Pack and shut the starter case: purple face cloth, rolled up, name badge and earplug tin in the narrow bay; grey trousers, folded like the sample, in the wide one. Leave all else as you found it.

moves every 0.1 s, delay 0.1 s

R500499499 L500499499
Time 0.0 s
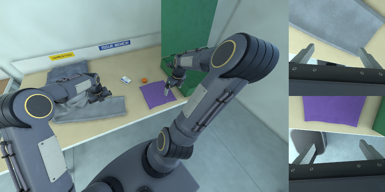C553 R547641366500600500584500554110e553537302 L431656350500600500584500554110e426558283 E467553

B500497499
B502490497
B504479494
B505469491
L502500500 B506460489
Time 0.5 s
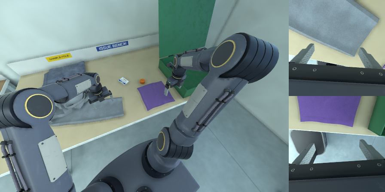C553 R548641366500600500584500554110e554537303 L432656351500600500584500554110e427558283 E467553

B507452487
B508446484
R501500499 B508441483
B509437482
B509435481
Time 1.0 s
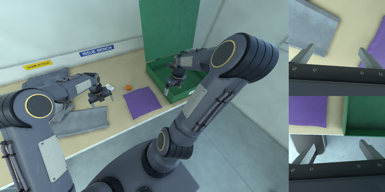C553 R547641366500600500584500554110e554537302 L431656350500600500584500554110e426558283 E467553

B509434481
B509436482
B509439483
B508446484
B508450486
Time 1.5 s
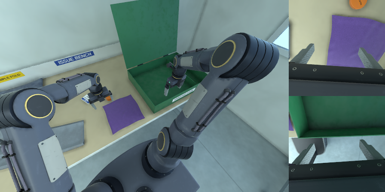C553 R547641366500600500584500554110e553537301 L431656350500600500584500554110e426558282 E467553

B507458488
B505468491
B503478494
B502487496
hold
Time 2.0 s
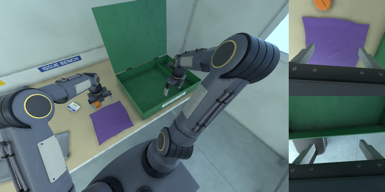C553 R547641365500600500584500554110e553536301 L431656350500600500584500554110e425558282 E467553

hold
hold
hold
hold
hold
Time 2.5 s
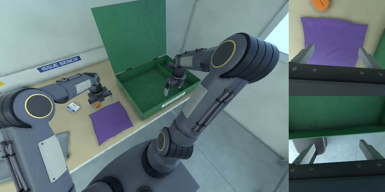C553 R547641366500600500584500554110e553537302 L431656350500600500584500554110e426558283 E467553

hold
E501500
E516503
E543508
E571513
E585515
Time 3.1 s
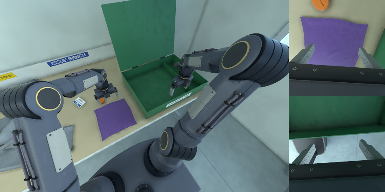C555 R567640358500600500591500541110e563536293 L450656360500600500591500541110e435557293 E476554

E577514
E551509
hold
hold
hold
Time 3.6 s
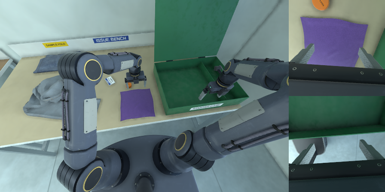C557 R598639335500600500599500515110e578535274 L486655369500600500599500515110e454556309 E491557

hold
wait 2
R482499505500493500495 L495499499500507500495
R465499511500487500490 L491500498500513500490
R460499513500485500500 L489500499500515500500
R460499513500484500485 L490500499500516500485
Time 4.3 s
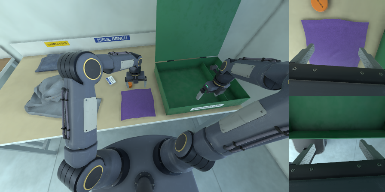C557 R589639338500600500596500527106e577535276 L485655369500600500600500502103e451556310 E491557

R460500514500484500500 L491500499500516500500
R461500514500485500495 L490501500500516500495
R461500514500485500500 L490501500500516500500
R462500514500484500495 L490502500500516500495
R462499514501484500500 L491502500500515499500
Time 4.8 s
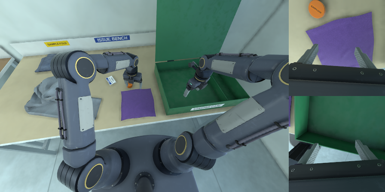C557 R568640347500600499584500554085e577537284 L480656369500600500596500471085e446557311 E491557

R464499514501485501495 L491502501500515499495
R464500514500485501500 L491502501500515500500
R464500515500485500495 L492503501500515500495
R463500515500484500500 L492503502501516500500
R464500515500485500495 L491503502501516500495
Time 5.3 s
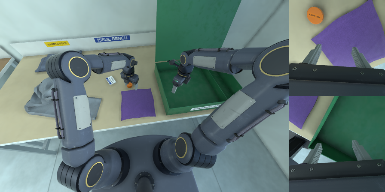C557 R548640355500600500564500577075e574540295 L475658370500600500583500444075e441559312 E491557

R465501515501485500500 L492503501500515500500
R465501515501484500493 L492504501500515500493
R464504516500484501500 L492505503500516500500
R462509518499484501493 L492506504499516500493
R461516520499485500500 L491508504498515499500
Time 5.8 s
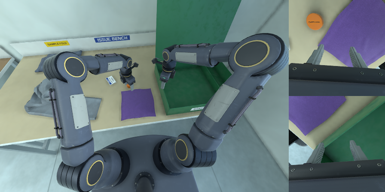C557 R527643366500600499536501593056e567547310 L471661372500600499560499420056e437562314 E491557

R458522521499485500494 L491510505499516499494
R459527520499484500500 L491512506499516499500
R461530520499484501493 L492512506499515500493
R465532519499484501500 L493513505499516500500
R471532515500484500493 L493514504499516499493
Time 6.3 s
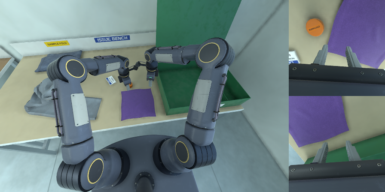C557 R507656377500600496509504599043e553563329 L467667375501600497536497407043e434569318 E491557

R480531510500485500500 L495514503499515499500
R486529506499486501500 L497514502499514500500
R495525503500491501500 L500514500500509500500
R499524501e499518509 L500514499
R500523499 L500514499
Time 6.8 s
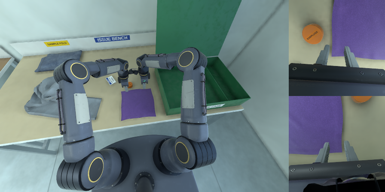C557 R499672381501600495486505599036e547575337 L465675377501600495514495401036e433575321 E491557

R500521499 L500513499
R501512499 L500508499
hold
L500499499
R500499499
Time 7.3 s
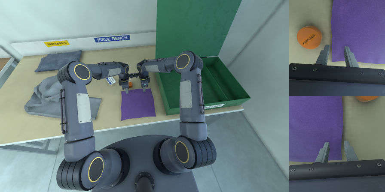C557 R499680381501600495486505599036e546578338 L465680377501600495514495401036e433577322 E491557

hold
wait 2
L500498499
R500498498
hold
R500499499
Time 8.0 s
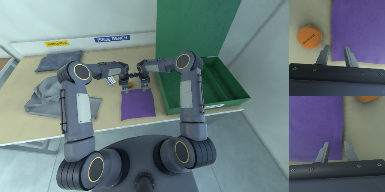C557 R499679381501600495486505599036e546578338 L465679377501600495514495401036e433577322 E491557

hold
R500500499 L500500499
R500501499 L500501498
R501502499 L500502499
R501503499 L500503499
R500503499 L500503499
R500502499 L500502499
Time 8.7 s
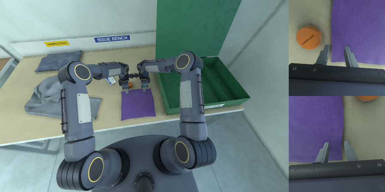C557 R499681381501600495486505599036e546579338 L465681377501600495514495401036e433578322 E491557

R500502499 L500502499
R500503499 L500503499
R500503499 L500503499
R500502499 L500502499
R500502499 L500502499
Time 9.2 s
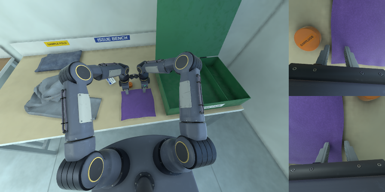C557 R499683381501600495486505599036e546580339 L465682377501600495514495401036e433579323 E491557

R500502499 L500502499
R500502500 L500502499
R500502499 L500502499
R500503499 L500503499
R500499499 L500499499
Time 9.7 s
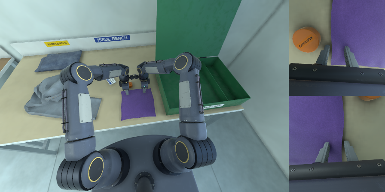C557 R499684381501600495486505599036e546581339 L465684377501600495514495401036e434580323 E491557

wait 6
R500501499 L500501499
hold
R501501499 L500501499
R500502499500500500496 L500501499500500500496
L500502498
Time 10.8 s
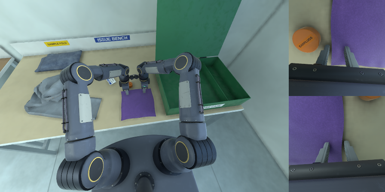C557 R499684381501600495486505599036e546581339 L465684377501600495514495401036e434580323 E491557

R501501498500500500492 L500502498500500500492
R501501497 L500501497
R501502498500500500495 L500501498500500500494
L500502498
R500502498501500500496 L500502498500500500497
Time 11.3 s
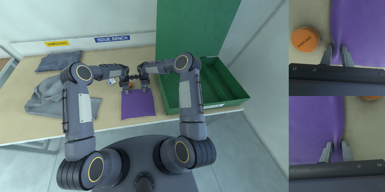C557 R499684381500600494486506599023e546581339 L465684376501600494514494401023e433580324 E491557

hold
R501502497500500500496 L500502498501500500496
L500501497
hold
R501501497 L500502498
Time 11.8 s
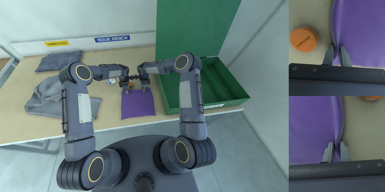C557 R499684380500600495486505599015e546580339 L465684376501600495514495401016e433579323 E491557

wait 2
R500502499500500500496 L500502498500500500496
hold
R501501498 L500501497
hold
L500502499
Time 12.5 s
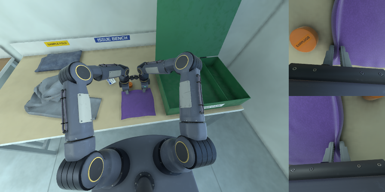C557 R499683380500600495486505599011e546580339 L465683375501600495514495401012e433579323 E491557

hold
R500502498500500499497 L500501499500500500497
L500502498
R500501498500500500497 L500502498500500500497
L500501498
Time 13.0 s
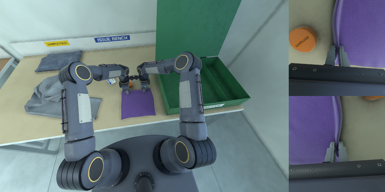C557 R499683379500600495486505599005e546580339 L465683375501600495514495401005e433579323 E491557

R501502498
hold
L500502498
R501502497500500500490 L500502497500501500490
hold
R501501498 L500501498500500500500
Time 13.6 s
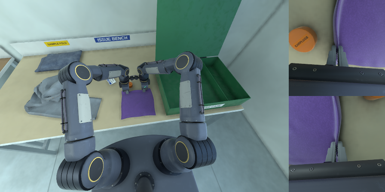C557 R499683379500600495487505599004e546579339 L465683375501600495514495401004e433578323 E491557

hold
R500502498 L500502498
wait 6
R501497498503500500500 L500497499503500501500
R502493498506499500500 L500493499506500501500
R502491498507499500500 L500490498507500501500
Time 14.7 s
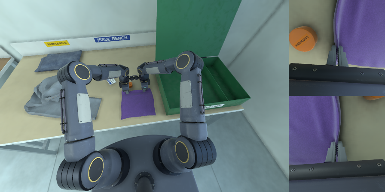C557 R500682379500600499486501599004e547576337 L465682375500600499514499401004e433576321 E491557

R501490497507500500500 L500490497507500502500
R501490497510500501500 L500491497510500502500
R501491496512500502500 L501492496512500502500
R501492494513500502500 L500492494513500502500
R501493492513500501500 L500492492513500502500
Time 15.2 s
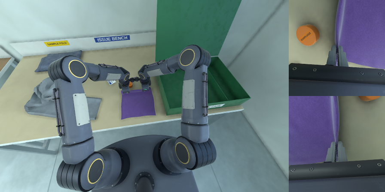C557 R500678377498598518486482597004e546566331 L465678373497598518514518403004e436565316 E491557

R501493491513500501500 L501493491513500502500
R501493490512500502500 L501494490512500502500
R501496493507500501500 L501496493507500501500
R501498497503500500500
L500499500
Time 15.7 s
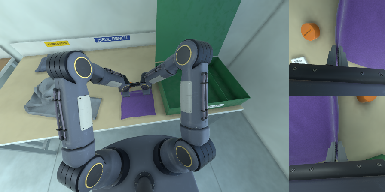C557 R500675374496594534487466593004e539557325 L466675370495594533513534407004e445557310 E491557

hold
L500499499
hold
Le510499499
Le517497498
Le517498497
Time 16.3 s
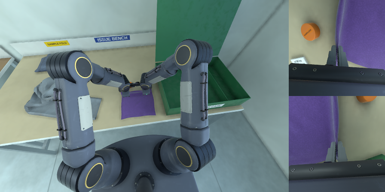C557 R500675374496594534487466593004e539557324 L466675370495594533513533407004e449556309 E491557

L500500499501500501500
R500500497504500501500 L500501496505500501500e526497494
R501501494509500501500 L501501492509500501500e543495489
R502501491511500501500e464490483 L501501491510500502500e554499486
R502501491510500501500e480496491 L500501492509500502500
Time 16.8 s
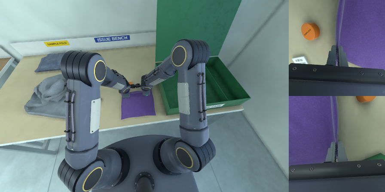C557 R501676372495591541487458590004e529554320 L466676368494591541513541410004e467554304 E491557

R502503492509501501500e499503502 L501502493509500502500
R501503494510501501500e512508511 L501503494510499502500
R501502495510500502500e515510514 L500503494510499502500
R500502495508500502500e511510513 L500503495509500501500
R499504495507500501500e506512512 L500504495507500501500
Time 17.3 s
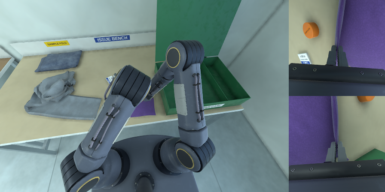C557 R501678369493582556488443582004e533557324 L467678364492583556511556418004e498566294 E491557

R500506496507500501500e503513511 L499506495507500501500
R500506496507500501500e502514511 L499507495507500501500
R500506496507500501500e500514511 L500506496506500501500
R500505497505500501500 L499504497505500501500
L499502499
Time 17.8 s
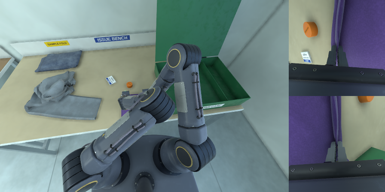C557 R501681367491575565489434574004e533564329 L467681363491575565510566425004e512580288 E491557

hold
hold
R500498501500500500510 L499499500500499500510
R500497502500500500512 L499497501500499500512
R500497502 L499497502
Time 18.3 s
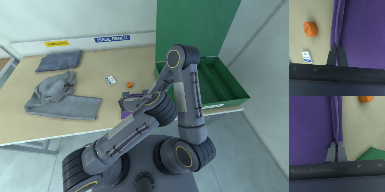C557 R501681367491575566490434574004e534564329 L467681363490575566511566426004e512579288 E491557

R499497502501500499520 L499497502501500500520
R499497502 L500497502
R499498501500500500509 L500499502500501501509
R499498502 L499498503
R499499501 L499499501499500500500
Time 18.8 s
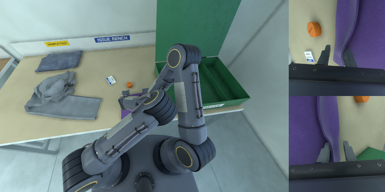C557 R501679369491574567490433573032e534562328 L467679365490574566510567427032e511578289 E491557

hold
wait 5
R499500499 L499500499
hold
hold
R500499491499500500500 L500500491
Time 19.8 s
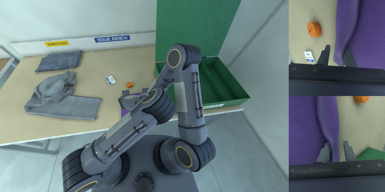C557 R501679369491574566489433574032e534562328 L466679365490575566510567426032e510577289 E491557

R502499484498500500500 L502499484498500500500
R502498484498500500500 L502498484
R501497489497500499500 L501498489497500499500
R501495494494500499500 L501496494493500498500
R501493497491500498500 L500493497490500498500
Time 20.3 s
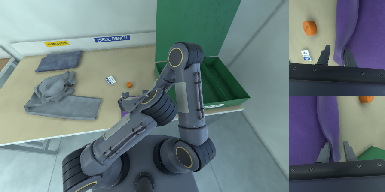C557 R502678363492579561489438578033e534559326 L467678359491579561511561422033e506570288 E491557

R500490499489500498500 L500490498489500499500
R499488499488500498500 L500488499489500499500
R499490499489500498500 L500490500490500498500
R499493500491500499500 L499493501491500498500
R499495502491500499500e497496494 L499496501490500498500
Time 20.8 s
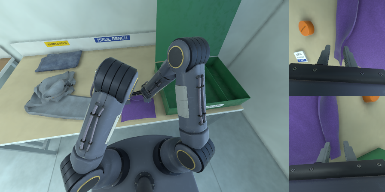C557 R502673363495589544487455589033e529549315 L467674359493589544512545411033e475551297 E491557

R499498502490500498500e515503507 L500498500489500498500
R500501500488500498500 L500500501489500498500
R501502499486500498500 L500501502487500498500
R500501501484500498500 L500500502485500498500
R499501502484500498500 L499500503484500498500
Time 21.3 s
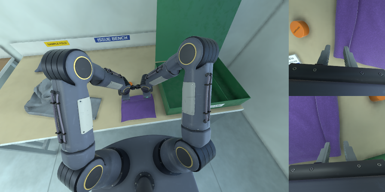C557 R501673364498598522486478597033e543555323 L467673360496598522514522403033e444553307 E491557

R499501503484500498500 L500501503484500497500
R499501504484500498500 L500502504484500497500
R499501506484500498500 L499502506484500498500
R499502507484500498500 L499502507484500498500
R499502507486500498500 L499501507486500497500
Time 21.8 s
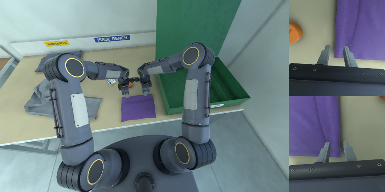C557 R501674367502600491486509599033e548568333 L467674363500600491514491401033e435566316 E491557

R499501504491499499500 L499500504491500498500
hold
L501499498
hold
hold
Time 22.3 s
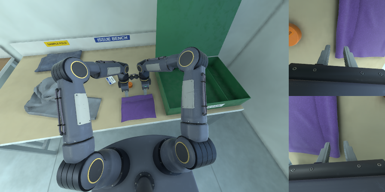C557 R501674369503598483486518597033e547572335 L466674365502598483514483402033e435570319 E491557

L500500500
R500502498500500500497 L500502498500500500497
R501507496 L501508495
R501512495 L501512493
R501513495 L501513492500500500497
R501510496 L500510493
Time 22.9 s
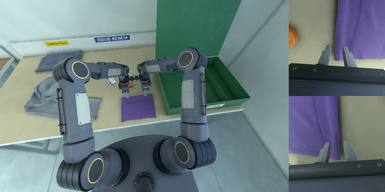C557 R501678367503598482486518597030e547574336 L467678363502598483514482402029e435572320 E491557

L500504496
hold
hold
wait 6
R500500499
R500502499 L500501499
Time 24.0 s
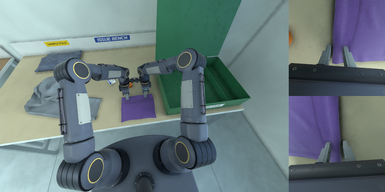C557 R501680367503598483486518597030e547574336 L467680362502598483514482402029e435572320 E491557

R500503499 L500503499
R500502499 L500503499
R500502499 L500502499
R500503499 L500502499
R500503499 L500503499
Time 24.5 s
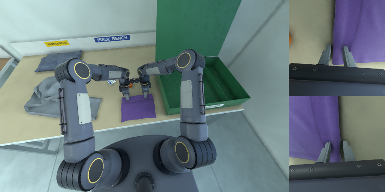C557 R501682367503598483486518597030e546575337 L467682362502598483514482402029e435573320 E491557

R500502499 L500503499
R500502499 L500503499
R500503499 L500503499
R500499499 L500499499
hold
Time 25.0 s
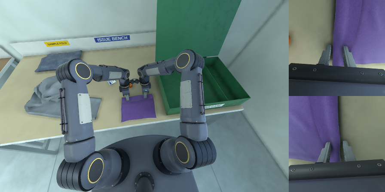C557 R501683367503598483486517597030e546576337 L467683362502598483514483402029e435574321 E491557

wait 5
R500500499 L500500499
R500501499500500500495 L500501499500500500496
R500502498
R501501497500501500492 L500500498500500500493
L500501497
R501501497500500499493 L500500497500500500490
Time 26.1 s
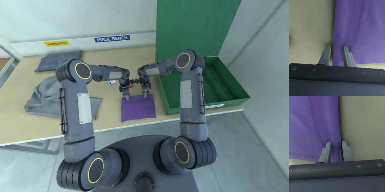C557 R501683366502598482486518597022e546576337 L467683361502598482514482403022e435573321 E491557

L500500497
R500501497500500500495 L500501497500500500495
L500501497
R501501497
L500500498
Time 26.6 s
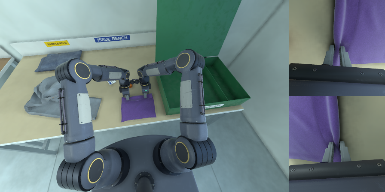C557 R501683365503598482486518597015e546575337 L467683360502598482514482403014e435573320 E491557

hold
L500501498
hold
R500501499500500500497 L500501499501500500497
R500500498500500500497 L500500498
L500500498500500500500
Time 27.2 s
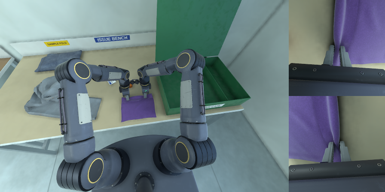C557 R501683365503598482486518597014e546575337 L467683360502599483514483402014e435572320 E491557

R500501498501500500497 L500501498500500500497
R500501499501500500497 L500501498500500500497
L500500499500500500497
hold
R500500499
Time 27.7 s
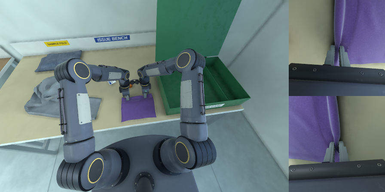C557 R501683365503598483486517598010e546575337 L467683360502598483513483402010e435572320 E491557

R500499499 L500499499
hold
hold
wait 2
R500496499504500501497 L500496498504500501497
R501492498508500501500 L500492497508500501500
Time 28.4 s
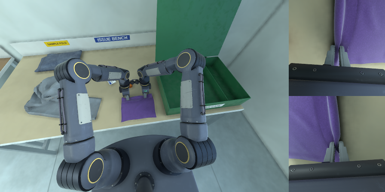C557 R501682365502599485486515598009e547573335 L467682360502599485514485402010e435571319 E491557

R501490496509500501500 L501490496510500501500
R501491496509500502500 L501490496510500501500
R501491496510500502500 L501491496510500501500
R500491496512500502500 L500491496511500502500
R501491496512500501500 L500491495512500502500
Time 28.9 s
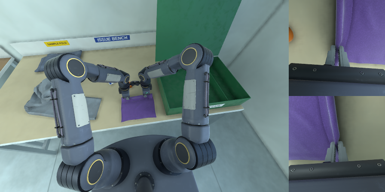C557 R502678363500600502486498599007e547562329 L468678358500600502514502401008e438560312 E491557

R501491495512500501500 L501491495512500502500
R501493495512500502500 L501493495512500502500
R501495494513500502500 L501495494512500502500
R501498493513500502500 L501498492513500502500
R501499492513500502500 L500500491513500502500
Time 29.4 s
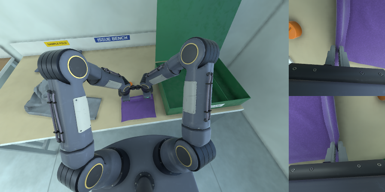C557 R502674361496597525486474596007e538552319 L468674356497597525513525404008e451550304 E491557

R501500493511500501500e457489477 L501501492510500502500
R500500493507500501500e462495481 L501501494507500501500
R502501495505501500500e472498486 L500501495505499501500
R503501495505501499500e482500491 L500502494505499501500
R501501495505501501500e491501496 L500501495505500501500
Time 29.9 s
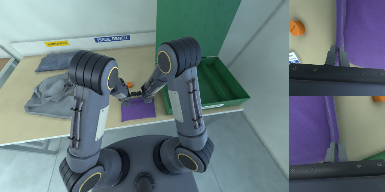C557 R503675358495592540487460591007e520548310 L468675352495592540513540409008e476551296 E491557

Re495501499 L500499498504500501500
R499500498e498501500 L500499499
R499500499501500500500e499501501
Re499501501
hold
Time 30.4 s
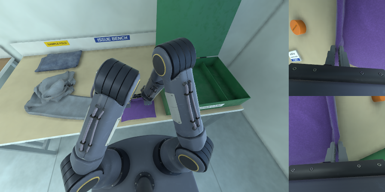C557 R502675357494590544488456589007e519548309 L468675352494590544513544411008e483552293 E491557

hold
hold
R501501498502500500500 L500501497502500500500
R501502497504500501500 L500502496504500501500
R501501496505500501500 L501502496505500501500e537519486
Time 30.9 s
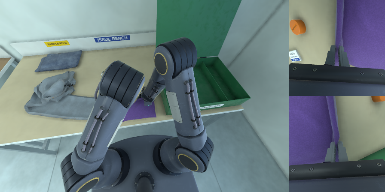C557 R503676356494589546488454588007e522549312 L469676351493588546512547412008e490555291 E491557

R500501496506500501500 L500501496506500501500
R500501496506500501500 L500501496506500501500
R500501497505500501500 L500501497505500501500
R500501496504500501500 L500501497504500501500
R500502495 L499501496503500500500
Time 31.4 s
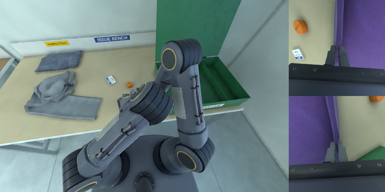C557 R503677355492584554489445583007e526552317 L469677350492584554512555417008e506565283 E491557

R500502495502500500500 L500501495502500500500
R500501496 L500502495
R501501496502500500500 L500502495501500500500
R501501496 L500501496502500500500
R500500497 L500500497
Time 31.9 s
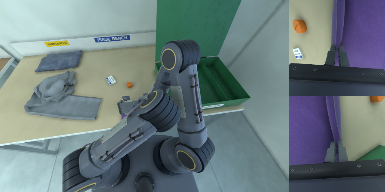C557 R503678353492582557489443581007e526554319 L469678348492582557512557419008e510569280 E491557

hold
hold
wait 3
R500501496499500500500 L500500497499500500500
R501502493 L501501494498500500500
R501502492498500499500 L501502492498500500500
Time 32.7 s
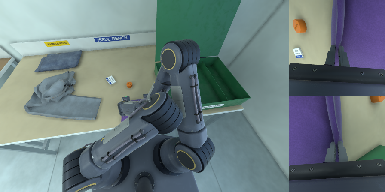C557 R503678352492582556489443582007e526554319 L469678347492582556512557418008e510569280 E491557

R501501493498500499500 L500502493498500500500
R501501494498500500500 L500502493498500500500
R501502494 L500502493
R500502494499500500500 L500502494499500500500
R500501494 L500501495
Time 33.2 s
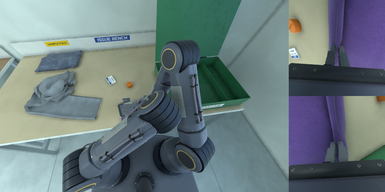C557 R504679349492584553488446583007e526554319 L469679343492584554512554417008e510568280 E491557

R500501496 L500500497499500499500
R500500498 L500500498
L500500499500500500500
hold
R500499499500500500503 L500499500500500500505
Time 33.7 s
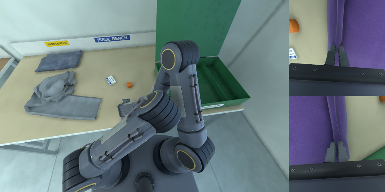C557 R504680347492585553488447584007e526554319 L470680342493585553512553416008e510568280 E491557

R500499502 L499499502
R499498504500500500513 L499498504500500500512
R499497504 L499497503
R499497502500500500516 L499497502500500500510
R500497501 L499497501
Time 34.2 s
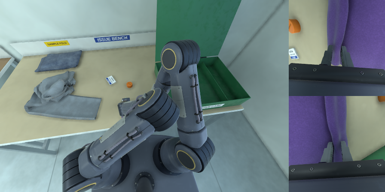C557 R504679349492585553488447584027e527553319 L469679344493585552512553416027e508566281 E491557

R500497499 L500497499
R500496495498500499500 L501497495499500500500
R500496490496500499500 L501497491497500500500
R501497489496500500500 L501497488495500499500
R502497490495500499503 L501497489494500499503
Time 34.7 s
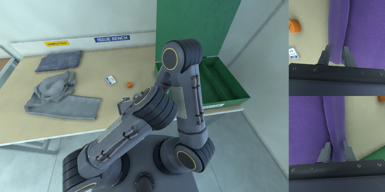C557 R504678347493587549488450586030e527551316 L470678342493586550512550414030e503561282 E491557

R502495493492500498500 L501496492492500499500
R501494496490500498500 L500494496490500498500
R501494497490500498500 L499493499491500498500
R499494499492500499500 L499492501493500499500
R499498498493500500500e439505460 L500493500494500499500
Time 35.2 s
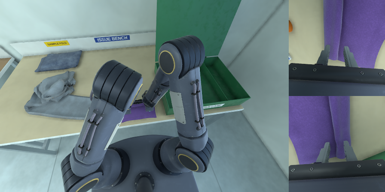C557 R505675344496594535487465593033e516545303 L470675339495593536513536408033e475546291 E491557

R499495500495500499500e425518451 L500493501495500499500
R497489505494500499500e438523457 L500494501493500499500
R498490504491500499500e462521477 L500494503490500499500
R500496505488501498500e479519497 L499497505487500498500
R501499506485501498500 L499499506485500497500
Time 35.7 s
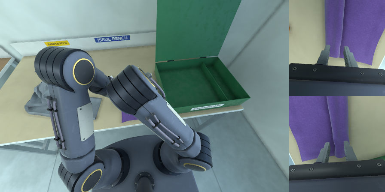C557 R504672346496598521486479597033e489555287 L470672341496598521513522403033e446547300 E491557

R500500508485500498500 L499500508485500498500
R499501511485500498500 L500500511485500498500
R499501514485500497500 L499500514485500497500
R499500515486500498500 L498501515486500497500
R500500510490500499500 L499500510490500499500
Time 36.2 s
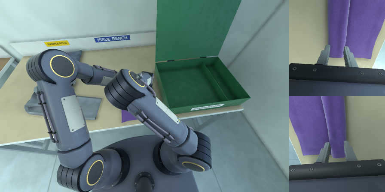C557 R503672352501600492486508599033e487566299 L469672348501600492514492401033e433559311 E491557

hold
L501499499500500500500
hold
L500500499
R500504501499500500500 L500505499499500500500
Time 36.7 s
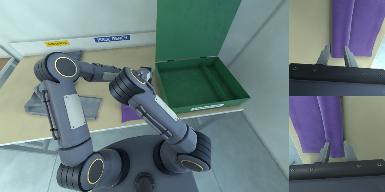C557 R503672354502599486486514598033e487567301 L469672349502599487514486402033e433560312 E491557

R500509502497500499500 L500510500497500500500
R500513503496500499500 L500512500495500499500
R500513502496500500500 L501512500495500499500
R500508501497500500500 L500508499
L501502499
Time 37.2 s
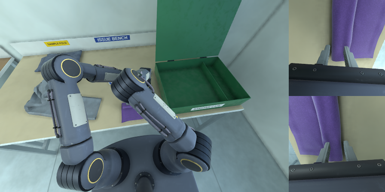C557 R503678355503598480487520597033e487573306 L469678349503598480513479403033e433566316 E491557

hold
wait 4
R501499500
hold
R501499499
hold
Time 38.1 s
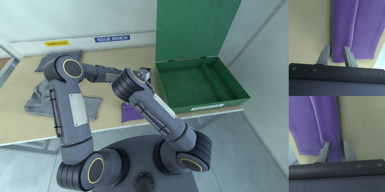C557 R503678356503598480487521597033e487573307 L469678349503598480513480403033e433566316 E491557

hold
R501500499 L500500499
R501502499 L500501499
R500503499 L500503499
R500503500 L500503500
R500503500 L501503500
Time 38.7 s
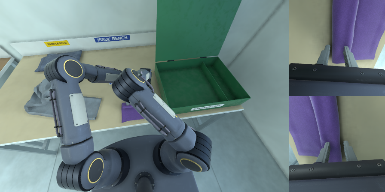C557 R503679356503598480487521597033e487574307 L469679349503598480513480403033e433567317 E491557

R501503499 L501503499
R501502499 L500503499
R500502499 L500503499
R500503499 L500503499
R500503499 L500502499
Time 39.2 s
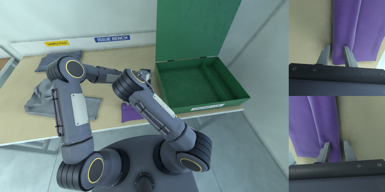C557 R503681356503598480487521597033e487575308 L469681349503598480513480403033e433568317 E491557

R501503499 L500502499
R501503499 L500503499
R500503499 L501504499
R500503499 L501504499
R501499499 L500499499
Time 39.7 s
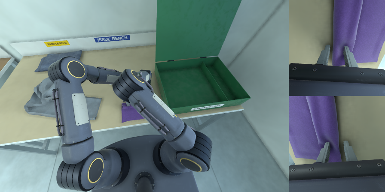C557 R503683356503598480486521597033e486576309 L469683349503598480513480403033e433569318 E491557

hold
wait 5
R500500499
R500501499500500500496 L501500499500500500496
hold
R501500498 L501500498
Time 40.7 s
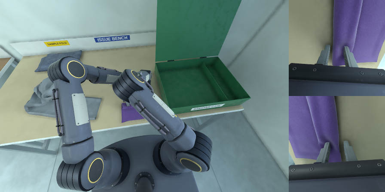C557 R503682356503598479487521597033e486576309 L469682349503598479513479403033e433569318 E491557

R501500497 L501500497
R501500497500500500497 L501500497500500500497
R501500497
R500500497501500500497 L500500497501500500497
R500500497
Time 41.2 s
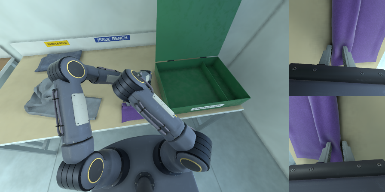C557 R503682355503598479487521597023e486575308 L469682348503598480513479403024e433568317 E491557

R501500497500500500497 L501500497500500500497
R501501498
R501501499500500500497 L500501498500500500497
hold
R500501499501500500497 L500500499500500500497
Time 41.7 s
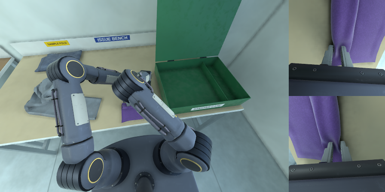C557 R503682354503598479487521597018e486575308 L469682348503598480513479403019e433568317 E491557

hold
L500501499
R501501499500500500497 L500501499500500501497
L500500499500500501497
R501500498 L500500499500500500497
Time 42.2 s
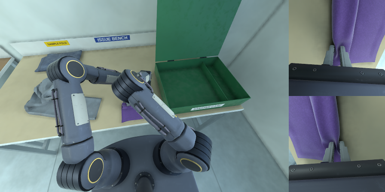C557 R503682354503598479486521597013e486575308 L469682348503598479514479403014e433568318 E491557

hold
R501501499
L500501499501500500496
R501501499500500500497 L500500499500500500497
L500500498500500501500
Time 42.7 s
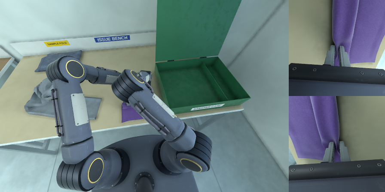C557 R503682354503598479486521597013e486575308 L469682348503598479513479403009e433568317 E491557

hold
R501500498500500500497
L499500499
hold
R501501499500500500497 L500500499500500500497
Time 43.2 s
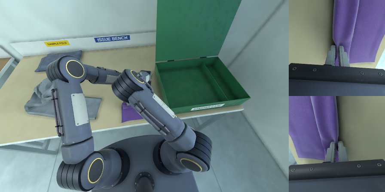C557 R503682354503598479486521597007e486575307 L469682348503598480514480403009e433568317 E491557

L500500498
R501501499501500500503
hold
R500499499500500500500 L500499499
hold
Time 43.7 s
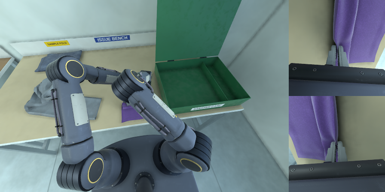C557 R503682354503598479486521597004e486574307 L469682347503598480514479403005e433568317 E491557

hold
R501501500 L500500499500500500509
hold
R501500500500500500497 L500500500500500500506
R500499504501500500500 L499500505501500500506
R499499509502500500500 L499500510502500501500
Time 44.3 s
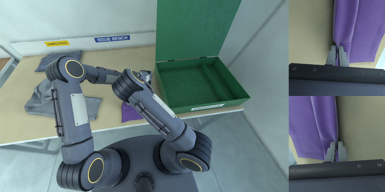C557 R503682355503598479486521597005e486575308 L469681348503598480514480403006e433568317 E491557

R499498512503500500506 L498499513503500501500
R499498513503500500506 L498498513503500501500
R498498514504500501500 L498498514504500501500
R498497515505500501500 L499498515504500501500
R498496513505500501500 L499496514505500500500
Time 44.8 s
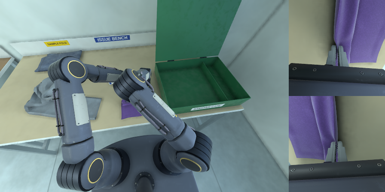C557 R502681362502599486486514598005e487576309 L468681356502599486514485402005e434569318 E491557

R499495510505500501500 L499495510506500500500
R500493504509500501500 L500493504509500501500
R500491498512500502500 L501491498512500502500
R501490494513500502500 L501490494513500503500
R501491492514500502500 L501490492513500502500
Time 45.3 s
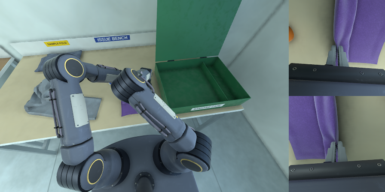C557 R502677364499600503486497599005e487569303 L468677358499600504514504401005e437561313 E491557

R501493492512500502500 L501493492512500502500
R501495492510500501500 L501496492510500502500
R502497492509500501500 L502497492509500502500
R502498492509500501500 L502497492509500501506
R501498492509500502500 L502498492509500501500
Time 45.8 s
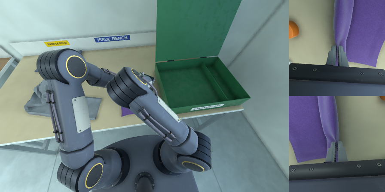C557 R502675360497597523487477596004e489560295 L468675354497597523514523404005e447552305 E491557

R501498492508500501500 L501498492508500501500
R502499495505500500500 L501498494505500501500
hold
hold
R500499499
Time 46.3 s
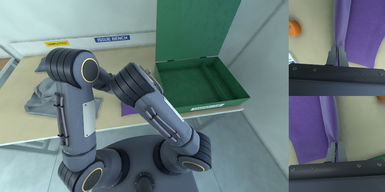C557 R503675358496595530487469594004e492556294 L469674352496595531513531406005e455549302 E491557

hold
hold
hold
hold
Le492502503
Le484503505
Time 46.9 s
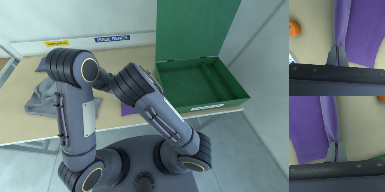C557 R503674358496595530487469594004e492556294 L469674352496595531513531406005e454549302 E491557

Le480504506
L500500499e478505507
Le477506507
R501500497501500500500 L501499498501500500500e486504504
R501500494502500501500 L501499495502500500500e501499499
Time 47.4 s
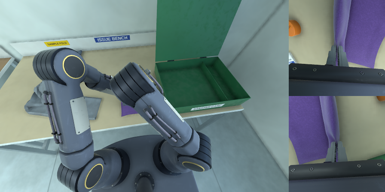C557 R503675358496595531487469594004e492556294 L469675352496595531513531406005e444551305 E491557

R501499492503500501500 L502499492503500500500e511496496
R502499492504500500500 L502499492504500501500
R501499492504500501500 L501499493504500501500
R502499492503500501500e516491506 L501500493503500501500
R502500491502500500500e506496500 L501500492
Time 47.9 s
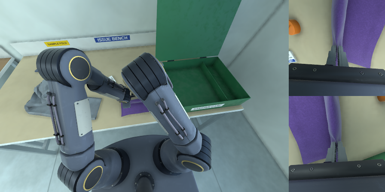C557 R503674354494593536488463592004e501550297 L469674348495593537513537408005e451549302 E491557

R501501491e499499497 L501500491501500500500
R501501491e492502494 L501501492e500500500
R501502492501500500500e485506490 L502502492501500500500
R501502492 L501502492502500500500
R502502492501500500500 L501502492
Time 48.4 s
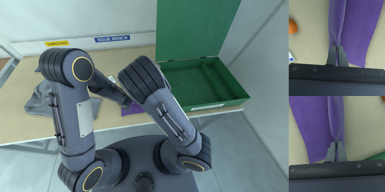C557 R504675349495592538487462592004e496552293 L470675344495592538513539409005e453548301 E491557

R501501494 L502501494
L501500497
R501500499
L500500499
hold
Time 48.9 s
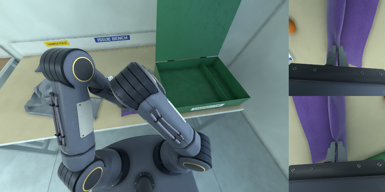C557 R504676348495592538487461591004e493553291 L470676343495592539513539409005e453548302 E491557

hold
R500501498 L501501498
R501502496 L501502495
R501503494 L501503494
R501504493 L501504494
R501503495 L500503495
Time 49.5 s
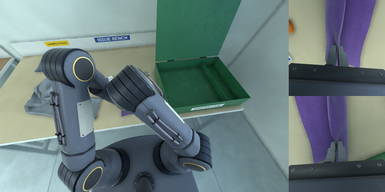C557 R504677347495592538487461591004e489556289 L470677341495592539513539409005e452550303 E491557

hold
hold
R500500500501500500510 L501499500500500500510
R500499502501500500506 L500499502500500500505
R500498504500500500516 L499499504500500500515
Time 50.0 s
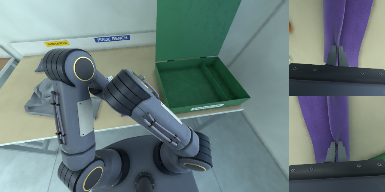C557 R504678346495592539487461591004e488557288 L470678340495592539513539409005e452550303 E491557

R500498504 L500498504
R500498503500500501520 L500498503501500500515
R500498501 L500498501
R500497500500500500522 L500497499500500500514
R500497496499500499500 L501496497498500500500
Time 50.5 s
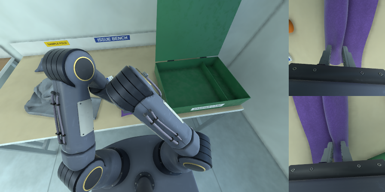C557 R504677348494592538488461591033e491555290 L470677342495592539513539409033e452549303 E491557

R501497493497500499503 L501496494497500500503
R502496492497500500500 L501496493497500500500
R501496493497500500500 L501495493497500500500
R500501494495500499500e556484537 L500495496496500500500
R500497499495500499500e583485551 L501495499495500499500
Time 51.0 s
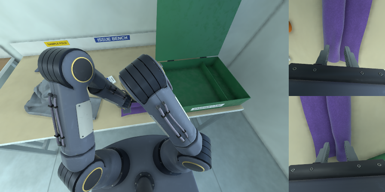C557 R504676345495594533487466593036e508547300 L470675340495594534513534407036e452547300 E491557

R501490503495500500500 L501495500494500499500e484500501
R501490501495500500500 L500495500494500499500
R500493499493500499504 L500494500494500499504
R499492502490500498500 L498492502491500499500
R499492505487500498500 L499492505487500498500
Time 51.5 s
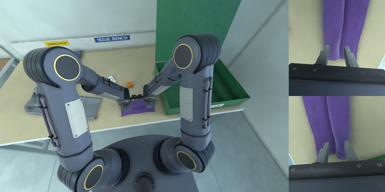C557 R505672346497597522487478597036e540547314 L470672340497597523514523404036e439548302 E491557

R499496505486500498500 L499496506486500498500
R499499506486500499500 L499499506486501498500
R498500507487499499500 L499500507487501498500
R498500509487499498500 L499500509487500498500
R498500510487500498500 L499500510487500498500
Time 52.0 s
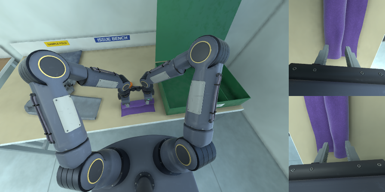C557 R504671350500600496486504599040e549556324 L469671344500600497514497401040e428558309 E491557

R499499509488500498500 L499499509488500498500
R500499505493500499500 L499499505493500499500
hold
hold
R500500499
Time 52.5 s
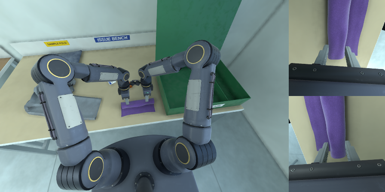C557 R503670353502598482486518597040e550561328 L469671347502598483513483402040e427563312 E491557

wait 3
R500500499
hold
hold
R499505502499500500500 L500505501499500500500
R499511504498500500497 L499511503498500499497
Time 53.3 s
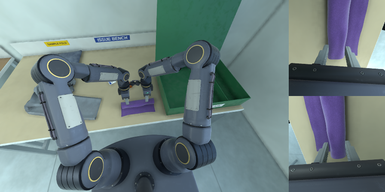C557 R503672354502598482486518597040e549562329 L469671348502598482513482402040e427564313 E491557

R499514506498500500500 L499515505498500499500
R499512505499500500500 L499512504498500500500
R500507502 L500507501499500500500
R500502500500500500500
hold
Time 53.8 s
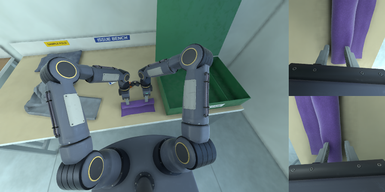C557 R503677356503598480486520597037e548567332 L469677349503598479513479403037e427569316 E491557

hold
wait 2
R500500499 L500500500
R500502499 L500502500
R500503499 L500504499
R500503499 L500504499
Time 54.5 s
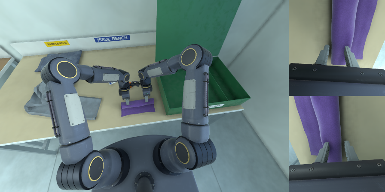C557 R503678356503598480486521597037e547567332 L469678350503598480513479403037e427570317 E491557

R500504499 L500503499
R500504499 L500503499
R501503500 L500503499
R501503499 L500504499
R500503499 L500504499
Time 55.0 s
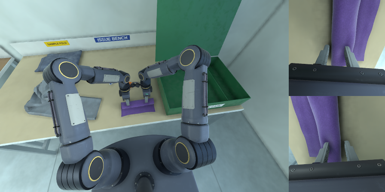C557 R503680356503598480486521597037e547569333 L469680350503598479513479403037e428571318 E491557

R500504499 L500504499
R500504499 L500504499
R500504499 L500504500
R500504499 L500503500
R500504499 L500504499
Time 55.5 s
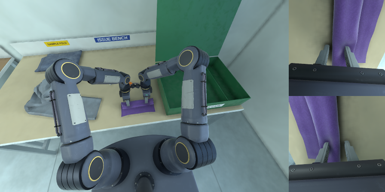C557 R503682356503598480486521597037e546570334 L469682350503598479513479403038e428572319 E491557

R500498499 L500499499
hold
hold
hold
hold
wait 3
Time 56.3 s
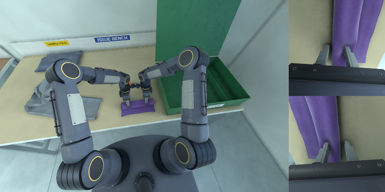C557 R503682356503598479486521597037e547570334 L469682350503598479513479403037e428572319 E491557

R500501499500500500497 L500500499500500500497
R500501498500500500497 L500500498500500500497
R501500498500500500497 L500500498501500500497
R501499498500500500497 L500500497501500500497
R500500497 L500500497500500500497
R500500497501500500497 L500500497
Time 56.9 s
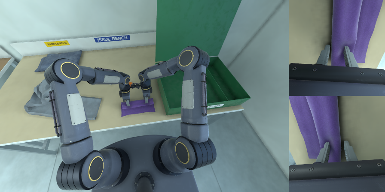C557 R503682355503598479486521597034e547570334 L469682349503598480513479403032e428572318 E491557

L500500498500500500497
R501500498500500500497 L500500497
R501500497 L500500497500500500497
R501500497500500500497 L500500497
R500501497 L500500497500500501497
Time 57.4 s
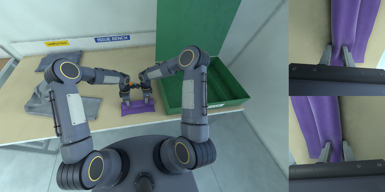C557 R503682354502598479486521597026e547569334 L469682348503598479513479403026e428571318 E491557

R500501497500500499497 L500500497
R501500497 L500500497501500500497
R501500497500500500497 L500500497
L500500497500500500497
R501501497500500500497 L500500497
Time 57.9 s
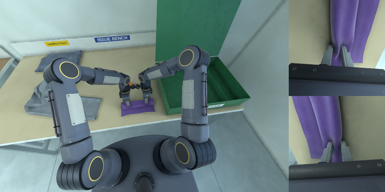C557 R503682353503598479487521597020e547569333 L469681347503598480513480403019e428571318 E491557

L500500497500500500497
R501500497500500500497 L500501496
L500501497500500500497
R501501498500500500497 L500500497
L500500498500500500497
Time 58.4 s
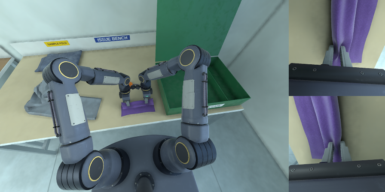C557 R503682353502598479487521597015e547569333 L469681347503598480513480403016e428570317 E491557

R501500498500500500497
L500501498500500501497
R501501499500500499497 L500500498
L500500498500500500497
R501501499500500500497
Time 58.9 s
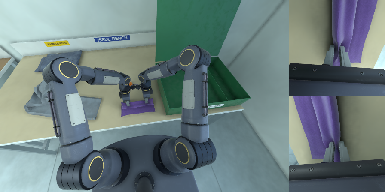C557 R503682353503598479487521597013e547568333 L469681347503598480513480403012e428570317 E491557

L500501499500500500497
hold
hold
R501501498500499499497
R501499498502499500506 L500500498502500500497
R501496498506500500500 L499497497505500501500
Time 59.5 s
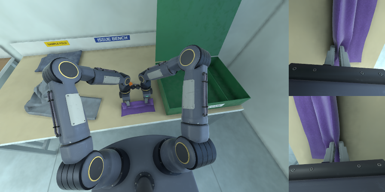C557 R503681353502598480486520597010e547568333 L469681347503598481513480403009e428569317 E491557

R501492497509500501506 L499495497508500502500
R501491497509500501500 L500494496509500502500
R501491497509500501500 L500492496509500502500
R501492496509500501500 L500492496509500501500
R501493495510500501500 L500493495509500501500
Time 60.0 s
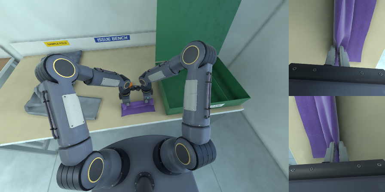C557 R503678351501600495486505599009e546559326 L469678345500600495514495401008e430561311 E491557

R502493495510500501500 L500493494509500502500
R502494494509500500500 L500494494509500502500
R501495494509500501500 L501495493509500501500
R501497493509500501500 L501497493509500501500
R501497492508500501500 L501498492508500502500
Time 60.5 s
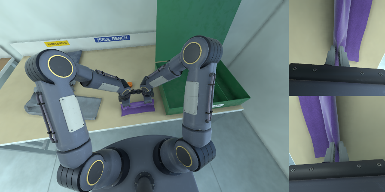C557 R504675349499599513486487598009e541550318 L470675343499599512514512402008e437552305 E491557

R502498492507500501500 L501498492507500502500
R502499492507500501500 L501498491507500501500
R501499491507500500500 L500499491507500501500
R501499490507500500500 L500499491507500501500
R502498492505500500500 L501499491505500501500
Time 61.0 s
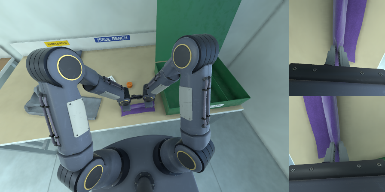C557 R504674344497597526487474596009e527545308 L470674338497597525513526404008e451546299 E491557

R501498495503500500500
R501500498501500500500
hold
L500499499501500500500
hold
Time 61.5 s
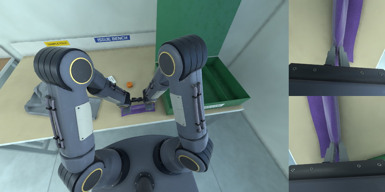C557 R505674343497596529487471595009e522544305 L471674337496596528513529405008e454545297 E491557

hold
hold
R501501496501500500500 L500500496501500501500
R501501492503500500500 L501500492503500501500
R502501489503500500500 L501500490504500501500e525497490
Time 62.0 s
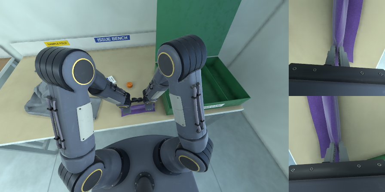C557 R505675342496595530487470594009e514544299 L471674336496595530513530406008e460544295 E491557

R502499490503500500500 L500500490e518499492
R501499492503500500500 L500501492502499500500e510500496
R501500493504500500500 L501501492503499501500e502500500
R502501493 L501501492503500501500e496501503
R501501493502500500500 L501501491502500500500e493501505
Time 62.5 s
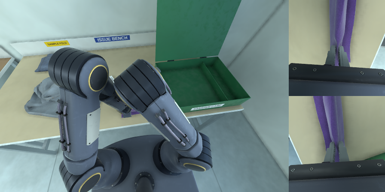C557 R505675337496593535486464592009e493550283 L471675331495594535513535407008e464544294 E491557

R502502492502500500500 L501502493502500500500e493502506
R502502492502500500500 L501502493502500500500e493503507
R502503493502500501500 L501503492502500500500
R502503494 L501503493
R501502496501500500500
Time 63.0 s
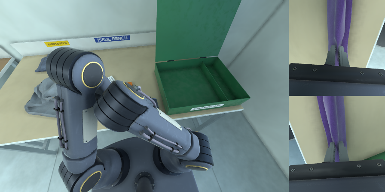C557 R506676334495592538487461591009e484557277 L472677327495592538513538409008e460546297 E491557

L500500498
hold
hold
R501500498 L500500498
R501501496 L501501496
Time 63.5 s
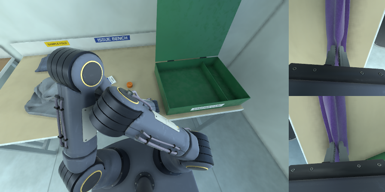C557 R506677333495592538487461591009e483557276 L472677327495592538513538409008e460546298 E491557

R501501495 L501501494
R501501495499500500500 L500501494
R501501496 L500501495499500500500
R501501497 L501501495
R501500497500500499500
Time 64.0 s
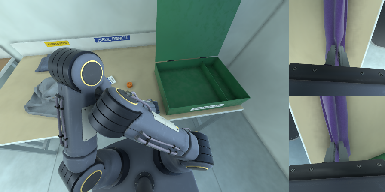C557 R506678331495593537487462592009e483558275 L472678324495593537513537408008e460547298 E491557

L500500498
hold
hold
R501499502500500500510 L500499502500500501505
R500499504500500500511 L499499504499500500512
R500499504 L499499503
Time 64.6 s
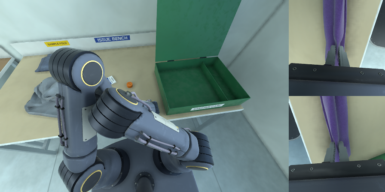C557 R506678331495593537487463592009e484557277 L472678325495593537513537408008e460547298 E491557

R500498502499501500521 L499498502499500500522
hold
R501498499499500500510 L501497499499500500521
R501496496496500499500 L499496496496500500500
R502497491491500498500 L502494496494500499500e505493488
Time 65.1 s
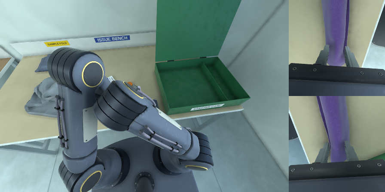C557 R507677332496594535487465593040e490552281 L472677326495594534513534407041e463545295 E491557

R502496491491500499505 L504493496493500499505e468497504
R499493498494499500500 L501493496493499499500e451501511
R498491501495499499500e595491557 L498493497493500499500e465501505
R501489502496500499500e574500538 L501493498494501499500
R502491499494500499506e544503519 L501493497494500499505
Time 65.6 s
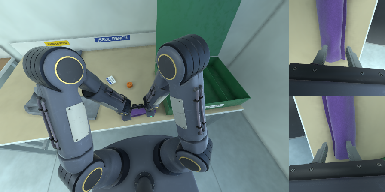C557 R506673330498597522486478596045e533542306 L472673324497598522513522403046e446544296 E491557

R500492499492500499500e532505513 L499492498492500499500
R499491499490500499505 L499490500490500499505
R499490501489500499500 L500489502489500499500
R499490501489500499504 L500490502489500498504
R499491503491500499500 L500492503491500498500
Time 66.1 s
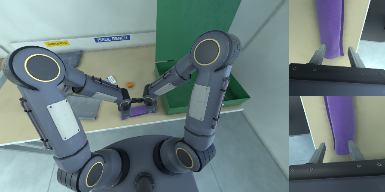C557 R506668331500600505486495599060e549545312 L472668324499600504514505401060e431547298 E491557

R499493505493500499504 L499493505494500499504
R499494508495500499500 L499493508495500499500
R499495510496500499500 L499494510496500499500
R499497507497500500500 L498497507497500500500
L499499502
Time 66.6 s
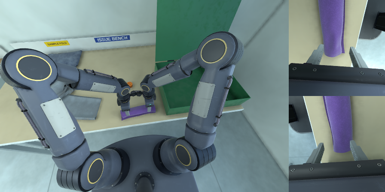C557 R506665335501600494486506599064e552548316 L472665329501600493514493401064e427550301 E491557

R500499499
hold
hold
hold
R501506503499500499497 L499507500499500500497
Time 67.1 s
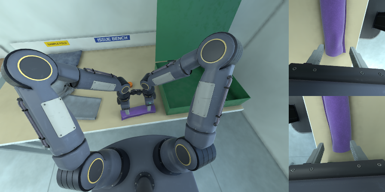C557 R506665335501600493486507599064e552548316 L471665329501600493514493401064e427550301 E491557

R502514506497500499497 L498514501497500500497
R503517508496500500500 L497516503496500499500
R503516508496500500500 L497516502496500499500
R503515507497500499500 L498516501497500499497
R503515506497500499497 L498515501497500500500
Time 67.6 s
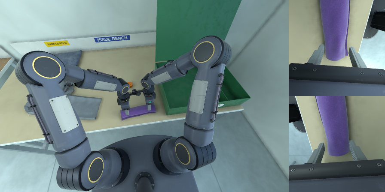C557 R507673340503599487486514598061e551556323 L470673330502599486514486402058e426557308 E491557

R502509503 L498508501498500500497
R501502500500500500497
R500499499 L500499499501500500497
R500499499500500500497
L500500499500500500497
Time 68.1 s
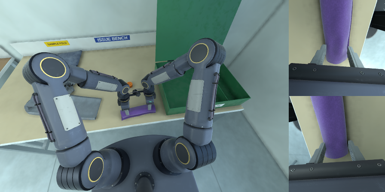C557 R508675341503599485486515598052e551558325 L470676331502599485514484402052e427559309 E491557

R500500499500500500497
L500499499500500500497
R500500499500500500497 L500500499
R500502500 L500502499500500500497
R500503500500500500497 L500504499
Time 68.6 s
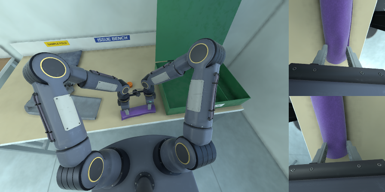C557 R508676341503599485486516598046e551558326 L470676331502599484514484402043e427559310 E491557

R500504499 L500504500500500500497
R500504499500500500497 L500504500
R500504499 L500504499500500500497
R500504499501500500497 L500504499
R500504499 L501504499501500500497
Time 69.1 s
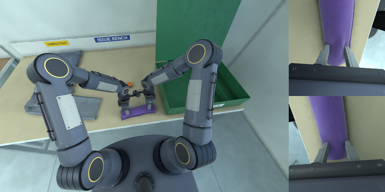C557 R508679341503599485486515598037e550560327 L470679331502599484514484402037e427561311 E491557

R500504499500500500497 L501504499
R500504499 L500504499500500500497
R500504499500500500497 L500504499
R500504499 L500504499500500500497
R500499499500500500497 L500499499
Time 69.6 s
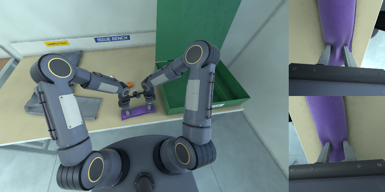C557 R508681341503599485486516598031e549561328 L470681331502599484514484402028e428562312 E491557

hold
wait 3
L500499499500500500503
R500499499500500500497 L500499499500500500497
hold
hold
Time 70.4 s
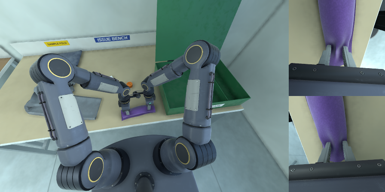C557 R508680341503599484486516598028e549561328 L470680331502599484514484402031e428562312 E491557

hold
hold
hold
R500500500501500500497 L500500499500500500497
R500500500501500500497 L500500499500500500497
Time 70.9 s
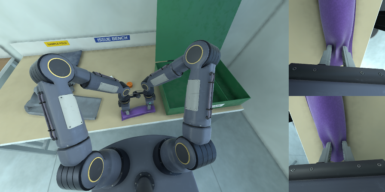C557 R508680341503599485486515598023e549561328 L470680331502599484514484402022e428562312 E491557

R500499499500500500497 L500500499500500500497
hold
hold
R500500499500500500497 L500500500500500500497
hold
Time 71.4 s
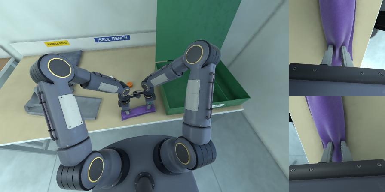C557 R507680341503599485486515598017e549561328 L470681331502599484514484402018e428562312 E491557

hold
R500500499500500500497 L500499499501500500497
R500500499500500500497 L500499499501500500497
R500500499500500500497 L500500499500500500497
hold
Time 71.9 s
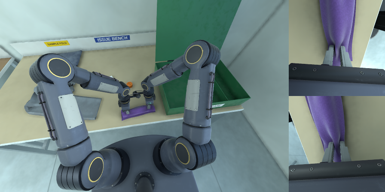C557 R507680341503599485486516598015e549561328 L470680331502599484514484402014e428562312 E491557

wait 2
R501500499500500500497 L500500499500500500497
R501500499500500500497 L499500499500500500497
R500500499500500500497 L499500499500500500497
L500500499
L500500499500500500497
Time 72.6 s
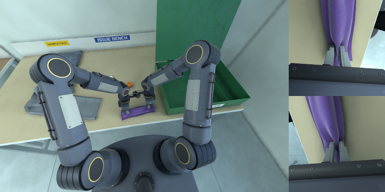C557 R507680341503599484486516598011e549561328 L470680331502599484514484402011e427562312 E491557

hold
R501500499501500500497
R501500499501500500506
hold
hold
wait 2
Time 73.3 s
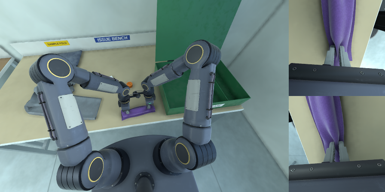C557 R507680341503599485486515598010e549560328 L470680331502599484514484402011e427562312 E491557

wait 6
R500495501502500500500 L500494501503500501500
R500489502504501501500 L500488502505500501500
R499486502506501501500 L500486502506500501497
R499488503507500501500 L499488503507500501500
R499490505508500502500 L499490505508500501500
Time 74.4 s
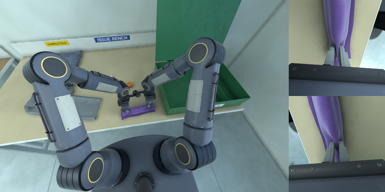C557 R507675342501600493486507599010e549555323 L470675332501600493514493401011e429556307 E491557

R499491506509500502500 L499492506509501501500
R499492507511500501500 L499493508511501501500
R498494508511500501500 L499493510511500502500
R498495509511500502500 L498494512510500502500
R499496510510500502500 L498496513510500501500
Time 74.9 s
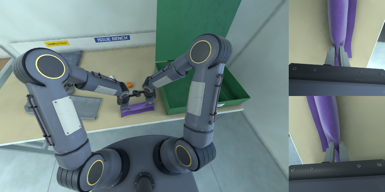C557 R506672347498599512486488598010e546549317 L469672338498599512513512402010e434550302 E491557

R500497506506500501500 L499497507507500501500
hold
hold
hold
hold
R500499500505500500500 L499500500504500501500
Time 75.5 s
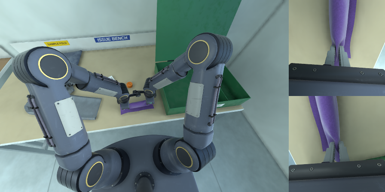C557 R506671348497598517487483598010e544548316 L469671340498598517513518402010e436548301 E491557

R500499501508500501500 L499500501508500501500
R500500500510500501500 L500500500509500501500
R500500499510500501500 L500500500509500501500
R500499500510500501500e470495484 L499500500509500502500
R501499498508500501500 L500500499509500502500
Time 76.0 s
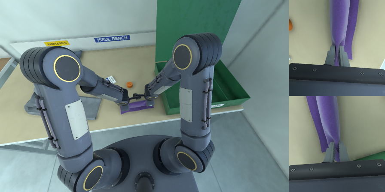C557 R506671349495594534487466593010e530544308 L468671340496594533513533406009e451544297 E491557

R503502495507501500500 L500501498508499502500
R502503495508501500500e498504506 L499502496508499502500e518501499
R500504497510500501500e508508515 L499504495509500502500e504505507
R499504497510500502500e513510520 L501504495510500501500e492509514
R499501497507500503500e511508515 L502503497507500500497
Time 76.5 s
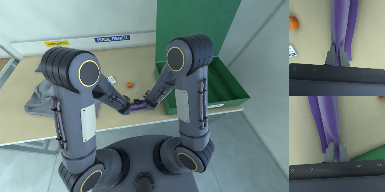C557 R507673347494588548488452587010e530546312 L468673339493588547512548413009e457546298 E491557

R499499498 L501500499
hold
hold
hold
hold
R500500497 L501500497501500500500
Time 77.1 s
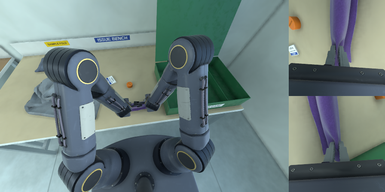C557 R506673347493586550488450586010e531547313 L469674339493587549512550414008e456547299 E491557

R501501495501500500500 L501500494
R501501493502500500500 L501501493502500500500
R501501493502500500500 L501501494
R501501494502500500500 L500501494502500500500
R501501494 L500501494
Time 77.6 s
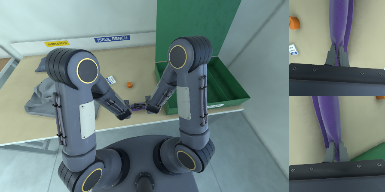C557 R507674344493585552488447584010e531549315 L469674336493585552512552416008e456548301 E491557

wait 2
L500499499
hold
L500499500
R500500499501500500500 L499500503501500500500
L499501507
R500500498502500500500 L499501507502500501500
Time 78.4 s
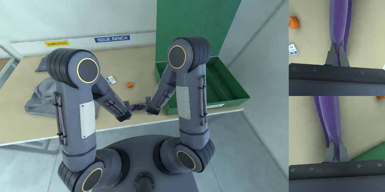C557 R507675343493585553488447584010e530549316 L469675336493585553512553416008e455549302 E491557

L499501505
R501500498502500501500 L500503501502500500500
R500501498502500501500 L500504499502500500500
R500502497502500500500 L500504498502500500500
R501501496502500500500 L501503496503500500500
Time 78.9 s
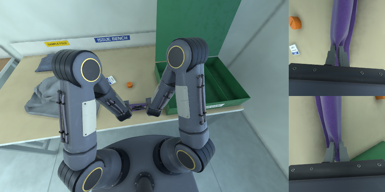C557 R507675342492583556489444582010e530551317 L469677338492583555512556418008e456552305 E491557

R501501496502500500500 L501502495
R501501496502500500500 L500501495502500501500
R501501495502500501500 L500501494502500501500
R501502494502500501500 L501501492
R501502494502500500500 L501500491502500500500
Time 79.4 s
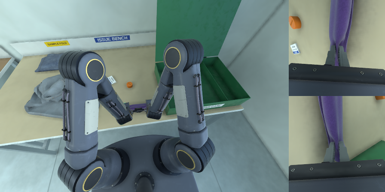C557 R507676340491581558489441580010e528554320 L469678335492581558511559420008e458554307 E491557

R500501494 L501500491
R500500495501500500500 L501500494
hold
hold
hold
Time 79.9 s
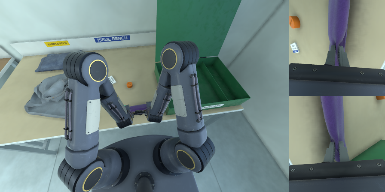C557 R508677338491580560489440579010e527555321 L470678333492580559511560421008e458555308 E491557

R500499502500500500509 L499499500500500500505
R500499503500500500510 L499498501500500500511
R499498502500500500508 L500497502
R499498501500500500518 L500496501500500501520
R500497500 L500495500
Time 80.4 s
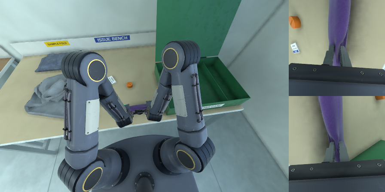C557 R507676340491580560489440579011e528555320 L469677334491580559511560421028e458554307 E491557

R501497499500500500522 L500495499500500500504e501495494
R501496496498500499500 L500495496498500499500e499493492
R501495493496500499504 L501495493496500499504
R501494491495500499500 L501494491495500499500
R501493491494500499507 L501493491494500499507
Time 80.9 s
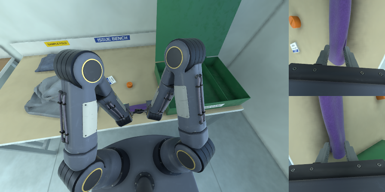C557 R508674338492583555488444582036e530550316 L470674331492583555512556418036e457549302 E491557

R501492493491500499500 L500492493491500499500
R502492495488500498506 L500492495488500499507
R501492496488500498500 L501492496488500499500
R501493496489500498500e487485472 L500493496489500499500
R499493498490500499507e486488475 L501493498490500498506e505491484
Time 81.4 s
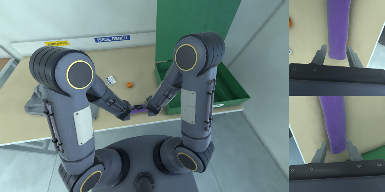C557 R509670335495593538487462592049e530541303 L469670329494593537513538408050e459541290 E491557

R498493499492500500500e508495493 L501493499492500498500e488495495
R500495498493500499500e526500508 L500495498492500499500e474499503
R501495497492500498505e530502512 L500496497492500499505
R500495498490500498500 L500495498490500499500
R500495499488500498504 L500494500489501498505
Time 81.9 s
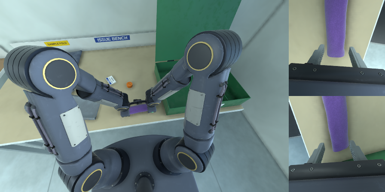C557 R508667335497597523487477596061e541540305 L470667328496598522514522403061e445541292 E491557

R500495503487500498500 L499494504488501498500
R499495507488500498505 L499495507488500498504
R499495511488500499500 L499496510487500498500
R498496512488500499500 L498497512488500498500
R499498507492499499500 L499498508493500499500
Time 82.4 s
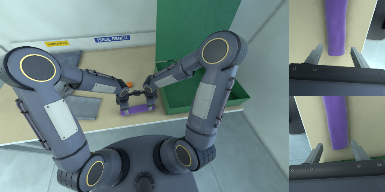C557 R507665340500600498487502599070e553547314 L469665334501600497514497401070e431548299 E491557

hold
hold
hold
R492502499501499500500 L487499500500498500503
R485505498501498500503 L475498500501496500504
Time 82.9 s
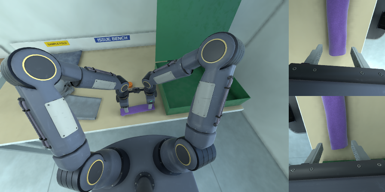C557 R506665340500600497485503599070e551548316 L467665334500600497515497401070e429548299 E491557

R483505496501498500500 L471498500501496500500
R483505496501498500505 L472498500501496500500
R483505497501497500500 L472497500501495500500
R483506496501497501506 L472498500501495501504
R483505496501497501500 L472498500501495501500
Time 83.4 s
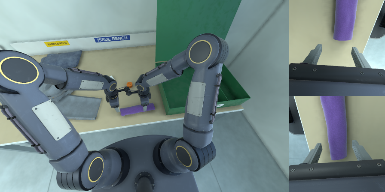C557 R496669338500600499480501598076e544551319 L450664335500600499524499403078e421546293 E491557

R484505497501497500500 L472498501501496500500
R483505497501497500500 L471498500501496500500
R484505496501498500500 L474498500501496501500
R491503497501499501500 L485498500
R498500499501499501503 L496499500500499500503
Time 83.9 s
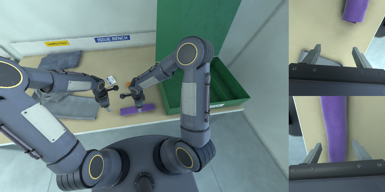C557 R489671337500600500476500597076e537553321 L438663335500600500530500405078e416545288 E491557

R501499500500500500500 L501499499
hold
R501500499
hold
hold
hold
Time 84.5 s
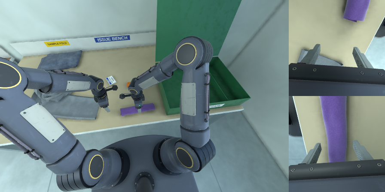C557 R489671337500600500476500597079e537553321 L438663335500600500531500405081e415545288 E491557

hold
hold
R501499499 L501499500
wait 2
L501500499
hold
L500499500500499500500
R500501500 L498499506501493500500
R500502500 L495499513502487499500
R501503500 L494500517502485499500
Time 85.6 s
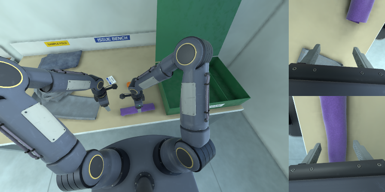C557 R489672337500600500476500597079e537553321 L437663338501600501540501408081e416546289 E491557

R501503499 L494500517501484499500
R501504499 L495499517501484498500
R500503499 L495499517502485498500
R500503499 L495499517502485499500
R501503500500501500500 L495499518502485499503
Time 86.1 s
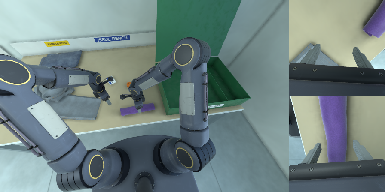C557 R489674337500600500476500597079e536554322 L434663348503600504565501424081e416548293 E491557

R501503500 L496499518502484499500
R500503499 L496500517501485499500
R500503499 L496499518502485499500
R500503499 L496499519502484498500
R501503499 L497499519502484498500
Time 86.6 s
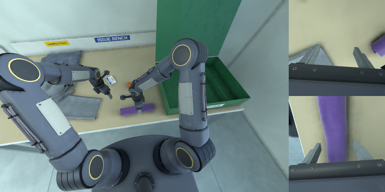C557 R489676338500600500477500597079e535555322 L432663359504600508585501447084e418551297 E491557

R501503499 L497499518502485499500
R501503499 L498499518502485499500
R501503500 L497499519502484499500
R500502500 L497500519502485499500
R500502499 L498500519502486500500
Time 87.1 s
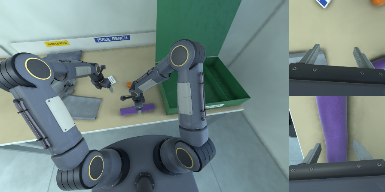C557 R489678338500600500477500597079e534556323 L430663370503599512597500474084e420554302 E491557

R500503499 L498500519502485501500
R501503499 L499500519502485501500
R501503499 L499502519502485501500
R500503499500501500500 L499502519503486500500
R500502499 L499502520503486500500
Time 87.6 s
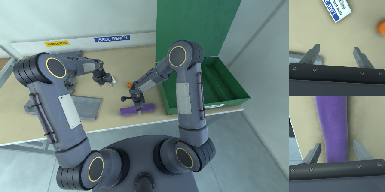C557 R489680338500600500478500597079e533557324 L429664381498599516600501503084e426559309 E491557

R500502499 L499502520502485501500
R501503499 L500503520502485501500
R501502499 L500503520503485500500
R500502499 L500504520503485500500
R500503499 L500504520502486501500
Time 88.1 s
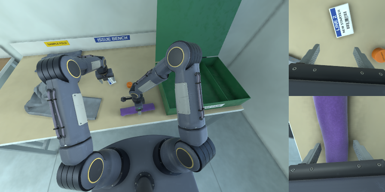C557 R489681337500600500478500598079e532558324 L428666392493598519595501531084e433565315 E491557

L502504521502485501500
R501502499 L501504520503485501500
R501503499 L501504520503486500500
R500502499 L501504519502487500500
R500501500 L501502511501492500500
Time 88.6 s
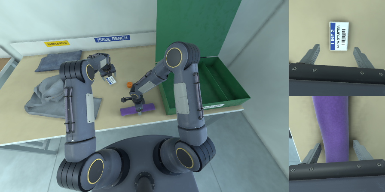C557 R489683337500600500478500598079e531559325 L429669404487597519583500556084e439576322 E491557

hold
hold
hold
R500499499500500500497
R500499499500500500497
hold
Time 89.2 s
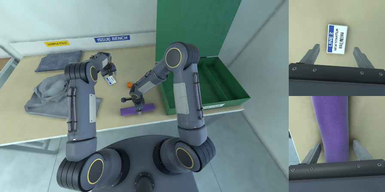C557 R489683337500600500478500598079e531559325 L429669405486597519582500558084e440577323 E491557

R501499499501500500497
R501499499501500500497
hold
R500500499
R500500499500500501497
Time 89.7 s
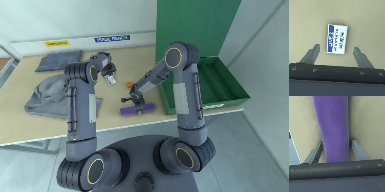C557 R489683337500600501478499598073e530559325 L429669405486597519582500558084e440577323 E491557

hold
R500499499500500500497
hold
R500500499500500500497
hold
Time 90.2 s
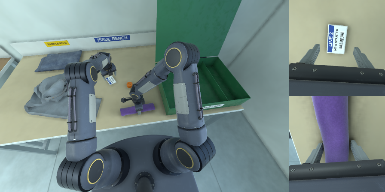C557 R489683337500600500478500598064e531559325 L429669405486597519582500558084e440577323 E491557

R501499500500500500497
hold
R500499499500500500497
hold
R500500499500500500497
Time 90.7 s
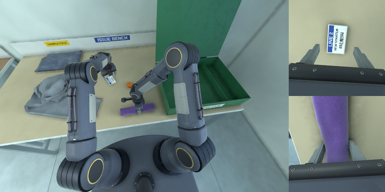C557 R489683337500600500478500598058e531559325 L429669405486597519582500558084e440577323 E491557

hold
R501499499500500500497
R501499499
R500499499500500500497
R500500499
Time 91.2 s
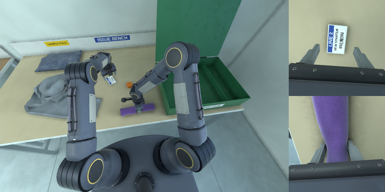C557 R489683337500600500478500598049e531559325 L429669405486597519582500558084e440577323 E491557

hold
hold
R501499499500500500497
hold
R500499499500500500497
hold
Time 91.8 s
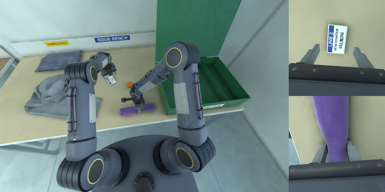C557 R489683337500600500478500598043e531559325 L429669405486597519582500558084e440577323 E491557

hold
hold
R501500500501500500497
hold
R500499499500500500497
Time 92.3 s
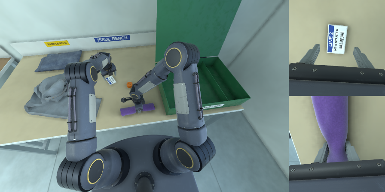C557 R489683337500600501478499598040e531559325 L429669405486597519582500558084e440577323 E491557

hold
R500500499500500500497
hold
R500500499500500500497
hold
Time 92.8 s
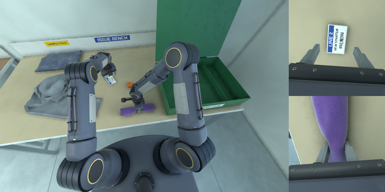C557 R489683337500600500478500598032e531559325 L429669405486597519582500558084e440577323 E491557

R501499499500500500497
hold
hold
R500500499
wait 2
R500500499500500500497 L497506505500499500500
R500500499500500500497 L494513511499499499496
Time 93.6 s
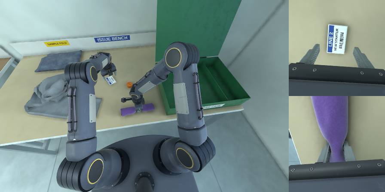C557 R489683337500600500478500598030e531559325 L429669405486597520582500558084e440579324 E491557

R500500500500500500497 L494517510498499499500
L495517506498499499500
R501499499500500500497 L498518502
L500517500
R500499499500500500497 L501510499
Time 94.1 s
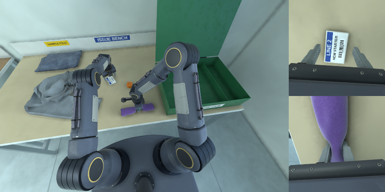C557 R489683337500600500478500598025e531559325 L426679409488598516581500559080e438591328 E491557

R500500499 L500503499
hold
hold
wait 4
L500498498
hold
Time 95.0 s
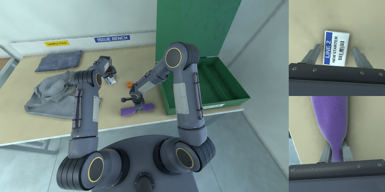C557 R489683337500600500478500598024e531559325 L426681409488598517581500559080e438591328 E491557

L500499499
hold
L500500499
L501501499
L501502499
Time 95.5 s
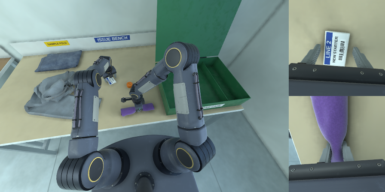C557 R489683337500600500478500598024e531559325 L426682409488598517581500559080e438592328 E491557

L500503499
L500503498
L500502498
L501502499
L501503499
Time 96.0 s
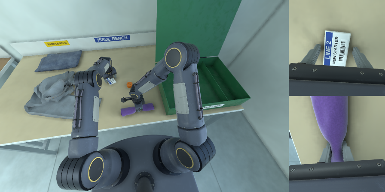C557 R489683337500600500478500598024e531559325 L426683409488598517581500559080e438593328 E491557

L500502499
L500499499
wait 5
L499499498500500500496
L498498497
hold
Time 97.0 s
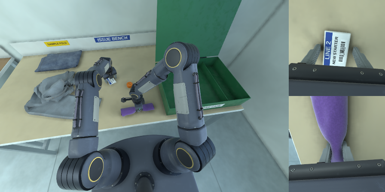C557 R489683337500600500478500598024e531559325 L426684409488598516581500559080e438592328 E491557

hold
L500499499500500500496
hold
L500499499500500500496
L501499499
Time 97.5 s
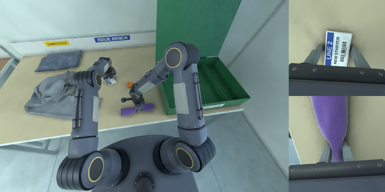C557 R489683337500600500478500598024e531559325 L426683409488598516581500559068e438592328 E491557

L501499499501500500496
hold
hold
hold
L500499499500500500496
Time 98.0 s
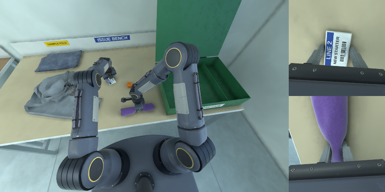C557 R489683337500600500478500598024e531559325 L426683409488598517581500559064e438592328 E491557

hold
L500499499500500500496
hold
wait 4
R500494499 L501494498
R500488499 L501488497
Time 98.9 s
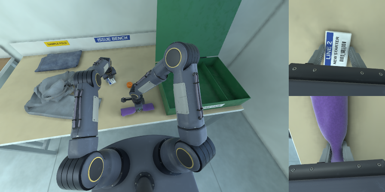C557 R489683337500600500478500598024e531559324 L426683409488598517581500559060e438591328 E491557

R501485499500500500497 L500485497
R501485499500500500496 L500486496
R500483500500500500508 L501484496
R500481500500501500500 L501484494500501500500
R500484501500503500500 L501486494500503500500
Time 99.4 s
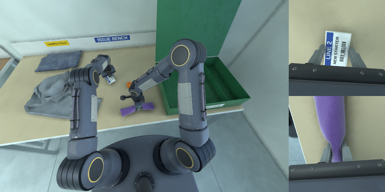C557 R489674337500600500478500598022e536554321 L426676407488598517581500559060e438584325 E491557

hold
R500499499
hold
hold
R501493501500503500500 L502493493500504500500
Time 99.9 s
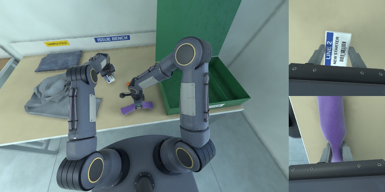C557 R489671338500600500481500598023e536553320 L426673406488598517582500557060e437583325 E491557

R501486503500507500500 L503488489500507500500
R501484503500508500500 L503486487500508500500
R501485503500508500500 L503487487500508500500
R502485504501508500500 L503486487500508500500
R502484504501508500500 L503486487500508500500
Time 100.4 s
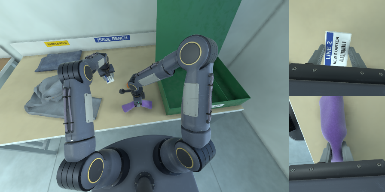C557 R489665340500600500493500600023e539549317 L427667401491598519589500545060e435572320 E491557

R502485503500508500500 L503487487500508500500
R501485503500508500500 L503487487500508500500
R501485503500508500500 L503487487500508500500
R501484503500508500500 L503487487499508500500
R502485503500508500500 L503486487499508500500
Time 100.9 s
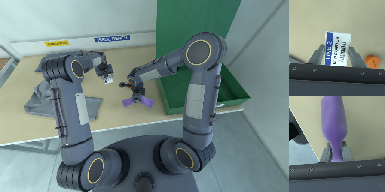C557 R490656342500600500509500600022e542546313 L429660394494598520595500531060e432563314 E491557

R502486503500507500500 L503487488500507500500
R501491502500504500500 L502492492500505500500
hold
hold
hold
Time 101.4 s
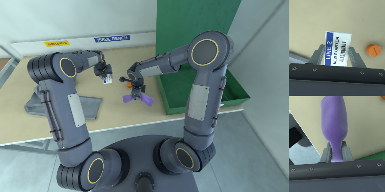C557 R490652344500600500517500598022e543545312 L429657390496598520598500522060e431559311 E491557

hold
hold
hold
hold
hold
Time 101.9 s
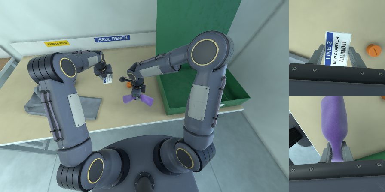C557 R490652343500600500517500599022e543545312 L429657390496598520598500522060e431559311 E491557

hold
hold
hold
R501497500500501500496 L501498497500501500500
R504487504500507500500 L503492489500507500500
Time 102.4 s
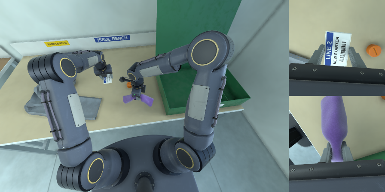C557 R490652343500600500517500598022e543545311 L429657390496598520598500522060e431559310 E491557

R507475509500513500500 L505485479500514500500
R509470510500515500500 L506482475500517500500
R510472511500515500500 L506483476500517500500
R512476512500515500500 L507485477500516500500
R513478513500515500500 L507486478500516500500
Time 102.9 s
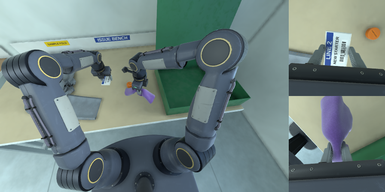C557 R495639349500600499541501591019e548541306 L432649380501598521600500495060e425549299 E491557

R513482513501515500500 L506488479500517500500
R513486513501515500500 L506489480500517500500
R514490514500515500500 L506490481500515500500
R515493514500515500500 L505491482500512500500
R516495514500515500500 L506492483500511500500
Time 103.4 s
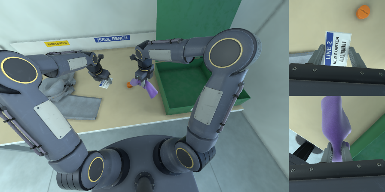C557 R502631357500600500565500576019e551540304 L435643369507598520594500465060e421544290 E491557

R517494515500515499500 L506493483499511500500
R518495515500515499500 L506493483499511500500
R518496516501514500500 L505493483500511500500
R519495516501514500500 L506493484500511500500
R521495516500515500500 L506494485500511500500
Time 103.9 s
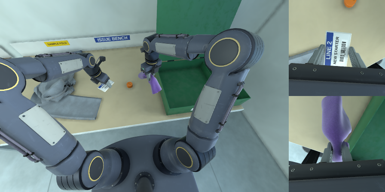C557 R512628366500600500584500555019e552541305 L438639360511598518584500446060e418541283 E491557

R522497517500515500500 L505494486500511500500
R522497518500515500500 L505495486500512500500
R523497518500514500500 L506496486500512500500
R524498518501514500500 L506497487500511500500
R525499519501515500500 L505497488500511500500
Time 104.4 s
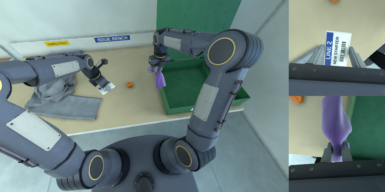C557 R524627376500600500596500530019e554543308 L441637353515598515570500429060e416540278 E491557

R523499517500514500500 L505498490499510500500
R515499510500509500500 L503499494500506500500
R505499503 L501499497500502499500
hold
L500499499500500500500
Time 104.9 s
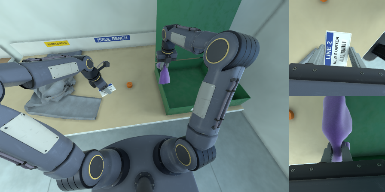C557 R532627382500600500599500514019e555544311 L443637349517598513562500421060e415539276 E491557

hold
hold
hold
hold
B500497500
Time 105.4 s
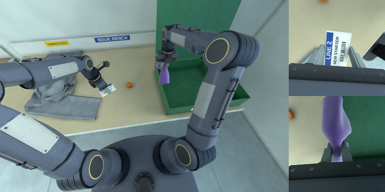C557 R532627382500600500599500514019e555544311 L443637349517598513562500421060e415539276 E491557

B500491500
B500482500
B500474500
B500466500
B500459500
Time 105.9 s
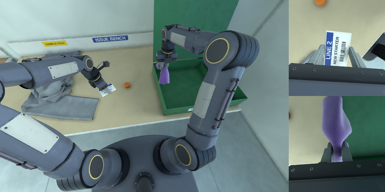C557 R532627382500600500599500514019e557544311 L443637350517598513562500421060e418539277 E491557

B500452500
B500446499
B500442499
B500437500
B500434500
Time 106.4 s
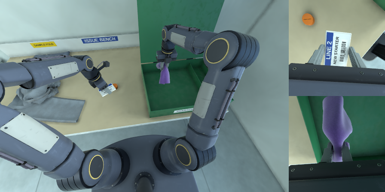C557 R532627382500600500599500514019e558544311 L443637349517598513562500421060e419539277 E491557

B499432500
B499430500
B500432499
B500430499
B500433500
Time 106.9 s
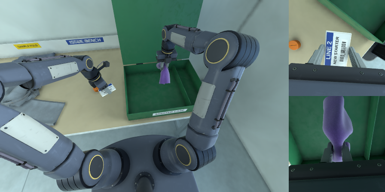C557 R531627382500600500599500514019e559544311 L443637350517598513562500421060e419539277 E491557

B500437500
B500441500
B500445500
B500453500
B500458499
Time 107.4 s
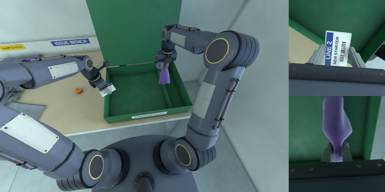C557 R531627382500600500599500514019e557544311 L442636349516598513562500421060e417539277 E491557

B500465499
B500473500
B500481500
B500489500
hold
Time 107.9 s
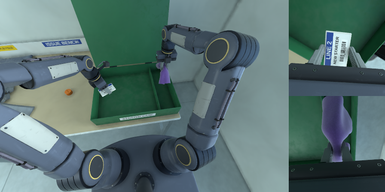C557 R531627382500600500599500514019e554544311 L442637349516598513562500421060e415539276 E491557

hold
hold
hold
hold
hold
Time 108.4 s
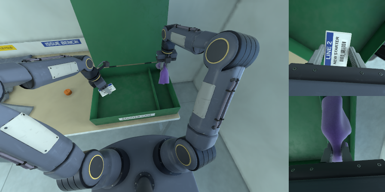C557 R531627382500600500599500514019e555544311 L443637349517598513562500421060e415539276 E491557

hold
hold
hold
hold
hold
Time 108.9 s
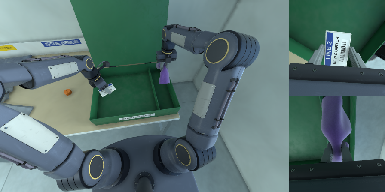C557 R532627382500600500599500514019e555544311 L443637349517598513562500421060e415539276 E491557

hold
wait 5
R500501500 L502499498500501500500
R499508507 L510499495500504500500
R499515514 L519499491500508500500
R499518517 L523500489500510500500
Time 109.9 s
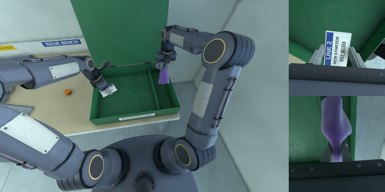C557 R531630386500600500599500514019e554547314 L447637348517598512556500417060e416539276 E491557

R499518516 L523499490500510500500
R499519514 L522499490500510500500
R499519512 L521499491500510500500
R499519510 L520499492500510500500
R499519507 L519500492500510500500
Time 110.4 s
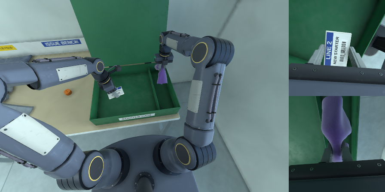C557 R531641394500600500599500514019e551555323 L459636343519598508540500408060e418539277 E491557

R499519504 L518500493500508500500
R499519503 L517500493500506500500
R500520502 L517500494500506500500
R500519503 L516500495501506499500
R499519502 L515500495500505499500
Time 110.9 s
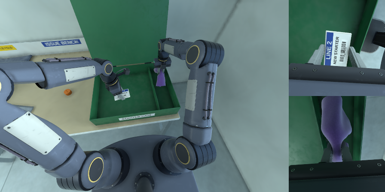C557 R530653396500600500599500514019e549560327 L468637340520598506527500404060e420539280 E491557

R499519501 L514500495500505500500
R500520500 L514500496500505500500
R501520500 L513501496500505500500
R500520501 L512501496500506500500
R500518500 L511501497500505500500
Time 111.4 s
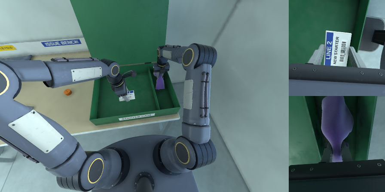C557 R530664397500600500599500514019e549566332 L476638338521598503517500401060e422540283 E491557

R500510499 L506500498500503500500
hold
R500499499
hold
hold
hold
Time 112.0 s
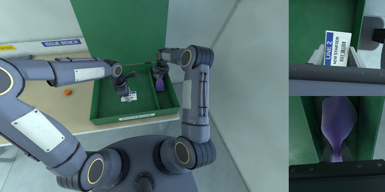C557 R530667397500600500599500514019e548567332 L477638338521598503514500401060e423540283 E491557

hold
L499500500
hold
L500500499
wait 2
R499488499
R497478499
R496478498
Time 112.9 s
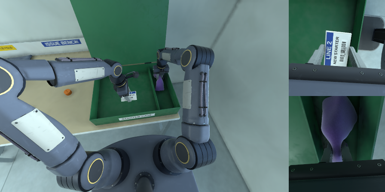C557 R530664397500600500599500514019e548565331 L477638338521598503514500401060e423540284 E491557

R494487498
R490496498
R488503497
R492508497
R498511498
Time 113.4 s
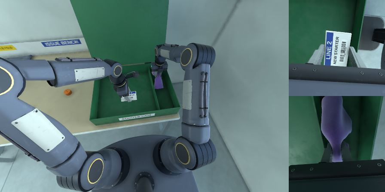C557 R525661396500600500599500514019e546564331 L477638338521598503514500401060e423540284 E491557

R501513499
R501512500500500500500
R503508500500500499500
R505505500500500498500
R508504500501500498500
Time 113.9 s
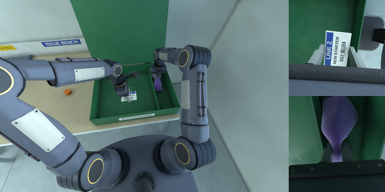C557 R526667397501600500599499514019e546567332 L477638338521598503514500401060e423540284 E491557

R510503500501500498500
R511502500501500498500
R510502501500500498500
R509502501500500497500
R508503500501500497500
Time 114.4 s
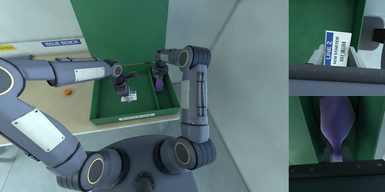C557 R531669397505600500599495514019e546568333 L477638338521598503514500401060e423540284 E491557

R506504500501500497500
R505505500501500496500
R504506500501500496500
R503507499500500496500
R503507499500500496500
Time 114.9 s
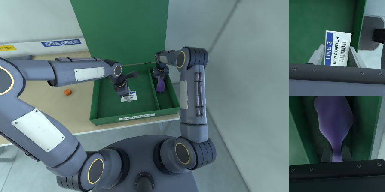C557 R534672398511599502598488514019e544570334 L477638338521598503514500401060e423540284 E491557

R502506500501500497500
R501504499501500498500
hold
hold
hold
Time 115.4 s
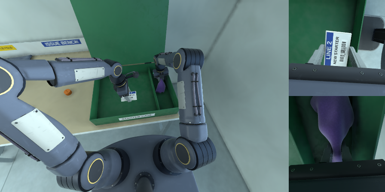C557 R535675398515599502598484514019e542571334 L477638338521598503514500401060e423540284 E491557

R499500499
R497502499
R496503499500500501500
R496504498500500502500
R497504498
R496504498500500501500
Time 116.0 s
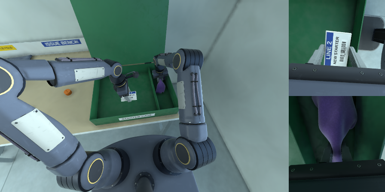C557 R533677397514599502598486514019e542572335 L477638338521598503514500401060e423540284 E491557

R495503499500500502500
R496504499
R497504499500500502500
R497504498
R499504498
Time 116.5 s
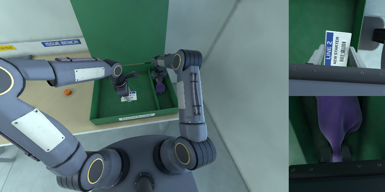C557 R531679397510599502598489514019e542573336 L477638338521598503514500401060e423540284 E491557

R498504499500500501500
R499504499
R499503499
R499503499
R499503499500500501500
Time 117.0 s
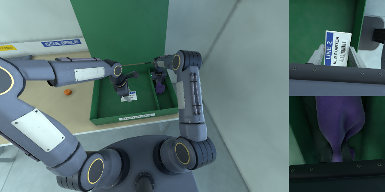C557 R530681397510600502598490514019e542575336 L477638338521598503514500401060e423540284 E491557

R500504499
R500499499500500500500
hold
hold
hold
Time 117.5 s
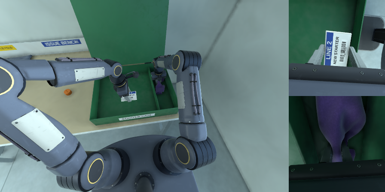C557 R530681397509600502598491514019e542575337 L477638338521598503514500401060e423540284 E491557

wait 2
R501499499500500500509
R501499499500501500518
hold
R500499499500500501528
R500498499
R500498499500500500516
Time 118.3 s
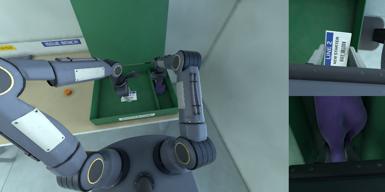C557 R531681397509600501599491514047e543574336 L477638338521598503514500401060e423540284 E491557

R500498499
R500498499500500500510
R500498499
hold
hold
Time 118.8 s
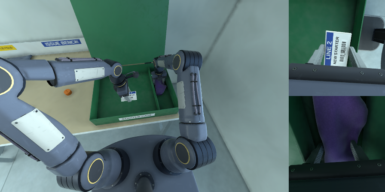C557 R530681397509600501599491514067e543574336 L477638338521598503514500401060e423540284 E491557

R499487499499500501500
R499476499499500502504
R499473499
R499474499500500501500
R499476499500500502500
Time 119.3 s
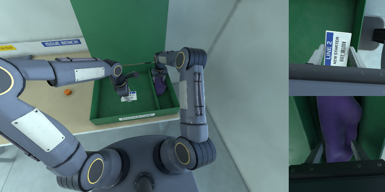C557 R530670397506600500599494514071e545569333 L477638338521598503514500401060e423540284 E491557

R499477499
R500478497500500501500
R500478495500500502500
R502479493
R503480490499500502500
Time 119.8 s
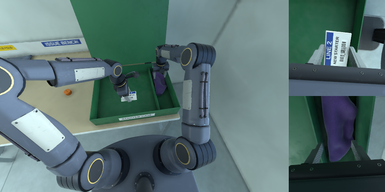C557 R530658395503600501599497514071e547562329 L477638338521598503514500401060e423540284 E491557

R503481487
R505482486500500502500
R505483484
R505484484499500501500
R503490490499500501500
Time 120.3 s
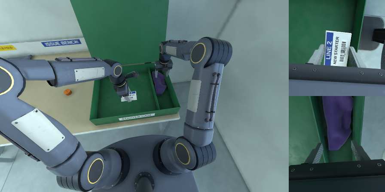C557 R532649388500600500599500514071e552553321 L477638338521598503514500401060e423540284 E491557

hold
hold
hold
R497504507500500500497
R494510514
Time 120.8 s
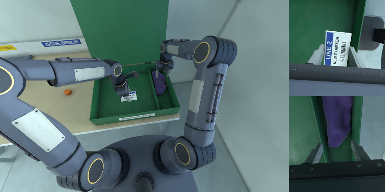C557 R532649389500600499599501514071e552554322 L477638338521598503514500401060e423540284 E491557

R493514516
R494514514501500500497
R495516512
R495518510501500500497
R496519508
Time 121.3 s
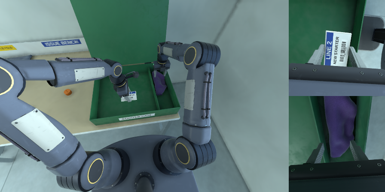C557 R529658397500600499599500514061e548563330 L477638338521598503514500401060e423540284 E491557

R498519506500500500497
R500521504
R500524502
R499526501
R499526501
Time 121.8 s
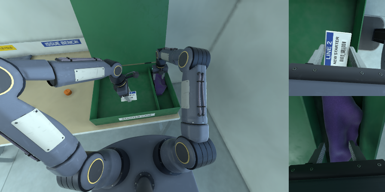C557 R528671399500600499599500514058e547571335 L477638338521598503514500401060e423540284 E491557

R500516500
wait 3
R500499499
hold
R500500499
R500502499
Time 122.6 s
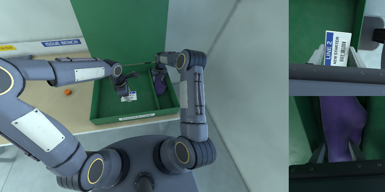C557 R528675399500600499599500514058e546574336 L477638338521598503514500401060e423540284 E491557

R500503499
R500503499
R500503499
R500503499
R500503499
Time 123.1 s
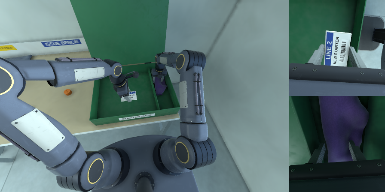C557 R528677399500600499599500514058e546575337 L477638338521598503514500401060e423540284 E491557

R500503499
R500503499
R500503499
R500503499
R500503499
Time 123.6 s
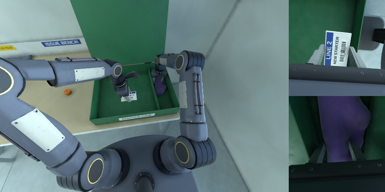C557 R528680399500600499599500514059e546576337 L477638338521598503514500401060e423540284 E491557

R500502499
hold
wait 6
R499499499500500500497
R499499499500500500497
R500499499500500500497
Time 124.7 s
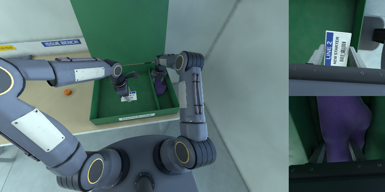C557 R528680399500600499599500514058e546577337 L477638338521598503514500401060e423540284 E491557

R500499499500500500497
hold
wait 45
R500500499500500500497
hold
hold
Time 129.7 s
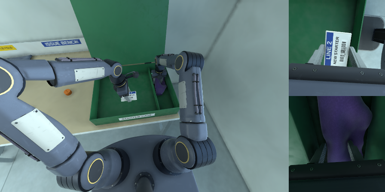C557 R528681399500600499599500514053e546577338 L477638338521598503514500401060e423540284 E491557

R500499499501500500497
R500499499501500500497
hold
R500499499500500500497
hold
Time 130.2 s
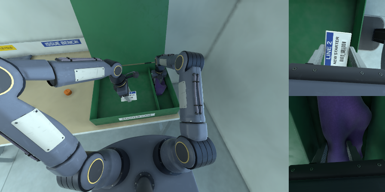C557 R528681399500600500599500514044e546576337 L477638338521598503514500401060e423540284 E491557

hold
hold
R500499499500500500497
R500499499500500500497
R500499499500500500497
hold
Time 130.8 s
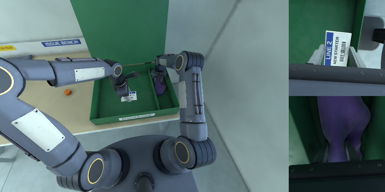C557 R528680399500600500599500514038e546576337 L477638338521598503514500401060e423540284 E491557

hold
hold
R500500499500500500497
hold
R500499499500500500497
hold
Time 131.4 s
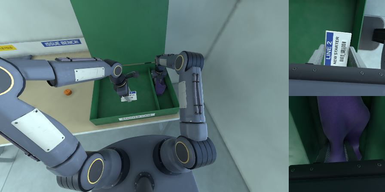C557 R528680399500600499599500514032e546577337 L477638338521598503514500401060e423540284 E491557

R500499499500500500497
hold
R500500499500500500497
hold
hold
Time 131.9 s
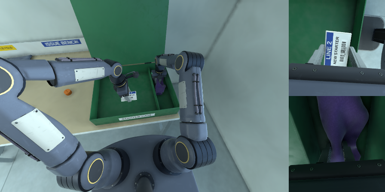C557 R528680399500600499599500514027e546577337 L477638338521598503514500401060e423540284 E491557

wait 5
R500499499500500500497
hold
hold
hold
R500500499501500500497
hold
R500499499500500500500
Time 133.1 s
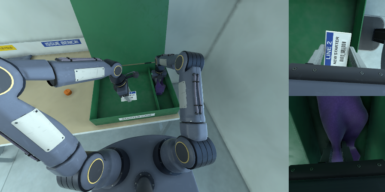C557 R528681399500600500599500514021e546576337 L477638338521598503514500401060e423540284 E491557

hold
hold
hold
R499493499500500499500
R498487498501500498500
R498485498501500497500
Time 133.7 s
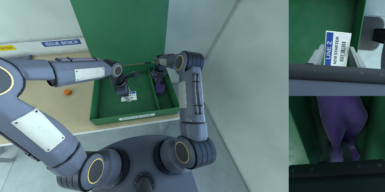C557 R528679399501600500599499514021e545575336 L477638338521598503514500401060e423540284 E491557

R499485498500500497500
R498486498500500497500
R497487498501500496500
R497488498501500496500
R497488498501500496500
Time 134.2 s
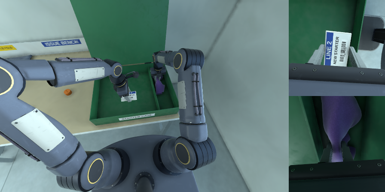C557 R527671398508600501599492514021e541570334 L477638338521598503514500401060e423540284 E491557

R497489498501500496500
R496489498500500495500
R497490498500500495500
R496491497501500496500
R498494498501500497500
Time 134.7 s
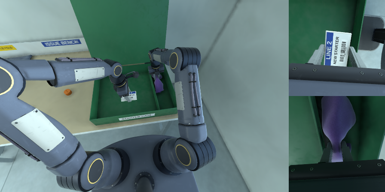C557 R525666398515599502598485514021e537568332 L477638338521598503514500401060e423540284 E491557

hold
hold
hold
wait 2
R504500499
R509501500500500499500
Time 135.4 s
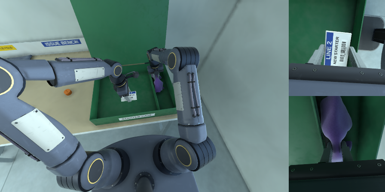C557 R525665398517598502598483514021e536567332 L477638338521598503514500401060e423540284 E491557

R511501501500500498500
R511502501500500498500
R510502500501500498500
R509502500
R508502500500500498500
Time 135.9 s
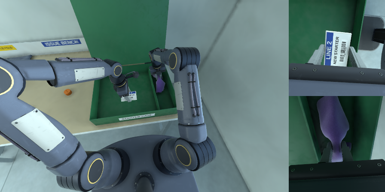C557 R530667398520598503597480514021e537568332 L477638338521598503514500401060e423540284 E491557

R509503500500500498500
R508504500
R507504500500500499500
R506505500500500498500
R506505500
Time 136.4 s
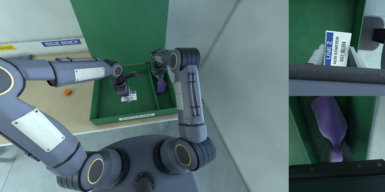C557 R534669399523597502596477514021e537570333 L477638338521598503514500401060e423540284 E491557

R506505500501500499500
R506506500
R505507500500500499500
R504507500500500499500
R502504499
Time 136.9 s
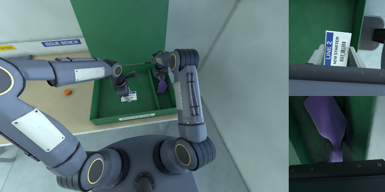C557 R537673400525597503596475514021e538572335 L477638338521598503514500401060e423540284 E491557

hold
hold
hold
hold
R501501499
R501503499
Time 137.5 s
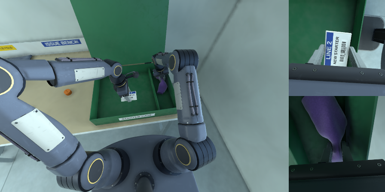C557 R538674400525597503596475514021e538572335 L477638338521598503514500401060e423540284 E491557

R502505499
R502504500
R502504500
R502504499
R502505499
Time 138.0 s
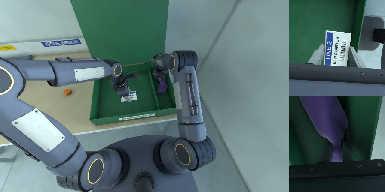C557 R539677400525597503596475514021e538574336 L477638338521598503514500401060e423540284 E491557

R502505499
R502504499
R502503499
hold
hold
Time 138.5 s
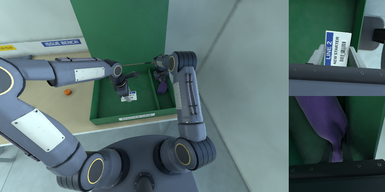C557 R540679400525597503596475514021e538575336 L477638338521598503514500401060e423540284 E491557

hold
R499499499500500500507
R497499499500500500515
R496500498500500501500
R495499498500500501522
R496499498500500501500
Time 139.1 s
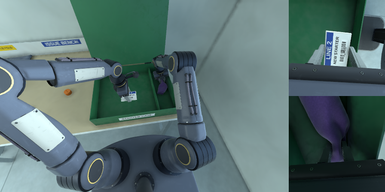C557 R538679399524597503596476514038e538575336 L477638338521598503514500401060e423540284 E491557

R496499498500500502512
R496499498
R496499498
hold
hold
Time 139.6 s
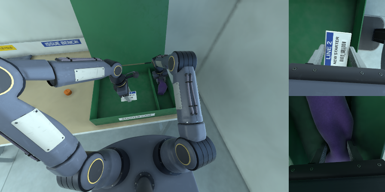C557 R536679399523597503596477514050e538575336 L477638338521598503514500401060e423540284 E491557

hold
R500495499500500502500
R499491499500500503503
R499489499500500502500
R498488499500500502504
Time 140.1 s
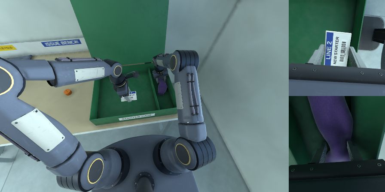C557 R536676399520598502597480514053e539573335 L477638338521598503514500401060e423540284 E491557

R498486499500500502500
R499486498499500502500
R498485498499500502500
R498483499500500503503
R498483497500500504500
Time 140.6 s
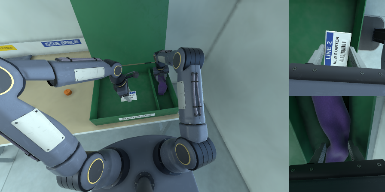C557 R535669399515599502598485514057e542568333 L477638338521598503514500401060e423540284 E491557

R499481494499500504500
R499480491499500505500
R499478488499500505500
R500477486499500505500
R500475484499500505503
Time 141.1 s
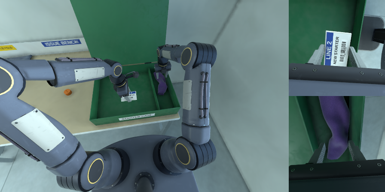C557 R534657394506600500599494514057e548560327 L477638338521598503514500401060e423540284 E491557

R500474482499500505500
R500476482499500505500
R500484488
hold
hold
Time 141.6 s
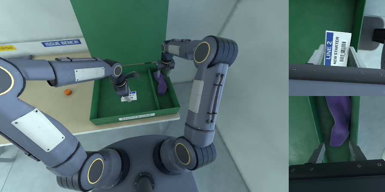C557 R534648387500600499599500514060e553553321 L477638338521598503514500401060e423540284 E491557

hold
hold
hold
R497499501500493500505
R493499503500486500510
R491500503500483500500
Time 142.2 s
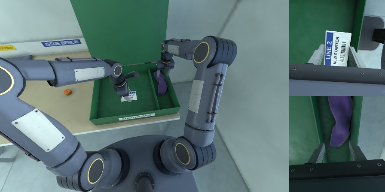C557 R533648388500600499597500524060e552554321 L477638338521598503514500401060e423540284 E491557

R492500503501483500515
R493499504501483500500
R493499503500483500507
R493500503500483500500
R493500503500483500505
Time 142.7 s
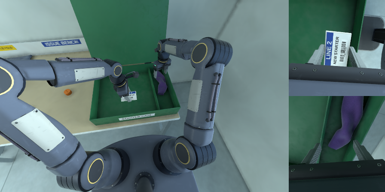C557 R529648391500600500584500555080e552556324 L477638338521598503514500401060e423540284 E491557

R493500502500484500500
R494500502500483500505
R495501503500483500500
R495501503500483500505
R495500503500483500500
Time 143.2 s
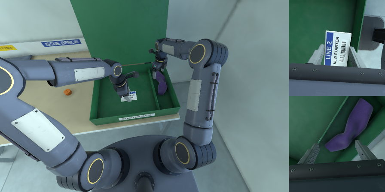C557 R526649393500600499562501579095e552559326 L477638338521598503514500401060e423540284 E491557

R494500503501483500505
R495501502500483500500
R495501502500483500505
R497501502500484500500
R497501502500484500505
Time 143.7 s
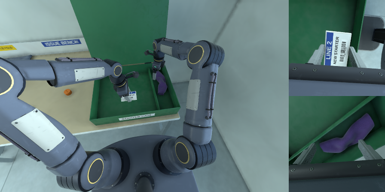C557 R523650395501600499533501594105e552561328 L477638338521598503514500401060e423540284 E491557

R497502502500483500500
R497503502500483500500
R497506502501486501500
R497510503501488501500
R497517503500489500500
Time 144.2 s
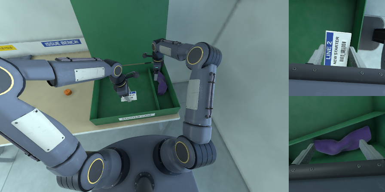C557 R521653396500600500505500600110e552565331 L477638338521598503514500401060e423540284 E491557

R498522502500489500500
R499524501500489500500
R499523501500489500500
R499522500
R500519499
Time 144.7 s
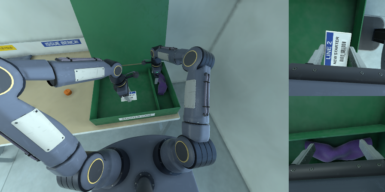C557 R520666398500600499486501599110e552572335 L477638338521598503514500401060e423540284 E491557

R500518498501500500500
R500517499
R500518499
R500518499
R500517499500500500500
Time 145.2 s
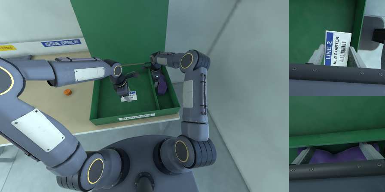C557 R520676397500600500486500599110e551577338 L477638338521598503514500401060e423540284 E491557

R500515499
R500509499
R500503499
hold
hold
hold
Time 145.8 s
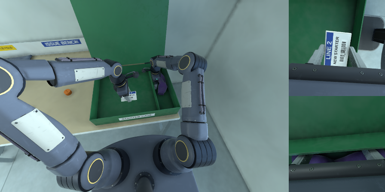C557 R520681397500600500486500599110e551580339 L477638338521598503514500401060e423540284 E491557

R502499500
R505499500
R506499500
R506499500
R505499500
R505499500
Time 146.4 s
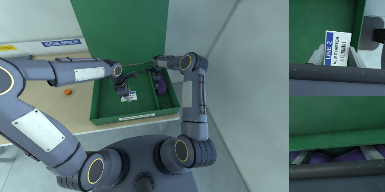C557 R523681398500600500486500599110e552580339 L477638338521598503514500401060e423540284 E491557

R505499500
R506499500
R506499500
R505499499
R505499499
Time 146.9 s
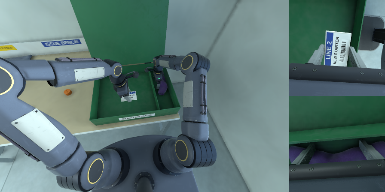C557 R526681398500600500486500599110e554580338 L477638338521598503514500401060e423540284 E491557

R506499500
R505499500
R505499500
R505500500
R504500500
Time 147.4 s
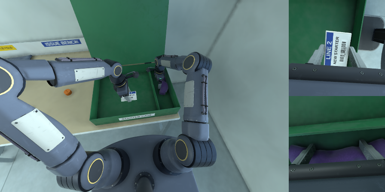C557 R529681399500600500486500599110e556580338 L477638338521598503514500401060e423540284 E491557

R502499499
hold
hold
hold
R501499499
R503499500
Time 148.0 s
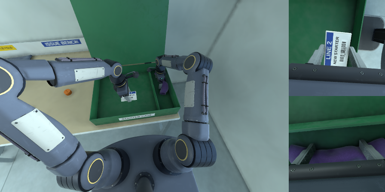C557 R530681399500600500486500599110e556580338 L477638338521598503514500401060e423540284 E491557

R505499500
R505499500
R505499500
R505499500
hold
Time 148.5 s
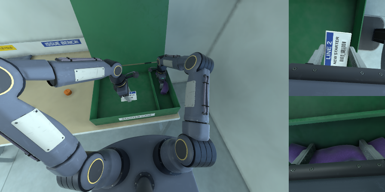C557 R533681399500600500486500599110e557580338 L477638338521598503514500401060e423540284 E491557

R501499499
hold
hold
R493499498
R487498497
R485497497
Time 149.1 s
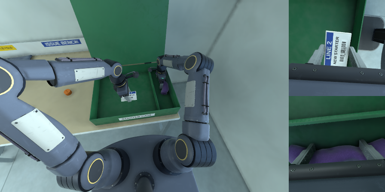C557 R530681399500600500486500599110e556580338 L477638338521598503514500401060e423540284 E491557

R487497497
R490496497
R492495498
R494490498
R496485498
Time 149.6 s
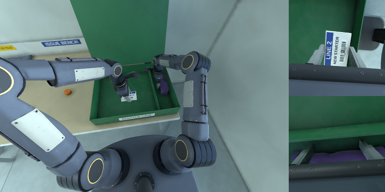C557 R525678398500600500486500599110e553578338 L477638338521598503514500401060e423540284 E491557

R498478499
R498473499
R498471499
R499470498500501500497
R500470498500506500500
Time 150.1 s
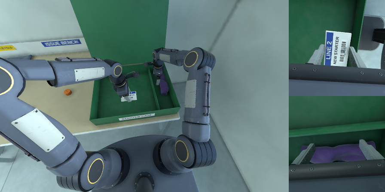C557 R524664398500600500487500599110e554570334 L477638338521598503514500401060e423540284 E491557

R500472496500512500500
R501470494500515500497
R501469492500515500500e503486490
R501468491500515500496
R501471490499514500500
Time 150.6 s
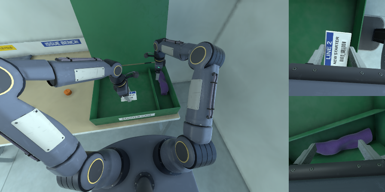C557 R524647395500600500513500599100e555561328 L477638338521598503514500401060e423540284 E491557

R501481493499509500500
R501494497
hold
hold
R509492500500504500500 L522500505
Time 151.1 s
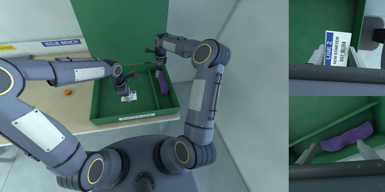C557 R525643394500600499521501598100e555559326 L477638338521598503514500401060e423540284 E491557

R519485501500508500496 L544500512
R524484501501509500500 L551501514
R523484500501509500500 L549502514
R521485500500509500500 L545503512
R520486500500509499500 L542504511
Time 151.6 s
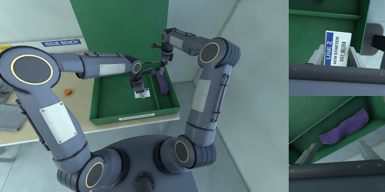C557 R536635394500600500537500593100e559555322 L502639345520598502514499401060e438545297 E491557

R519488499500509499500 L539505510
R519488499500509500497 L536505509
R519490499500509500500 L534506509
R518492499500509500497 L531507508
R517493498500510500500 L529509508
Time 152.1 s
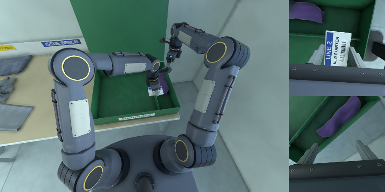C557 R547629394500600500552500585090e563554319 L522643351520598502514499401060e453552306 E491557

R517493498500511500497 L528512508
R517494498500511500500 L526515507
R516495497500511500497 L524518506
R513496496500511500500 L518520504
R510496497500511500497 L511521502
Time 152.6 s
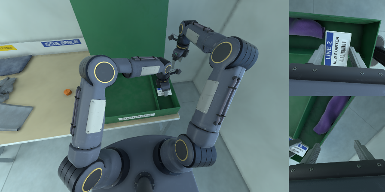C557 R556627393499600500569501572084e565552317 L536652355520598502514499401060e466562311 E491557

R507498497500509499500 L505522501
R505499497500507499497 L501521500
R503499497500506500500 L499522499
R503499498500505500500 L499523499
R503499498500505500500 L499524499
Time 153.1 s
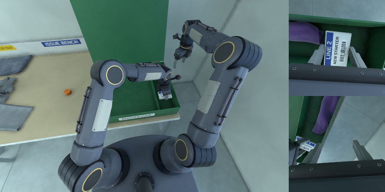C557 R559627393500600500578500562078e566552316 L537665355521598503514500401060e469568315 E491557

R502499498500506500500 L499525499
R501499498500506500500 L499525498
R500499498500505500497 L499524498
L499514499
R499498499500501500500
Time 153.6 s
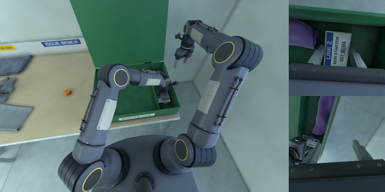C557 R560627392500600499584501555075e566551316 L537678355521598503514500401060e472575317 E491557

hold
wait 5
R498499498
hold
hold
hold
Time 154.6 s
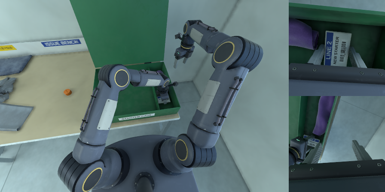C557 R560627392500600499584501554075e566551316 L537678355521598503514500401060e472575317 E491557

L499500499
L499502499
L499503499
L500503499
L500502499
L499502499
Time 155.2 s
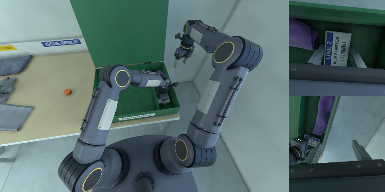C557 R560627392500600499584501554075e566551316 L537679355521598503514500401060e472576318 E491557

L499503499
L499503499
L499502499
L499502499
L499503499
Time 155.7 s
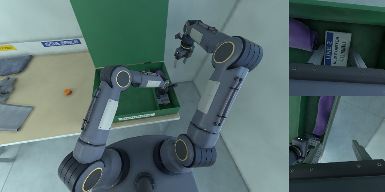C557 R560626392500600499584501554075e566551316 L537681355521598503514500401060e473577318 E491557

L499503499
L499503499
L499499499
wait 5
L500499499500500500513
L500498499
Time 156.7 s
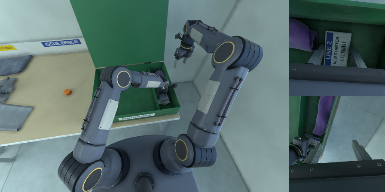C557 R560627392500600499584501554075e566551316 L537682355521598503514500401060e473577318 E491557

hold
hold
hold
hold
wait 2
L499488499
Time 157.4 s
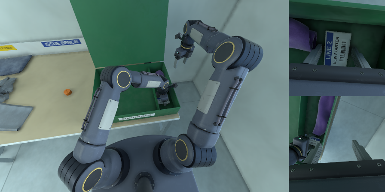C557 R560626392500600499584501554075e566551316 L537682355521598503514500401073e473577318 E491557

L498477499
L498473498
L498473498
L497473498
L496471498
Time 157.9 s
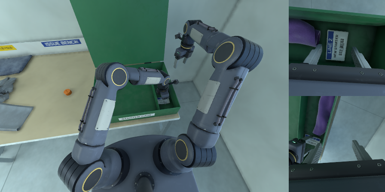C557 R560626392500600499584501554075e566551316 L537670355521598503514500401073e469569315 E491557

L495469497
L493468496
R498499498 L489467496
R497499498 L486467496
R496499499 L484470495
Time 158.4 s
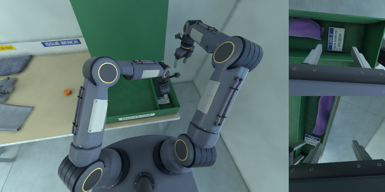C557 R559627392500600499584501554075e566551316 L532652354521598503514500401073e462559310 E491557

R496499499 L483474494500499500500
R495499498 L480478495500494501500
R492499498 L475480495499488502500
R489500498 L470483493498486502500
R486501498 L465483493499486502500
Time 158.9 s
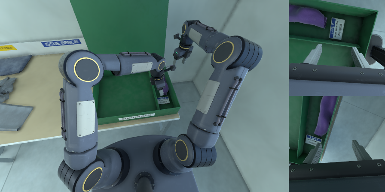C557 R556627392500600499584501554075e564551316 L521640351519598504526499404073e453549302 E491557

R484501499 L461484493499486502500
R481502499 L458485492498485502500
R479503498 L454486491498485502500
R477503498 L452487491499486502500
R475503498 L449488490499486503500
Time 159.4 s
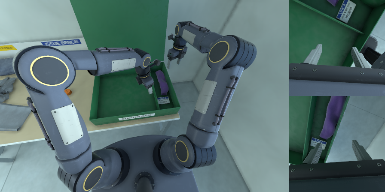C557 R547628392500600499584501554075e561551317 L498631348514599507552498415073e440540290 E491557

R475503498500500500497 L450490490498486503500
R473503498 L449491491498485502500
R472504498 L449493491499485502500
R473503498 L451495491499486502500
R473503498 L451496491499486503500
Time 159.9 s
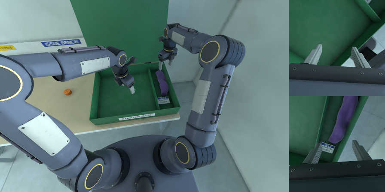C557 R531631391500600499584501554072e554552320 L468627343507599507576499435073e429535276 E491557

R472504498 L455498492498486502500
R470504498 L455499492498485501500
R469505497 L455500492498486501500
R467505496 L454500492498486501500
R465505496 L454499492499486501500
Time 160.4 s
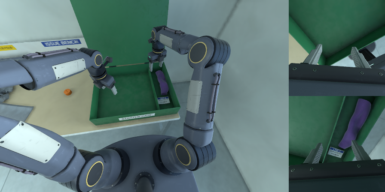C557 R516633391500600499584501554072e546554322 L445626339504600506589499455073e422534267 E491557

R462506497 L454499492499485501500
R460507496 L454499492498485501500
R460507496 L455500492498486500500
R458507496 L453499492499486501500
R457507496 L454499493499486501500
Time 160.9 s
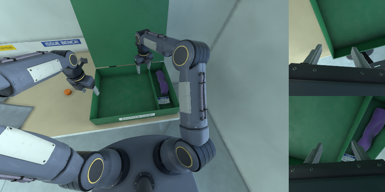C557 R494637390500600499584501554072e533559326 L420626336502600503598498482073e418534262 E491557

R454507496 L454499492498485501500
R453508496 L452499492498485501500
R452508495 L452500493498486501500
R455508495 L457500493498487501500
R473505497 L474499495499492501500
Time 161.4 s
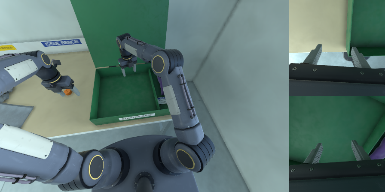C557 R468642388500600499584501554072e515571328 L393627332501600500600499509073e415536264 E491557

R493501498
L502498499
hold
hold
hold
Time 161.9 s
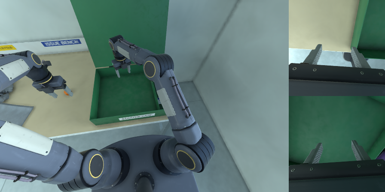C557 R464643387500600499584501554072e513572328 L389626331500600500599500514073e415536264 E491557

R502499500 L502499499
R503499500 L503499499
hold
hold
hold
B500502500
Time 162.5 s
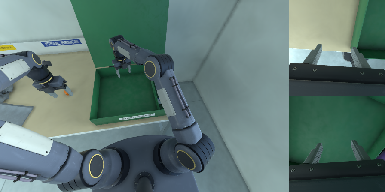C557 R464643388500600499584501554072e514572328 L389626331500600500599500514073e415536264 E491557

B500508500
B500516500
L499500499 B500525500
B501533500
B501540500
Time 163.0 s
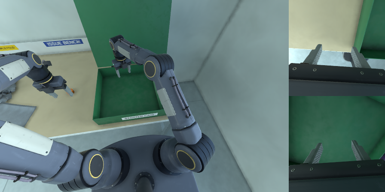C557 R464643388500600499584501554072e511572328 L389626331500600500599500514073e412536264 E491557

B500548500
B500554500
B501560499
B501562500
B501566500
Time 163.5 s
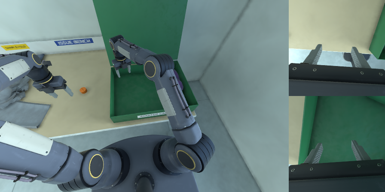C557 R464643388500600499584501554072e510572327 L389626331500600500599500514073e411536264 E491557

B501569500
B501568500
B501570500
B501568500
B500564500
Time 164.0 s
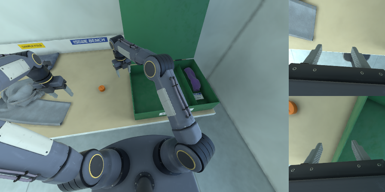C557 R464643388500600499584501554072e510572327 L389627331500600500599500514073e412536264 E491557

B500561499
B501558499
B501552500
B501546500
B500538500
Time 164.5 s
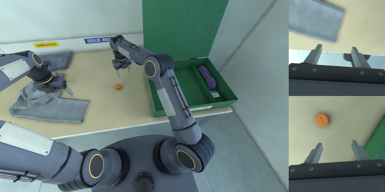C557 R465643388500600499584501554072e514572328 L390627331500600500599500514073e416536264 E491557

B500530500
B500523500
B500514500
hold
hold
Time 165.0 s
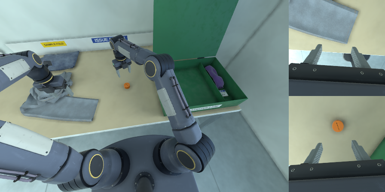C557 R465643388500600499584501554072e515572328 L390627331500600500599500514073e416536264 E491557

hold
hold
hold
hold
hold
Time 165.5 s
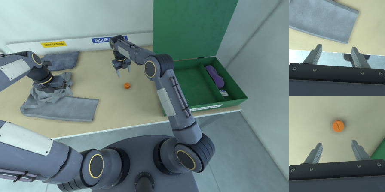C557 R464643388500600499584501554072e514572328 L389626331500600500599500514073e415536264 E491557

R501514501
R501528503500500500497
R501533504
R501529504
R501529502501499500500
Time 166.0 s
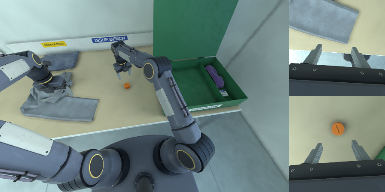C557 R464654389500600499584501554072e512578330 L389626331500600500599500514073e415536264 E491557

R501528502
R501526502
R501524502
R501523501
R501521500
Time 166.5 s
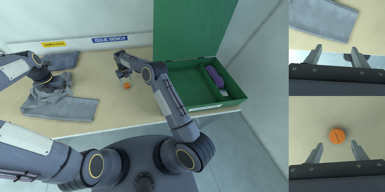C557 R464671391500600499583500555069e510586333 L389626331500600500599500514073e415536264 E491557

R501520500501500500497
R501520500
R501518500
R501515499
R501508499
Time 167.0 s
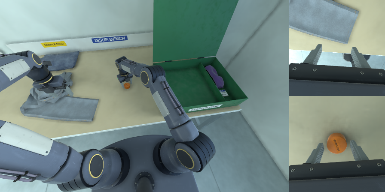C557 R464681391500600500583500555066e509593334 L389626331500600500599500514073e415536264 E491557

R501502499
hold
hold
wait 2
R501499499500500501496
hold
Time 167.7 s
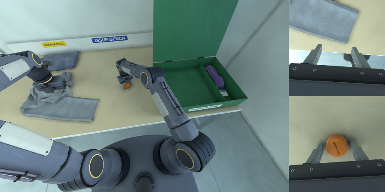C557 R464682391500600500583500555066e509593334 L389626331500600500599500514073e415536264 E491557

hold
R501499499500500500496
hold
R501499499500500500496
L501499499
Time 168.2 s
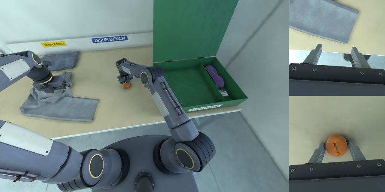C557 R464682391500600500583500555054e509593334 L389626331500600500599500514073e415536264 E491557

R501499499500500500496
hold
R501499499500500500496
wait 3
R501499499500500500496
hold
hold
R502486498501501500500
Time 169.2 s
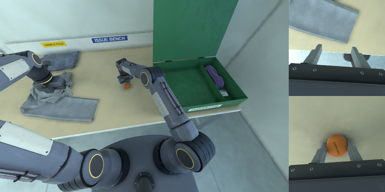C557 R464682391500600500583500555048e509593334 L389626331500600500599500514073e415536264 E491557

R504474496501502500500
R506469495500502500500
R508470494499503500500
R509472494
R511475493500502500500
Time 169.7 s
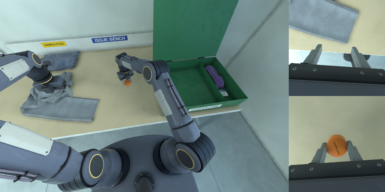C557 R467667389500600500586500552048e513580332 L389626331500600500599500514073e415536264 E491557

R515476492500503500500
R520475492500503500500
R528475492500503500500
R536475491500503500500
R542476490500503500500
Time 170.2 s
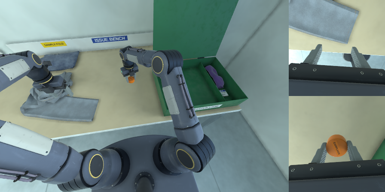C557 R482653384500600501589500546048e524564327 L389626331500600500599500514073e415536264 E491557

R545478490499503500500
R547481490499503500500
R549484490500503500500
R548488490500503500500
R547492490499504499500
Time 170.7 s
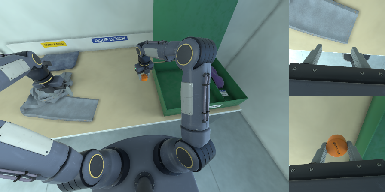C557 R505645379499600501591500542048e542551319 L389626331500600500599500514073e415536264 E491557

R545496490499503499500
R546499491500502500500
R546499491500502500500
R547499490500503500500
R548499490500503500500
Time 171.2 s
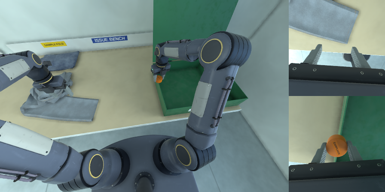C557 R530644374500600500593500537048e556545311 L389626331500600500599500514073e415536264 E491557

R549500489500503500500
R549499490
R549499490500502499500
R550499489500503499500
R550499490500503500500
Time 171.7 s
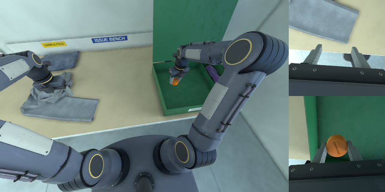C557 R557644369500600500595500532048e567542303 L389626331500600500599500514073e415536264 E491557

R551500490500502500500
R551500490500502500500
R550499490500503500500
R549499491500503499500
R550499491500502499500
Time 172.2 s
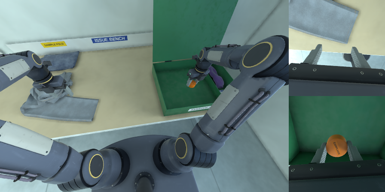C557 R585644364500600500596500527048e575542299 L389626332500600500599500514073e414536265 E491557

R550499491500502500500
R549499491500503500500
R547500491500503500500
R546500492500502500500
R544499492500502500500
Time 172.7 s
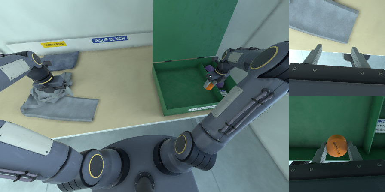C557 R612644359499600500597501523048e583546298 L389626332500600500599500514073e414536265 E491557

R543499493500503499500
R542499494500503499500
R540500494500502500500
R539500494501502500500
R538502495501502499500
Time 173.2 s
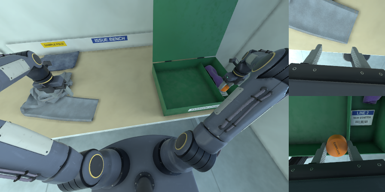C557 R635644356499600500598501519048e590552301 L389626332500600500599500514073e414536265 E491557

R540505496500502499500
R539509496500502500500
R535513497
R527515497500502499500
R518516497
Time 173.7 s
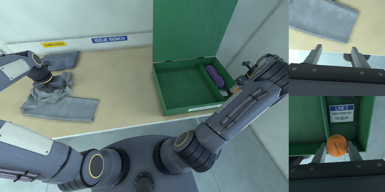C557 R654650354500600500599500515048e600565305 L389626332500600500599500514073e414536265 E491557

R510516498
R502516499
R499518499
R499520499
R500521499
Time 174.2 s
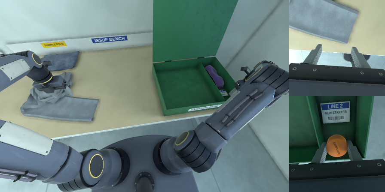C557 R657661354500600500599500515048e603570307 L389626332500600500599500514073e414536265 E491557

R499519499
R499512499
hold
hold
hold
hold
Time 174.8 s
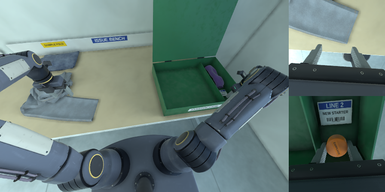C557 R657666354500600500599500515048e604573308 L389626332500600500599500514073e414536265 E491557

hold
R498498499
hold
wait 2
R499505499
R499512499
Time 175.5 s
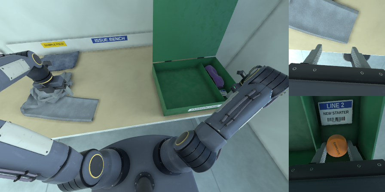C557 R657667354500600500599500515048e604573308 L389626332500600500599500514073e414536265 E491557

R499515499
R499514499
R499513499
R499513499
R500507499
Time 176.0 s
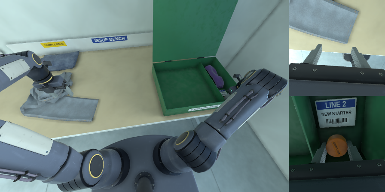C557 R656676354500600500599500515048e605577310 L389626332500600500599500514073e414536265 E491557

R500501499
R499499499
hold
hold
R499501499
R500503499
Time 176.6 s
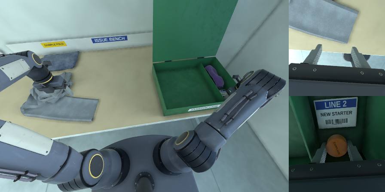C557 R656677354500600500599500515048e605578310 L389626332500600500599500514073e414536265 E491557

R500503499
R499503499
R499503499
R500503499
R500503499
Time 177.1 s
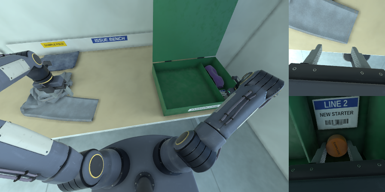C557 R656679354500600500599500515048e606579311 L389626332500600500599500514073e414536265 E491557

R499503499
R499503499
R500504499
R500504499
R499499499
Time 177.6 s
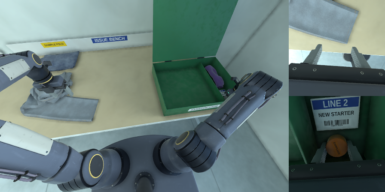C557 R657681354500600500599500515048e606581311 L389626332500600500599500514073e414536265 E491557

hold
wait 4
R499498499500500500514
hold
R500498500
hold
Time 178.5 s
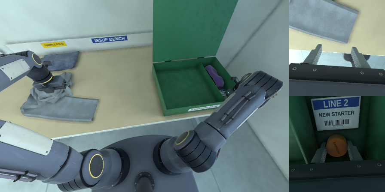C557 R656681354500600500599500515062e606580311 L389626332500600500599500514073e414536265 E491557

hold
hold
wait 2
R499487499
R499475499
R499469499501500500500
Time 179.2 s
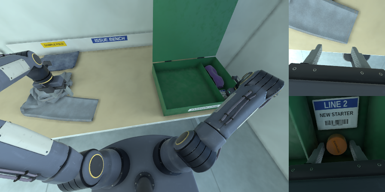C557 R656675354500600500599500515062e605577310 L389626331500600500599500514073e414536264 E491557

R499470499
R499469499
R498470499
R496468500
R494466500500500501503
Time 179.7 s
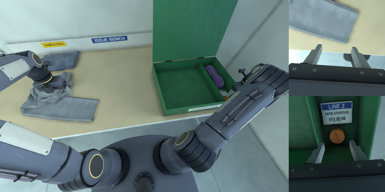C557 R655659354500600501599500515062e602568306 L389626332500600500599500514073e414536265 E491557

R491465500
R488466501500500500504
R485470501
R483475501
R483481501
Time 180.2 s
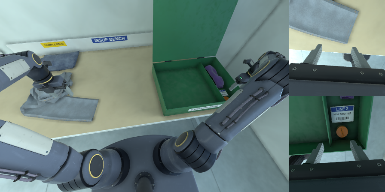C557 R648641356500600501599500515066e596559303 L389626332500600500599500514073e414536265 E491557

R482485500
R480487500
R477487501
R475488500
R473488500
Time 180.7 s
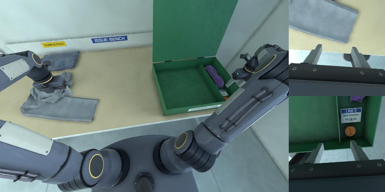C557 R637635356500600501599500515066e590551299 L389626332500600500599500514073e414536265 E491557

R472489500
R470490501
R467490500
R465491500500500500503
R464492500
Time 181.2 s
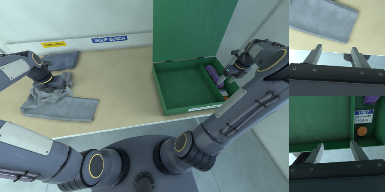C557 R620630357500600501599500515066e583543293 L389626332500600500599500514073e414536265 E491557

R461493500
R460494500
R458494500
R456495499
R454496499
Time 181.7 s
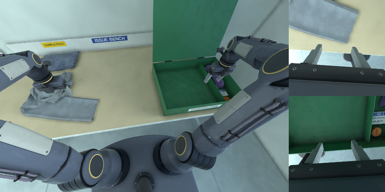C557 R597627358500600501599500515069e577538288 L389626332500600500599500514073e414536265 E491557

R453497500
R455498500
R471499499
R491499499
hold
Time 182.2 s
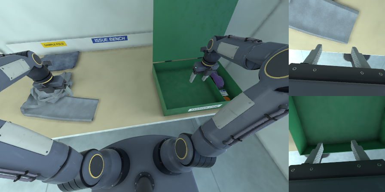C557 R580626358500600501599500515069e574536286 L389626332500600500599500514073e415536265 E491557

hold
hold
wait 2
R501500499
hold
hold
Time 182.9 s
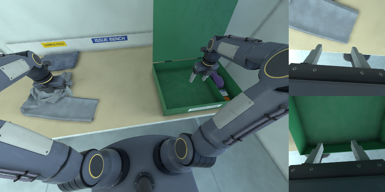C557 R580626358500600500599500515069e574537286 L389626332500600500599500514073e414536265 E491557

hold
B500502500
B500507500
B500515500
B500524500
B500532500
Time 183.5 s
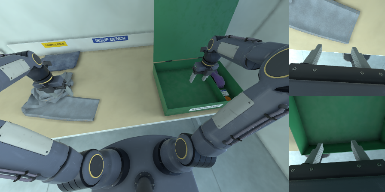C557 R580627358500600500599500515069e572537286 L389626331499600500599501514073e412536264 E491557

B500539500
B500546500
B500552500
B500556500
B500561500
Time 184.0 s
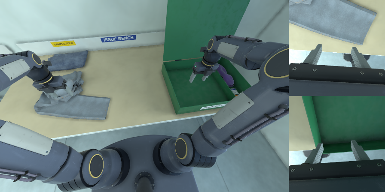C557 R580626358500600500599500515069e571537285 L389626332500600500599500514073e411536264 E491557

B500565500
B499568500
B499568501
B500570501
B500569500
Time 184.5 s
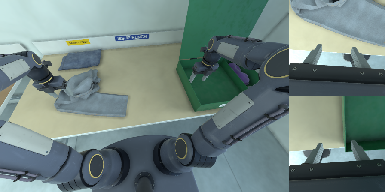C557 R580626358500600501599500515069e571537286 L389626332500600500599500514073e411536264 E491557

B500569500
B500566500
B500561500
B500557500
B500553500
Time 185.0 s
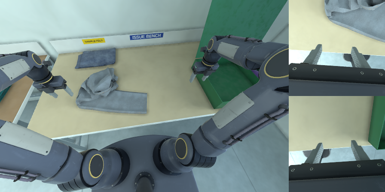C557 R580626358500600501599500515069e571537285 L389626332500600500599500514073e412536264 E491557

B500547500
B500542500
B500535500
B500527500
B500519500
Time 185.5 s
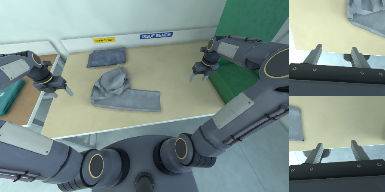C557 R580626358500600501599500515069e574537286 L389627332500600500599500514073e414536265 E491557

B500511500
hold
hold
hold
hold
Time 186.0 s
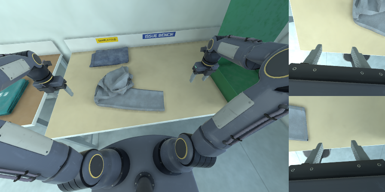C557 R580627358500600500599500515069e574537286 L389626332500600500599500514073e414536265 E491557

hold
E504499
E518494
E533489
E536488
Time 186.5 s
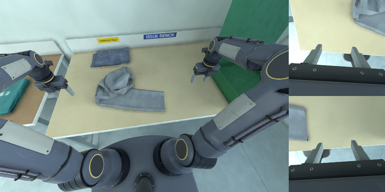C556 R588627353500600500600500508069e578537281 L395627338500600500600500508073e417536269 E495556

hold
hold
hold
hold
hold
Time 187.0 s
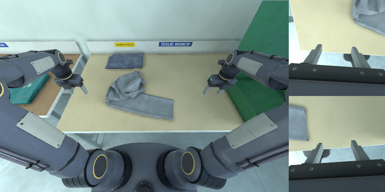C555 R598627344500600500600500500069e581537273 L405627346500600500600500499073e420537276 E500554

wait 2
B501503500
B506513500
B512527500
B517538500
B519543500
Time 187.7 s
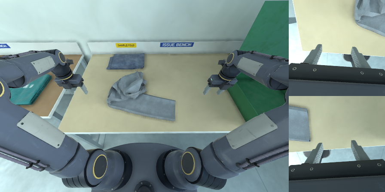C554 R597628344500600501600500500069e578538275 L404627346499600500600501499073e417537278 E500554

B519542500
B515532500
B507516500
hold
hold
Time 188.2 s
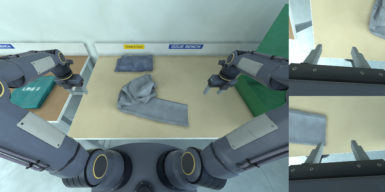C555 R598627344500600500600500500069e583537272 L405628346500600500600500499073e422537275 E500554

hold
hold
hold
hold
hold
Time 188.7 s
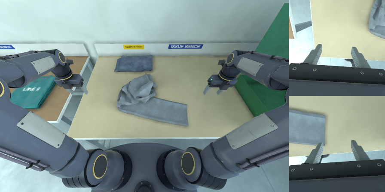C555 R598627344500600500600500500069e581537273 L405627346500600500600500499073e420537276 E500554

R483500508500504500500
R466500516500508500500
R459501519500509500500
R461502519500510500500
R461502518500510500500
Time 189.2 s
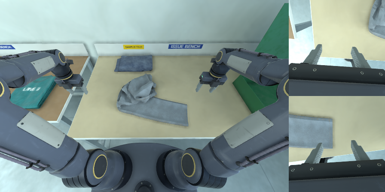C555 R584628351500600500599500489069e578538280 L405627346500600500600500499073e420537276 E500554

R461503517500509500500
R462503517500509500500
R462504517501510500500
R461505516501510501500
R463504515500509501500
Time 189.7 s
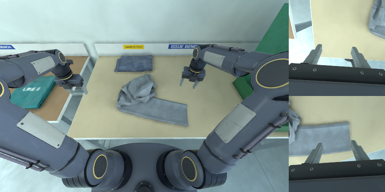C555 R562630361501600500595499470069e571541291 L405627346500600500600500499073e420537276 E500554

R463504515500509500500
R463505514500509500500
R463506514500509500500
R464507514501509500500
R464507513501509501500
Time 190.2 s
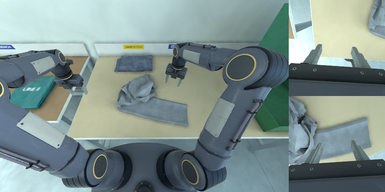C555 R542633370501600499588499453069e560545302 L405627346500600500600500499073e420537276 E500554

R464508512500509501500
R464510513500510500500
R465511512501510500500
R464512512501509500500
R465513511500509500500
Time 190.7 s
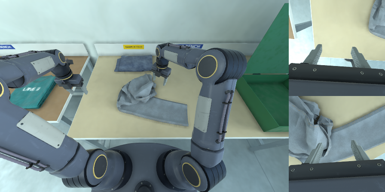C555 R522639378500600500578500438069e547552311 L405627346500600500600500499073e420537276 E500554

R465514511500509501500
R465514511501509501500
R466514510501509500500
R467514509501509500500
R482508505
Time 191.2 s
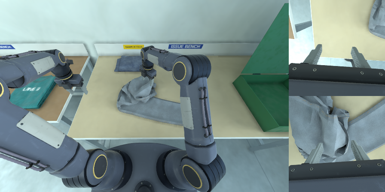C555 R502647384501600500566499425069e533562318 L405627346500600500600500499073e421537276 E500554

R495502501500502501500
hold
hold
hold
hold
R502510499
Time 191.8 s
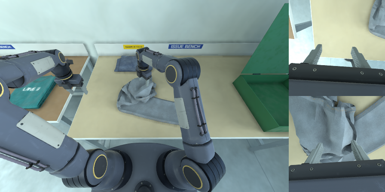C555 R499649385500600500564500423069e532563319 L405627346500600500600500499073e421537276 E500554

R502520500
R503524500
R502524500
R502524500
R503524501
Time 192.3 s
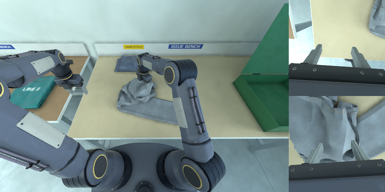C555 R499660386500600500564500423069e531569322 L405627346500600500600500499073e421537276 E500554

R503524501
R502522500
R501513499
hold
hold
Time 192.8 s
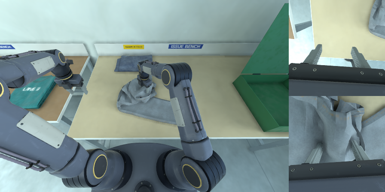C555 R500670386500600500564500423069e530573325 L405627346500600500600500499073e421537276 E500554

R501499499
R501499499500500500490
hold
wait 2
R501500499500500500497
hold
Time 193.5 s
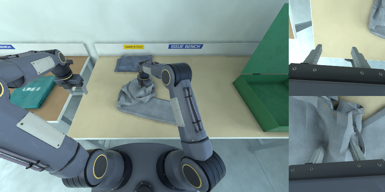C555 R500670386500600500564500423056e530573325 L405627346500600500600500499073e421537276 E500554

hold
R501499499500500500490
hold
hold
hold
R501499499500500500490
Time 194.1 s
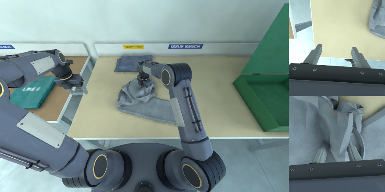C555 R500670386500600500564500423046e530573325 L405627346500600500600500499073e421537276 E500554

hold
R501499499500500500497
hold
hold
hold
R501500499501500500490
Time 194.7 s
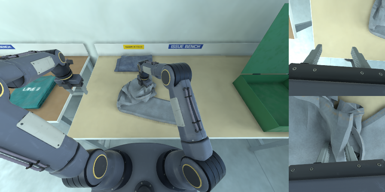C555 R500670386500600500564500423034e530573325 L405627346500600500600500499073e421537276 E500554

hold
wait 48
R501499499500500500490
R501499499500500500490
R501499499500500500490
hold
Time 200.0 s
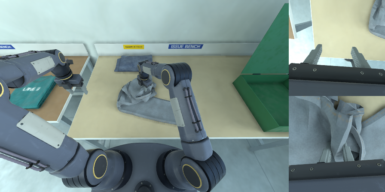C555 R500670386500600500564500423015e530573325 L405627346500600500600500499073e421537276 E500554

R501499499500500500496
hold
hold
hold
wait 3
R502482498500500500494
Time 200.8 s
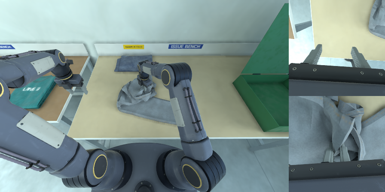C555 R500670386500600500564500423012e530573325 L405627346500600500600500499073e421537276 E500554

R503465498500500500494
R504458498500500500494
R506461497
R507461497
R507462497500499501500
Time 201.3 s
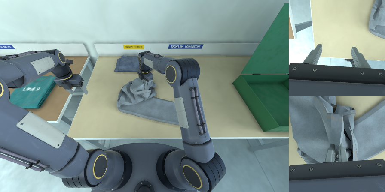C555 R502650386500600500564500423006e533563319 L405627346500600500600500499073e421537276 E500554

R508464496
R509464496500499500490
R510465496500498499500
R512466496
R514466495500499500500
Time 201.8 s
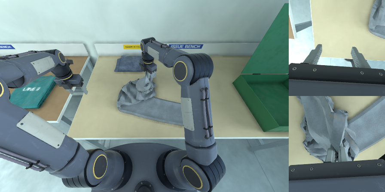C555 R507631384500600500566500425005e538555313 L405627346500600500600500499073e421537276 E500554

R516466495500498500500
R517467495
R518469494499498500500
R519469494
R520470494500499500500
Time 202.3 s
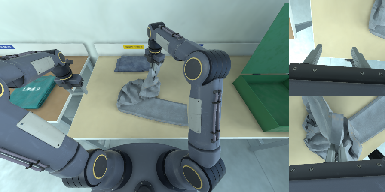C555 R516613382500600500568500427005e544549308 L405627346500600500600500499073e420537276 E500554

R522471494500498500500
R523471493500498500500
R524471493
R524474493500499500500
R515484495
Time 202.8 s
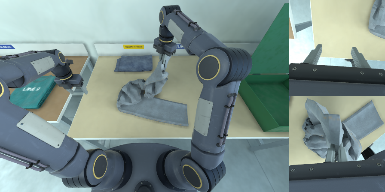C555 R528598378500600500570500429005e550545303 L405627346500600500600500499073e420537276 E500554

hold
R500499499
hold
hold
hold
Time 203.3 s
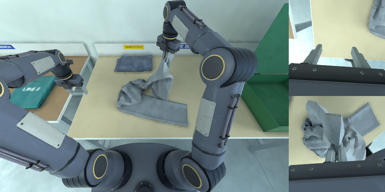C555 R529597378500600500570500429005e550545303 L405627346500600500600500499073e420537276 E500554

hold
hold
hold
hold
hold
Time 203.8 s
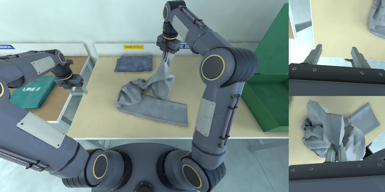C555 R529597378500600500570500429005e550545303 L405627346500600500600500499073e420537276 E500554

hold
R517495499
R533491499
R539490499
R538490499
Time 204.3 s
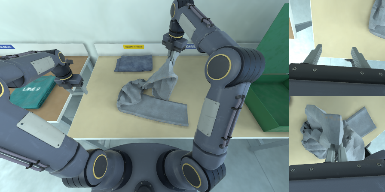C555 R542594378499600500570500429005e555544301 L405627346500600500600500499073e420537276 E500554

R537490499
R537490498500500499500
R537491498
R537490499
R537490499
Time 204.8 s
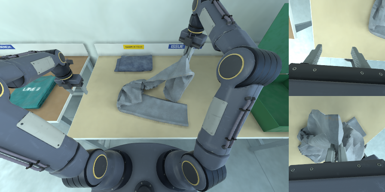C555 R560590378500600500570500429005e562544301 L405627346500600500600500499073e420537276 E500554

R538490499
R537491499
R537491499
R537490498
R537490498
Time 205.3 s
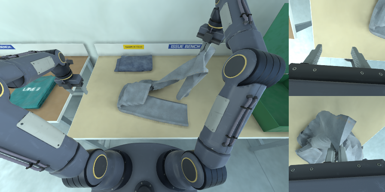C555 R581585378500600500570500429005e569548303 L405627346500600500600500499073e420537276 E500554

R536491499
R534491499
R520494498
R506497498
R500498498
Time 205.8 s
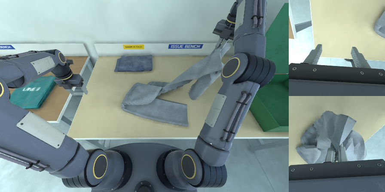C555 R594582378500600500570500429005e573554309 L405627346500600500600500499073e420537275 E500554

hold
hold
hold
hold
hold
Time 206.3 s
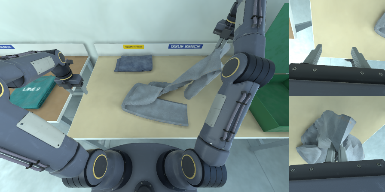C555 R594582378500600500570500429005e573554309 L405627346500600500600500499073e420537276 E500554

hold
hold
hold
hold
hold
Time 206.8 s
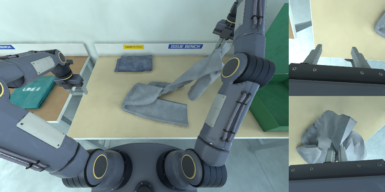C555 R594582378500600500570500429005e573554309 L405627346500600500600500499073e420537276 E500554

hold
hold
hold
hold
hold
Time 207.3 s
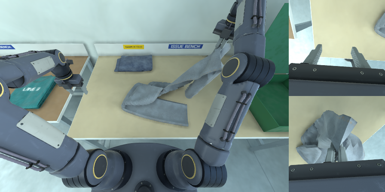C555 R594582378500600500570500429005e573554309 L405627346500600500600500499073e420537276 E500554

hold
hold
hold
hold
hold
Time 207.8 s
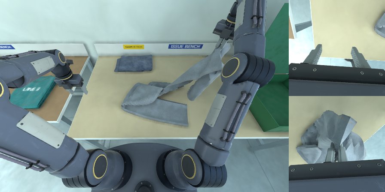C555 R594582378500600500570500429005e573554309 L405627346500600500600500499073e420537276 E500554

hold
hold
hold
hold
hold
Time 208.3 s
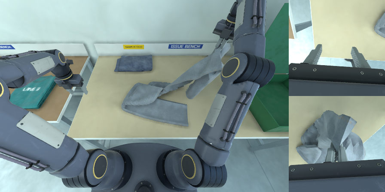C555 R594582378500600500570500429005e573554309 L405627346500600500600500499073e420537276 E500554

hold
hold
hold
hold
hold
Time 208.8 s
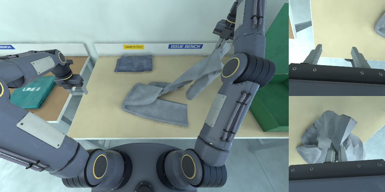C555 R594582378500600500570500429005e573554309 L405627346500600500600500499073e420537276 E500554

hold
hold
hold
hold
hold
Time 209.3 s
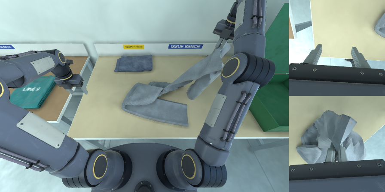C555 R594582378500600500570500429005e573554309 L405627346500600500600500499073e420537276 E500554

hold
hold
hold
hold
hold
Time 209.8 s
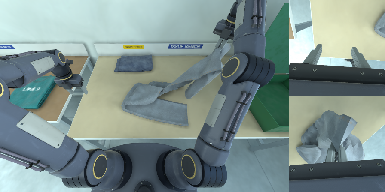C555 R594582378500600500570500429005e573554309 L405627346500600500600500499073e420537276 E500554

hold
hold
hold
hold
hold
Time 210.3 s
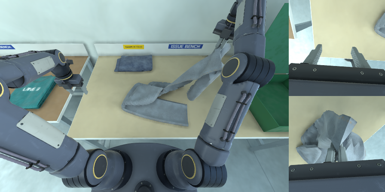C555 R594582378500600500570500429005e573554309 L405627346500600500600500499073e420537276 E500554

hold
hold
hold
hold
hold
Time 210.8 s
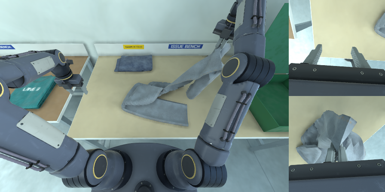C555 R594582378500600500570500429005e573554309 L405627346500600500600500499073e420537276 E500554

hold
hold
L503500500
L516501508501503500500
L530502516501505500497
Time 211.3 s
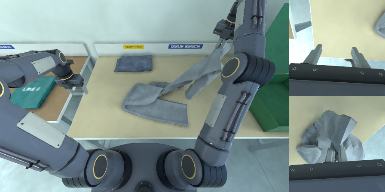C555 R594582378500600500570500429005e573554309 L408628347500600500600500497073e421537277 E500554

L538504520502506500500
L538504520502506499500
L537503519502506499500
L538503520502506499500
L537503519502506499500
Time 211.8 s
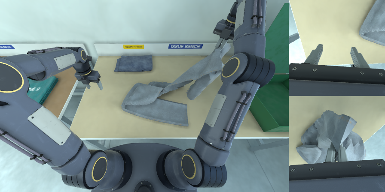C555 R594582378500600500570500429005e573554309 L428630359501600503599500486070e425538285 E500554

L537503519502506499497
L538503520502506499500
L538504520502506500500
L537504519502506500500
L537503519502507499500
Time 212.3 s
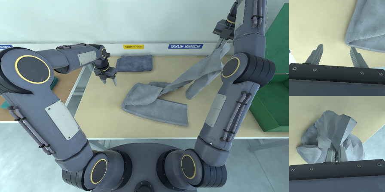C555 R594582378500600500570500429005e573554309 L449632370502600506597500474067e433542296 E500554

L536503519502506499500
L538503520502506499497
L538503520502506499500
L537504519502506499496
L537504519503506499500
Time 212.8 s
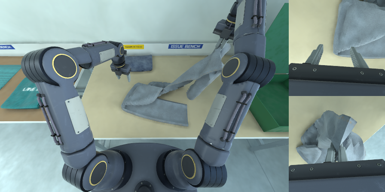C555 R594582378500600500570500429005e573554309 L470634381504600508593499463067e442548307 E500554

L537503520503506499500
L538503520502506500500
L536503519502506500500
L537503519502507499500
L533503518502506499500
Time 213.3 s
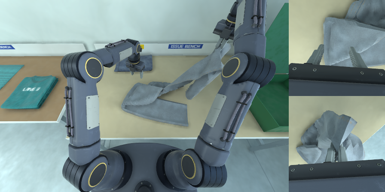C555 R594582378500600500570500429005e573554308 L491637392506599511588500452063e455558317 E500554

L520502510502503499497
L507500503
hold
L498499499500500500500
hold
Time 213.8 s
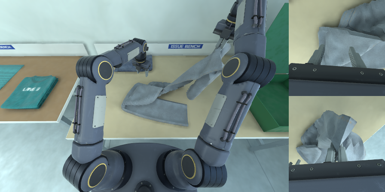C555 R594582378500600500570500429005e573554308 L497637396507599512586500450060e459561319 E500554

hold
hold
hold
hold
L497499498
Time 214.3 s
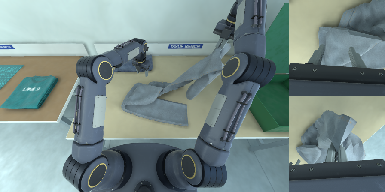C555 R594582378500600500570500429005e573554308 L496637396507599512586500450060e459561319 E500554

hold
hold
hold
hold
hold
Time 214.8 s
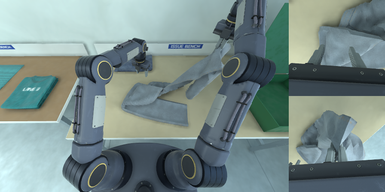C555 R594582378500600500570500429005e573554308 L496637395507599512586500450060e458561319 E500554

hold
hold
hold
hold
hold
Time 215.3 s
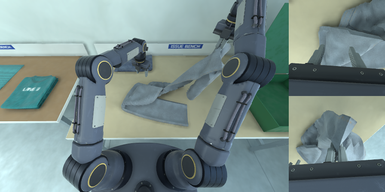C555 R594582378500600500570500429005e573554308 L496637395507599512586500450060e458561319 E500554

hold
L507509504502503499500
L516519509503506497500
L518523510503507497500
L517523510504508497500
L515522509505508497500
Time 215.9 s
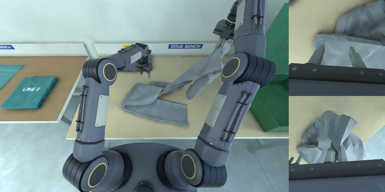C555 R594582378500600500570500429005e573554308 L503647400512598516581499441060e461568323 E500554

L514523508504507497500
L513523508504507497500
L511522509504507497500
L509523508504507497500
L509524507504507497500
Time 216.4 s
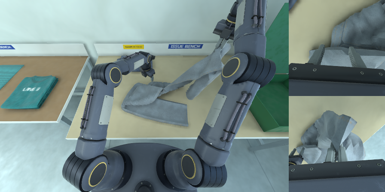C555 R594582378500600500570500429005e573554308 L510660405520596520572500430060e463577328 E500554

L508524507
L506524507501501499500
L504524506
L503522505
L501513502
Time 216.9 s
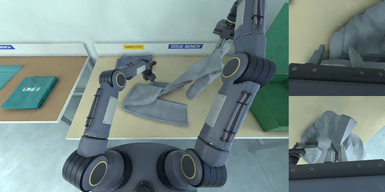C555 R594582378500600500570500429005e573554308 L514674409522595521569500428060e466589332 E500554

hold
hold
hold
hold
L500501499
L500503499
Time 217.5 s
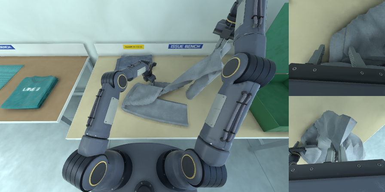C555 R594582378500600500570500429005e573554308 L514675409522595521569500428060e466590332 E500554

L499505499
L499505499
L499505499
L499504499
L499504499
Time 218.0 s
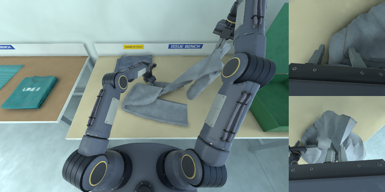C555 R594582378500600500570500429005e573554308 L514678410522595522569500428060e466592333 E500554

L499505499
L499505499
L499504499
hold
hold
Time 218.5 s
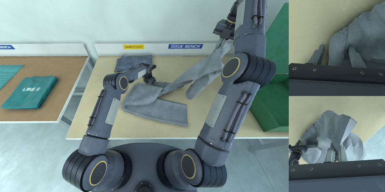C555 R594582378500600500570500429005e573554308 L514681410522595521569500428060e467594333 E500554

hold
hold
L500499499500500500493
hold
hold
hold
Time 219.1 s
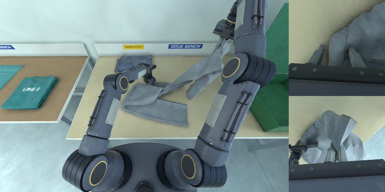C555 R594582378500600500570500429005e573554308 L515681410522595521569500428060e467594333 E500554

hold
hold
L499499498500500500493
hold
L499499499500500500497
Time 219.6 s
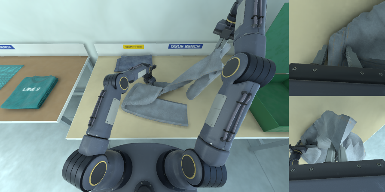C555 R594582378500600500570500429005e573554308 L515681410522595521569500428046e467594333 E500554

hold
hold
L499499499501500500494
hold
hold
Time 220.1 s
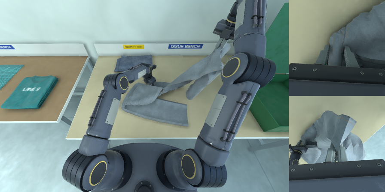C555 R594582378500600500570500429005e573554308 L515681410522595522569501428037e467594333 E500554

L498499499500500500492
hold
L499499499
L499499499500500499492
hold
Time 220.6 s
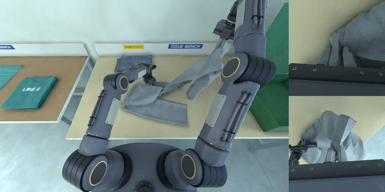C555 R594582378500600500570500429005e573554308 L514681410522595521569500428021e467594333 E500554

L499499499500500500500
L500499499500500500492
hold
hold
L499499498500500500495
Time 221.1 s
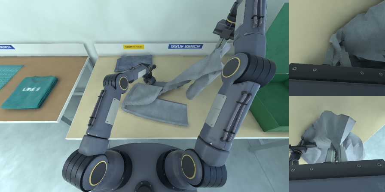C555 R594582378500600500570500429005e573554308 L515681410522595521569500428014e467594333 E500554

hold
L499499499
hold
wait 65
R499502497 L498490499
R498507496 L497481499
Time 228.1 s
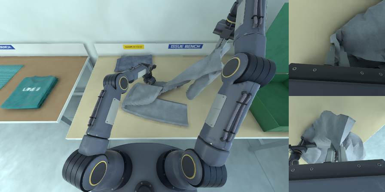C555 R594582378500600500570500429005e573553307 L514680410522595521569500428008e466593333 E500554

R497509496 L497477498501500500495
R497509496 L496476498
R498509495 L495474498
R498509495 L494475498
R497510495 L494473498
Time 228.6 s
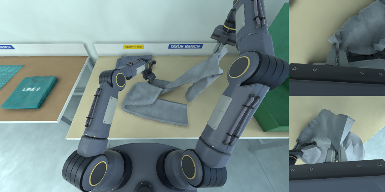C555 R593588376500600500570500429005e573549302 L513668409522595522569500428005e464584331 E500554

R496510496 L493472498
R496511495 L492470496500499500500
R497512495 L490469494500498500500
R497512495 L488467493500498500500
R496513495 L486466491499498500500
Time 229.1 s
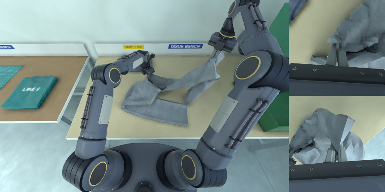C555 R592596374500600500570500429005e574546298 L509652408522595522571500429005e460573327 E500554

R496513495 L483464489500498500500
R496514494 L482463488500498500500
R496514494 L481463487500498500500
R496514495 L481463486500497501500
R496513495 L481463486
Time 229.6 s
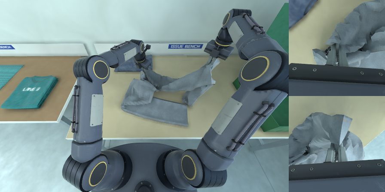C555 R591604372500600500570500429005e574544295 L500633402521595523573500432005e452559318 E500554

R496513495 L482463486499498500500
R496514495 L482464486499497500500
R497514495 L484466486500497500500
R497513495 L486467486500497500500
R497512495 L486468487500497500500
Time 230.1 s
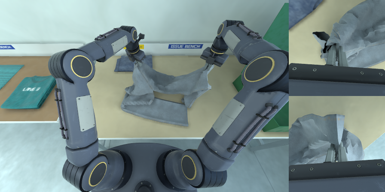C555 R589613370500600500570500429005e574543293 L491614395520595524577500436005e446549309 E500554

R497512495 L487469487500496500500
R498511495 L487470486500496500500
R498512495 L487469486500496500500
R498512494 L488469486500496500500
R498512494 L488470486500496500500
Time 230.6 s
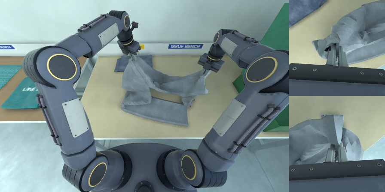C555 R588620368500600500570500429005e575543293 L484598388518595525581500441005e442543300 E500554

R498511495 L488472486500496500500
R497511495 L488471485500496500500
R497511495 L489472485500496500500
R498511495 L489472484500496500500
R499510496 L490475485500497501500
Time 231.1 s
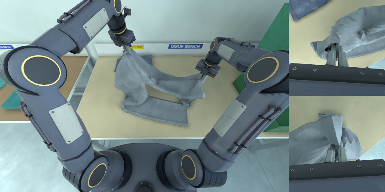C555 R587627366500600500570500429005e575543292 L478582381517595527585500448005e439539292 E500554

R499506497 L494484491500498501500
hold
hold
hold
L499498498
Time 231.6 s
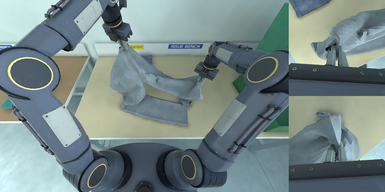C555 R586630365500600500570500429005e575543293 L476577378515595527586501449005e439538291 E500554

hold
hold
hold
hold
hold
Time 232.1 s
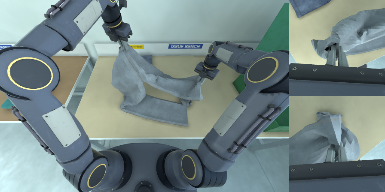C555 R586630365500600500570500429005e575543293 L476577378515595527586501449005e439538291 E500554

hold
hold
hold
hold
hold
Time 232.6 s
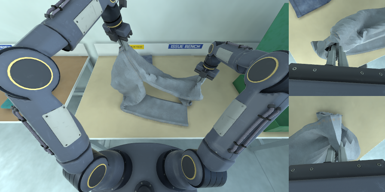C555 R586630365500600500570500429005e575543293 L476577378515595527586501449005e439538291 E500554

hold
hold
hold
hold
hold
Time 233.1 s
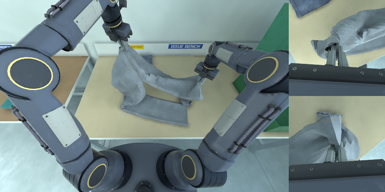C555 R586630365500600500570500429005e575543293 L476577378515595527586501449005e439538291 E500554

hold
hold
hold
hold
hold
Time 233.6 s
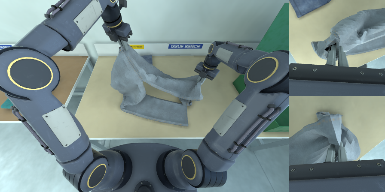C555 R586630365500600500570500429005e575543293 L476577378515595527586501449005e439538291 E500554

hold
hold
hold
hold
hold
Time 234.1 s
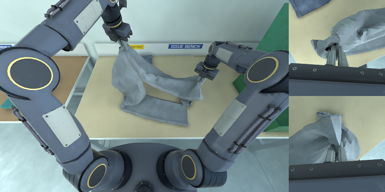C555 R586630365500600500570500429005e575543293 L476577378515595527586501449005e439538291 E500554

R497511502 L498497495498495500500
R493523505 L497497492497490500500
R492527506 L498497492497488501500
R492527507 L497496491497488501500
R492527507 L497496491497489501500
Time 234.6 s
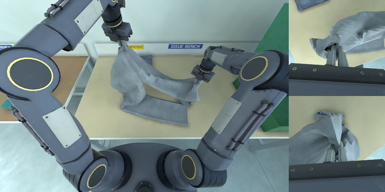C555 R584640368500600500570500429005e574547299 L475577376511596525593499462005e440537290 E500554

R492526506 L497497491497489501500
R492527506 L498497491497488501500
R492527506 L498497491497488501500
R492527507 L498496491497489501500
R493527507 L497496491497489501500
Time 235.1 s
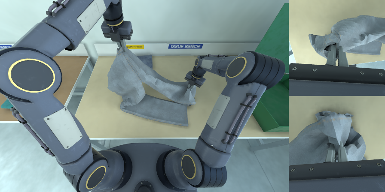C555 R579657373500600500570500429005e573553308 L474575371504598521599499485005e442536288 E500554

R493527506 L497497490497488501500
R493524506 L498497491498489501500
R495515503 L498497494
L498497497499498500500
hold
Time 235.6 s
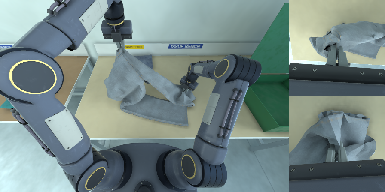C555 R576667375500600500570500429005e571559314 L474575368500598518600500499005e443536288 E500554

hold
hold
R500498499
hold
hold
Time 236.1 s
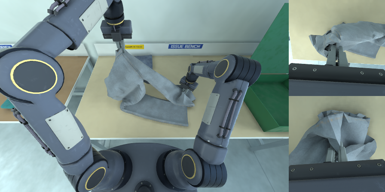C555 R576667375500600500570500429005e571559314 L473575368500599517600500500005e443536288 E500554

hold
hold
R500500499500500500540
R500500499500500500540
R500500499500500500540
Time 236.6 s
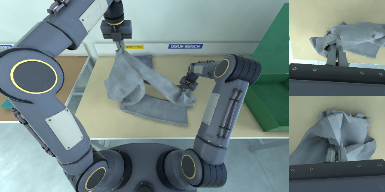C555 R576667375500600500570500429005e572559314 L473575368500599517600500500005e443536288 E500554

R499500499500500500540
R499499499500500500540
R499498499500500500528
hold
hold
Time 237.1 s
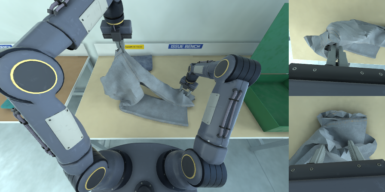C555 R576667375500600499570500429060e572559314 L473575368500599517600500500005e443536288 E500554

hold
hold
hold
hold
hold
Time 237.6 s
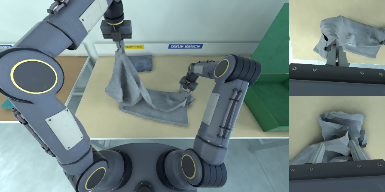C555 R576667375500600499570500429060e572559314 L473575368500599517600500500005e443536288 E500554

hold
hold
hold
hold
hold
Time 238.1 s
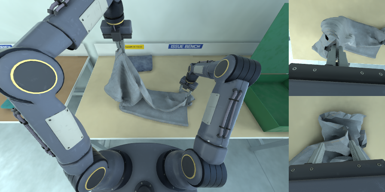C555 R576667375500600499570500429060e572559314 L473575368500599517600500500005e443536288 E500554

R500493499501499500503 L499497497499492500500
R501486499501498500505 L499496496498485499500
R502483498500498500500 L499496495497483498500
R502483498500498500508 L498496494497482498500
R502483498 L498496495497481499500
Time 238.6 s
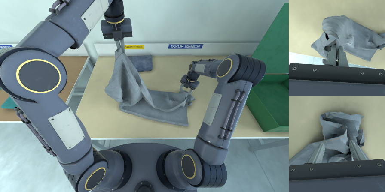C555 R577661375500600500572500431069e572556311 L473574367499599513598498521005e445536289 E500554

R502484498500499500503 L499495494497482499500
R503483498500498500500 L499495495497482498500
R503484497500498500503 L498495495497482498500
R503485497 L498496494497482499500
R503486497500499500503 L499496494497483499500
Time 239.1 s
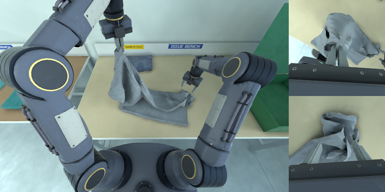C555 R579653374500600500574501433074e573552307 L472572365498600507585498553005e447537290 E500554

R504486497500498500500 L499497494497483498500
R504486497500498500503 L499497494497482498500
R504487496500498499500 L499496494497482499500
R504487496500498499500 L499496494497482499500
R504488496500495500500 L499497494498482499500
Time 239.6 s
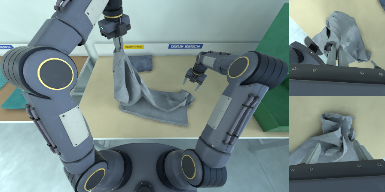C555 R581645373500600500577500436080e574550303 L472571362499600500559500581005e449538291 E500554

R505489495500492500504 L498497495500483499500
R506488493500490500500 L498497495500483500500
R506488491500489500500 L498496494500482500500
R506489489500490500500 L499496494500482500500
R506489488500490500505 L499497494500482500500
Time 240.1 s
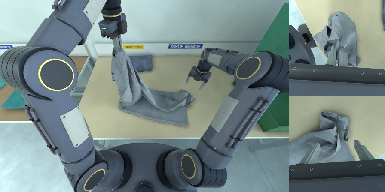C555 R584640370500600500586500449084e576547298 L472570360500600500532500595005e449536289 E500554

R507490487500490500500 L499498495500482500500
R508490485500490500500 L499497495500482500500
R508490484500490500500 L499496494500483500500
R508490483500491500504 L498497494501483500500
R509490482500490500500 L498497494501482500500
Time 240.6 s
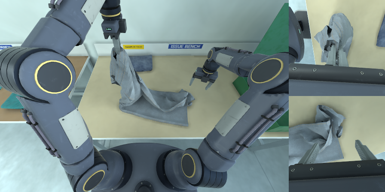C555 R588635362500600501594500466093e579543290 L472569358500600499499501600005e449535286 E500554

R509490482500490500500 L498497494500482500500
R509491480499490500500 L499497494500482500500
R510492479499490500504 L499498494500482500500
R510492478500490500500 L499498494500482500500
R510492478500490500503 L498497494500483499500
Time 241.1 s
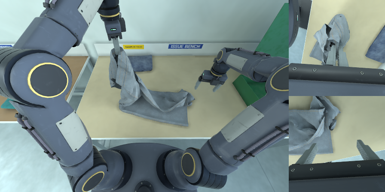C555 R594630352500600500599500485097e581539280 L471569355500600500466500594005e449534284 E500554

R511492477500490500500 L498497493500482499500
R510493479500491500500 L499497494500484500500
R506496486 L499498496500490500500
R501499495500498499500
hold
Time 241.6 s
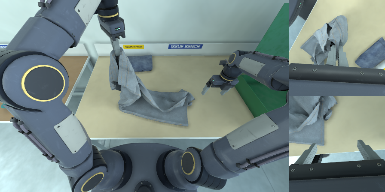C555 R599627343500600500600500499100e581537273 L471568353500600500443501582005e449533282 E500554

R499499499500500500500
hold
hold
hold
hold
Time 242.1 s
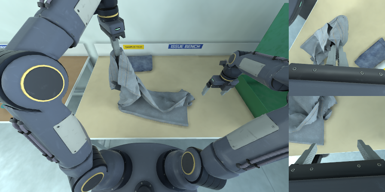C555 R599627343500600500600500500100e581537273 L471568353500600500443501582005e449533282 E500554

hold
hold
hold
hold
hold
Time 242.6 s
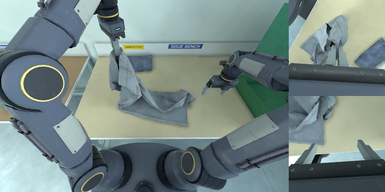C555 R599627343500600500600500500100e581537273 L471568353500600500443501582005e449533282 E500554

hold
hold
hold
hold
L496510506
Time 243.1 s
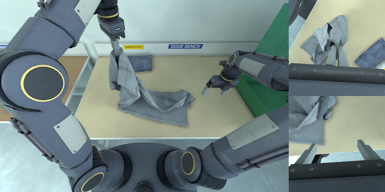C555 R599627343500600500600500500100e581537273 L471568353500600500443501582005e449533282 E500554

L492522513500501500500
L491527516500502500500
L491525516
L491525516501501500500
L491526516501502500500
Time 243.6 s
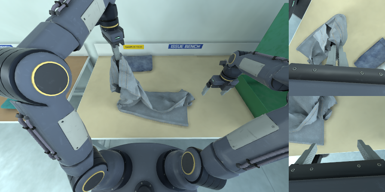C555 R599627343500600500600500500100e581537273 L467581361500600499445501584005e449535287 E500554

L492526515501502500500
L492526515500502500500
L492526516500502500500
L492526516
L492526515501501500500
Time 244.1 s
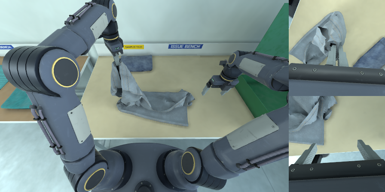C555 R599627343500600500600500500100e581537272 L463596371500600499449501586005e450539294 E500554

L492525515501502500500
L493525515
L492526516500501500500
L492526515
L492525515
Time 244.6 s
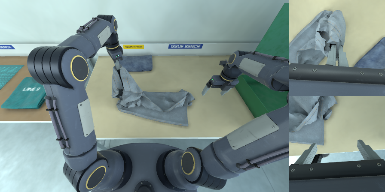C555 R599627343500600500600500500100e581537272 L459611380500600499451500587005e451545303 E500554

L492526516
L492526516501501500500
L493526516
L493526515
L493526515500501499500
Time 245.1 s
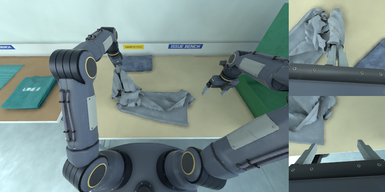C555 R599627343500600500600500500100e581537272 L455626389500600500451500587005e451553313 E500554

L493526515
L493526515
L493526514
L494527513500501500500
L495526512
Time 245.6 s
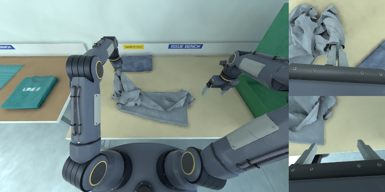C555 R599627343500600500600500500100e581537272 L452642398500600499452501588005e450565323 E500554

L495527512
L495527512
L495528512
L496527511
L496527510
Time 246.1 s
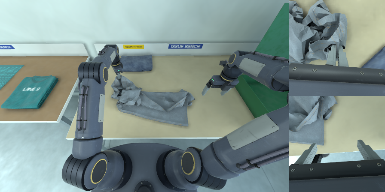C555 R599627343500600500600500500100e581537272 L450657405500600499453501588005e450579330 E500554

L496527510
L497527510
L497526509
L498515505
hold
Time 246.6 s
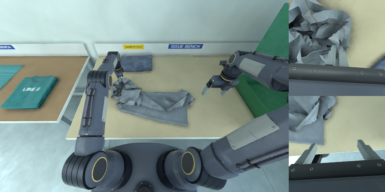C555 R599627343500600500600500500100e581537272 L448672411500600499453501588005e449593335 E500554

hold
L500499498
R497499500500499500497 L499500499500501500500
R486501503502494499500 L497499499500502500500
R474502506504488498500 L493499499500503500500
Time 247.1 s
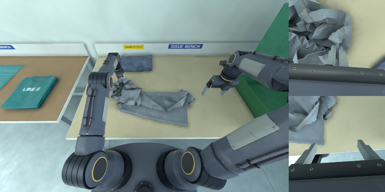C555 R598627343500600501600500502100e581537272 L448672411500600499454501589005e449593335 E500554

R469502507506485497500 L491499499501504500500
R468502507506484497500 L491499498501504500500
R469502507506485498497 L492499498500504500500
R468503507506485498495 L492500499500505500500
R468503507506485497500 L492500499500505500500
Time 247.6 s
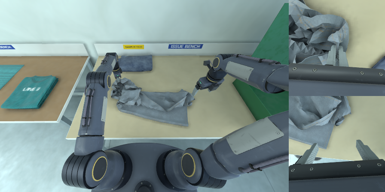C555 R581629347503599511595493529092e579536270 L444672411500600500461500592005e446593335 E500554

R468502507505485497500 L492499499500504500500
R469502507505485498500 L492499499500504500500
R468503507506485498496 L492499499500504500500
R468503507506485498500 L492499499500504500500
R468502506505485498500 L492499498500504501500
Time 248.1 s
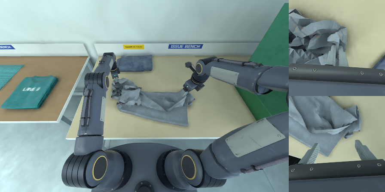C555 R564631352504597523583484554088e577536272 L439672411500600500468500595005e444594335 E500554

R467502507505485497500 L492499498500504501500
R468503507506485497496 L491499499501504500500
R468503507506485498500 L492499499501504500500
R468502506506485498500 L492499499500505500500
R469502506505485498500 L492499499500505500500
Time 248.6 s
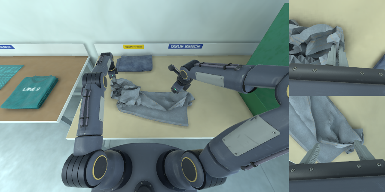C555 R546633356500594533563474573084e574536277 L435672412500600501476499597005e442594335 E500554

R468503507505485497496 L492499498500504500500
R467503507506485497500 L492498499500504500500
R470502506505486498500 L492499499500504500500
R482500503503491499500
L499499499
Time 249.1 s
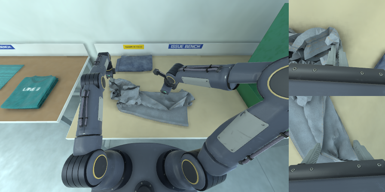C555 R529635360495591541540464585080e570537283 L431672412500600500483500599005e440595335 E500554

hold
R501500499
hold
hold
L501499498
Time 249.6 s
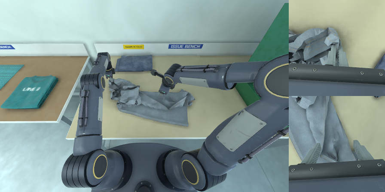C555 R529635361494591541539464585080e570537283 L431672412500600500483500599005e440595335 E500554

R501500499 L502499498
hold
hold
hold
R486503504502496499500
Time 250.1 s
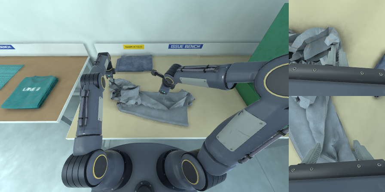C555 R529635361494591541539464585080e570537283 L431672412500600500483500599005e440595335 E500554

R472507508504492497497
R466509509505491496500
R466508509505491496500
R466508509505491497500
R467508508505491497500
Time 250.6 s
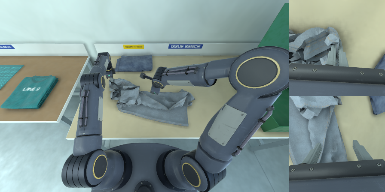C555 R512640366493588547522455587077e559539293 L431672412500600500483500599005e440595335 E500554

R467508508505491497500
R468508508505491496496
R467508509505490496500
R467509509505490497500
R469508509504491497500
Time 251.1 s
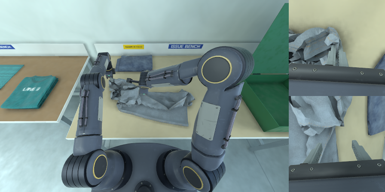C555 R494645371490584553503447584073e544544301 L432672411500600500483500599005e440595335 E500554

R467508508504491497500
R468508508505491497500
R467508509505491496497
R467508509505491496500e478516512
R470508507505491497500
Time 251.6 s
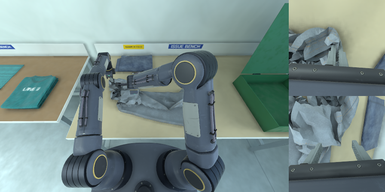C555 R475650377486580558485440579071e531551307 L432672411500600500483500599005e440595335 E500554

R481505504
R494500501501498500500
hold
hold
hold
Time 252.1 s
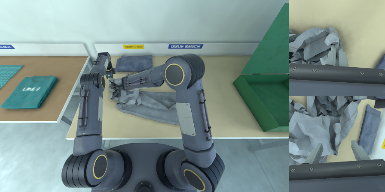C555 R470651378484579559480439576070e528554309 L432672411500600500483500599005e440595335 E500554

hold
R496506504500500500492
R490513509500500500484
R489515511
R490515510500500500476
R492514510
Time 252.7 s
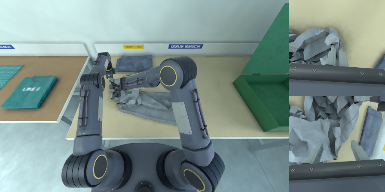C555 R466657383485579559480439577055e523560313 L432672411500600500483500599005e440595335 E500554

R493514510
R494514510
R495514510
R496514510
R497514510
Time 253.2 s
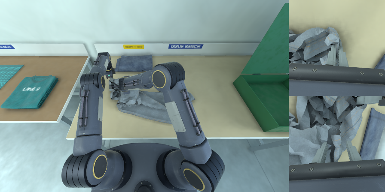C555 R462666389485579559480439577046e519569318 L432672411500600500483500599005e440595335 E500554

R498514510501500500497
R499512509
R500507505
hold
hold
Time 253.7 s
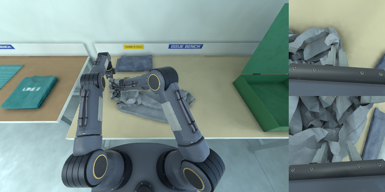C555 R461671393485579559480439576044e517574320 L432672411500600500483500599005e440595335 E500554

hold
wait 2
R501500499
R501500499500500501492
hold
R501499499500500500500
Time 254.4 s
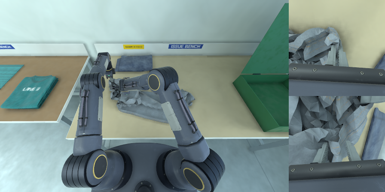C555 R461672393484579559480439576043e517574320 L432672411500600500483500599005e440595335 E500554

hold
hold
hold
R501499499500500500491
hold
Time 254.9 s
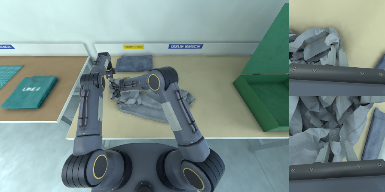C555 R461672393485579559480439576026e517574320 L432672411500600500483500599005e440595335 E500554

hold
R501499500500500500490
hold
hold
hold
R500499498501500500492
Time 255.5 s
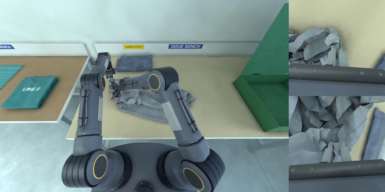C555 R461671394485579559480439577017e517575320 L432672411500600500483500599005e440595335 E500554

hold
R501499499
hold
R501499499500500500495
hold
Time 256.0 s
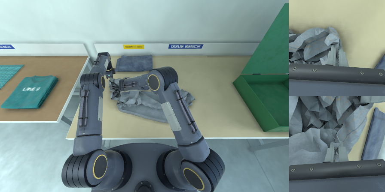C555 R461672393485579560480438576004e517574320 L432672411500600500483500599005e440595335 E500554

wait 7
R501498499
hold
R501499499
hold
R502498498 L501497498
R509490493500499501500 L503489494
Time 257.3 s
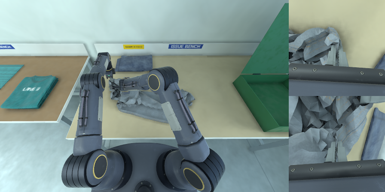C555 R461671393485579559480439576004e517574320 L432672411500600500483500599005e440594335 E500554

R516482488500498501500 L506480489500501501500
R519478486500497500500 L509475486500502501500
R520478485500497500500 L510475486
R520478486500497500500 L510475487500501500500
R520478487500497499500 L510475487500501500500
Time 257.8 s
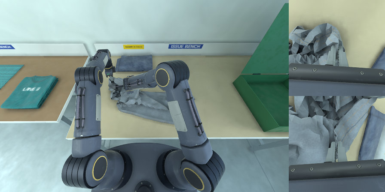C555 R470661387481579559477438575004e526561314 L435661406500600500485500599005e442578330 E500554

R521478487500497499500 L511475486500502500500
R521477487500497500500 L512475486
R521477487500497500500 L513475486500502500500
R521477487500496500500 L514475485500502500500
R522476488501495501500 L515475485500502500500
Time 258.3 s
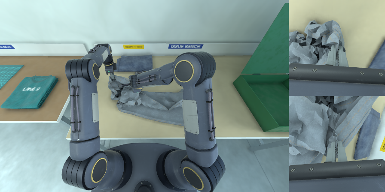C555 R481649381478579558472438573004e539549307 L441648399500600501488499599005e445565322 E500554

R523476488501495501500 L516475485500502500500
R523477489501496500500 L518475485500502500500
R523477489501496500500 L518475485500502500500
R523476489501495500500 L518475485500502500500
R523476489501495500500 L519475484499502500500
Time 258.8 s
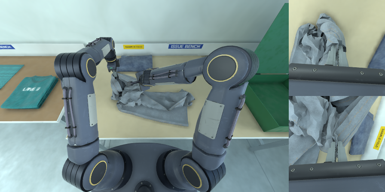C555 R492636375471577557466436569004e557542298 L451635391500600501491499600005e448554314 E500554

R523476489501496500500 L520475484
R524475489501496500500 L520475485500502500500
R524475489501495500500 L520474485
R523475489501495501500 L519474484500502500500
R522475489501496501500 L519474485500502500500
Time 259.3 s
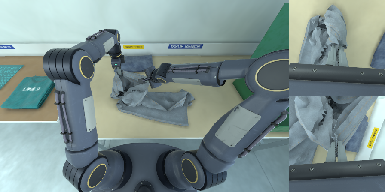C555 R505622369465575556460434564004e575539286 L462621383500600501495499600005e451546305 E500554

R522474489501496500500 L519474485500502500500
R522473489501495500500 L518474484500503500500
R522473488502495501500 L517473484500503500500
R522473489502496502500 L517473485500503500500
R522472489502496502500 L517472485500503500500
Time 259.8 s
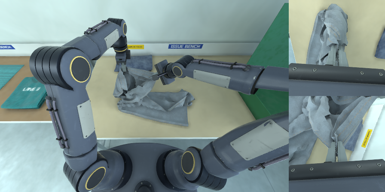C555 R516608363459573555456431558004e584538269 L472608375500600501500499600004e453541298 E500554

R521473488502496501500 L517473485500503500500
R521472488502495501500 L517472485500503500500
R521471488502495502500 L516472485500503501500
R521471489502496502500 L516473485500504501500
R520471488502496502500 L516472485500504500500
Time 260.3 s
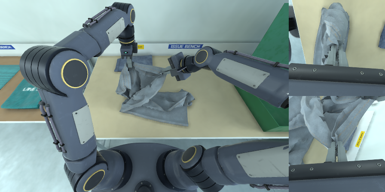C555 R528594357452569553454428552004e577533251 L483593367500600501506499600004e455538292 E500554

R519471489503496502500 L515473486
R513481493 L509483491500501500500
L502494496
hold
hold
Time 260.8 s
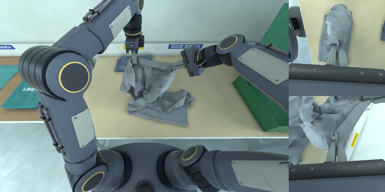C555 R534585353448567553453426548004e570532245 L488585362500600500509500600004e457537291 E500554

hold
hold
L498498500
hold
hold
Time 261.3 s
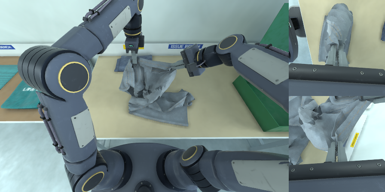C555 R534585353448567553453426548004e570532245 L488585362500600500509500600004e457537291 E500554

hold
hold
hold
hold
hold
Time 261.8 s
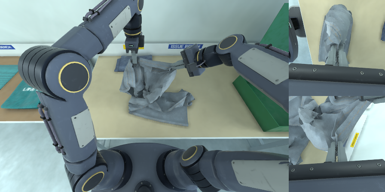C555 R534585353448567553453426548004e570532245 L488585362500600500509500600004e457537291 E500554

hold
hold
hold
hold
hold
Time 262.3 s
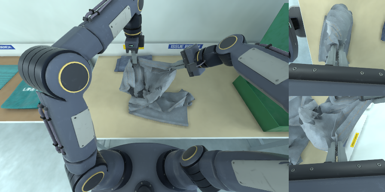C555 R534585353448567553453426548004e570532245 L488585362500600500509500600004e457537291 E500554

hold
hold
hold
hold
hold
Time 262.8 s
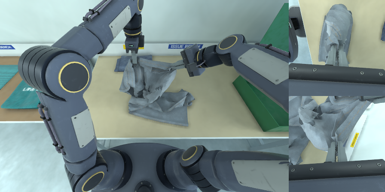C555 R534585353448567553453426548004e570532245 L488585362500600500509500600004e457537291 E500554

hold
hold
R500489501499504505500 L498497498501496495500
R498480502498509510500 L499496496501492489500
R496476501497511512500 L499495495502491487500
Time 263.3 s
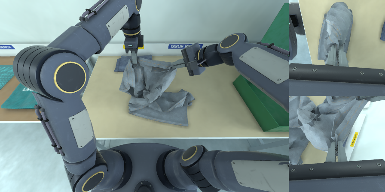C555 R533581354446564554461424552004e569531244 L488584361507600501503498600004e453536289 E500554

R495476502497511512500e490498494 L499495495502491487500
R495476502497511512500 L501494495502490488500
R496478502497510512500 L501495495502490488500
R496477501497510512500 L501495494502491487500
R495478501497510512500 L502494494502491487500
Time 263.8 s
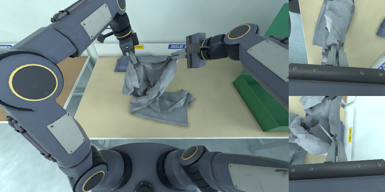C555 R531569355444555562491422562004e565531241 L489583359529595508485496599004e444533281 E500554

R494479501498510512500 L502493495502491488500
R495478501498510512500 L502494495501491488500
R495478501497510512500 L502494495501491488500
R495479501497510512500 L502494495502490488500
R495480500497509513500e488500494 L502494494504491488500
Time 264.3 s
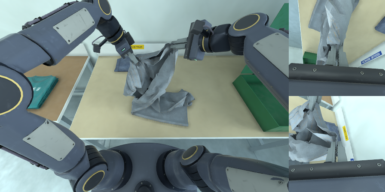C555 R528558357445546569520427565004e560531237 L490580357548586517467499594004e436532273 E500554

R494480500498508513500 L503493494506493488500
R494479501498508513500 L504492495507493489500
R494479500498508514500 L505493495507492489500
R494479500498507514500 L505493495507492489500
R493480500498507514500 L506493495506493489500
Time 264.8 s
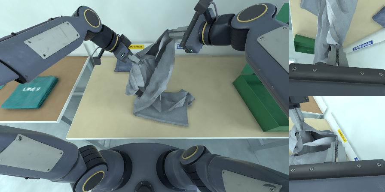C555 R525547357445536576547439563004e556531235 L493576355561571535453497588004e427532262 E500554

R494480501498508513500 L507493495506493489500
R494480500498508514500e487500495 L507493494507493489500
R493480500498507514500e486501495 L507492494507493489500
R493480500498507514500 L508492494506493489500
R494480500498508514500 L509493494506492489500
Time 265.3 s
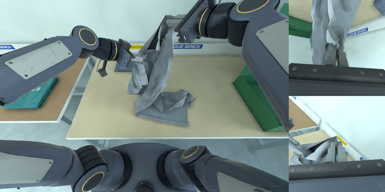C555 R521537359448526581569457558004e549531233 L497573352569552551442498581004e420534254 E500554

R495481500499507513500 L508493494506493490500
R496487499500504508500 L505496495504496494500
hold
R502498499501501501500
R502498499
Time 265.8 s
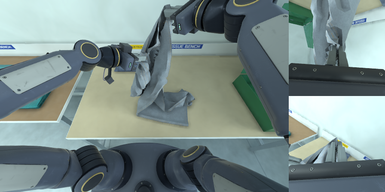C555 R519533359451522584578467554004e546531232 L499571351570542558436500577004e417535251 E500554

hold
hold
hold
hold
hold
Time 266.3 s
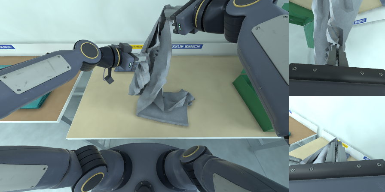C555 R519533359451522585578466553004e546531232 L499571351570542558436500577004e417535251 E500554

hold
hold
hold
hold
hold
hold
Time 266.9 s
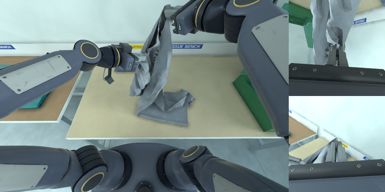C555 R519532359451522584578466553004e546531232 L499571351570542558436500577004e417535251 E500554

hold
hold
hold
hold
hold
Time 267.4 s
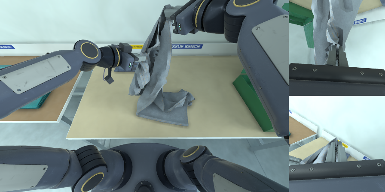C555 R519533359451522584578466553004e546531232 L499571351570542558436500577004e417535251 E500554

hold
hold
hold
hold
hold
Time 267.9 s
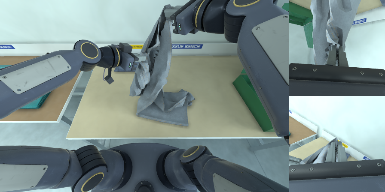C555 R519532359451522585578466553004e546531232 L499571351570542558436500577004e417535251 E500554

hold
hold
L505498501
L509495503500500501510
L507496502500500501509
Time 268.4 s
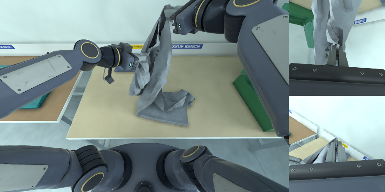C554 R519532359451521585578466553004e546531232 L501570352570542558436500577004e419534253 E500554

hold
hold
hold
hold
L500499499500500500513
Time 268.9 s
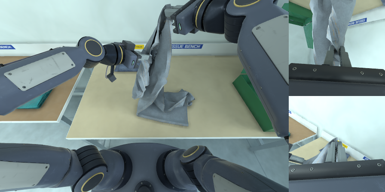C555 R519532359451521585578466553004e546531232 L502569352569543558436499577013e419534253 E500554

hold
hold
hold
L501499498500500500514
hold
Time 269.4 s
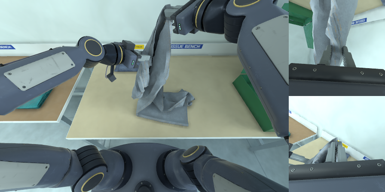C555 R519532359451521585578466553004e546531232 L502569352569543558436499577033e419534253 E500554

hold
hold
L499499498500500499506
L493498494500499499500
L486498488501498500507
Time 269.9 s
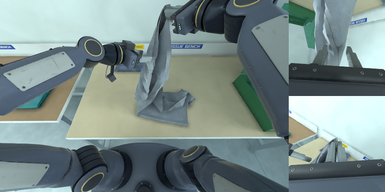C555 R519532359451521585578467553004e546531232 L501569352570542558436500577046e418535252 E500554

L479496481
L475495477501499499507
L476496477500498499500
L481498480500498500500
L489501485501499500500
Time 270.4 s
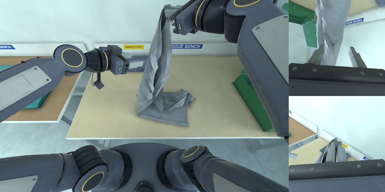C554 R519532359451521585578466553004e546531232 L489567342568541561433500574060e408541238 E500554

L494504488
L497508491500499499500
L497512491501499499500
L497517491501499499500
L497521491501499499500
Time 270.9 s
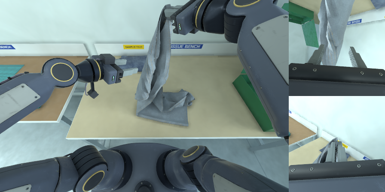C554 R519532359451521585578466553004e546531232 L486572336567539563432499573060e404544233 E500554

L498526492
L498530493501499499500
L498533494
L499536495501499499500
L499540496
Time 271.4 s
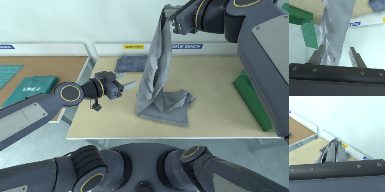C554 R519532359451521585578466553004e546531232 L485588332567536565431500572060e398548235 E500554

L499542496501499500500
L499541498501499500500
L500541499500499499500e478517543
L501531498e487511534
L501513498500499500500e497503514
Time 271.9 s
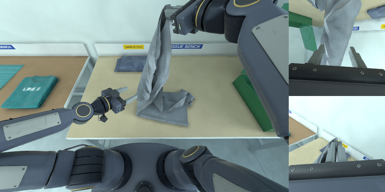C555 R519532359451521585578466553004e546531232 L484611331567534566430500571060e386557255 E500554

Le501499502
hold
hold
hold
hold
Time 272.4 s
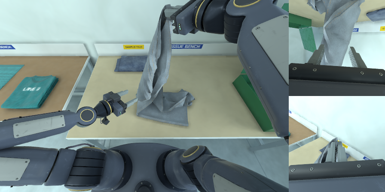C555 R519532359451521585578466553004e546531232 L484612331566534567429500571060e386557255 E500554

hold
hold
hold
hold
hold
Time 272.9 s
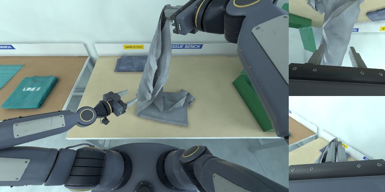C555 R519532359451521585578466553004e546531232 L484612331566534567429500571060e386557255 E500554

hold
hold
hold
hold
hold
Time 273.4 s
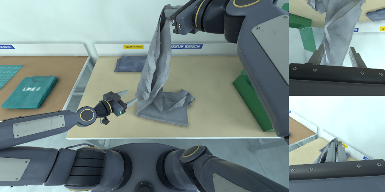C555 R519532359451521585578466553004e546531232 L484612331566534567429500571060e386557255 E500554

hold
R501495499e498496500 L501496499e500496500
R501488499e498489500 L501489499e500489500
R500480499e500483500 L500481499e500482499
R501475498e500479500 L500476499e501478496
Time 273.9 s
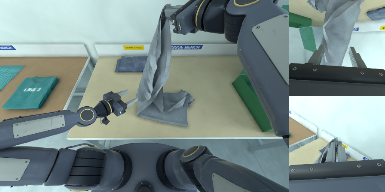C555 R519532359451521585578466553004e545531232 L484612331566534567429500571060e386556255 E500554

R501474498e500479500 L500475499e501477496
R501477499e501479500 L500478499e500479499
R501483499e502479499 L501483499e498482506
R501491499e502488499 L501492499e498491506
Le499498502
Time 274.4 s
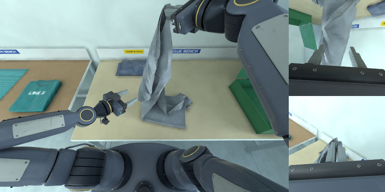C554 R519533359451521585578466553004e545531232 L484613331566534567429500571060e386557256 E500554

hold
hold
hold
hold
hold
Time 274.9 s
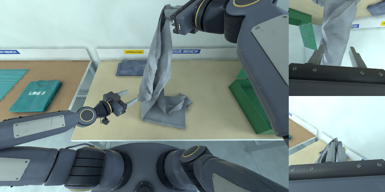C555 R519532359451521585578466553004e545531232 L484612331566534567429500571060e386557255 E500554

hold
hold
hold
hold
hold
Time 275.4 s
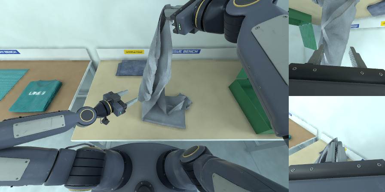C555 R519532359451521585578466553004e545532232 L484612331566534567429500571060e386557255 E500554

hold
hold
hold
hold
R507485500505501500500
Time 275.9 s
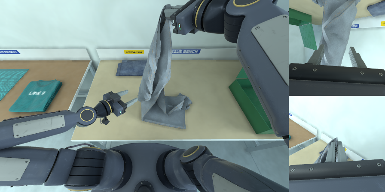C555 R519532359451521585578466553004e545532232 L484612331566534567429500571060e386557255 E500554

R513472502510503498500
R515468502512503497500
R515467503512503498500e505500501
R514467503511503498500
R513467502512503497500
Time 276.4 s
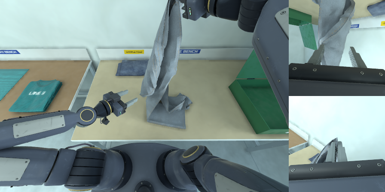C555 R526516361456507590578453542004e548531232 L484612331566534567429500571060e386557255 E500554

R514468501512503497500
R514468501512503498500
R514468501512503498500
R513467501512503497500e508499505
R513467500512503497500e508499506
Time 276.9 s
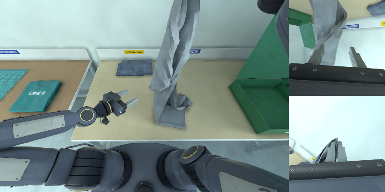C555 R533499362461490592577441526004e553531234 L484612331566534567429500571060e386557255 E500554

R513468500512503497500e512499506
R514468500511504498500e512499506
R513468500510505498500e510499507
R513468499511505497500e510500508
R514467499511505497500e511500509
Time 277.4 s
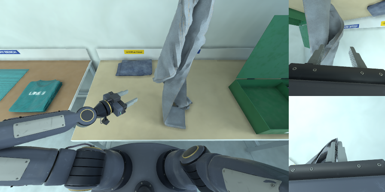C555 R540483363467475591574433509004e558530238 L484612331566534567429500571060e386557255 E500554

R514467499511505497500
R513468499511505497500
R513468499511505497500
R513468498510505497500
R513467498510505497500
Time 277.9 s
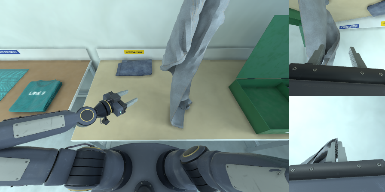C555 R548466363473461588569429489004e564530244 L484612331566534567429500571060e386557255 E500554

R512468498511504497500
R513468498511504498500e511501517
R514469497511505498500e501500515
R512469496511505497500e495499516
R511470496510504497500e493500518
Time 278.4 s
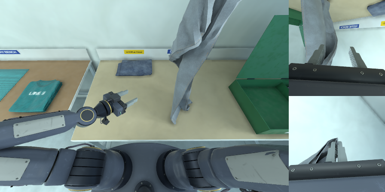C555 R555450363478447582564429471004e565530253 L484613331566534567429500571060e386557255 E500554

R507480497507503498500e495500512
R503492498e500501504
Re501501500
hold
hold
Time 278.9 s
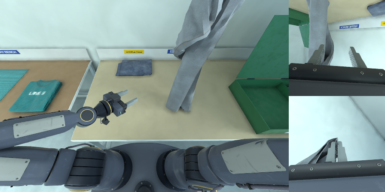C555 R557445363479443579561429465004e564530257 L484613331566534567429500571060e386557255 E500554

hold
hold
E494489
E479465
E461437
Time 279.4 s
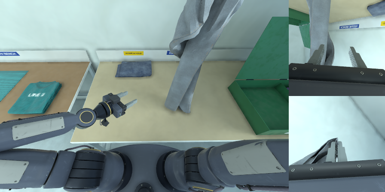C552 R553446364477443579562429467004e563531258 L481613330564534568427500569060e385558251 E498552

E450420
E452424
E467447
hold
hold
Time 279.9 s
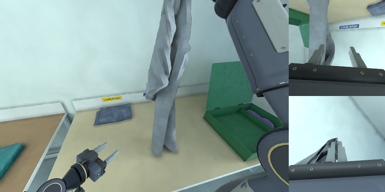C532 R523454368460443572568429481004e556538267 L460621320548534581414500551060e383565223 E486532

hold
hold
hold
hold
hold
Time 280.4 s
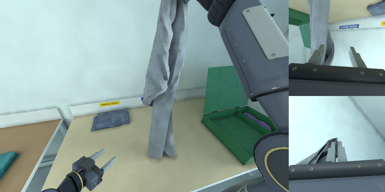C531 R522454369460443572568429482004e556538268 L460621320548534581414500551060e384565222 E486531

hold
hold
hold
hold
hold
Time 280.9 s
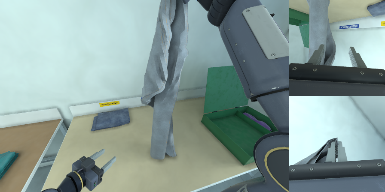C531 R522454369460443572568429482004e556538268 L460621320548534581414500551060e384565222 E486531

hold
hold
hold
hold
hold
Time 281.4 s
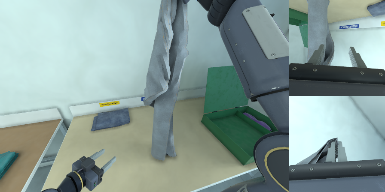C531 R522454369460443572568429482004e556538268 L460621320548534581414500551060e384565222 E486531

hold
hold
hold
hold
hold
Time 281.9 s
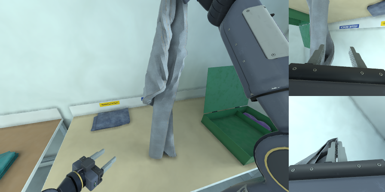C531 R522454369460443572568429482004e556538268 L460621320548534581414500551060e384565222 E486531

hold
hold
hold
hold
hold
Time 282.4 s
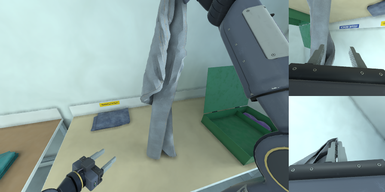C531 R522454369460443572568429482004e556538268 L460621320548534581414500551060e384565222 E486531

hold
hold
hold
hold
hold
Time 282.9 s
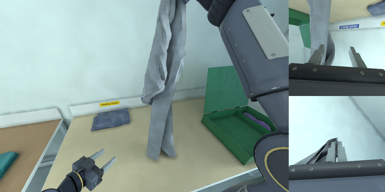C531 R522454369460443572568429482004e556538268 L460621320548534581414500551060e384565222 E486531

hold
hold
hold
hold
hold
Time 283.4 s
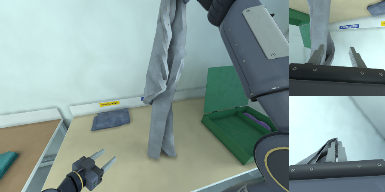C531 R522454369460443572568429482004e556538268 L460621320548534581414500551060e384565222 E486531

hold
hold
hold
hold
hold
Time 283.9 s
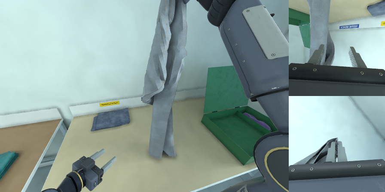C531 R522454369460443572568429482004e556538268 L460621320548534581414500551060e384565222 E486531

hold
hold
hold
hold
hold
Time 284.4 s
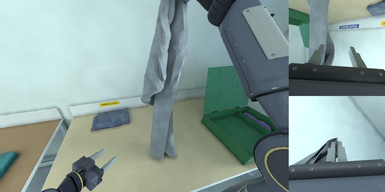C531 R522454369460443572568429482004e556538268 L460621320548534581414500551060e384565222 E486531

hold
hold
hold
hold
hold
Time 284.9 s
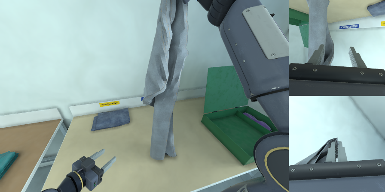C531 R522454369460443572568429482004e556538268 L460621320548534581414500551060e384565222 E486531

hold
hold
hold
hold
hold
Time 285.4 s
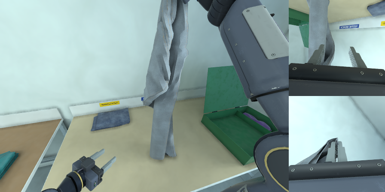C531 R522454369460443572568429482004e556538268 L460621320548534581414500551060e384565222 E486531

hold
hold
hold
hold
hold
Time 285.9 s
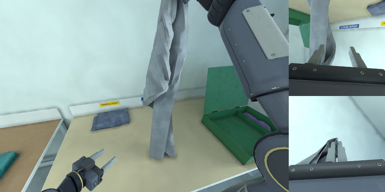C531 R522454369460443572568429482004e556538268 L460621320548534581414500551060e384565222 E486531

hold
hold
hold
hold
hold
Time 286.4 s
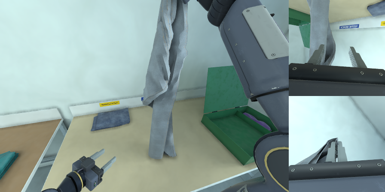C531 R522454369460443572568429482004e556538268 L460621320548534581414500551060e384565222 E486531

hold
hold
hold
hold
hold
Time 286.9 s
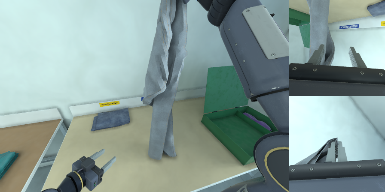C531 R522454369460443572568429482004e556538268 L460621320548534581414500551060e384565222 E486531

hold
hold
hold
hold
hold
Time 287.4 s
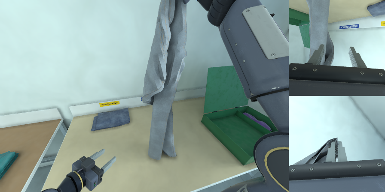C531 R522454369460443572568429482004e556538268 L460621320548534581414500551060e384565222 E486531

hold
hold
hold
hold
hold
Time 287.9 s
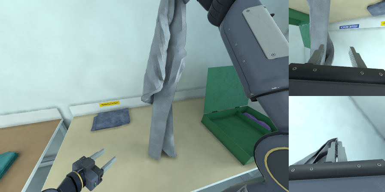C531 R522454369460443572568429482004e556538268 L460621320548534581414500551060e384565222 E486531

hold
hold
hold
hold
hold
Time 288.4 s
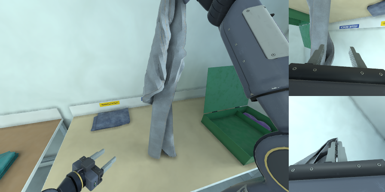C531 R522454369460443572568429482004e556538268 L460621320548534581414500551060e384565222 E486531

hold
hold
hold
hold
hold
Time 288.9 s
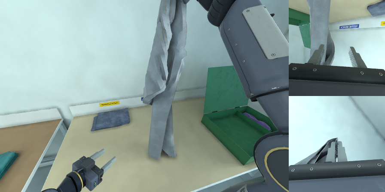C531 R522454369460443572568429482004e556538268 L460621320548534581414500551060e384565222 E486531

hold
hold
hold
hold
hold
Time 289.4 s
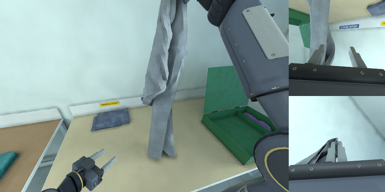C531 R522454369460443572568429482004e556538268 L460621320548534581414500551060e384565222 E486531

hold
L500497500501500501500
L498494502503499502500
L496490505505497504500
L495485508507497505500
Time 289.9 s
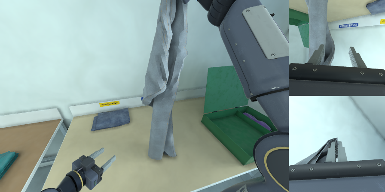C531 R522454369460443572568429482004e556538268 L459618322544532584413493548060e385564222 E486531

L495481509508496506500
L495477510510495508500e517486496
L497472511513496509500e519484497
L499469512514496509500e521484499
L503466512515496510500e523482501
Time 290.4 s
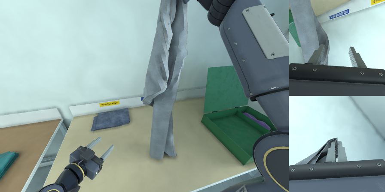C531 R522454369460443572568429482004e555538268 L457605328534520592412472539060e394556220 E486531

L509464510516497511500e526481504
L515463509517498511500e528481507
L522465508517500511500e530482510
L529467507517502510500e531482515
L536470505517504509500e532482520
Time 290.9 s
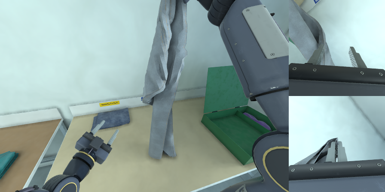C531 R522454369460443572568429482004e555538268 L466586334530497595420445524060e410545225 E486531

L543475502516506507500e533484524
L547481500515508505500e531488528
L549486498513509503500e528491532
L550491496512510501500e526494536
L550494493510511498500e523497539
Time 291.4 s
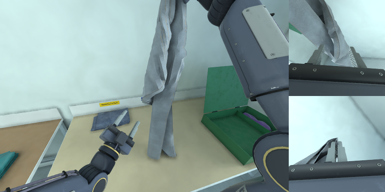C531 R522454369460443572568429482004e555538268 L492577335545475586428433518060e426539241 E486531

L547496491508512495500e519501541
L542497490507512492500e516505542
L536497489505511489500e512509543
L530495489504511486500e508512544
L523492490503510485500e505514542
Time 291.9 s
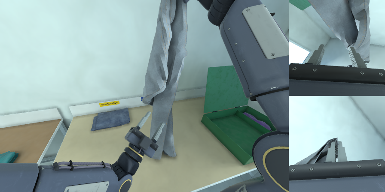C531 R522454368460443572568429482004e555538268 L514575330556457571422443527060e434542264 E486531

L516491491501508484500e502516540
L508489493500506482500e499518537
L502488495500505482500e497520534
L497487497500504482500e495520530
L493487498500503483500e495519527
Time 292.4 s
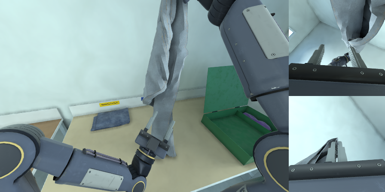C532 R522454368460443572568429482004e555538267 L519569327546440566411471536060e434552283 E486531

L490488500500501484500e494519524
L488490501499500486500e494517519
L488491501499500488500e494514516
R499497496 L489492501500500490500e495511512
L492494500500500492500e497509509
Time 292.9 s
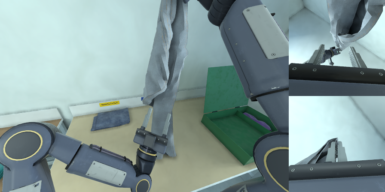C532 R522454368460443572568429482004e555538267 L513564329530432566407495537060e430560293 E486531

L494496500500500495500e498507506
L497498499500500497500
hold
L499499498500500500500
L499499498
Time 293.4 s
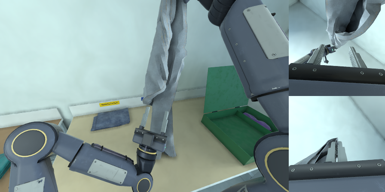C532 R522454368460443572568429482004e555538267 L511563329527430567407500537060e430562294 E486531

hold
hold
hold
L498500498
hold
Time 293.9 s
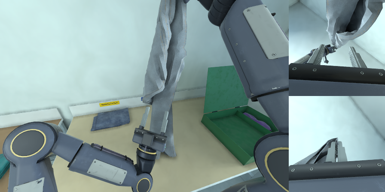C532 R522454368460443572568429482004e555538267 L511563329527431567407500537060e430562294 E486531

hold
hold
hold
hold
hold
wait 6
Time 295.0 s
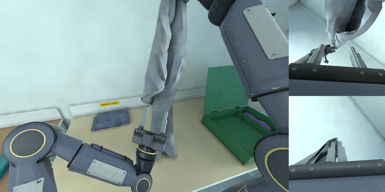C532 R522454368460443572568429482004e555538267 L511563329527431567407500537060e430562294 E486531

hold
hold
hold
hold
hold
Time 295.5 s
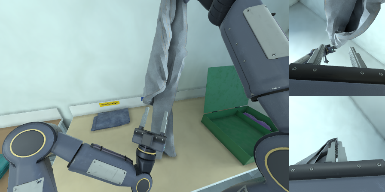C532 R522454368460443572568429482004e555538267 L511563329527431567407500537060e430562294 E486531

hold
hold
hold
hold
hold
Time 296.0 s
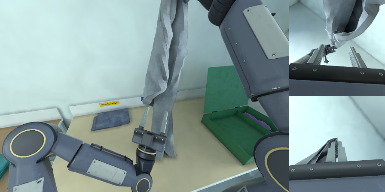C532 R522454368460443572568429482004e555538267 L511563329527431567407500537060e430562294 E486531

hold
hold
hold
hold
hold
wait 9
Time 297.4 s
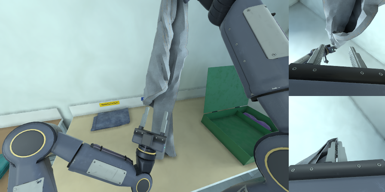C532 R522454368460443572568429482004e555538267 L511563329527431567407500537060e430562294 E486531

hold
hold
hold
hold
hold
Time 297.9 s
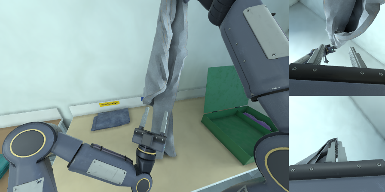C532 R522454368460443572568429482004e555538267 L511563329527431567407500537060e430562294 E486531

hold
hold
hold
hold
hold
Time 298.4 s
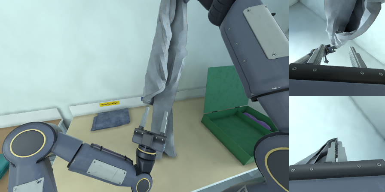C532 R522454368460443572568429482004e555538267 L511563329527431567407500537060e430562294 E486531

hold
hold
hold
hold
hold
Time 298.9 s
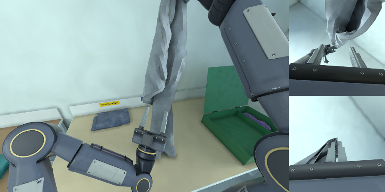C532 R522454368460443572568429482004e555538267 L511563329527431567407500537060e430562294 E486531

hold
hold
hold
hold
L500501499502494504500
L500502500504489509500
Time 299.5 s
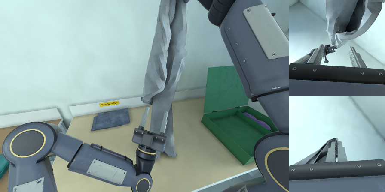C532 R522454368460443572568429482004e555538267 L511564329526430567406497534060e431562294 E486531

L500502500505487510500
L500502500505487510497
L500503500504488510500
L499502500504487510500
L500502500504487510500
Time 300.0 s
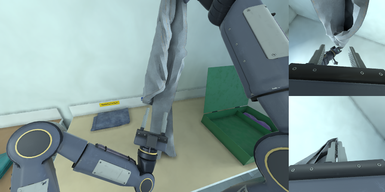C532 R522454368460443572568429482004e555538267 L511565330524430567403476509057e435559293 E486531

L501502501505487510500
L501502501505488510500
L500502501504487510500
L500501501504487510500
L500501501505487510500
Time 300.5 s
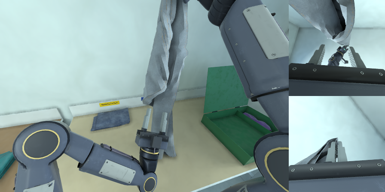C532 R522454368460443572568429482004e555538267 L512567332521428566411458483057e440558292 E486531

L500501501505488510500
L501501501504488510497
L500500501504487510497
L500500501504487510500
L501500501505487510500
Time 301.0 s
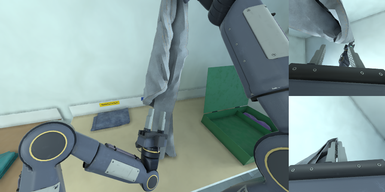C532 R522454368460443572568429482004e555538267 L513567333519426565428445459054e445557290 E486531

L501500501505488509500
L501500501504488509500
L500499501504487510500
L500499501504487510500
L500499502503486510500e510496494
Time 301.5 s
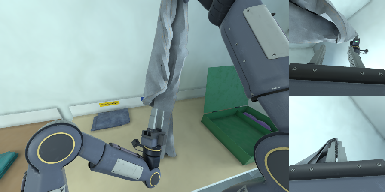C532 R522454368460443572568429482004e555538267 L514568335518424563452438438054e450556289 E486531

L501499502503485509500
L501498502504486509500
L501499503503486510500
L501499503503486510497
L501499502503485510500
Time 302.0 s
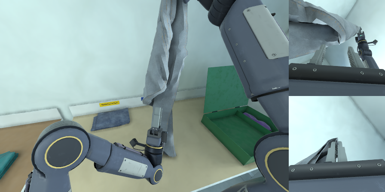C532 R522454368460443572568429482004e555538267 L515567337514423563483436425054e455555287 E486531

L501499502503485509500
L501499503503486509500
L501499503503486509500
L501499503503485510500
L501498503503486510500
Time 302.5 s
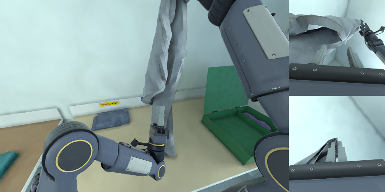C532 R522454368460443572568429482004e555538267 L516567340511422562517440421051e460555285 E486531

L501498503503486510500
L501498503503486509500
L502498504504485509500
L502498504504485510500
L502498504503486510500
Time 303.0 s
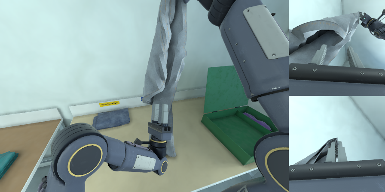C532 R522454368460443572568429482004e555538267 L517567343509420559548452427051e465555284 E486531

L501497503503486509500
L501497504503485509500
L502498503503487509500
L501498501502492506500
hold
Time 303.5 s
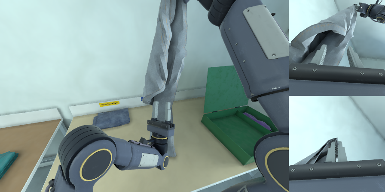C532 R522454368460443572568429482004e555538267 L518566345508418557571465439051e469556283 E486531

hold
L499499498
hold
hold
hold
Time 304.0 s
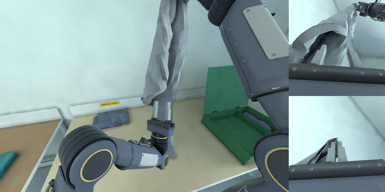C532 R522454368460443572568429482004e555538267 L518566345508418557571465439051e469556283 E486531

hold
hold
hold
hold
hold
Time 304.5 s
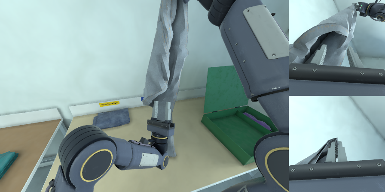C532 R522454368460443572568429482004e555538267 L518566345508418557571465439051e469556283 E486531

hold
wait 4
L499493502500497502500
L500486506501494504500
L501484507501493504500
L501485506501494504500
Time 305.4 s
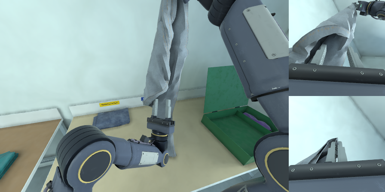C532 R522454368460443572568429482004e555538267 L518562347508418556576468443051e469554281 E486531

L500484505501495504500
L500484504501496503500
L501485504501496502500
L501486503501496502500
L501486502501496503500
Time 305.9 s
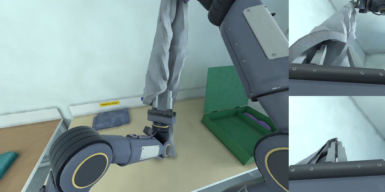C532 R522454368460443572568429482004e555538267 L520554351507417556582474450051e468553279 E486531

L501486501501497503500
L500491500
hold
hold
hold
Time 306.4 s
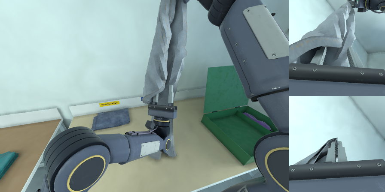C532 R522454368460443572568429482004e555538267 L520549352508417555585477453051e468552278 E486531

hold
hold
hold
hold
hold
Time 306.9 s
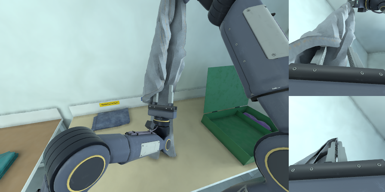C532 R522454368460443572568429482004e555538267 L520550352508417555585477453051e468552278 E486531

hold
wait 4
L497495502
L495491505500499500503
L495488506
L496488506500500500505
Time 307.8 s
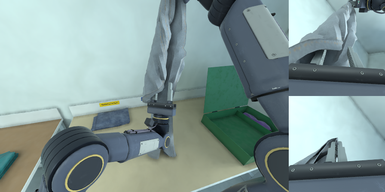C532 R522454368460443572568429482004e555538267 L519547355508417555585477453054e467551278 E486531

L496488506
L496488506
L496486506
L497486506
L498485506
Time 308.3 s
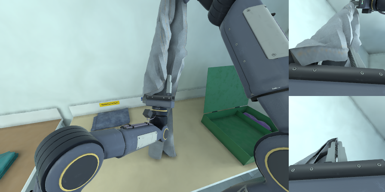C532 R522454368460443572568429482004e555538267 L518540359508417555585477453056e465551278 E486531

L499484505500500500497
L500484505
L500485504
L500491502
hold
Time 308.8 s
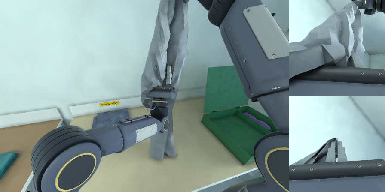C532 R522454368460443572568429482004e555538267 L518533362508417555585477453053e464550278 E486531

L499499498
hold
hold
hold
hold
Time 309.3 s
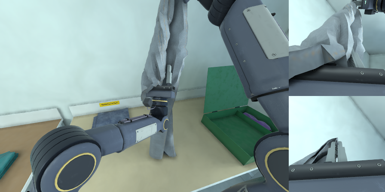C532 R522454368460443572568429482004e555538267 L518533362508417555585477453053e464550277 E486531

hold
hold
hold
hold
hold
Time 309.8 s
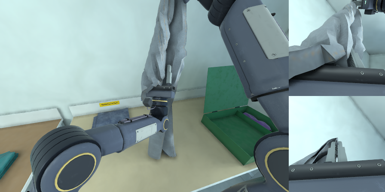C532 R522454368460443572568429482004e555538267 L518533362508417555585477453053e464550277 E486531

hold
hold
hold
hold
hold
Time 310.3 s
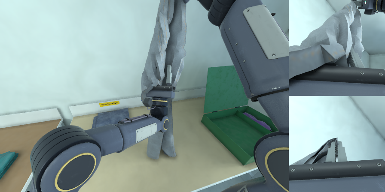C532 R522454368460443572568429482004e555538267 L518533362508417555585477453053e464550277 E486531

hold
L499499498500500500490
hold
hold
hold
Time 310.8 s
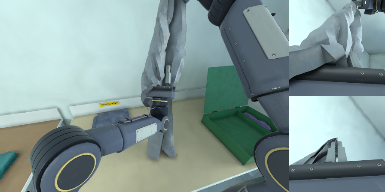C532 R522454368460443572568429482004e555538267 L518533362508417555585477453043e464550277 E486531

L499499497500500500489
hold
L499498497
L499498497500500500490
hold
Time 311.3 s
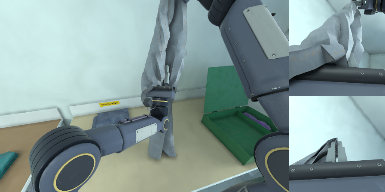C532 R522454368460443572568429482004e555538267 L518532362508417556585477453023e463550277 E486531

L498499498500500500497
L498499498
L499499498500500500490
L499498497
hold
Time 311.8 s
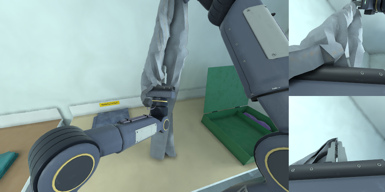C532 R522454368460443572568429482004e555538267 L518532362508417556585477453010e463550277 E486531

hold
L499499498501500500495
L499499498501500500495
hold
L499499497
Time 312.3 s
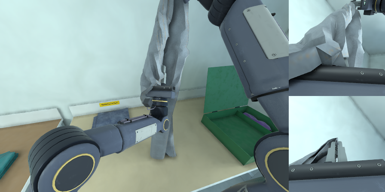C532 R522454368460443572568429482004e555538267 L518532362508417555585477453004e463550277 E486531

hold
L499499497500500499490
hold
L499499498500500500500
hold
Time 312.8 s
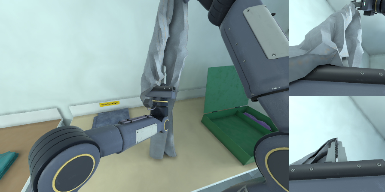C532 R522454368460443572568429482004e555538267 L518532361508417555585476453004e463550277 E486531

hold
hold
hold
hold
hold
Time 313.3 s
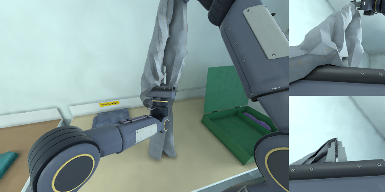C532 R522454368460443572568429482004e555538267 L518532361508417555585476453004e463550277 E486531

hold
hold
L498498498
hold
hold
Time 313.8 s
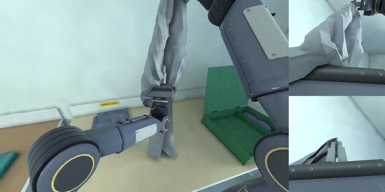C532 R522454368460443572568429482004e555538267 L518532361508417555585476453004e463550277 E486531

hold
hold
hold
hold
hold
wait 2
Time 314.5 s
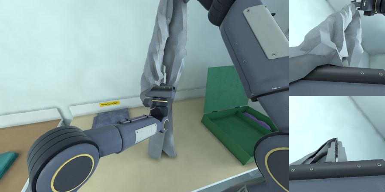C532 R522454368460443572568429482004e555538267 L518532361508417555585476453004e463550277 E486531

hold
hold
hold
Le489503509
Le482506516
Le481507517
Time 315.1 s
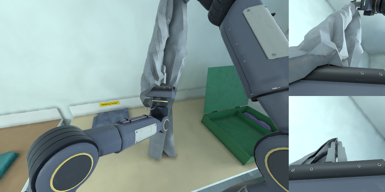C532 R522454368460443572568429482004e555538267 L518532361507417556585476453004e459551280 E486531

L499499498e482508517
Le483509517
Le484510517
Le484512517
Le484513517
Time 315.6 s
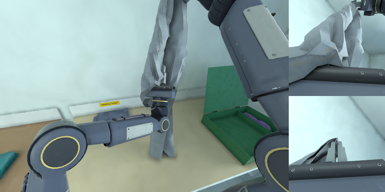C532 R522454368460443572568429482004e555538267 L518532361507417556585476453004e450556289 E486531

L499499495500503499500e486511514
R499497497501499501500 L501499487499508496500e489505506
R499497496500498502500 L503499480499513494500
R500497496500497502500 L503498478499515492500
R499498496500497502500 L501498479499515492500
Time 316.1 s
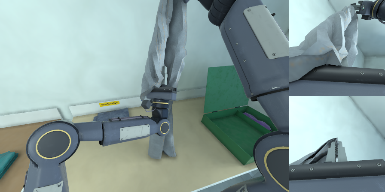C532 R523454368459443571570430484004e555538268 L519532356510418556576470442004e444558292 E486531

R499498497500497502500 L501498480499515492500
R499497497500497502500 L500498481499515492500
R499497497500498502500 L499498482499515492500
R499497497500498502500 L498498484499515493500
R499497497500498502500 L497498487499515493500
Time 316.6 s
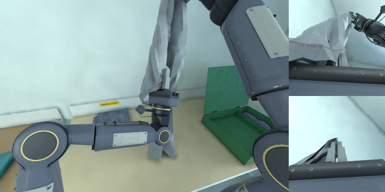C532 R523454368457443570573432489004e556538268 L519531346513417555551459425004e440557290 E486531

R499497497500497502500 L496498489498515492500
R499497497500496502500 L495498490497514492500
R499497496500496503500 L494498491497514492500
R499497496500496504500 L492498491497515492500
R499497496500496504500 L490497491496514493500
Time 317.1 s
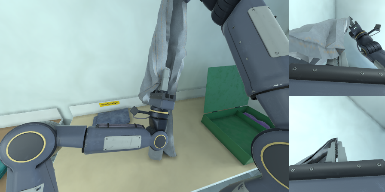C532 R523454368455442568576435495004e556539269 L517530342517418555522449417004e434557290 E486531

R499497497499496503500 L488495490496514493500
R499497497499496503500 L487495490497514492500
R499497497500496503500 L486494491497513492500
R500497497500496504500 L484494490496514492500
R500497496499496504500 L483493490496514492500
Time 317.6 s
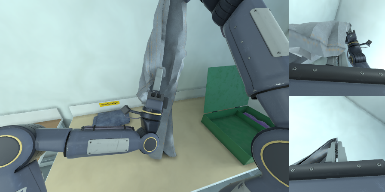C532 R523454368453442566579439503004e557539269 L511528338521420556492442419004e424556286 E486531

R499497495499496503500 L482492490496514492500
R499497496500496503500 L483492491496514493500
R499497497500496504500 L481491491496514492500
R499497497499496504500 L481491491497514492500
R499497496499495503500 L481490491497514492500
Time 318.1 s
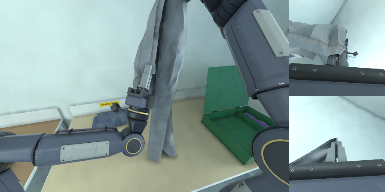C532 R523454367451440564582444510004e557539270 L501523334525421556463439430004e412556278 E486531

R500497496499496503500 L480490492496514492500
R500497496499496503500 L480489492496514492500e478504485
R500497496499496504500 L481489492496514493500
R500498497499495504500 L481488493496514493500
R500498496499494504500 L480487494495513492500
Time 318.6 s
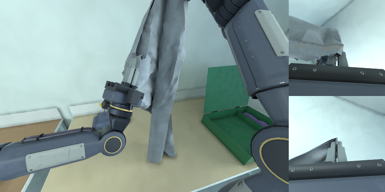C532 R523454367449440561583448519004e557539270 L491518330529422555438441449004e401557269 E486531

R500497496499494505500e496499500 L479485495493514492500
R500497496498493505500e496500501 L477481496493514492500
R499497495498493504500e498500501 L475478498493514492500
R501498495499493504500e500501502 L475476500493514493500
R501498495499493505500e500501501 L474474500494514493500
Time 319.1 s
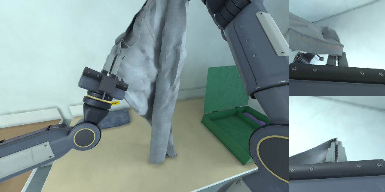C531 R523454365446438557584455532004e557539271 L479508330533424557419447476004e389563261 E486531

R501498496498493505500e498501501 L473472501494515492500
R499498495498493504500e497500500 L474472501493514492500
R500498495498493504500e497500500 L475471502493514493500
R501498495498493505500e497500501 L476471501494514493500
R502498496498493505500e498501502 L477471502493514492500
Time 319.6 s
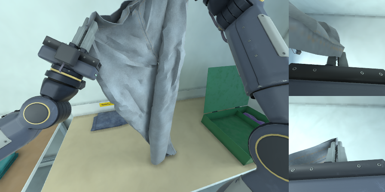C531 R524454364443436552582463544004e557539271 L465493331538427557410457506004e382570261 E486531

R501498496498493504500e498501502 L478471502493513493500
R501498495498494504500e497500501 L480472502494511495500
R501499495498494503500e496500501 L481472502495508495500
R501499495498493503500e495500502 L481472503495507495500
R501498496499494503500e495499502 L482472504495507496500
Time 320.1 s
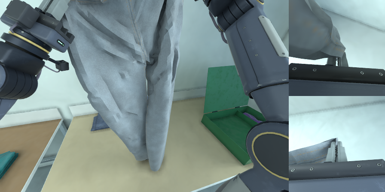C531 R524453363441435548578471556004e556539272 L453477334542429557409470530004e384567258 E486531

R501498497499494503500e497501503 L482472505495507496500
R501498496498494504500 L483471505495507495500
R502498496498494504500e497500501 L484471504495507495500
R502498496498494503500e494499502 L485470504495507496500
R501499496498494503500e495500502 L484470506495506496500
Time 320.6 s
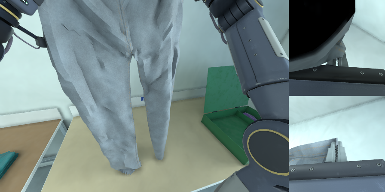C532 R524454361439434544572477566004e554539273 L444462337545432558413481545004e393557255 E486531

R502499496498495503500e496501502 L486473504495505496500
R503498497499497502500 L492485500
L496495498500500498500
L496499500
hold
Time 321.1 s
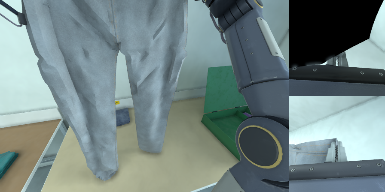C531 R524453361438433541568480571004e553539274 L440453339547433558416486552004e400552256 E486531

hold
hold
E501499
R504499499 E509486
E522464
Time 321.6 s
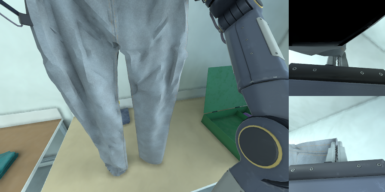C531 R524453360438433541568480571004e553539273 L440453339547433558416486553004e400553256 E486531

E533445
E533445
hold
hold
hold
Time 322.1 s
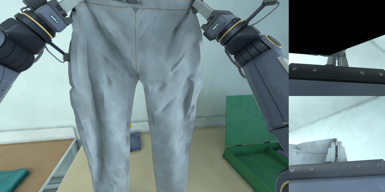C518 R543459355444433549577480561004e559544265 L457459345555433551424486564004e406558269 E494518

hold
hold
hold
hold
hold
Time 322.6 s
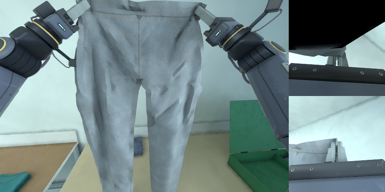C517 R543459355444433550577480560004e559544264 L457459345555433550424486564004e406558269 E494517

hold
hold
hold
hold
hold
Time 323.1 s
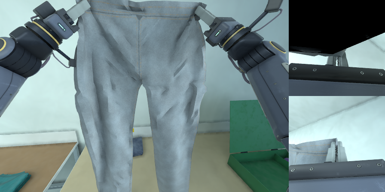C517 R543459355444433550577480560004e559544264 L457459345555433551424486564004e406558269 E494517

hold
hold
hold
hold
hold
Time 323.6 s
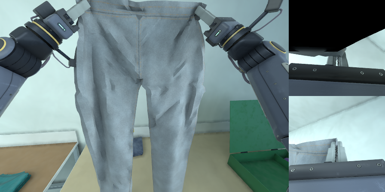C517 R543459355444433550577480560004e559544264 L457459345555433550424486564004e406558269 E494517

hold
hold
hold
hold
hold
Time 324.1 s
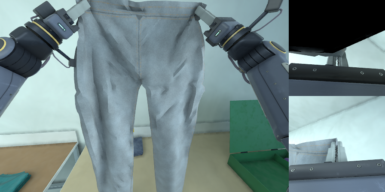C517 R543459355444433550577480560004e559544264 L457459345555433551424486564004e406558269 E494517

hold
hold
hold
hold
hold
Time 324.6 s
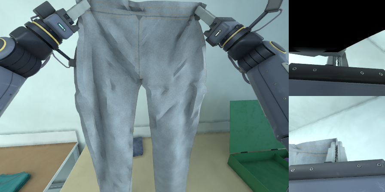C517 R543459355444433550577480560004e559544264 L457459345555433551424486564004e406558269 E494517

hold
hold
hold
hold
hold
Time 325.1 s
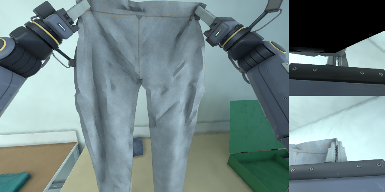C517 R543459355444433550577480560004e559544264 L457459345555433551424486564004e406558269 E494517

hold
hold
hold
hold
E500504
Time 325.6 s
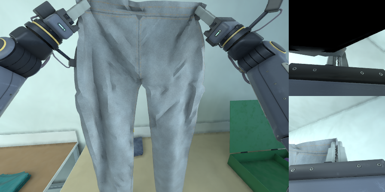C517 R543459355444433550577480560004e559544264 L457459345555433551424486564004e406558269 E494517

E500524
E500554
E500582
E500596
E500586
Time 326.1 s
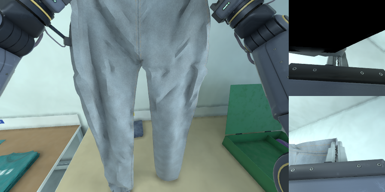C531 R543454355444433550577480560004e559539265 L457453346555433550425486564004e406553270 E494531

E500558
hold
hold
hold
hold
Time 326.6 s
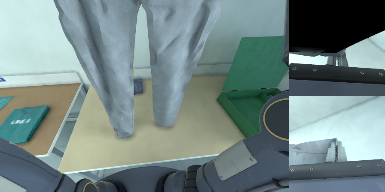C546 R543448358444433550577480560004e559533267 L457448349555433550425486564004e406547273 E494546

hold
hold
hold
hold
hold
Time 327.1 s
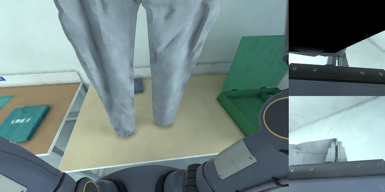C546 R543448358444433550577480560004e559533267 L457448349555433550425486564004e406547273 E494546

hold
hold
hold
hold
hold
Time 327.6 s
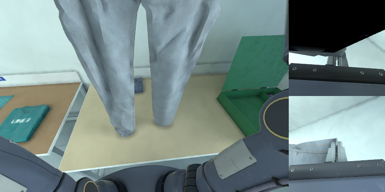C546 R543448358444433550577480560004e559533267 L457448349555433550425486564004e406547273 E494546

hold
hold
hold
hold
hold
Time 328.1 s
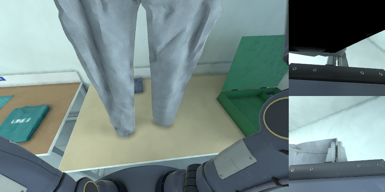C546 R543448358444433550577480560004e559533267 L457448349555433550425486564004e406547273 E494546

hold
hold
hold
hold
hold
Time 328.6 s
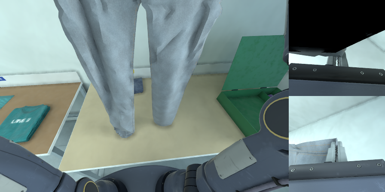C546 R543448358444433550577480560004e559533267 L457448349555433550425486564004e406547273 E494546

hold
hold
hold
hold
hold
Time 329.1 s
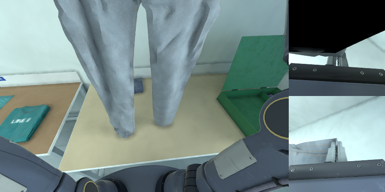C546 R543448358444433550577480560004e559533267 L457448349555433550425486564004e406547273 E494546

hold
hold
hold
hold
hold
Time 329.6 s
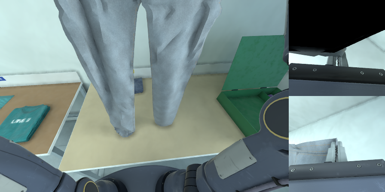C546 R543448358444433550577480560004e559533267 L457448349555433550425486564004e406547273 E494546

hold
hold
hold
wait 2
R499496492501500502500 L495498503500497499500
R494494485502499503500 L492496506501495498500
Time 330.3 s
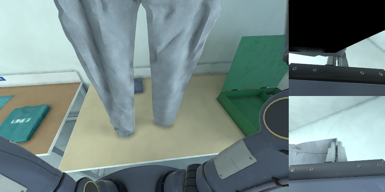C546 R543448357445433549577480560004e560533266 L457448349554433551424487563004e406547273 E494546

R492494482 L491495505501494497500
R492494482501499502500 L491495506501494498500
R492494482501499502500 L492495507501494498500
R491495482501499502500 L492495508501494497500
R490495483501499502500 L493495507501494498500
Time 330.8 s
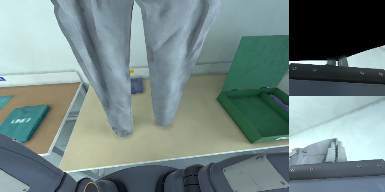C546 R537445348446430547577481561004e568534259 L453445353547430554418488556004e408546274 E494546

R490494482501498502500 L493495507501494498500
R490494482 L493495506500495498500
R490495482501499501500 L493495506500495498500
R490495482502498502500 L493495505501494498500
R490494482502498502500 L492495506501494497500
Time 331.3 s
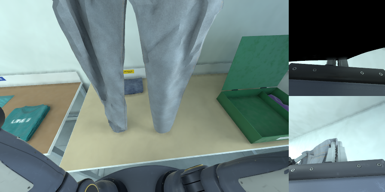C546 R531443340446428544575482564004e580538260 L449443357540429558413490548004e411545276 E494546

R489494482502499502500 L492495506501495498500
R490494481502499502500 L493495505501495498500
R491494481501498502500 L492494505501495498500
R491493480 L492494505501494498500
R490493480502499502500 L492495505501494498500
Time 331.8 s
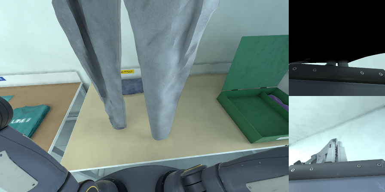C546 R524440332446427541574483565004e584540261 L446440361533427560409492540004e415545278 E494546

R492494482502499502500 L492495505501495498500
R497495488 L494497504501496498500
hold
hold
hold
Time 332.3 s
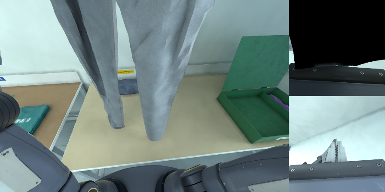C546 R521439328446426540573483566004e584540262 L444439363529426560407494537004e417544280 E494546

hold
hold
hold
hold
hold
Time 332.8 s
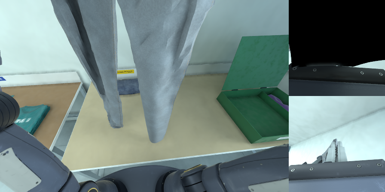C546 R521439328446426540573483566004e584540262 L444439363529426560407494537004e417544280 E494546

hold
hold
hold
hold
hold
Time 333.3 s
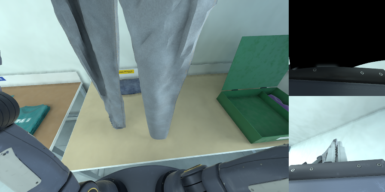C546 R521439328446426540573483566004e584540262 L444439362529426560407494537004e417544280 E494546

hold
hold
hold
hold
hold
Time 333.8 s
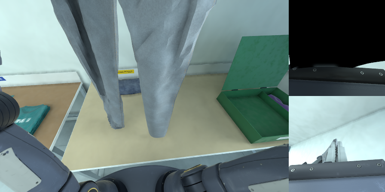C546 R521439328446426540573483566004e584540262 L444439362529426560407494537004e417544280 E494546

hold
hold
hold
hold
hold
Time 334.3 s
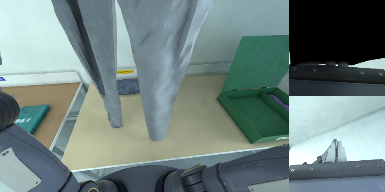C546 R521439328446426540573483566004e584540262 L444439362529426560407494537004e417544280 E494546

hold
hold
hold
hold
hold
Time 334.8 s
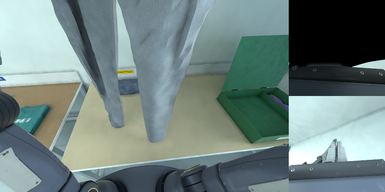C546 R521439328446426540573483566004e584540262 L444439362529426560407494537004e417544280 E494546

hold
hold
hold
B500499499
B501493497
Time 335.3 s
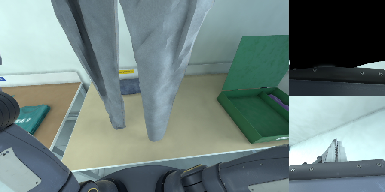C546 R521439328446426540573483566004e584540262 L444439362529426560407494537004e417544280 E494546

B503485495
B504477492
R510498498501500502500 B505470488
B507463485
B508456483
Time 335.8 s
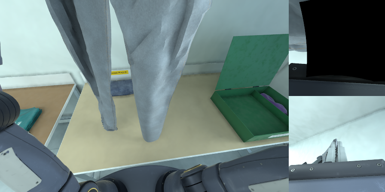C546 R521440328446426540573483566004e585540262 L444439363529426560407494536004e417544280 E494546

B508450481
B509445478
B510440476
B511436475
B511435475
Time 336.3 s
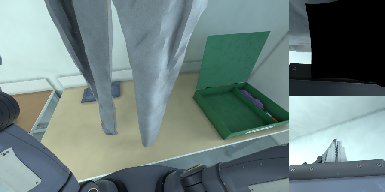C546 R521440328446426540573483566004e585540262 L444439363529426560407494536004e417544280 E494546

B511433474
R503496494 B511431473
B511432473
B511432473
B511435475
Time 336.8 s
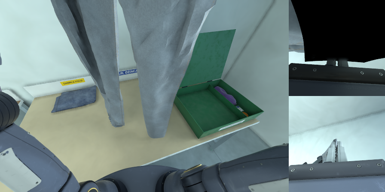C546 R521440328446426540573483566004e584540262 L444439362529426560407494536004e416544279 E494546

B510439476
B509443478
B509448480
B508452481
B507458483
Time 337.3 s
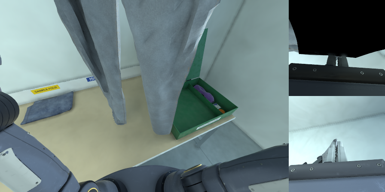C546 R521440328446426540573483566004e584540262 L444439362529426560407494536004e416544279 E494546

B506466487
B505473490
B504480492
B502489495
hold
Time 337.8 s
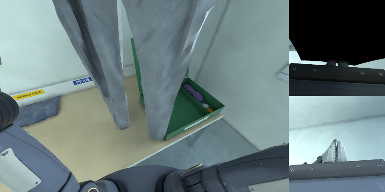C546 R521440328446426540573483566004e583540262 L444439362529426560407494536004e415544279 E494546

hold
hold
hold
hold
hold
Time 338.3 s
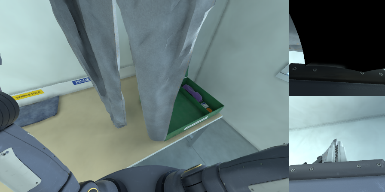C546 R521440328446426540573483566004e584540262 L444439363529426560407494536004e417544280 E494546

hold
R499497498 L500499498500500500500
hold
E504503
R503498497500500500500 E519514
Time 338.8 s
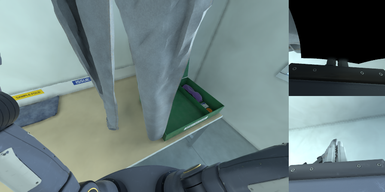C546 R520439328447426540573483566004e584540262 L445439363529426560407494537004e417544280 E494546

R503498496 E539529
E548536
E538528
hold
hold
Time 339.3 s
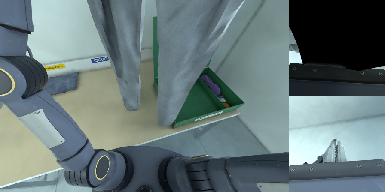C554 R538437324454426550584483552004e588537247 L470437372540426554416494553004e428542296 E505554

hold
hold
hold
hold
hold
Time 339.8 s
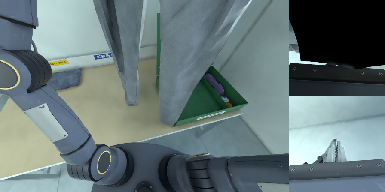C554 R539437324455426550584483551004e589537246 L472436373540426554416494554004e428541297 E506554

hold
hold
hold
hold
hold
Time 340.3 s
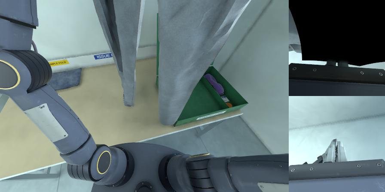C554 R539437324455426550584483551004e589537246 L472436373540426554416494554004e428541297 E506554

hold
hold
hold
hold
hold
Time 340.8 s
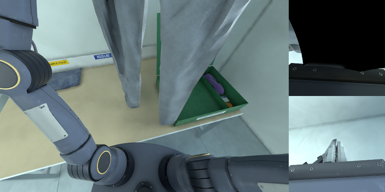C554 R539437324455426550584483551004e589537246 L472436373540426554416494554004e428541297 E506554

hold
hold
hold
hold
hold
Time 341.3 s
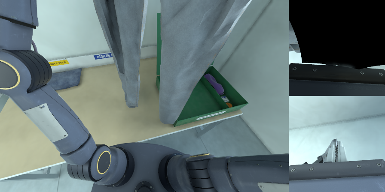C554 R539437324455426550584483551004e589537246 L472436373540426554416494554004e428541297 E506554

hold
hold
hold
hold
hold
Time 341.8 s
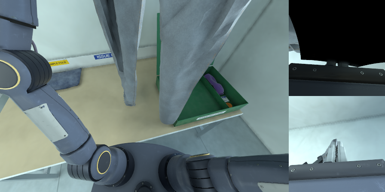C554 R539437324455426550584483551004e589537246 L472436373540426554416494554004e428541297 E506554

hold
hold
hold
hold
hold
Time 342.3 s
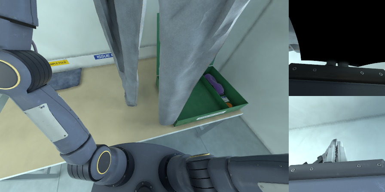C554 R539437324455426550584483551004e589537246 L472436373540426554416494554004e428541297 E506554

hold
hold
hold
hold
hold
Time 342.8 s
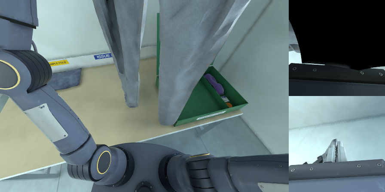C554 R539437324455426550584483551004e589537246 L472436373540426554416494554004e428541297 E506554

hold
R502499496 L505501504
R501500496 L510502511499501499500
R501501497501500501500 L512503514498502499500
R500502497 L511503513
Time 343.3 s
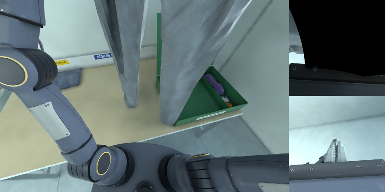C554 R539438324455426550584483551004e590538247 L475438377541426554417495556004e433542300 E506554

R498502496501500500500 L509503511499502500500
R498502495 L509504510499502500500
R497503494501499500500 L507504510498502499500
R497503495 L506505510
R497502495 L506505510499501499500
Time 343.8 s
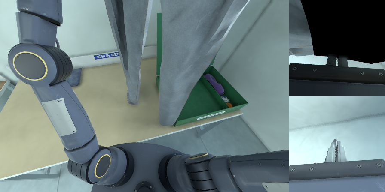C554 R538440324454426549584483552004e594540250 L480440383542428555419497558004e439543305 E506554

R495503495 L504505509499502499500
R496503495 L502505508498502499500
R495504495502499500500 L501506508
R495503495 L500506506499501499500
R494504494501499500500 L498507506498501499500
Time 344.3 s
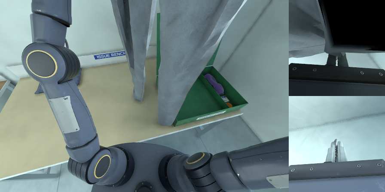C554 R535444324454426549583483553004e601546262 L482443388544429555421499561004e441545308 E506554

R492504493501498500500 L497507506498501500500
R491504492501497500500 L496506504498502501500
R489505493501497499500 L494508505498502501500
R487506492500497499500 L493509505499501501500
R485506491500496499500 L492509504499501501500
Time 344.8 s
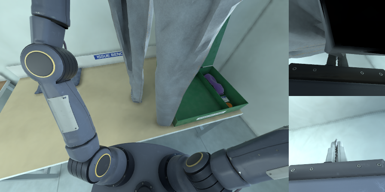C554 R529448323450428548580483557004e602549267 L481448391547431555424499565004e437547309 E506554

R483506490501496499500 L492509504498502501500
R482507490501496499500 L491510504498502501500
R481507491501496499500 L490510503498501501500
R480508490501496499500 L489510502498501501500
R479509489500496499500 L488511502498501501500
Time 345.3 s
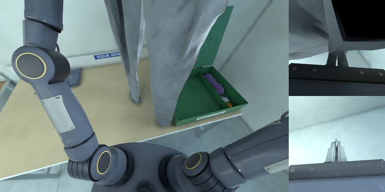C554 R518454320445430546575482563004e602551274 L476454393552434555427500568004e430548308 E506554

R479509489500496499500 L489511502499501501500
R479509489501496499500 L489511501499502501500
R479509489501496499500 L489512501498502501500
R479510489501496499500 L489512501498501502500
R480510489501496499500 L489512500498501502500
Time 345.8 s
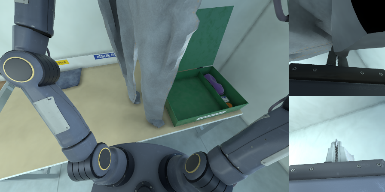C554 R508460318441432544571482568004e599552281 L471459393555437555429500571004e422550307 E506554

R481510490501496499500e495504514 L489512500498502501500
R481511489500496498500e495503512 L489513499498501501500
R481511489500497498500e495503511 L489513499498500502500
R481511489500497498500e494502510 L489513499498499502500
R482511490500497498500e494502509 L489513499498499502500
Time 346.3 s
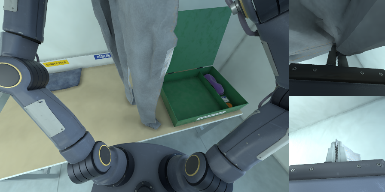C554 R497467316436436542567481572004e596553286 L465467393558441556431500572004e414552303 E506554

R482512490500497498500e495502509 L488513499498500502500
R482512490500497498500e494502509 L488514498498500502500
R482512490500497498500e494503510 L488514498498499502500
R482512490500497498500e493503510 L487515498498499502500
R482513490500497498500e493502510 L486514498498500503500
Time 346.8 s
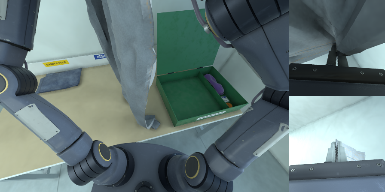C554 R488474314432440542563481576004e593553290 L459474392560445558431500572004e406554299 E506554

R482514489500497498500e493502510 L486515498498500503500
R482514489500496498500e493503510 L486515497497499502500
R482514489500496498500e492503510 L485516497497499502500
R482514489500497498500e491503510 L485516497498500502500e487508493
R482514490500497498500e491503511 L485516497498500502500e487508494
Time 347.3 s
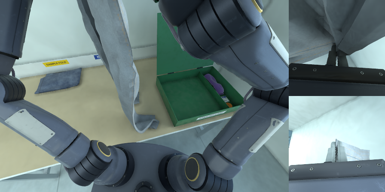C554 R477483312427444540558481579004e588553295 L450483391563450560431500572004e399557293 E506554

R482514490500497498500e491503511 L484517497498499502500
R482515489500497498500e490503510 L484517496498499502500
R483516489499496498500e490504511 L483517496498500502500
R483516489499496498500e489504511 L483517496498500503500
R482516489500497498500e488503511 L483517495498500503500
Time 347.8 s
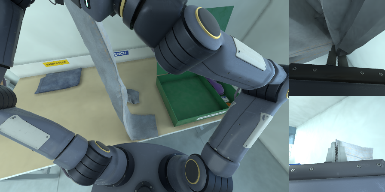C554 R467493310423449539553482583004e583554300 L441492389565455561431500572004e393560287 E506554

R482516489500497498500e488504511 L483518495498499502500
R483516489500496498500e488504511 L483518495498499502500
R484516490500497498500e488504511 L484517495498500502500
R490509491e492503507 L490510497
R497502492501498500500e497502503 L498503498499500501500
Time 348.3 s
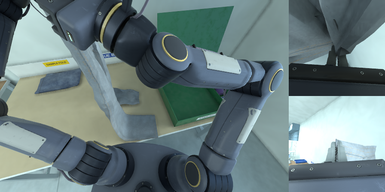C554 R458501308420453537550482585004e577555304 L432502387566459563431500572004e388563282 E506554

Re500502502 L502499499
hold
hold
hold
hold
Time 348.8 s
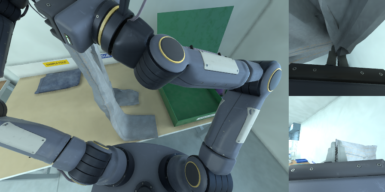C554 R458501308420453537549482585004e577555304 L432502387566459563431500573004e388563282 E506554

hold
hold
hold
hold
hold
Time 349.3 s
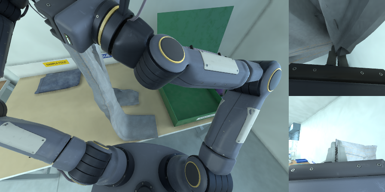C554 R458501308420453537549482585004e577555304 L432502387566459563431500573004e388563282 E506554

hold
hold
hold
hold
hold
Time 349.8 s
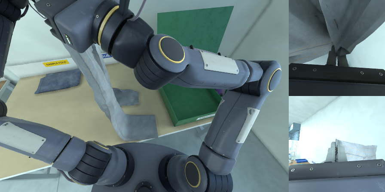C554 R458501308420453537549482585004e577555304 L432502387566459563431500573004e388563282 E506554

hold
hold
hold
hold
hold
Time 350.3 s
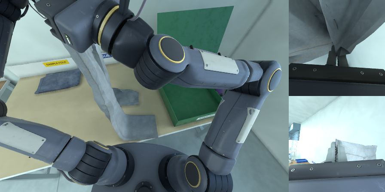C554 R458501308420453537549482585004e577555304 L432502387566459563431500573004e388563282 E506554

hold
hold
hold
hold
hold
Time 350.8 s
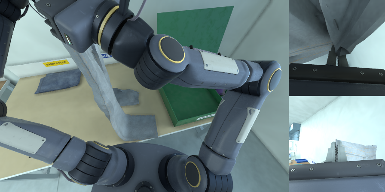C554 R458501308420453537549482585004e577555304 L432502387566459563431500573004e388563282 E506554

hold
hold
hold
hold
hold
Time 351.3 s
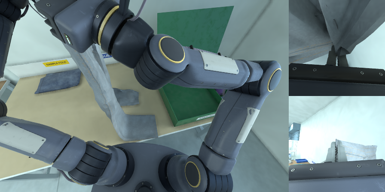C554 R458501308420453537549482585004e577555304 L432502387566459563431500573004e388563282 E506554

hold
hold
hold
R503498494 L503499500
R505498494 L506499500 B500502501
R507497495502500501500 L508499500 B499504502
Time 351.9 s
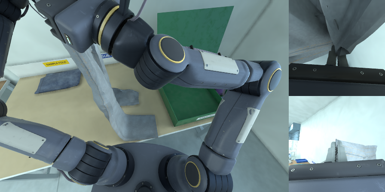C554 R459502308420453537549482585004e577555304 L433502388566459563431500573004e388563282 E506554

R507497495 L509499501500500500500 B499505503
R509498494 L511498501 B499506504
R512498496501500500500 L514498502500501500500 B498507505
R513497496e511503497 L516499503 B498508506
R514497495502500501500e512504498 L518499502500501500500 B498509506
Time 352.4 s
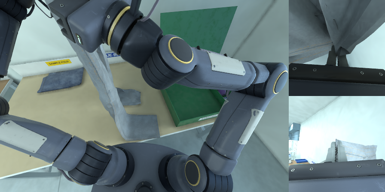C554 R463502309420454539551482584004e581556302 L438502389567459562432500574004e389563284 E506554

R516498497502501501500e514504497 L520499504 B498510507
R517497497e515505496 L521499504500501500500 B498511508
R519497497502501500500e516505495 L523499503500501500500 B497512508
R520498497e517506494 L525499504500501500500 B497513509
R520497496502501501500e518506494 L527499503500501500500 B497514509
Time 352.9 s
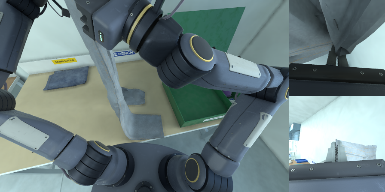C554 R471502311421454541553482583004e589558299 L449502391569459560434500575004e391562289 E506554

R521497497501501501500e518506493 L527499504500501500500 B497515510
R522497497501501501500e519507492 L527499504500502500500 B497516510
R522498497502502500500e519508492 L527500504500502500500 B497515510
R523498498e519509491 L530499505500501500500 B496516511
R524498497502501501500e519509490 L531499504500501500500 B496516511
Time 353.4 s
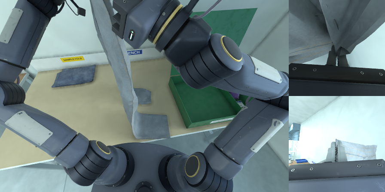C554 R483502312423454544557482581004e599561293 L463502394571459557437500578004e395562295 E506554

R522498496502501501500e518509490 L528499502500502500500 B496516510
R523497497502502500500e518509490 L529500503500502500500 B497516511
R523497497e518510489 L530499503500501500500 B497516511
R523498497501501500500e517510489 L530499504500501500500 B496516511
R523498496501501501500e517510489 L529499503500502500500 B496516510
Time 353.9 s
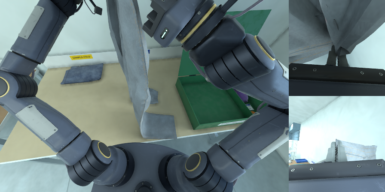C554 R495501314425454547559482578004e608565286 L479501396573459554440500580004e401561303 E506554

R520498495502501501500e515509488 L526499501 B497515510
R520498496502502500500e515510489 L526500502500501500500 B497514510
R520497496e513510489 L526500502500501500500 B497514510
R520497495502501500500e513509488 L525499501500501500500 B497514509
R518498495502501500500e512509488 L522499501500501500500 B497513508
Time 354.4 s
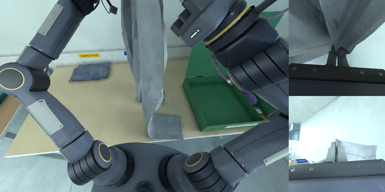C554 R506501314427453549562483576004e616569279 L493501397575459551444500583004e408561310 E506554

R516498495502501500500e511508489 L521499501500501500500 B497512508
R515498495e509508490 L520500501500501500500 B498511508
R514497495502500500500e508507491 L518499501500501500500 B498510507
R512497496502501500500e508507493 L516499501 B498509506
R510497494e506506494 L514499500500500500500 B498508505
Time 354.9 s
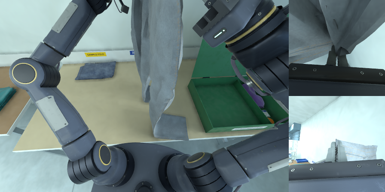C554 R514501315428454551564482574004e620572273 L504501398577459549446500584004e415561314 E506554

R508498494e505506495 L511500500 B499507504
R507498495501500501500e505505496 L508500500500500500500 B499505503
R505498495e504504498 L507499501 B499504503
R504498494e503504499 L505499500500500500500
Re502503500
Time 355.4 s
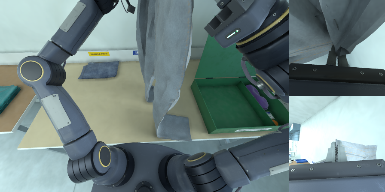C554 R519502314429453553566483573004e623574270 L510501398578459548447500585004e419561316 E506554

hold
L500499500
hold
hold
R499498499501500500500 L499499498500500500500
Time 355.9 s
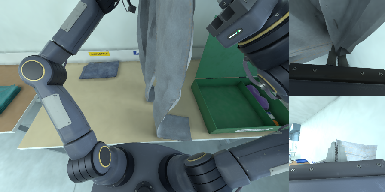C554 R519502314429453553566483573004e623574270 L510501398578459548447500585004e419561316 E506554

hold
hold
R489506496499499498500 L492508499500500503500
R479515496497499495500 L483516500500501506500
R473518496497499494500 L477519501500501507500
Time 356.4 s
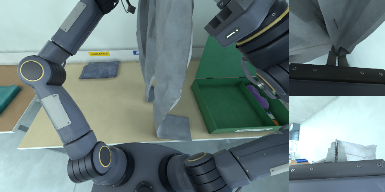C554 R516504315428456554565483574004e621571269 L507504398579462548448498585004e415561314 E506554

R473519496497499494500 L478519501500500508500
R474519496497498494500 L479520501500500508500
R475519496497498494500 L479520500500501508500
R475519496497498494500 L479520501500501508500
R475519496497498493500 L479520501499500508500
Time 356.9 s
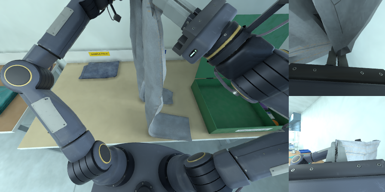C554 R503515316423469556562482576004e617565269 L496515399584473546450491586004e409561309 E506554

R475519496496498493500 L479520501499500508500
R475519495496499494500 L480520500500501508500
R476520495497499494500 L480520500500501508500
R476520496497498494500 L479520501500500508500
R476519496496498494500 L479519501500500507500
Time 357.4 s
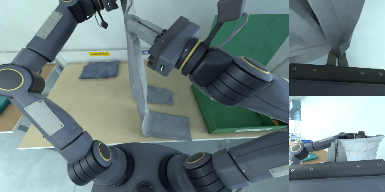C554 R490526316420483557560482578004e610556268 L485526400588486545453485587004e404561305 E506554

R476519495496498494500 L479520500500500507500
R476519494497497494500 L479520500500500508500e493505498
R477520495497497493500 L480520500500501508500e494505499
R477520495496498493500 L480521501500501508500e495504498
R476519494496498494500 L479521500501500508500
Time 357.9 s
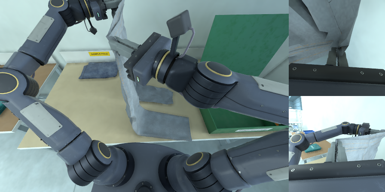C554 R477538317417497556556482581004e600546263 L473538400590498544457479588004e400563302 E506554

R476520494497498494500 L479521500501500508500
R478520494497498494500e472480480 L480519500500500508500
R481517494497497495500e475484482 L484516500501501507500
R485513494499497496500e478488485 L487513499502501506500
R487511495499497496500e485493497 L488513500502501506500
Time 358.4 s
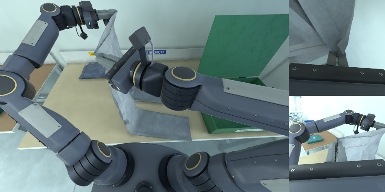C554 R466548317417510555553483583004e586536253 L463548401590510542461473588004e398564301 E506554

R485512494499497496500e494500524 L487514499502501507500
R481517495498497495500e495505545 L484518500503502508500
R478520495498497495500 L481519500504503509500
R477521494498497494500 L479520500504503509500
R478520493498497494500 L480520499504502509500
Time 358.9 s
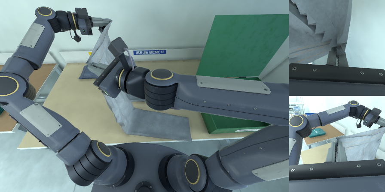C554 R457557317417519552549482585004e581538272 L454558401590521539470464588004e396567302 E506554

R478519493498496494500 L481520498504502510500
R479519493499496494500 L481519498504502510500
R479520493498497495500 L480520499504503509500
R479519493498497495500 L480520499504503509500
R479519493498496494500 L481520500504502510500
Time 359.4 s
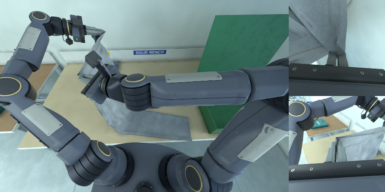C554 R445569316418531548544481588004e569540287 L442569400587533536481455587004e395569303 E506554

R480519493498496495500e477509523 L481520500504502510500
R480520493498497495500e476510522 L480520499504503510500
R480520493498497495500e475509518 L480520499504503509500
R480519492498496494500e475509515 L480520499504503509500
R480519492498496494500e475510514 L480520499504503509500
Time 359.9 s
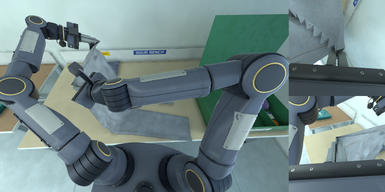C554 R434581316420542544540481590004e556545298 L431581400582545534494448585004e394572305 E506554

R480519492497496495500e475510513 L481520499504502510500
R480520492497496495500 L480520499504502510500
R480520492498496495500 L480520499505503509500
R486514492498497496500 L486514500504502507500
R494505492 L495505500502501504500
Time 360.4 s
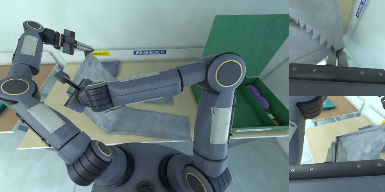C554 R423592316424552539535482592004e544550303 L419592400576556533507443582004e394575306 E506554

L501500500
hold
hold
hold
hold
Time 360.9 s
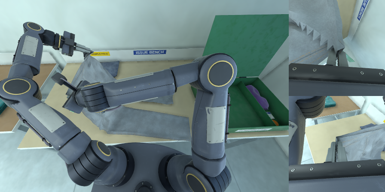C554 R422593316424553539535482592004e543550303 L418593400575558532508443582004e394575306 E506554

hold
hold
hold
hold
hold
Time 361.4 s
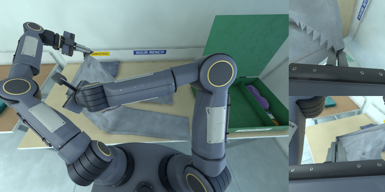C554 R422593316424553539535482592004e543550303 L418593400575558532508443582004e394575306 E506554

hold
hold
hold
hold
hold
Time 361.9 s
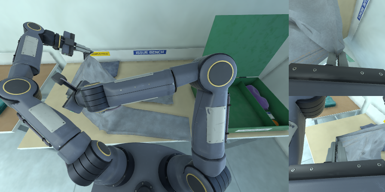C554 R422593316424553539535482592004e543550303 L418593400575558532508443582004e394575306 E506554

hold
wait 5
R501497493 L503497500 B500501500
R503497493 L504497501 B500502500
R504498493 L505498501 B500503501
R506498492 L507499501 B499505501
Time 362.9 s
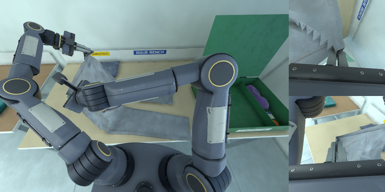C554 R423593316424553539535482592004e544550303 L419593400575558532509443582004e394575306 E506554

R507498492 L509498501 B499507501
R508498492 L511497500 B499508501
R510498493 L512498501e499502500 B499509501
R512498494 L515498501e499501500 B499510501
R512498494 L515499502 B499511502
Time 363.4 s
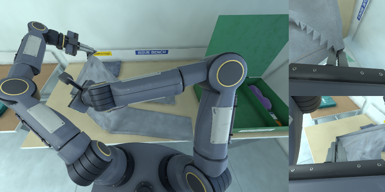C554 R428593317424552539535482592004e549549302 L425593400575558532509443582004e394574305 E506554

R514498493500499500500 L517498502502501500500 B499512502
R515498493 L517498501 B499513502
R516498493 L518498501 B499514503
R516498493 L519498501 B498515503
R517498494 L519498502 B498516502
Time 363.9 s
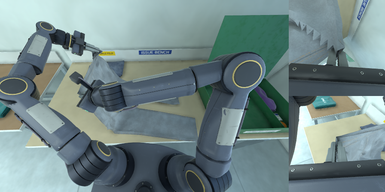C554 R436593317425552540536482592004e557547300 L433593401575558531509443582004e395572305 E506554

R518498493500499500500 L521498501 B499516502
R517498494 L521498502502501500500 B499516502
R519498494 L522498502 B498516503
R518498494 L521498501 B498517503
R517499493 L520498501 B498516503
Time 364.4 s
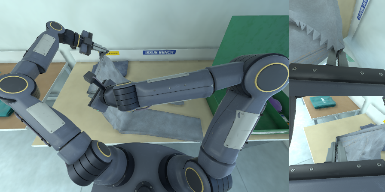C554 R446592318425553541537482591004e566545296 L444593401576557531510443582004e396570305 E506554

R517499494 L521498502 B499516502
R518499494500499500500 L521498501501501501500 B499516502
R517498494 L519498502e504501505 B498515502
R515498493e516502496 L518498501e502502504 B498514502
R515498493e515503497 L518498500502500500500 B499514502
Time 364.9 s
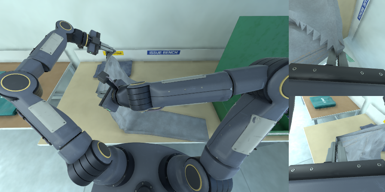C554 R455592318426553541537482591004e575544291 L454593402576558530511444582004e399569307 E506554

R514499494e513501494 L517499502 B499513502
R513499494e512501493 L515499502 B499512502
R511499493e511501494 L514498500 B499511502
R511499493500499501500e510502495 L513497501 B499510502
R509499494e509502496 L510498501 B499508501
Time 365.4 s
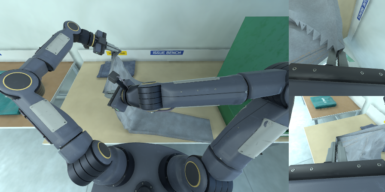C554 R461593318426552542538482591004e581544287 L461593402576558529511443582004e400568308 E506554

R508499494e507502496 L509499501 B499507501
R506499493e506501497 L509498501 B499505501
R504498493e504502499 L506498501502501500500 B500504501
Re503502501 L504498500
R501499494 L502499501
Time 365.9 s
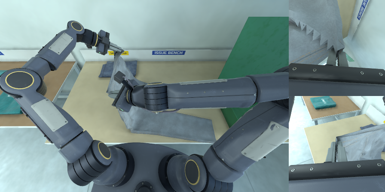C554 R464593318426552542539482590004e584544285 L465593402577557529512443581004e401568309 E506554

hold
hold
hold
hold
R501498498501500500500 L501499499500500500500
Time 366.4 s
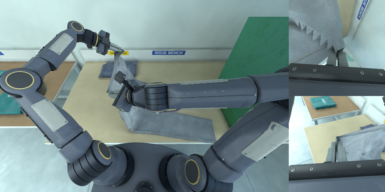C554 R464593318426552542538482590004e584544284 L465593402577557529512443581004e401568309 E506554

hold
hold
hold
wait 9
B500503500
B498513500
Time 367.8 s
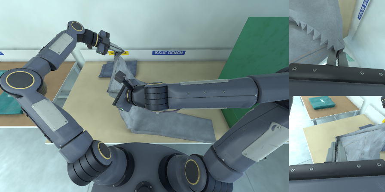C554 R465592319426552543540481590004e583544284 L464593402577557528512444582004e401568309 E506554

R499499496 B496527500
B494540500
B493548500
B491555500
B491557500
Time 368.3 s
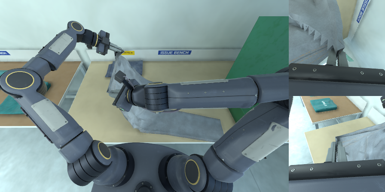C554 R465592319426552543540481590004e584544284 L465593402577557528512444582004e401568309 E506554

B492558500
B492553500
B493546500
B495536500
B497522500
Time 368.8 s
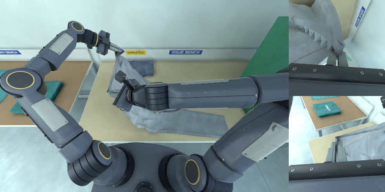C554 R465592319426552543540481590004e585544284 L465593402577557528512444582004e403568309 E506554

B498510500
hold
hold
hold
hold
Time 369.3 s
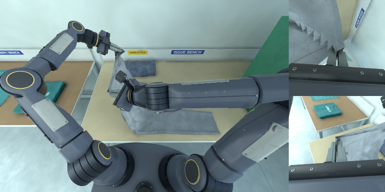C554 R465592319426552543540481590004e584544284 L465593402577558528512444582004e401568309 E506554

hold
hold
hold
R501498498501500500500 L501499498500500500500
hold
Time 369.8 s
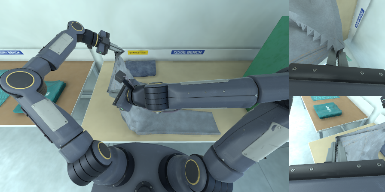C554 R465592319426552544540481590004e584544284 L465593402577557528512444582004e401568309 E506554

R501498497
hold
hold
hold
hold
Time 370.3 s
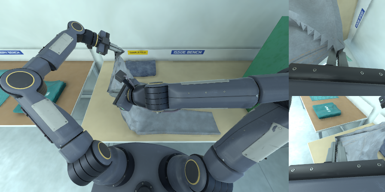C554 R465592319427552544540481589004e584544283 L465593402577557528511445582004e401568309 E506554

hold
hold
hold
hold
hold
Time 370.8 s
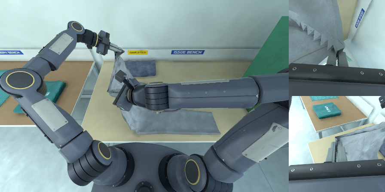C554 R465592319427552544540481589004e584544283 L465593402577557528511445582004e401568309 E506554

hold
hold
hold
hold
hold
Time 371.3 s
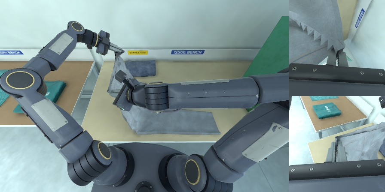C554 R465592319427552544540481589004e584544283 L465593402577557528511445582004e401568309 E506554

hold
hold
hold
hold
hold
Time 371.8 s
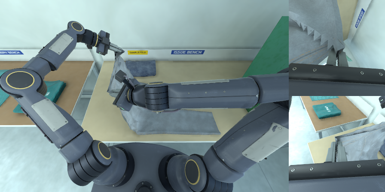C554 R465592319427552544540481589004e584544283 L465593402577557528511445582004e401568309 E506554

hold
hold
hold
hold
hold
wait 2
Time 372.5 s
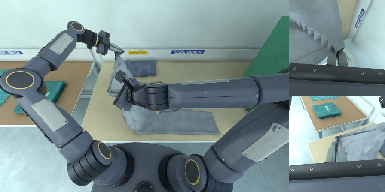C554 R465592319427552544540481589004e584544283 L465593402577557528511445582004e401568309 E506554

hold
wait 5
R499500496 L500499499501501501500
R493506496500499499500 L495505499503504504500
R487513497500498498500 L489512500505507506500
R484516497500497497500 L485516500506508507500
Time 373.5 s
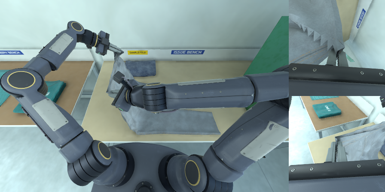C554 R462595320427553544540481590004e580544287 L462596402576560526518443580004e401570310 E506554

R483516497500498497500 L485516500506509508500
R484516496500498497500 L485515500506509509500
R485516495500497498500 L486515499506508509500
R485516495499497498500 L486515500507509508500
R485515496499498497500 L486514500507509508500
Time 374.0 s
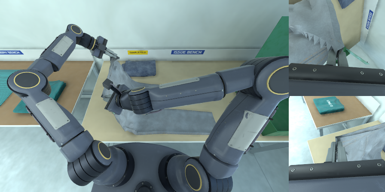C554 R454604320429557541537480591004e570547297 L454605402570568521539439569004e401573313 E506554

R485516495500498497500 L486515500506509508500
R485516495500497497500 L486515500506509509500
R485516495499497497500 L487515501507509509500
R486515494499497497500 L487514501507508508500
R485515493 L486515501507509508500
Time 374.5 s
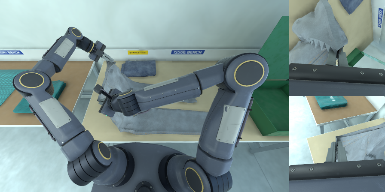C554 R446614321432562540534479592004e559551304 L446614402562576517558440556004e401575314 E506554

R485516493500497498500e480512514 L486515501507509508500
R485516494499497497500 L486515502507509508500
R486515493499497497500 L486514502507508509500
R486515492499497497500 L487514501507508509500e498507503
R486515492499496497500 L487514501507509508500
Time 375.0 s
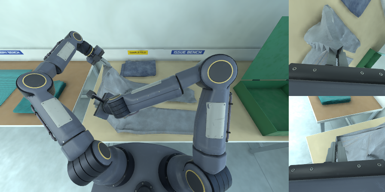C554 R438623321435565539532477592004e548556310 L438623402553583515574445540004e400578315 E506554

R486515492499496498500 L486515502506510507500
R486515492500496499500 L487514502505511507500
R486515491500496499500 L488514502505512507500
R485515491500496498500 L487514502505513506500
R485516491 L486514502505512506500
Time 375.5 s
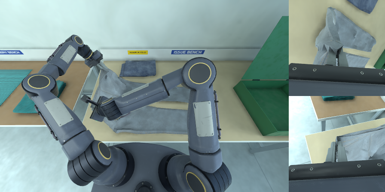C554 R430631322436567537528475593004e538561313 L430632402546588510586453520004e401582318 E506554

R485516490499496499500 L487515502505512506500
R487516490499495499500 L488515503506512506500
R486516490500495498500e483515506 L488514503506512507500
R486516489 L488514503505512507500
R486516489499496499500 L487514503505513506500
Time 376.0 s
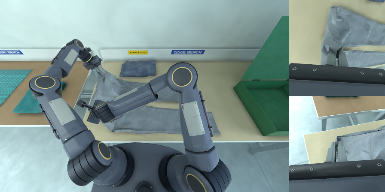C554 R423641322437569537525473593004e529568315 L423641402538592505592462499004e401587321 E506554

R486515489499495498500 L488515503506513506500
R486515488499495498500 L488514503506512506500
R486516488499495499500 L488513504506512506500
R487515488499495499500 L488513504506513506500
R487515487499495499500 L489514504506513507500
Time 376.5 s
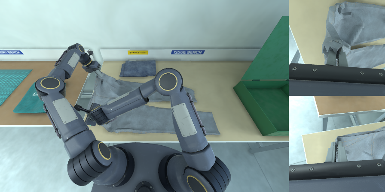C554 R415650323438570536522471593004e521574315 L416650402530595502593471477004e402590322 E506554

R487515486499495498500 L489513504506513507500
R487514486 L489512505506513506500
R487513486498495499500 L489512505506512506500
R488514486499494498500e487516501 L490512505506513506500
R489514485e488516501 L491510505506513506500
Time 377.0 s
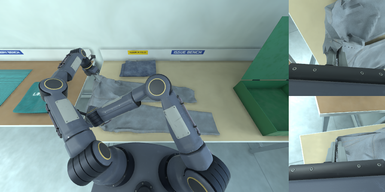C554 R409658323440572536518469593004e513580315 L409659402520598501588482456004e402594323 E506554

R488513485498495499500e487513498 L490510505506513506500
R488513484499494499500e487512497 L491510506505513505500
R489513484499494499500e488512497 L491510506505513505500
R489512484499494499500e488512497 L491510506505513505500
R489513483499494499500e487512496 L491510505505513506500
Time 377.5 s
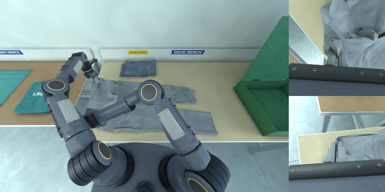C554 R403665324441572536515466593004e506587313 L402666402512599500578491438004e402597324 E506554

R489513483499494499500 L492509506505513505500
R489513483499494499500 L492509507505514505500
R489513483499494499500 L491509507505514505500
R489512482498494499500 L492508507506513506500
R489512482498493499500 L492508507506513506500
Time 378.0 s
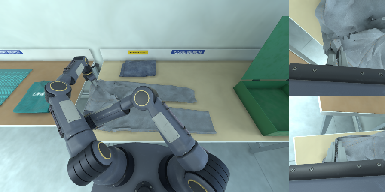C554 R397672324441572537512463592005e501592311 L397673402503600501564499423004e401599324 E506554

R490512481 L492508507505514505500e498509500
R490513481499494499500 L492509508505514505500
R489512481499493499500 L493508508506514505500
R490513480498493499500 L493507508506514506500
R491512481498494499500 L493506509505515506500
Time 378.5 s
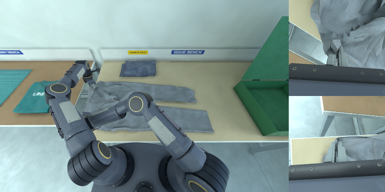C554 R392678325441572537508460591005e495598308 L392680402495600503546505411004e400602324 E506554

R491512480499494499500 L493506509505515505500
R490512480499493499500 L493507509506515505500
R491513479498493499500 L493507509506514505500
R491512479498493499500 L494506510506514505500
R491512479498493498500 L495506511506515506500
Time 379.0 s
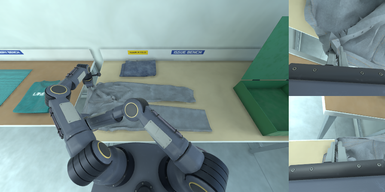C554 R388684325442572537504457590005e491604305 L387686401488599506526509404004e399604323 E506554

R492512478498493498500 L495505511506515506500
R493511478 L495504511506514505500
R495508478497494499500 L497500511506511503500
L500497511
L502495511505504501500
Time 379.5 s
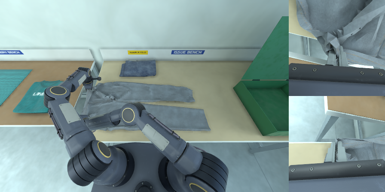C554 R385687325442573537501455589004e488608303 L384690401483598509511511401004e398605322 E506554

hold
E501500
E513500
E529500
E538500
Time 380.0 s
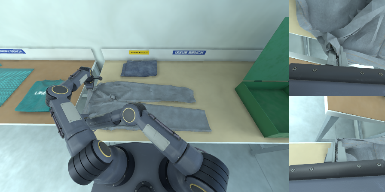C554 R389687331444573540505455589004e492608303 L392690407484598509507511401004e402605327 E508554

E529500
hold
hold
hold
hold
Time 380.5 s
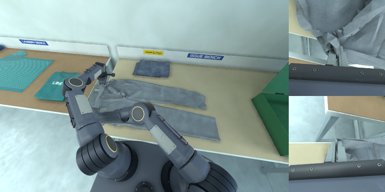C554 R400687341448573545514455588004e499608303 L410690417485598511497511401004e412605336 E514554

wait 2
R497503479 L504494506
L503494501
R497503480 L503495497
R498502483 L503496495
R498502486 L502495494e490495492
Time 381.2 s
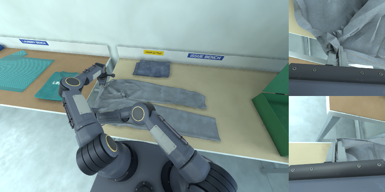C554 R399688340448573544513456589004e499608303 L410689414485598513496513401004e409601333 E514554

L502496493e490497492
R499501490 L501497496
R500500492
hold
hold
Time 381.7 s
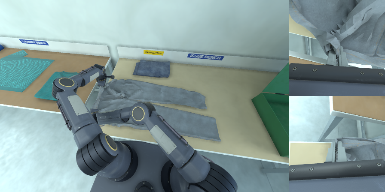C554 R399689338447574542512458590004e499609304 L410689411485598515495514401004e406600331 E514554

hold
R498502491 L501498497
R498504488 L500498493
R497505487 L499498492
R497505488 L499497492
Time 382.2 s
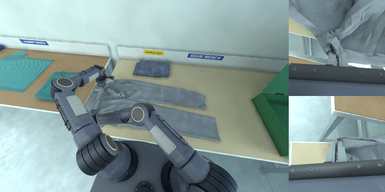C554 R398690337447574542512458590004e498610303 L409689409485598515494515401004e404599330 E514554

R498505489 L499498492
R498505489 L499498492
L500498495
hold
hold
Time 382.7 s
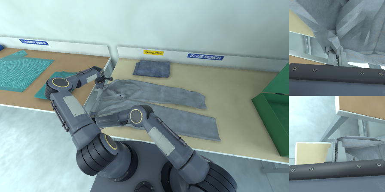C554 R398692334447574541512458590004e497611302 L408689406485598515494515401004e402597328 E514554

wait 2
R501499500 L503498504
R501499504 L503498509
R501500506 L504498511
R502500506 L503498511
R502499506 L503498510
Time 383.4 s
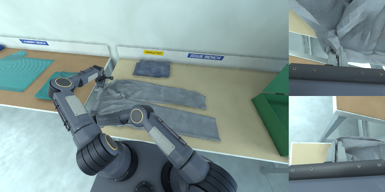C554 R398692338447574541511458590004e498612303 L409689409485598515494514401004e405599330 E514554

R501499506 L503497511
R501499507 L503497511
R502499507 L503498511
R502499507 L503497512
R501499505e499503499 L503497511
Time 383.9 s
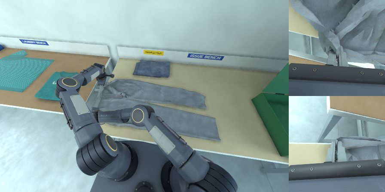C554 R399692344447574541511458590004e499615304 L409688415485598515494514401004e409603334 E514554

R501499502e497500498 L503498507
Re497501499
R500499495500499500500
hold
hold
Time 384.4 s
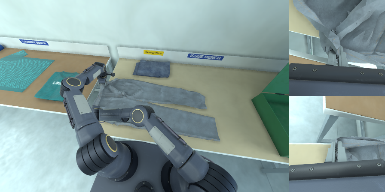C554 R399692346446574541512458590004e499614303 L410689418485598515494514401004e411604335 E514554

hold
R502497498501500500500
hold
hold
hold
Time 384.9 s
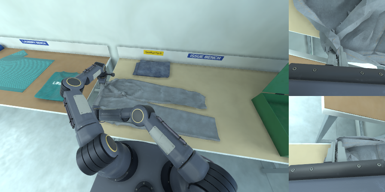C554 R399691346447573542512457590004e499614303 L410689418485598515494515401004e411604335 E514554

R500502497499499500510
R500502497499499500506
R500500496
hold
hold
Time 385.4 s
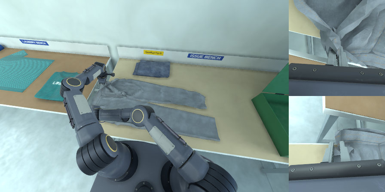C554 R399692346446574541512458590009e499615303 L410688418485598516494515401004e411604335 E514554

hold
R501499499500500500511
hold
hold
hold
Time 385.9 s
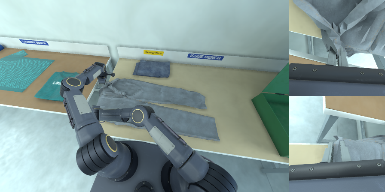C554 R399692346446574541512458590020e499615303 L410688418485598516494515401004e411604335 E514554

R502499498501500500510
hold
R501498498500500500500
R501497495
R503494492499499500504
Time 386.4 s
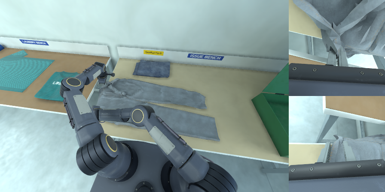C554 R399692345446574541512458590030e499614303 L410688418485598516494515401004e411604335 E514554

R507489488
R511483488
R514482489
R516483491500500500504
R520487492499501500500
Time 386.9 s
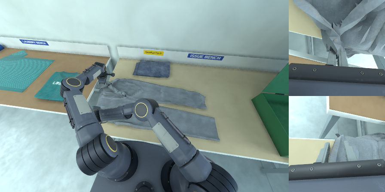C554 R405684340446574540511459590038e504602306 L410688418485598516494515401004e411604335 E514554

R525490493499503500500
R531493494499504500500
R536493493499504501505
R541493493499504501500
R543494493498504501500e532487513
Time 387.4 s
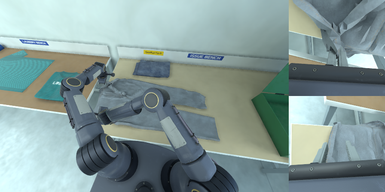C554 R422679337448574543518460590043e516589311 L410688418485598516494515401004e411604335 E514554

R543494493498504501500e535489513
R544493493499504501504e534489510
R543492494498506500500e532488507
R543491496496510499500e529487504
R542490499496511499500
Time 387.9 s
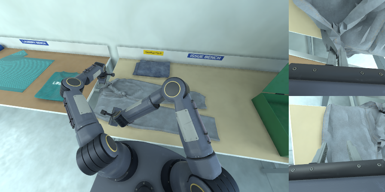C554 R445676334452575545529465589047e534582316 L410688418485598516494515401004e410604335 E514554

R543490502496511499504
R544489504495512499500
R545489505495512499500e533484497
R545489507496511499500e535486496
R546489508496512500504
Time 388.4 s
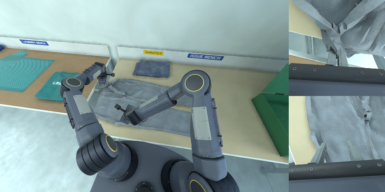C554 R469670336463580548547472584051e551573314 L410689418485598516494515401004e410604335 E514554

R546489507495512500500
R547489506495512499500
R546490506496511500500e531486487
R545491506497511501500e533490487
R545492507498512501500e531489485
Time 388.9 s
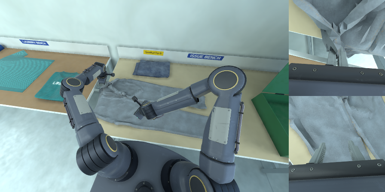C554 R495664340473583548565478573055e570564307 L409689418485598516494515401004e410604335 E514554

R546492507498513501503e529488482
R546492507497512502500e528488480
R547491508497512502500e528488478
R548491508497512501500e525489477
R547492508497512501500
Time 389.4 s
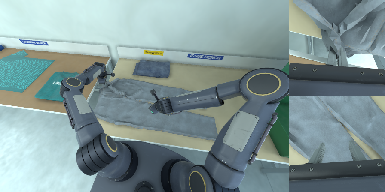C554 R520660345482585549581484557058e585557295 L409688418485598516494515401004e410604335 E514554

R547493508498513502500
R548493509498513502500
R549493509497512501500
R550492510497512501503
R549493510498512502500e518499482
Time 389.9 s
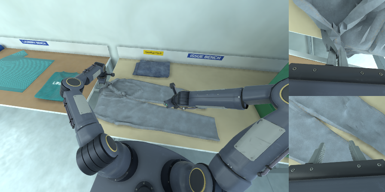C554 R546656350491587548592489537058e594552282 L409688418485598516494515401004e410604335 E514554

R548494510498512502500e518502485
R532496506498508501500
R512498501499503500503
hold
hold
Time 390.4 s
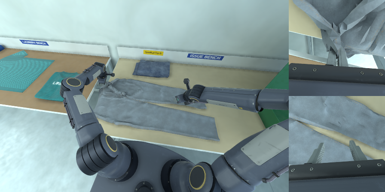C554 R560655353495588546596492526061e599553277 L409689418485598516494515401004e410604335 E514554

hold
hold
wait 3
B501493507
B504480520
B506468531
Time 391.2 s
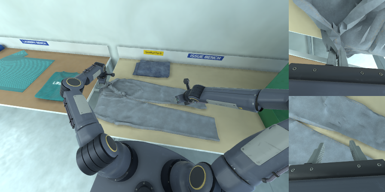C554 R561655353495588546596491526061e602553278 L410689418486598516494515401004e412604334 E514554

R504500499 B506465532
B505474524
B503489511
hold
hold
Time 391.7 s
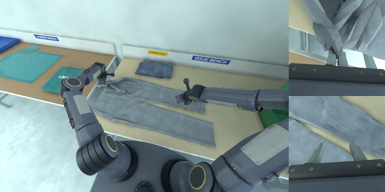C554 R560655353495588546596492526061e598553277 L409688418485598516493515401004e409604335 E514554

hold
hold
hold
hold
hold
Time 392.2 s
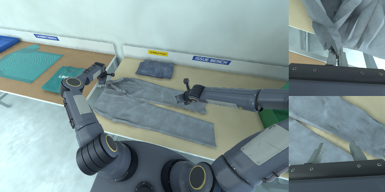C554 R560655353495588546596492526061e599553277 L409689418485598516493515401004e410604335 E514554

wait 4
R501499502501500500500
R503498508503499500500
R505496516506499500500
R507495524508499501500
R507493531510497501500
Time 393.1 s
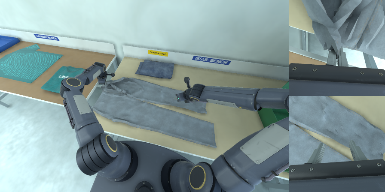C554 R562653361494584553596490527061e599554279 L409689418485598516493515401004e410604335 E514554

R510493536512496500500e499507510
R512491539513495499500e498507512
R512491540513493499500e499509513
R512491541514491499500e500511514
R512494537513489497500e500513515
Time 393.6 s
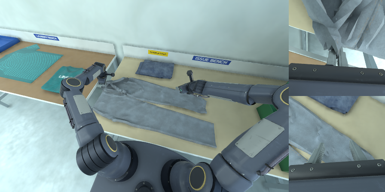C554 R568649383487570570592482535061e599558285 L409688418485598516493515401004e410604335 E514554

R513497533510487496500
R513502529508484495500
R513508522505483493500e501518517
R516516514501482490500e502519516
R519523505497482489500e499518516
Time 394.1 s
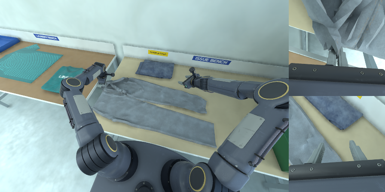C554 R576655397472566570571465561061e598566294 L409689418485598516493515401004e410604335 E514554

R523528499493482487500e496517517
R528531493490484485500e495517516
R534534486487486484500e495517515
R540533482484488483500e494517515
R546529479482490481500e493516515
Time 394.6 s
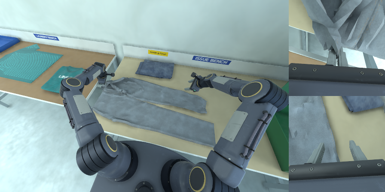C554 R592671393476585547544466583061e596575302 L409688418485598516493515401004e410604335 E514554

R549524477482492480500e493516514
R551518476482495480500e493515512
R549512477484497481500e494514511
R545505479486499482500e495512509
R541500482487500483500e494512508
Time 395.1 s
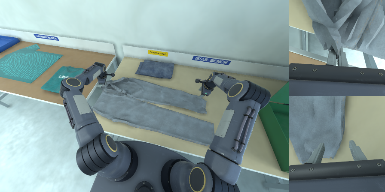C554 R619680380507599515526484595061e593582307 L409689418485598516493515401004e410604335 E514554

R534497485489500485500e494511508
R527496488492501488500e496509506
R520496490494501491500
R513497494496501495500
R505498498499500498500
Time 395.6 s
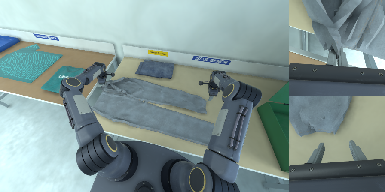C554 R632678375526597500525493597061e591585310 L409688418485598516493515401004e410604335 E514554

R501499498
hold
hold
R497509500500500500496
R494518501499500500494
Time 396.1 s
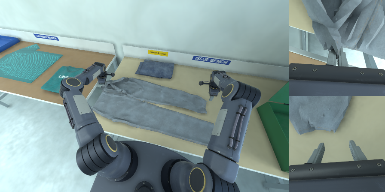C554 R632679375527596500525493597061e591586310 L409688418485598516493515401004e410604335 E514554

R494521501
R495519501
R496517500500500500500
R497515499500500500496
R498513499
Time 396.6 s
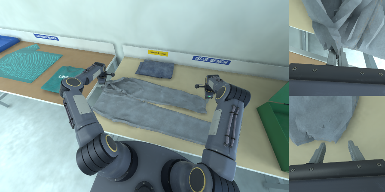C554 R629690376527596499525494597051e590593313 L409688418485598516493515401004e410604335 E514554

R498512499
R499510499
R499509499
R499509499
R500507499
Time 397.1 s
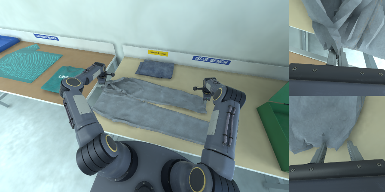C554 R628696376527596499525494597051e590597314 L409688418485598516493515401004e410604335 E514554

R500503499
hold
hold
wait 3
R500500499
hold
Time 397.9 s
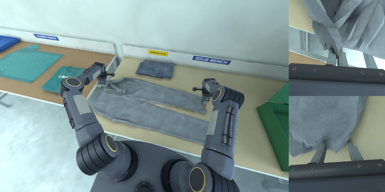C554 R628697376527596499525494597051e590598314 L409688418485598516493515401004e410604335 E514554

R501501498
hold
hold
R500500499500500500493
hold
hold
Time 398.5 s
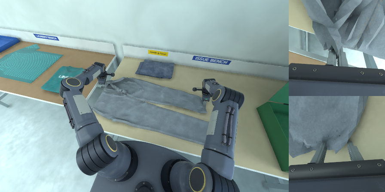C554 R628698376527596499525494597051e590599314 L409688418485598516493515401004e410604335 E514554

hold
R500499499500500500495
hold
R501500499500500500493
hold
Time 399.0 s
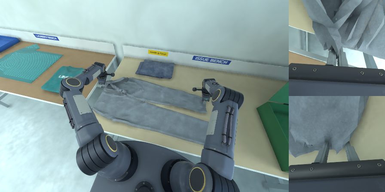C554 R628698376527596498525495597033e590599314 L409688418485598516493515401004e410604335 E514554

hold
R500500499
R500501499500500500495
hold
hold
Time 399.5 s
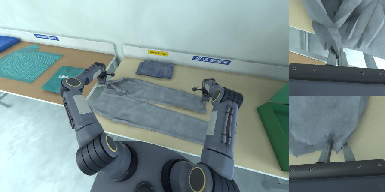C554 R629698376527596498525495597027e590599315 L409688418485598516493515401004e410604335 E514554

hold
R501500499500500500494
hold
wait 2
R500501498501500500494
hold
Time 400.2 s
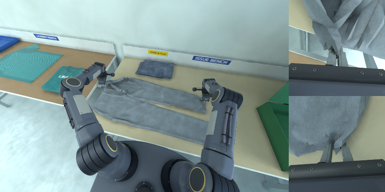C554 R629698376527596498525495597016e590599314 L409688418485598516493515401004e410604335 E514554

R500500499
hold
R501500499500500500495
hold
R500501499500500500496
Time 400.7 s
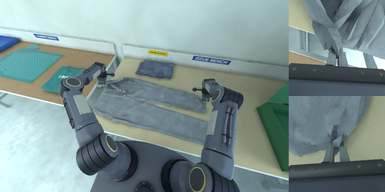C554 R629698376527596498525495597011e590599314 L409688418485598516493515401004e410604335 E514554

hold
hold
hold
R500500498
hold
hold
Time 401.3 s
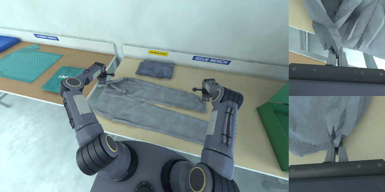C554 R629698376527596498525495597007e590599314 L409688418485598516493515401004e410604335 E514554

R501501499
hold
R500500499
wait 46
R503493498 L499493502500501501500
R505484497501500500500 L498487505501502502500
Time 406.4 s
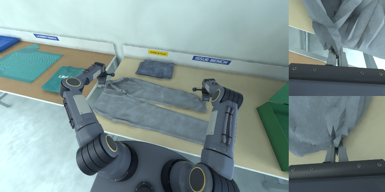C554 R629697376527596498525495597007e590599314 L409687418485598516493515401004e410604335 E514554

R506480497 L498484505501502502500
R506479497501500500500 L498485504501502502500
R506480497501500500500 L497485504501502503500
R505480497501500500500 L497486503501502503500
R505480496501500500500 L497487502501502502500
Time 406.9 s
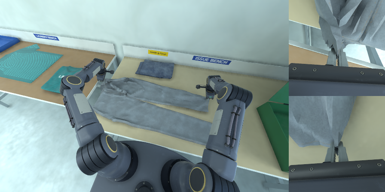C554 R632687375527596500525493597007e591590311 L407680421481597518488516402004e412600335 E514554

R505479496501500500500 L497486502501502502500
R504480496501500500500 L498486501501503502500
R503480496501500500500 L498487500500503502500
R503481495 L498488499
R502480495501500501500 L498487498500501501500
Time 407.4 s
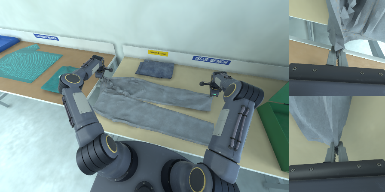C554 R634676373527596502525491596007e592582308 L406674422479596519484516403004e412597335 E514554

R502480493 L498486497500501501500
R502480491501500501500 L498487496
R501480490 L497488495499501500500
R500479490500500501500 L497488494
R499480489500500501500 L497488493499501500500
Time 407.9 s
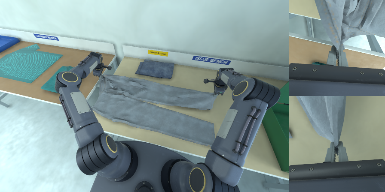C554 R634665369525597503525491596007e593573302 L404667421478596518482514403004e411593333 E514554

R499480487501500501500 L497488492
R499480486501500501495 L496488491499501500500
R499480486 L496489489499502501500
R498479485500500501500 L496488489
R498480484 L497488489e493493493
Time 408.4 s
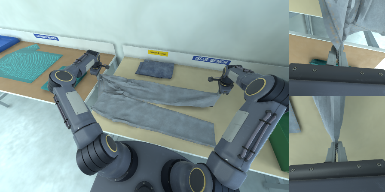C554 R633654362524597504525490596003e593562294 L402662416477596517480513403004e408587330 E514554

R498480484501500501500 L497489488499501500500
R498482484 L496490488
R499488490500500501500 L498493492
hold
R501500499
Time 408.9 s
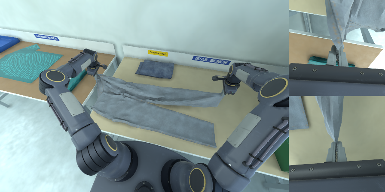C554 R632647357522597505525490596003e593556288 L401658412477596516479512403004e406584326 E514554

hold
hold
hold
E495500
L500498499 E479500
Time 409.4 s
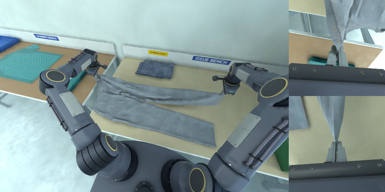C554 R631648357522597505525490596003e592556289 L400659412477596516479512403004e405584326 E514554

E463500
E460500
hold
hold
hold
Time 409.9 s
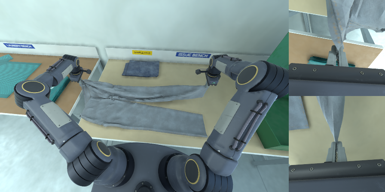C554 R610648376521597508509490599003e582556302 L373658394475596513495512401004e392584310 E505554

hold
hold
hold
hold
hold
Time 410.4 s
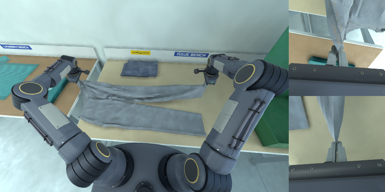C554 R609648377521597508509490599003e582556303 L372658393475596512495512401004e391584309 E505554

hold
hold
R502494492 L499497496500501500500
R503489486501500500500 L498495493
R503487483 L497494491501501500500
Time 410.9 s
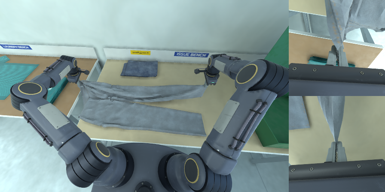C554 R610646374521597509509489599003e582553300 L372658392475596512495511401004e391583308 E505554

R503488484501500500500 L498494492
R504488484 L498495492501501500500
R504488484501500499500 L498495493
R504488484 L497495492501501500500
R503487484501500500500 L497494492
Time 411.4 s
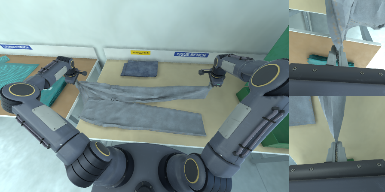C554 R611639366522597511509487599003e583547291 L370656389475596515493513401004e389580304 E505554

R503488484 L498494493501501500500
R503489485501500500500 L498495493
R503493490 L498497495500501500500
hold
hold
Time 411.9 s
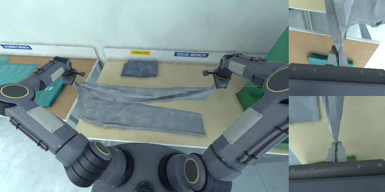C554 R612635360521597512509486599003e583544285 L369654386475596515492514401004e388578301 E505554

R501499500 L501498499
hold
hold
hold
L500499499
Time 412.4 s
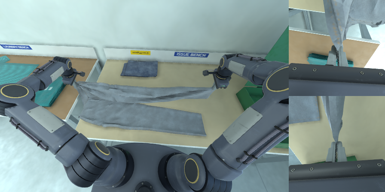C554 R612635361521597512509486599003e583544285 L369654386475596515492514401004e388578301 E505554

hold
hold
hold
hold
hold
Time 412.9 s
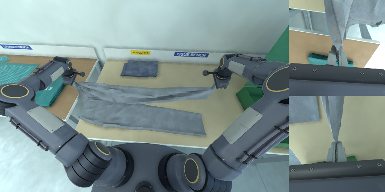C554 R612635361521597512509486599003e583544285 L369654386475596515492514401004e388578301 E505554

hold
hold
hold
hold
hold
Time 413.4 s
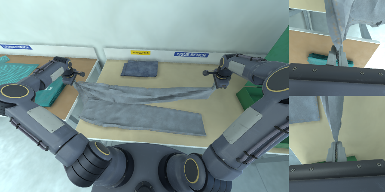C554 R612635361521597512509486599003e583544285 L369654386475596515492514401004e388578301 E505554

hold
hold
hold
hold
hold
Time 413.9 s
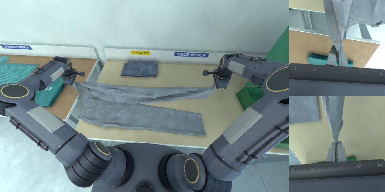C554 R612635361521597512509486599003e583544285 L369654386475596515492514401004e388578301 E505554

hold
hold
hold
hold
hold
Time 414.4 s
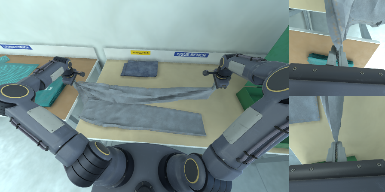C554 R612635361521597512509486599003e583544285 L369654386475596515492514401004e388578301 E505554

hold
hold
hold
hold
hold
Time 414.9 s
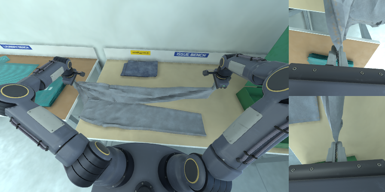C554 R612635361521597512509486599003e583544285 L369654386475596515492514401004e388578301 E505554

hold
hold
hold
hold
R501502491501500500500 L496497493502500500500
R501504483503500500500 L491496488503500500500
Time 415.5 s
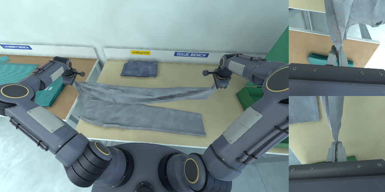C554 R612635360521597512509486599003e583543284 L369654386475596516492514401004e388577300 E505554

R502505480504500499500 L489496485503500499500
R502506481503500499500 L490497486503501499500
R501508482503500500500 L492499487503501500500
R501508483503500500500 L495499487504500500500e494496484
R501509483503500499500 L497498486504500500500
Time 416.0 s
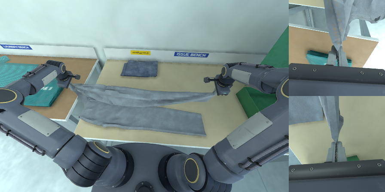C554 R612639351522596518508480598003e584540276 L364654379476595521491520402004e385574291 E505554

R500509483504500499500 L497499485504500500500
R500509483504501500500 L498500485504500499500
R501510483504501500500 L498502485504500499500
R500512484504500499500 L498502485504500500500
R500512485504500499500 L499503486504500500500
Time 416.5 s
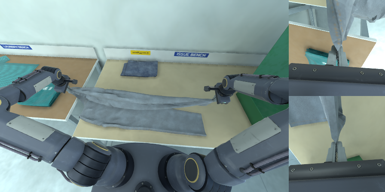C554 R611645343522594524509473596003e583538271 L363654372477593528492527404004e383569283 E505554

R500513484504500500500 L499504486504500500500
R500513484504500500500 L499506485504500499500
R501514485504500499500 L498506485504500499500
R501514486504500499500 L498506486504500500500
R501516486504501499500 L499508486504500500500
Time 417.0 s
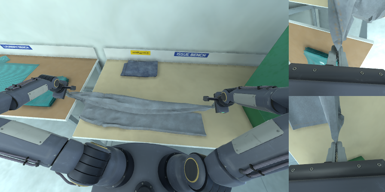C554 R611653335523592531508467594003e583538270 L362658365477591534492534406004e383566276 E505554

R500515487504501499500 L499508486504500500500
R500509491502500500500 L499504490
hold
L500499499
hold
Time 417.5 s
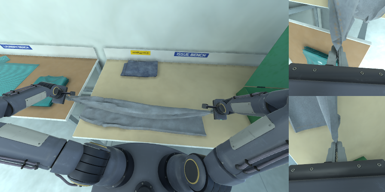C554 R610658331523591534508463593003e582538272 L362661361477590538492537408004e383565273 E505554

hold
hold
hold
hold
hold
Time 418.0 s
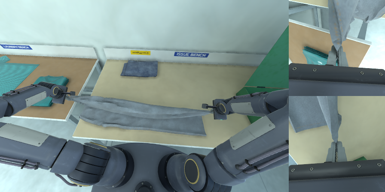C554 R610658331523591534508463593003e582538272 L362661361477590538492537407004e383565273 E505554

hold
hold
hold
hold
hold
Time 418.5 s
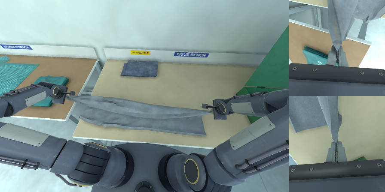C554 R610658331523591534508463593003e582538272 L362661361477590538492537407004e383565273 E505554

hold
hold
hold
hold
R504500498 L498499498
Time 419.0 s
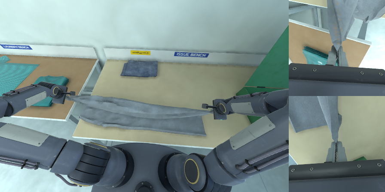C554 R610658331523591534508463593003e582538272 L362661361477590538492537407004e383565273 E505554

R506500497 L496500497
R507500497 L496501497e496505496
R506500497 L496501497
R506500497 L495500497
R507499497 L495500498
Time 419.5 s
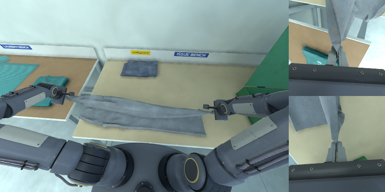C554 R612659330523591534508463593003e584538271 L360662360477590538492537407004e382567272 E505554

hold
hold
R504499499
hold
hold
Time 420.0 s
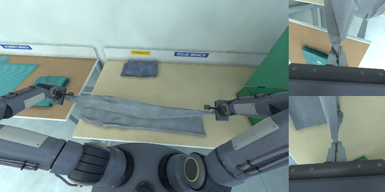C554 R613659329522591535508463593003e584538271 L360662360477590538492537407004e382567272 E505554

hold
hold
hold
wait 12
R503506494501501499500 L498503494501500500500
R503513488 L498507489502500500500
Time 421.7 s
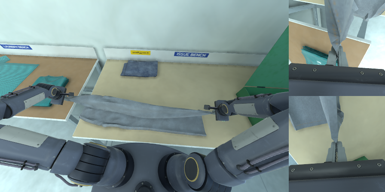C554 R613660329523591535508463592003e584539272 L360663359478590538492537408004e382567272 E505554

R502515487501500499500 L498509488503499500500
R502515487501500499500 L498509489
R502515487 L499510489502500500500
R502515487501501499500 L499511489502500500500
R502515487 L499511488502500500500
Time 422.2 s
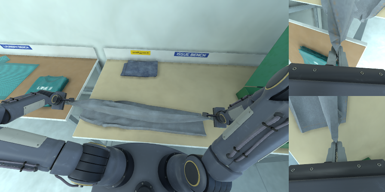C554 R612669322523590536508461592003e578542286 L360669354478588542492541409004e381567269 E505554

R502514488501501499500 L499511489502500500500
R502515487501500499500 L499511489502500499500
R502515487501500499500 L500511490502500499500
R502515487502501499500 L500512490503500500500
R502515487e505518521 L500512491e497504501
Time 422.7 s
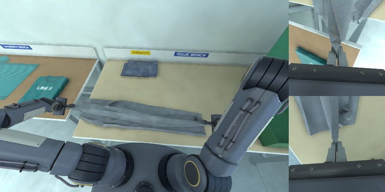C554 R611677316523589538508459591003e577550299 L360675349478587545492544411004e381568269 E505554

R501515488 L500512491502500500500e496506499
R500515488501500499500 L500513491503499500500e494509497
R501515488 L501513492503500500500
R501515488502501500500 L501514491503500500500
R501515488 L501514492
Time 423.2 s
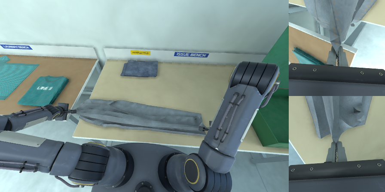C554 R611686310523589540508457590003e581560308 L360683345478585549492548413004e377574265 E505554

R501514488501500499500 L500513492502500499500
R501508493 L500508496502500499500
L500502498
R501501499
hold
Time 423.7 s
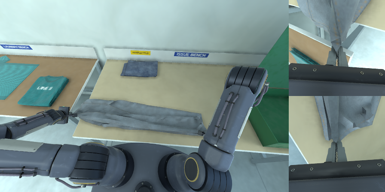C554 R610689307524588541508457590003e583566312 L360687343479584550493550414004e374579262 E505554

hold
hold
hold
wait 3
R502493505 L501492505499500501500
R502486512499500500500 L501486512497500501500
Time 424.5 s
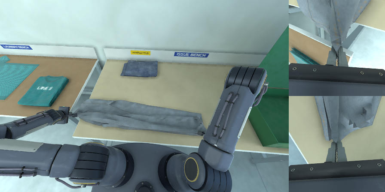C554 R610688308524588541508456590003e583565311 L360686344479584550492549413004e375578263 E505554

R502484515497500500500 L501483514496500500500
R502484515497501500500 L500482514496500500500
R503484514498501500500 L500482514497500501500
R503483514498500500500 L500483514497499501500
R502484514498500500500 L500484514496499500500
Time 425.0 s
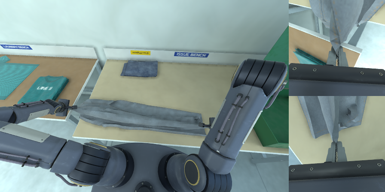C554 R611680316523590536508461592003e577552301 L360678352478587544492543410004e382568274 E505554

R502484515498500500500 L500483514496500500500
R502484514498500500500 L501483514496500500500
R502484515498500500500 L501483514496500501500
R503484515498500500500 L501483514497500501500
R503484514498500500500 L501484514497500500500
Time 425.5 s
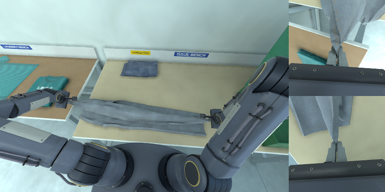C554 R611671325522592532508465593003e579544288 L361669360477590537492536407004e383568277 E505554

R503483515498501500500 L500484514496500500500
R503481517497501499500 L500483515497500501500
R503480517497500499500 L500482514497500501500
R503478517497500500500 L501481514497500500500
R504478517497500500500 L501481514497500500500
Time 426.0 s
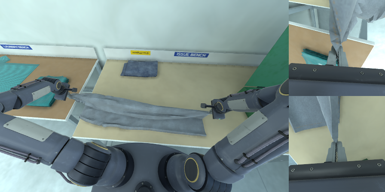C554 R612661334523593527508470595003e585541277 L362661368477592531492530405004e384568282 E505554

R503479518497500500500 L500481514497500501500e501504510
R503479518497500500500 L500482515497499501500
R503481517497500500500 L500484514497499500500
R503483515497500500500 L500485514497500500500
R503486514497500500500 L500488514497500501500
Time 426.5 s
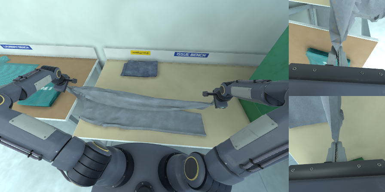C554 R613650344522595522508476597003e586541275 L362652377477594526492525403004e385570288 E505554

R503490512497500500500 L500491513497500501500
R502495509497500500500 L500494513497500500500
R502499507 L500498513498500500500
R502505506499500500500 L500503512498500501500
R502511505498500500500 L500507512
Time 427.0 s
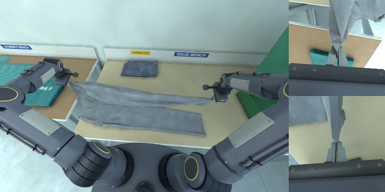C554 R613649349521596518509480598003e587543279 L363651384476595522491520402004e387574297 E505554

R502515504 L500511513498499501500
R502519503499500499500 L499515512
R502521501499500499500 L500515511499500500500
R502514499499500500500 L499509506
hold
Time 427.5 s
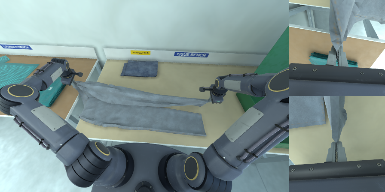C554 R613658351521596515509482598003e588547286 L364658391476595519491518402004e388582304 E505554

R502500498
hold
hold
L499499499
hold
hold
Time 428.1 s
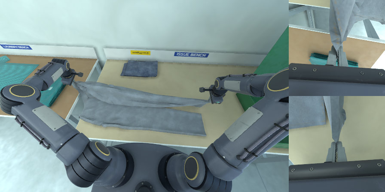C554 R613658351521597515509482598003e588547286 L364658391476595519491518402004e388582304 E505554

hold
hold
hold
hold
hold
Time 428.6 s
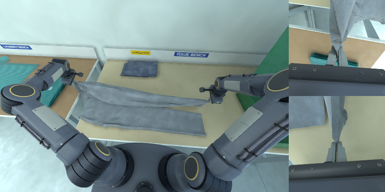C554 R613658351521597515509482598003e588547286 L364658391476595519491518402004e388582304 E505554

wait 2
R501507493501500499500 L498503491
R501513488 L497508484502500500500
R501515486502500500500 L497510482
R501515485502500500500 L497510482502499500500e492498486
R501515485502500499500 L498510483502499500500e492499486
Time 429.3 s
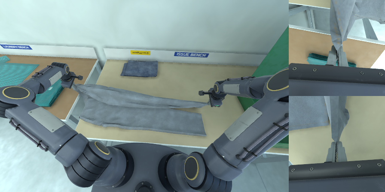C554 R613663347521596518509480598003e588547287 L363662386476595521491520402004e385580299 E505554

R500515486502500499500 L497510482503500500500
R500515486502500499500 L497510483
R501514485503500499500 L498510482502500500500
R501514485 L498511482502500500500
R500514484502500500500 L498511482503500500500
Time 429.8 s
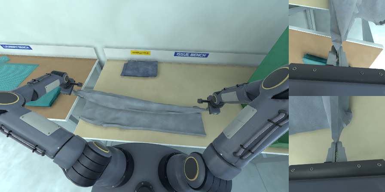C554 R613671340522595522508475597003e586548290 L363668377476594526491524403004e382577291 E505554

R500514484502500500500 L498510483
R501513485502500500500 L498510483502500500500
R501513485502500499500 L497511483503500500500
R500513484503501499500 L498511482
R499512484 L498511482502499499500
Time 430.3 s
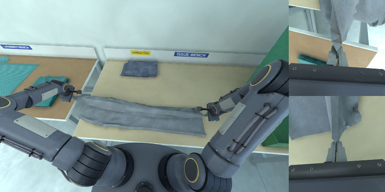C554 R612679332522594526508472596003e580550297 L362675368477592530491529405004e381575286 E505554

R500512484502500500500 L498511483503499499500
R501512484503500500500 L499511483503500500500
R500512483503500499500 L499511483502500500500e497501491
R500511483502500499500 L499510483502500500500e496502492
R500511483502500499500 L499511482502500500500
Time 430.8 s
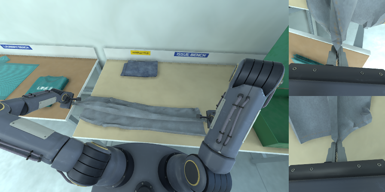C554 R611685324523593530508467594003e575556307 L361681360477591534492533406004e380575281 E505554

R500511483502500499500 L499511483503500500500
R500511483502500499500 L499511483503500500500
R500510482503501500500 L499511483502500500500
R500510483503501500500 L500510485502500500500
R501506489 L500506490
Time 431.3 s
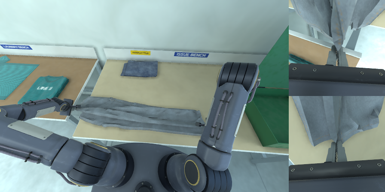C554 R610691315523591534508463593003e576566314 L360688351477590537492537407004e379575279 E505554

R501502495
hold
hold
hold
hold
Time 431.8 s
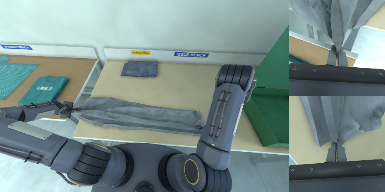C554 R610692314523591535508463592003e576567315 L360689350477590538492537407004e379575279 E505554

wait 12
L501505494
L501511490
L501511491
L501508494501500500510
L501503496501500500506
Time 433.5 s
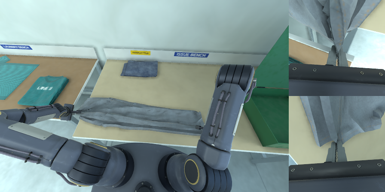C554 R610692314523591535508463592003e576567315 L360694347477589538492538408004e377578278 E505554

hold
hold
hold
hold
L501499499500500500510
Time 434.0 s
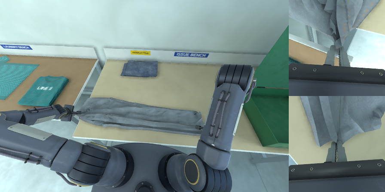C554 R610692314523591535508463592003e576567315 L360694346477589539492538408010e377578277 E505554

hold
hold
hold
L501499500500500500510
hold
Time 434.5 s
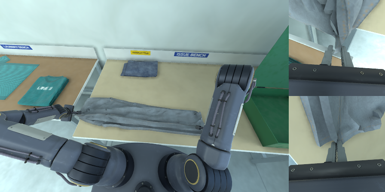C554 R610692314523591535508463592003e576567315 L361694346477589538492538408030e377578278 E505554

L501498499500500500504
L501493497498500499500
L502487495496501498503
R501500499 L503479495495501499500e508484495
L504474493495500499503
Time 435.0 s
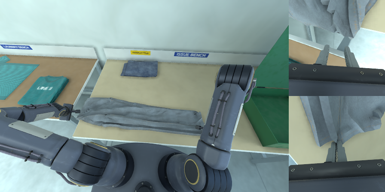C554 R610692314523591535508463592003e576566315 L361689345479592534492533406037e380573278 E505554

L506473493495500498500
L508475495495501498500
L514481498493501498500
L522484501490501498500
L533486504488501498500
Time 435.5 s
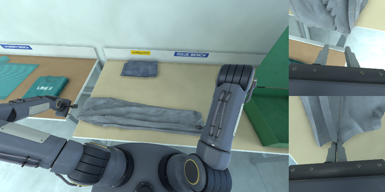C554 R610692314523591535508463592003e576566315 L368677344483596522492521403040e384565275 E505554

L543486506488500498503
L550488507488500498500
L551490507489500498504e509500524
L549492506489500498500e507504525
L546495503488500498500e507507526
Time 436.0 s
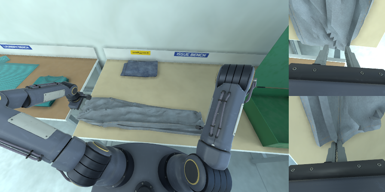C554 R610692314523591535508463592003e576566315 L393671347486599500492499400044e389563287 E505554

L540498502489500498500e507508525
L536499501491500499500e506509523
L532501500492500499500
L530503499492500499500
L529504498492500499500
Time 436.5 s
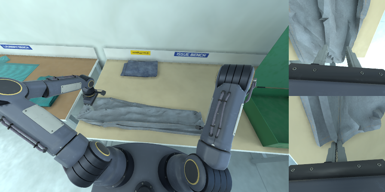C554 R610692314523591535508463592003e576566315 L413672348488598482491481402044e393568300 E505554

L526505498492499499500
L516504498
L505501499
hold
hold
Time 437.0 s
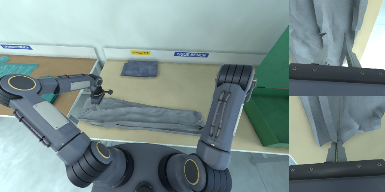C554 R610692314523591535508463592003e576566315 L420673347489596475492474404044e396571306 E505554

hold
hold
L501499500
L502500500
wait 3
R497502494
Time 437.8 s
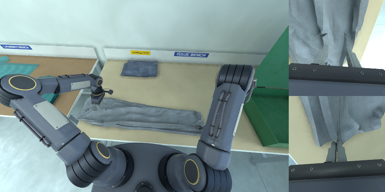C554 R610692314523591535508463592003e576566315 L420673348489596475492474404044e396571306 E505554

R493504489
R492505487
R493504489
R496503492
R497502494500500500510
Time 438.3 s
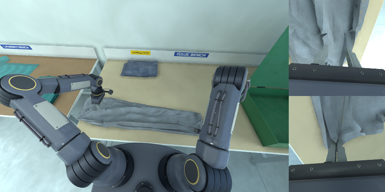C554 R607694309524591535508463592003e575571318 L420673348489596475492474404044e396571306 E505554

R498501497500500500507
hold
hold
hold
R500499499500500500497
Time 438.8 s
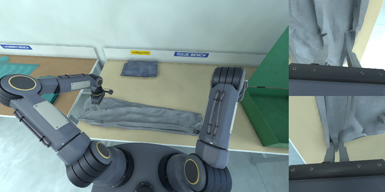C554 R606695308524591534508463592010e575572318 L420673348489596475492474404044e396571306 E505554

hold
R500499499500500500506
R501500499
hold
hold
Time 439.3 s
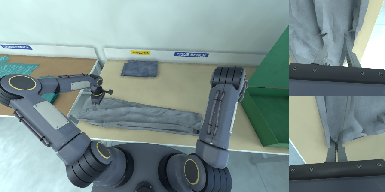C554 R606695308524591534508463592008e575572318 L420673348489596475492474404044e396571306 E505554

hold
R500499499500500500497
hold
hold
R500500499501500500506
hold
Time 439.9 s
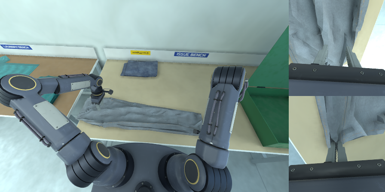C554 R606694308524591534508463592004e575572318 L420673348489596475492474404044e396571306 E505554

hold
hold
R500499499500500500497
hold
hold
R500500500500500500509
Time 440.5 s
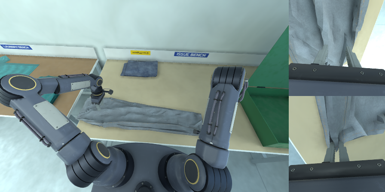C554 R606694308524591535508462592005e575572318 L420673348489596475492474404044e396571306 E505554

hold
hold
hold
hold
hold
hold
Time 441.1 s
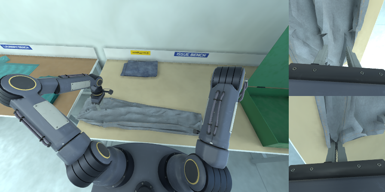C554 R606694308524591535508462592008e575572318 L420673348489596475492474404044e396571306 E505554

hold
R500500499500500500509
hold
R500499499500500500509
hold
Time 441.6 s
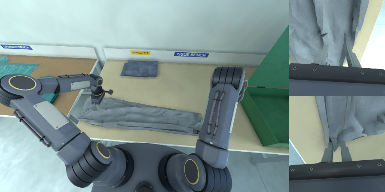C554 R606694308524591535508463592026e575572318 L420673348489596475492474404044e396571306 E505554

R500498498500500501505
R500492496499501502500
R501483493498503503505
R501476492497505504500
R501473491497506505500
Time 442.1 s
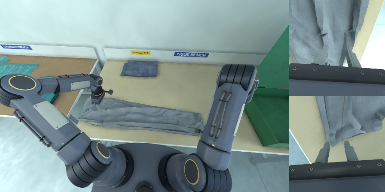C554 R606688306521593531514466593036e577561310 L420673348489596475492474404044e396571306 E505554

R502476494498508505500
R503481497499512505504
R504484499499514506500
R505484499499514506503
R506485499499514506500
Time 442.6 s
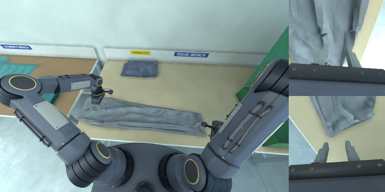C554 R608677304517595525537471588043e583545287 L420673348489596475492474404044e396572306 E505554

R506485500500515506500
R508486501500514505500
R508487501499513505504
R509489502499514505500e510499477
R509491504500514505503
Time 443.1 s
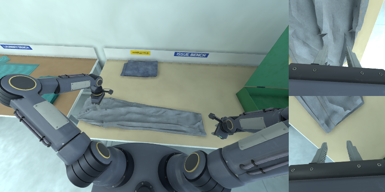C554 R612670305514597519562477575047e592541265 L420673348489596475492474404044e395572306 E505554

R509492507500514506500
R509494506500513506500
R506497503500508503500
hold
hold
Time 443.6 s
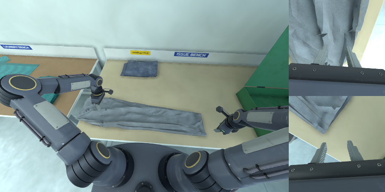C554 R616668308510598517576482562050e594542263 L420673348489596475492474404044e395572306 E505554

hold
hold
hold
R499500499
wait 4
R499500500 B500499500
R498500500 B500498500
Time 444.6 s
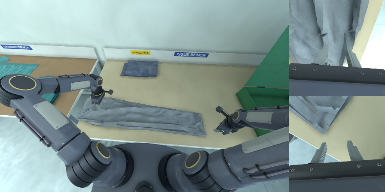C554 R616668308510598517576482562050e594542263 L420673348489596475492474404044e396572306 E505554

R497500499 B500497500
R496499499 B500496500
R495499500 B500494500
R494499500 B500493500
R493500500 B499493500
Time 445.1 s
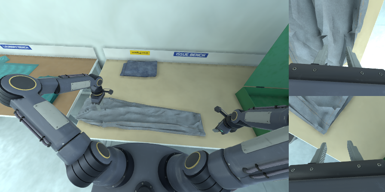C554 R613668308510598517576482562050e593541264 L420673348489596475492474404044e396572306 E505554

R492500500 B499492500
R490499500 B500491500
R491499500 B500490500
R490500501 B500489500
R488500500 B500488500
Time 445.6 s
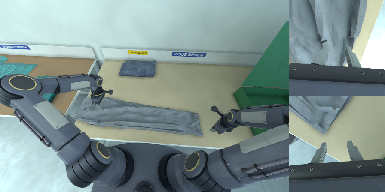C554 R608668309510598517576481562050e592540265 L420674348489596475492474404044e396572306 E505554

R487500500 B499487500
R488500501 B499487501
R486500500 B500487501
R485499501 B500486500
R486499502 B499485500
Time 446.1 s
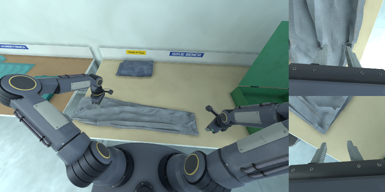C554 R601668310510598517576481562050e589539267 L420673348489596475492474404044e396572306 E505554

R485500500 B499484500
R484500500 B499484500
R485500501 B500484500
R484499501 B500484500
R484500501 B499484500
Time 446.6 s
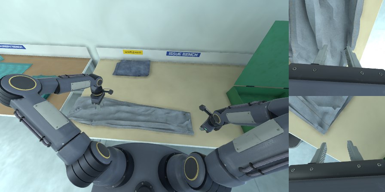C554 R593668311510598517576481562050e585538270 L420673348489596475492474404044e397572306 E505554

R483500500 B499484500
R483500501 B499483500
R484500502 B500483500
R484500501 B500483501
R484499501 B499483501
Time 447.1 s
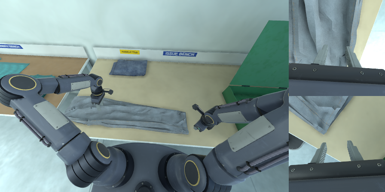C554 R583668312510598517576482562050e579537274 L420673348489596475492474404044e396572306 E505554

R484499500 B499483500
R484500500 B499484500
R484500501 B500484500
R484500501 B500484500
R486500501 B499485500
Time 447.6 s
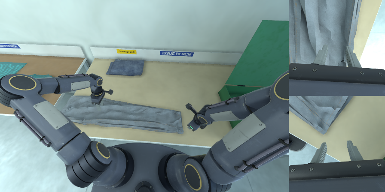C554 R575668313510598517576481562050e574536277 L420673348489596475492474404044e397572306 E505554

R486500501 B499486500
R487499500 B500486500
R487500500 B500486500
R488500501 B499488500
R488500500 B499488500
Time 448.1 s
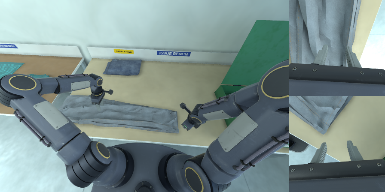C554 R567668314510598517576482562050e568536279 L420674348489596475492474404044e396572306 E505554

R489500499 B500489500
R491500500 B500490501
R492499501 B500491501
R492499500 B500491500
R493500500 L501499499 B499493500
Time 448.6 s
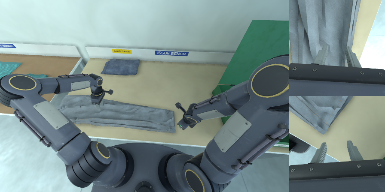C554 R562668314510598517576482562050e565536281 L420674348489596475492474404044e396572306 E505554

R494500500 B499494500
R495500499 B500495500
R496500499 B500496500
R497500500 B500496500
R498499499
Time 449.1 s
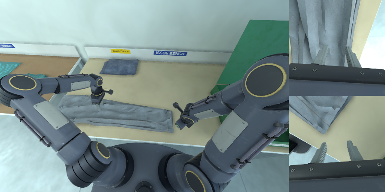C554 R558668315510598517576482562050e563536282 L420674348489596475492474404044e396572306 E505554

hold
hold
hold
hold
L504499499500499500500
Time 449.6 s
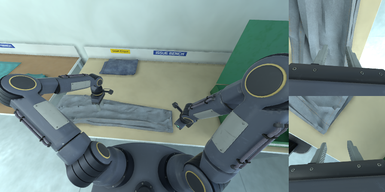C554 R558668315510598517576482562050e563536282 L420674348489596475492474404044e396572306 E505554

R500500499500503501500 L518497501501493502500
R499501499500507502500 L534495504501487503503
R500502499499508503500 L542495505501485503500
R499502499499508503500 L544496505501485504500
R499502499499508503500 L543497504501485504500
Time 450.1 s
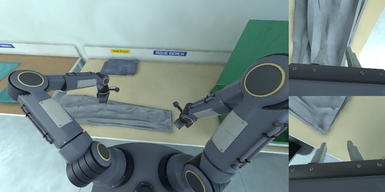C554 R558668315508599515582485555050e564537283 L435672350490596475512476404044e404571314 E505554

R498502498500507503500 L543497504501484503504e520505519
R498502498500508503500 L544497503501484503500e521506519
R497503498499508503500 L542498502501485504500e524504518
R497503499499508503500 L544498501501485504500
R498503499499507503500 L545499501501484503500
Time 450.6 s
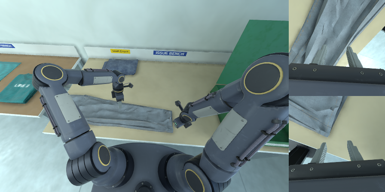C554 R556670314505599512590490542050e564538285 L459671352490596473541479411048e417573324 E505554

R498503499500507503500 L543499500502484503500
R497503499500508503500 L544499499502484503503
R496503499499508502500 L545499498501485503500
R497503499499508502500 L544500497501485504500e530507512
R497504499499507502500 L545500496501485504500
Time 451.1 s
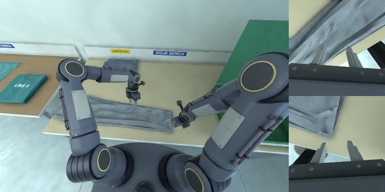C554 R555672314502599510596495528050e564539287 L484671352492596473567485427051e434575331 E505554

R497504499500507502500 L544500496500486504500
R496504499500508502500 L544501496500486504500
R496504499499508502500 L546503495500485504500
R496504500499507502500 L545505495500486503500
R495505499499507501500 L546506495501486503500e537515505
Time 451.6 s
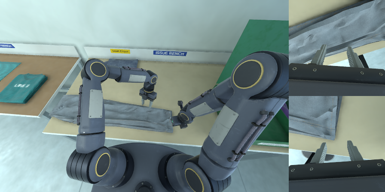C554 R553674315500600509599499513050e563541290 L509672350492595471586492449051e455579335 E505554

R494506499500507501500 L546506495501485504500
R494505499500507501500 L546507495500485504500
R495505499499507502500 L546508495500486504500
R495506500499508502500 L547509495500486504500
R494506500499508501500 L548509495501486503500
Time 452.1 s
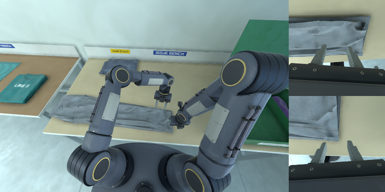C554 R550678315498600508600502498050e559543295 L537677347492594468597500477051e478589333 E505554

R493505500500507501500 L543509495501487503500
R496503499 L526505496500492502500
hold
R499499499500500500500 L500499500
hold
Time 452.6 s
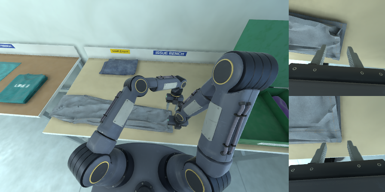C554 R548680315497600508600503491050e556544297 L549680346493594467599504490051e489595330 E505554

hold
R499500499
hold
L498499499
hold
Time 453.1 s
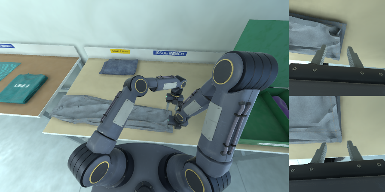C554 R548680315497600507600503491050e556544297 L549680346493594467599503490051e489595330 E505554

hold
hold
R498512501500500500504 L500512500500500500503
R497524503500500500506 L502524500500500500505
R498525503 L502526500e505520500
R498521501 L502521500e504519501
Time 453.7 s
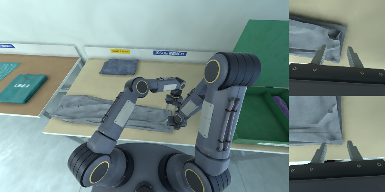C554 R547687316497600507600503491050e550551306 L550686346493594467599504490055e491601330 E505554

R499517499 L500516499
R499515499 L499514499
R500512500 L499512500
R500510499 L500510499
R499508499 L500507499
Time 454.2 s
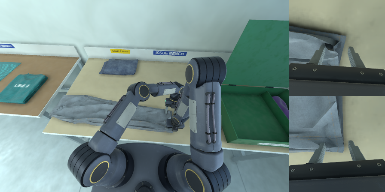C554 R547696316497600507600503491056e544560314 L550695346493594467599504490056e493607330 E505554

R499505499 L499504499
hold
hold
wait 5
R498500499 L499500499
L499501499
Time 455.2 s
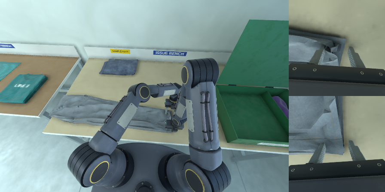C554 R547698316497600507600503491056e543561315 L550697346493594467599504490056e493608330 E505554

R499500500 L499501498
L499501498
R500500499 L499501498
R499501499 L499501499
R499500499500500500493 L499501499500500500493
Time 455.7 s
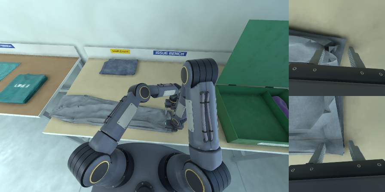C554 R547698316497600507600503491056e543562315 L550698346493594467599504490056e493608330 E505554

hold
hold
hold
hold
R500500499
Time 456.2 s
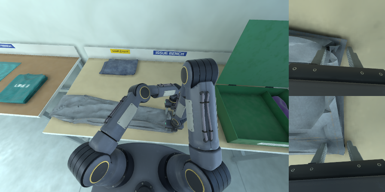C554 R547698316497600507600503491049e543562315 L550698346493594467599504490049e493608330 E505554

R500501499500500500493 L500500499500500499493
hold
hold
L501501498
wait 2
R500501500
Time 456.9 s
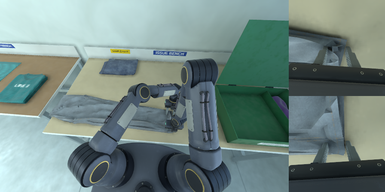C554 R547698316497600507600504491043e544562315 L550698346493594467599504490042e493608330 E505554

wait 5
L500501498
hold
R500501499
hold
hold
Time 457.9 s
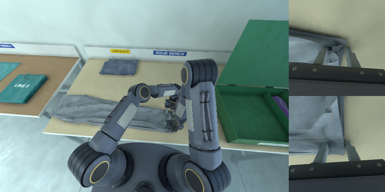C554 R547699316497600507600504491043e544562316 L550698346493594468599504490042e493608330 E505554

hold
R500500499
hold
hold
R500501499
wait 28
R500500499500500499490 L500501499500500500490
R500500499500500499490 L500501499500500500490
R500501499500500500490 L500501498500500499490
hold
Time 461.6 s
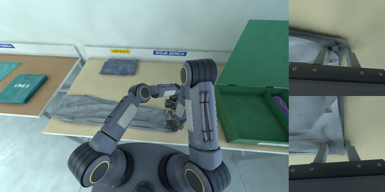C554 R547699316497600507600504491043e544562316 L550698346493594468599504489033e493608330 E505554

hold
hold
R500501499500500499494 L501501499500500499494
hold
L500502499
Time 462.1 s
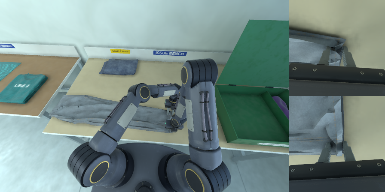C554 R547699316497600507600504491028e543562316 L550698346493594468599504490027e493608331 E505554

hold
R500500499500500499492 L500501499500500500492
hold
R500501499500500500500
hold
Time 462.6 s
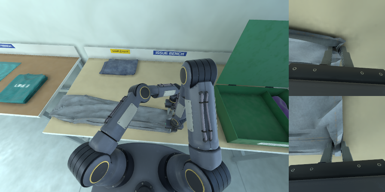C554 R547699316497600507600504491021e543562316 L551698346493594467599504490020e493608330 E505554

R500501499500500500492 L499501499500500500492
hold
hold
R501500499
R501500499500500499494 L499501499501500499495
R500501499
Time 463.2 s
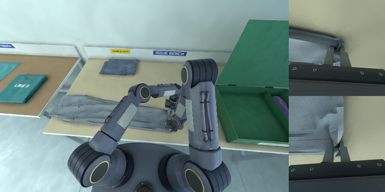C554 R547698317497600507600504491009e544562315 L550698346493594467599504489008e493608331 E505554

hold
hold
R500500499500500500500 L500499499
R500500499500500500496
R500500499
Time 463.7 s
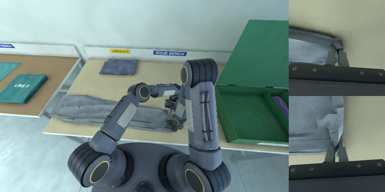C554 R547698317497600508600504491005e544561315 L550698346493594468599503490007e493607331 E505554

R500501499500500499505
hold
R500502499500500500495 L499500499500500500495
hold
R500500499
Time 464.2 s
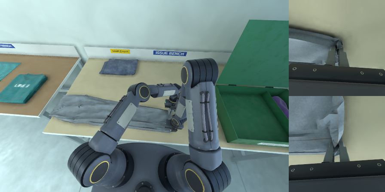C554 R547698317497600508600504491011e544562315 L550698345493594468599504490007e493607331 E505554

hold
hold
hold
hold
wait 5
R502495499 L501494500
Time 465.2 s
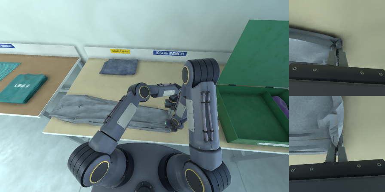C554 R547698317496600508600504492005e544561315 L550698346493594468599503490004e493607331 E505554

R503488498 L503488500
R504486498 L504485499
R504485498 L503484499
R503485498499500499500 L502485499
R502487498 L502487499
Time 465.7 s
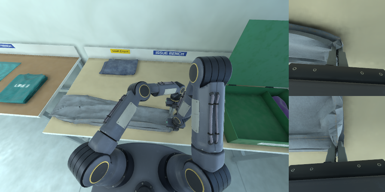C554 R548692316497600508600504491004e550554309 L552691346493594468599503489004e493603330 E505554

R501492498500500499500 L502491500
hold
R500499499
hold
hold
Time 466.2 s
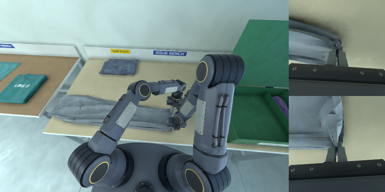C554 R549689316497600507600503491004e551552307 L552689346493594468599503489004e493602330 E505554

L499499499
hold
hold
hold
R499508499 L498509500
R497516499 L496517500
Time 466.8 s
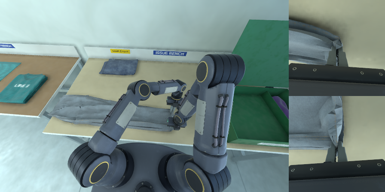C554 R549690316497600507600503491004e550554309 L552690346493594468599503489004e493603330 E505554

R497515499 L495516501
R498511499 L496510501501500500510
R499506499
R499503499 L499500500501500501523
L499498501501500502500
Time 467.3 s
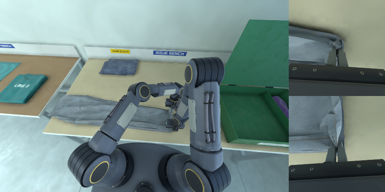C554 R548696316498600507600503491004e545559313 L551695346493595468599504490019e493606330 E505554

L499498500501500502522
R499500499 L499497500501501501500
R499501499 L500497500501501501511
L501497502502501503500
R500501500 L501497504504501504511
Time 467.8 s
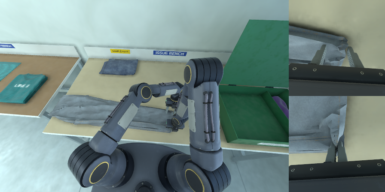C554 R548696316498600507600503491004e545560314 L551694347489595470599508489051e496606328 E505554

R500502499 L500497504504501504500
L499498504504501504500
L499501502
R499500500 L500504500
L499508499
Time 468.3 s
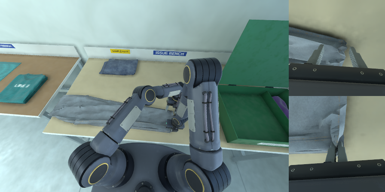C554 R548697316497600507600503491004e545560314 L551695349484596476598514488062e499607326 E505554

L499510499
L499506499
hold
L499499500
hold
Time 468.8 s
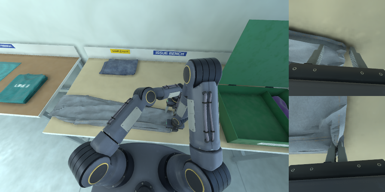C554 R548697316497600507600503491004e545560314 L551697349484596476598514488062e500609326 E505554

R499500499
hold
hold
L499500499
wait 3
L499501499
L499502499500500500493
hold
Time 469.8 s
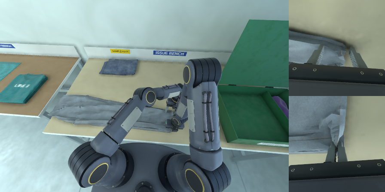C554 R548697316497600507600503491004e545560314 L551698349484596476598514488062e500610326 E505554

L499502499
hold
hold
L498501499500500500492
hold
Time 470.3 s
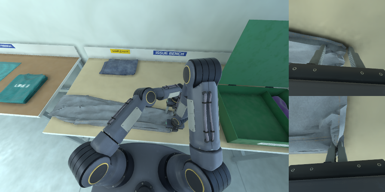C554 R548697316497600507600503491004e545561315 L551698349484596476598513488049e500610326 E505554

L497501499
hold
L497501499500500501492
hold
L497501499500500501497
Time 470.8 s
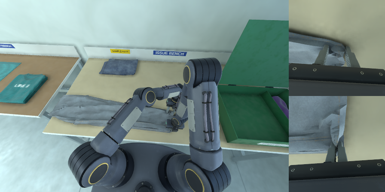C554 R548697316497600507600503491004e545560314 L551698349484596475598513488040e499610326 E505554

hold
L497501499500500501492
hold
hold
hold
L497501499500500500492
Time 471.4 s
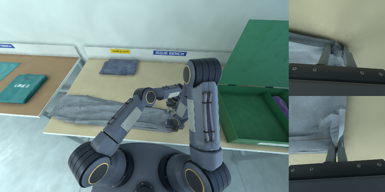C554 R548697316497600507600503491004e545560314 L551698349484596475598513488030e500610326 E505554

hold
L497501499
hold
L497501499501500501490
L497501499501500501490
L498501499500500500500
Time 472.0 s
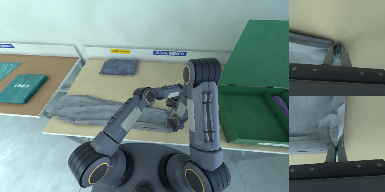C554 R548697316497600507600503491004e545560315 L550699349484596476598514487013e499609326 E505554

hold
L498501499500500500495
hold
L498502499
hold
hold
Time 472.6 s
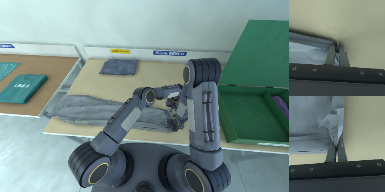C554 R548697316497600507600503491004e545560315 L550699349483596476598514487009e499609327 E505554

hold
hold
hold
L498503499
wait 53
R500496499 L500497499
R501492499 L501492498
R501490499 L502489498
R501490499 L503488498500500500495
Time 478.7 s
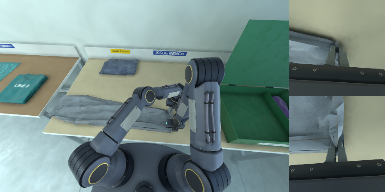C554 R548695316497600507600503491004e547557312 L550696349483596476598514488006e499607326 E505554

R502490499 L503487498
R502490499 L502487498
R501491499 L502487498
R501491499 L502488498
L502492498
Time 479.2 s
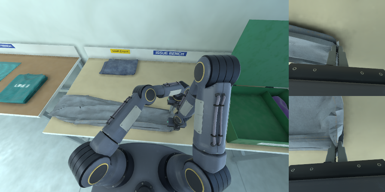C554 R549690316497600507600503491004e551553308 L552690348483595476598514487004e500604326 E505554

R500498499
hold
hold
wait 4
R507500499500500499500 L506500499500499496500
R514500498500500498500 L514500498500498493500
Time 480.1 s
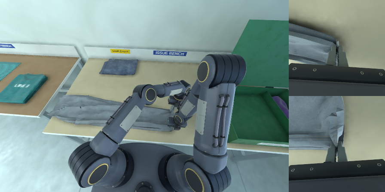C554 R550689316497600507600503491004e552552307 L553689348484596476598513488004e499603326 E505554

R517500498500500498500 L517500497500498492500
R516500497500501497500 L517501497501498491500
R516501498500501497500 L516501498501498491500e495502504
R516501498500500497500 L516500498500498491500e496505504
R516500498 L516500497500498491500
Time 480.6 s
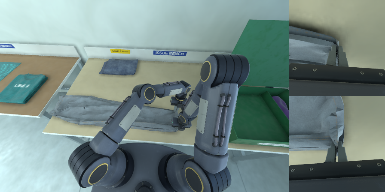C554 R559690316501600507600499491004e555553308 L562690348499597476600499491004e498604327 E505554

R516500497500500498500 L517500497500498491500
R517500497500500497500 L516500498500498491500
R516500498500500497500 L516500498500498492500
R515500498500500497500 L516500498500498492500
R516500498 L516500498501498491500
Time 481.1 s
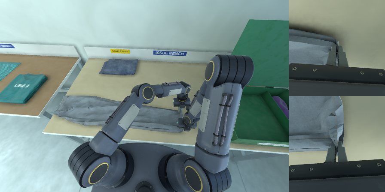C554 R568690315505600507599495491004e559553308 L571690347515596476599484495004e498605327 E505554

R516500498500500498500 L515500498501498491500
R516500498499500497500 L516499498500498492500
R515500498 L516500497500498492500
R514500498500501498500 L515500497500498492500
R509500498 L509499498500499494500
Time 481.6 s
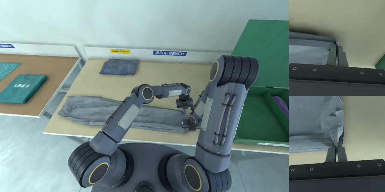C554 R577690314509599506599492491004e564554308 L580691346529593477595470498004e497607328 E505554

hold
hold
hold
hold
E502500
E518500
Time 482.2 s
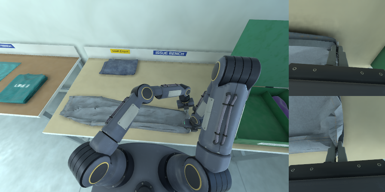C554 R579691314510599506599491490004e564554308 L582690346533592477594466498004e496607328 E505554

E544500
E569500
E577500
E562500
hold
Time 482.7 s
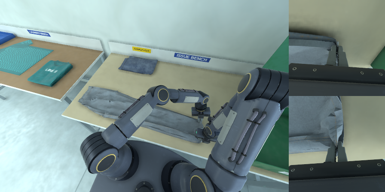C554 R599691288511599503592491463004e583554287 L610691318525592469590466472004e523607325 E521554

hold
hold
hold
hold
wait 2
R489491504 L490491505500500501500
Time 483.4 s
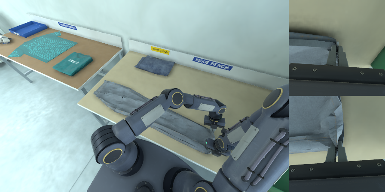C554 R603691279511599502589491455004e587554280 L617691308522592467587466465004e531607322 E526554

R480482509 L480482509501500502500
R476478511500499500500 L475478511501500503500
R476479511 L476479511500501503500
R477480511500500501500 L477479511500501503500e485483513
R477480510 L477479511500501503500e485484512
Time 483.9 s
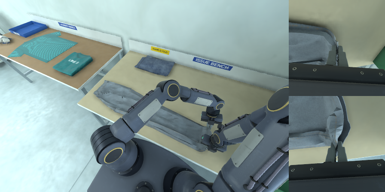C554 R593681285511599502589491455004e578545272 L607681313518593468588470464004e523595330 E526554

R477479510501500501500e495486478 L476479511501501503500e485483509
R477479511e497488478 L477479510501501503500e486483507
R478479511e495489481 L477479510501500503500e486484507
R478480510500500501500e494490484 L478479510500500503500
R478479510 L477479511500501503500
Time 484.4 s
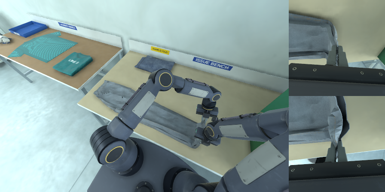C554 R581670291510599503589493455004e574538261 L595670320512594469589476462004e514585335 E526554

R478479511 L477478510500501503500
R478479510501500501500 L478478510501501503500
R478477510 L478476510501501503500
R478475510 L478475509501501503500
R478473510500499501500 L479473510501501503500
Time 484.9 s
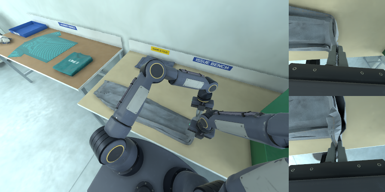C554 R570658297508600504589495455004e571534251 L584658326507595470590481461004e505575336 E526554

R479472510 L479472510
R479472510500500501500 L479472510501500502500
R479473510 L479473510502501503500
R479474510501500501500 L479473510501501503500e485488499
R479476510 L478475509501501503500e485490500
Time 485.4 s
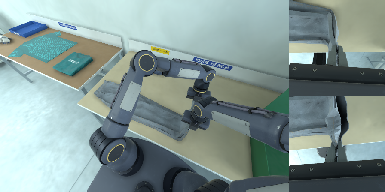C554 R558643303506600505589496455004e570532244 L572643332503596472590486459004e495566336 E526554

R479477510500500501500 L478477510501501503500
R478480510500500501500 L478480510501500503500
R478484510501500501500 L479484510501500502500
R478489510 L478488510501501502500
R478493510 L477492510501501503500
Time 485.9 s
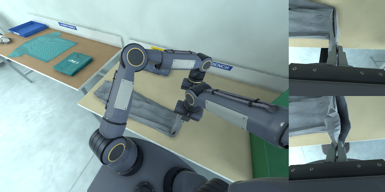C554 R547632309504600506589499455004e567531245 L561632338499597474590490458004e486560335 E526554

R478499510 L478498510
R478504511 L478504510
R477508512 L477508511
R476512511500500499500 L476512512
R476515511 L476515512500500499500e483503507
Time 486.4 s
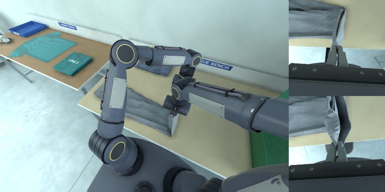C554 R535634315505600505589498455004e559533255 L549634344496597475590492458004e478558336 E526554

R476518512500500499500 L476517511e483504507
R477520511 L476519511e485505506
R477520511500500499500 L477521511e487506506
R478520511 L478521511e488506506
R478521510500500499500 L477521511e488506506
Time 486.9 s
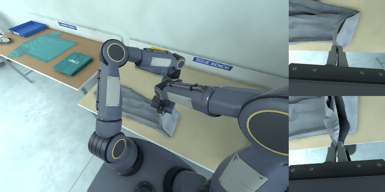C554 R522645322507600504589496455004e548538268 L536645351497597474590491458004e469561339 E526554

R478520510 L478520510e488506506
R479519509500500499500 L480518509500500500500
R482517508499500499500 L481517509500500499500
R482517508 L482517508500499499500
R482517508500500499500 L482516508500499499500
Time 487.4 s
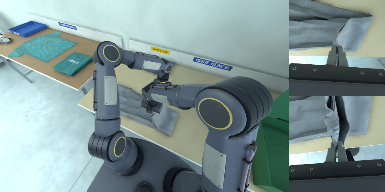C554 R510656328509600503589493455004e537547278 L524657357498597474590490458004e462564342 E526554

R483517508 L483516508499500499500
R483517508500500499500 L483517508
R483517508500500499500 L483518508500500499500
R483517508500500498500 L483517508
R483517507 L483517508500499499500
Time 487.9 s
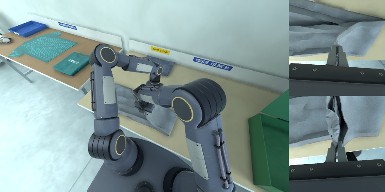C554 R501667333511599502589491455004e526557285 L515666362501596473590487459004e457569344 E526554

R484517507499500499500 L484517507
R485516507499500499500 L484516507499500499500
R486516507 L486515507e490513505
R486515506500500499500 L486515506500500499500
R487514506 L487515506
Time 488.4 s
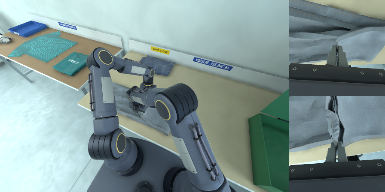C554 R492676338513599501589488455004e519567290 L506676366503596471590485459004e452574347 E526554

R487513506500500499500 L487513506500499499500
R488513505500500499500 L488512505
R489511504500500498500 L489511504
R491509504500500499500 L490510504
R491509504 L490509504500500500500
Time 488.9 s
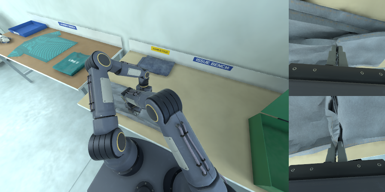C554 R485683341516599500588485455004e513577293 L499683370505596471590484460004e449579348 E526554

R491509503 L491508504
R492508503 L491507503
R493507502 L492506502
R494505502 L494505502
R496503501 L496503501
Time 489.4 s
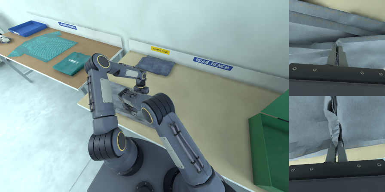C554 R481688343516599500588486455004e510584294 L495688372505595471590483460004e447582349 E526554

hold
hold
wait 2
R501499499
R502499499 L501499499
L502499499
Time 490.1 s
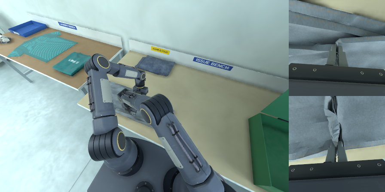C554 R480689344516599500588486455004e510584294 L494688373505596471590483460004e447582349 E526554

hold
hold
L500499498
E498500
E483500
E461500
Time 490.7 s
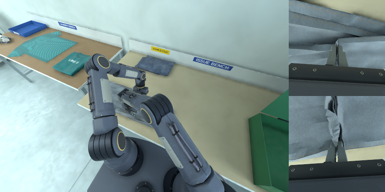C554 R479689344516599500588486456004e510584294 L493688372505596471590483461004e446582349 E525554

E444500
E447500
hold
hold
hold
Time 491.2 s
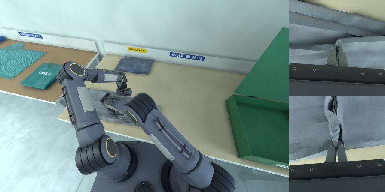C554 R454689336515599504596486477004e495584295 L461688367512596473597483483004e420582334 E512554

hold
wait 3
R501499499500500500510 L500499499500500500510
R501499499500500500505 L500499499500500500505
hold
L501499499
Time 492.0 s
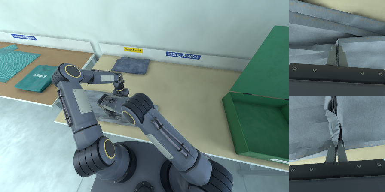C554 R453689336515599504597486478004e494584295 L459688367512595473597483484004e419582333 E512554

hold
hold
R501500499500500500509 L501499499500500500509
hold
hold
hold
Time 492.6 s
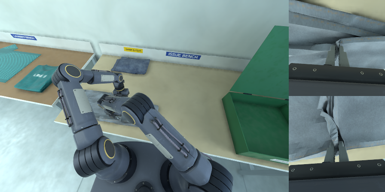C554 R453689336516599503597486478010e494584295 L460688367512595473597483484017e419582333 E512554

hold
hold
R501499498500500500509 L501499499501500500509
hold
L500499499500500500500
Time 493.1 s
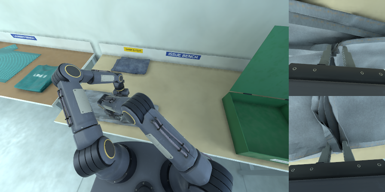C554 R453689335516599503597485478027e494584295 L460688367512596473597483484026e419582333 E512554

R500499499
hold
hold
R501499499
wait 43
R501498499500500500503 L501498499500500500503
R500495499 L500495499
R498490499501500500506 L499490500500500500507
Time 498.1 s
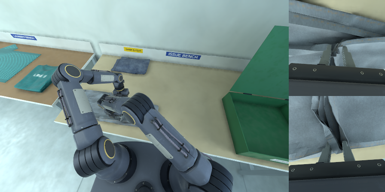C554 R453688336516599503597485478028e494584295 L460688367512595473597483484026e419581332 E512554

R497485498 L497485501
R496482498500500500504 L496482501500500500510
R495481499 L495481502
R493482501501500501506 L493482503501500501506e495493494
R490484503504499502500 L491484505502500501500
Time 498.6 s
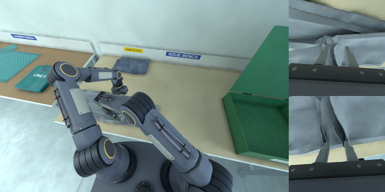C554 R450680336516599504597486478042e495580293 L457680368512596473597483484042e417577329 E512554

R486486505506499503506 L488486508503500500506
R482487507506500503500 L483487511504500500500
R477486510506499503506 L478486514504500501506
R474486513507499503500 L474486517504500501500
R471487514507500503506 L471487519503500500506
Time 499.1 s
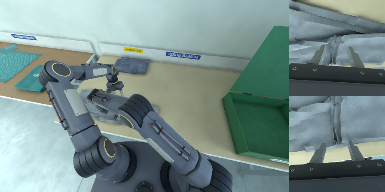C554 R440672340510598515597493479054e491582290 L448672375511597479597485483054e414574326 E512554

R467488515507499504500 L468487521503501500500
R471490513506499503500 L472489519503501501500
R486494507503500502500 L486494509502500501500
hold
hold
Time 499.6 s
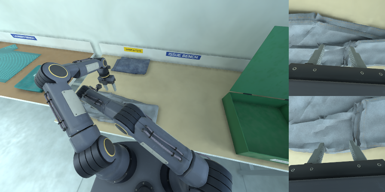C554 R428668347506597523598499479060e487592289 L435668384511598483597486481060e413575325 E512554

hold
hold
hold
B500504500
B500513500
B500524500
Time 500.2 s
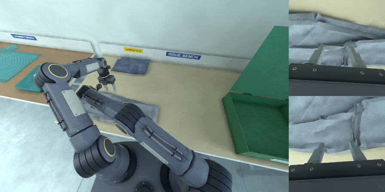C554 R427668347505597523598500479060e485592290 L435667384510598484597487481060e410575325 E511554

B501534500
B501543500
B501550500
B501556500
B501561500
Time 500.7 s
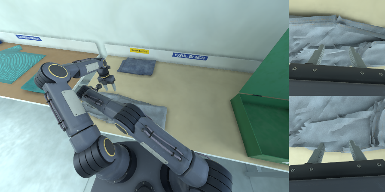C554 R427668347505597523598500479060e483592290 L435668384511598484597486481060e409575326 E512554

B501562500
B501560500
B501558500
B501555500
L500499499 B501548500
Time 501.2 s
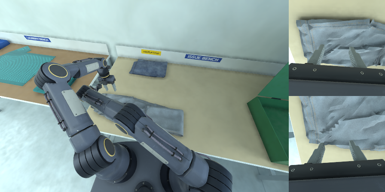C554 R428668347506597523598499479060e485592290 L435668384511598484597486481060e410575325 E512554

B501541500
B500531500
B500521500
B500510500
hold
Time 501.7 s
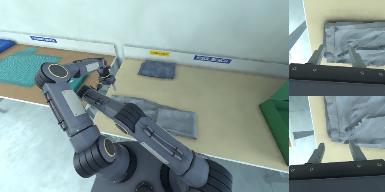C554 R428668347506597523598499479060e488591289 L436668383511598484597486481060e413574325 E512554

hold
hold
hold
hold
hold
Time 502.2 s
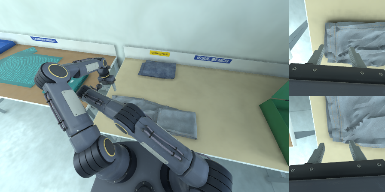C554 R427668347506597523598500479060e487592289 L435668384511598484597486481060e412575325 E512554

hold
E490500
E470500
E454500
E455500
hold
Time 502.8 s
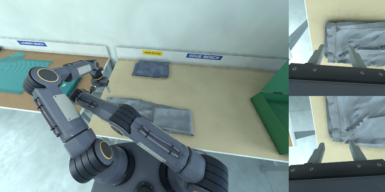C554 R413668337503597524600500491060e480592287 L416668374513598485599486494060e401575313 E504554

hold
hold
hold
hold
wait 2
B500503500
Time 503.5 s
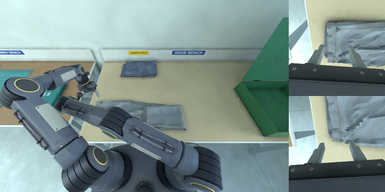C554 R406668330501597524600500499060e476592286 L406668368514598486599486501060e396575306 E500554

B501513501
B502524501
B502528501
B502520501
hold
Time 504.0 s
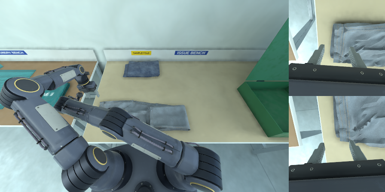C554 R406668330501597524600499499060e476592286 L406668368514598486599486501060e396575306 E500554

hold
hold
hold
hold
hold
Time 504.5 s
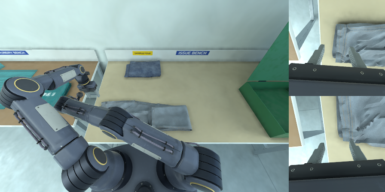C554 R406668330501597524600500499060e476592286 L406668368514598486599486501060e395575306 E500554

hold
R507508502501500499500 L507508501
R511519505501501497500 L512519503500500500503
R512524506501501496500 L513524503
R511523506501501496503 L512523503
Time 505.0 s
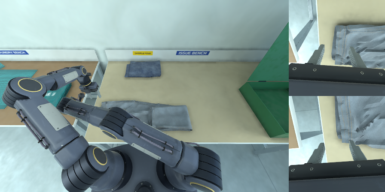C554 R409674332504597525600497498060e475595287 L409673369514598486599486501060e396578309 E500554

R510521504502501496500 L511521503
R508519503502501497500 L509519502
R506519502501501497500 L506519500
R505518501501501497500 L504518500
R504517500 L503517500
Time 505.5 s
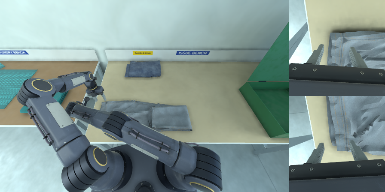C554 R412685335511596527599490496063e474606287 L413685370514598486599486501063e398585314 E500554

R502516500 L501516500
R501515499500500500500 L501515499
R502515499 L500515499
R502513499 L501514499
R501512499 L501512499
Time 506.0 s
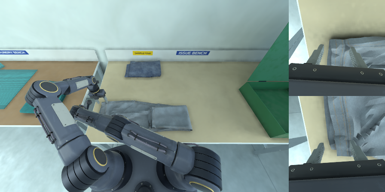C554 R413695335512596527599488495063e473614288 L414695371514598486599486501063e398591316 E500554

R501507498 L501507499
hold
hold
hold
hold
R502501499 L501500499
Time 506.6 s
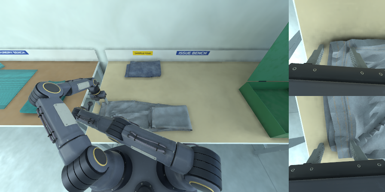C554 R413697335512595527599488496064e473616287 L414697371514598486599486501063e398592317 E500554

R502502499500500500493 L501502499500500500493
R502502499
R502501499500500500485 L502500499500500500485
R503500499 Le498503499
R503500499500500500488 L502500499500500500481
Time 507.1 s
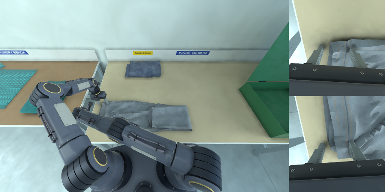C554 R413698335513595527599488496049e473618288 L414698371514598486599486501052e398593317 E500554

L501500499
R502500499501500501490 L502500499501500501490
R503500499501500501490 L502500499501500501490
R503500499500500500490 L502500499500500500491
R502500499500500500490 L502501499
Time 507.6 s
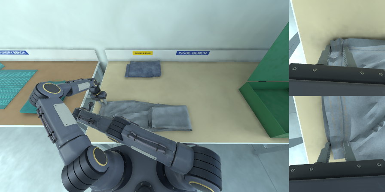C554 R414698335512595528599488496025e473615288 L414698371514598487599486501024e397593317 E500554

R503501499500500500492 L502502499500500500492
R503501499
R503503499500500500492 L501502498500500501492
R504503499500500500492 L502502498
R504504499499500500494 L502503499500500500494
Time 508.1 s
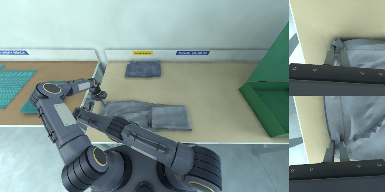C554 R414698335512595528599489496012e473614288 L415698371514598487599486501011e398593317 E500554

R504504499499500500494 L502503499499500500494
R504504498500500499494 L502503498499500500495
R504504498 L502503498500500500495
L501503499500500500495
hold
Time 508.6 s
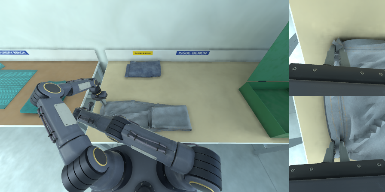C554 R414698335512595528599488496011e473613288 L415698371514598486599486501010e398593318 E500554

hold
hold
R505499499499500501500 L504498498
R507493499498500502500 L505492498
R508489498498500502500 L506489499501500501500
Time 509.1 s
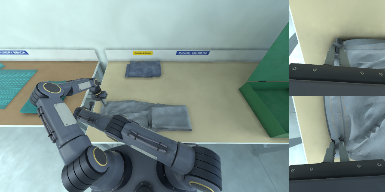C554 R415697335511596527599490496011e474608288 L416697370514598486599486501010e398592317 E500554

R507487498499500502500 L506486499
R507486498499500502500 L506485499
R506486499498500502500 L506486499
R506486499498499502500 L506486499
R506487499499499502500 L506487499500501500500
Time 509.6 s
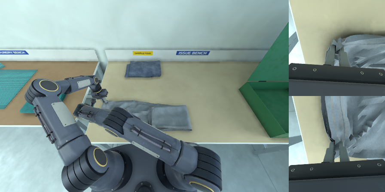C554 R418690335507597524600494497011e476596289 L419690370513598487599487501010e399586316 E500554

R504492499 L503492499
hold
hold
L501499499
hold
R500500499 L501500499
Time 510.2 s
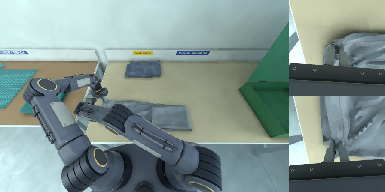C554 R419688335506597524600495497011e477593290 L420688370513598486599487500010e400585315 E500554

R496508498501500500500 L497505499
R492516497502500500500 L493509500500499500500
R491516498503500500500 L493509500
R494510499503500501510 L496506499
R498504499 L499503499500500500500
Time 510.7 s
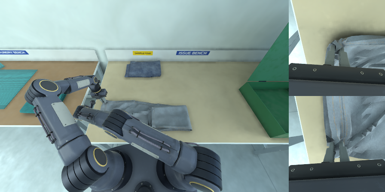C554 R415695334506596527600495497011e475601288 L417692370514598486599486501010e399588316 E500554

R500501499500500500512
R501499499500500500500
hold
hold
R501499499500500500511
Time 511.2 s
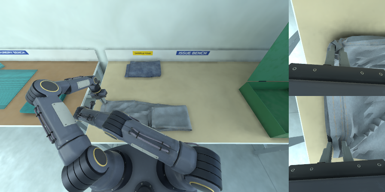C554 R415695334506596527600495497030e474602288 L417692370514598486599486501010e399588316 E500554

hold
R501499499500499500504
R501493499501494500500
R501486498501488499503
R501480496501485498500
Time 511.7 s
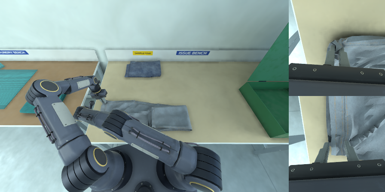C554 R415692334504596528600494506041e475598287 L417692370514598486599486501010e399588316 E500554

R501477495501485497503
R501478495501485497500
R501483496502484497500
R501491496502484497500
R502497496502484495504
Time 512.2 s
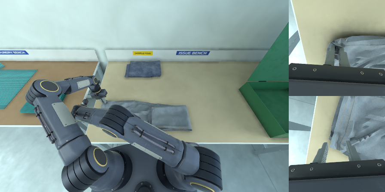C554 R415683332500595532593488536044e477587286 L417692370514598486599486501010e399588316 E500554

R502499497503484494500
R502499497504484494500
R501499496503483495500
R501498496503483495504
R502499497503484494500
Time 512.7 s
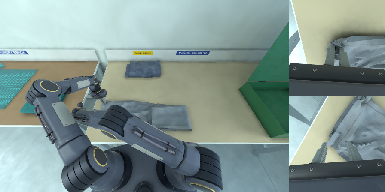C554 R415683331500593537575476562052e477585284 L417692370514598486599486501010e399588316 E500554

R501499497503483494500
R501499497503483495500
R501499496503484495504
R501499496503484494500
R501499497504483494500
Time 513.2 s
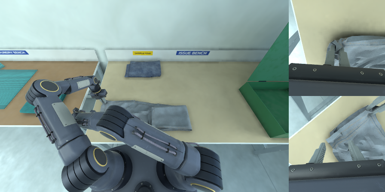C554 R415683329497591542548465580056e477584282 L417692370514598486599486501010e399588316 E500554

R501499497504483495500
R500499496503484495504
R501499496503484495500e503498506
R501500497503483494500e504498506
R501500497503484494500
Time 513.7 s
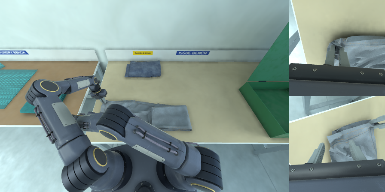C554 R415683328492589546513455589060e478581283 L417692370514598486599486501010e399588316 E500554

R500499497503485495500
R500499497502490497500
R501499499501497499503
hold
hold
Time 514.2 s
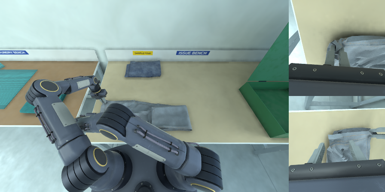C554 R415683327490588547501453588061e478581282 L417692370514598486599486501010e399588316 E500554

hold
hold
hold
R502508501
R502517504
R502519504
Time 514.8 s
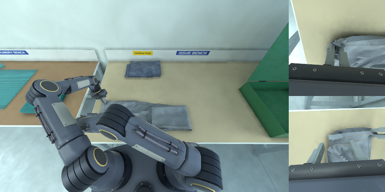C554 R415687328491588547501453588063e477583283 L417692371514598486599486501010e399588316 E500554

R502516503
R502513502
R501511501
R501510500
R501508500
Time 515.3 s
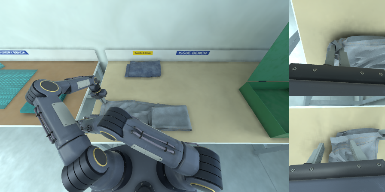C554 R415695330491588547501453588063e475589284 L417692370514598486599486501010e399588316 E500554

R501504500
hold
hold
hold
hold
R501504500500500501493
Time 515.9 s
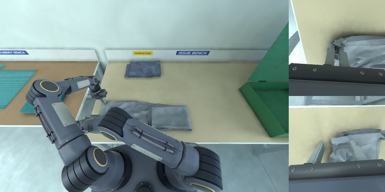C554 R415695330491588546501454589063e475590285 L417692371514598486599486501010e398588316 E500554

R501505501
R501505502501500500486
R501506503
R501507505502501500478
R501505507
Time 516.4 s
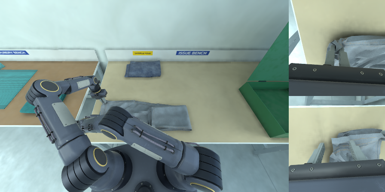C554 R415696330491589545501454589046e475591286 L416692371514598486599486501010e398588317 E500554

R501503506501500501493
R501504506
R501504504502500501493
R501504506
R500504505501500501490
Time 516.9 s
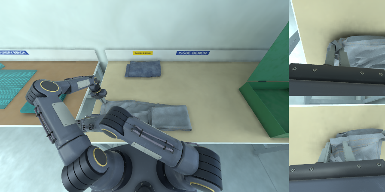C554 R415697332491588546501454589028e475592286 L416692371514598486599486501010e398588317 E500554

R500505506501500501490
R501503504501500501493
R501504505
R500505507501500500491
R500505509
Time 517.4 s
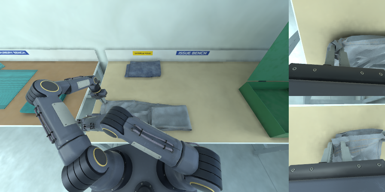C554 R415698333491589545502455589019e476593288 L416692371514598486599486501010e398589317 E500554

R501506510
R501503504502499501495
R501503505502499501495
hold
hold
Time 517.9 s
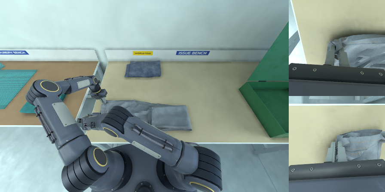C554 R415698336490588546501454589004e476594288 L416692371514598486599486501010e398588317 E500554

hold
R501502501501500500490
hold
hold
R503496501500501501500 L502496499499500500500
R505490501501502501500 L504493499
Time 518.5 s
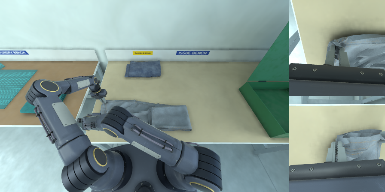C554 R416698336490588547502453588003e476593288 L417692371514598486599486501010e399588316 E500554

R507485499501502501500 L506491499499500500500
R506483498 L507491499499500500500
R506483498501501501500 L506492499499500500500
R507484498501502501500 L506493499499500500500
R507484498501502501500 L506492499499500500500
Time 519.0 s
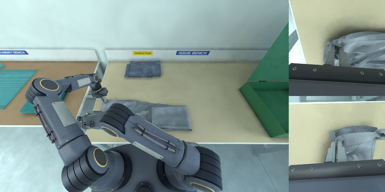C554 R419690335490587548505452588003e478585286 L420688370514598484599486501010e400586316 E500554

R506486499500502501500 L505492499499500500500
R503491499 L503495499499500500500
R502497499
hold
hold
R509491499500504502500 L509491499e501497499
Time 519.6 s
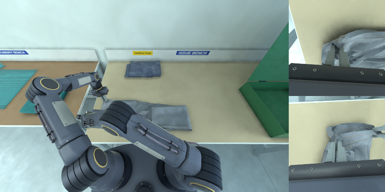C554 R420686335490587548507452588003e479581285 L421686370514597482599486502010e401585317 E500554

R517483499500508505500 L518483499500500501500e504491499
R521479498500509506500 L522479498
R521480499500509505500 L521480499499500501500
R521481499499509505500 L520480499
R520481499499509505500 L520480499
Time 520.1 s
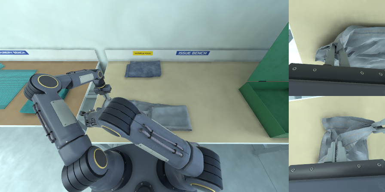C554 R429678335490586550523454585003e484569281 L430678370512597481599488502010e405579317 E500554

R521480498499510505500 L521480499500501501500
R521480498500510505500 L521480498
R520481499500509505500 L520480499499500501500
R519481499499509505500 L520481499
R520480499499509505500 L520480499
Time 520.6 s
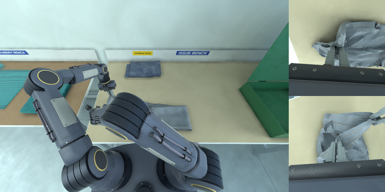C554 R440667335489586550542458580003e491557277 L440667370511597480599489501010e411573317 E500554

R521480499500509505500 L520480499
R521480499500509505500 L521480499499500501500
R520480499499509505500 L521480499
R520481499499509505500 L520481499
R520481499500509505500 L520480499500500501500
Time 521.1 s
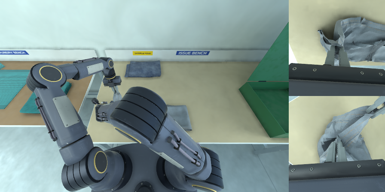C554 R451657335490585551559464572003e500548272 L451657370510597479600490501010e416568316 E500554

R520481498500509505500 L520480498e509496501
R519482499499509505500 L519482499
R512488499 L512489499
R505496499500502501500
hold
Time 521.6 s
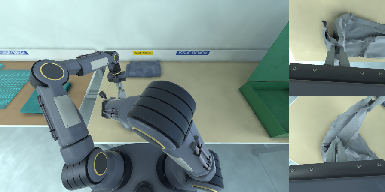C554 R459648335490585551571470564003e507542270 L459649370509597479600491501010e419565316 E500554

hold
hold
hold
L501498499
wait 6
R509491499500504503500 L510491499
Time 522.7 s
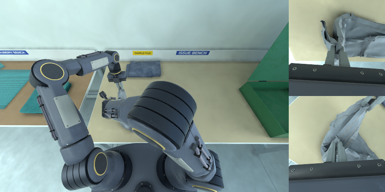C554 R459649335490585552571470564003e507542269 L459648370509597479600491501010e419565316 E500554

R518483499500508505500 L518484499
R522480498499510506500 L522480498500500500500
R521481498499510505500 L522480498500500499500
R520482499500509505500 L520481499
R521482499500510505500 L520481499500500499500
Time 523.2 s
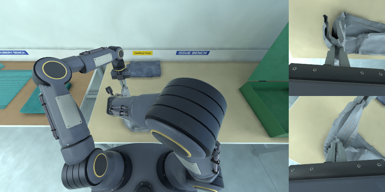C554 R468640334490585553582477553003e518536265 L468640369510597479600490501010e425562317 E500554

R522481499500510505500 L522481499500500499500
R521481499499510506500 L522481499
R520482498499509506500 L521481499500500499500
R521481499500510505500 L521481499
R521481498500510505500 L521481498
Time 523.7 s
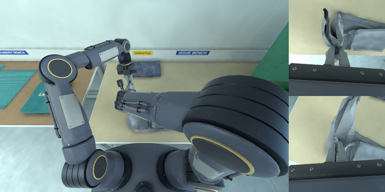C554 R479630334490584554592487537003e531531260 L479630369511597479599489501010e431560317 E500554

R520481498500509505500 L520481498500499499500
R520481499499509505500 L520481499
R520481499499510506500 L520481499500500499500
R521482499500510506500 L520481499e512502504
R521481498500510505500 L521481498500500499500
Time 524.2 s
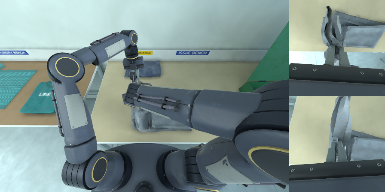C554 R490620334491583555598497519003e545529256 L490620369513597479599488502010e438560318 E500554

R521481498500510505500 L521481498
R519482499500509505500 L519482499
R512490499499505503500 L511489499
R503496499500502501500
R499499499 L499499499
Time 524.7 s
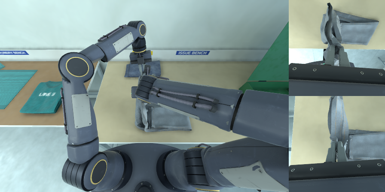C554 R499612334492583555600505506003e555529254 L499612369513597479599487502010e444560319 E500554

hold
hold
hold
hold
R500499498
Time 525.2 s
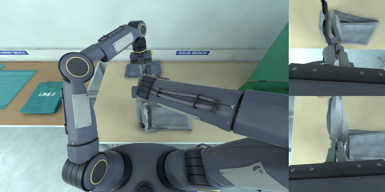C554 R498612334493583556600505506003e555529254 L499612369513597479599487502010e444560319 E500554

hold
hold
hold
hold
hold
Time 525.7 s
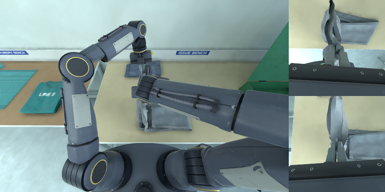C554 R498612334493583556600505506003e555529254 L499612369513597479599487502010e444560319 E500554

hold
hold
hold
hold
hold
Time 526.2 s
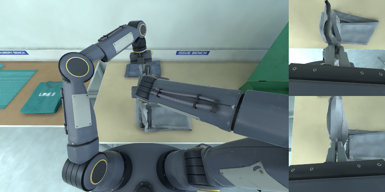C554 R498612334493583556600505506003e555529254 L499612369513597479599487502010e444560319 E500554

hold
hold
hold
hold
hold
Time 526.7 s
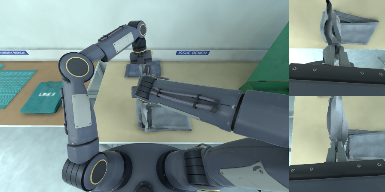C554 R498612334493583556600505506003e555529254 L499612369513597479599487502010e444560319 E500554

hold
hold
hold
hold
hold
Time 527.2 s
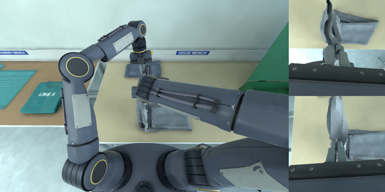C554 R498612334493583556600505506003e555529254 L499612369513597479599487502010e444560319 E500554

hold
hold
hold
hold
hold
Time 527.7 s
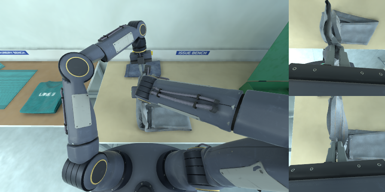C554 R498612334493583556600505506003e555529254 L499612369513597479599487502010e444560319 E500554

R509505499499505502500 L510505499501500498500
R519511498499509505500 L520511499501499496500
R524514498499511506500 L524513499501499496500
R524514498499511506500 L524513498501499496500
R522513498499510505500 L522513498502499496500
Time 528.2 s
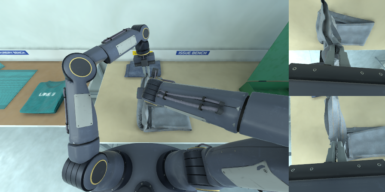C554 R506617334494583555599512492003e558529254 L507617369518596480598482503010e446562321 E500554

R522513498499511505500 L522513499502500496500
R522513499500511505500 L522513499501500497500
R522514499500510505500 L522513499501499497500
R523514498499510506500 L523514498501499496500
R522513498499511506500 L522513498501499496500
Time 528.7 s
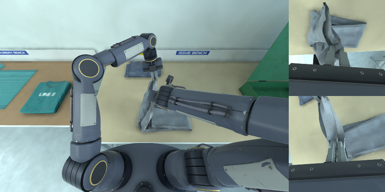C554 R519626334496583555594522473003e562530254 L519626369524595482597476503010e451566323 E500554

R522513498499511505500 L522513499501499496500
R522514498499511505500 L522513499502499496500e507511507
R523514498499511506500 L522513499502500496500e508511507
R522513498499510505500 L522513499501500496500
R522513498499510505500 L522513499501499496500
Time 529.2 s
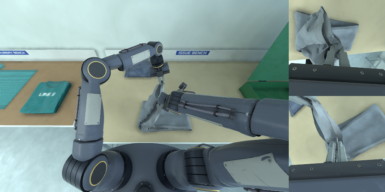C554 R531634333498584554584531454003e563530254 L532634369531594484595469504010e456571326 E500554

R522513499500511505500 L521513498501499496500
R522514498500511505500 L522513498501499496500
R520512498499510505500 L520511499502499497500
R513507498499506503500 L512507499501500498500
R504502499500502501500
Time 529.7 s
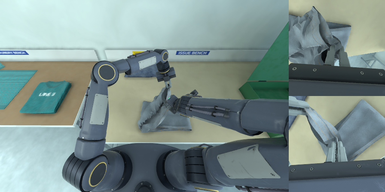C554 R543641333500585553570537440003e557529256 L544641368537592486593464504010e462575328 E500554

hold
L499498499
hold
hold
hold
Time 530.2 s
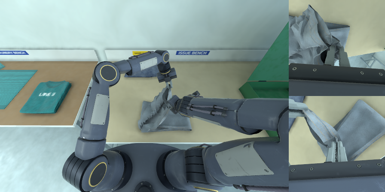C554 R543641333501585553570537439003e556529257 L544641368537592486593463504010e461575328 E500554

L498499499
hold
hold
hold
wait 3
R507506499500504502500 L507506498501500498500
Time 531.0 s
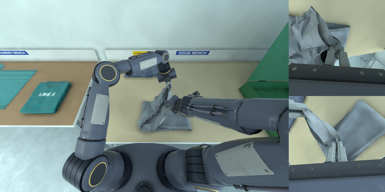C554 R543641333501585553570538439003e556529257 L544641368537592486593463504010e461575328 E500554

R515513499500507504500 L515513498501499497500
R518517498500509504500 L518517499502499497500
R518517498500509504500 L518516499502500496500
R517515498500509504500e464509529 L517515499502500496500
R518516498500509505500e473512533 L518516499501500496500
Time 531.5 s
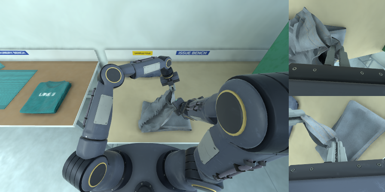C554 R554651333503585553555543428003e534531268 L554651368543590489590457504010e466581330 E500554

R519516498500509505500e480513536 L519516499501499496500
R518516498500509505500e489514537 L518515498502499496500
R518516498499509504500e495514537 L518515498502500497500
R518516498499508504500e500515536 L517516499502500497500
R517517499500508504500e504516535 L518516499501499496500
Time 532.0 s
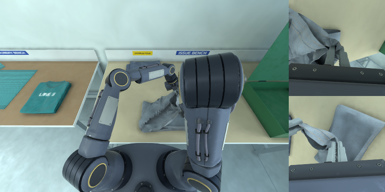C554 R563659333504586551540546421003e528539288 L563660368548587491588452503010e472588331 E500554

R517516499500509504500e508516533 L518515499501499496500
R517515499500509505500e511516531 L517515499502500497500
R518516498500509505500 L517516498502500497500
R518516498500508504500 L517516499502499496500
R518516498500509504500 L518515499501499496500
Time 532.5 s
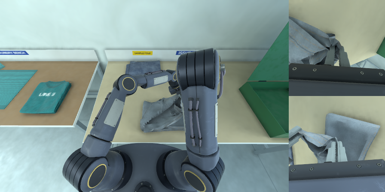C554 R573669332505586551523548415003e535548305 L573669367554584493584446503010e478596331 E500554

R517515499500509504500 L518515499501500496500
R515514499500508504500e515517520 L516514498502500497500
R509509499 L509508498
R503502499500502501500 L502502499
L499499500500500499500
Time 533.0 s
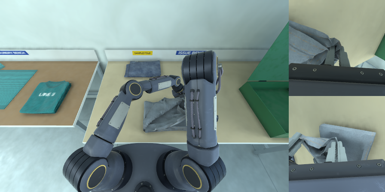C554 R579675332506587550510549414003e541555313 L580675367557582495582443502010e483603330 E500554

R499499498500500500500
hold
R499499499
hold
R500500498
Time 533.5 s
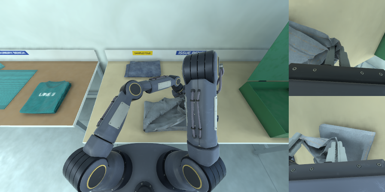C554 R579675332505587550511549414003e541555313 L580675367557582495582443502010e483603330 E500554

R502503496500501501500 L502502499
R504506494500502501500 L505506500
R505508494500503501500 L506507501500500499500
R505508493500503501500 L505507501
R505508493501503502500 L505506501
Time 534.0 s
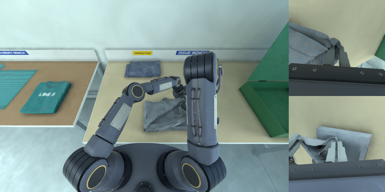C554 R582678330506587549507549413003e545559317 L582678368558582495582442502010e486607329 E500554

R506508493 L505506500
R506508493500502501500e507513511 L506506501500500499500
R505507493500503501500e506513510 L506507501
R505508492500503501500e509512508 L505506501
R504507493500502501500e509510506 L504505501
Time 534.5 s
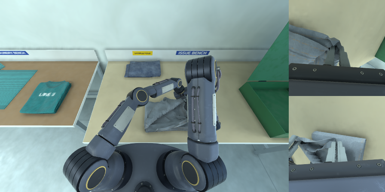C554 R585683327506586550502550413003e550566323 L586683369558581494581442503010e492614326 E500554

R502503495e505506504 L502503501501499499500
R500500497e501501501
Re500500499
hold
hold
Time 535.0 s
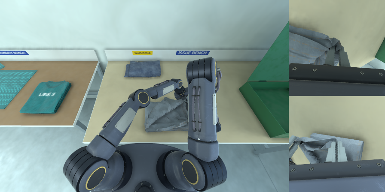C554 R586684326506586550501550414003e551568324 L587684369559581494581442503010e492615326 E500554

hold
L499499499500500500500
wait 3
R499499499500500500510 L498498500501500500510
R499499500500500500523 L498498500501500500516
R500499500
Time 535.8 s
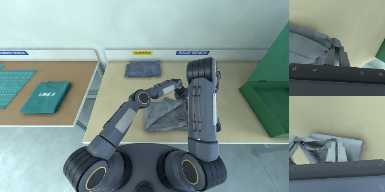C554 R586684326506586550501550414003e551568324 L587684368558581494581442502010e493615325 E500554

R499499500 L499498501500499499500
hold
hold
hold
hold
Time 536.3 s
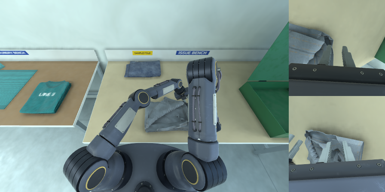C554 R586684326506586550501550413026e551567324 L587684369559581494581441503026e492615326 E500554

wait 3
R500497499 L498497498
R501486500 L496486499501500500500
R503474500e499467476 L493474501
R503465500e499457464 L489465500
R503463501499499500503e500455456 L485462499500501500503
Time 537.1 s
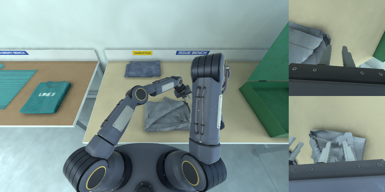C554 R587674327506586550501550413026e551554313 L584674369559581495581441503026e488606328 E500554

R501470503497495499500e500464459 L482465499499501502500
R500478504495491497505e499474467 L479471499499500504506
R500483506495489496500e499482474 L475475500499500505500
R499485508495488496508e498488480 L470476501499501505506
R499487509494488496500 L466477501499501505500
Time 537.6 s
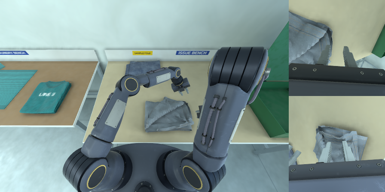C554 R588663330502590544517543411026e551540296 L572658370553585494585447503034e478591330 E500554

R499488511494488496511 L464478501499500505503
R500489512495488496500 L462481502499500505500
R499490512495488496508 L462483502499501505503
R499491511494488496500 L461486501499501506500
R498492512494489496503 L461490501499500505500
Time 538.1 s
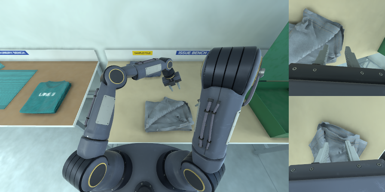C554 R588657337500594534540531414040e543541296 L552649371544589492590456503040e465579329 E500554

R498493512493492498500 L461493502499500504500
R498494511491495499500 L462494502499501504505
R498494512490496499500e475521522 L462494502500501503500e474493499
R497494513490496499505e475525524 L461495501500501503500
R496495513490496500500e480525522 L459497501500500503500
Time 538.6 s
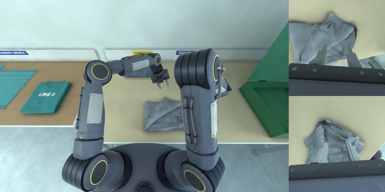C554 R588654344500599517550515415048e530550306 L531646373539592491592462502045e450574328 E500554

R497496513490496500500e482528522 L459497502500500503505
R497496514490496499500e479536525 L460497502500500503500
R496497514491496499500e477542526 L462498502500500503500
R496499508494498500500e486529517 L475499501
R499499502498499500503e497511506
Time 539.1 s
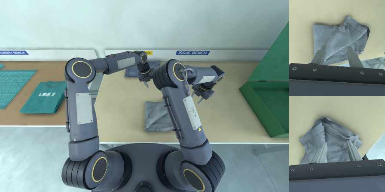C554 R586653351500600500556500417048e520568317 L511645374534594491594466503050e439570325 E500554

R501499499e500502501
Re501501501
hold
hold
L499500499
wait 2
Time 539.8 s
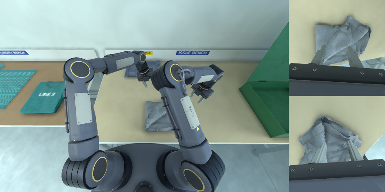C554 R586652351500600500556500417051e520568317 L511645374534594491594466502050e438570325 E500554

L500499499
B500497500
B500488500
B500475500
B500463499
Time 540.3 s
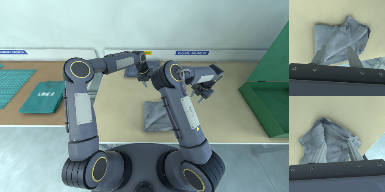C554 R587652351501600500556499417051e521568317 L512645375535593491594466502050e440570325 E500554

B500453499
B500446499
B499440500
B499439499
B500440499
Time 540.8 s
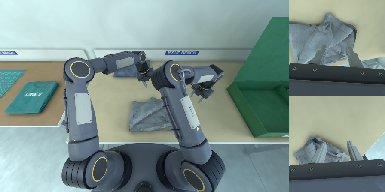C554 R586652351500600500556500417051e520568318 L511645374534594491594466502050e438570325 E500554

B500443499
B500448500
B500458499
B500468499
B500481500
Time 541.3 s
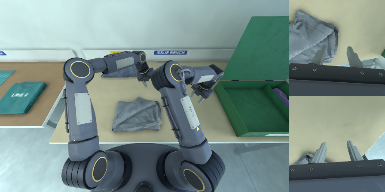C554 R585653351500600500556500417051e519568317 L511645374534594491594466502050e437569325 E500554

hold
hold
hold
hold
hold
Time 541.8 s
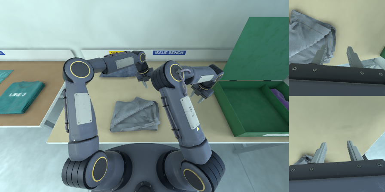C554 R586652351500600500556500417051e520568317 L511645374534594491594466502050e439570325 E500554

hold
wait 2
R500500500
R499501502502498500500
R499503506504496501500
R498505511505494501500
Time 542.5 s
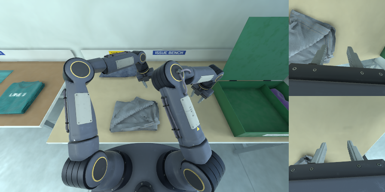C554 R586653352500600502558501419051e521567317 L511645374534594491594466502050e438570325 E500554

R497507516507492501500
R496508521510490501500
R496509524512489501500
R495509528514488500500
R495508531516488499500
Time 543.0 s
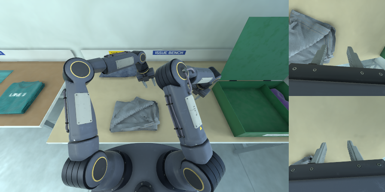C554 R584658364496598519571516432051e525566318 L511645375534594491594466502050e438570325 E500554

R495506532517488497500
R496505534517488496500e515494501
R497503535518489494500e518493500
R499501533518492492500e517493499
R500499530516494491500e517494499
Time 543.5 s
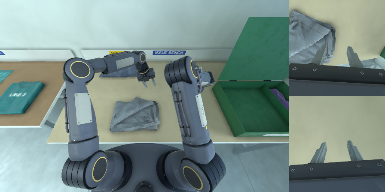C554 R582661383496588547586527456051e533562318 L511645374534594491594466502050e438569325 E500554

R502498527514495489500e519493499
R505498522512498488500e519493499
R508498516509500487500e520494498
R511499510504502487500e520494497
R513501504499503487500e520495498
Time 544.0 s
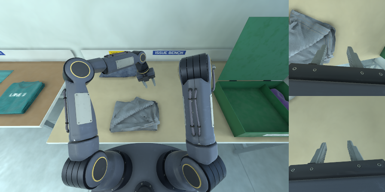C554 R585661395512575565593515466051e544559317 L511645374534594491594466502050e438569325 E500554

R514503497495504487500e521496498
R516505490491505488500
R516508483486505490500e523499498
R515509479483504493500e524499498
R512511473479503497500e524501498
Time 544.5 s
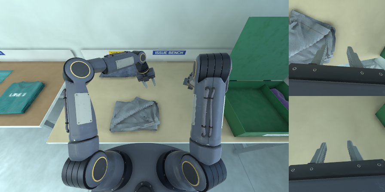C554 R594664391533580550590489458051e556557315 L511645374534594491594466502050e438569325 E500554

R508509471478501501500e523502498
R502508468477499505500e523502498
R496505469477498508500e521503499
R490503471478496512500e519504499
R485499473480494515500e519504498
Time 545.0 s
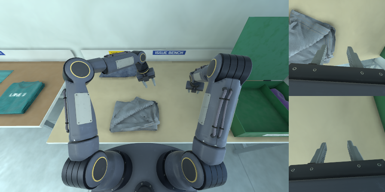C554 R595669376526596513592479466051e567558314 L511645374534594491594466502050e438570325 E500554

R482495476484492517500e517504498
R480492480487491517500e515504498
R480490484489491517500e514504499
R480488487491492517500e513504499
R482487490494493516500e510504499
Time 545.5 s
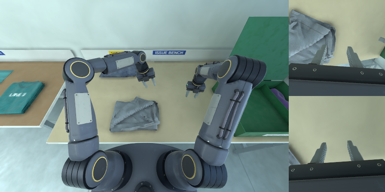C554 R585666365494599488599503484051e575559312 L511645374534594491594466502050e438570325 E500554

R485488492496493514500e508503499
R487489494497494511500
R490492495498496508500
R494494497499498505500
R497496498500499503500
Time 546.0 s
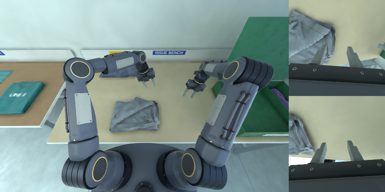C554 R578660362475595480597524493051e579559311 L511645374534594491594466502050e438570325 E500554

hold
hold
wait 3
R499498499
hold
hold
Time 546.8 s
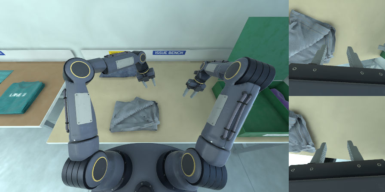C554 R577660362474594480596526494051e579559310 L511645374534594491594466502050e438570325 E500554

hold
L487510505498499503504
L475522511496498506509
L471528513496498507500
L473526512496498507504
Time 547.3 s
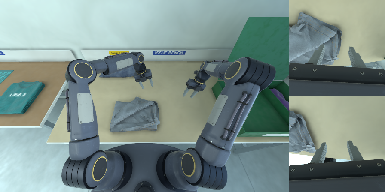C554 R577660362474594480596526494051e579559310 L503653379527595488596473506059e439574328 E500554

L475525510496497507500
L476526509496497507504
L478526508496498507500
L481526507496498507505
L484525505496497508500
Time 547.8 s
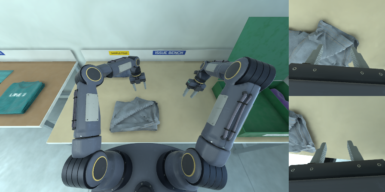C554 R577660362474594480596526494051e579559310 L491668384516597481598487512072e442584332 E500554

L486524504496497508504
L488524502496498507500
L491524500497498506500
L494526499498499504500
L496526499
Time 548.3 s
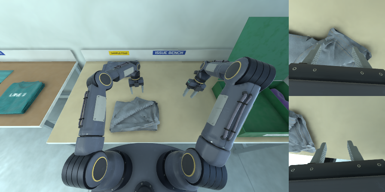C554 R577660362474594480596526494051e579559310 L485682386505597474599500516076e448596336 E500554

L497526498
L497526498e499520503
L498522498
L498519498
L499513499
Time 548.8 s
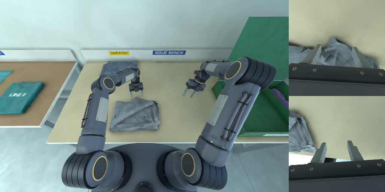C554 R577659362474594480596526494051e579559310 L484695385505597474599500516076e449604337 E500554

L500509499
L500506499
L499504498
hold
L499500499
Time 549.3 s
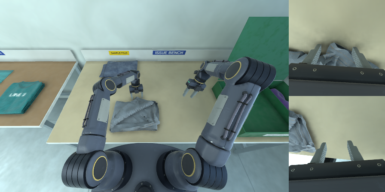C554 R577659362474594480596526494051e579559310 L484699385505597474599500516076e449607337 E500554

hold
hold
L500499497500500500497
L500500496500500500496
L499500496
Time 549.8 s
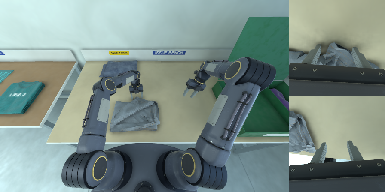C554 R577659362474594480596526494051e579559310 L484699385505597474599500516076e449606337 E500554

L499500497
hold
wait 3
L499499498500500500494
hold
hold
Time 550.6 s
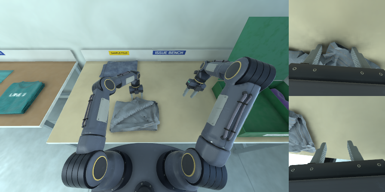C554 R577659362474594480596526494051e579559310 L484699384504597474599500516072e448606337 E500554

hold
hold
hold
L500500499500500500494
hold
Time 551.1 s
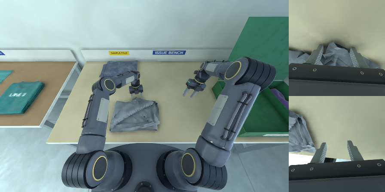C554 R577659362474594480596526494051e579559310 L484699384504597474599500516060e449606337 E500554

L499499499
hold
L499499499500500500494
hold
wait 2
L499500498501500500492
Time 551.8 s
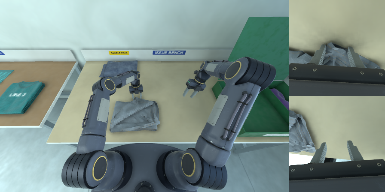C554 R577659362474594480596526494051e579559310 L484699384504596474599500516054e449606337 E500554

hold
L499499499
hold
L499499499500500500495
hold
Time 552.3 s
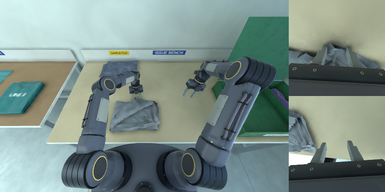C554 R577659362474594480596526494051e579559310 L484699384504597475599500516042e448605337 E500554

hold
hold
L499500499500500500493
hold
hold
hold
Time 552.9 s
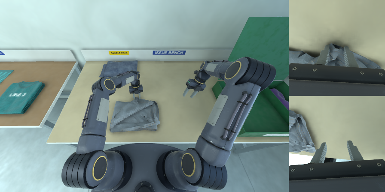C554 R577659362474594480596526494051e579559310 L484699384504597475599500516035e448606337 E500554

L499499499500500500494
hold
hold
hold
L500500499500500500494
hold
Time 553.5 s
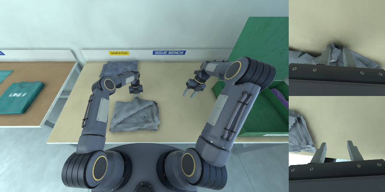C554 R577659362474594480596526494051e579559310 L484699384504597474599500516023e448606337 E500554

hold
hold
L499500498500500500494
hold
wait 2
L499500499500500500493
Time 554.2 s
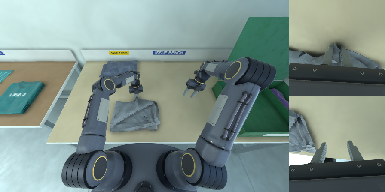C554 R577659362474594480596526494051e579559310 L484699384504597474599500516017e448606337 E500554

hold
hold
hold
L499500499501500500497
hold
hold
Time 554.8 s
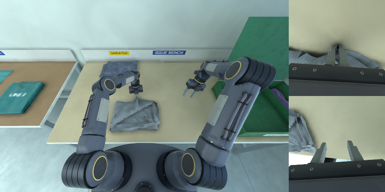C554 R577659362474594480596526494051e579559310 L483699384504597475599500516007e448605337 E500554

hold
L499499499500500500495
hold
L499500499
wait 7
L500491497501499500500
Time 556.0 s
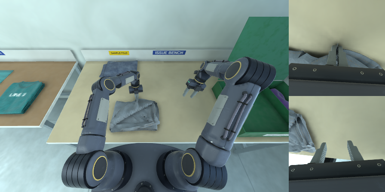C554 R577659362474594480596526494051e579559310 L483699384504597475599500516004e448606337 E500554

L500482496502498500500
L501478495503497500500
L503479494503497501500
L504479493502498501500
L504479492502498500500
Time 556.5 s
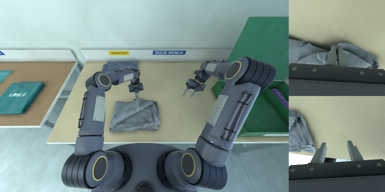C554 R577659362474594480596526494051e579559310 L485689382504598479598500521004e445593335 E500554

L504480491503498500500
L505480490503497501500
L506480490504496501500e497480493
L507479490506495502500e498477491
L508479488507494503500
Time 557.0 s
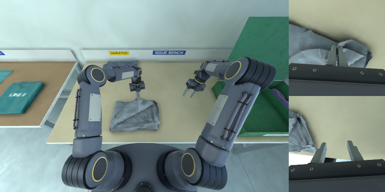C554 R577659362474594480596526494051e579559310 L488678377503599488596500527004e444580331 E500554

L511477485507494503500
L512477484507494503500
L513477483507494503500
L514479482507494503500
L515480481506494502500
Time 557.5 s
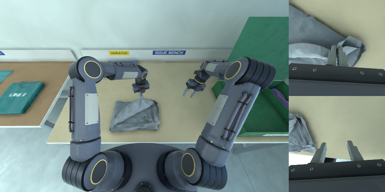C554 R577659362474594480596526494051e579559310 L495666368498600502592501538004e449564322 E500554

L514483481506494502500
L515485481507493503500
L514489481507494503500
L514493480507494503500
L512498480507494504500
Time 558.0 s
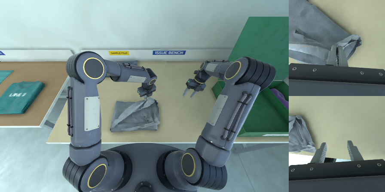C554 R577659362474594480596526494051e579559310 L503659358492599514587500549004e458554313 E500554

L512501481507494504500
L513505479507493505500
L513508477506493505500e529500490
L512510478506494505500e529502491
L512512478506494505500e532503490
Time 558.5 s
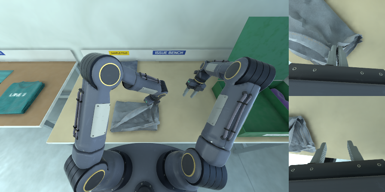C554 R577659362474594480596526494051e579559310 L510663347480595525581501559004e473552306 E500554

L511513479507493504500e533505488
L510513480507493504500e532507488
L509512482506494505500
L508511484506494505500
L508511486505495503500
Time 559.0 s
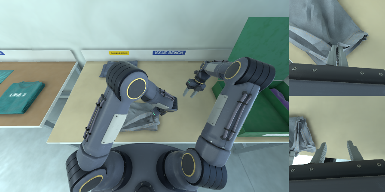C554 R577660362474594480596526494051e579559311 L516671337468589533573501568004e491556299 E500554

L507510488503497502500
L506510488502497502500
L506510488502497502500
L505510490502497502500
L504510491502497502500
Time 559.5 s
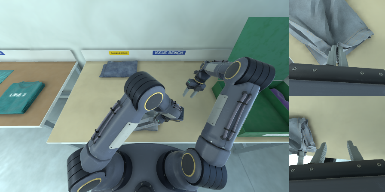C554 R577660362474594480596526494051e579559311 L519677332462585536569500573004e501562295 E500554

L504510491502497502500
L504510492502497502500
L503510494502497502500
L502509496502498502500
L500506497501499501500
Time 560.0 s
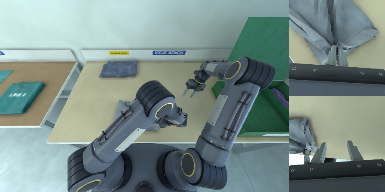C554 R577660362474594480596526494051e578559311 L521683329456582537565500576004e508568293 E500554

L500501498
hold
hold
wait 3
L499502499500500500517
L498503500500500500537
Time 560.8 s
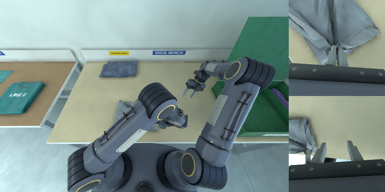C554 R577660362474594480596526494051e579559311 L522684328456582537565500576004e509569293 E500554

L498503500
L499502500500499499540
L499501500500499499527
L498499499500500500500
L498499499
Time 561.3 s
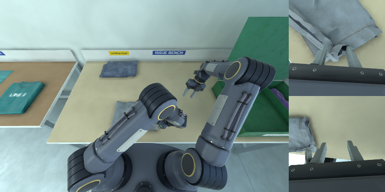C554 R577660362474594480596526494051e578559311 L521685329456582537565500576046e509569293 E500554

L499499499500500500505
hold
L500499499500500500503
L502495498499501499500
L504490496498501497503
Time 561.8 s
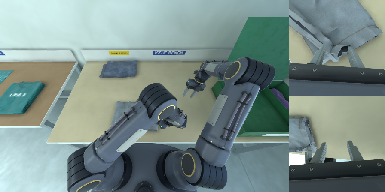C554 R577660362474594480596526494051e578559311 L522684329457582537565501576054e508569293 E500554

L506482495498501497500
L508477494498502497504
L508474494498502497500e484483501
L506473495497501497505
L503474498496498496500
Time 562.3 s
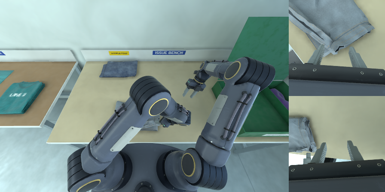C554 R577660362474594480596526494051e578559311 L526670326464587533567500574066e500560293 E500554

L500475499496495494505
L499476500496493494500
L498474502495493494505
L498473503495493494500
L496472504495493493505
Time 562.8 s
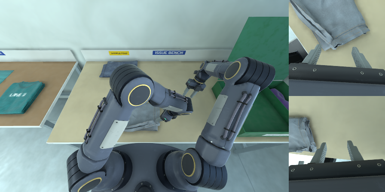C554 R577660362474594480596526494051e579559311 L526658327470593522558500581076e488551295 E500554

L494472506496493494500
L494472507496493494500
L496482504497496496500
hold
hold
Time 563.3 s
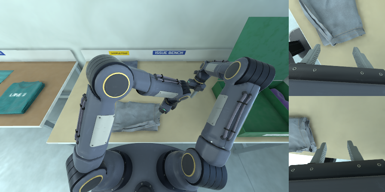C554 R577660362474594480596526494051e579559311 L524647330477596514550500586081e478546296 E500554

hold
R479498497500500501507 L500501499498506502503
R458499496500500502514 L500503499496513505507
R453500497500500502500 L499505499496515506500
R455501497500501502522 L500507499496515505511
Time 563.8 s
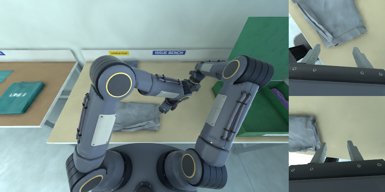C554 R563660361471594480596528494062e574557311 L525649330473595513563507577085e480549298 E500554

R459501497500501502500 L500508499496515505500e504510510
R460502496500501503507 L500509499496515505504
R462503496 L500510500496515505500
R466504497501500502508 L500511500496515505503
R467505497500500503500 L499513499495515505500
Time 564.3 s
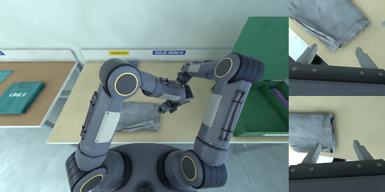C554 R542662360467593481595532493088e568556312 L525654330467593514581520555099e484553302 E500554

R470505498500501503507 L499513499495515505504
R474505498500501503500 L499514500496515505500
R477506497500500503508 L499515499496515505504
R481507498 L498515499496515505500
R484507499500501502507 L498516499496515505504
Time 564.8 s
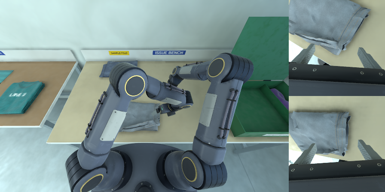C554 R529665359463591480593536492103e564558315 L525662330462591516591533527107e488559305 E500554

R487507499501501503500 L499516500496515505500
R491509499 L499516500496514505500
R494514499500500502500 L498519499498508503500
R496519499 L498523499499503501500
R497524499 L498526499500500501500
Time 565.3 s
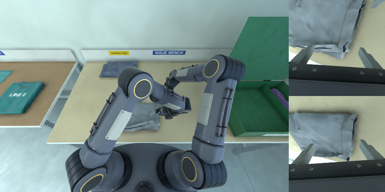C554 R525673359459589481591540491110e564563319 L525673330459589519591540508110e493566308 E500554

R497528499 L497528499e510519508
R497528499500501501500 L496527498e508518508
R497525499 L496523499500500500500e507516505
R497520499 L497519499e506513503
R498516499501500500500 L497515499e505511503
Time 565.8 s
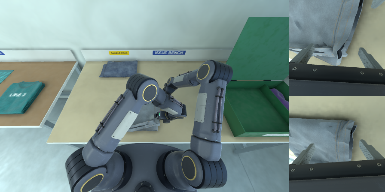C554 R523687359458589481591541490110e564573325 L523687330458589519591541508110e498575310 E500554

R497512499 L497512499e503509503
R497510499 L497510499
R498505500 L498505499
L498501499
hold
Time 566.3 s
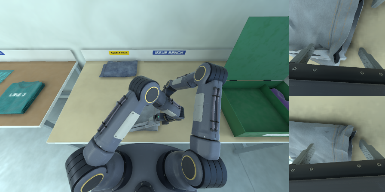C554 R523691359458589481591541491110e564576327 L522691330458589519591541508110e499578311 E500554

hold
R496500499500500499500 L497500501
R494501499500499498500 L494501501500500498500
R493502499500499497500 L492502501500501497500
R493502498 L493502501
R493501499500500498500 L494502501500500498500
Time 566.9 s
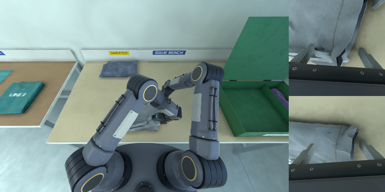C554 R520693359461590481592538491110e561576328 L520692331461590519592539507110e497577312 E500554

R495501499500500497500 L495501500500500497500
R495502499500499496500 L495501500501501496500
R496502499500499495500 L495502500501501495500
R496502499500499494500 L496503500500501494500
R496502498501499494500 L497503500500501494500
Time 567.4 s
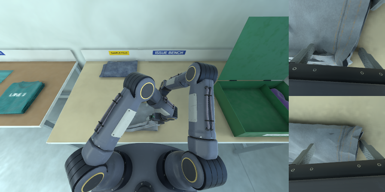C554 R518694359468593480595531493110e553576328 L518694332468593520595531506110e494574313 E500554

R497502498501499495500 L497502500500501495500
R498502499500498495500 L497502499500501495500
R499501499500498494500 L498501499500502494500
R499500499500499494500 L499500499500501494500
R499500498
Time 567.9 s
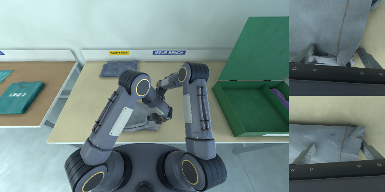C554 R517695359479596480598521495110e546575328 L517695332479596520598521504110e490571314 E500554

L500500499
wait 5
R499500499
hold
hold
hold
R500500499500500499500 L499500500500501499500
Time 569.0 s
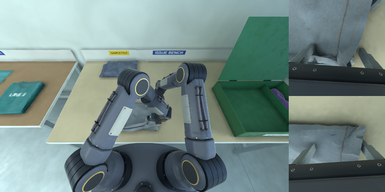C554 R517695359479596480598520495110e545575328 L517695332479596520598521504110e490571314 E500554

R500501499500499497500 L499501500500501497500
R499501499500499497500 L499501500500501497500
R499501499500499497500 L499500500500500497500
L500500499500500498500
L499500499
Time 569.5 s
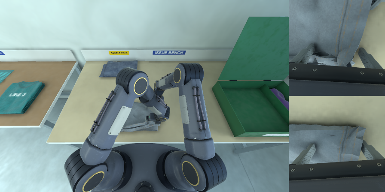C554 R517696359484596479599516496110e542575328 L517696332484597520599516503110e489571315 E500554

hold
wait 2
L500500499500500499500
R499500499500500499500
R499500499500500498500 L499500500500500498500
Re491500499
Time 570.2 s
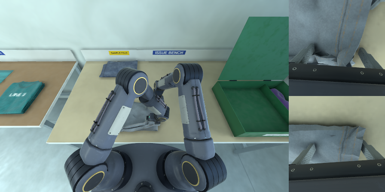C554 R517696359485597479599515496110e541575328 L517696332485597520599515503110e488571315 E500554

R499500499 L499500499501501499500
R500500499501500499500
hold
hold
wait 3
R499500499500500499500 L500500500500500499500
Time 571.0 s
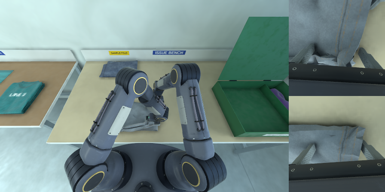C554 R517696359486597480599514496110e539575328 L517696332486597521599514502110e489570314 E500554

L499501500
R499500499500499498500 L499501500500500498500
hold
R499500498 L499500499
hold
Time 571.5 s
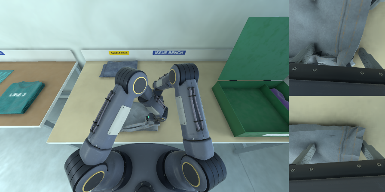C554 R517696359488597479599512497110e538575327 L517696332488597521599512502110e488570315 E500554

R500500499
hold
hold
R500500499500500499500 L499500499500501499500
R499501499500500498500 L499501500500501498500
R499501499500499498500 L499501500500500498500
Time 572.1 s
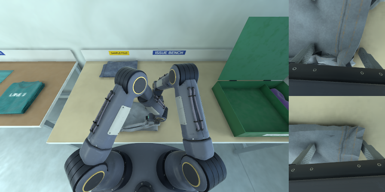C554 R517697359489597479599511497110e537575327 L517697332489597521599511501110e488570315 E500554

R500500499500499498500 L500501500500500498500
hold
hold
hold
R500502498500500498500 L499501500500501498500
R500502498500500497500 L499502499500501497500
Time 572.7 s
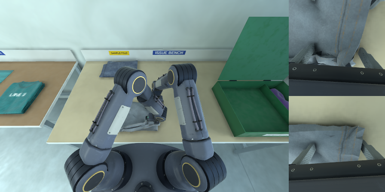C554 R517697359491597479600509497110e535576327 L517697332490597520600510501110e487570315 E500554

hold
L500502500
R500502499 L500502500
hold
hold
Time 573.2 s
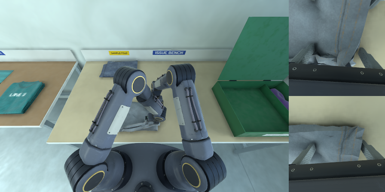C554 R517697359492597479600508497110e535576327 L517697332491598520600509501110e487570315 E500554

hold
R498501498500499499494 L498502500501500499495
R497501498500500499490 L497502500501500499490
R497501498 L497501500
R497501499500500500490 L496501500500500499485
R497501499500499500493 L496502500
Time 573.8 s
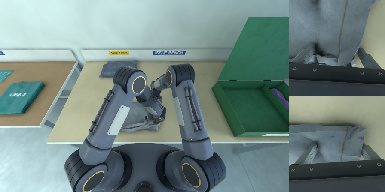C554 R516697359491597479600508497100e535576327 L515697332490597521600510502095e487569315 E500554

R497501499500500500490 L499502500500500499493e497502504
R498501498 L498502500
R498501499500500500494 L499502500500501499496
R497501499 L498502499
R498501499500500500494 L498502500500500499494
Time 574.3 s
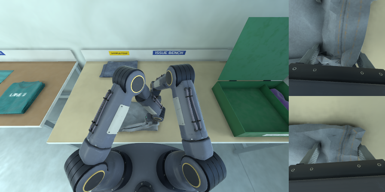C554 R514697359490597479599510497085e534577328 L514697332489597520599511501085e486570316 E500554

R497501499 L498502500
R498501499501500500495 L499502500501500499495
R497501499 L498502500
R498501499500500500494 L498502500500500499494
R497501499 L497502500500500500500
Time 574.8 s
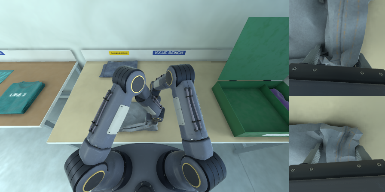C554 R513697359488597479599511497069e534577328 L512697332488597520599512502070e486569316 E500554

R497501499500500500495 L498502500500500500495
R497501498 L498502500
R497501499500500501495 L498502500500500500494
R497501499 L497502500
R497501499500501501494 L498502500501500500494
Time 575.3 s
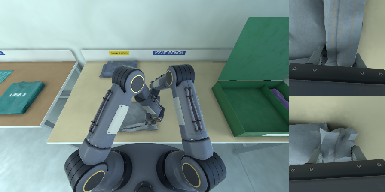C554 R511697359487597479599513497060e535577328 L511697332486597520599514502060e486569316 E500554

R496501499 L497502500
R497501499500500501500 L497503499500500501500
hold
hold
hold
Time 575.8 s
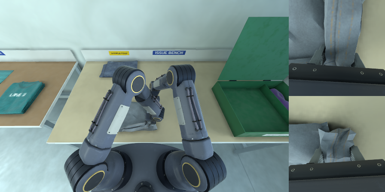C554 R510697359485597479599515496054e535577328 L510697332484597521599516502055e486569316 E500554

hold
R499499499 L499499499500500500500
hold
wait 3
R498501499500500501496 L498503500500500500496
R497502500501501502490 L497505500500500500490
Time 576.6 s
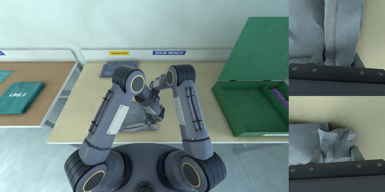C554 R510697359484596479599515496054e536577328 L510697332484597520599516502055e486569315 E500554

R496502500501501502500 L496504500500500501500
R496501499500500502490 L495503500500499502490
R497501499500500503494 L495504500500499503490
R496501500500501503490 L496504499500500503490
R497501500500501503500 L495503499500500503500
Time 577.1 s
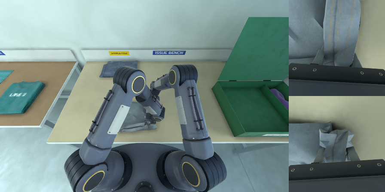C554 R508697359479596479598520495037e538578329 L509697333480596520598520503046e487570316 E500554

R497501499501501503492 L495504499500499503490
R497501499501501504500 L495504499500499504500
R497502499500501505493 L496503499500499505490
R497502499500501506500 L496504499500499506490
R497502500500502506500 L495504499500499506492
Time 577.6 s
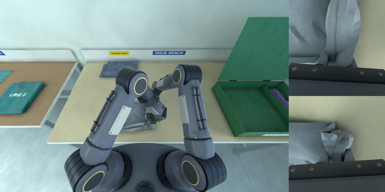C554 R507697359470593480595529494026e544578330 L507697333471594520596529505032e489572315 E500554

R498502499500501504500 L495504498500499504500
L496504498500499502500
R498501500501500500496
R498501500501500500492 L497504498500500500490
R499502499501500500504 L497504498500500500490
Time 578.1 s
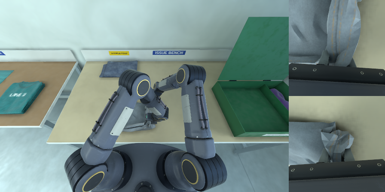C554 R506697359466592480594533493023e547579330 L507697333467592520594532506025e491573315 E500554

hold
hold
R499502500500500499490 L497505498499500500490
hold
hold
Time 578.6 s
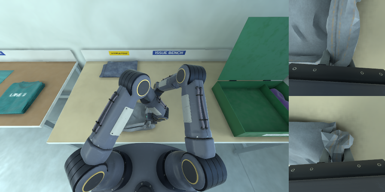C554 R506697359466592480594533493022e547579330 L507697333467592520594533506023e491573315 E500554

hold
R499502500501500500490 L496505498500500500490
L496505498500500500490
L497506498
hold
R500502500500500499500
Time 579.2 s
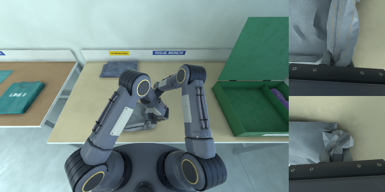C554 R506697359466592480594534493021e547579330 L507696333466592520594533507022e491573315 E500554

hold
R499502500
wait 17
R499500500 L497503498
R499497500 L497500498
R499494500 L496498498
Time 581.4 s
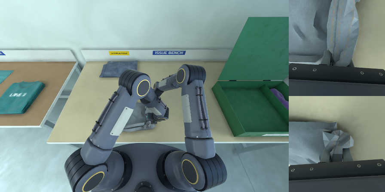C554 R506697359466592480594533492020e547579330 L507696333467592520594533507021e490572315 E500554

R499492500501500500500 L496496498499500500490
R498491500 L497494498
R498489500 L497491498
R499487500 L498489498
R498486500 L498488498
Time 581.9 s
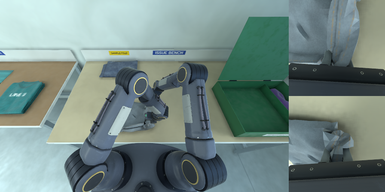C554 R506692358466592481594533493020e547574328 L505692333467592520594533506018e488569314 E500554

R498485500 L497486499
R497482501 L496484499
R497481501 L496482499
R497480500 L496482498
R497478500 L496480499
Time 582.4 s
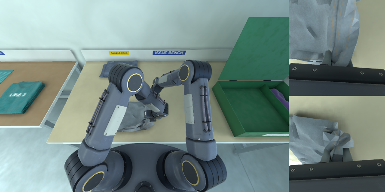C554 R504684358466592481594533493020e546569324 L504684333467592519594532506018e483562311 E500554

R497480500 L496481499e488490497
R498486500 L498488499e492495499
L499496499e498499501
Le501501501
hold
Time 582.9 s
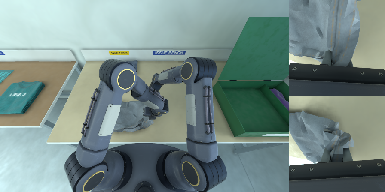C554 R503678358466592481594533493020e546565322 L503678333467592519594533506018e479559310 E500554

hold
R500498500
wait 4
R497488500500500499500 L496490498501500499500
R493479500500500498500 L493480498501501498500
R491475500500499497500 L491476498500501498500
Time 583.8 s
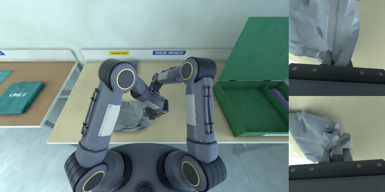C554 R502675358467592481594532492020e545563320 L502675332468593520595531506018e476555308 E500554

R492475500500499497500 L491476499499501498500
R492475500500499497500 L492477499500500497500
R492475501500499497500 L492478499500500497500
R493475500500499497500 L492477498500501498500
R493475500500499497500 L493476498500501498500
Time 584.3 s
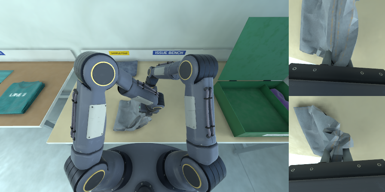C554 R498662359473594480596526494020e540557315 L498662333474594520596526505018e464547303 E500554

R493475500500499497500 L493477498500500497500
R493475500 L493477498500500497500
R493476500500500498500 L493477498500501498500e477491490
R494475500500499497500 L494477499500501498500
R494475500500499497500 L493477499500501497500
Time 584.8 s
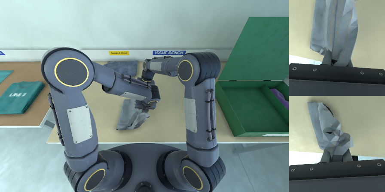C554 R494650358478595480598522494020e537552310 L494650333479596521598521504018e452541297 E500554

R494475500500499497500 L494476498500501497500
R494475500500499497500 L494476498500500497500
R494475500500499497500 L494476499500500498500
R494474500500499497500 L494476499500501498500
R495475500500499497500 L495477498500501497500
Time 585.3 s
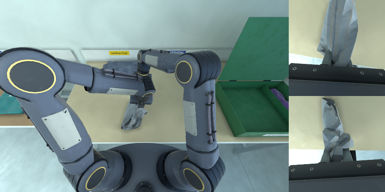C554 R491637359484597480599516496020e535550307 L491637333484597521599515503018e442536288 E500554

R495475500500499497500 L495476498500501497500
R495475500500500497500 L495476498500501497500
R495475500500499497500 L495476498500500497500
R495475500500499497500 L496476499500500498500
R495475500500499497500 L496476499500501498500
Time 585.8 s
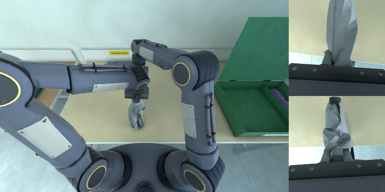C554 R488625359490597480599510497020e531549304 L487625333491597521600509502018e434534280 E500554

R496477500500499498500 L496478498500501497500
R498484500 L497486498
R500493500500500499500
hold
hold
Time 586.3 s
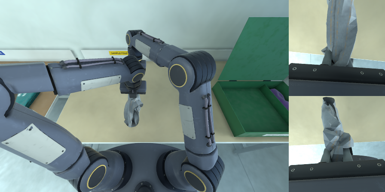C554 R486618359493598480600506498019e530549304 L486618333494598521600506501018e431534276 E500554

L501498498
hold
hold
hold
hold
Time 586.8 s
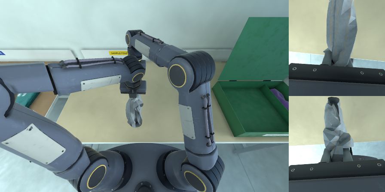C554 R486618359493598480600506498019e530549304 L486618333494598521600506501018e431534276 E500554

hold
hold
hold
hold
hold
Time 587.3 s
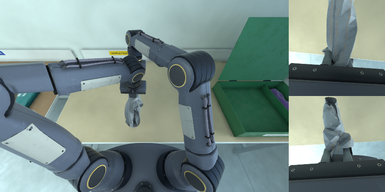C554 R486618359493598480600506498019e530549304 L486618333494598521600506501018e431534276 E500554

hold
hold
R500488499 L501489498500500499500
R500479499500499499500 L500480499500501498500
R500476499500499498500 L500477499500501498500
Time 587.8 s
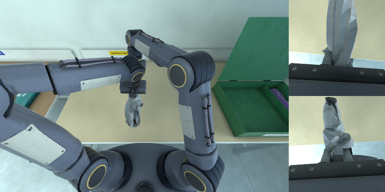C554 R486615359494598480600506498019e529548303 L486615333495598521600505501018e430533274 E500554

R500476499500499497500 L500477499500500498500
R500476499 L500477499500500498500
R500476498499500498500 L500477499500501498500
R500476498499500497500 L500477499500501498500
R500478498500499498500 L500479499500500498500
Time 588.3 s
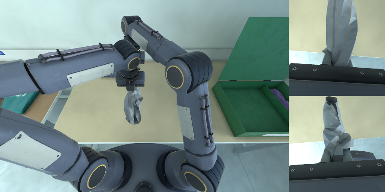C554 R486603359498598479600502499019e527550304 L485603333499598521600501499018e427533269 E500554

R500485498500499499500 L500486499
L501493499
L501498499
R501498499
hold
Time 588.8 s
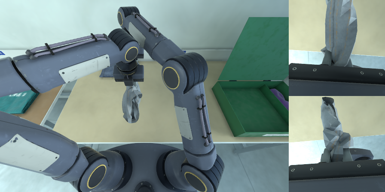C554 R485598359500598479600500499019e526550304 L485598333500598521600500500018e427533269 E500554

hold
hold
hold
R501499498 L501499499
R502499498 L502500499
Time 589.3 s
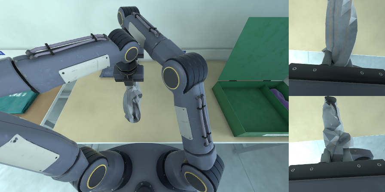C554 R485598359500598480600500499019e526550304 L485598333500598521600500500018e427533269 E500554

hold
hold
hold
hold
hold
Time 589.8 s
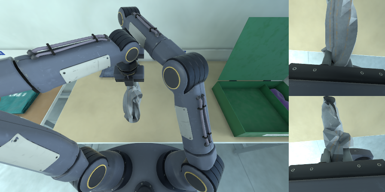C554 R486598359500598480600500499019e526550304 L486599333500598521600500500018e427533269 E500554

hold
hold
hold
hold
hold
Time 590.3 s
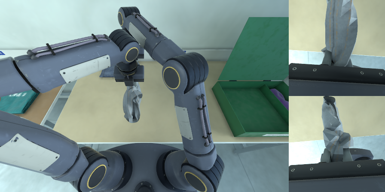C554 R486598359500598480600500499019e526550304 L486599333500598521600500500018e427533269 E500554

hold
hold
hold
hold
hold
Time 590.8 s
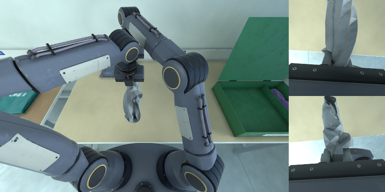C554 R486598359500598480600500499019e526550304 L486599333500598521600500500018e427533269 E500554

hold
B500498500
B500493500
B500487500
L503498498 B500481500
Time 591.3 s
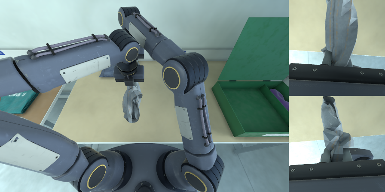C554 R486598358500598480600500499019e528550304 L486599333501598521600499500018e429533269 E500554

B500475500
B500469500
B500464500
B500458500
B500454500
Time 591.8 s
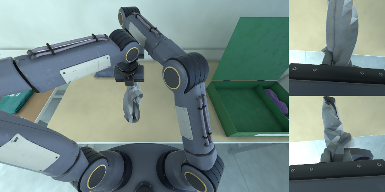C554 R486598358500598479600500499019e529550304 L486598333501598521600499500018e431533269 E500554

B499450500
B499445500
B500443499
B500438499
B500434500
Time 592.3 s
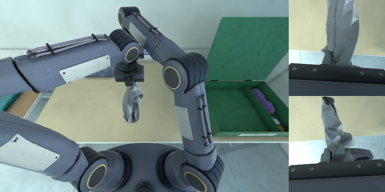C554 R486598359500598480600500499019e531550304 L486598333501598521600499500018e432533269 E500554

B500434500
B500431500
B500431500
B500429500
B500428500
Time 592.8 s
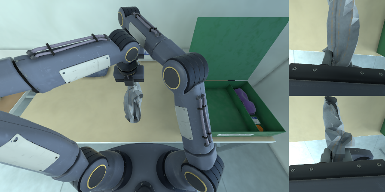C554 R486598358500598480600500499019e526550304 L486598333500598521600500500018e427533269 E500554

B500427500
B499428500
B499428500
B500431499
B500433500
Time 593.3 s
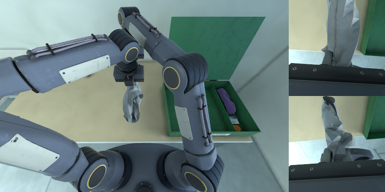C554 R485598358500598480600500499019e529550304 L485598333500598521600500500018e431533269 E500554

B500434500
B500438500
B500440500
B500445500
B500448500
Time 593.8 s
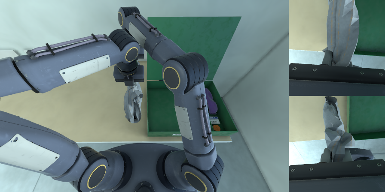C554 R486598358500598480600500499019e529550304 L485598333500598521600500500018e430533269 E500554

B499452500
B499457500
B500462500
B500467500
B500473499
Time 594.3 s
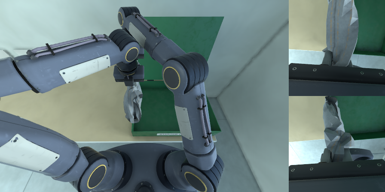C554 R485598359500598480600500499019e527550304 L485598333500598521600500500018e428533269 E500554

B500478500
B500485500
B500491500
hold
hold
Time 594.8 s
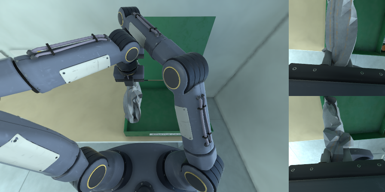C554 R485598358500598480600500499019e526550304 L485598333500598521600500500018e427533269 E500554

hold
hold
hold
hold
hold
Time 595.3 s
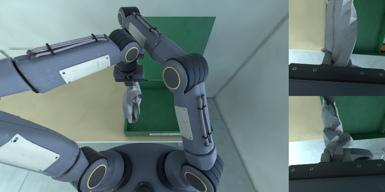C554 R486598358500598480600500499019e526550304 L485598333500598521600500500018e427533269 E500554

hold
hold
hold
hold
R499510502 L499511502
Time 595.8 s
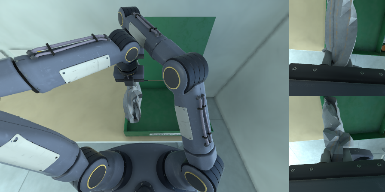C554 R486598358500598480600500499019e526550304 L486598333500598521600500500018e427533269 E500554

R497523506 L497523506
R497528507 L497528507
R498526506 L498526506
R499523505 L498524505
R500521504 L498521504
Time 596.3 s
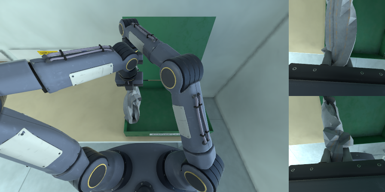C554 R484611362500598479600500499019e525553307 L484611337500598521600500500018e429534273 E500554

R500518504 L499518504500500501500
R500516504500500501500 L500516504
R500515503 L500515504500500501500
R500513503500500502500 L500513503501500501500
R500511503 L500512502501500501500
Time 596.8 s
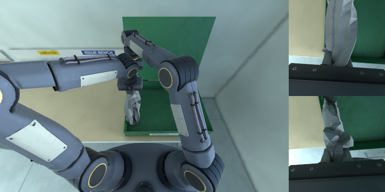C554 R483622365499598480600501499019e524556310 L483622340499598520600501500018e431535279 E500554

R501511502499500501500 L501512502500500501500
R500512502 L500512502500500502500
R501512502500500501500 L501512502
R503512501500500503500 L503513501500500502500
R505513500500501504500 L505514500500499503500
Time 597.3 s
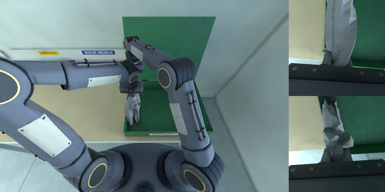C554 R483629367496598479600504499019e525558312 L483630342496598521600504500018e434536284 E500554

R509513500500501504500 L509514500500499504500
R513514500500501504500 L512514500501499504500
R516514501500501504500 L516514500501499504500
R518514500500500503500 L518514501500500504500
R520514500500500503500 L519514501500500504500
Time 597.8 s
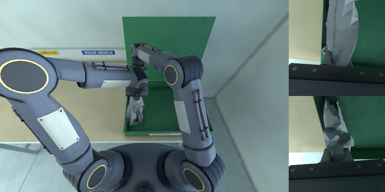C554 R489638368489597480599511497019e531557313 L490638342489597521599511502018e444539293 E500554

R519514500499501504500 L519515500500499503500
R518514500499501504500 L518514499501499503500
R518513499500501504500 L517514499501500504500
R516513498500501504500 L516514499500500504500
R515514499500500503500 L515514499500499503500
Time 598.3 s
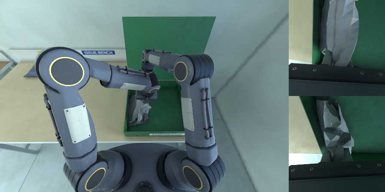C554 R500647368482596480598517496019e539557315 L499647343482596521598517503018e457543300 E500554

R515514499500500503500 L514514499500499503500
R515514499500501503500 L514514499500499503500
R515514499500501503500 L515514498500499503500
R515514499499501503500 L515514498500500503500
R515514499500500504500 L515514499500500503500
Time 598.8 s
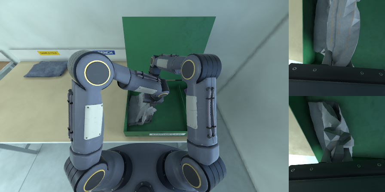C554 R508655368477595480597522495019e546559317 L508656343477595520597523505018e469549305 E500554

R514513499500500504500 L514514499501500503500e520515509
R514513498500501503500 L514514498501499503500
R515514499500501503500 L515514499500499503500
R515514499500501503500 L515514499500500503500
R514513499500501503500 L513513499500500503500
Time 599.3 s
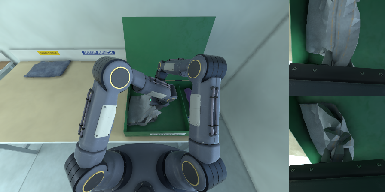C554 R516664368471594480596528494019e553562320 L516664343472594520596528506018e480558309 E500554

R508507498 L507507498
L502501498500500501500
hold
hold
hold
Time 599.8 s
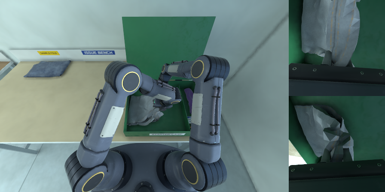C554 R519667368469593481595530493019e554563320 L519667343469593520595530506018e483560309 E500554

hold
R499499499 L498499500
hold
L498498499
hold
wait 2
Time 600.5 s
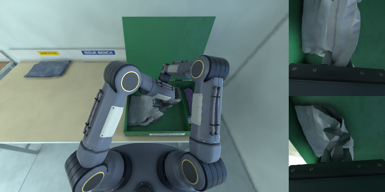C554 R519667368469593481595530493019e554563320 L519667343470593520595530506018e483559309 E500554

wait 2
R506504499500500501500 L506504499500499501500
R513509499500500502500 L512510499500499502500
R515512499 L515512499
R514511499500500502500 L514510499500500502500
R513510499500500502500 L513510499500500502500
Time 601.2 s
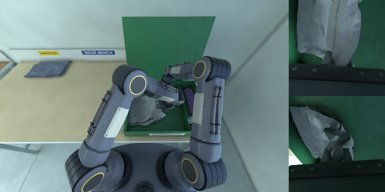C554 R525672368467592480594532493019e558565322 L525672343467592520594532506018e489565310 E500554

R513510499500501502500 L513511499500500502500
R512510499 L512510499
R511511499500500502500 L512510498500499501500
R511511499 L511510499500499501500
R511510499500500502500 L510510499500500502500
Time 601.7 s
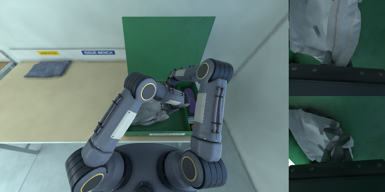C554 R532678368464591481593535493019e564570324 L532678343464591519593535507018e497574310 E500554

R510510499 L509510499500500502500
R509510499500501501500 L509510499
R508510499 L508510498500500501500
R508510498500500501500 L508510499
R508509498 L508510499
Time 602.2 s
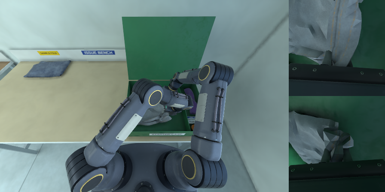C554 R538685368463591481593537492019e567574325 L537684343462590519592537507018e503581310 E500554

R508509499 L508510499
R507509499 L507509499
R506509499 L506510499
R506509499 L506509499
R506509499 L506509498
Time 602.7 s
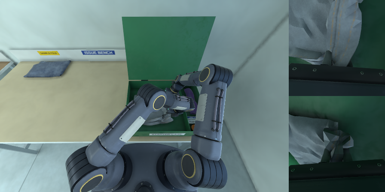C554 R542690368462591481593537492019e570578327 L541690343462590519592537507018e507588309 E500554

R503505499 L503505499
R500501499 L500501499
hold
hold
R501500499500500499505 L501501499500500498507
R501502499500500497511 L502502499501500496513
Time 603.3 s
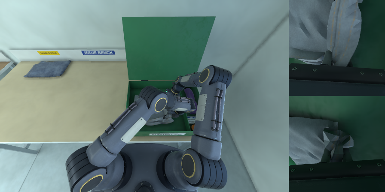C554 R543692368462591481593537492019e570580327 L542692343462591519593537507018e507589309 E500554

R501502499500499496500 L502502499501501496500
R502501499500499496519 L502502499500501496520
R503501499500499496500 L504502499500501495500
R503501499500499496507 L503501500500501495509
R503500499500499495500 L502501500500501495500e493498506
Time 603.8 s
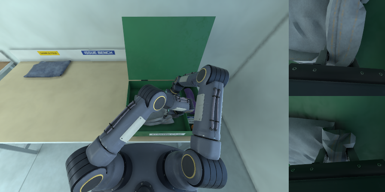C554 R545693368469593480595530493045e567579328 L544693342470593520595530506044e506587310 E500554

R503500499500499495507 L503501499500501495507
R503501499500499495500 L503500499500501495500
R504500499500499495508 L504500499500501495508
R504500499500499495500 L504500499500501494500
R503500499500499495508 L503500499500501495508
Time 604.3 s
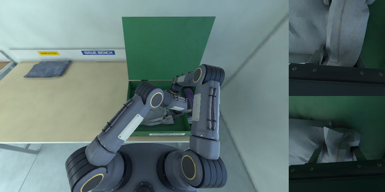C554 R547694368478595479598521495060e563578328 L547694343479596520598521504061e503586312 E500554

R503499499501499495500 L504500499500501496500
R504499499501499497509 L504500499500501497509
R504499499500500498500 L504499499500500497500
R504499499500500498509 L503499500500500497509
R504499499500499497500 L504500500
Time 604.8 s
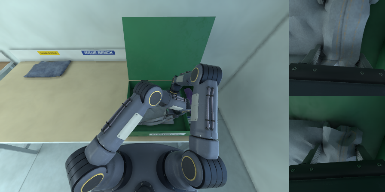C554 R550694368485597480599515496084e561578328 L549694343485597520599514503085e502585312 E500554

R504499499500499497509 L504500499500501498509
R504499499500500498500 L504499499500501497500
R504499499500500498509 L504499499501500497509
R505499499500499497500 L505499499
R504499499 L504499499500500498500
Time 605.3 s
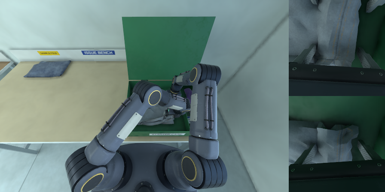C554 R552694368489597479599510497104e559577328 L552694343489597521599510502105e502585312 E500554

R503499499500500499500 L503499499
hold
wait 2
L499500499
hold
R498499499
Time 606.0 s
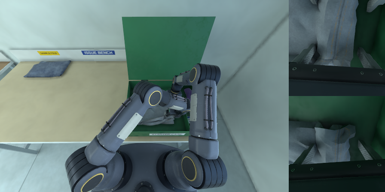C554 R554694368491597479600509498105e559577328 L553694343491597521600509502105e502585312 E500554

hold
R498499499
hold
hold
R498487499 L500488499
R498475499 L499476499
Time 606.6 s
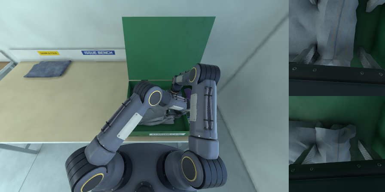C554 R553694368491597479600509498104e559576328 L553694343490597521600509502105e502584312 E500554

R498470499 L499471499
R498472499 L498471499
R499473499 L498472499
R499472499500500500494 L498473499500500500494e489486500
R499471499 L496472499500501499500
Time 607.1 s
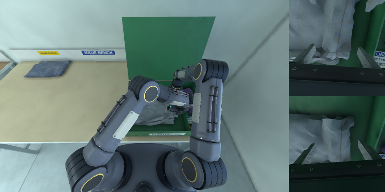C554 R553678368491597479600509498104e559566322 L553678342491597521600509502105e497574311 E500554

R500471500501500500488 L492471499499501497488
R502470500e498485488 L488470497498500497500
R503469500501500500482 L485469497499500497494
R504471500501500499500 L481471497499501498500
R505473500501500499494 L478473496499501498494
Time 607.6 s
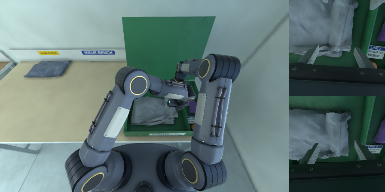C554 R554662368491598481600509498086e559557315 L547662342496598519600504500087e485561310 E500554

R505478500501500500500 L477478496499500497500
R506483500 L477483497499500497497
R507487500501500501500 L476487497498500498500
R507490500501500501495 L475490496498500498500
R508492500502500501500 L474492496499500497500
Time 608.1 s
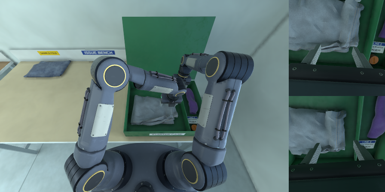C554 R558652369490598483600510498075e562553311 L535652340501599517600499500078e470552308 E500554

R509492500 L473492496499501497496
R510492500501500501500 L471493497498501498500
R511493500501500501496 L469493497498500498500e470493498
R513494500502501501500 L468493497499500498500e468493496
R514494500502500501500 L466494497499500498495
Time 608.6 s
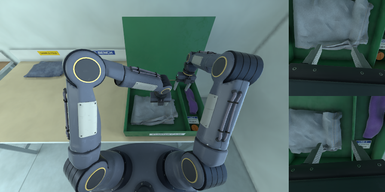C554 R564649369488598486599512498071e565552309 L519648339506599514600494499074e454547305 E500554

R516494499501500501500 L465495496499500498500
R517494500501500501495 L462495496499500497500
R517495500501500502500 L461495496498501497500
R518495500 L460496497498501498496
R520496500502500501500 L459497497499500498500
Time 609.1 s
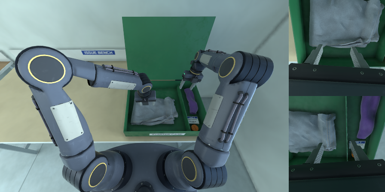C554 R574646370485598488599514498066e571553308 L499646338511599512599489498065e436542298 E500554

R520497500502500501496 L458497496499500498500
R522497500501501501500 L455497496498500498500
R522498500501501501500 L454497497498500498496
R523498501502500501500 L453498497499500498500
R523499500 L455499496499500498500
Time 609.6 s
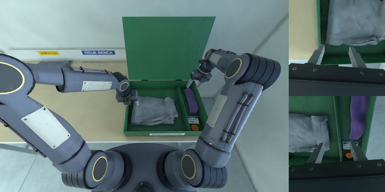C554 R587645370483598491599517498062e576554307 L472644337516598509599484498061e420540284 E500554

R513499499501500501500 L473499497
R505500499500500500497
L500500499
R500499499500500500500 L500500499500500500500
hold
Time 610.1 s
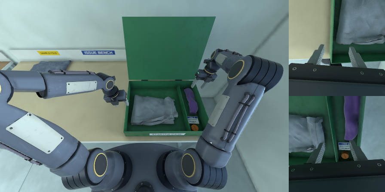C554 R591645371483598491598517498059e578555307 L466644336517598509599483498061e418539281 E500554

hold
hold
R495502498502494501500
R491505497504487501504
R490506495505485501500
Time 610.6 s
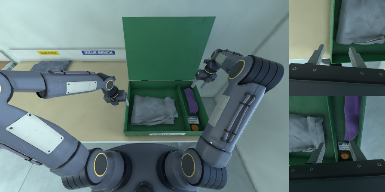C554 R590645370482598492598518505059e578555306 L466644336517598509599483498061e418539281 E500554

R489506495505484502505
R490505496505485502500
R490505496505485502500
R490506495504485502500
R490506496504485502503
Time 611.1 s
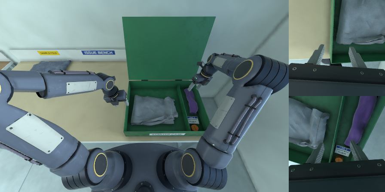C554 R584649368481598496591520535064e580553304 L466644336517598509599483498061e418539281 E500554

R490505496505485502500
R489505496505485502500
R490505495505485501500
R490506495504485501503
R490506495504485502500
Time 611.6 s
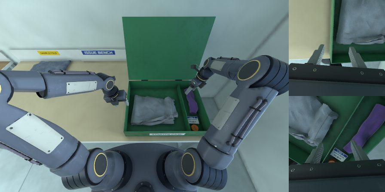C554 R579652367479598498577518562070e582552302 L466644336517598509599483498061e418539281 E500554

R489506496505485502500
R490505496505485502500
R490505496504485502504
R490506495504485502500
R490506495505485502500
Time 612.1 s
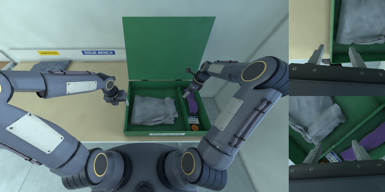C554 R573656365475597499555515582074e584553302 L466644336517598509599483498061e418539281 E500554

R489505495505485502500
R490505495505485501500
R489506496505485502500
R490506496504485502504
R490506495504485502500
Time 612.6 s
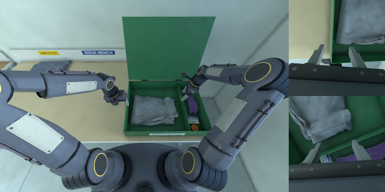C554 R567660363472596501528508596074e586554301 L466644336517598509599483498061e418539281 E500554

R489506495505485502506
R490505495505485501500
R491505495504486501500
R494503497502492501500
R498500499501497501500
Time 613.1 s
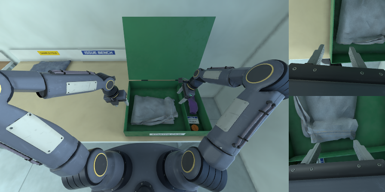C554 R562663361469595500501501600080e588556302 L466644336517598509599483498061e418539281 E500554

hold
R500499499
R498501499
R493508499500500498500
R487516498500500496500
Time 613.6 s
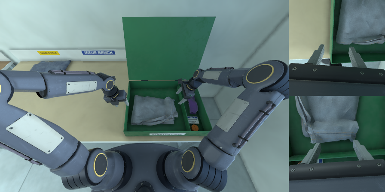C554 R561664361469595500500500600080e588557303 L466644336517598509599483498061e418539281 E500554

R484520498500500495500
R485519498500500495500
R488518498500500495500
R491517498500500495500
R494516498500500496500
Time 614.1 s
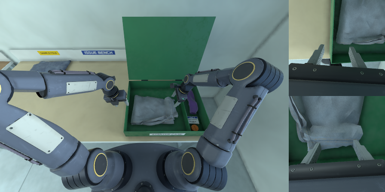C554 R554675360478598500500500600080e581560310 L466644336517598509599483498061e418539281 E500554

R496514499501500496500
R499513499e489505510
R500512499500500499500e494507508
R501512499
R501511499
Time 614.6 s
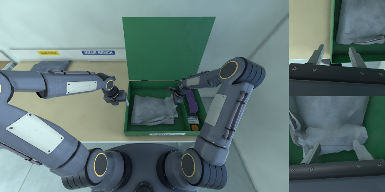C554 R553683360483598500500500600080e577563315 L466644336517598509599483498061e418539281 E500554

R501509500
R502508500
R502508499
R502508498
R503507499
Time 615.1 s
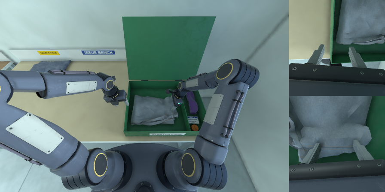C554 R554688360483598500500500600080e578566317 L466644336517598509598483498061e418539281 E500554

R503506499
R503506499
R503506499
R504505499
R504503500
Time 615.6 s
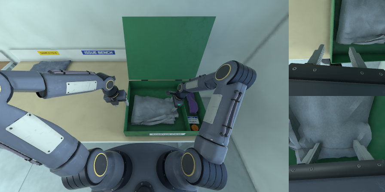C554 R555692360482598500500500600080e579569319 L466644336517598509598483498061e418539281 E500554

R504503500
R504503499
R504502499
R504502499
R504502499
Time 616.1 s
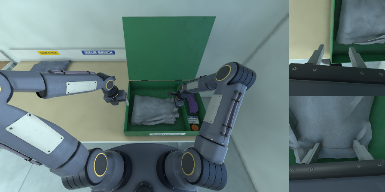C554 R558693360482598500500500600080e580570319 L466644336517598509598483498061e418539281 E500554

R504501499
R503501499
hold
hold
hold
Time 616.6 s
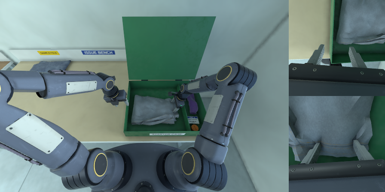C554 R559693360482598500500500600080e581570319 L466644336517598509598483498061e418539281 E500554

hold
R502500499
R504500499
R505500499
R504500499
hold
R501499499
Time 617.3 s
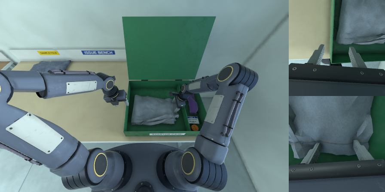C554 R561694360482598500500500600080e582570318 L466644336517598509599483498061e418539281 E500554

hold
hold
hold
R500492499
R500483499
R500478499
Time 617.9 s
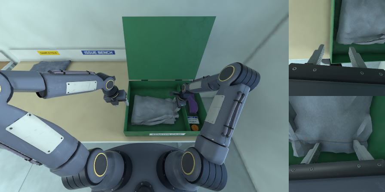C554 R561690360483598500500500600080e582568316 L466644336517598509599483498061e418539281 E500554

R500477499
R500477500
R502476500500501500500
R505473498499505500500
R508469496498509499500
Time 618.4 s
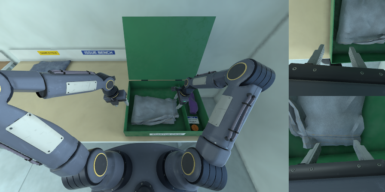C554 R562677360483598500504501600080e582559309 L466644336517598509599483498061e418539281 E500554

R513466494498511499500
R517463492498511499500
R521464490498511499500
R523466490498511499500
R524474489498511499500
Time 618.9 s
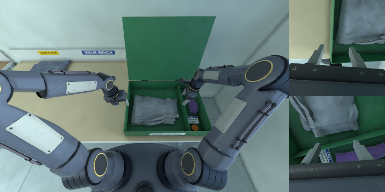C554 R572658356485599500524504597080e583549296 L466644336517598509598483498061e418539281 E500554

R524482489498512498500
R522490488499513498500
R521494487499515499500
R522496486498516499500
R523497486498517498500
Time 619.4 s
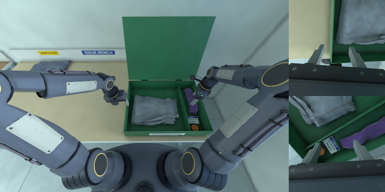C554 R585652350487599501550506587080e584544288 L466644336517598509599483498061e418539281 E500554

R522497486499516498500
R523496485499516499500
R523497483499516499500
R524498482499516498500
R525498481499516498500
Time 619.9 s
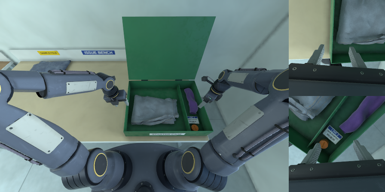C554 R598651341491600502574506567080e585542282 L466644336517598509599483498061e418539281 E500554

R524497481499516499500
R525497479499517499500
R526498479499516498500
R526498478499516498500
R526498477498517498500
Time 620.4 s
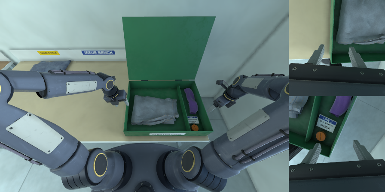C554 R612650330494600503591504540080e586540277 L466644336517598509599483498061e418539281 E500554

R527498476498516499500
R527499475499516499500
R528499474499517498500
R529498473499516498500
R529498473499516498500
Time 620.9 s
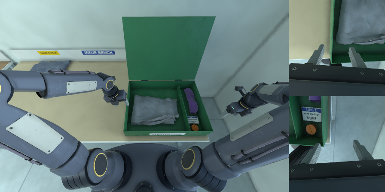C554 R627649317497600502599503510080e587540273 L466644336517598509599483498061e418539281 E500554

R529499472499516499500
R529499472499516499500
R528499472498515498500
R517499482499510499500
R505499494
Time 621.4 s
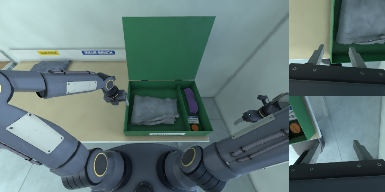C554 R641649303499600500598501482080e589541272 L466644336517598509599483498061e418539281 E500554

hold
hold
L492496501497496496500
L485494504494492491500
L483493505493490489500
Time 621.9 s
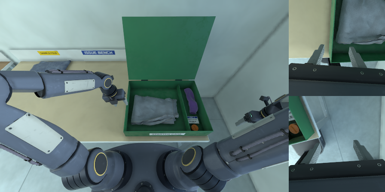C554 R642649303499600500598501482080e589541272 L462643337523597506597477505061e415540280 E500554

L483492506492490490500
L485491507492490490500
L486492508492490490500
L487492508493490490500
L488491508493490490500
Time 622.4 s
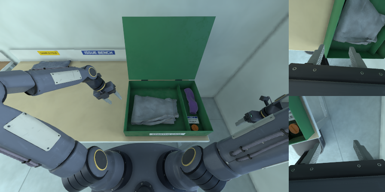C554 R642649303500600500598501482080e589541272 L455639342541591498588461528061e410543280 E500554

L489490509493490490500e488508506
L490491510493490491500
L490491511492490491500
L491490512492490490500
L492489512493490490500
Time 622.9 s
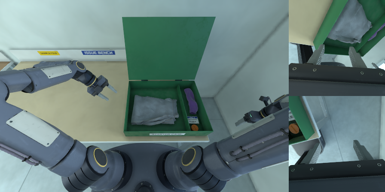C554 R642650303500600500598500482080e590541272 L449634348558581494572452550061e405547284 E500554

L492489512493490490500
L493489513493490490500
L494489515492490490500
L495488515492490490500
L495488515493490490500
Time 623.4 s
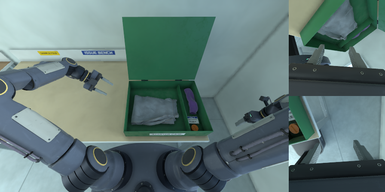C554 R642650303500600500598500482080e590541272 L446628356573568496551449569061e401553288 E500554

L495488516493490490500
L496488516493490490500
L497488516493490490500
L497487517493490490500
L498488517493490490500
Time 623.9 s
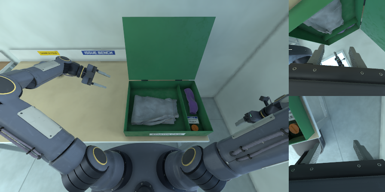C554 R642650303500600500598500482080e590541272 L444621366585553502527453584061e398558293 E500554

L498488517493490490500
L499487518492490490500
L499486518493490490500
L499487518493490490500
L499487519493489490500
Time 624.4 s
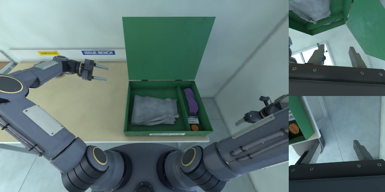C554 R642650303500600500598500482080e590541272 L443614376592538513502463593061e396562297 E500554

L499487519493489490500
L500486519493490490500
L500486520493490490500
L502486521493490490500
L503485522493490490500
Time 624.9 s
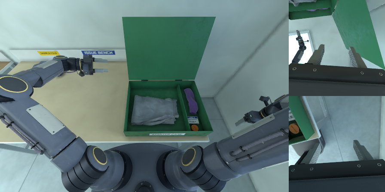C554 R642650303500600500598500482080e590541272 L444607388594523527478479595061e396566299 E500554

L504485523493490490500
L505485524492489490500
L506485525493489490500
L507484526493490490500
L509484527493490490500
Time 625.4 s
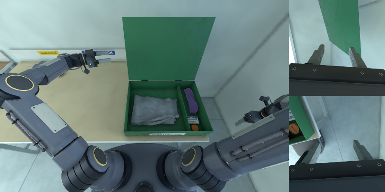C554 R642650303500600500598500482080e590541272 L447598404589509544456501590061e398568303 E500554

L509485528493489490500
L510484529493489490500
L510483529493490490500
L511484530492489490500
L512484530492489490500
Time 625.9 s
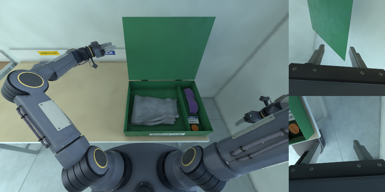C554 R642650303500600500598500482080e590541272 L453591419581501558443521579061e403569309 E500554

L512484530493490490500
L513484531493490490500
L512485528493490491500
L507490516496493495500
hold
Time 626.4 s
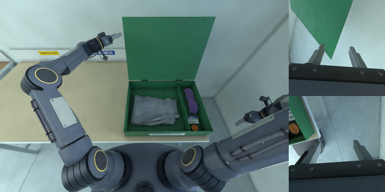C554 R642650303500600500598500482080e589541272 L459583434570497571435540565061e410570315 E500554

hold
hold
L510498507500500500497
L520497515500500500495
R500500499 L524497516
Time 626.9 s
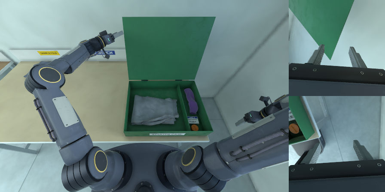C554 R642650303500600500598500482080e590541272 L464583438570497571435540565061e414572319 E500554

L520496512
L517496509500500500496
L515497507500500500495
L512497505
L509497503
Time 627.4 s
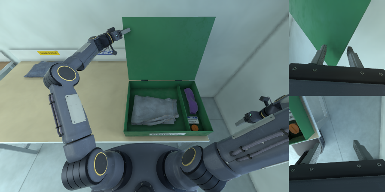C554 R642650303500600500598500482080e589541272 L473581443570498571436540565051e422575324 E500554

L505498502
L503498500501500499493
L501498497501500500500
L498498494502501501495
L497497490503502501500
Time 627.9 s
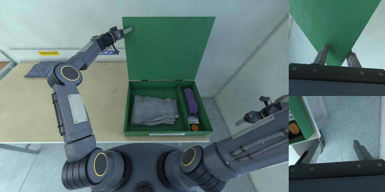C554 R642650303500600500598500482080e590541272 L475581443571497571436539566039e422575324 E500554

L498496488503502500497
L498496486504502501500
L498497485505502502497
L498497483505503502500
L499497482505503502500
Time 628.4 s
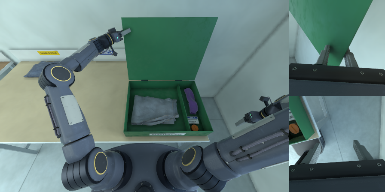C554 R642650303500600500598500482080e590541272 L474580436574493567438532572034e417573320 E500554

L499497481506504502500
L499497480506504502497
L498497479506504503500
L499497479506504503500
L499498479507505503500
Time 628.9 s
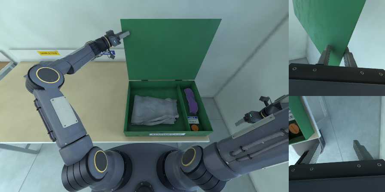C554 R642650303500600500598500482080e590541272 L474578426579489561442520579031e410570315 E500554

L499499479507506503497
L499499480506505503500
L500499480506505503500
L500499480507506503500
L499500480507505503497
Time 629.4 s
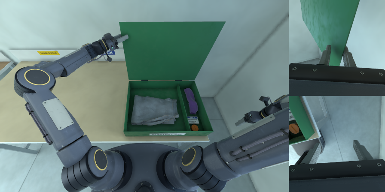C554 R642650303500600500598500482080e590541272 L473578416585487551450506586028e406569311 E500554

L499501480506505504500
L499501479506505504500
L499502477507507504500
L499503475508508504495
L499504473509508504500
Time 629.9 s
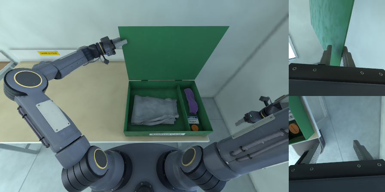C554 R642650303500600500598500482080e590541272 L473580403592487537461489592020e402567307 E500554

L499504472509509504500
L498505471509509505500
L498507470509509506500
L499508471509509507500
L499508472509509507500e495500494
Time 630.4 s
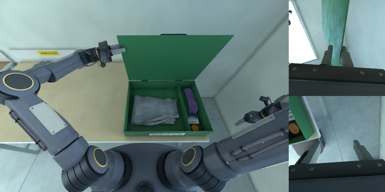C554 R642650303500600500598500482080e590541272 L473583389597492521477472593020e400565303 E500554

L499509473509508506500e494500493
L499509475508506504500
L500509476507505504500
L499510477507504504500
L499510478508504504500
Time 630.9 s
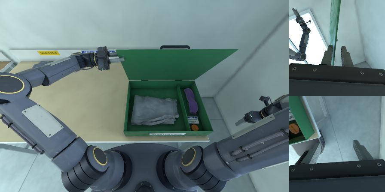C554 R642649303500600500598500482080e590541272 L472589375600499509491456589020e397563298 E500554

L499510479508504504500
L499511479507504504500
L499512479507504505500
L499513478507504505500
L500513479507504505500
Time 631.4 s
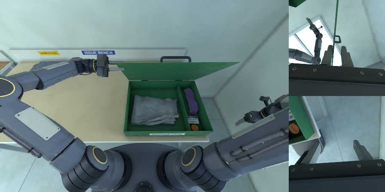C554 R642649303500600500598500482080e590541272 L472596363600507502503442582021e396560293 E500554

L499513480507504505500
L499513481507504504500
L499508489504502502500
L500502496
hold
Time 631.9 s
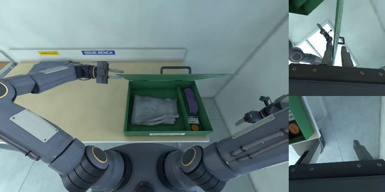C554 R642649303500600500598500482080e590541272 L472601357599512499509436577021e395559290 E500554

L500499499
L500500498500500501500
L500506492503501503500
L500513484506502504500
L499516482507503505500
L499516482507503505500
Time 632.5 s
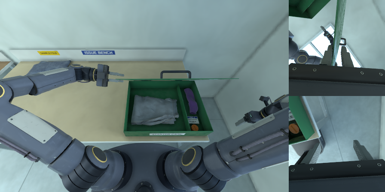C554 R642649303500600500598500482080e590541272 L472606352598518497515432572021e395557288 E500554

L499517483507502505500
L499517483507503506500
L499517484506503506500
L500518485506502506500
L500519485507501506500
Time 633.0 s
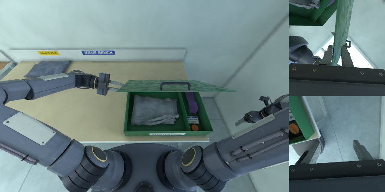C554 R642649303500600500598500482080e590541272 L472616343596529496525425561021e396555284 E500554

L500518485507502505500
L500518486506502505500
L500519486506502506503
L499520487507502506500
L499521487507502506500
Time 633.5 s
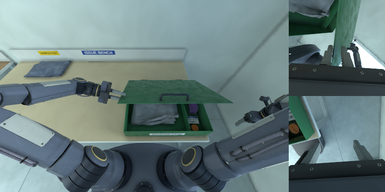C554 R642649303500600500598500482080e590541272 L472627336592539497535421550021e395554282 E500554

L499521488506501506500
L499521488506501505500
L498520489506502505500
L498520490506502505500
L499520492506501505500
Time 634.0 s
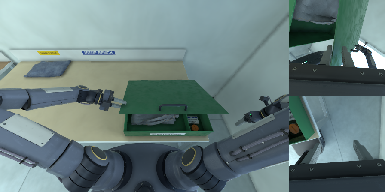C554 R642649303500600500598500482080e590541272 L471639330588548500544420539024e394555282 E500554

L499520492505501505503
L499519493505501505500
L499517494505501505500
L499516494505501505500
L499515495505500504500
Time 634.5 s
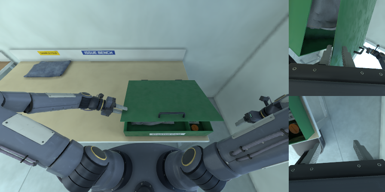C554 R642649303500600500598500482080e590541272 L471650327583556504553421530027e392558284 E500554

L499513495504500503500
L499512496503501503500
L499511496503501503500
L499510497503500503500
L499510497503500503500
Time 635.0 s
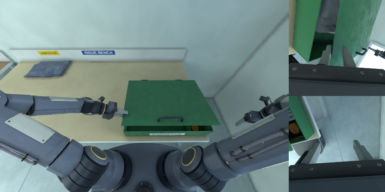C554 R642649303500600500598500482080e590541272 L471657326579560507557422524027e390561285 E500554

L499509497503500503500
L498508497503500502500
L498508497503500502500
L498508498503501502500
L499506498
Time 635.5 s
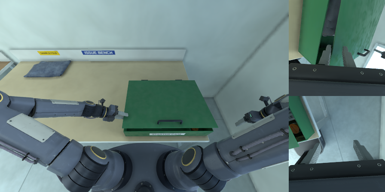C554 R642649303500600500598500482080e590541272 L470663325577563510561423519027e388565286 E500554

L499503499501500501500
L499500499
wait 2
L500500499
L500503499
L500504499
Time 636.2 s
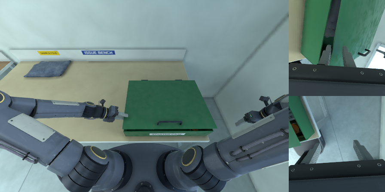C554 R642649303500600500598500482080e590541272 L470664325576564511562424519027e387566287 E500554

L499504499
L499504499
L499503499
L500502499
L500502499
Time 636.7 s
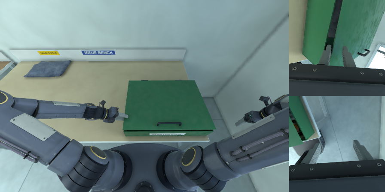C554 R642649303500600500598500482080e590541272 L470667324576564511562424519027e386568288 E500554

L500501499
L500501499
L499501500
hold
L499500499
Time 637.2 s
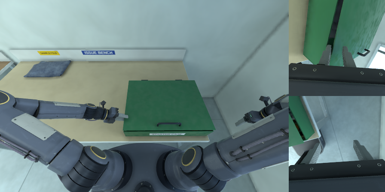C554 R642649303500600500598500482080e590541272 L469668325576564511562424519027e386569289 E500554

L499501499
L499501499
L499500499
L499500499
L498500499
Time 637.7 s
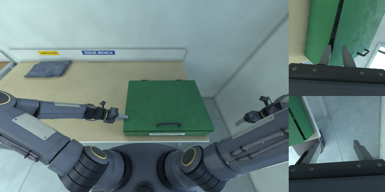C554 R642649303500600500598500482080e590541272 L469669325576564511562424519027e385570289 E500554

L498500499
L499500498
L500500498
L499500499
L499500499
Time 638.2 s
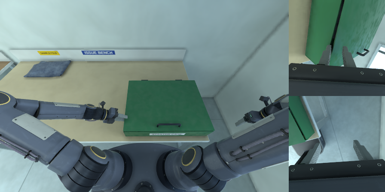C554 R642649303500600500598500482080e590541272 L468669325576564511562424519027e385571289 E500554

L499500499
L498500499
L498500499
L498500499
L498500499
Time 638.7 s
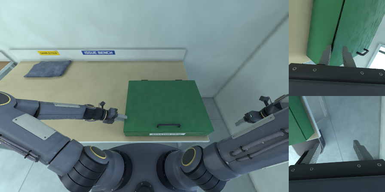C554 R642649303500600500598500482080e590541272 L467670325576564511562424519027e384571289 E500554

L498501499
hold
hold
L499499500500500500506
L495494499
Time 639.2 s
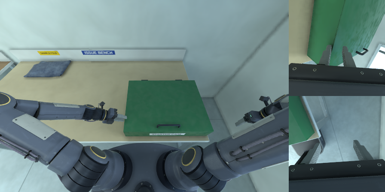C554 R642649303500600500598500482080e590541272 L467670325576564511562423519027e384571289 E500554

L491489498500500500512
L488487497
L486487497500500500507
L484487498
L482487497500500501511
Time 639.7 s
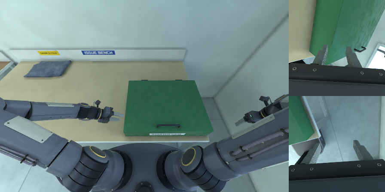C554 R642649303500600500598500482080e590541272 L460664324576564511562424519045e387563281 E500554

L480487496500501504500
L477487496500503507511
L475487496500503508500
L472486496500503509511
L470486495500503509500
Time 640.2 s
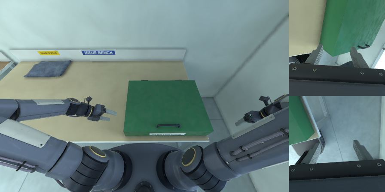C554 R642650303500600500598500482080e590541272 L447657322568573508571432516078e395550273 E500554

L467485495500503510511
L464485495500503509500
L462484494500503509511
L459484494500503509500
L462485494500503508500
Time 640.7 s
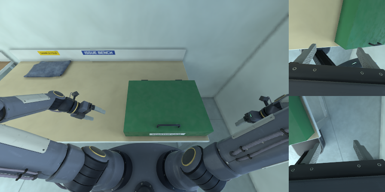C554 R642649303500600500598500482080e590541272 L427648320554584505583446512100e405542264 E500554

L476491496500502505500
hold
L500500499
hold
L500499499
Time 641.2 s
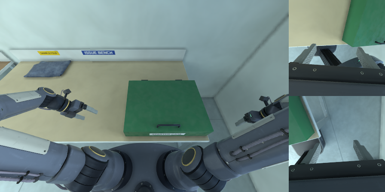C554 R642649303500600500598500482080e590541272 L421646319550586504586449510100e407540263 E500554

hold
hold
hold
hold
hold
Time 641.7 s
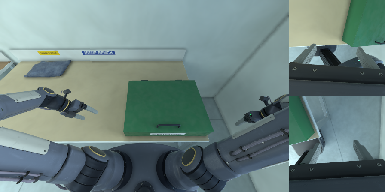C554 R642649303500600500598500482080e590541272 L421646319550586504586449510100e407540263 E500554

done
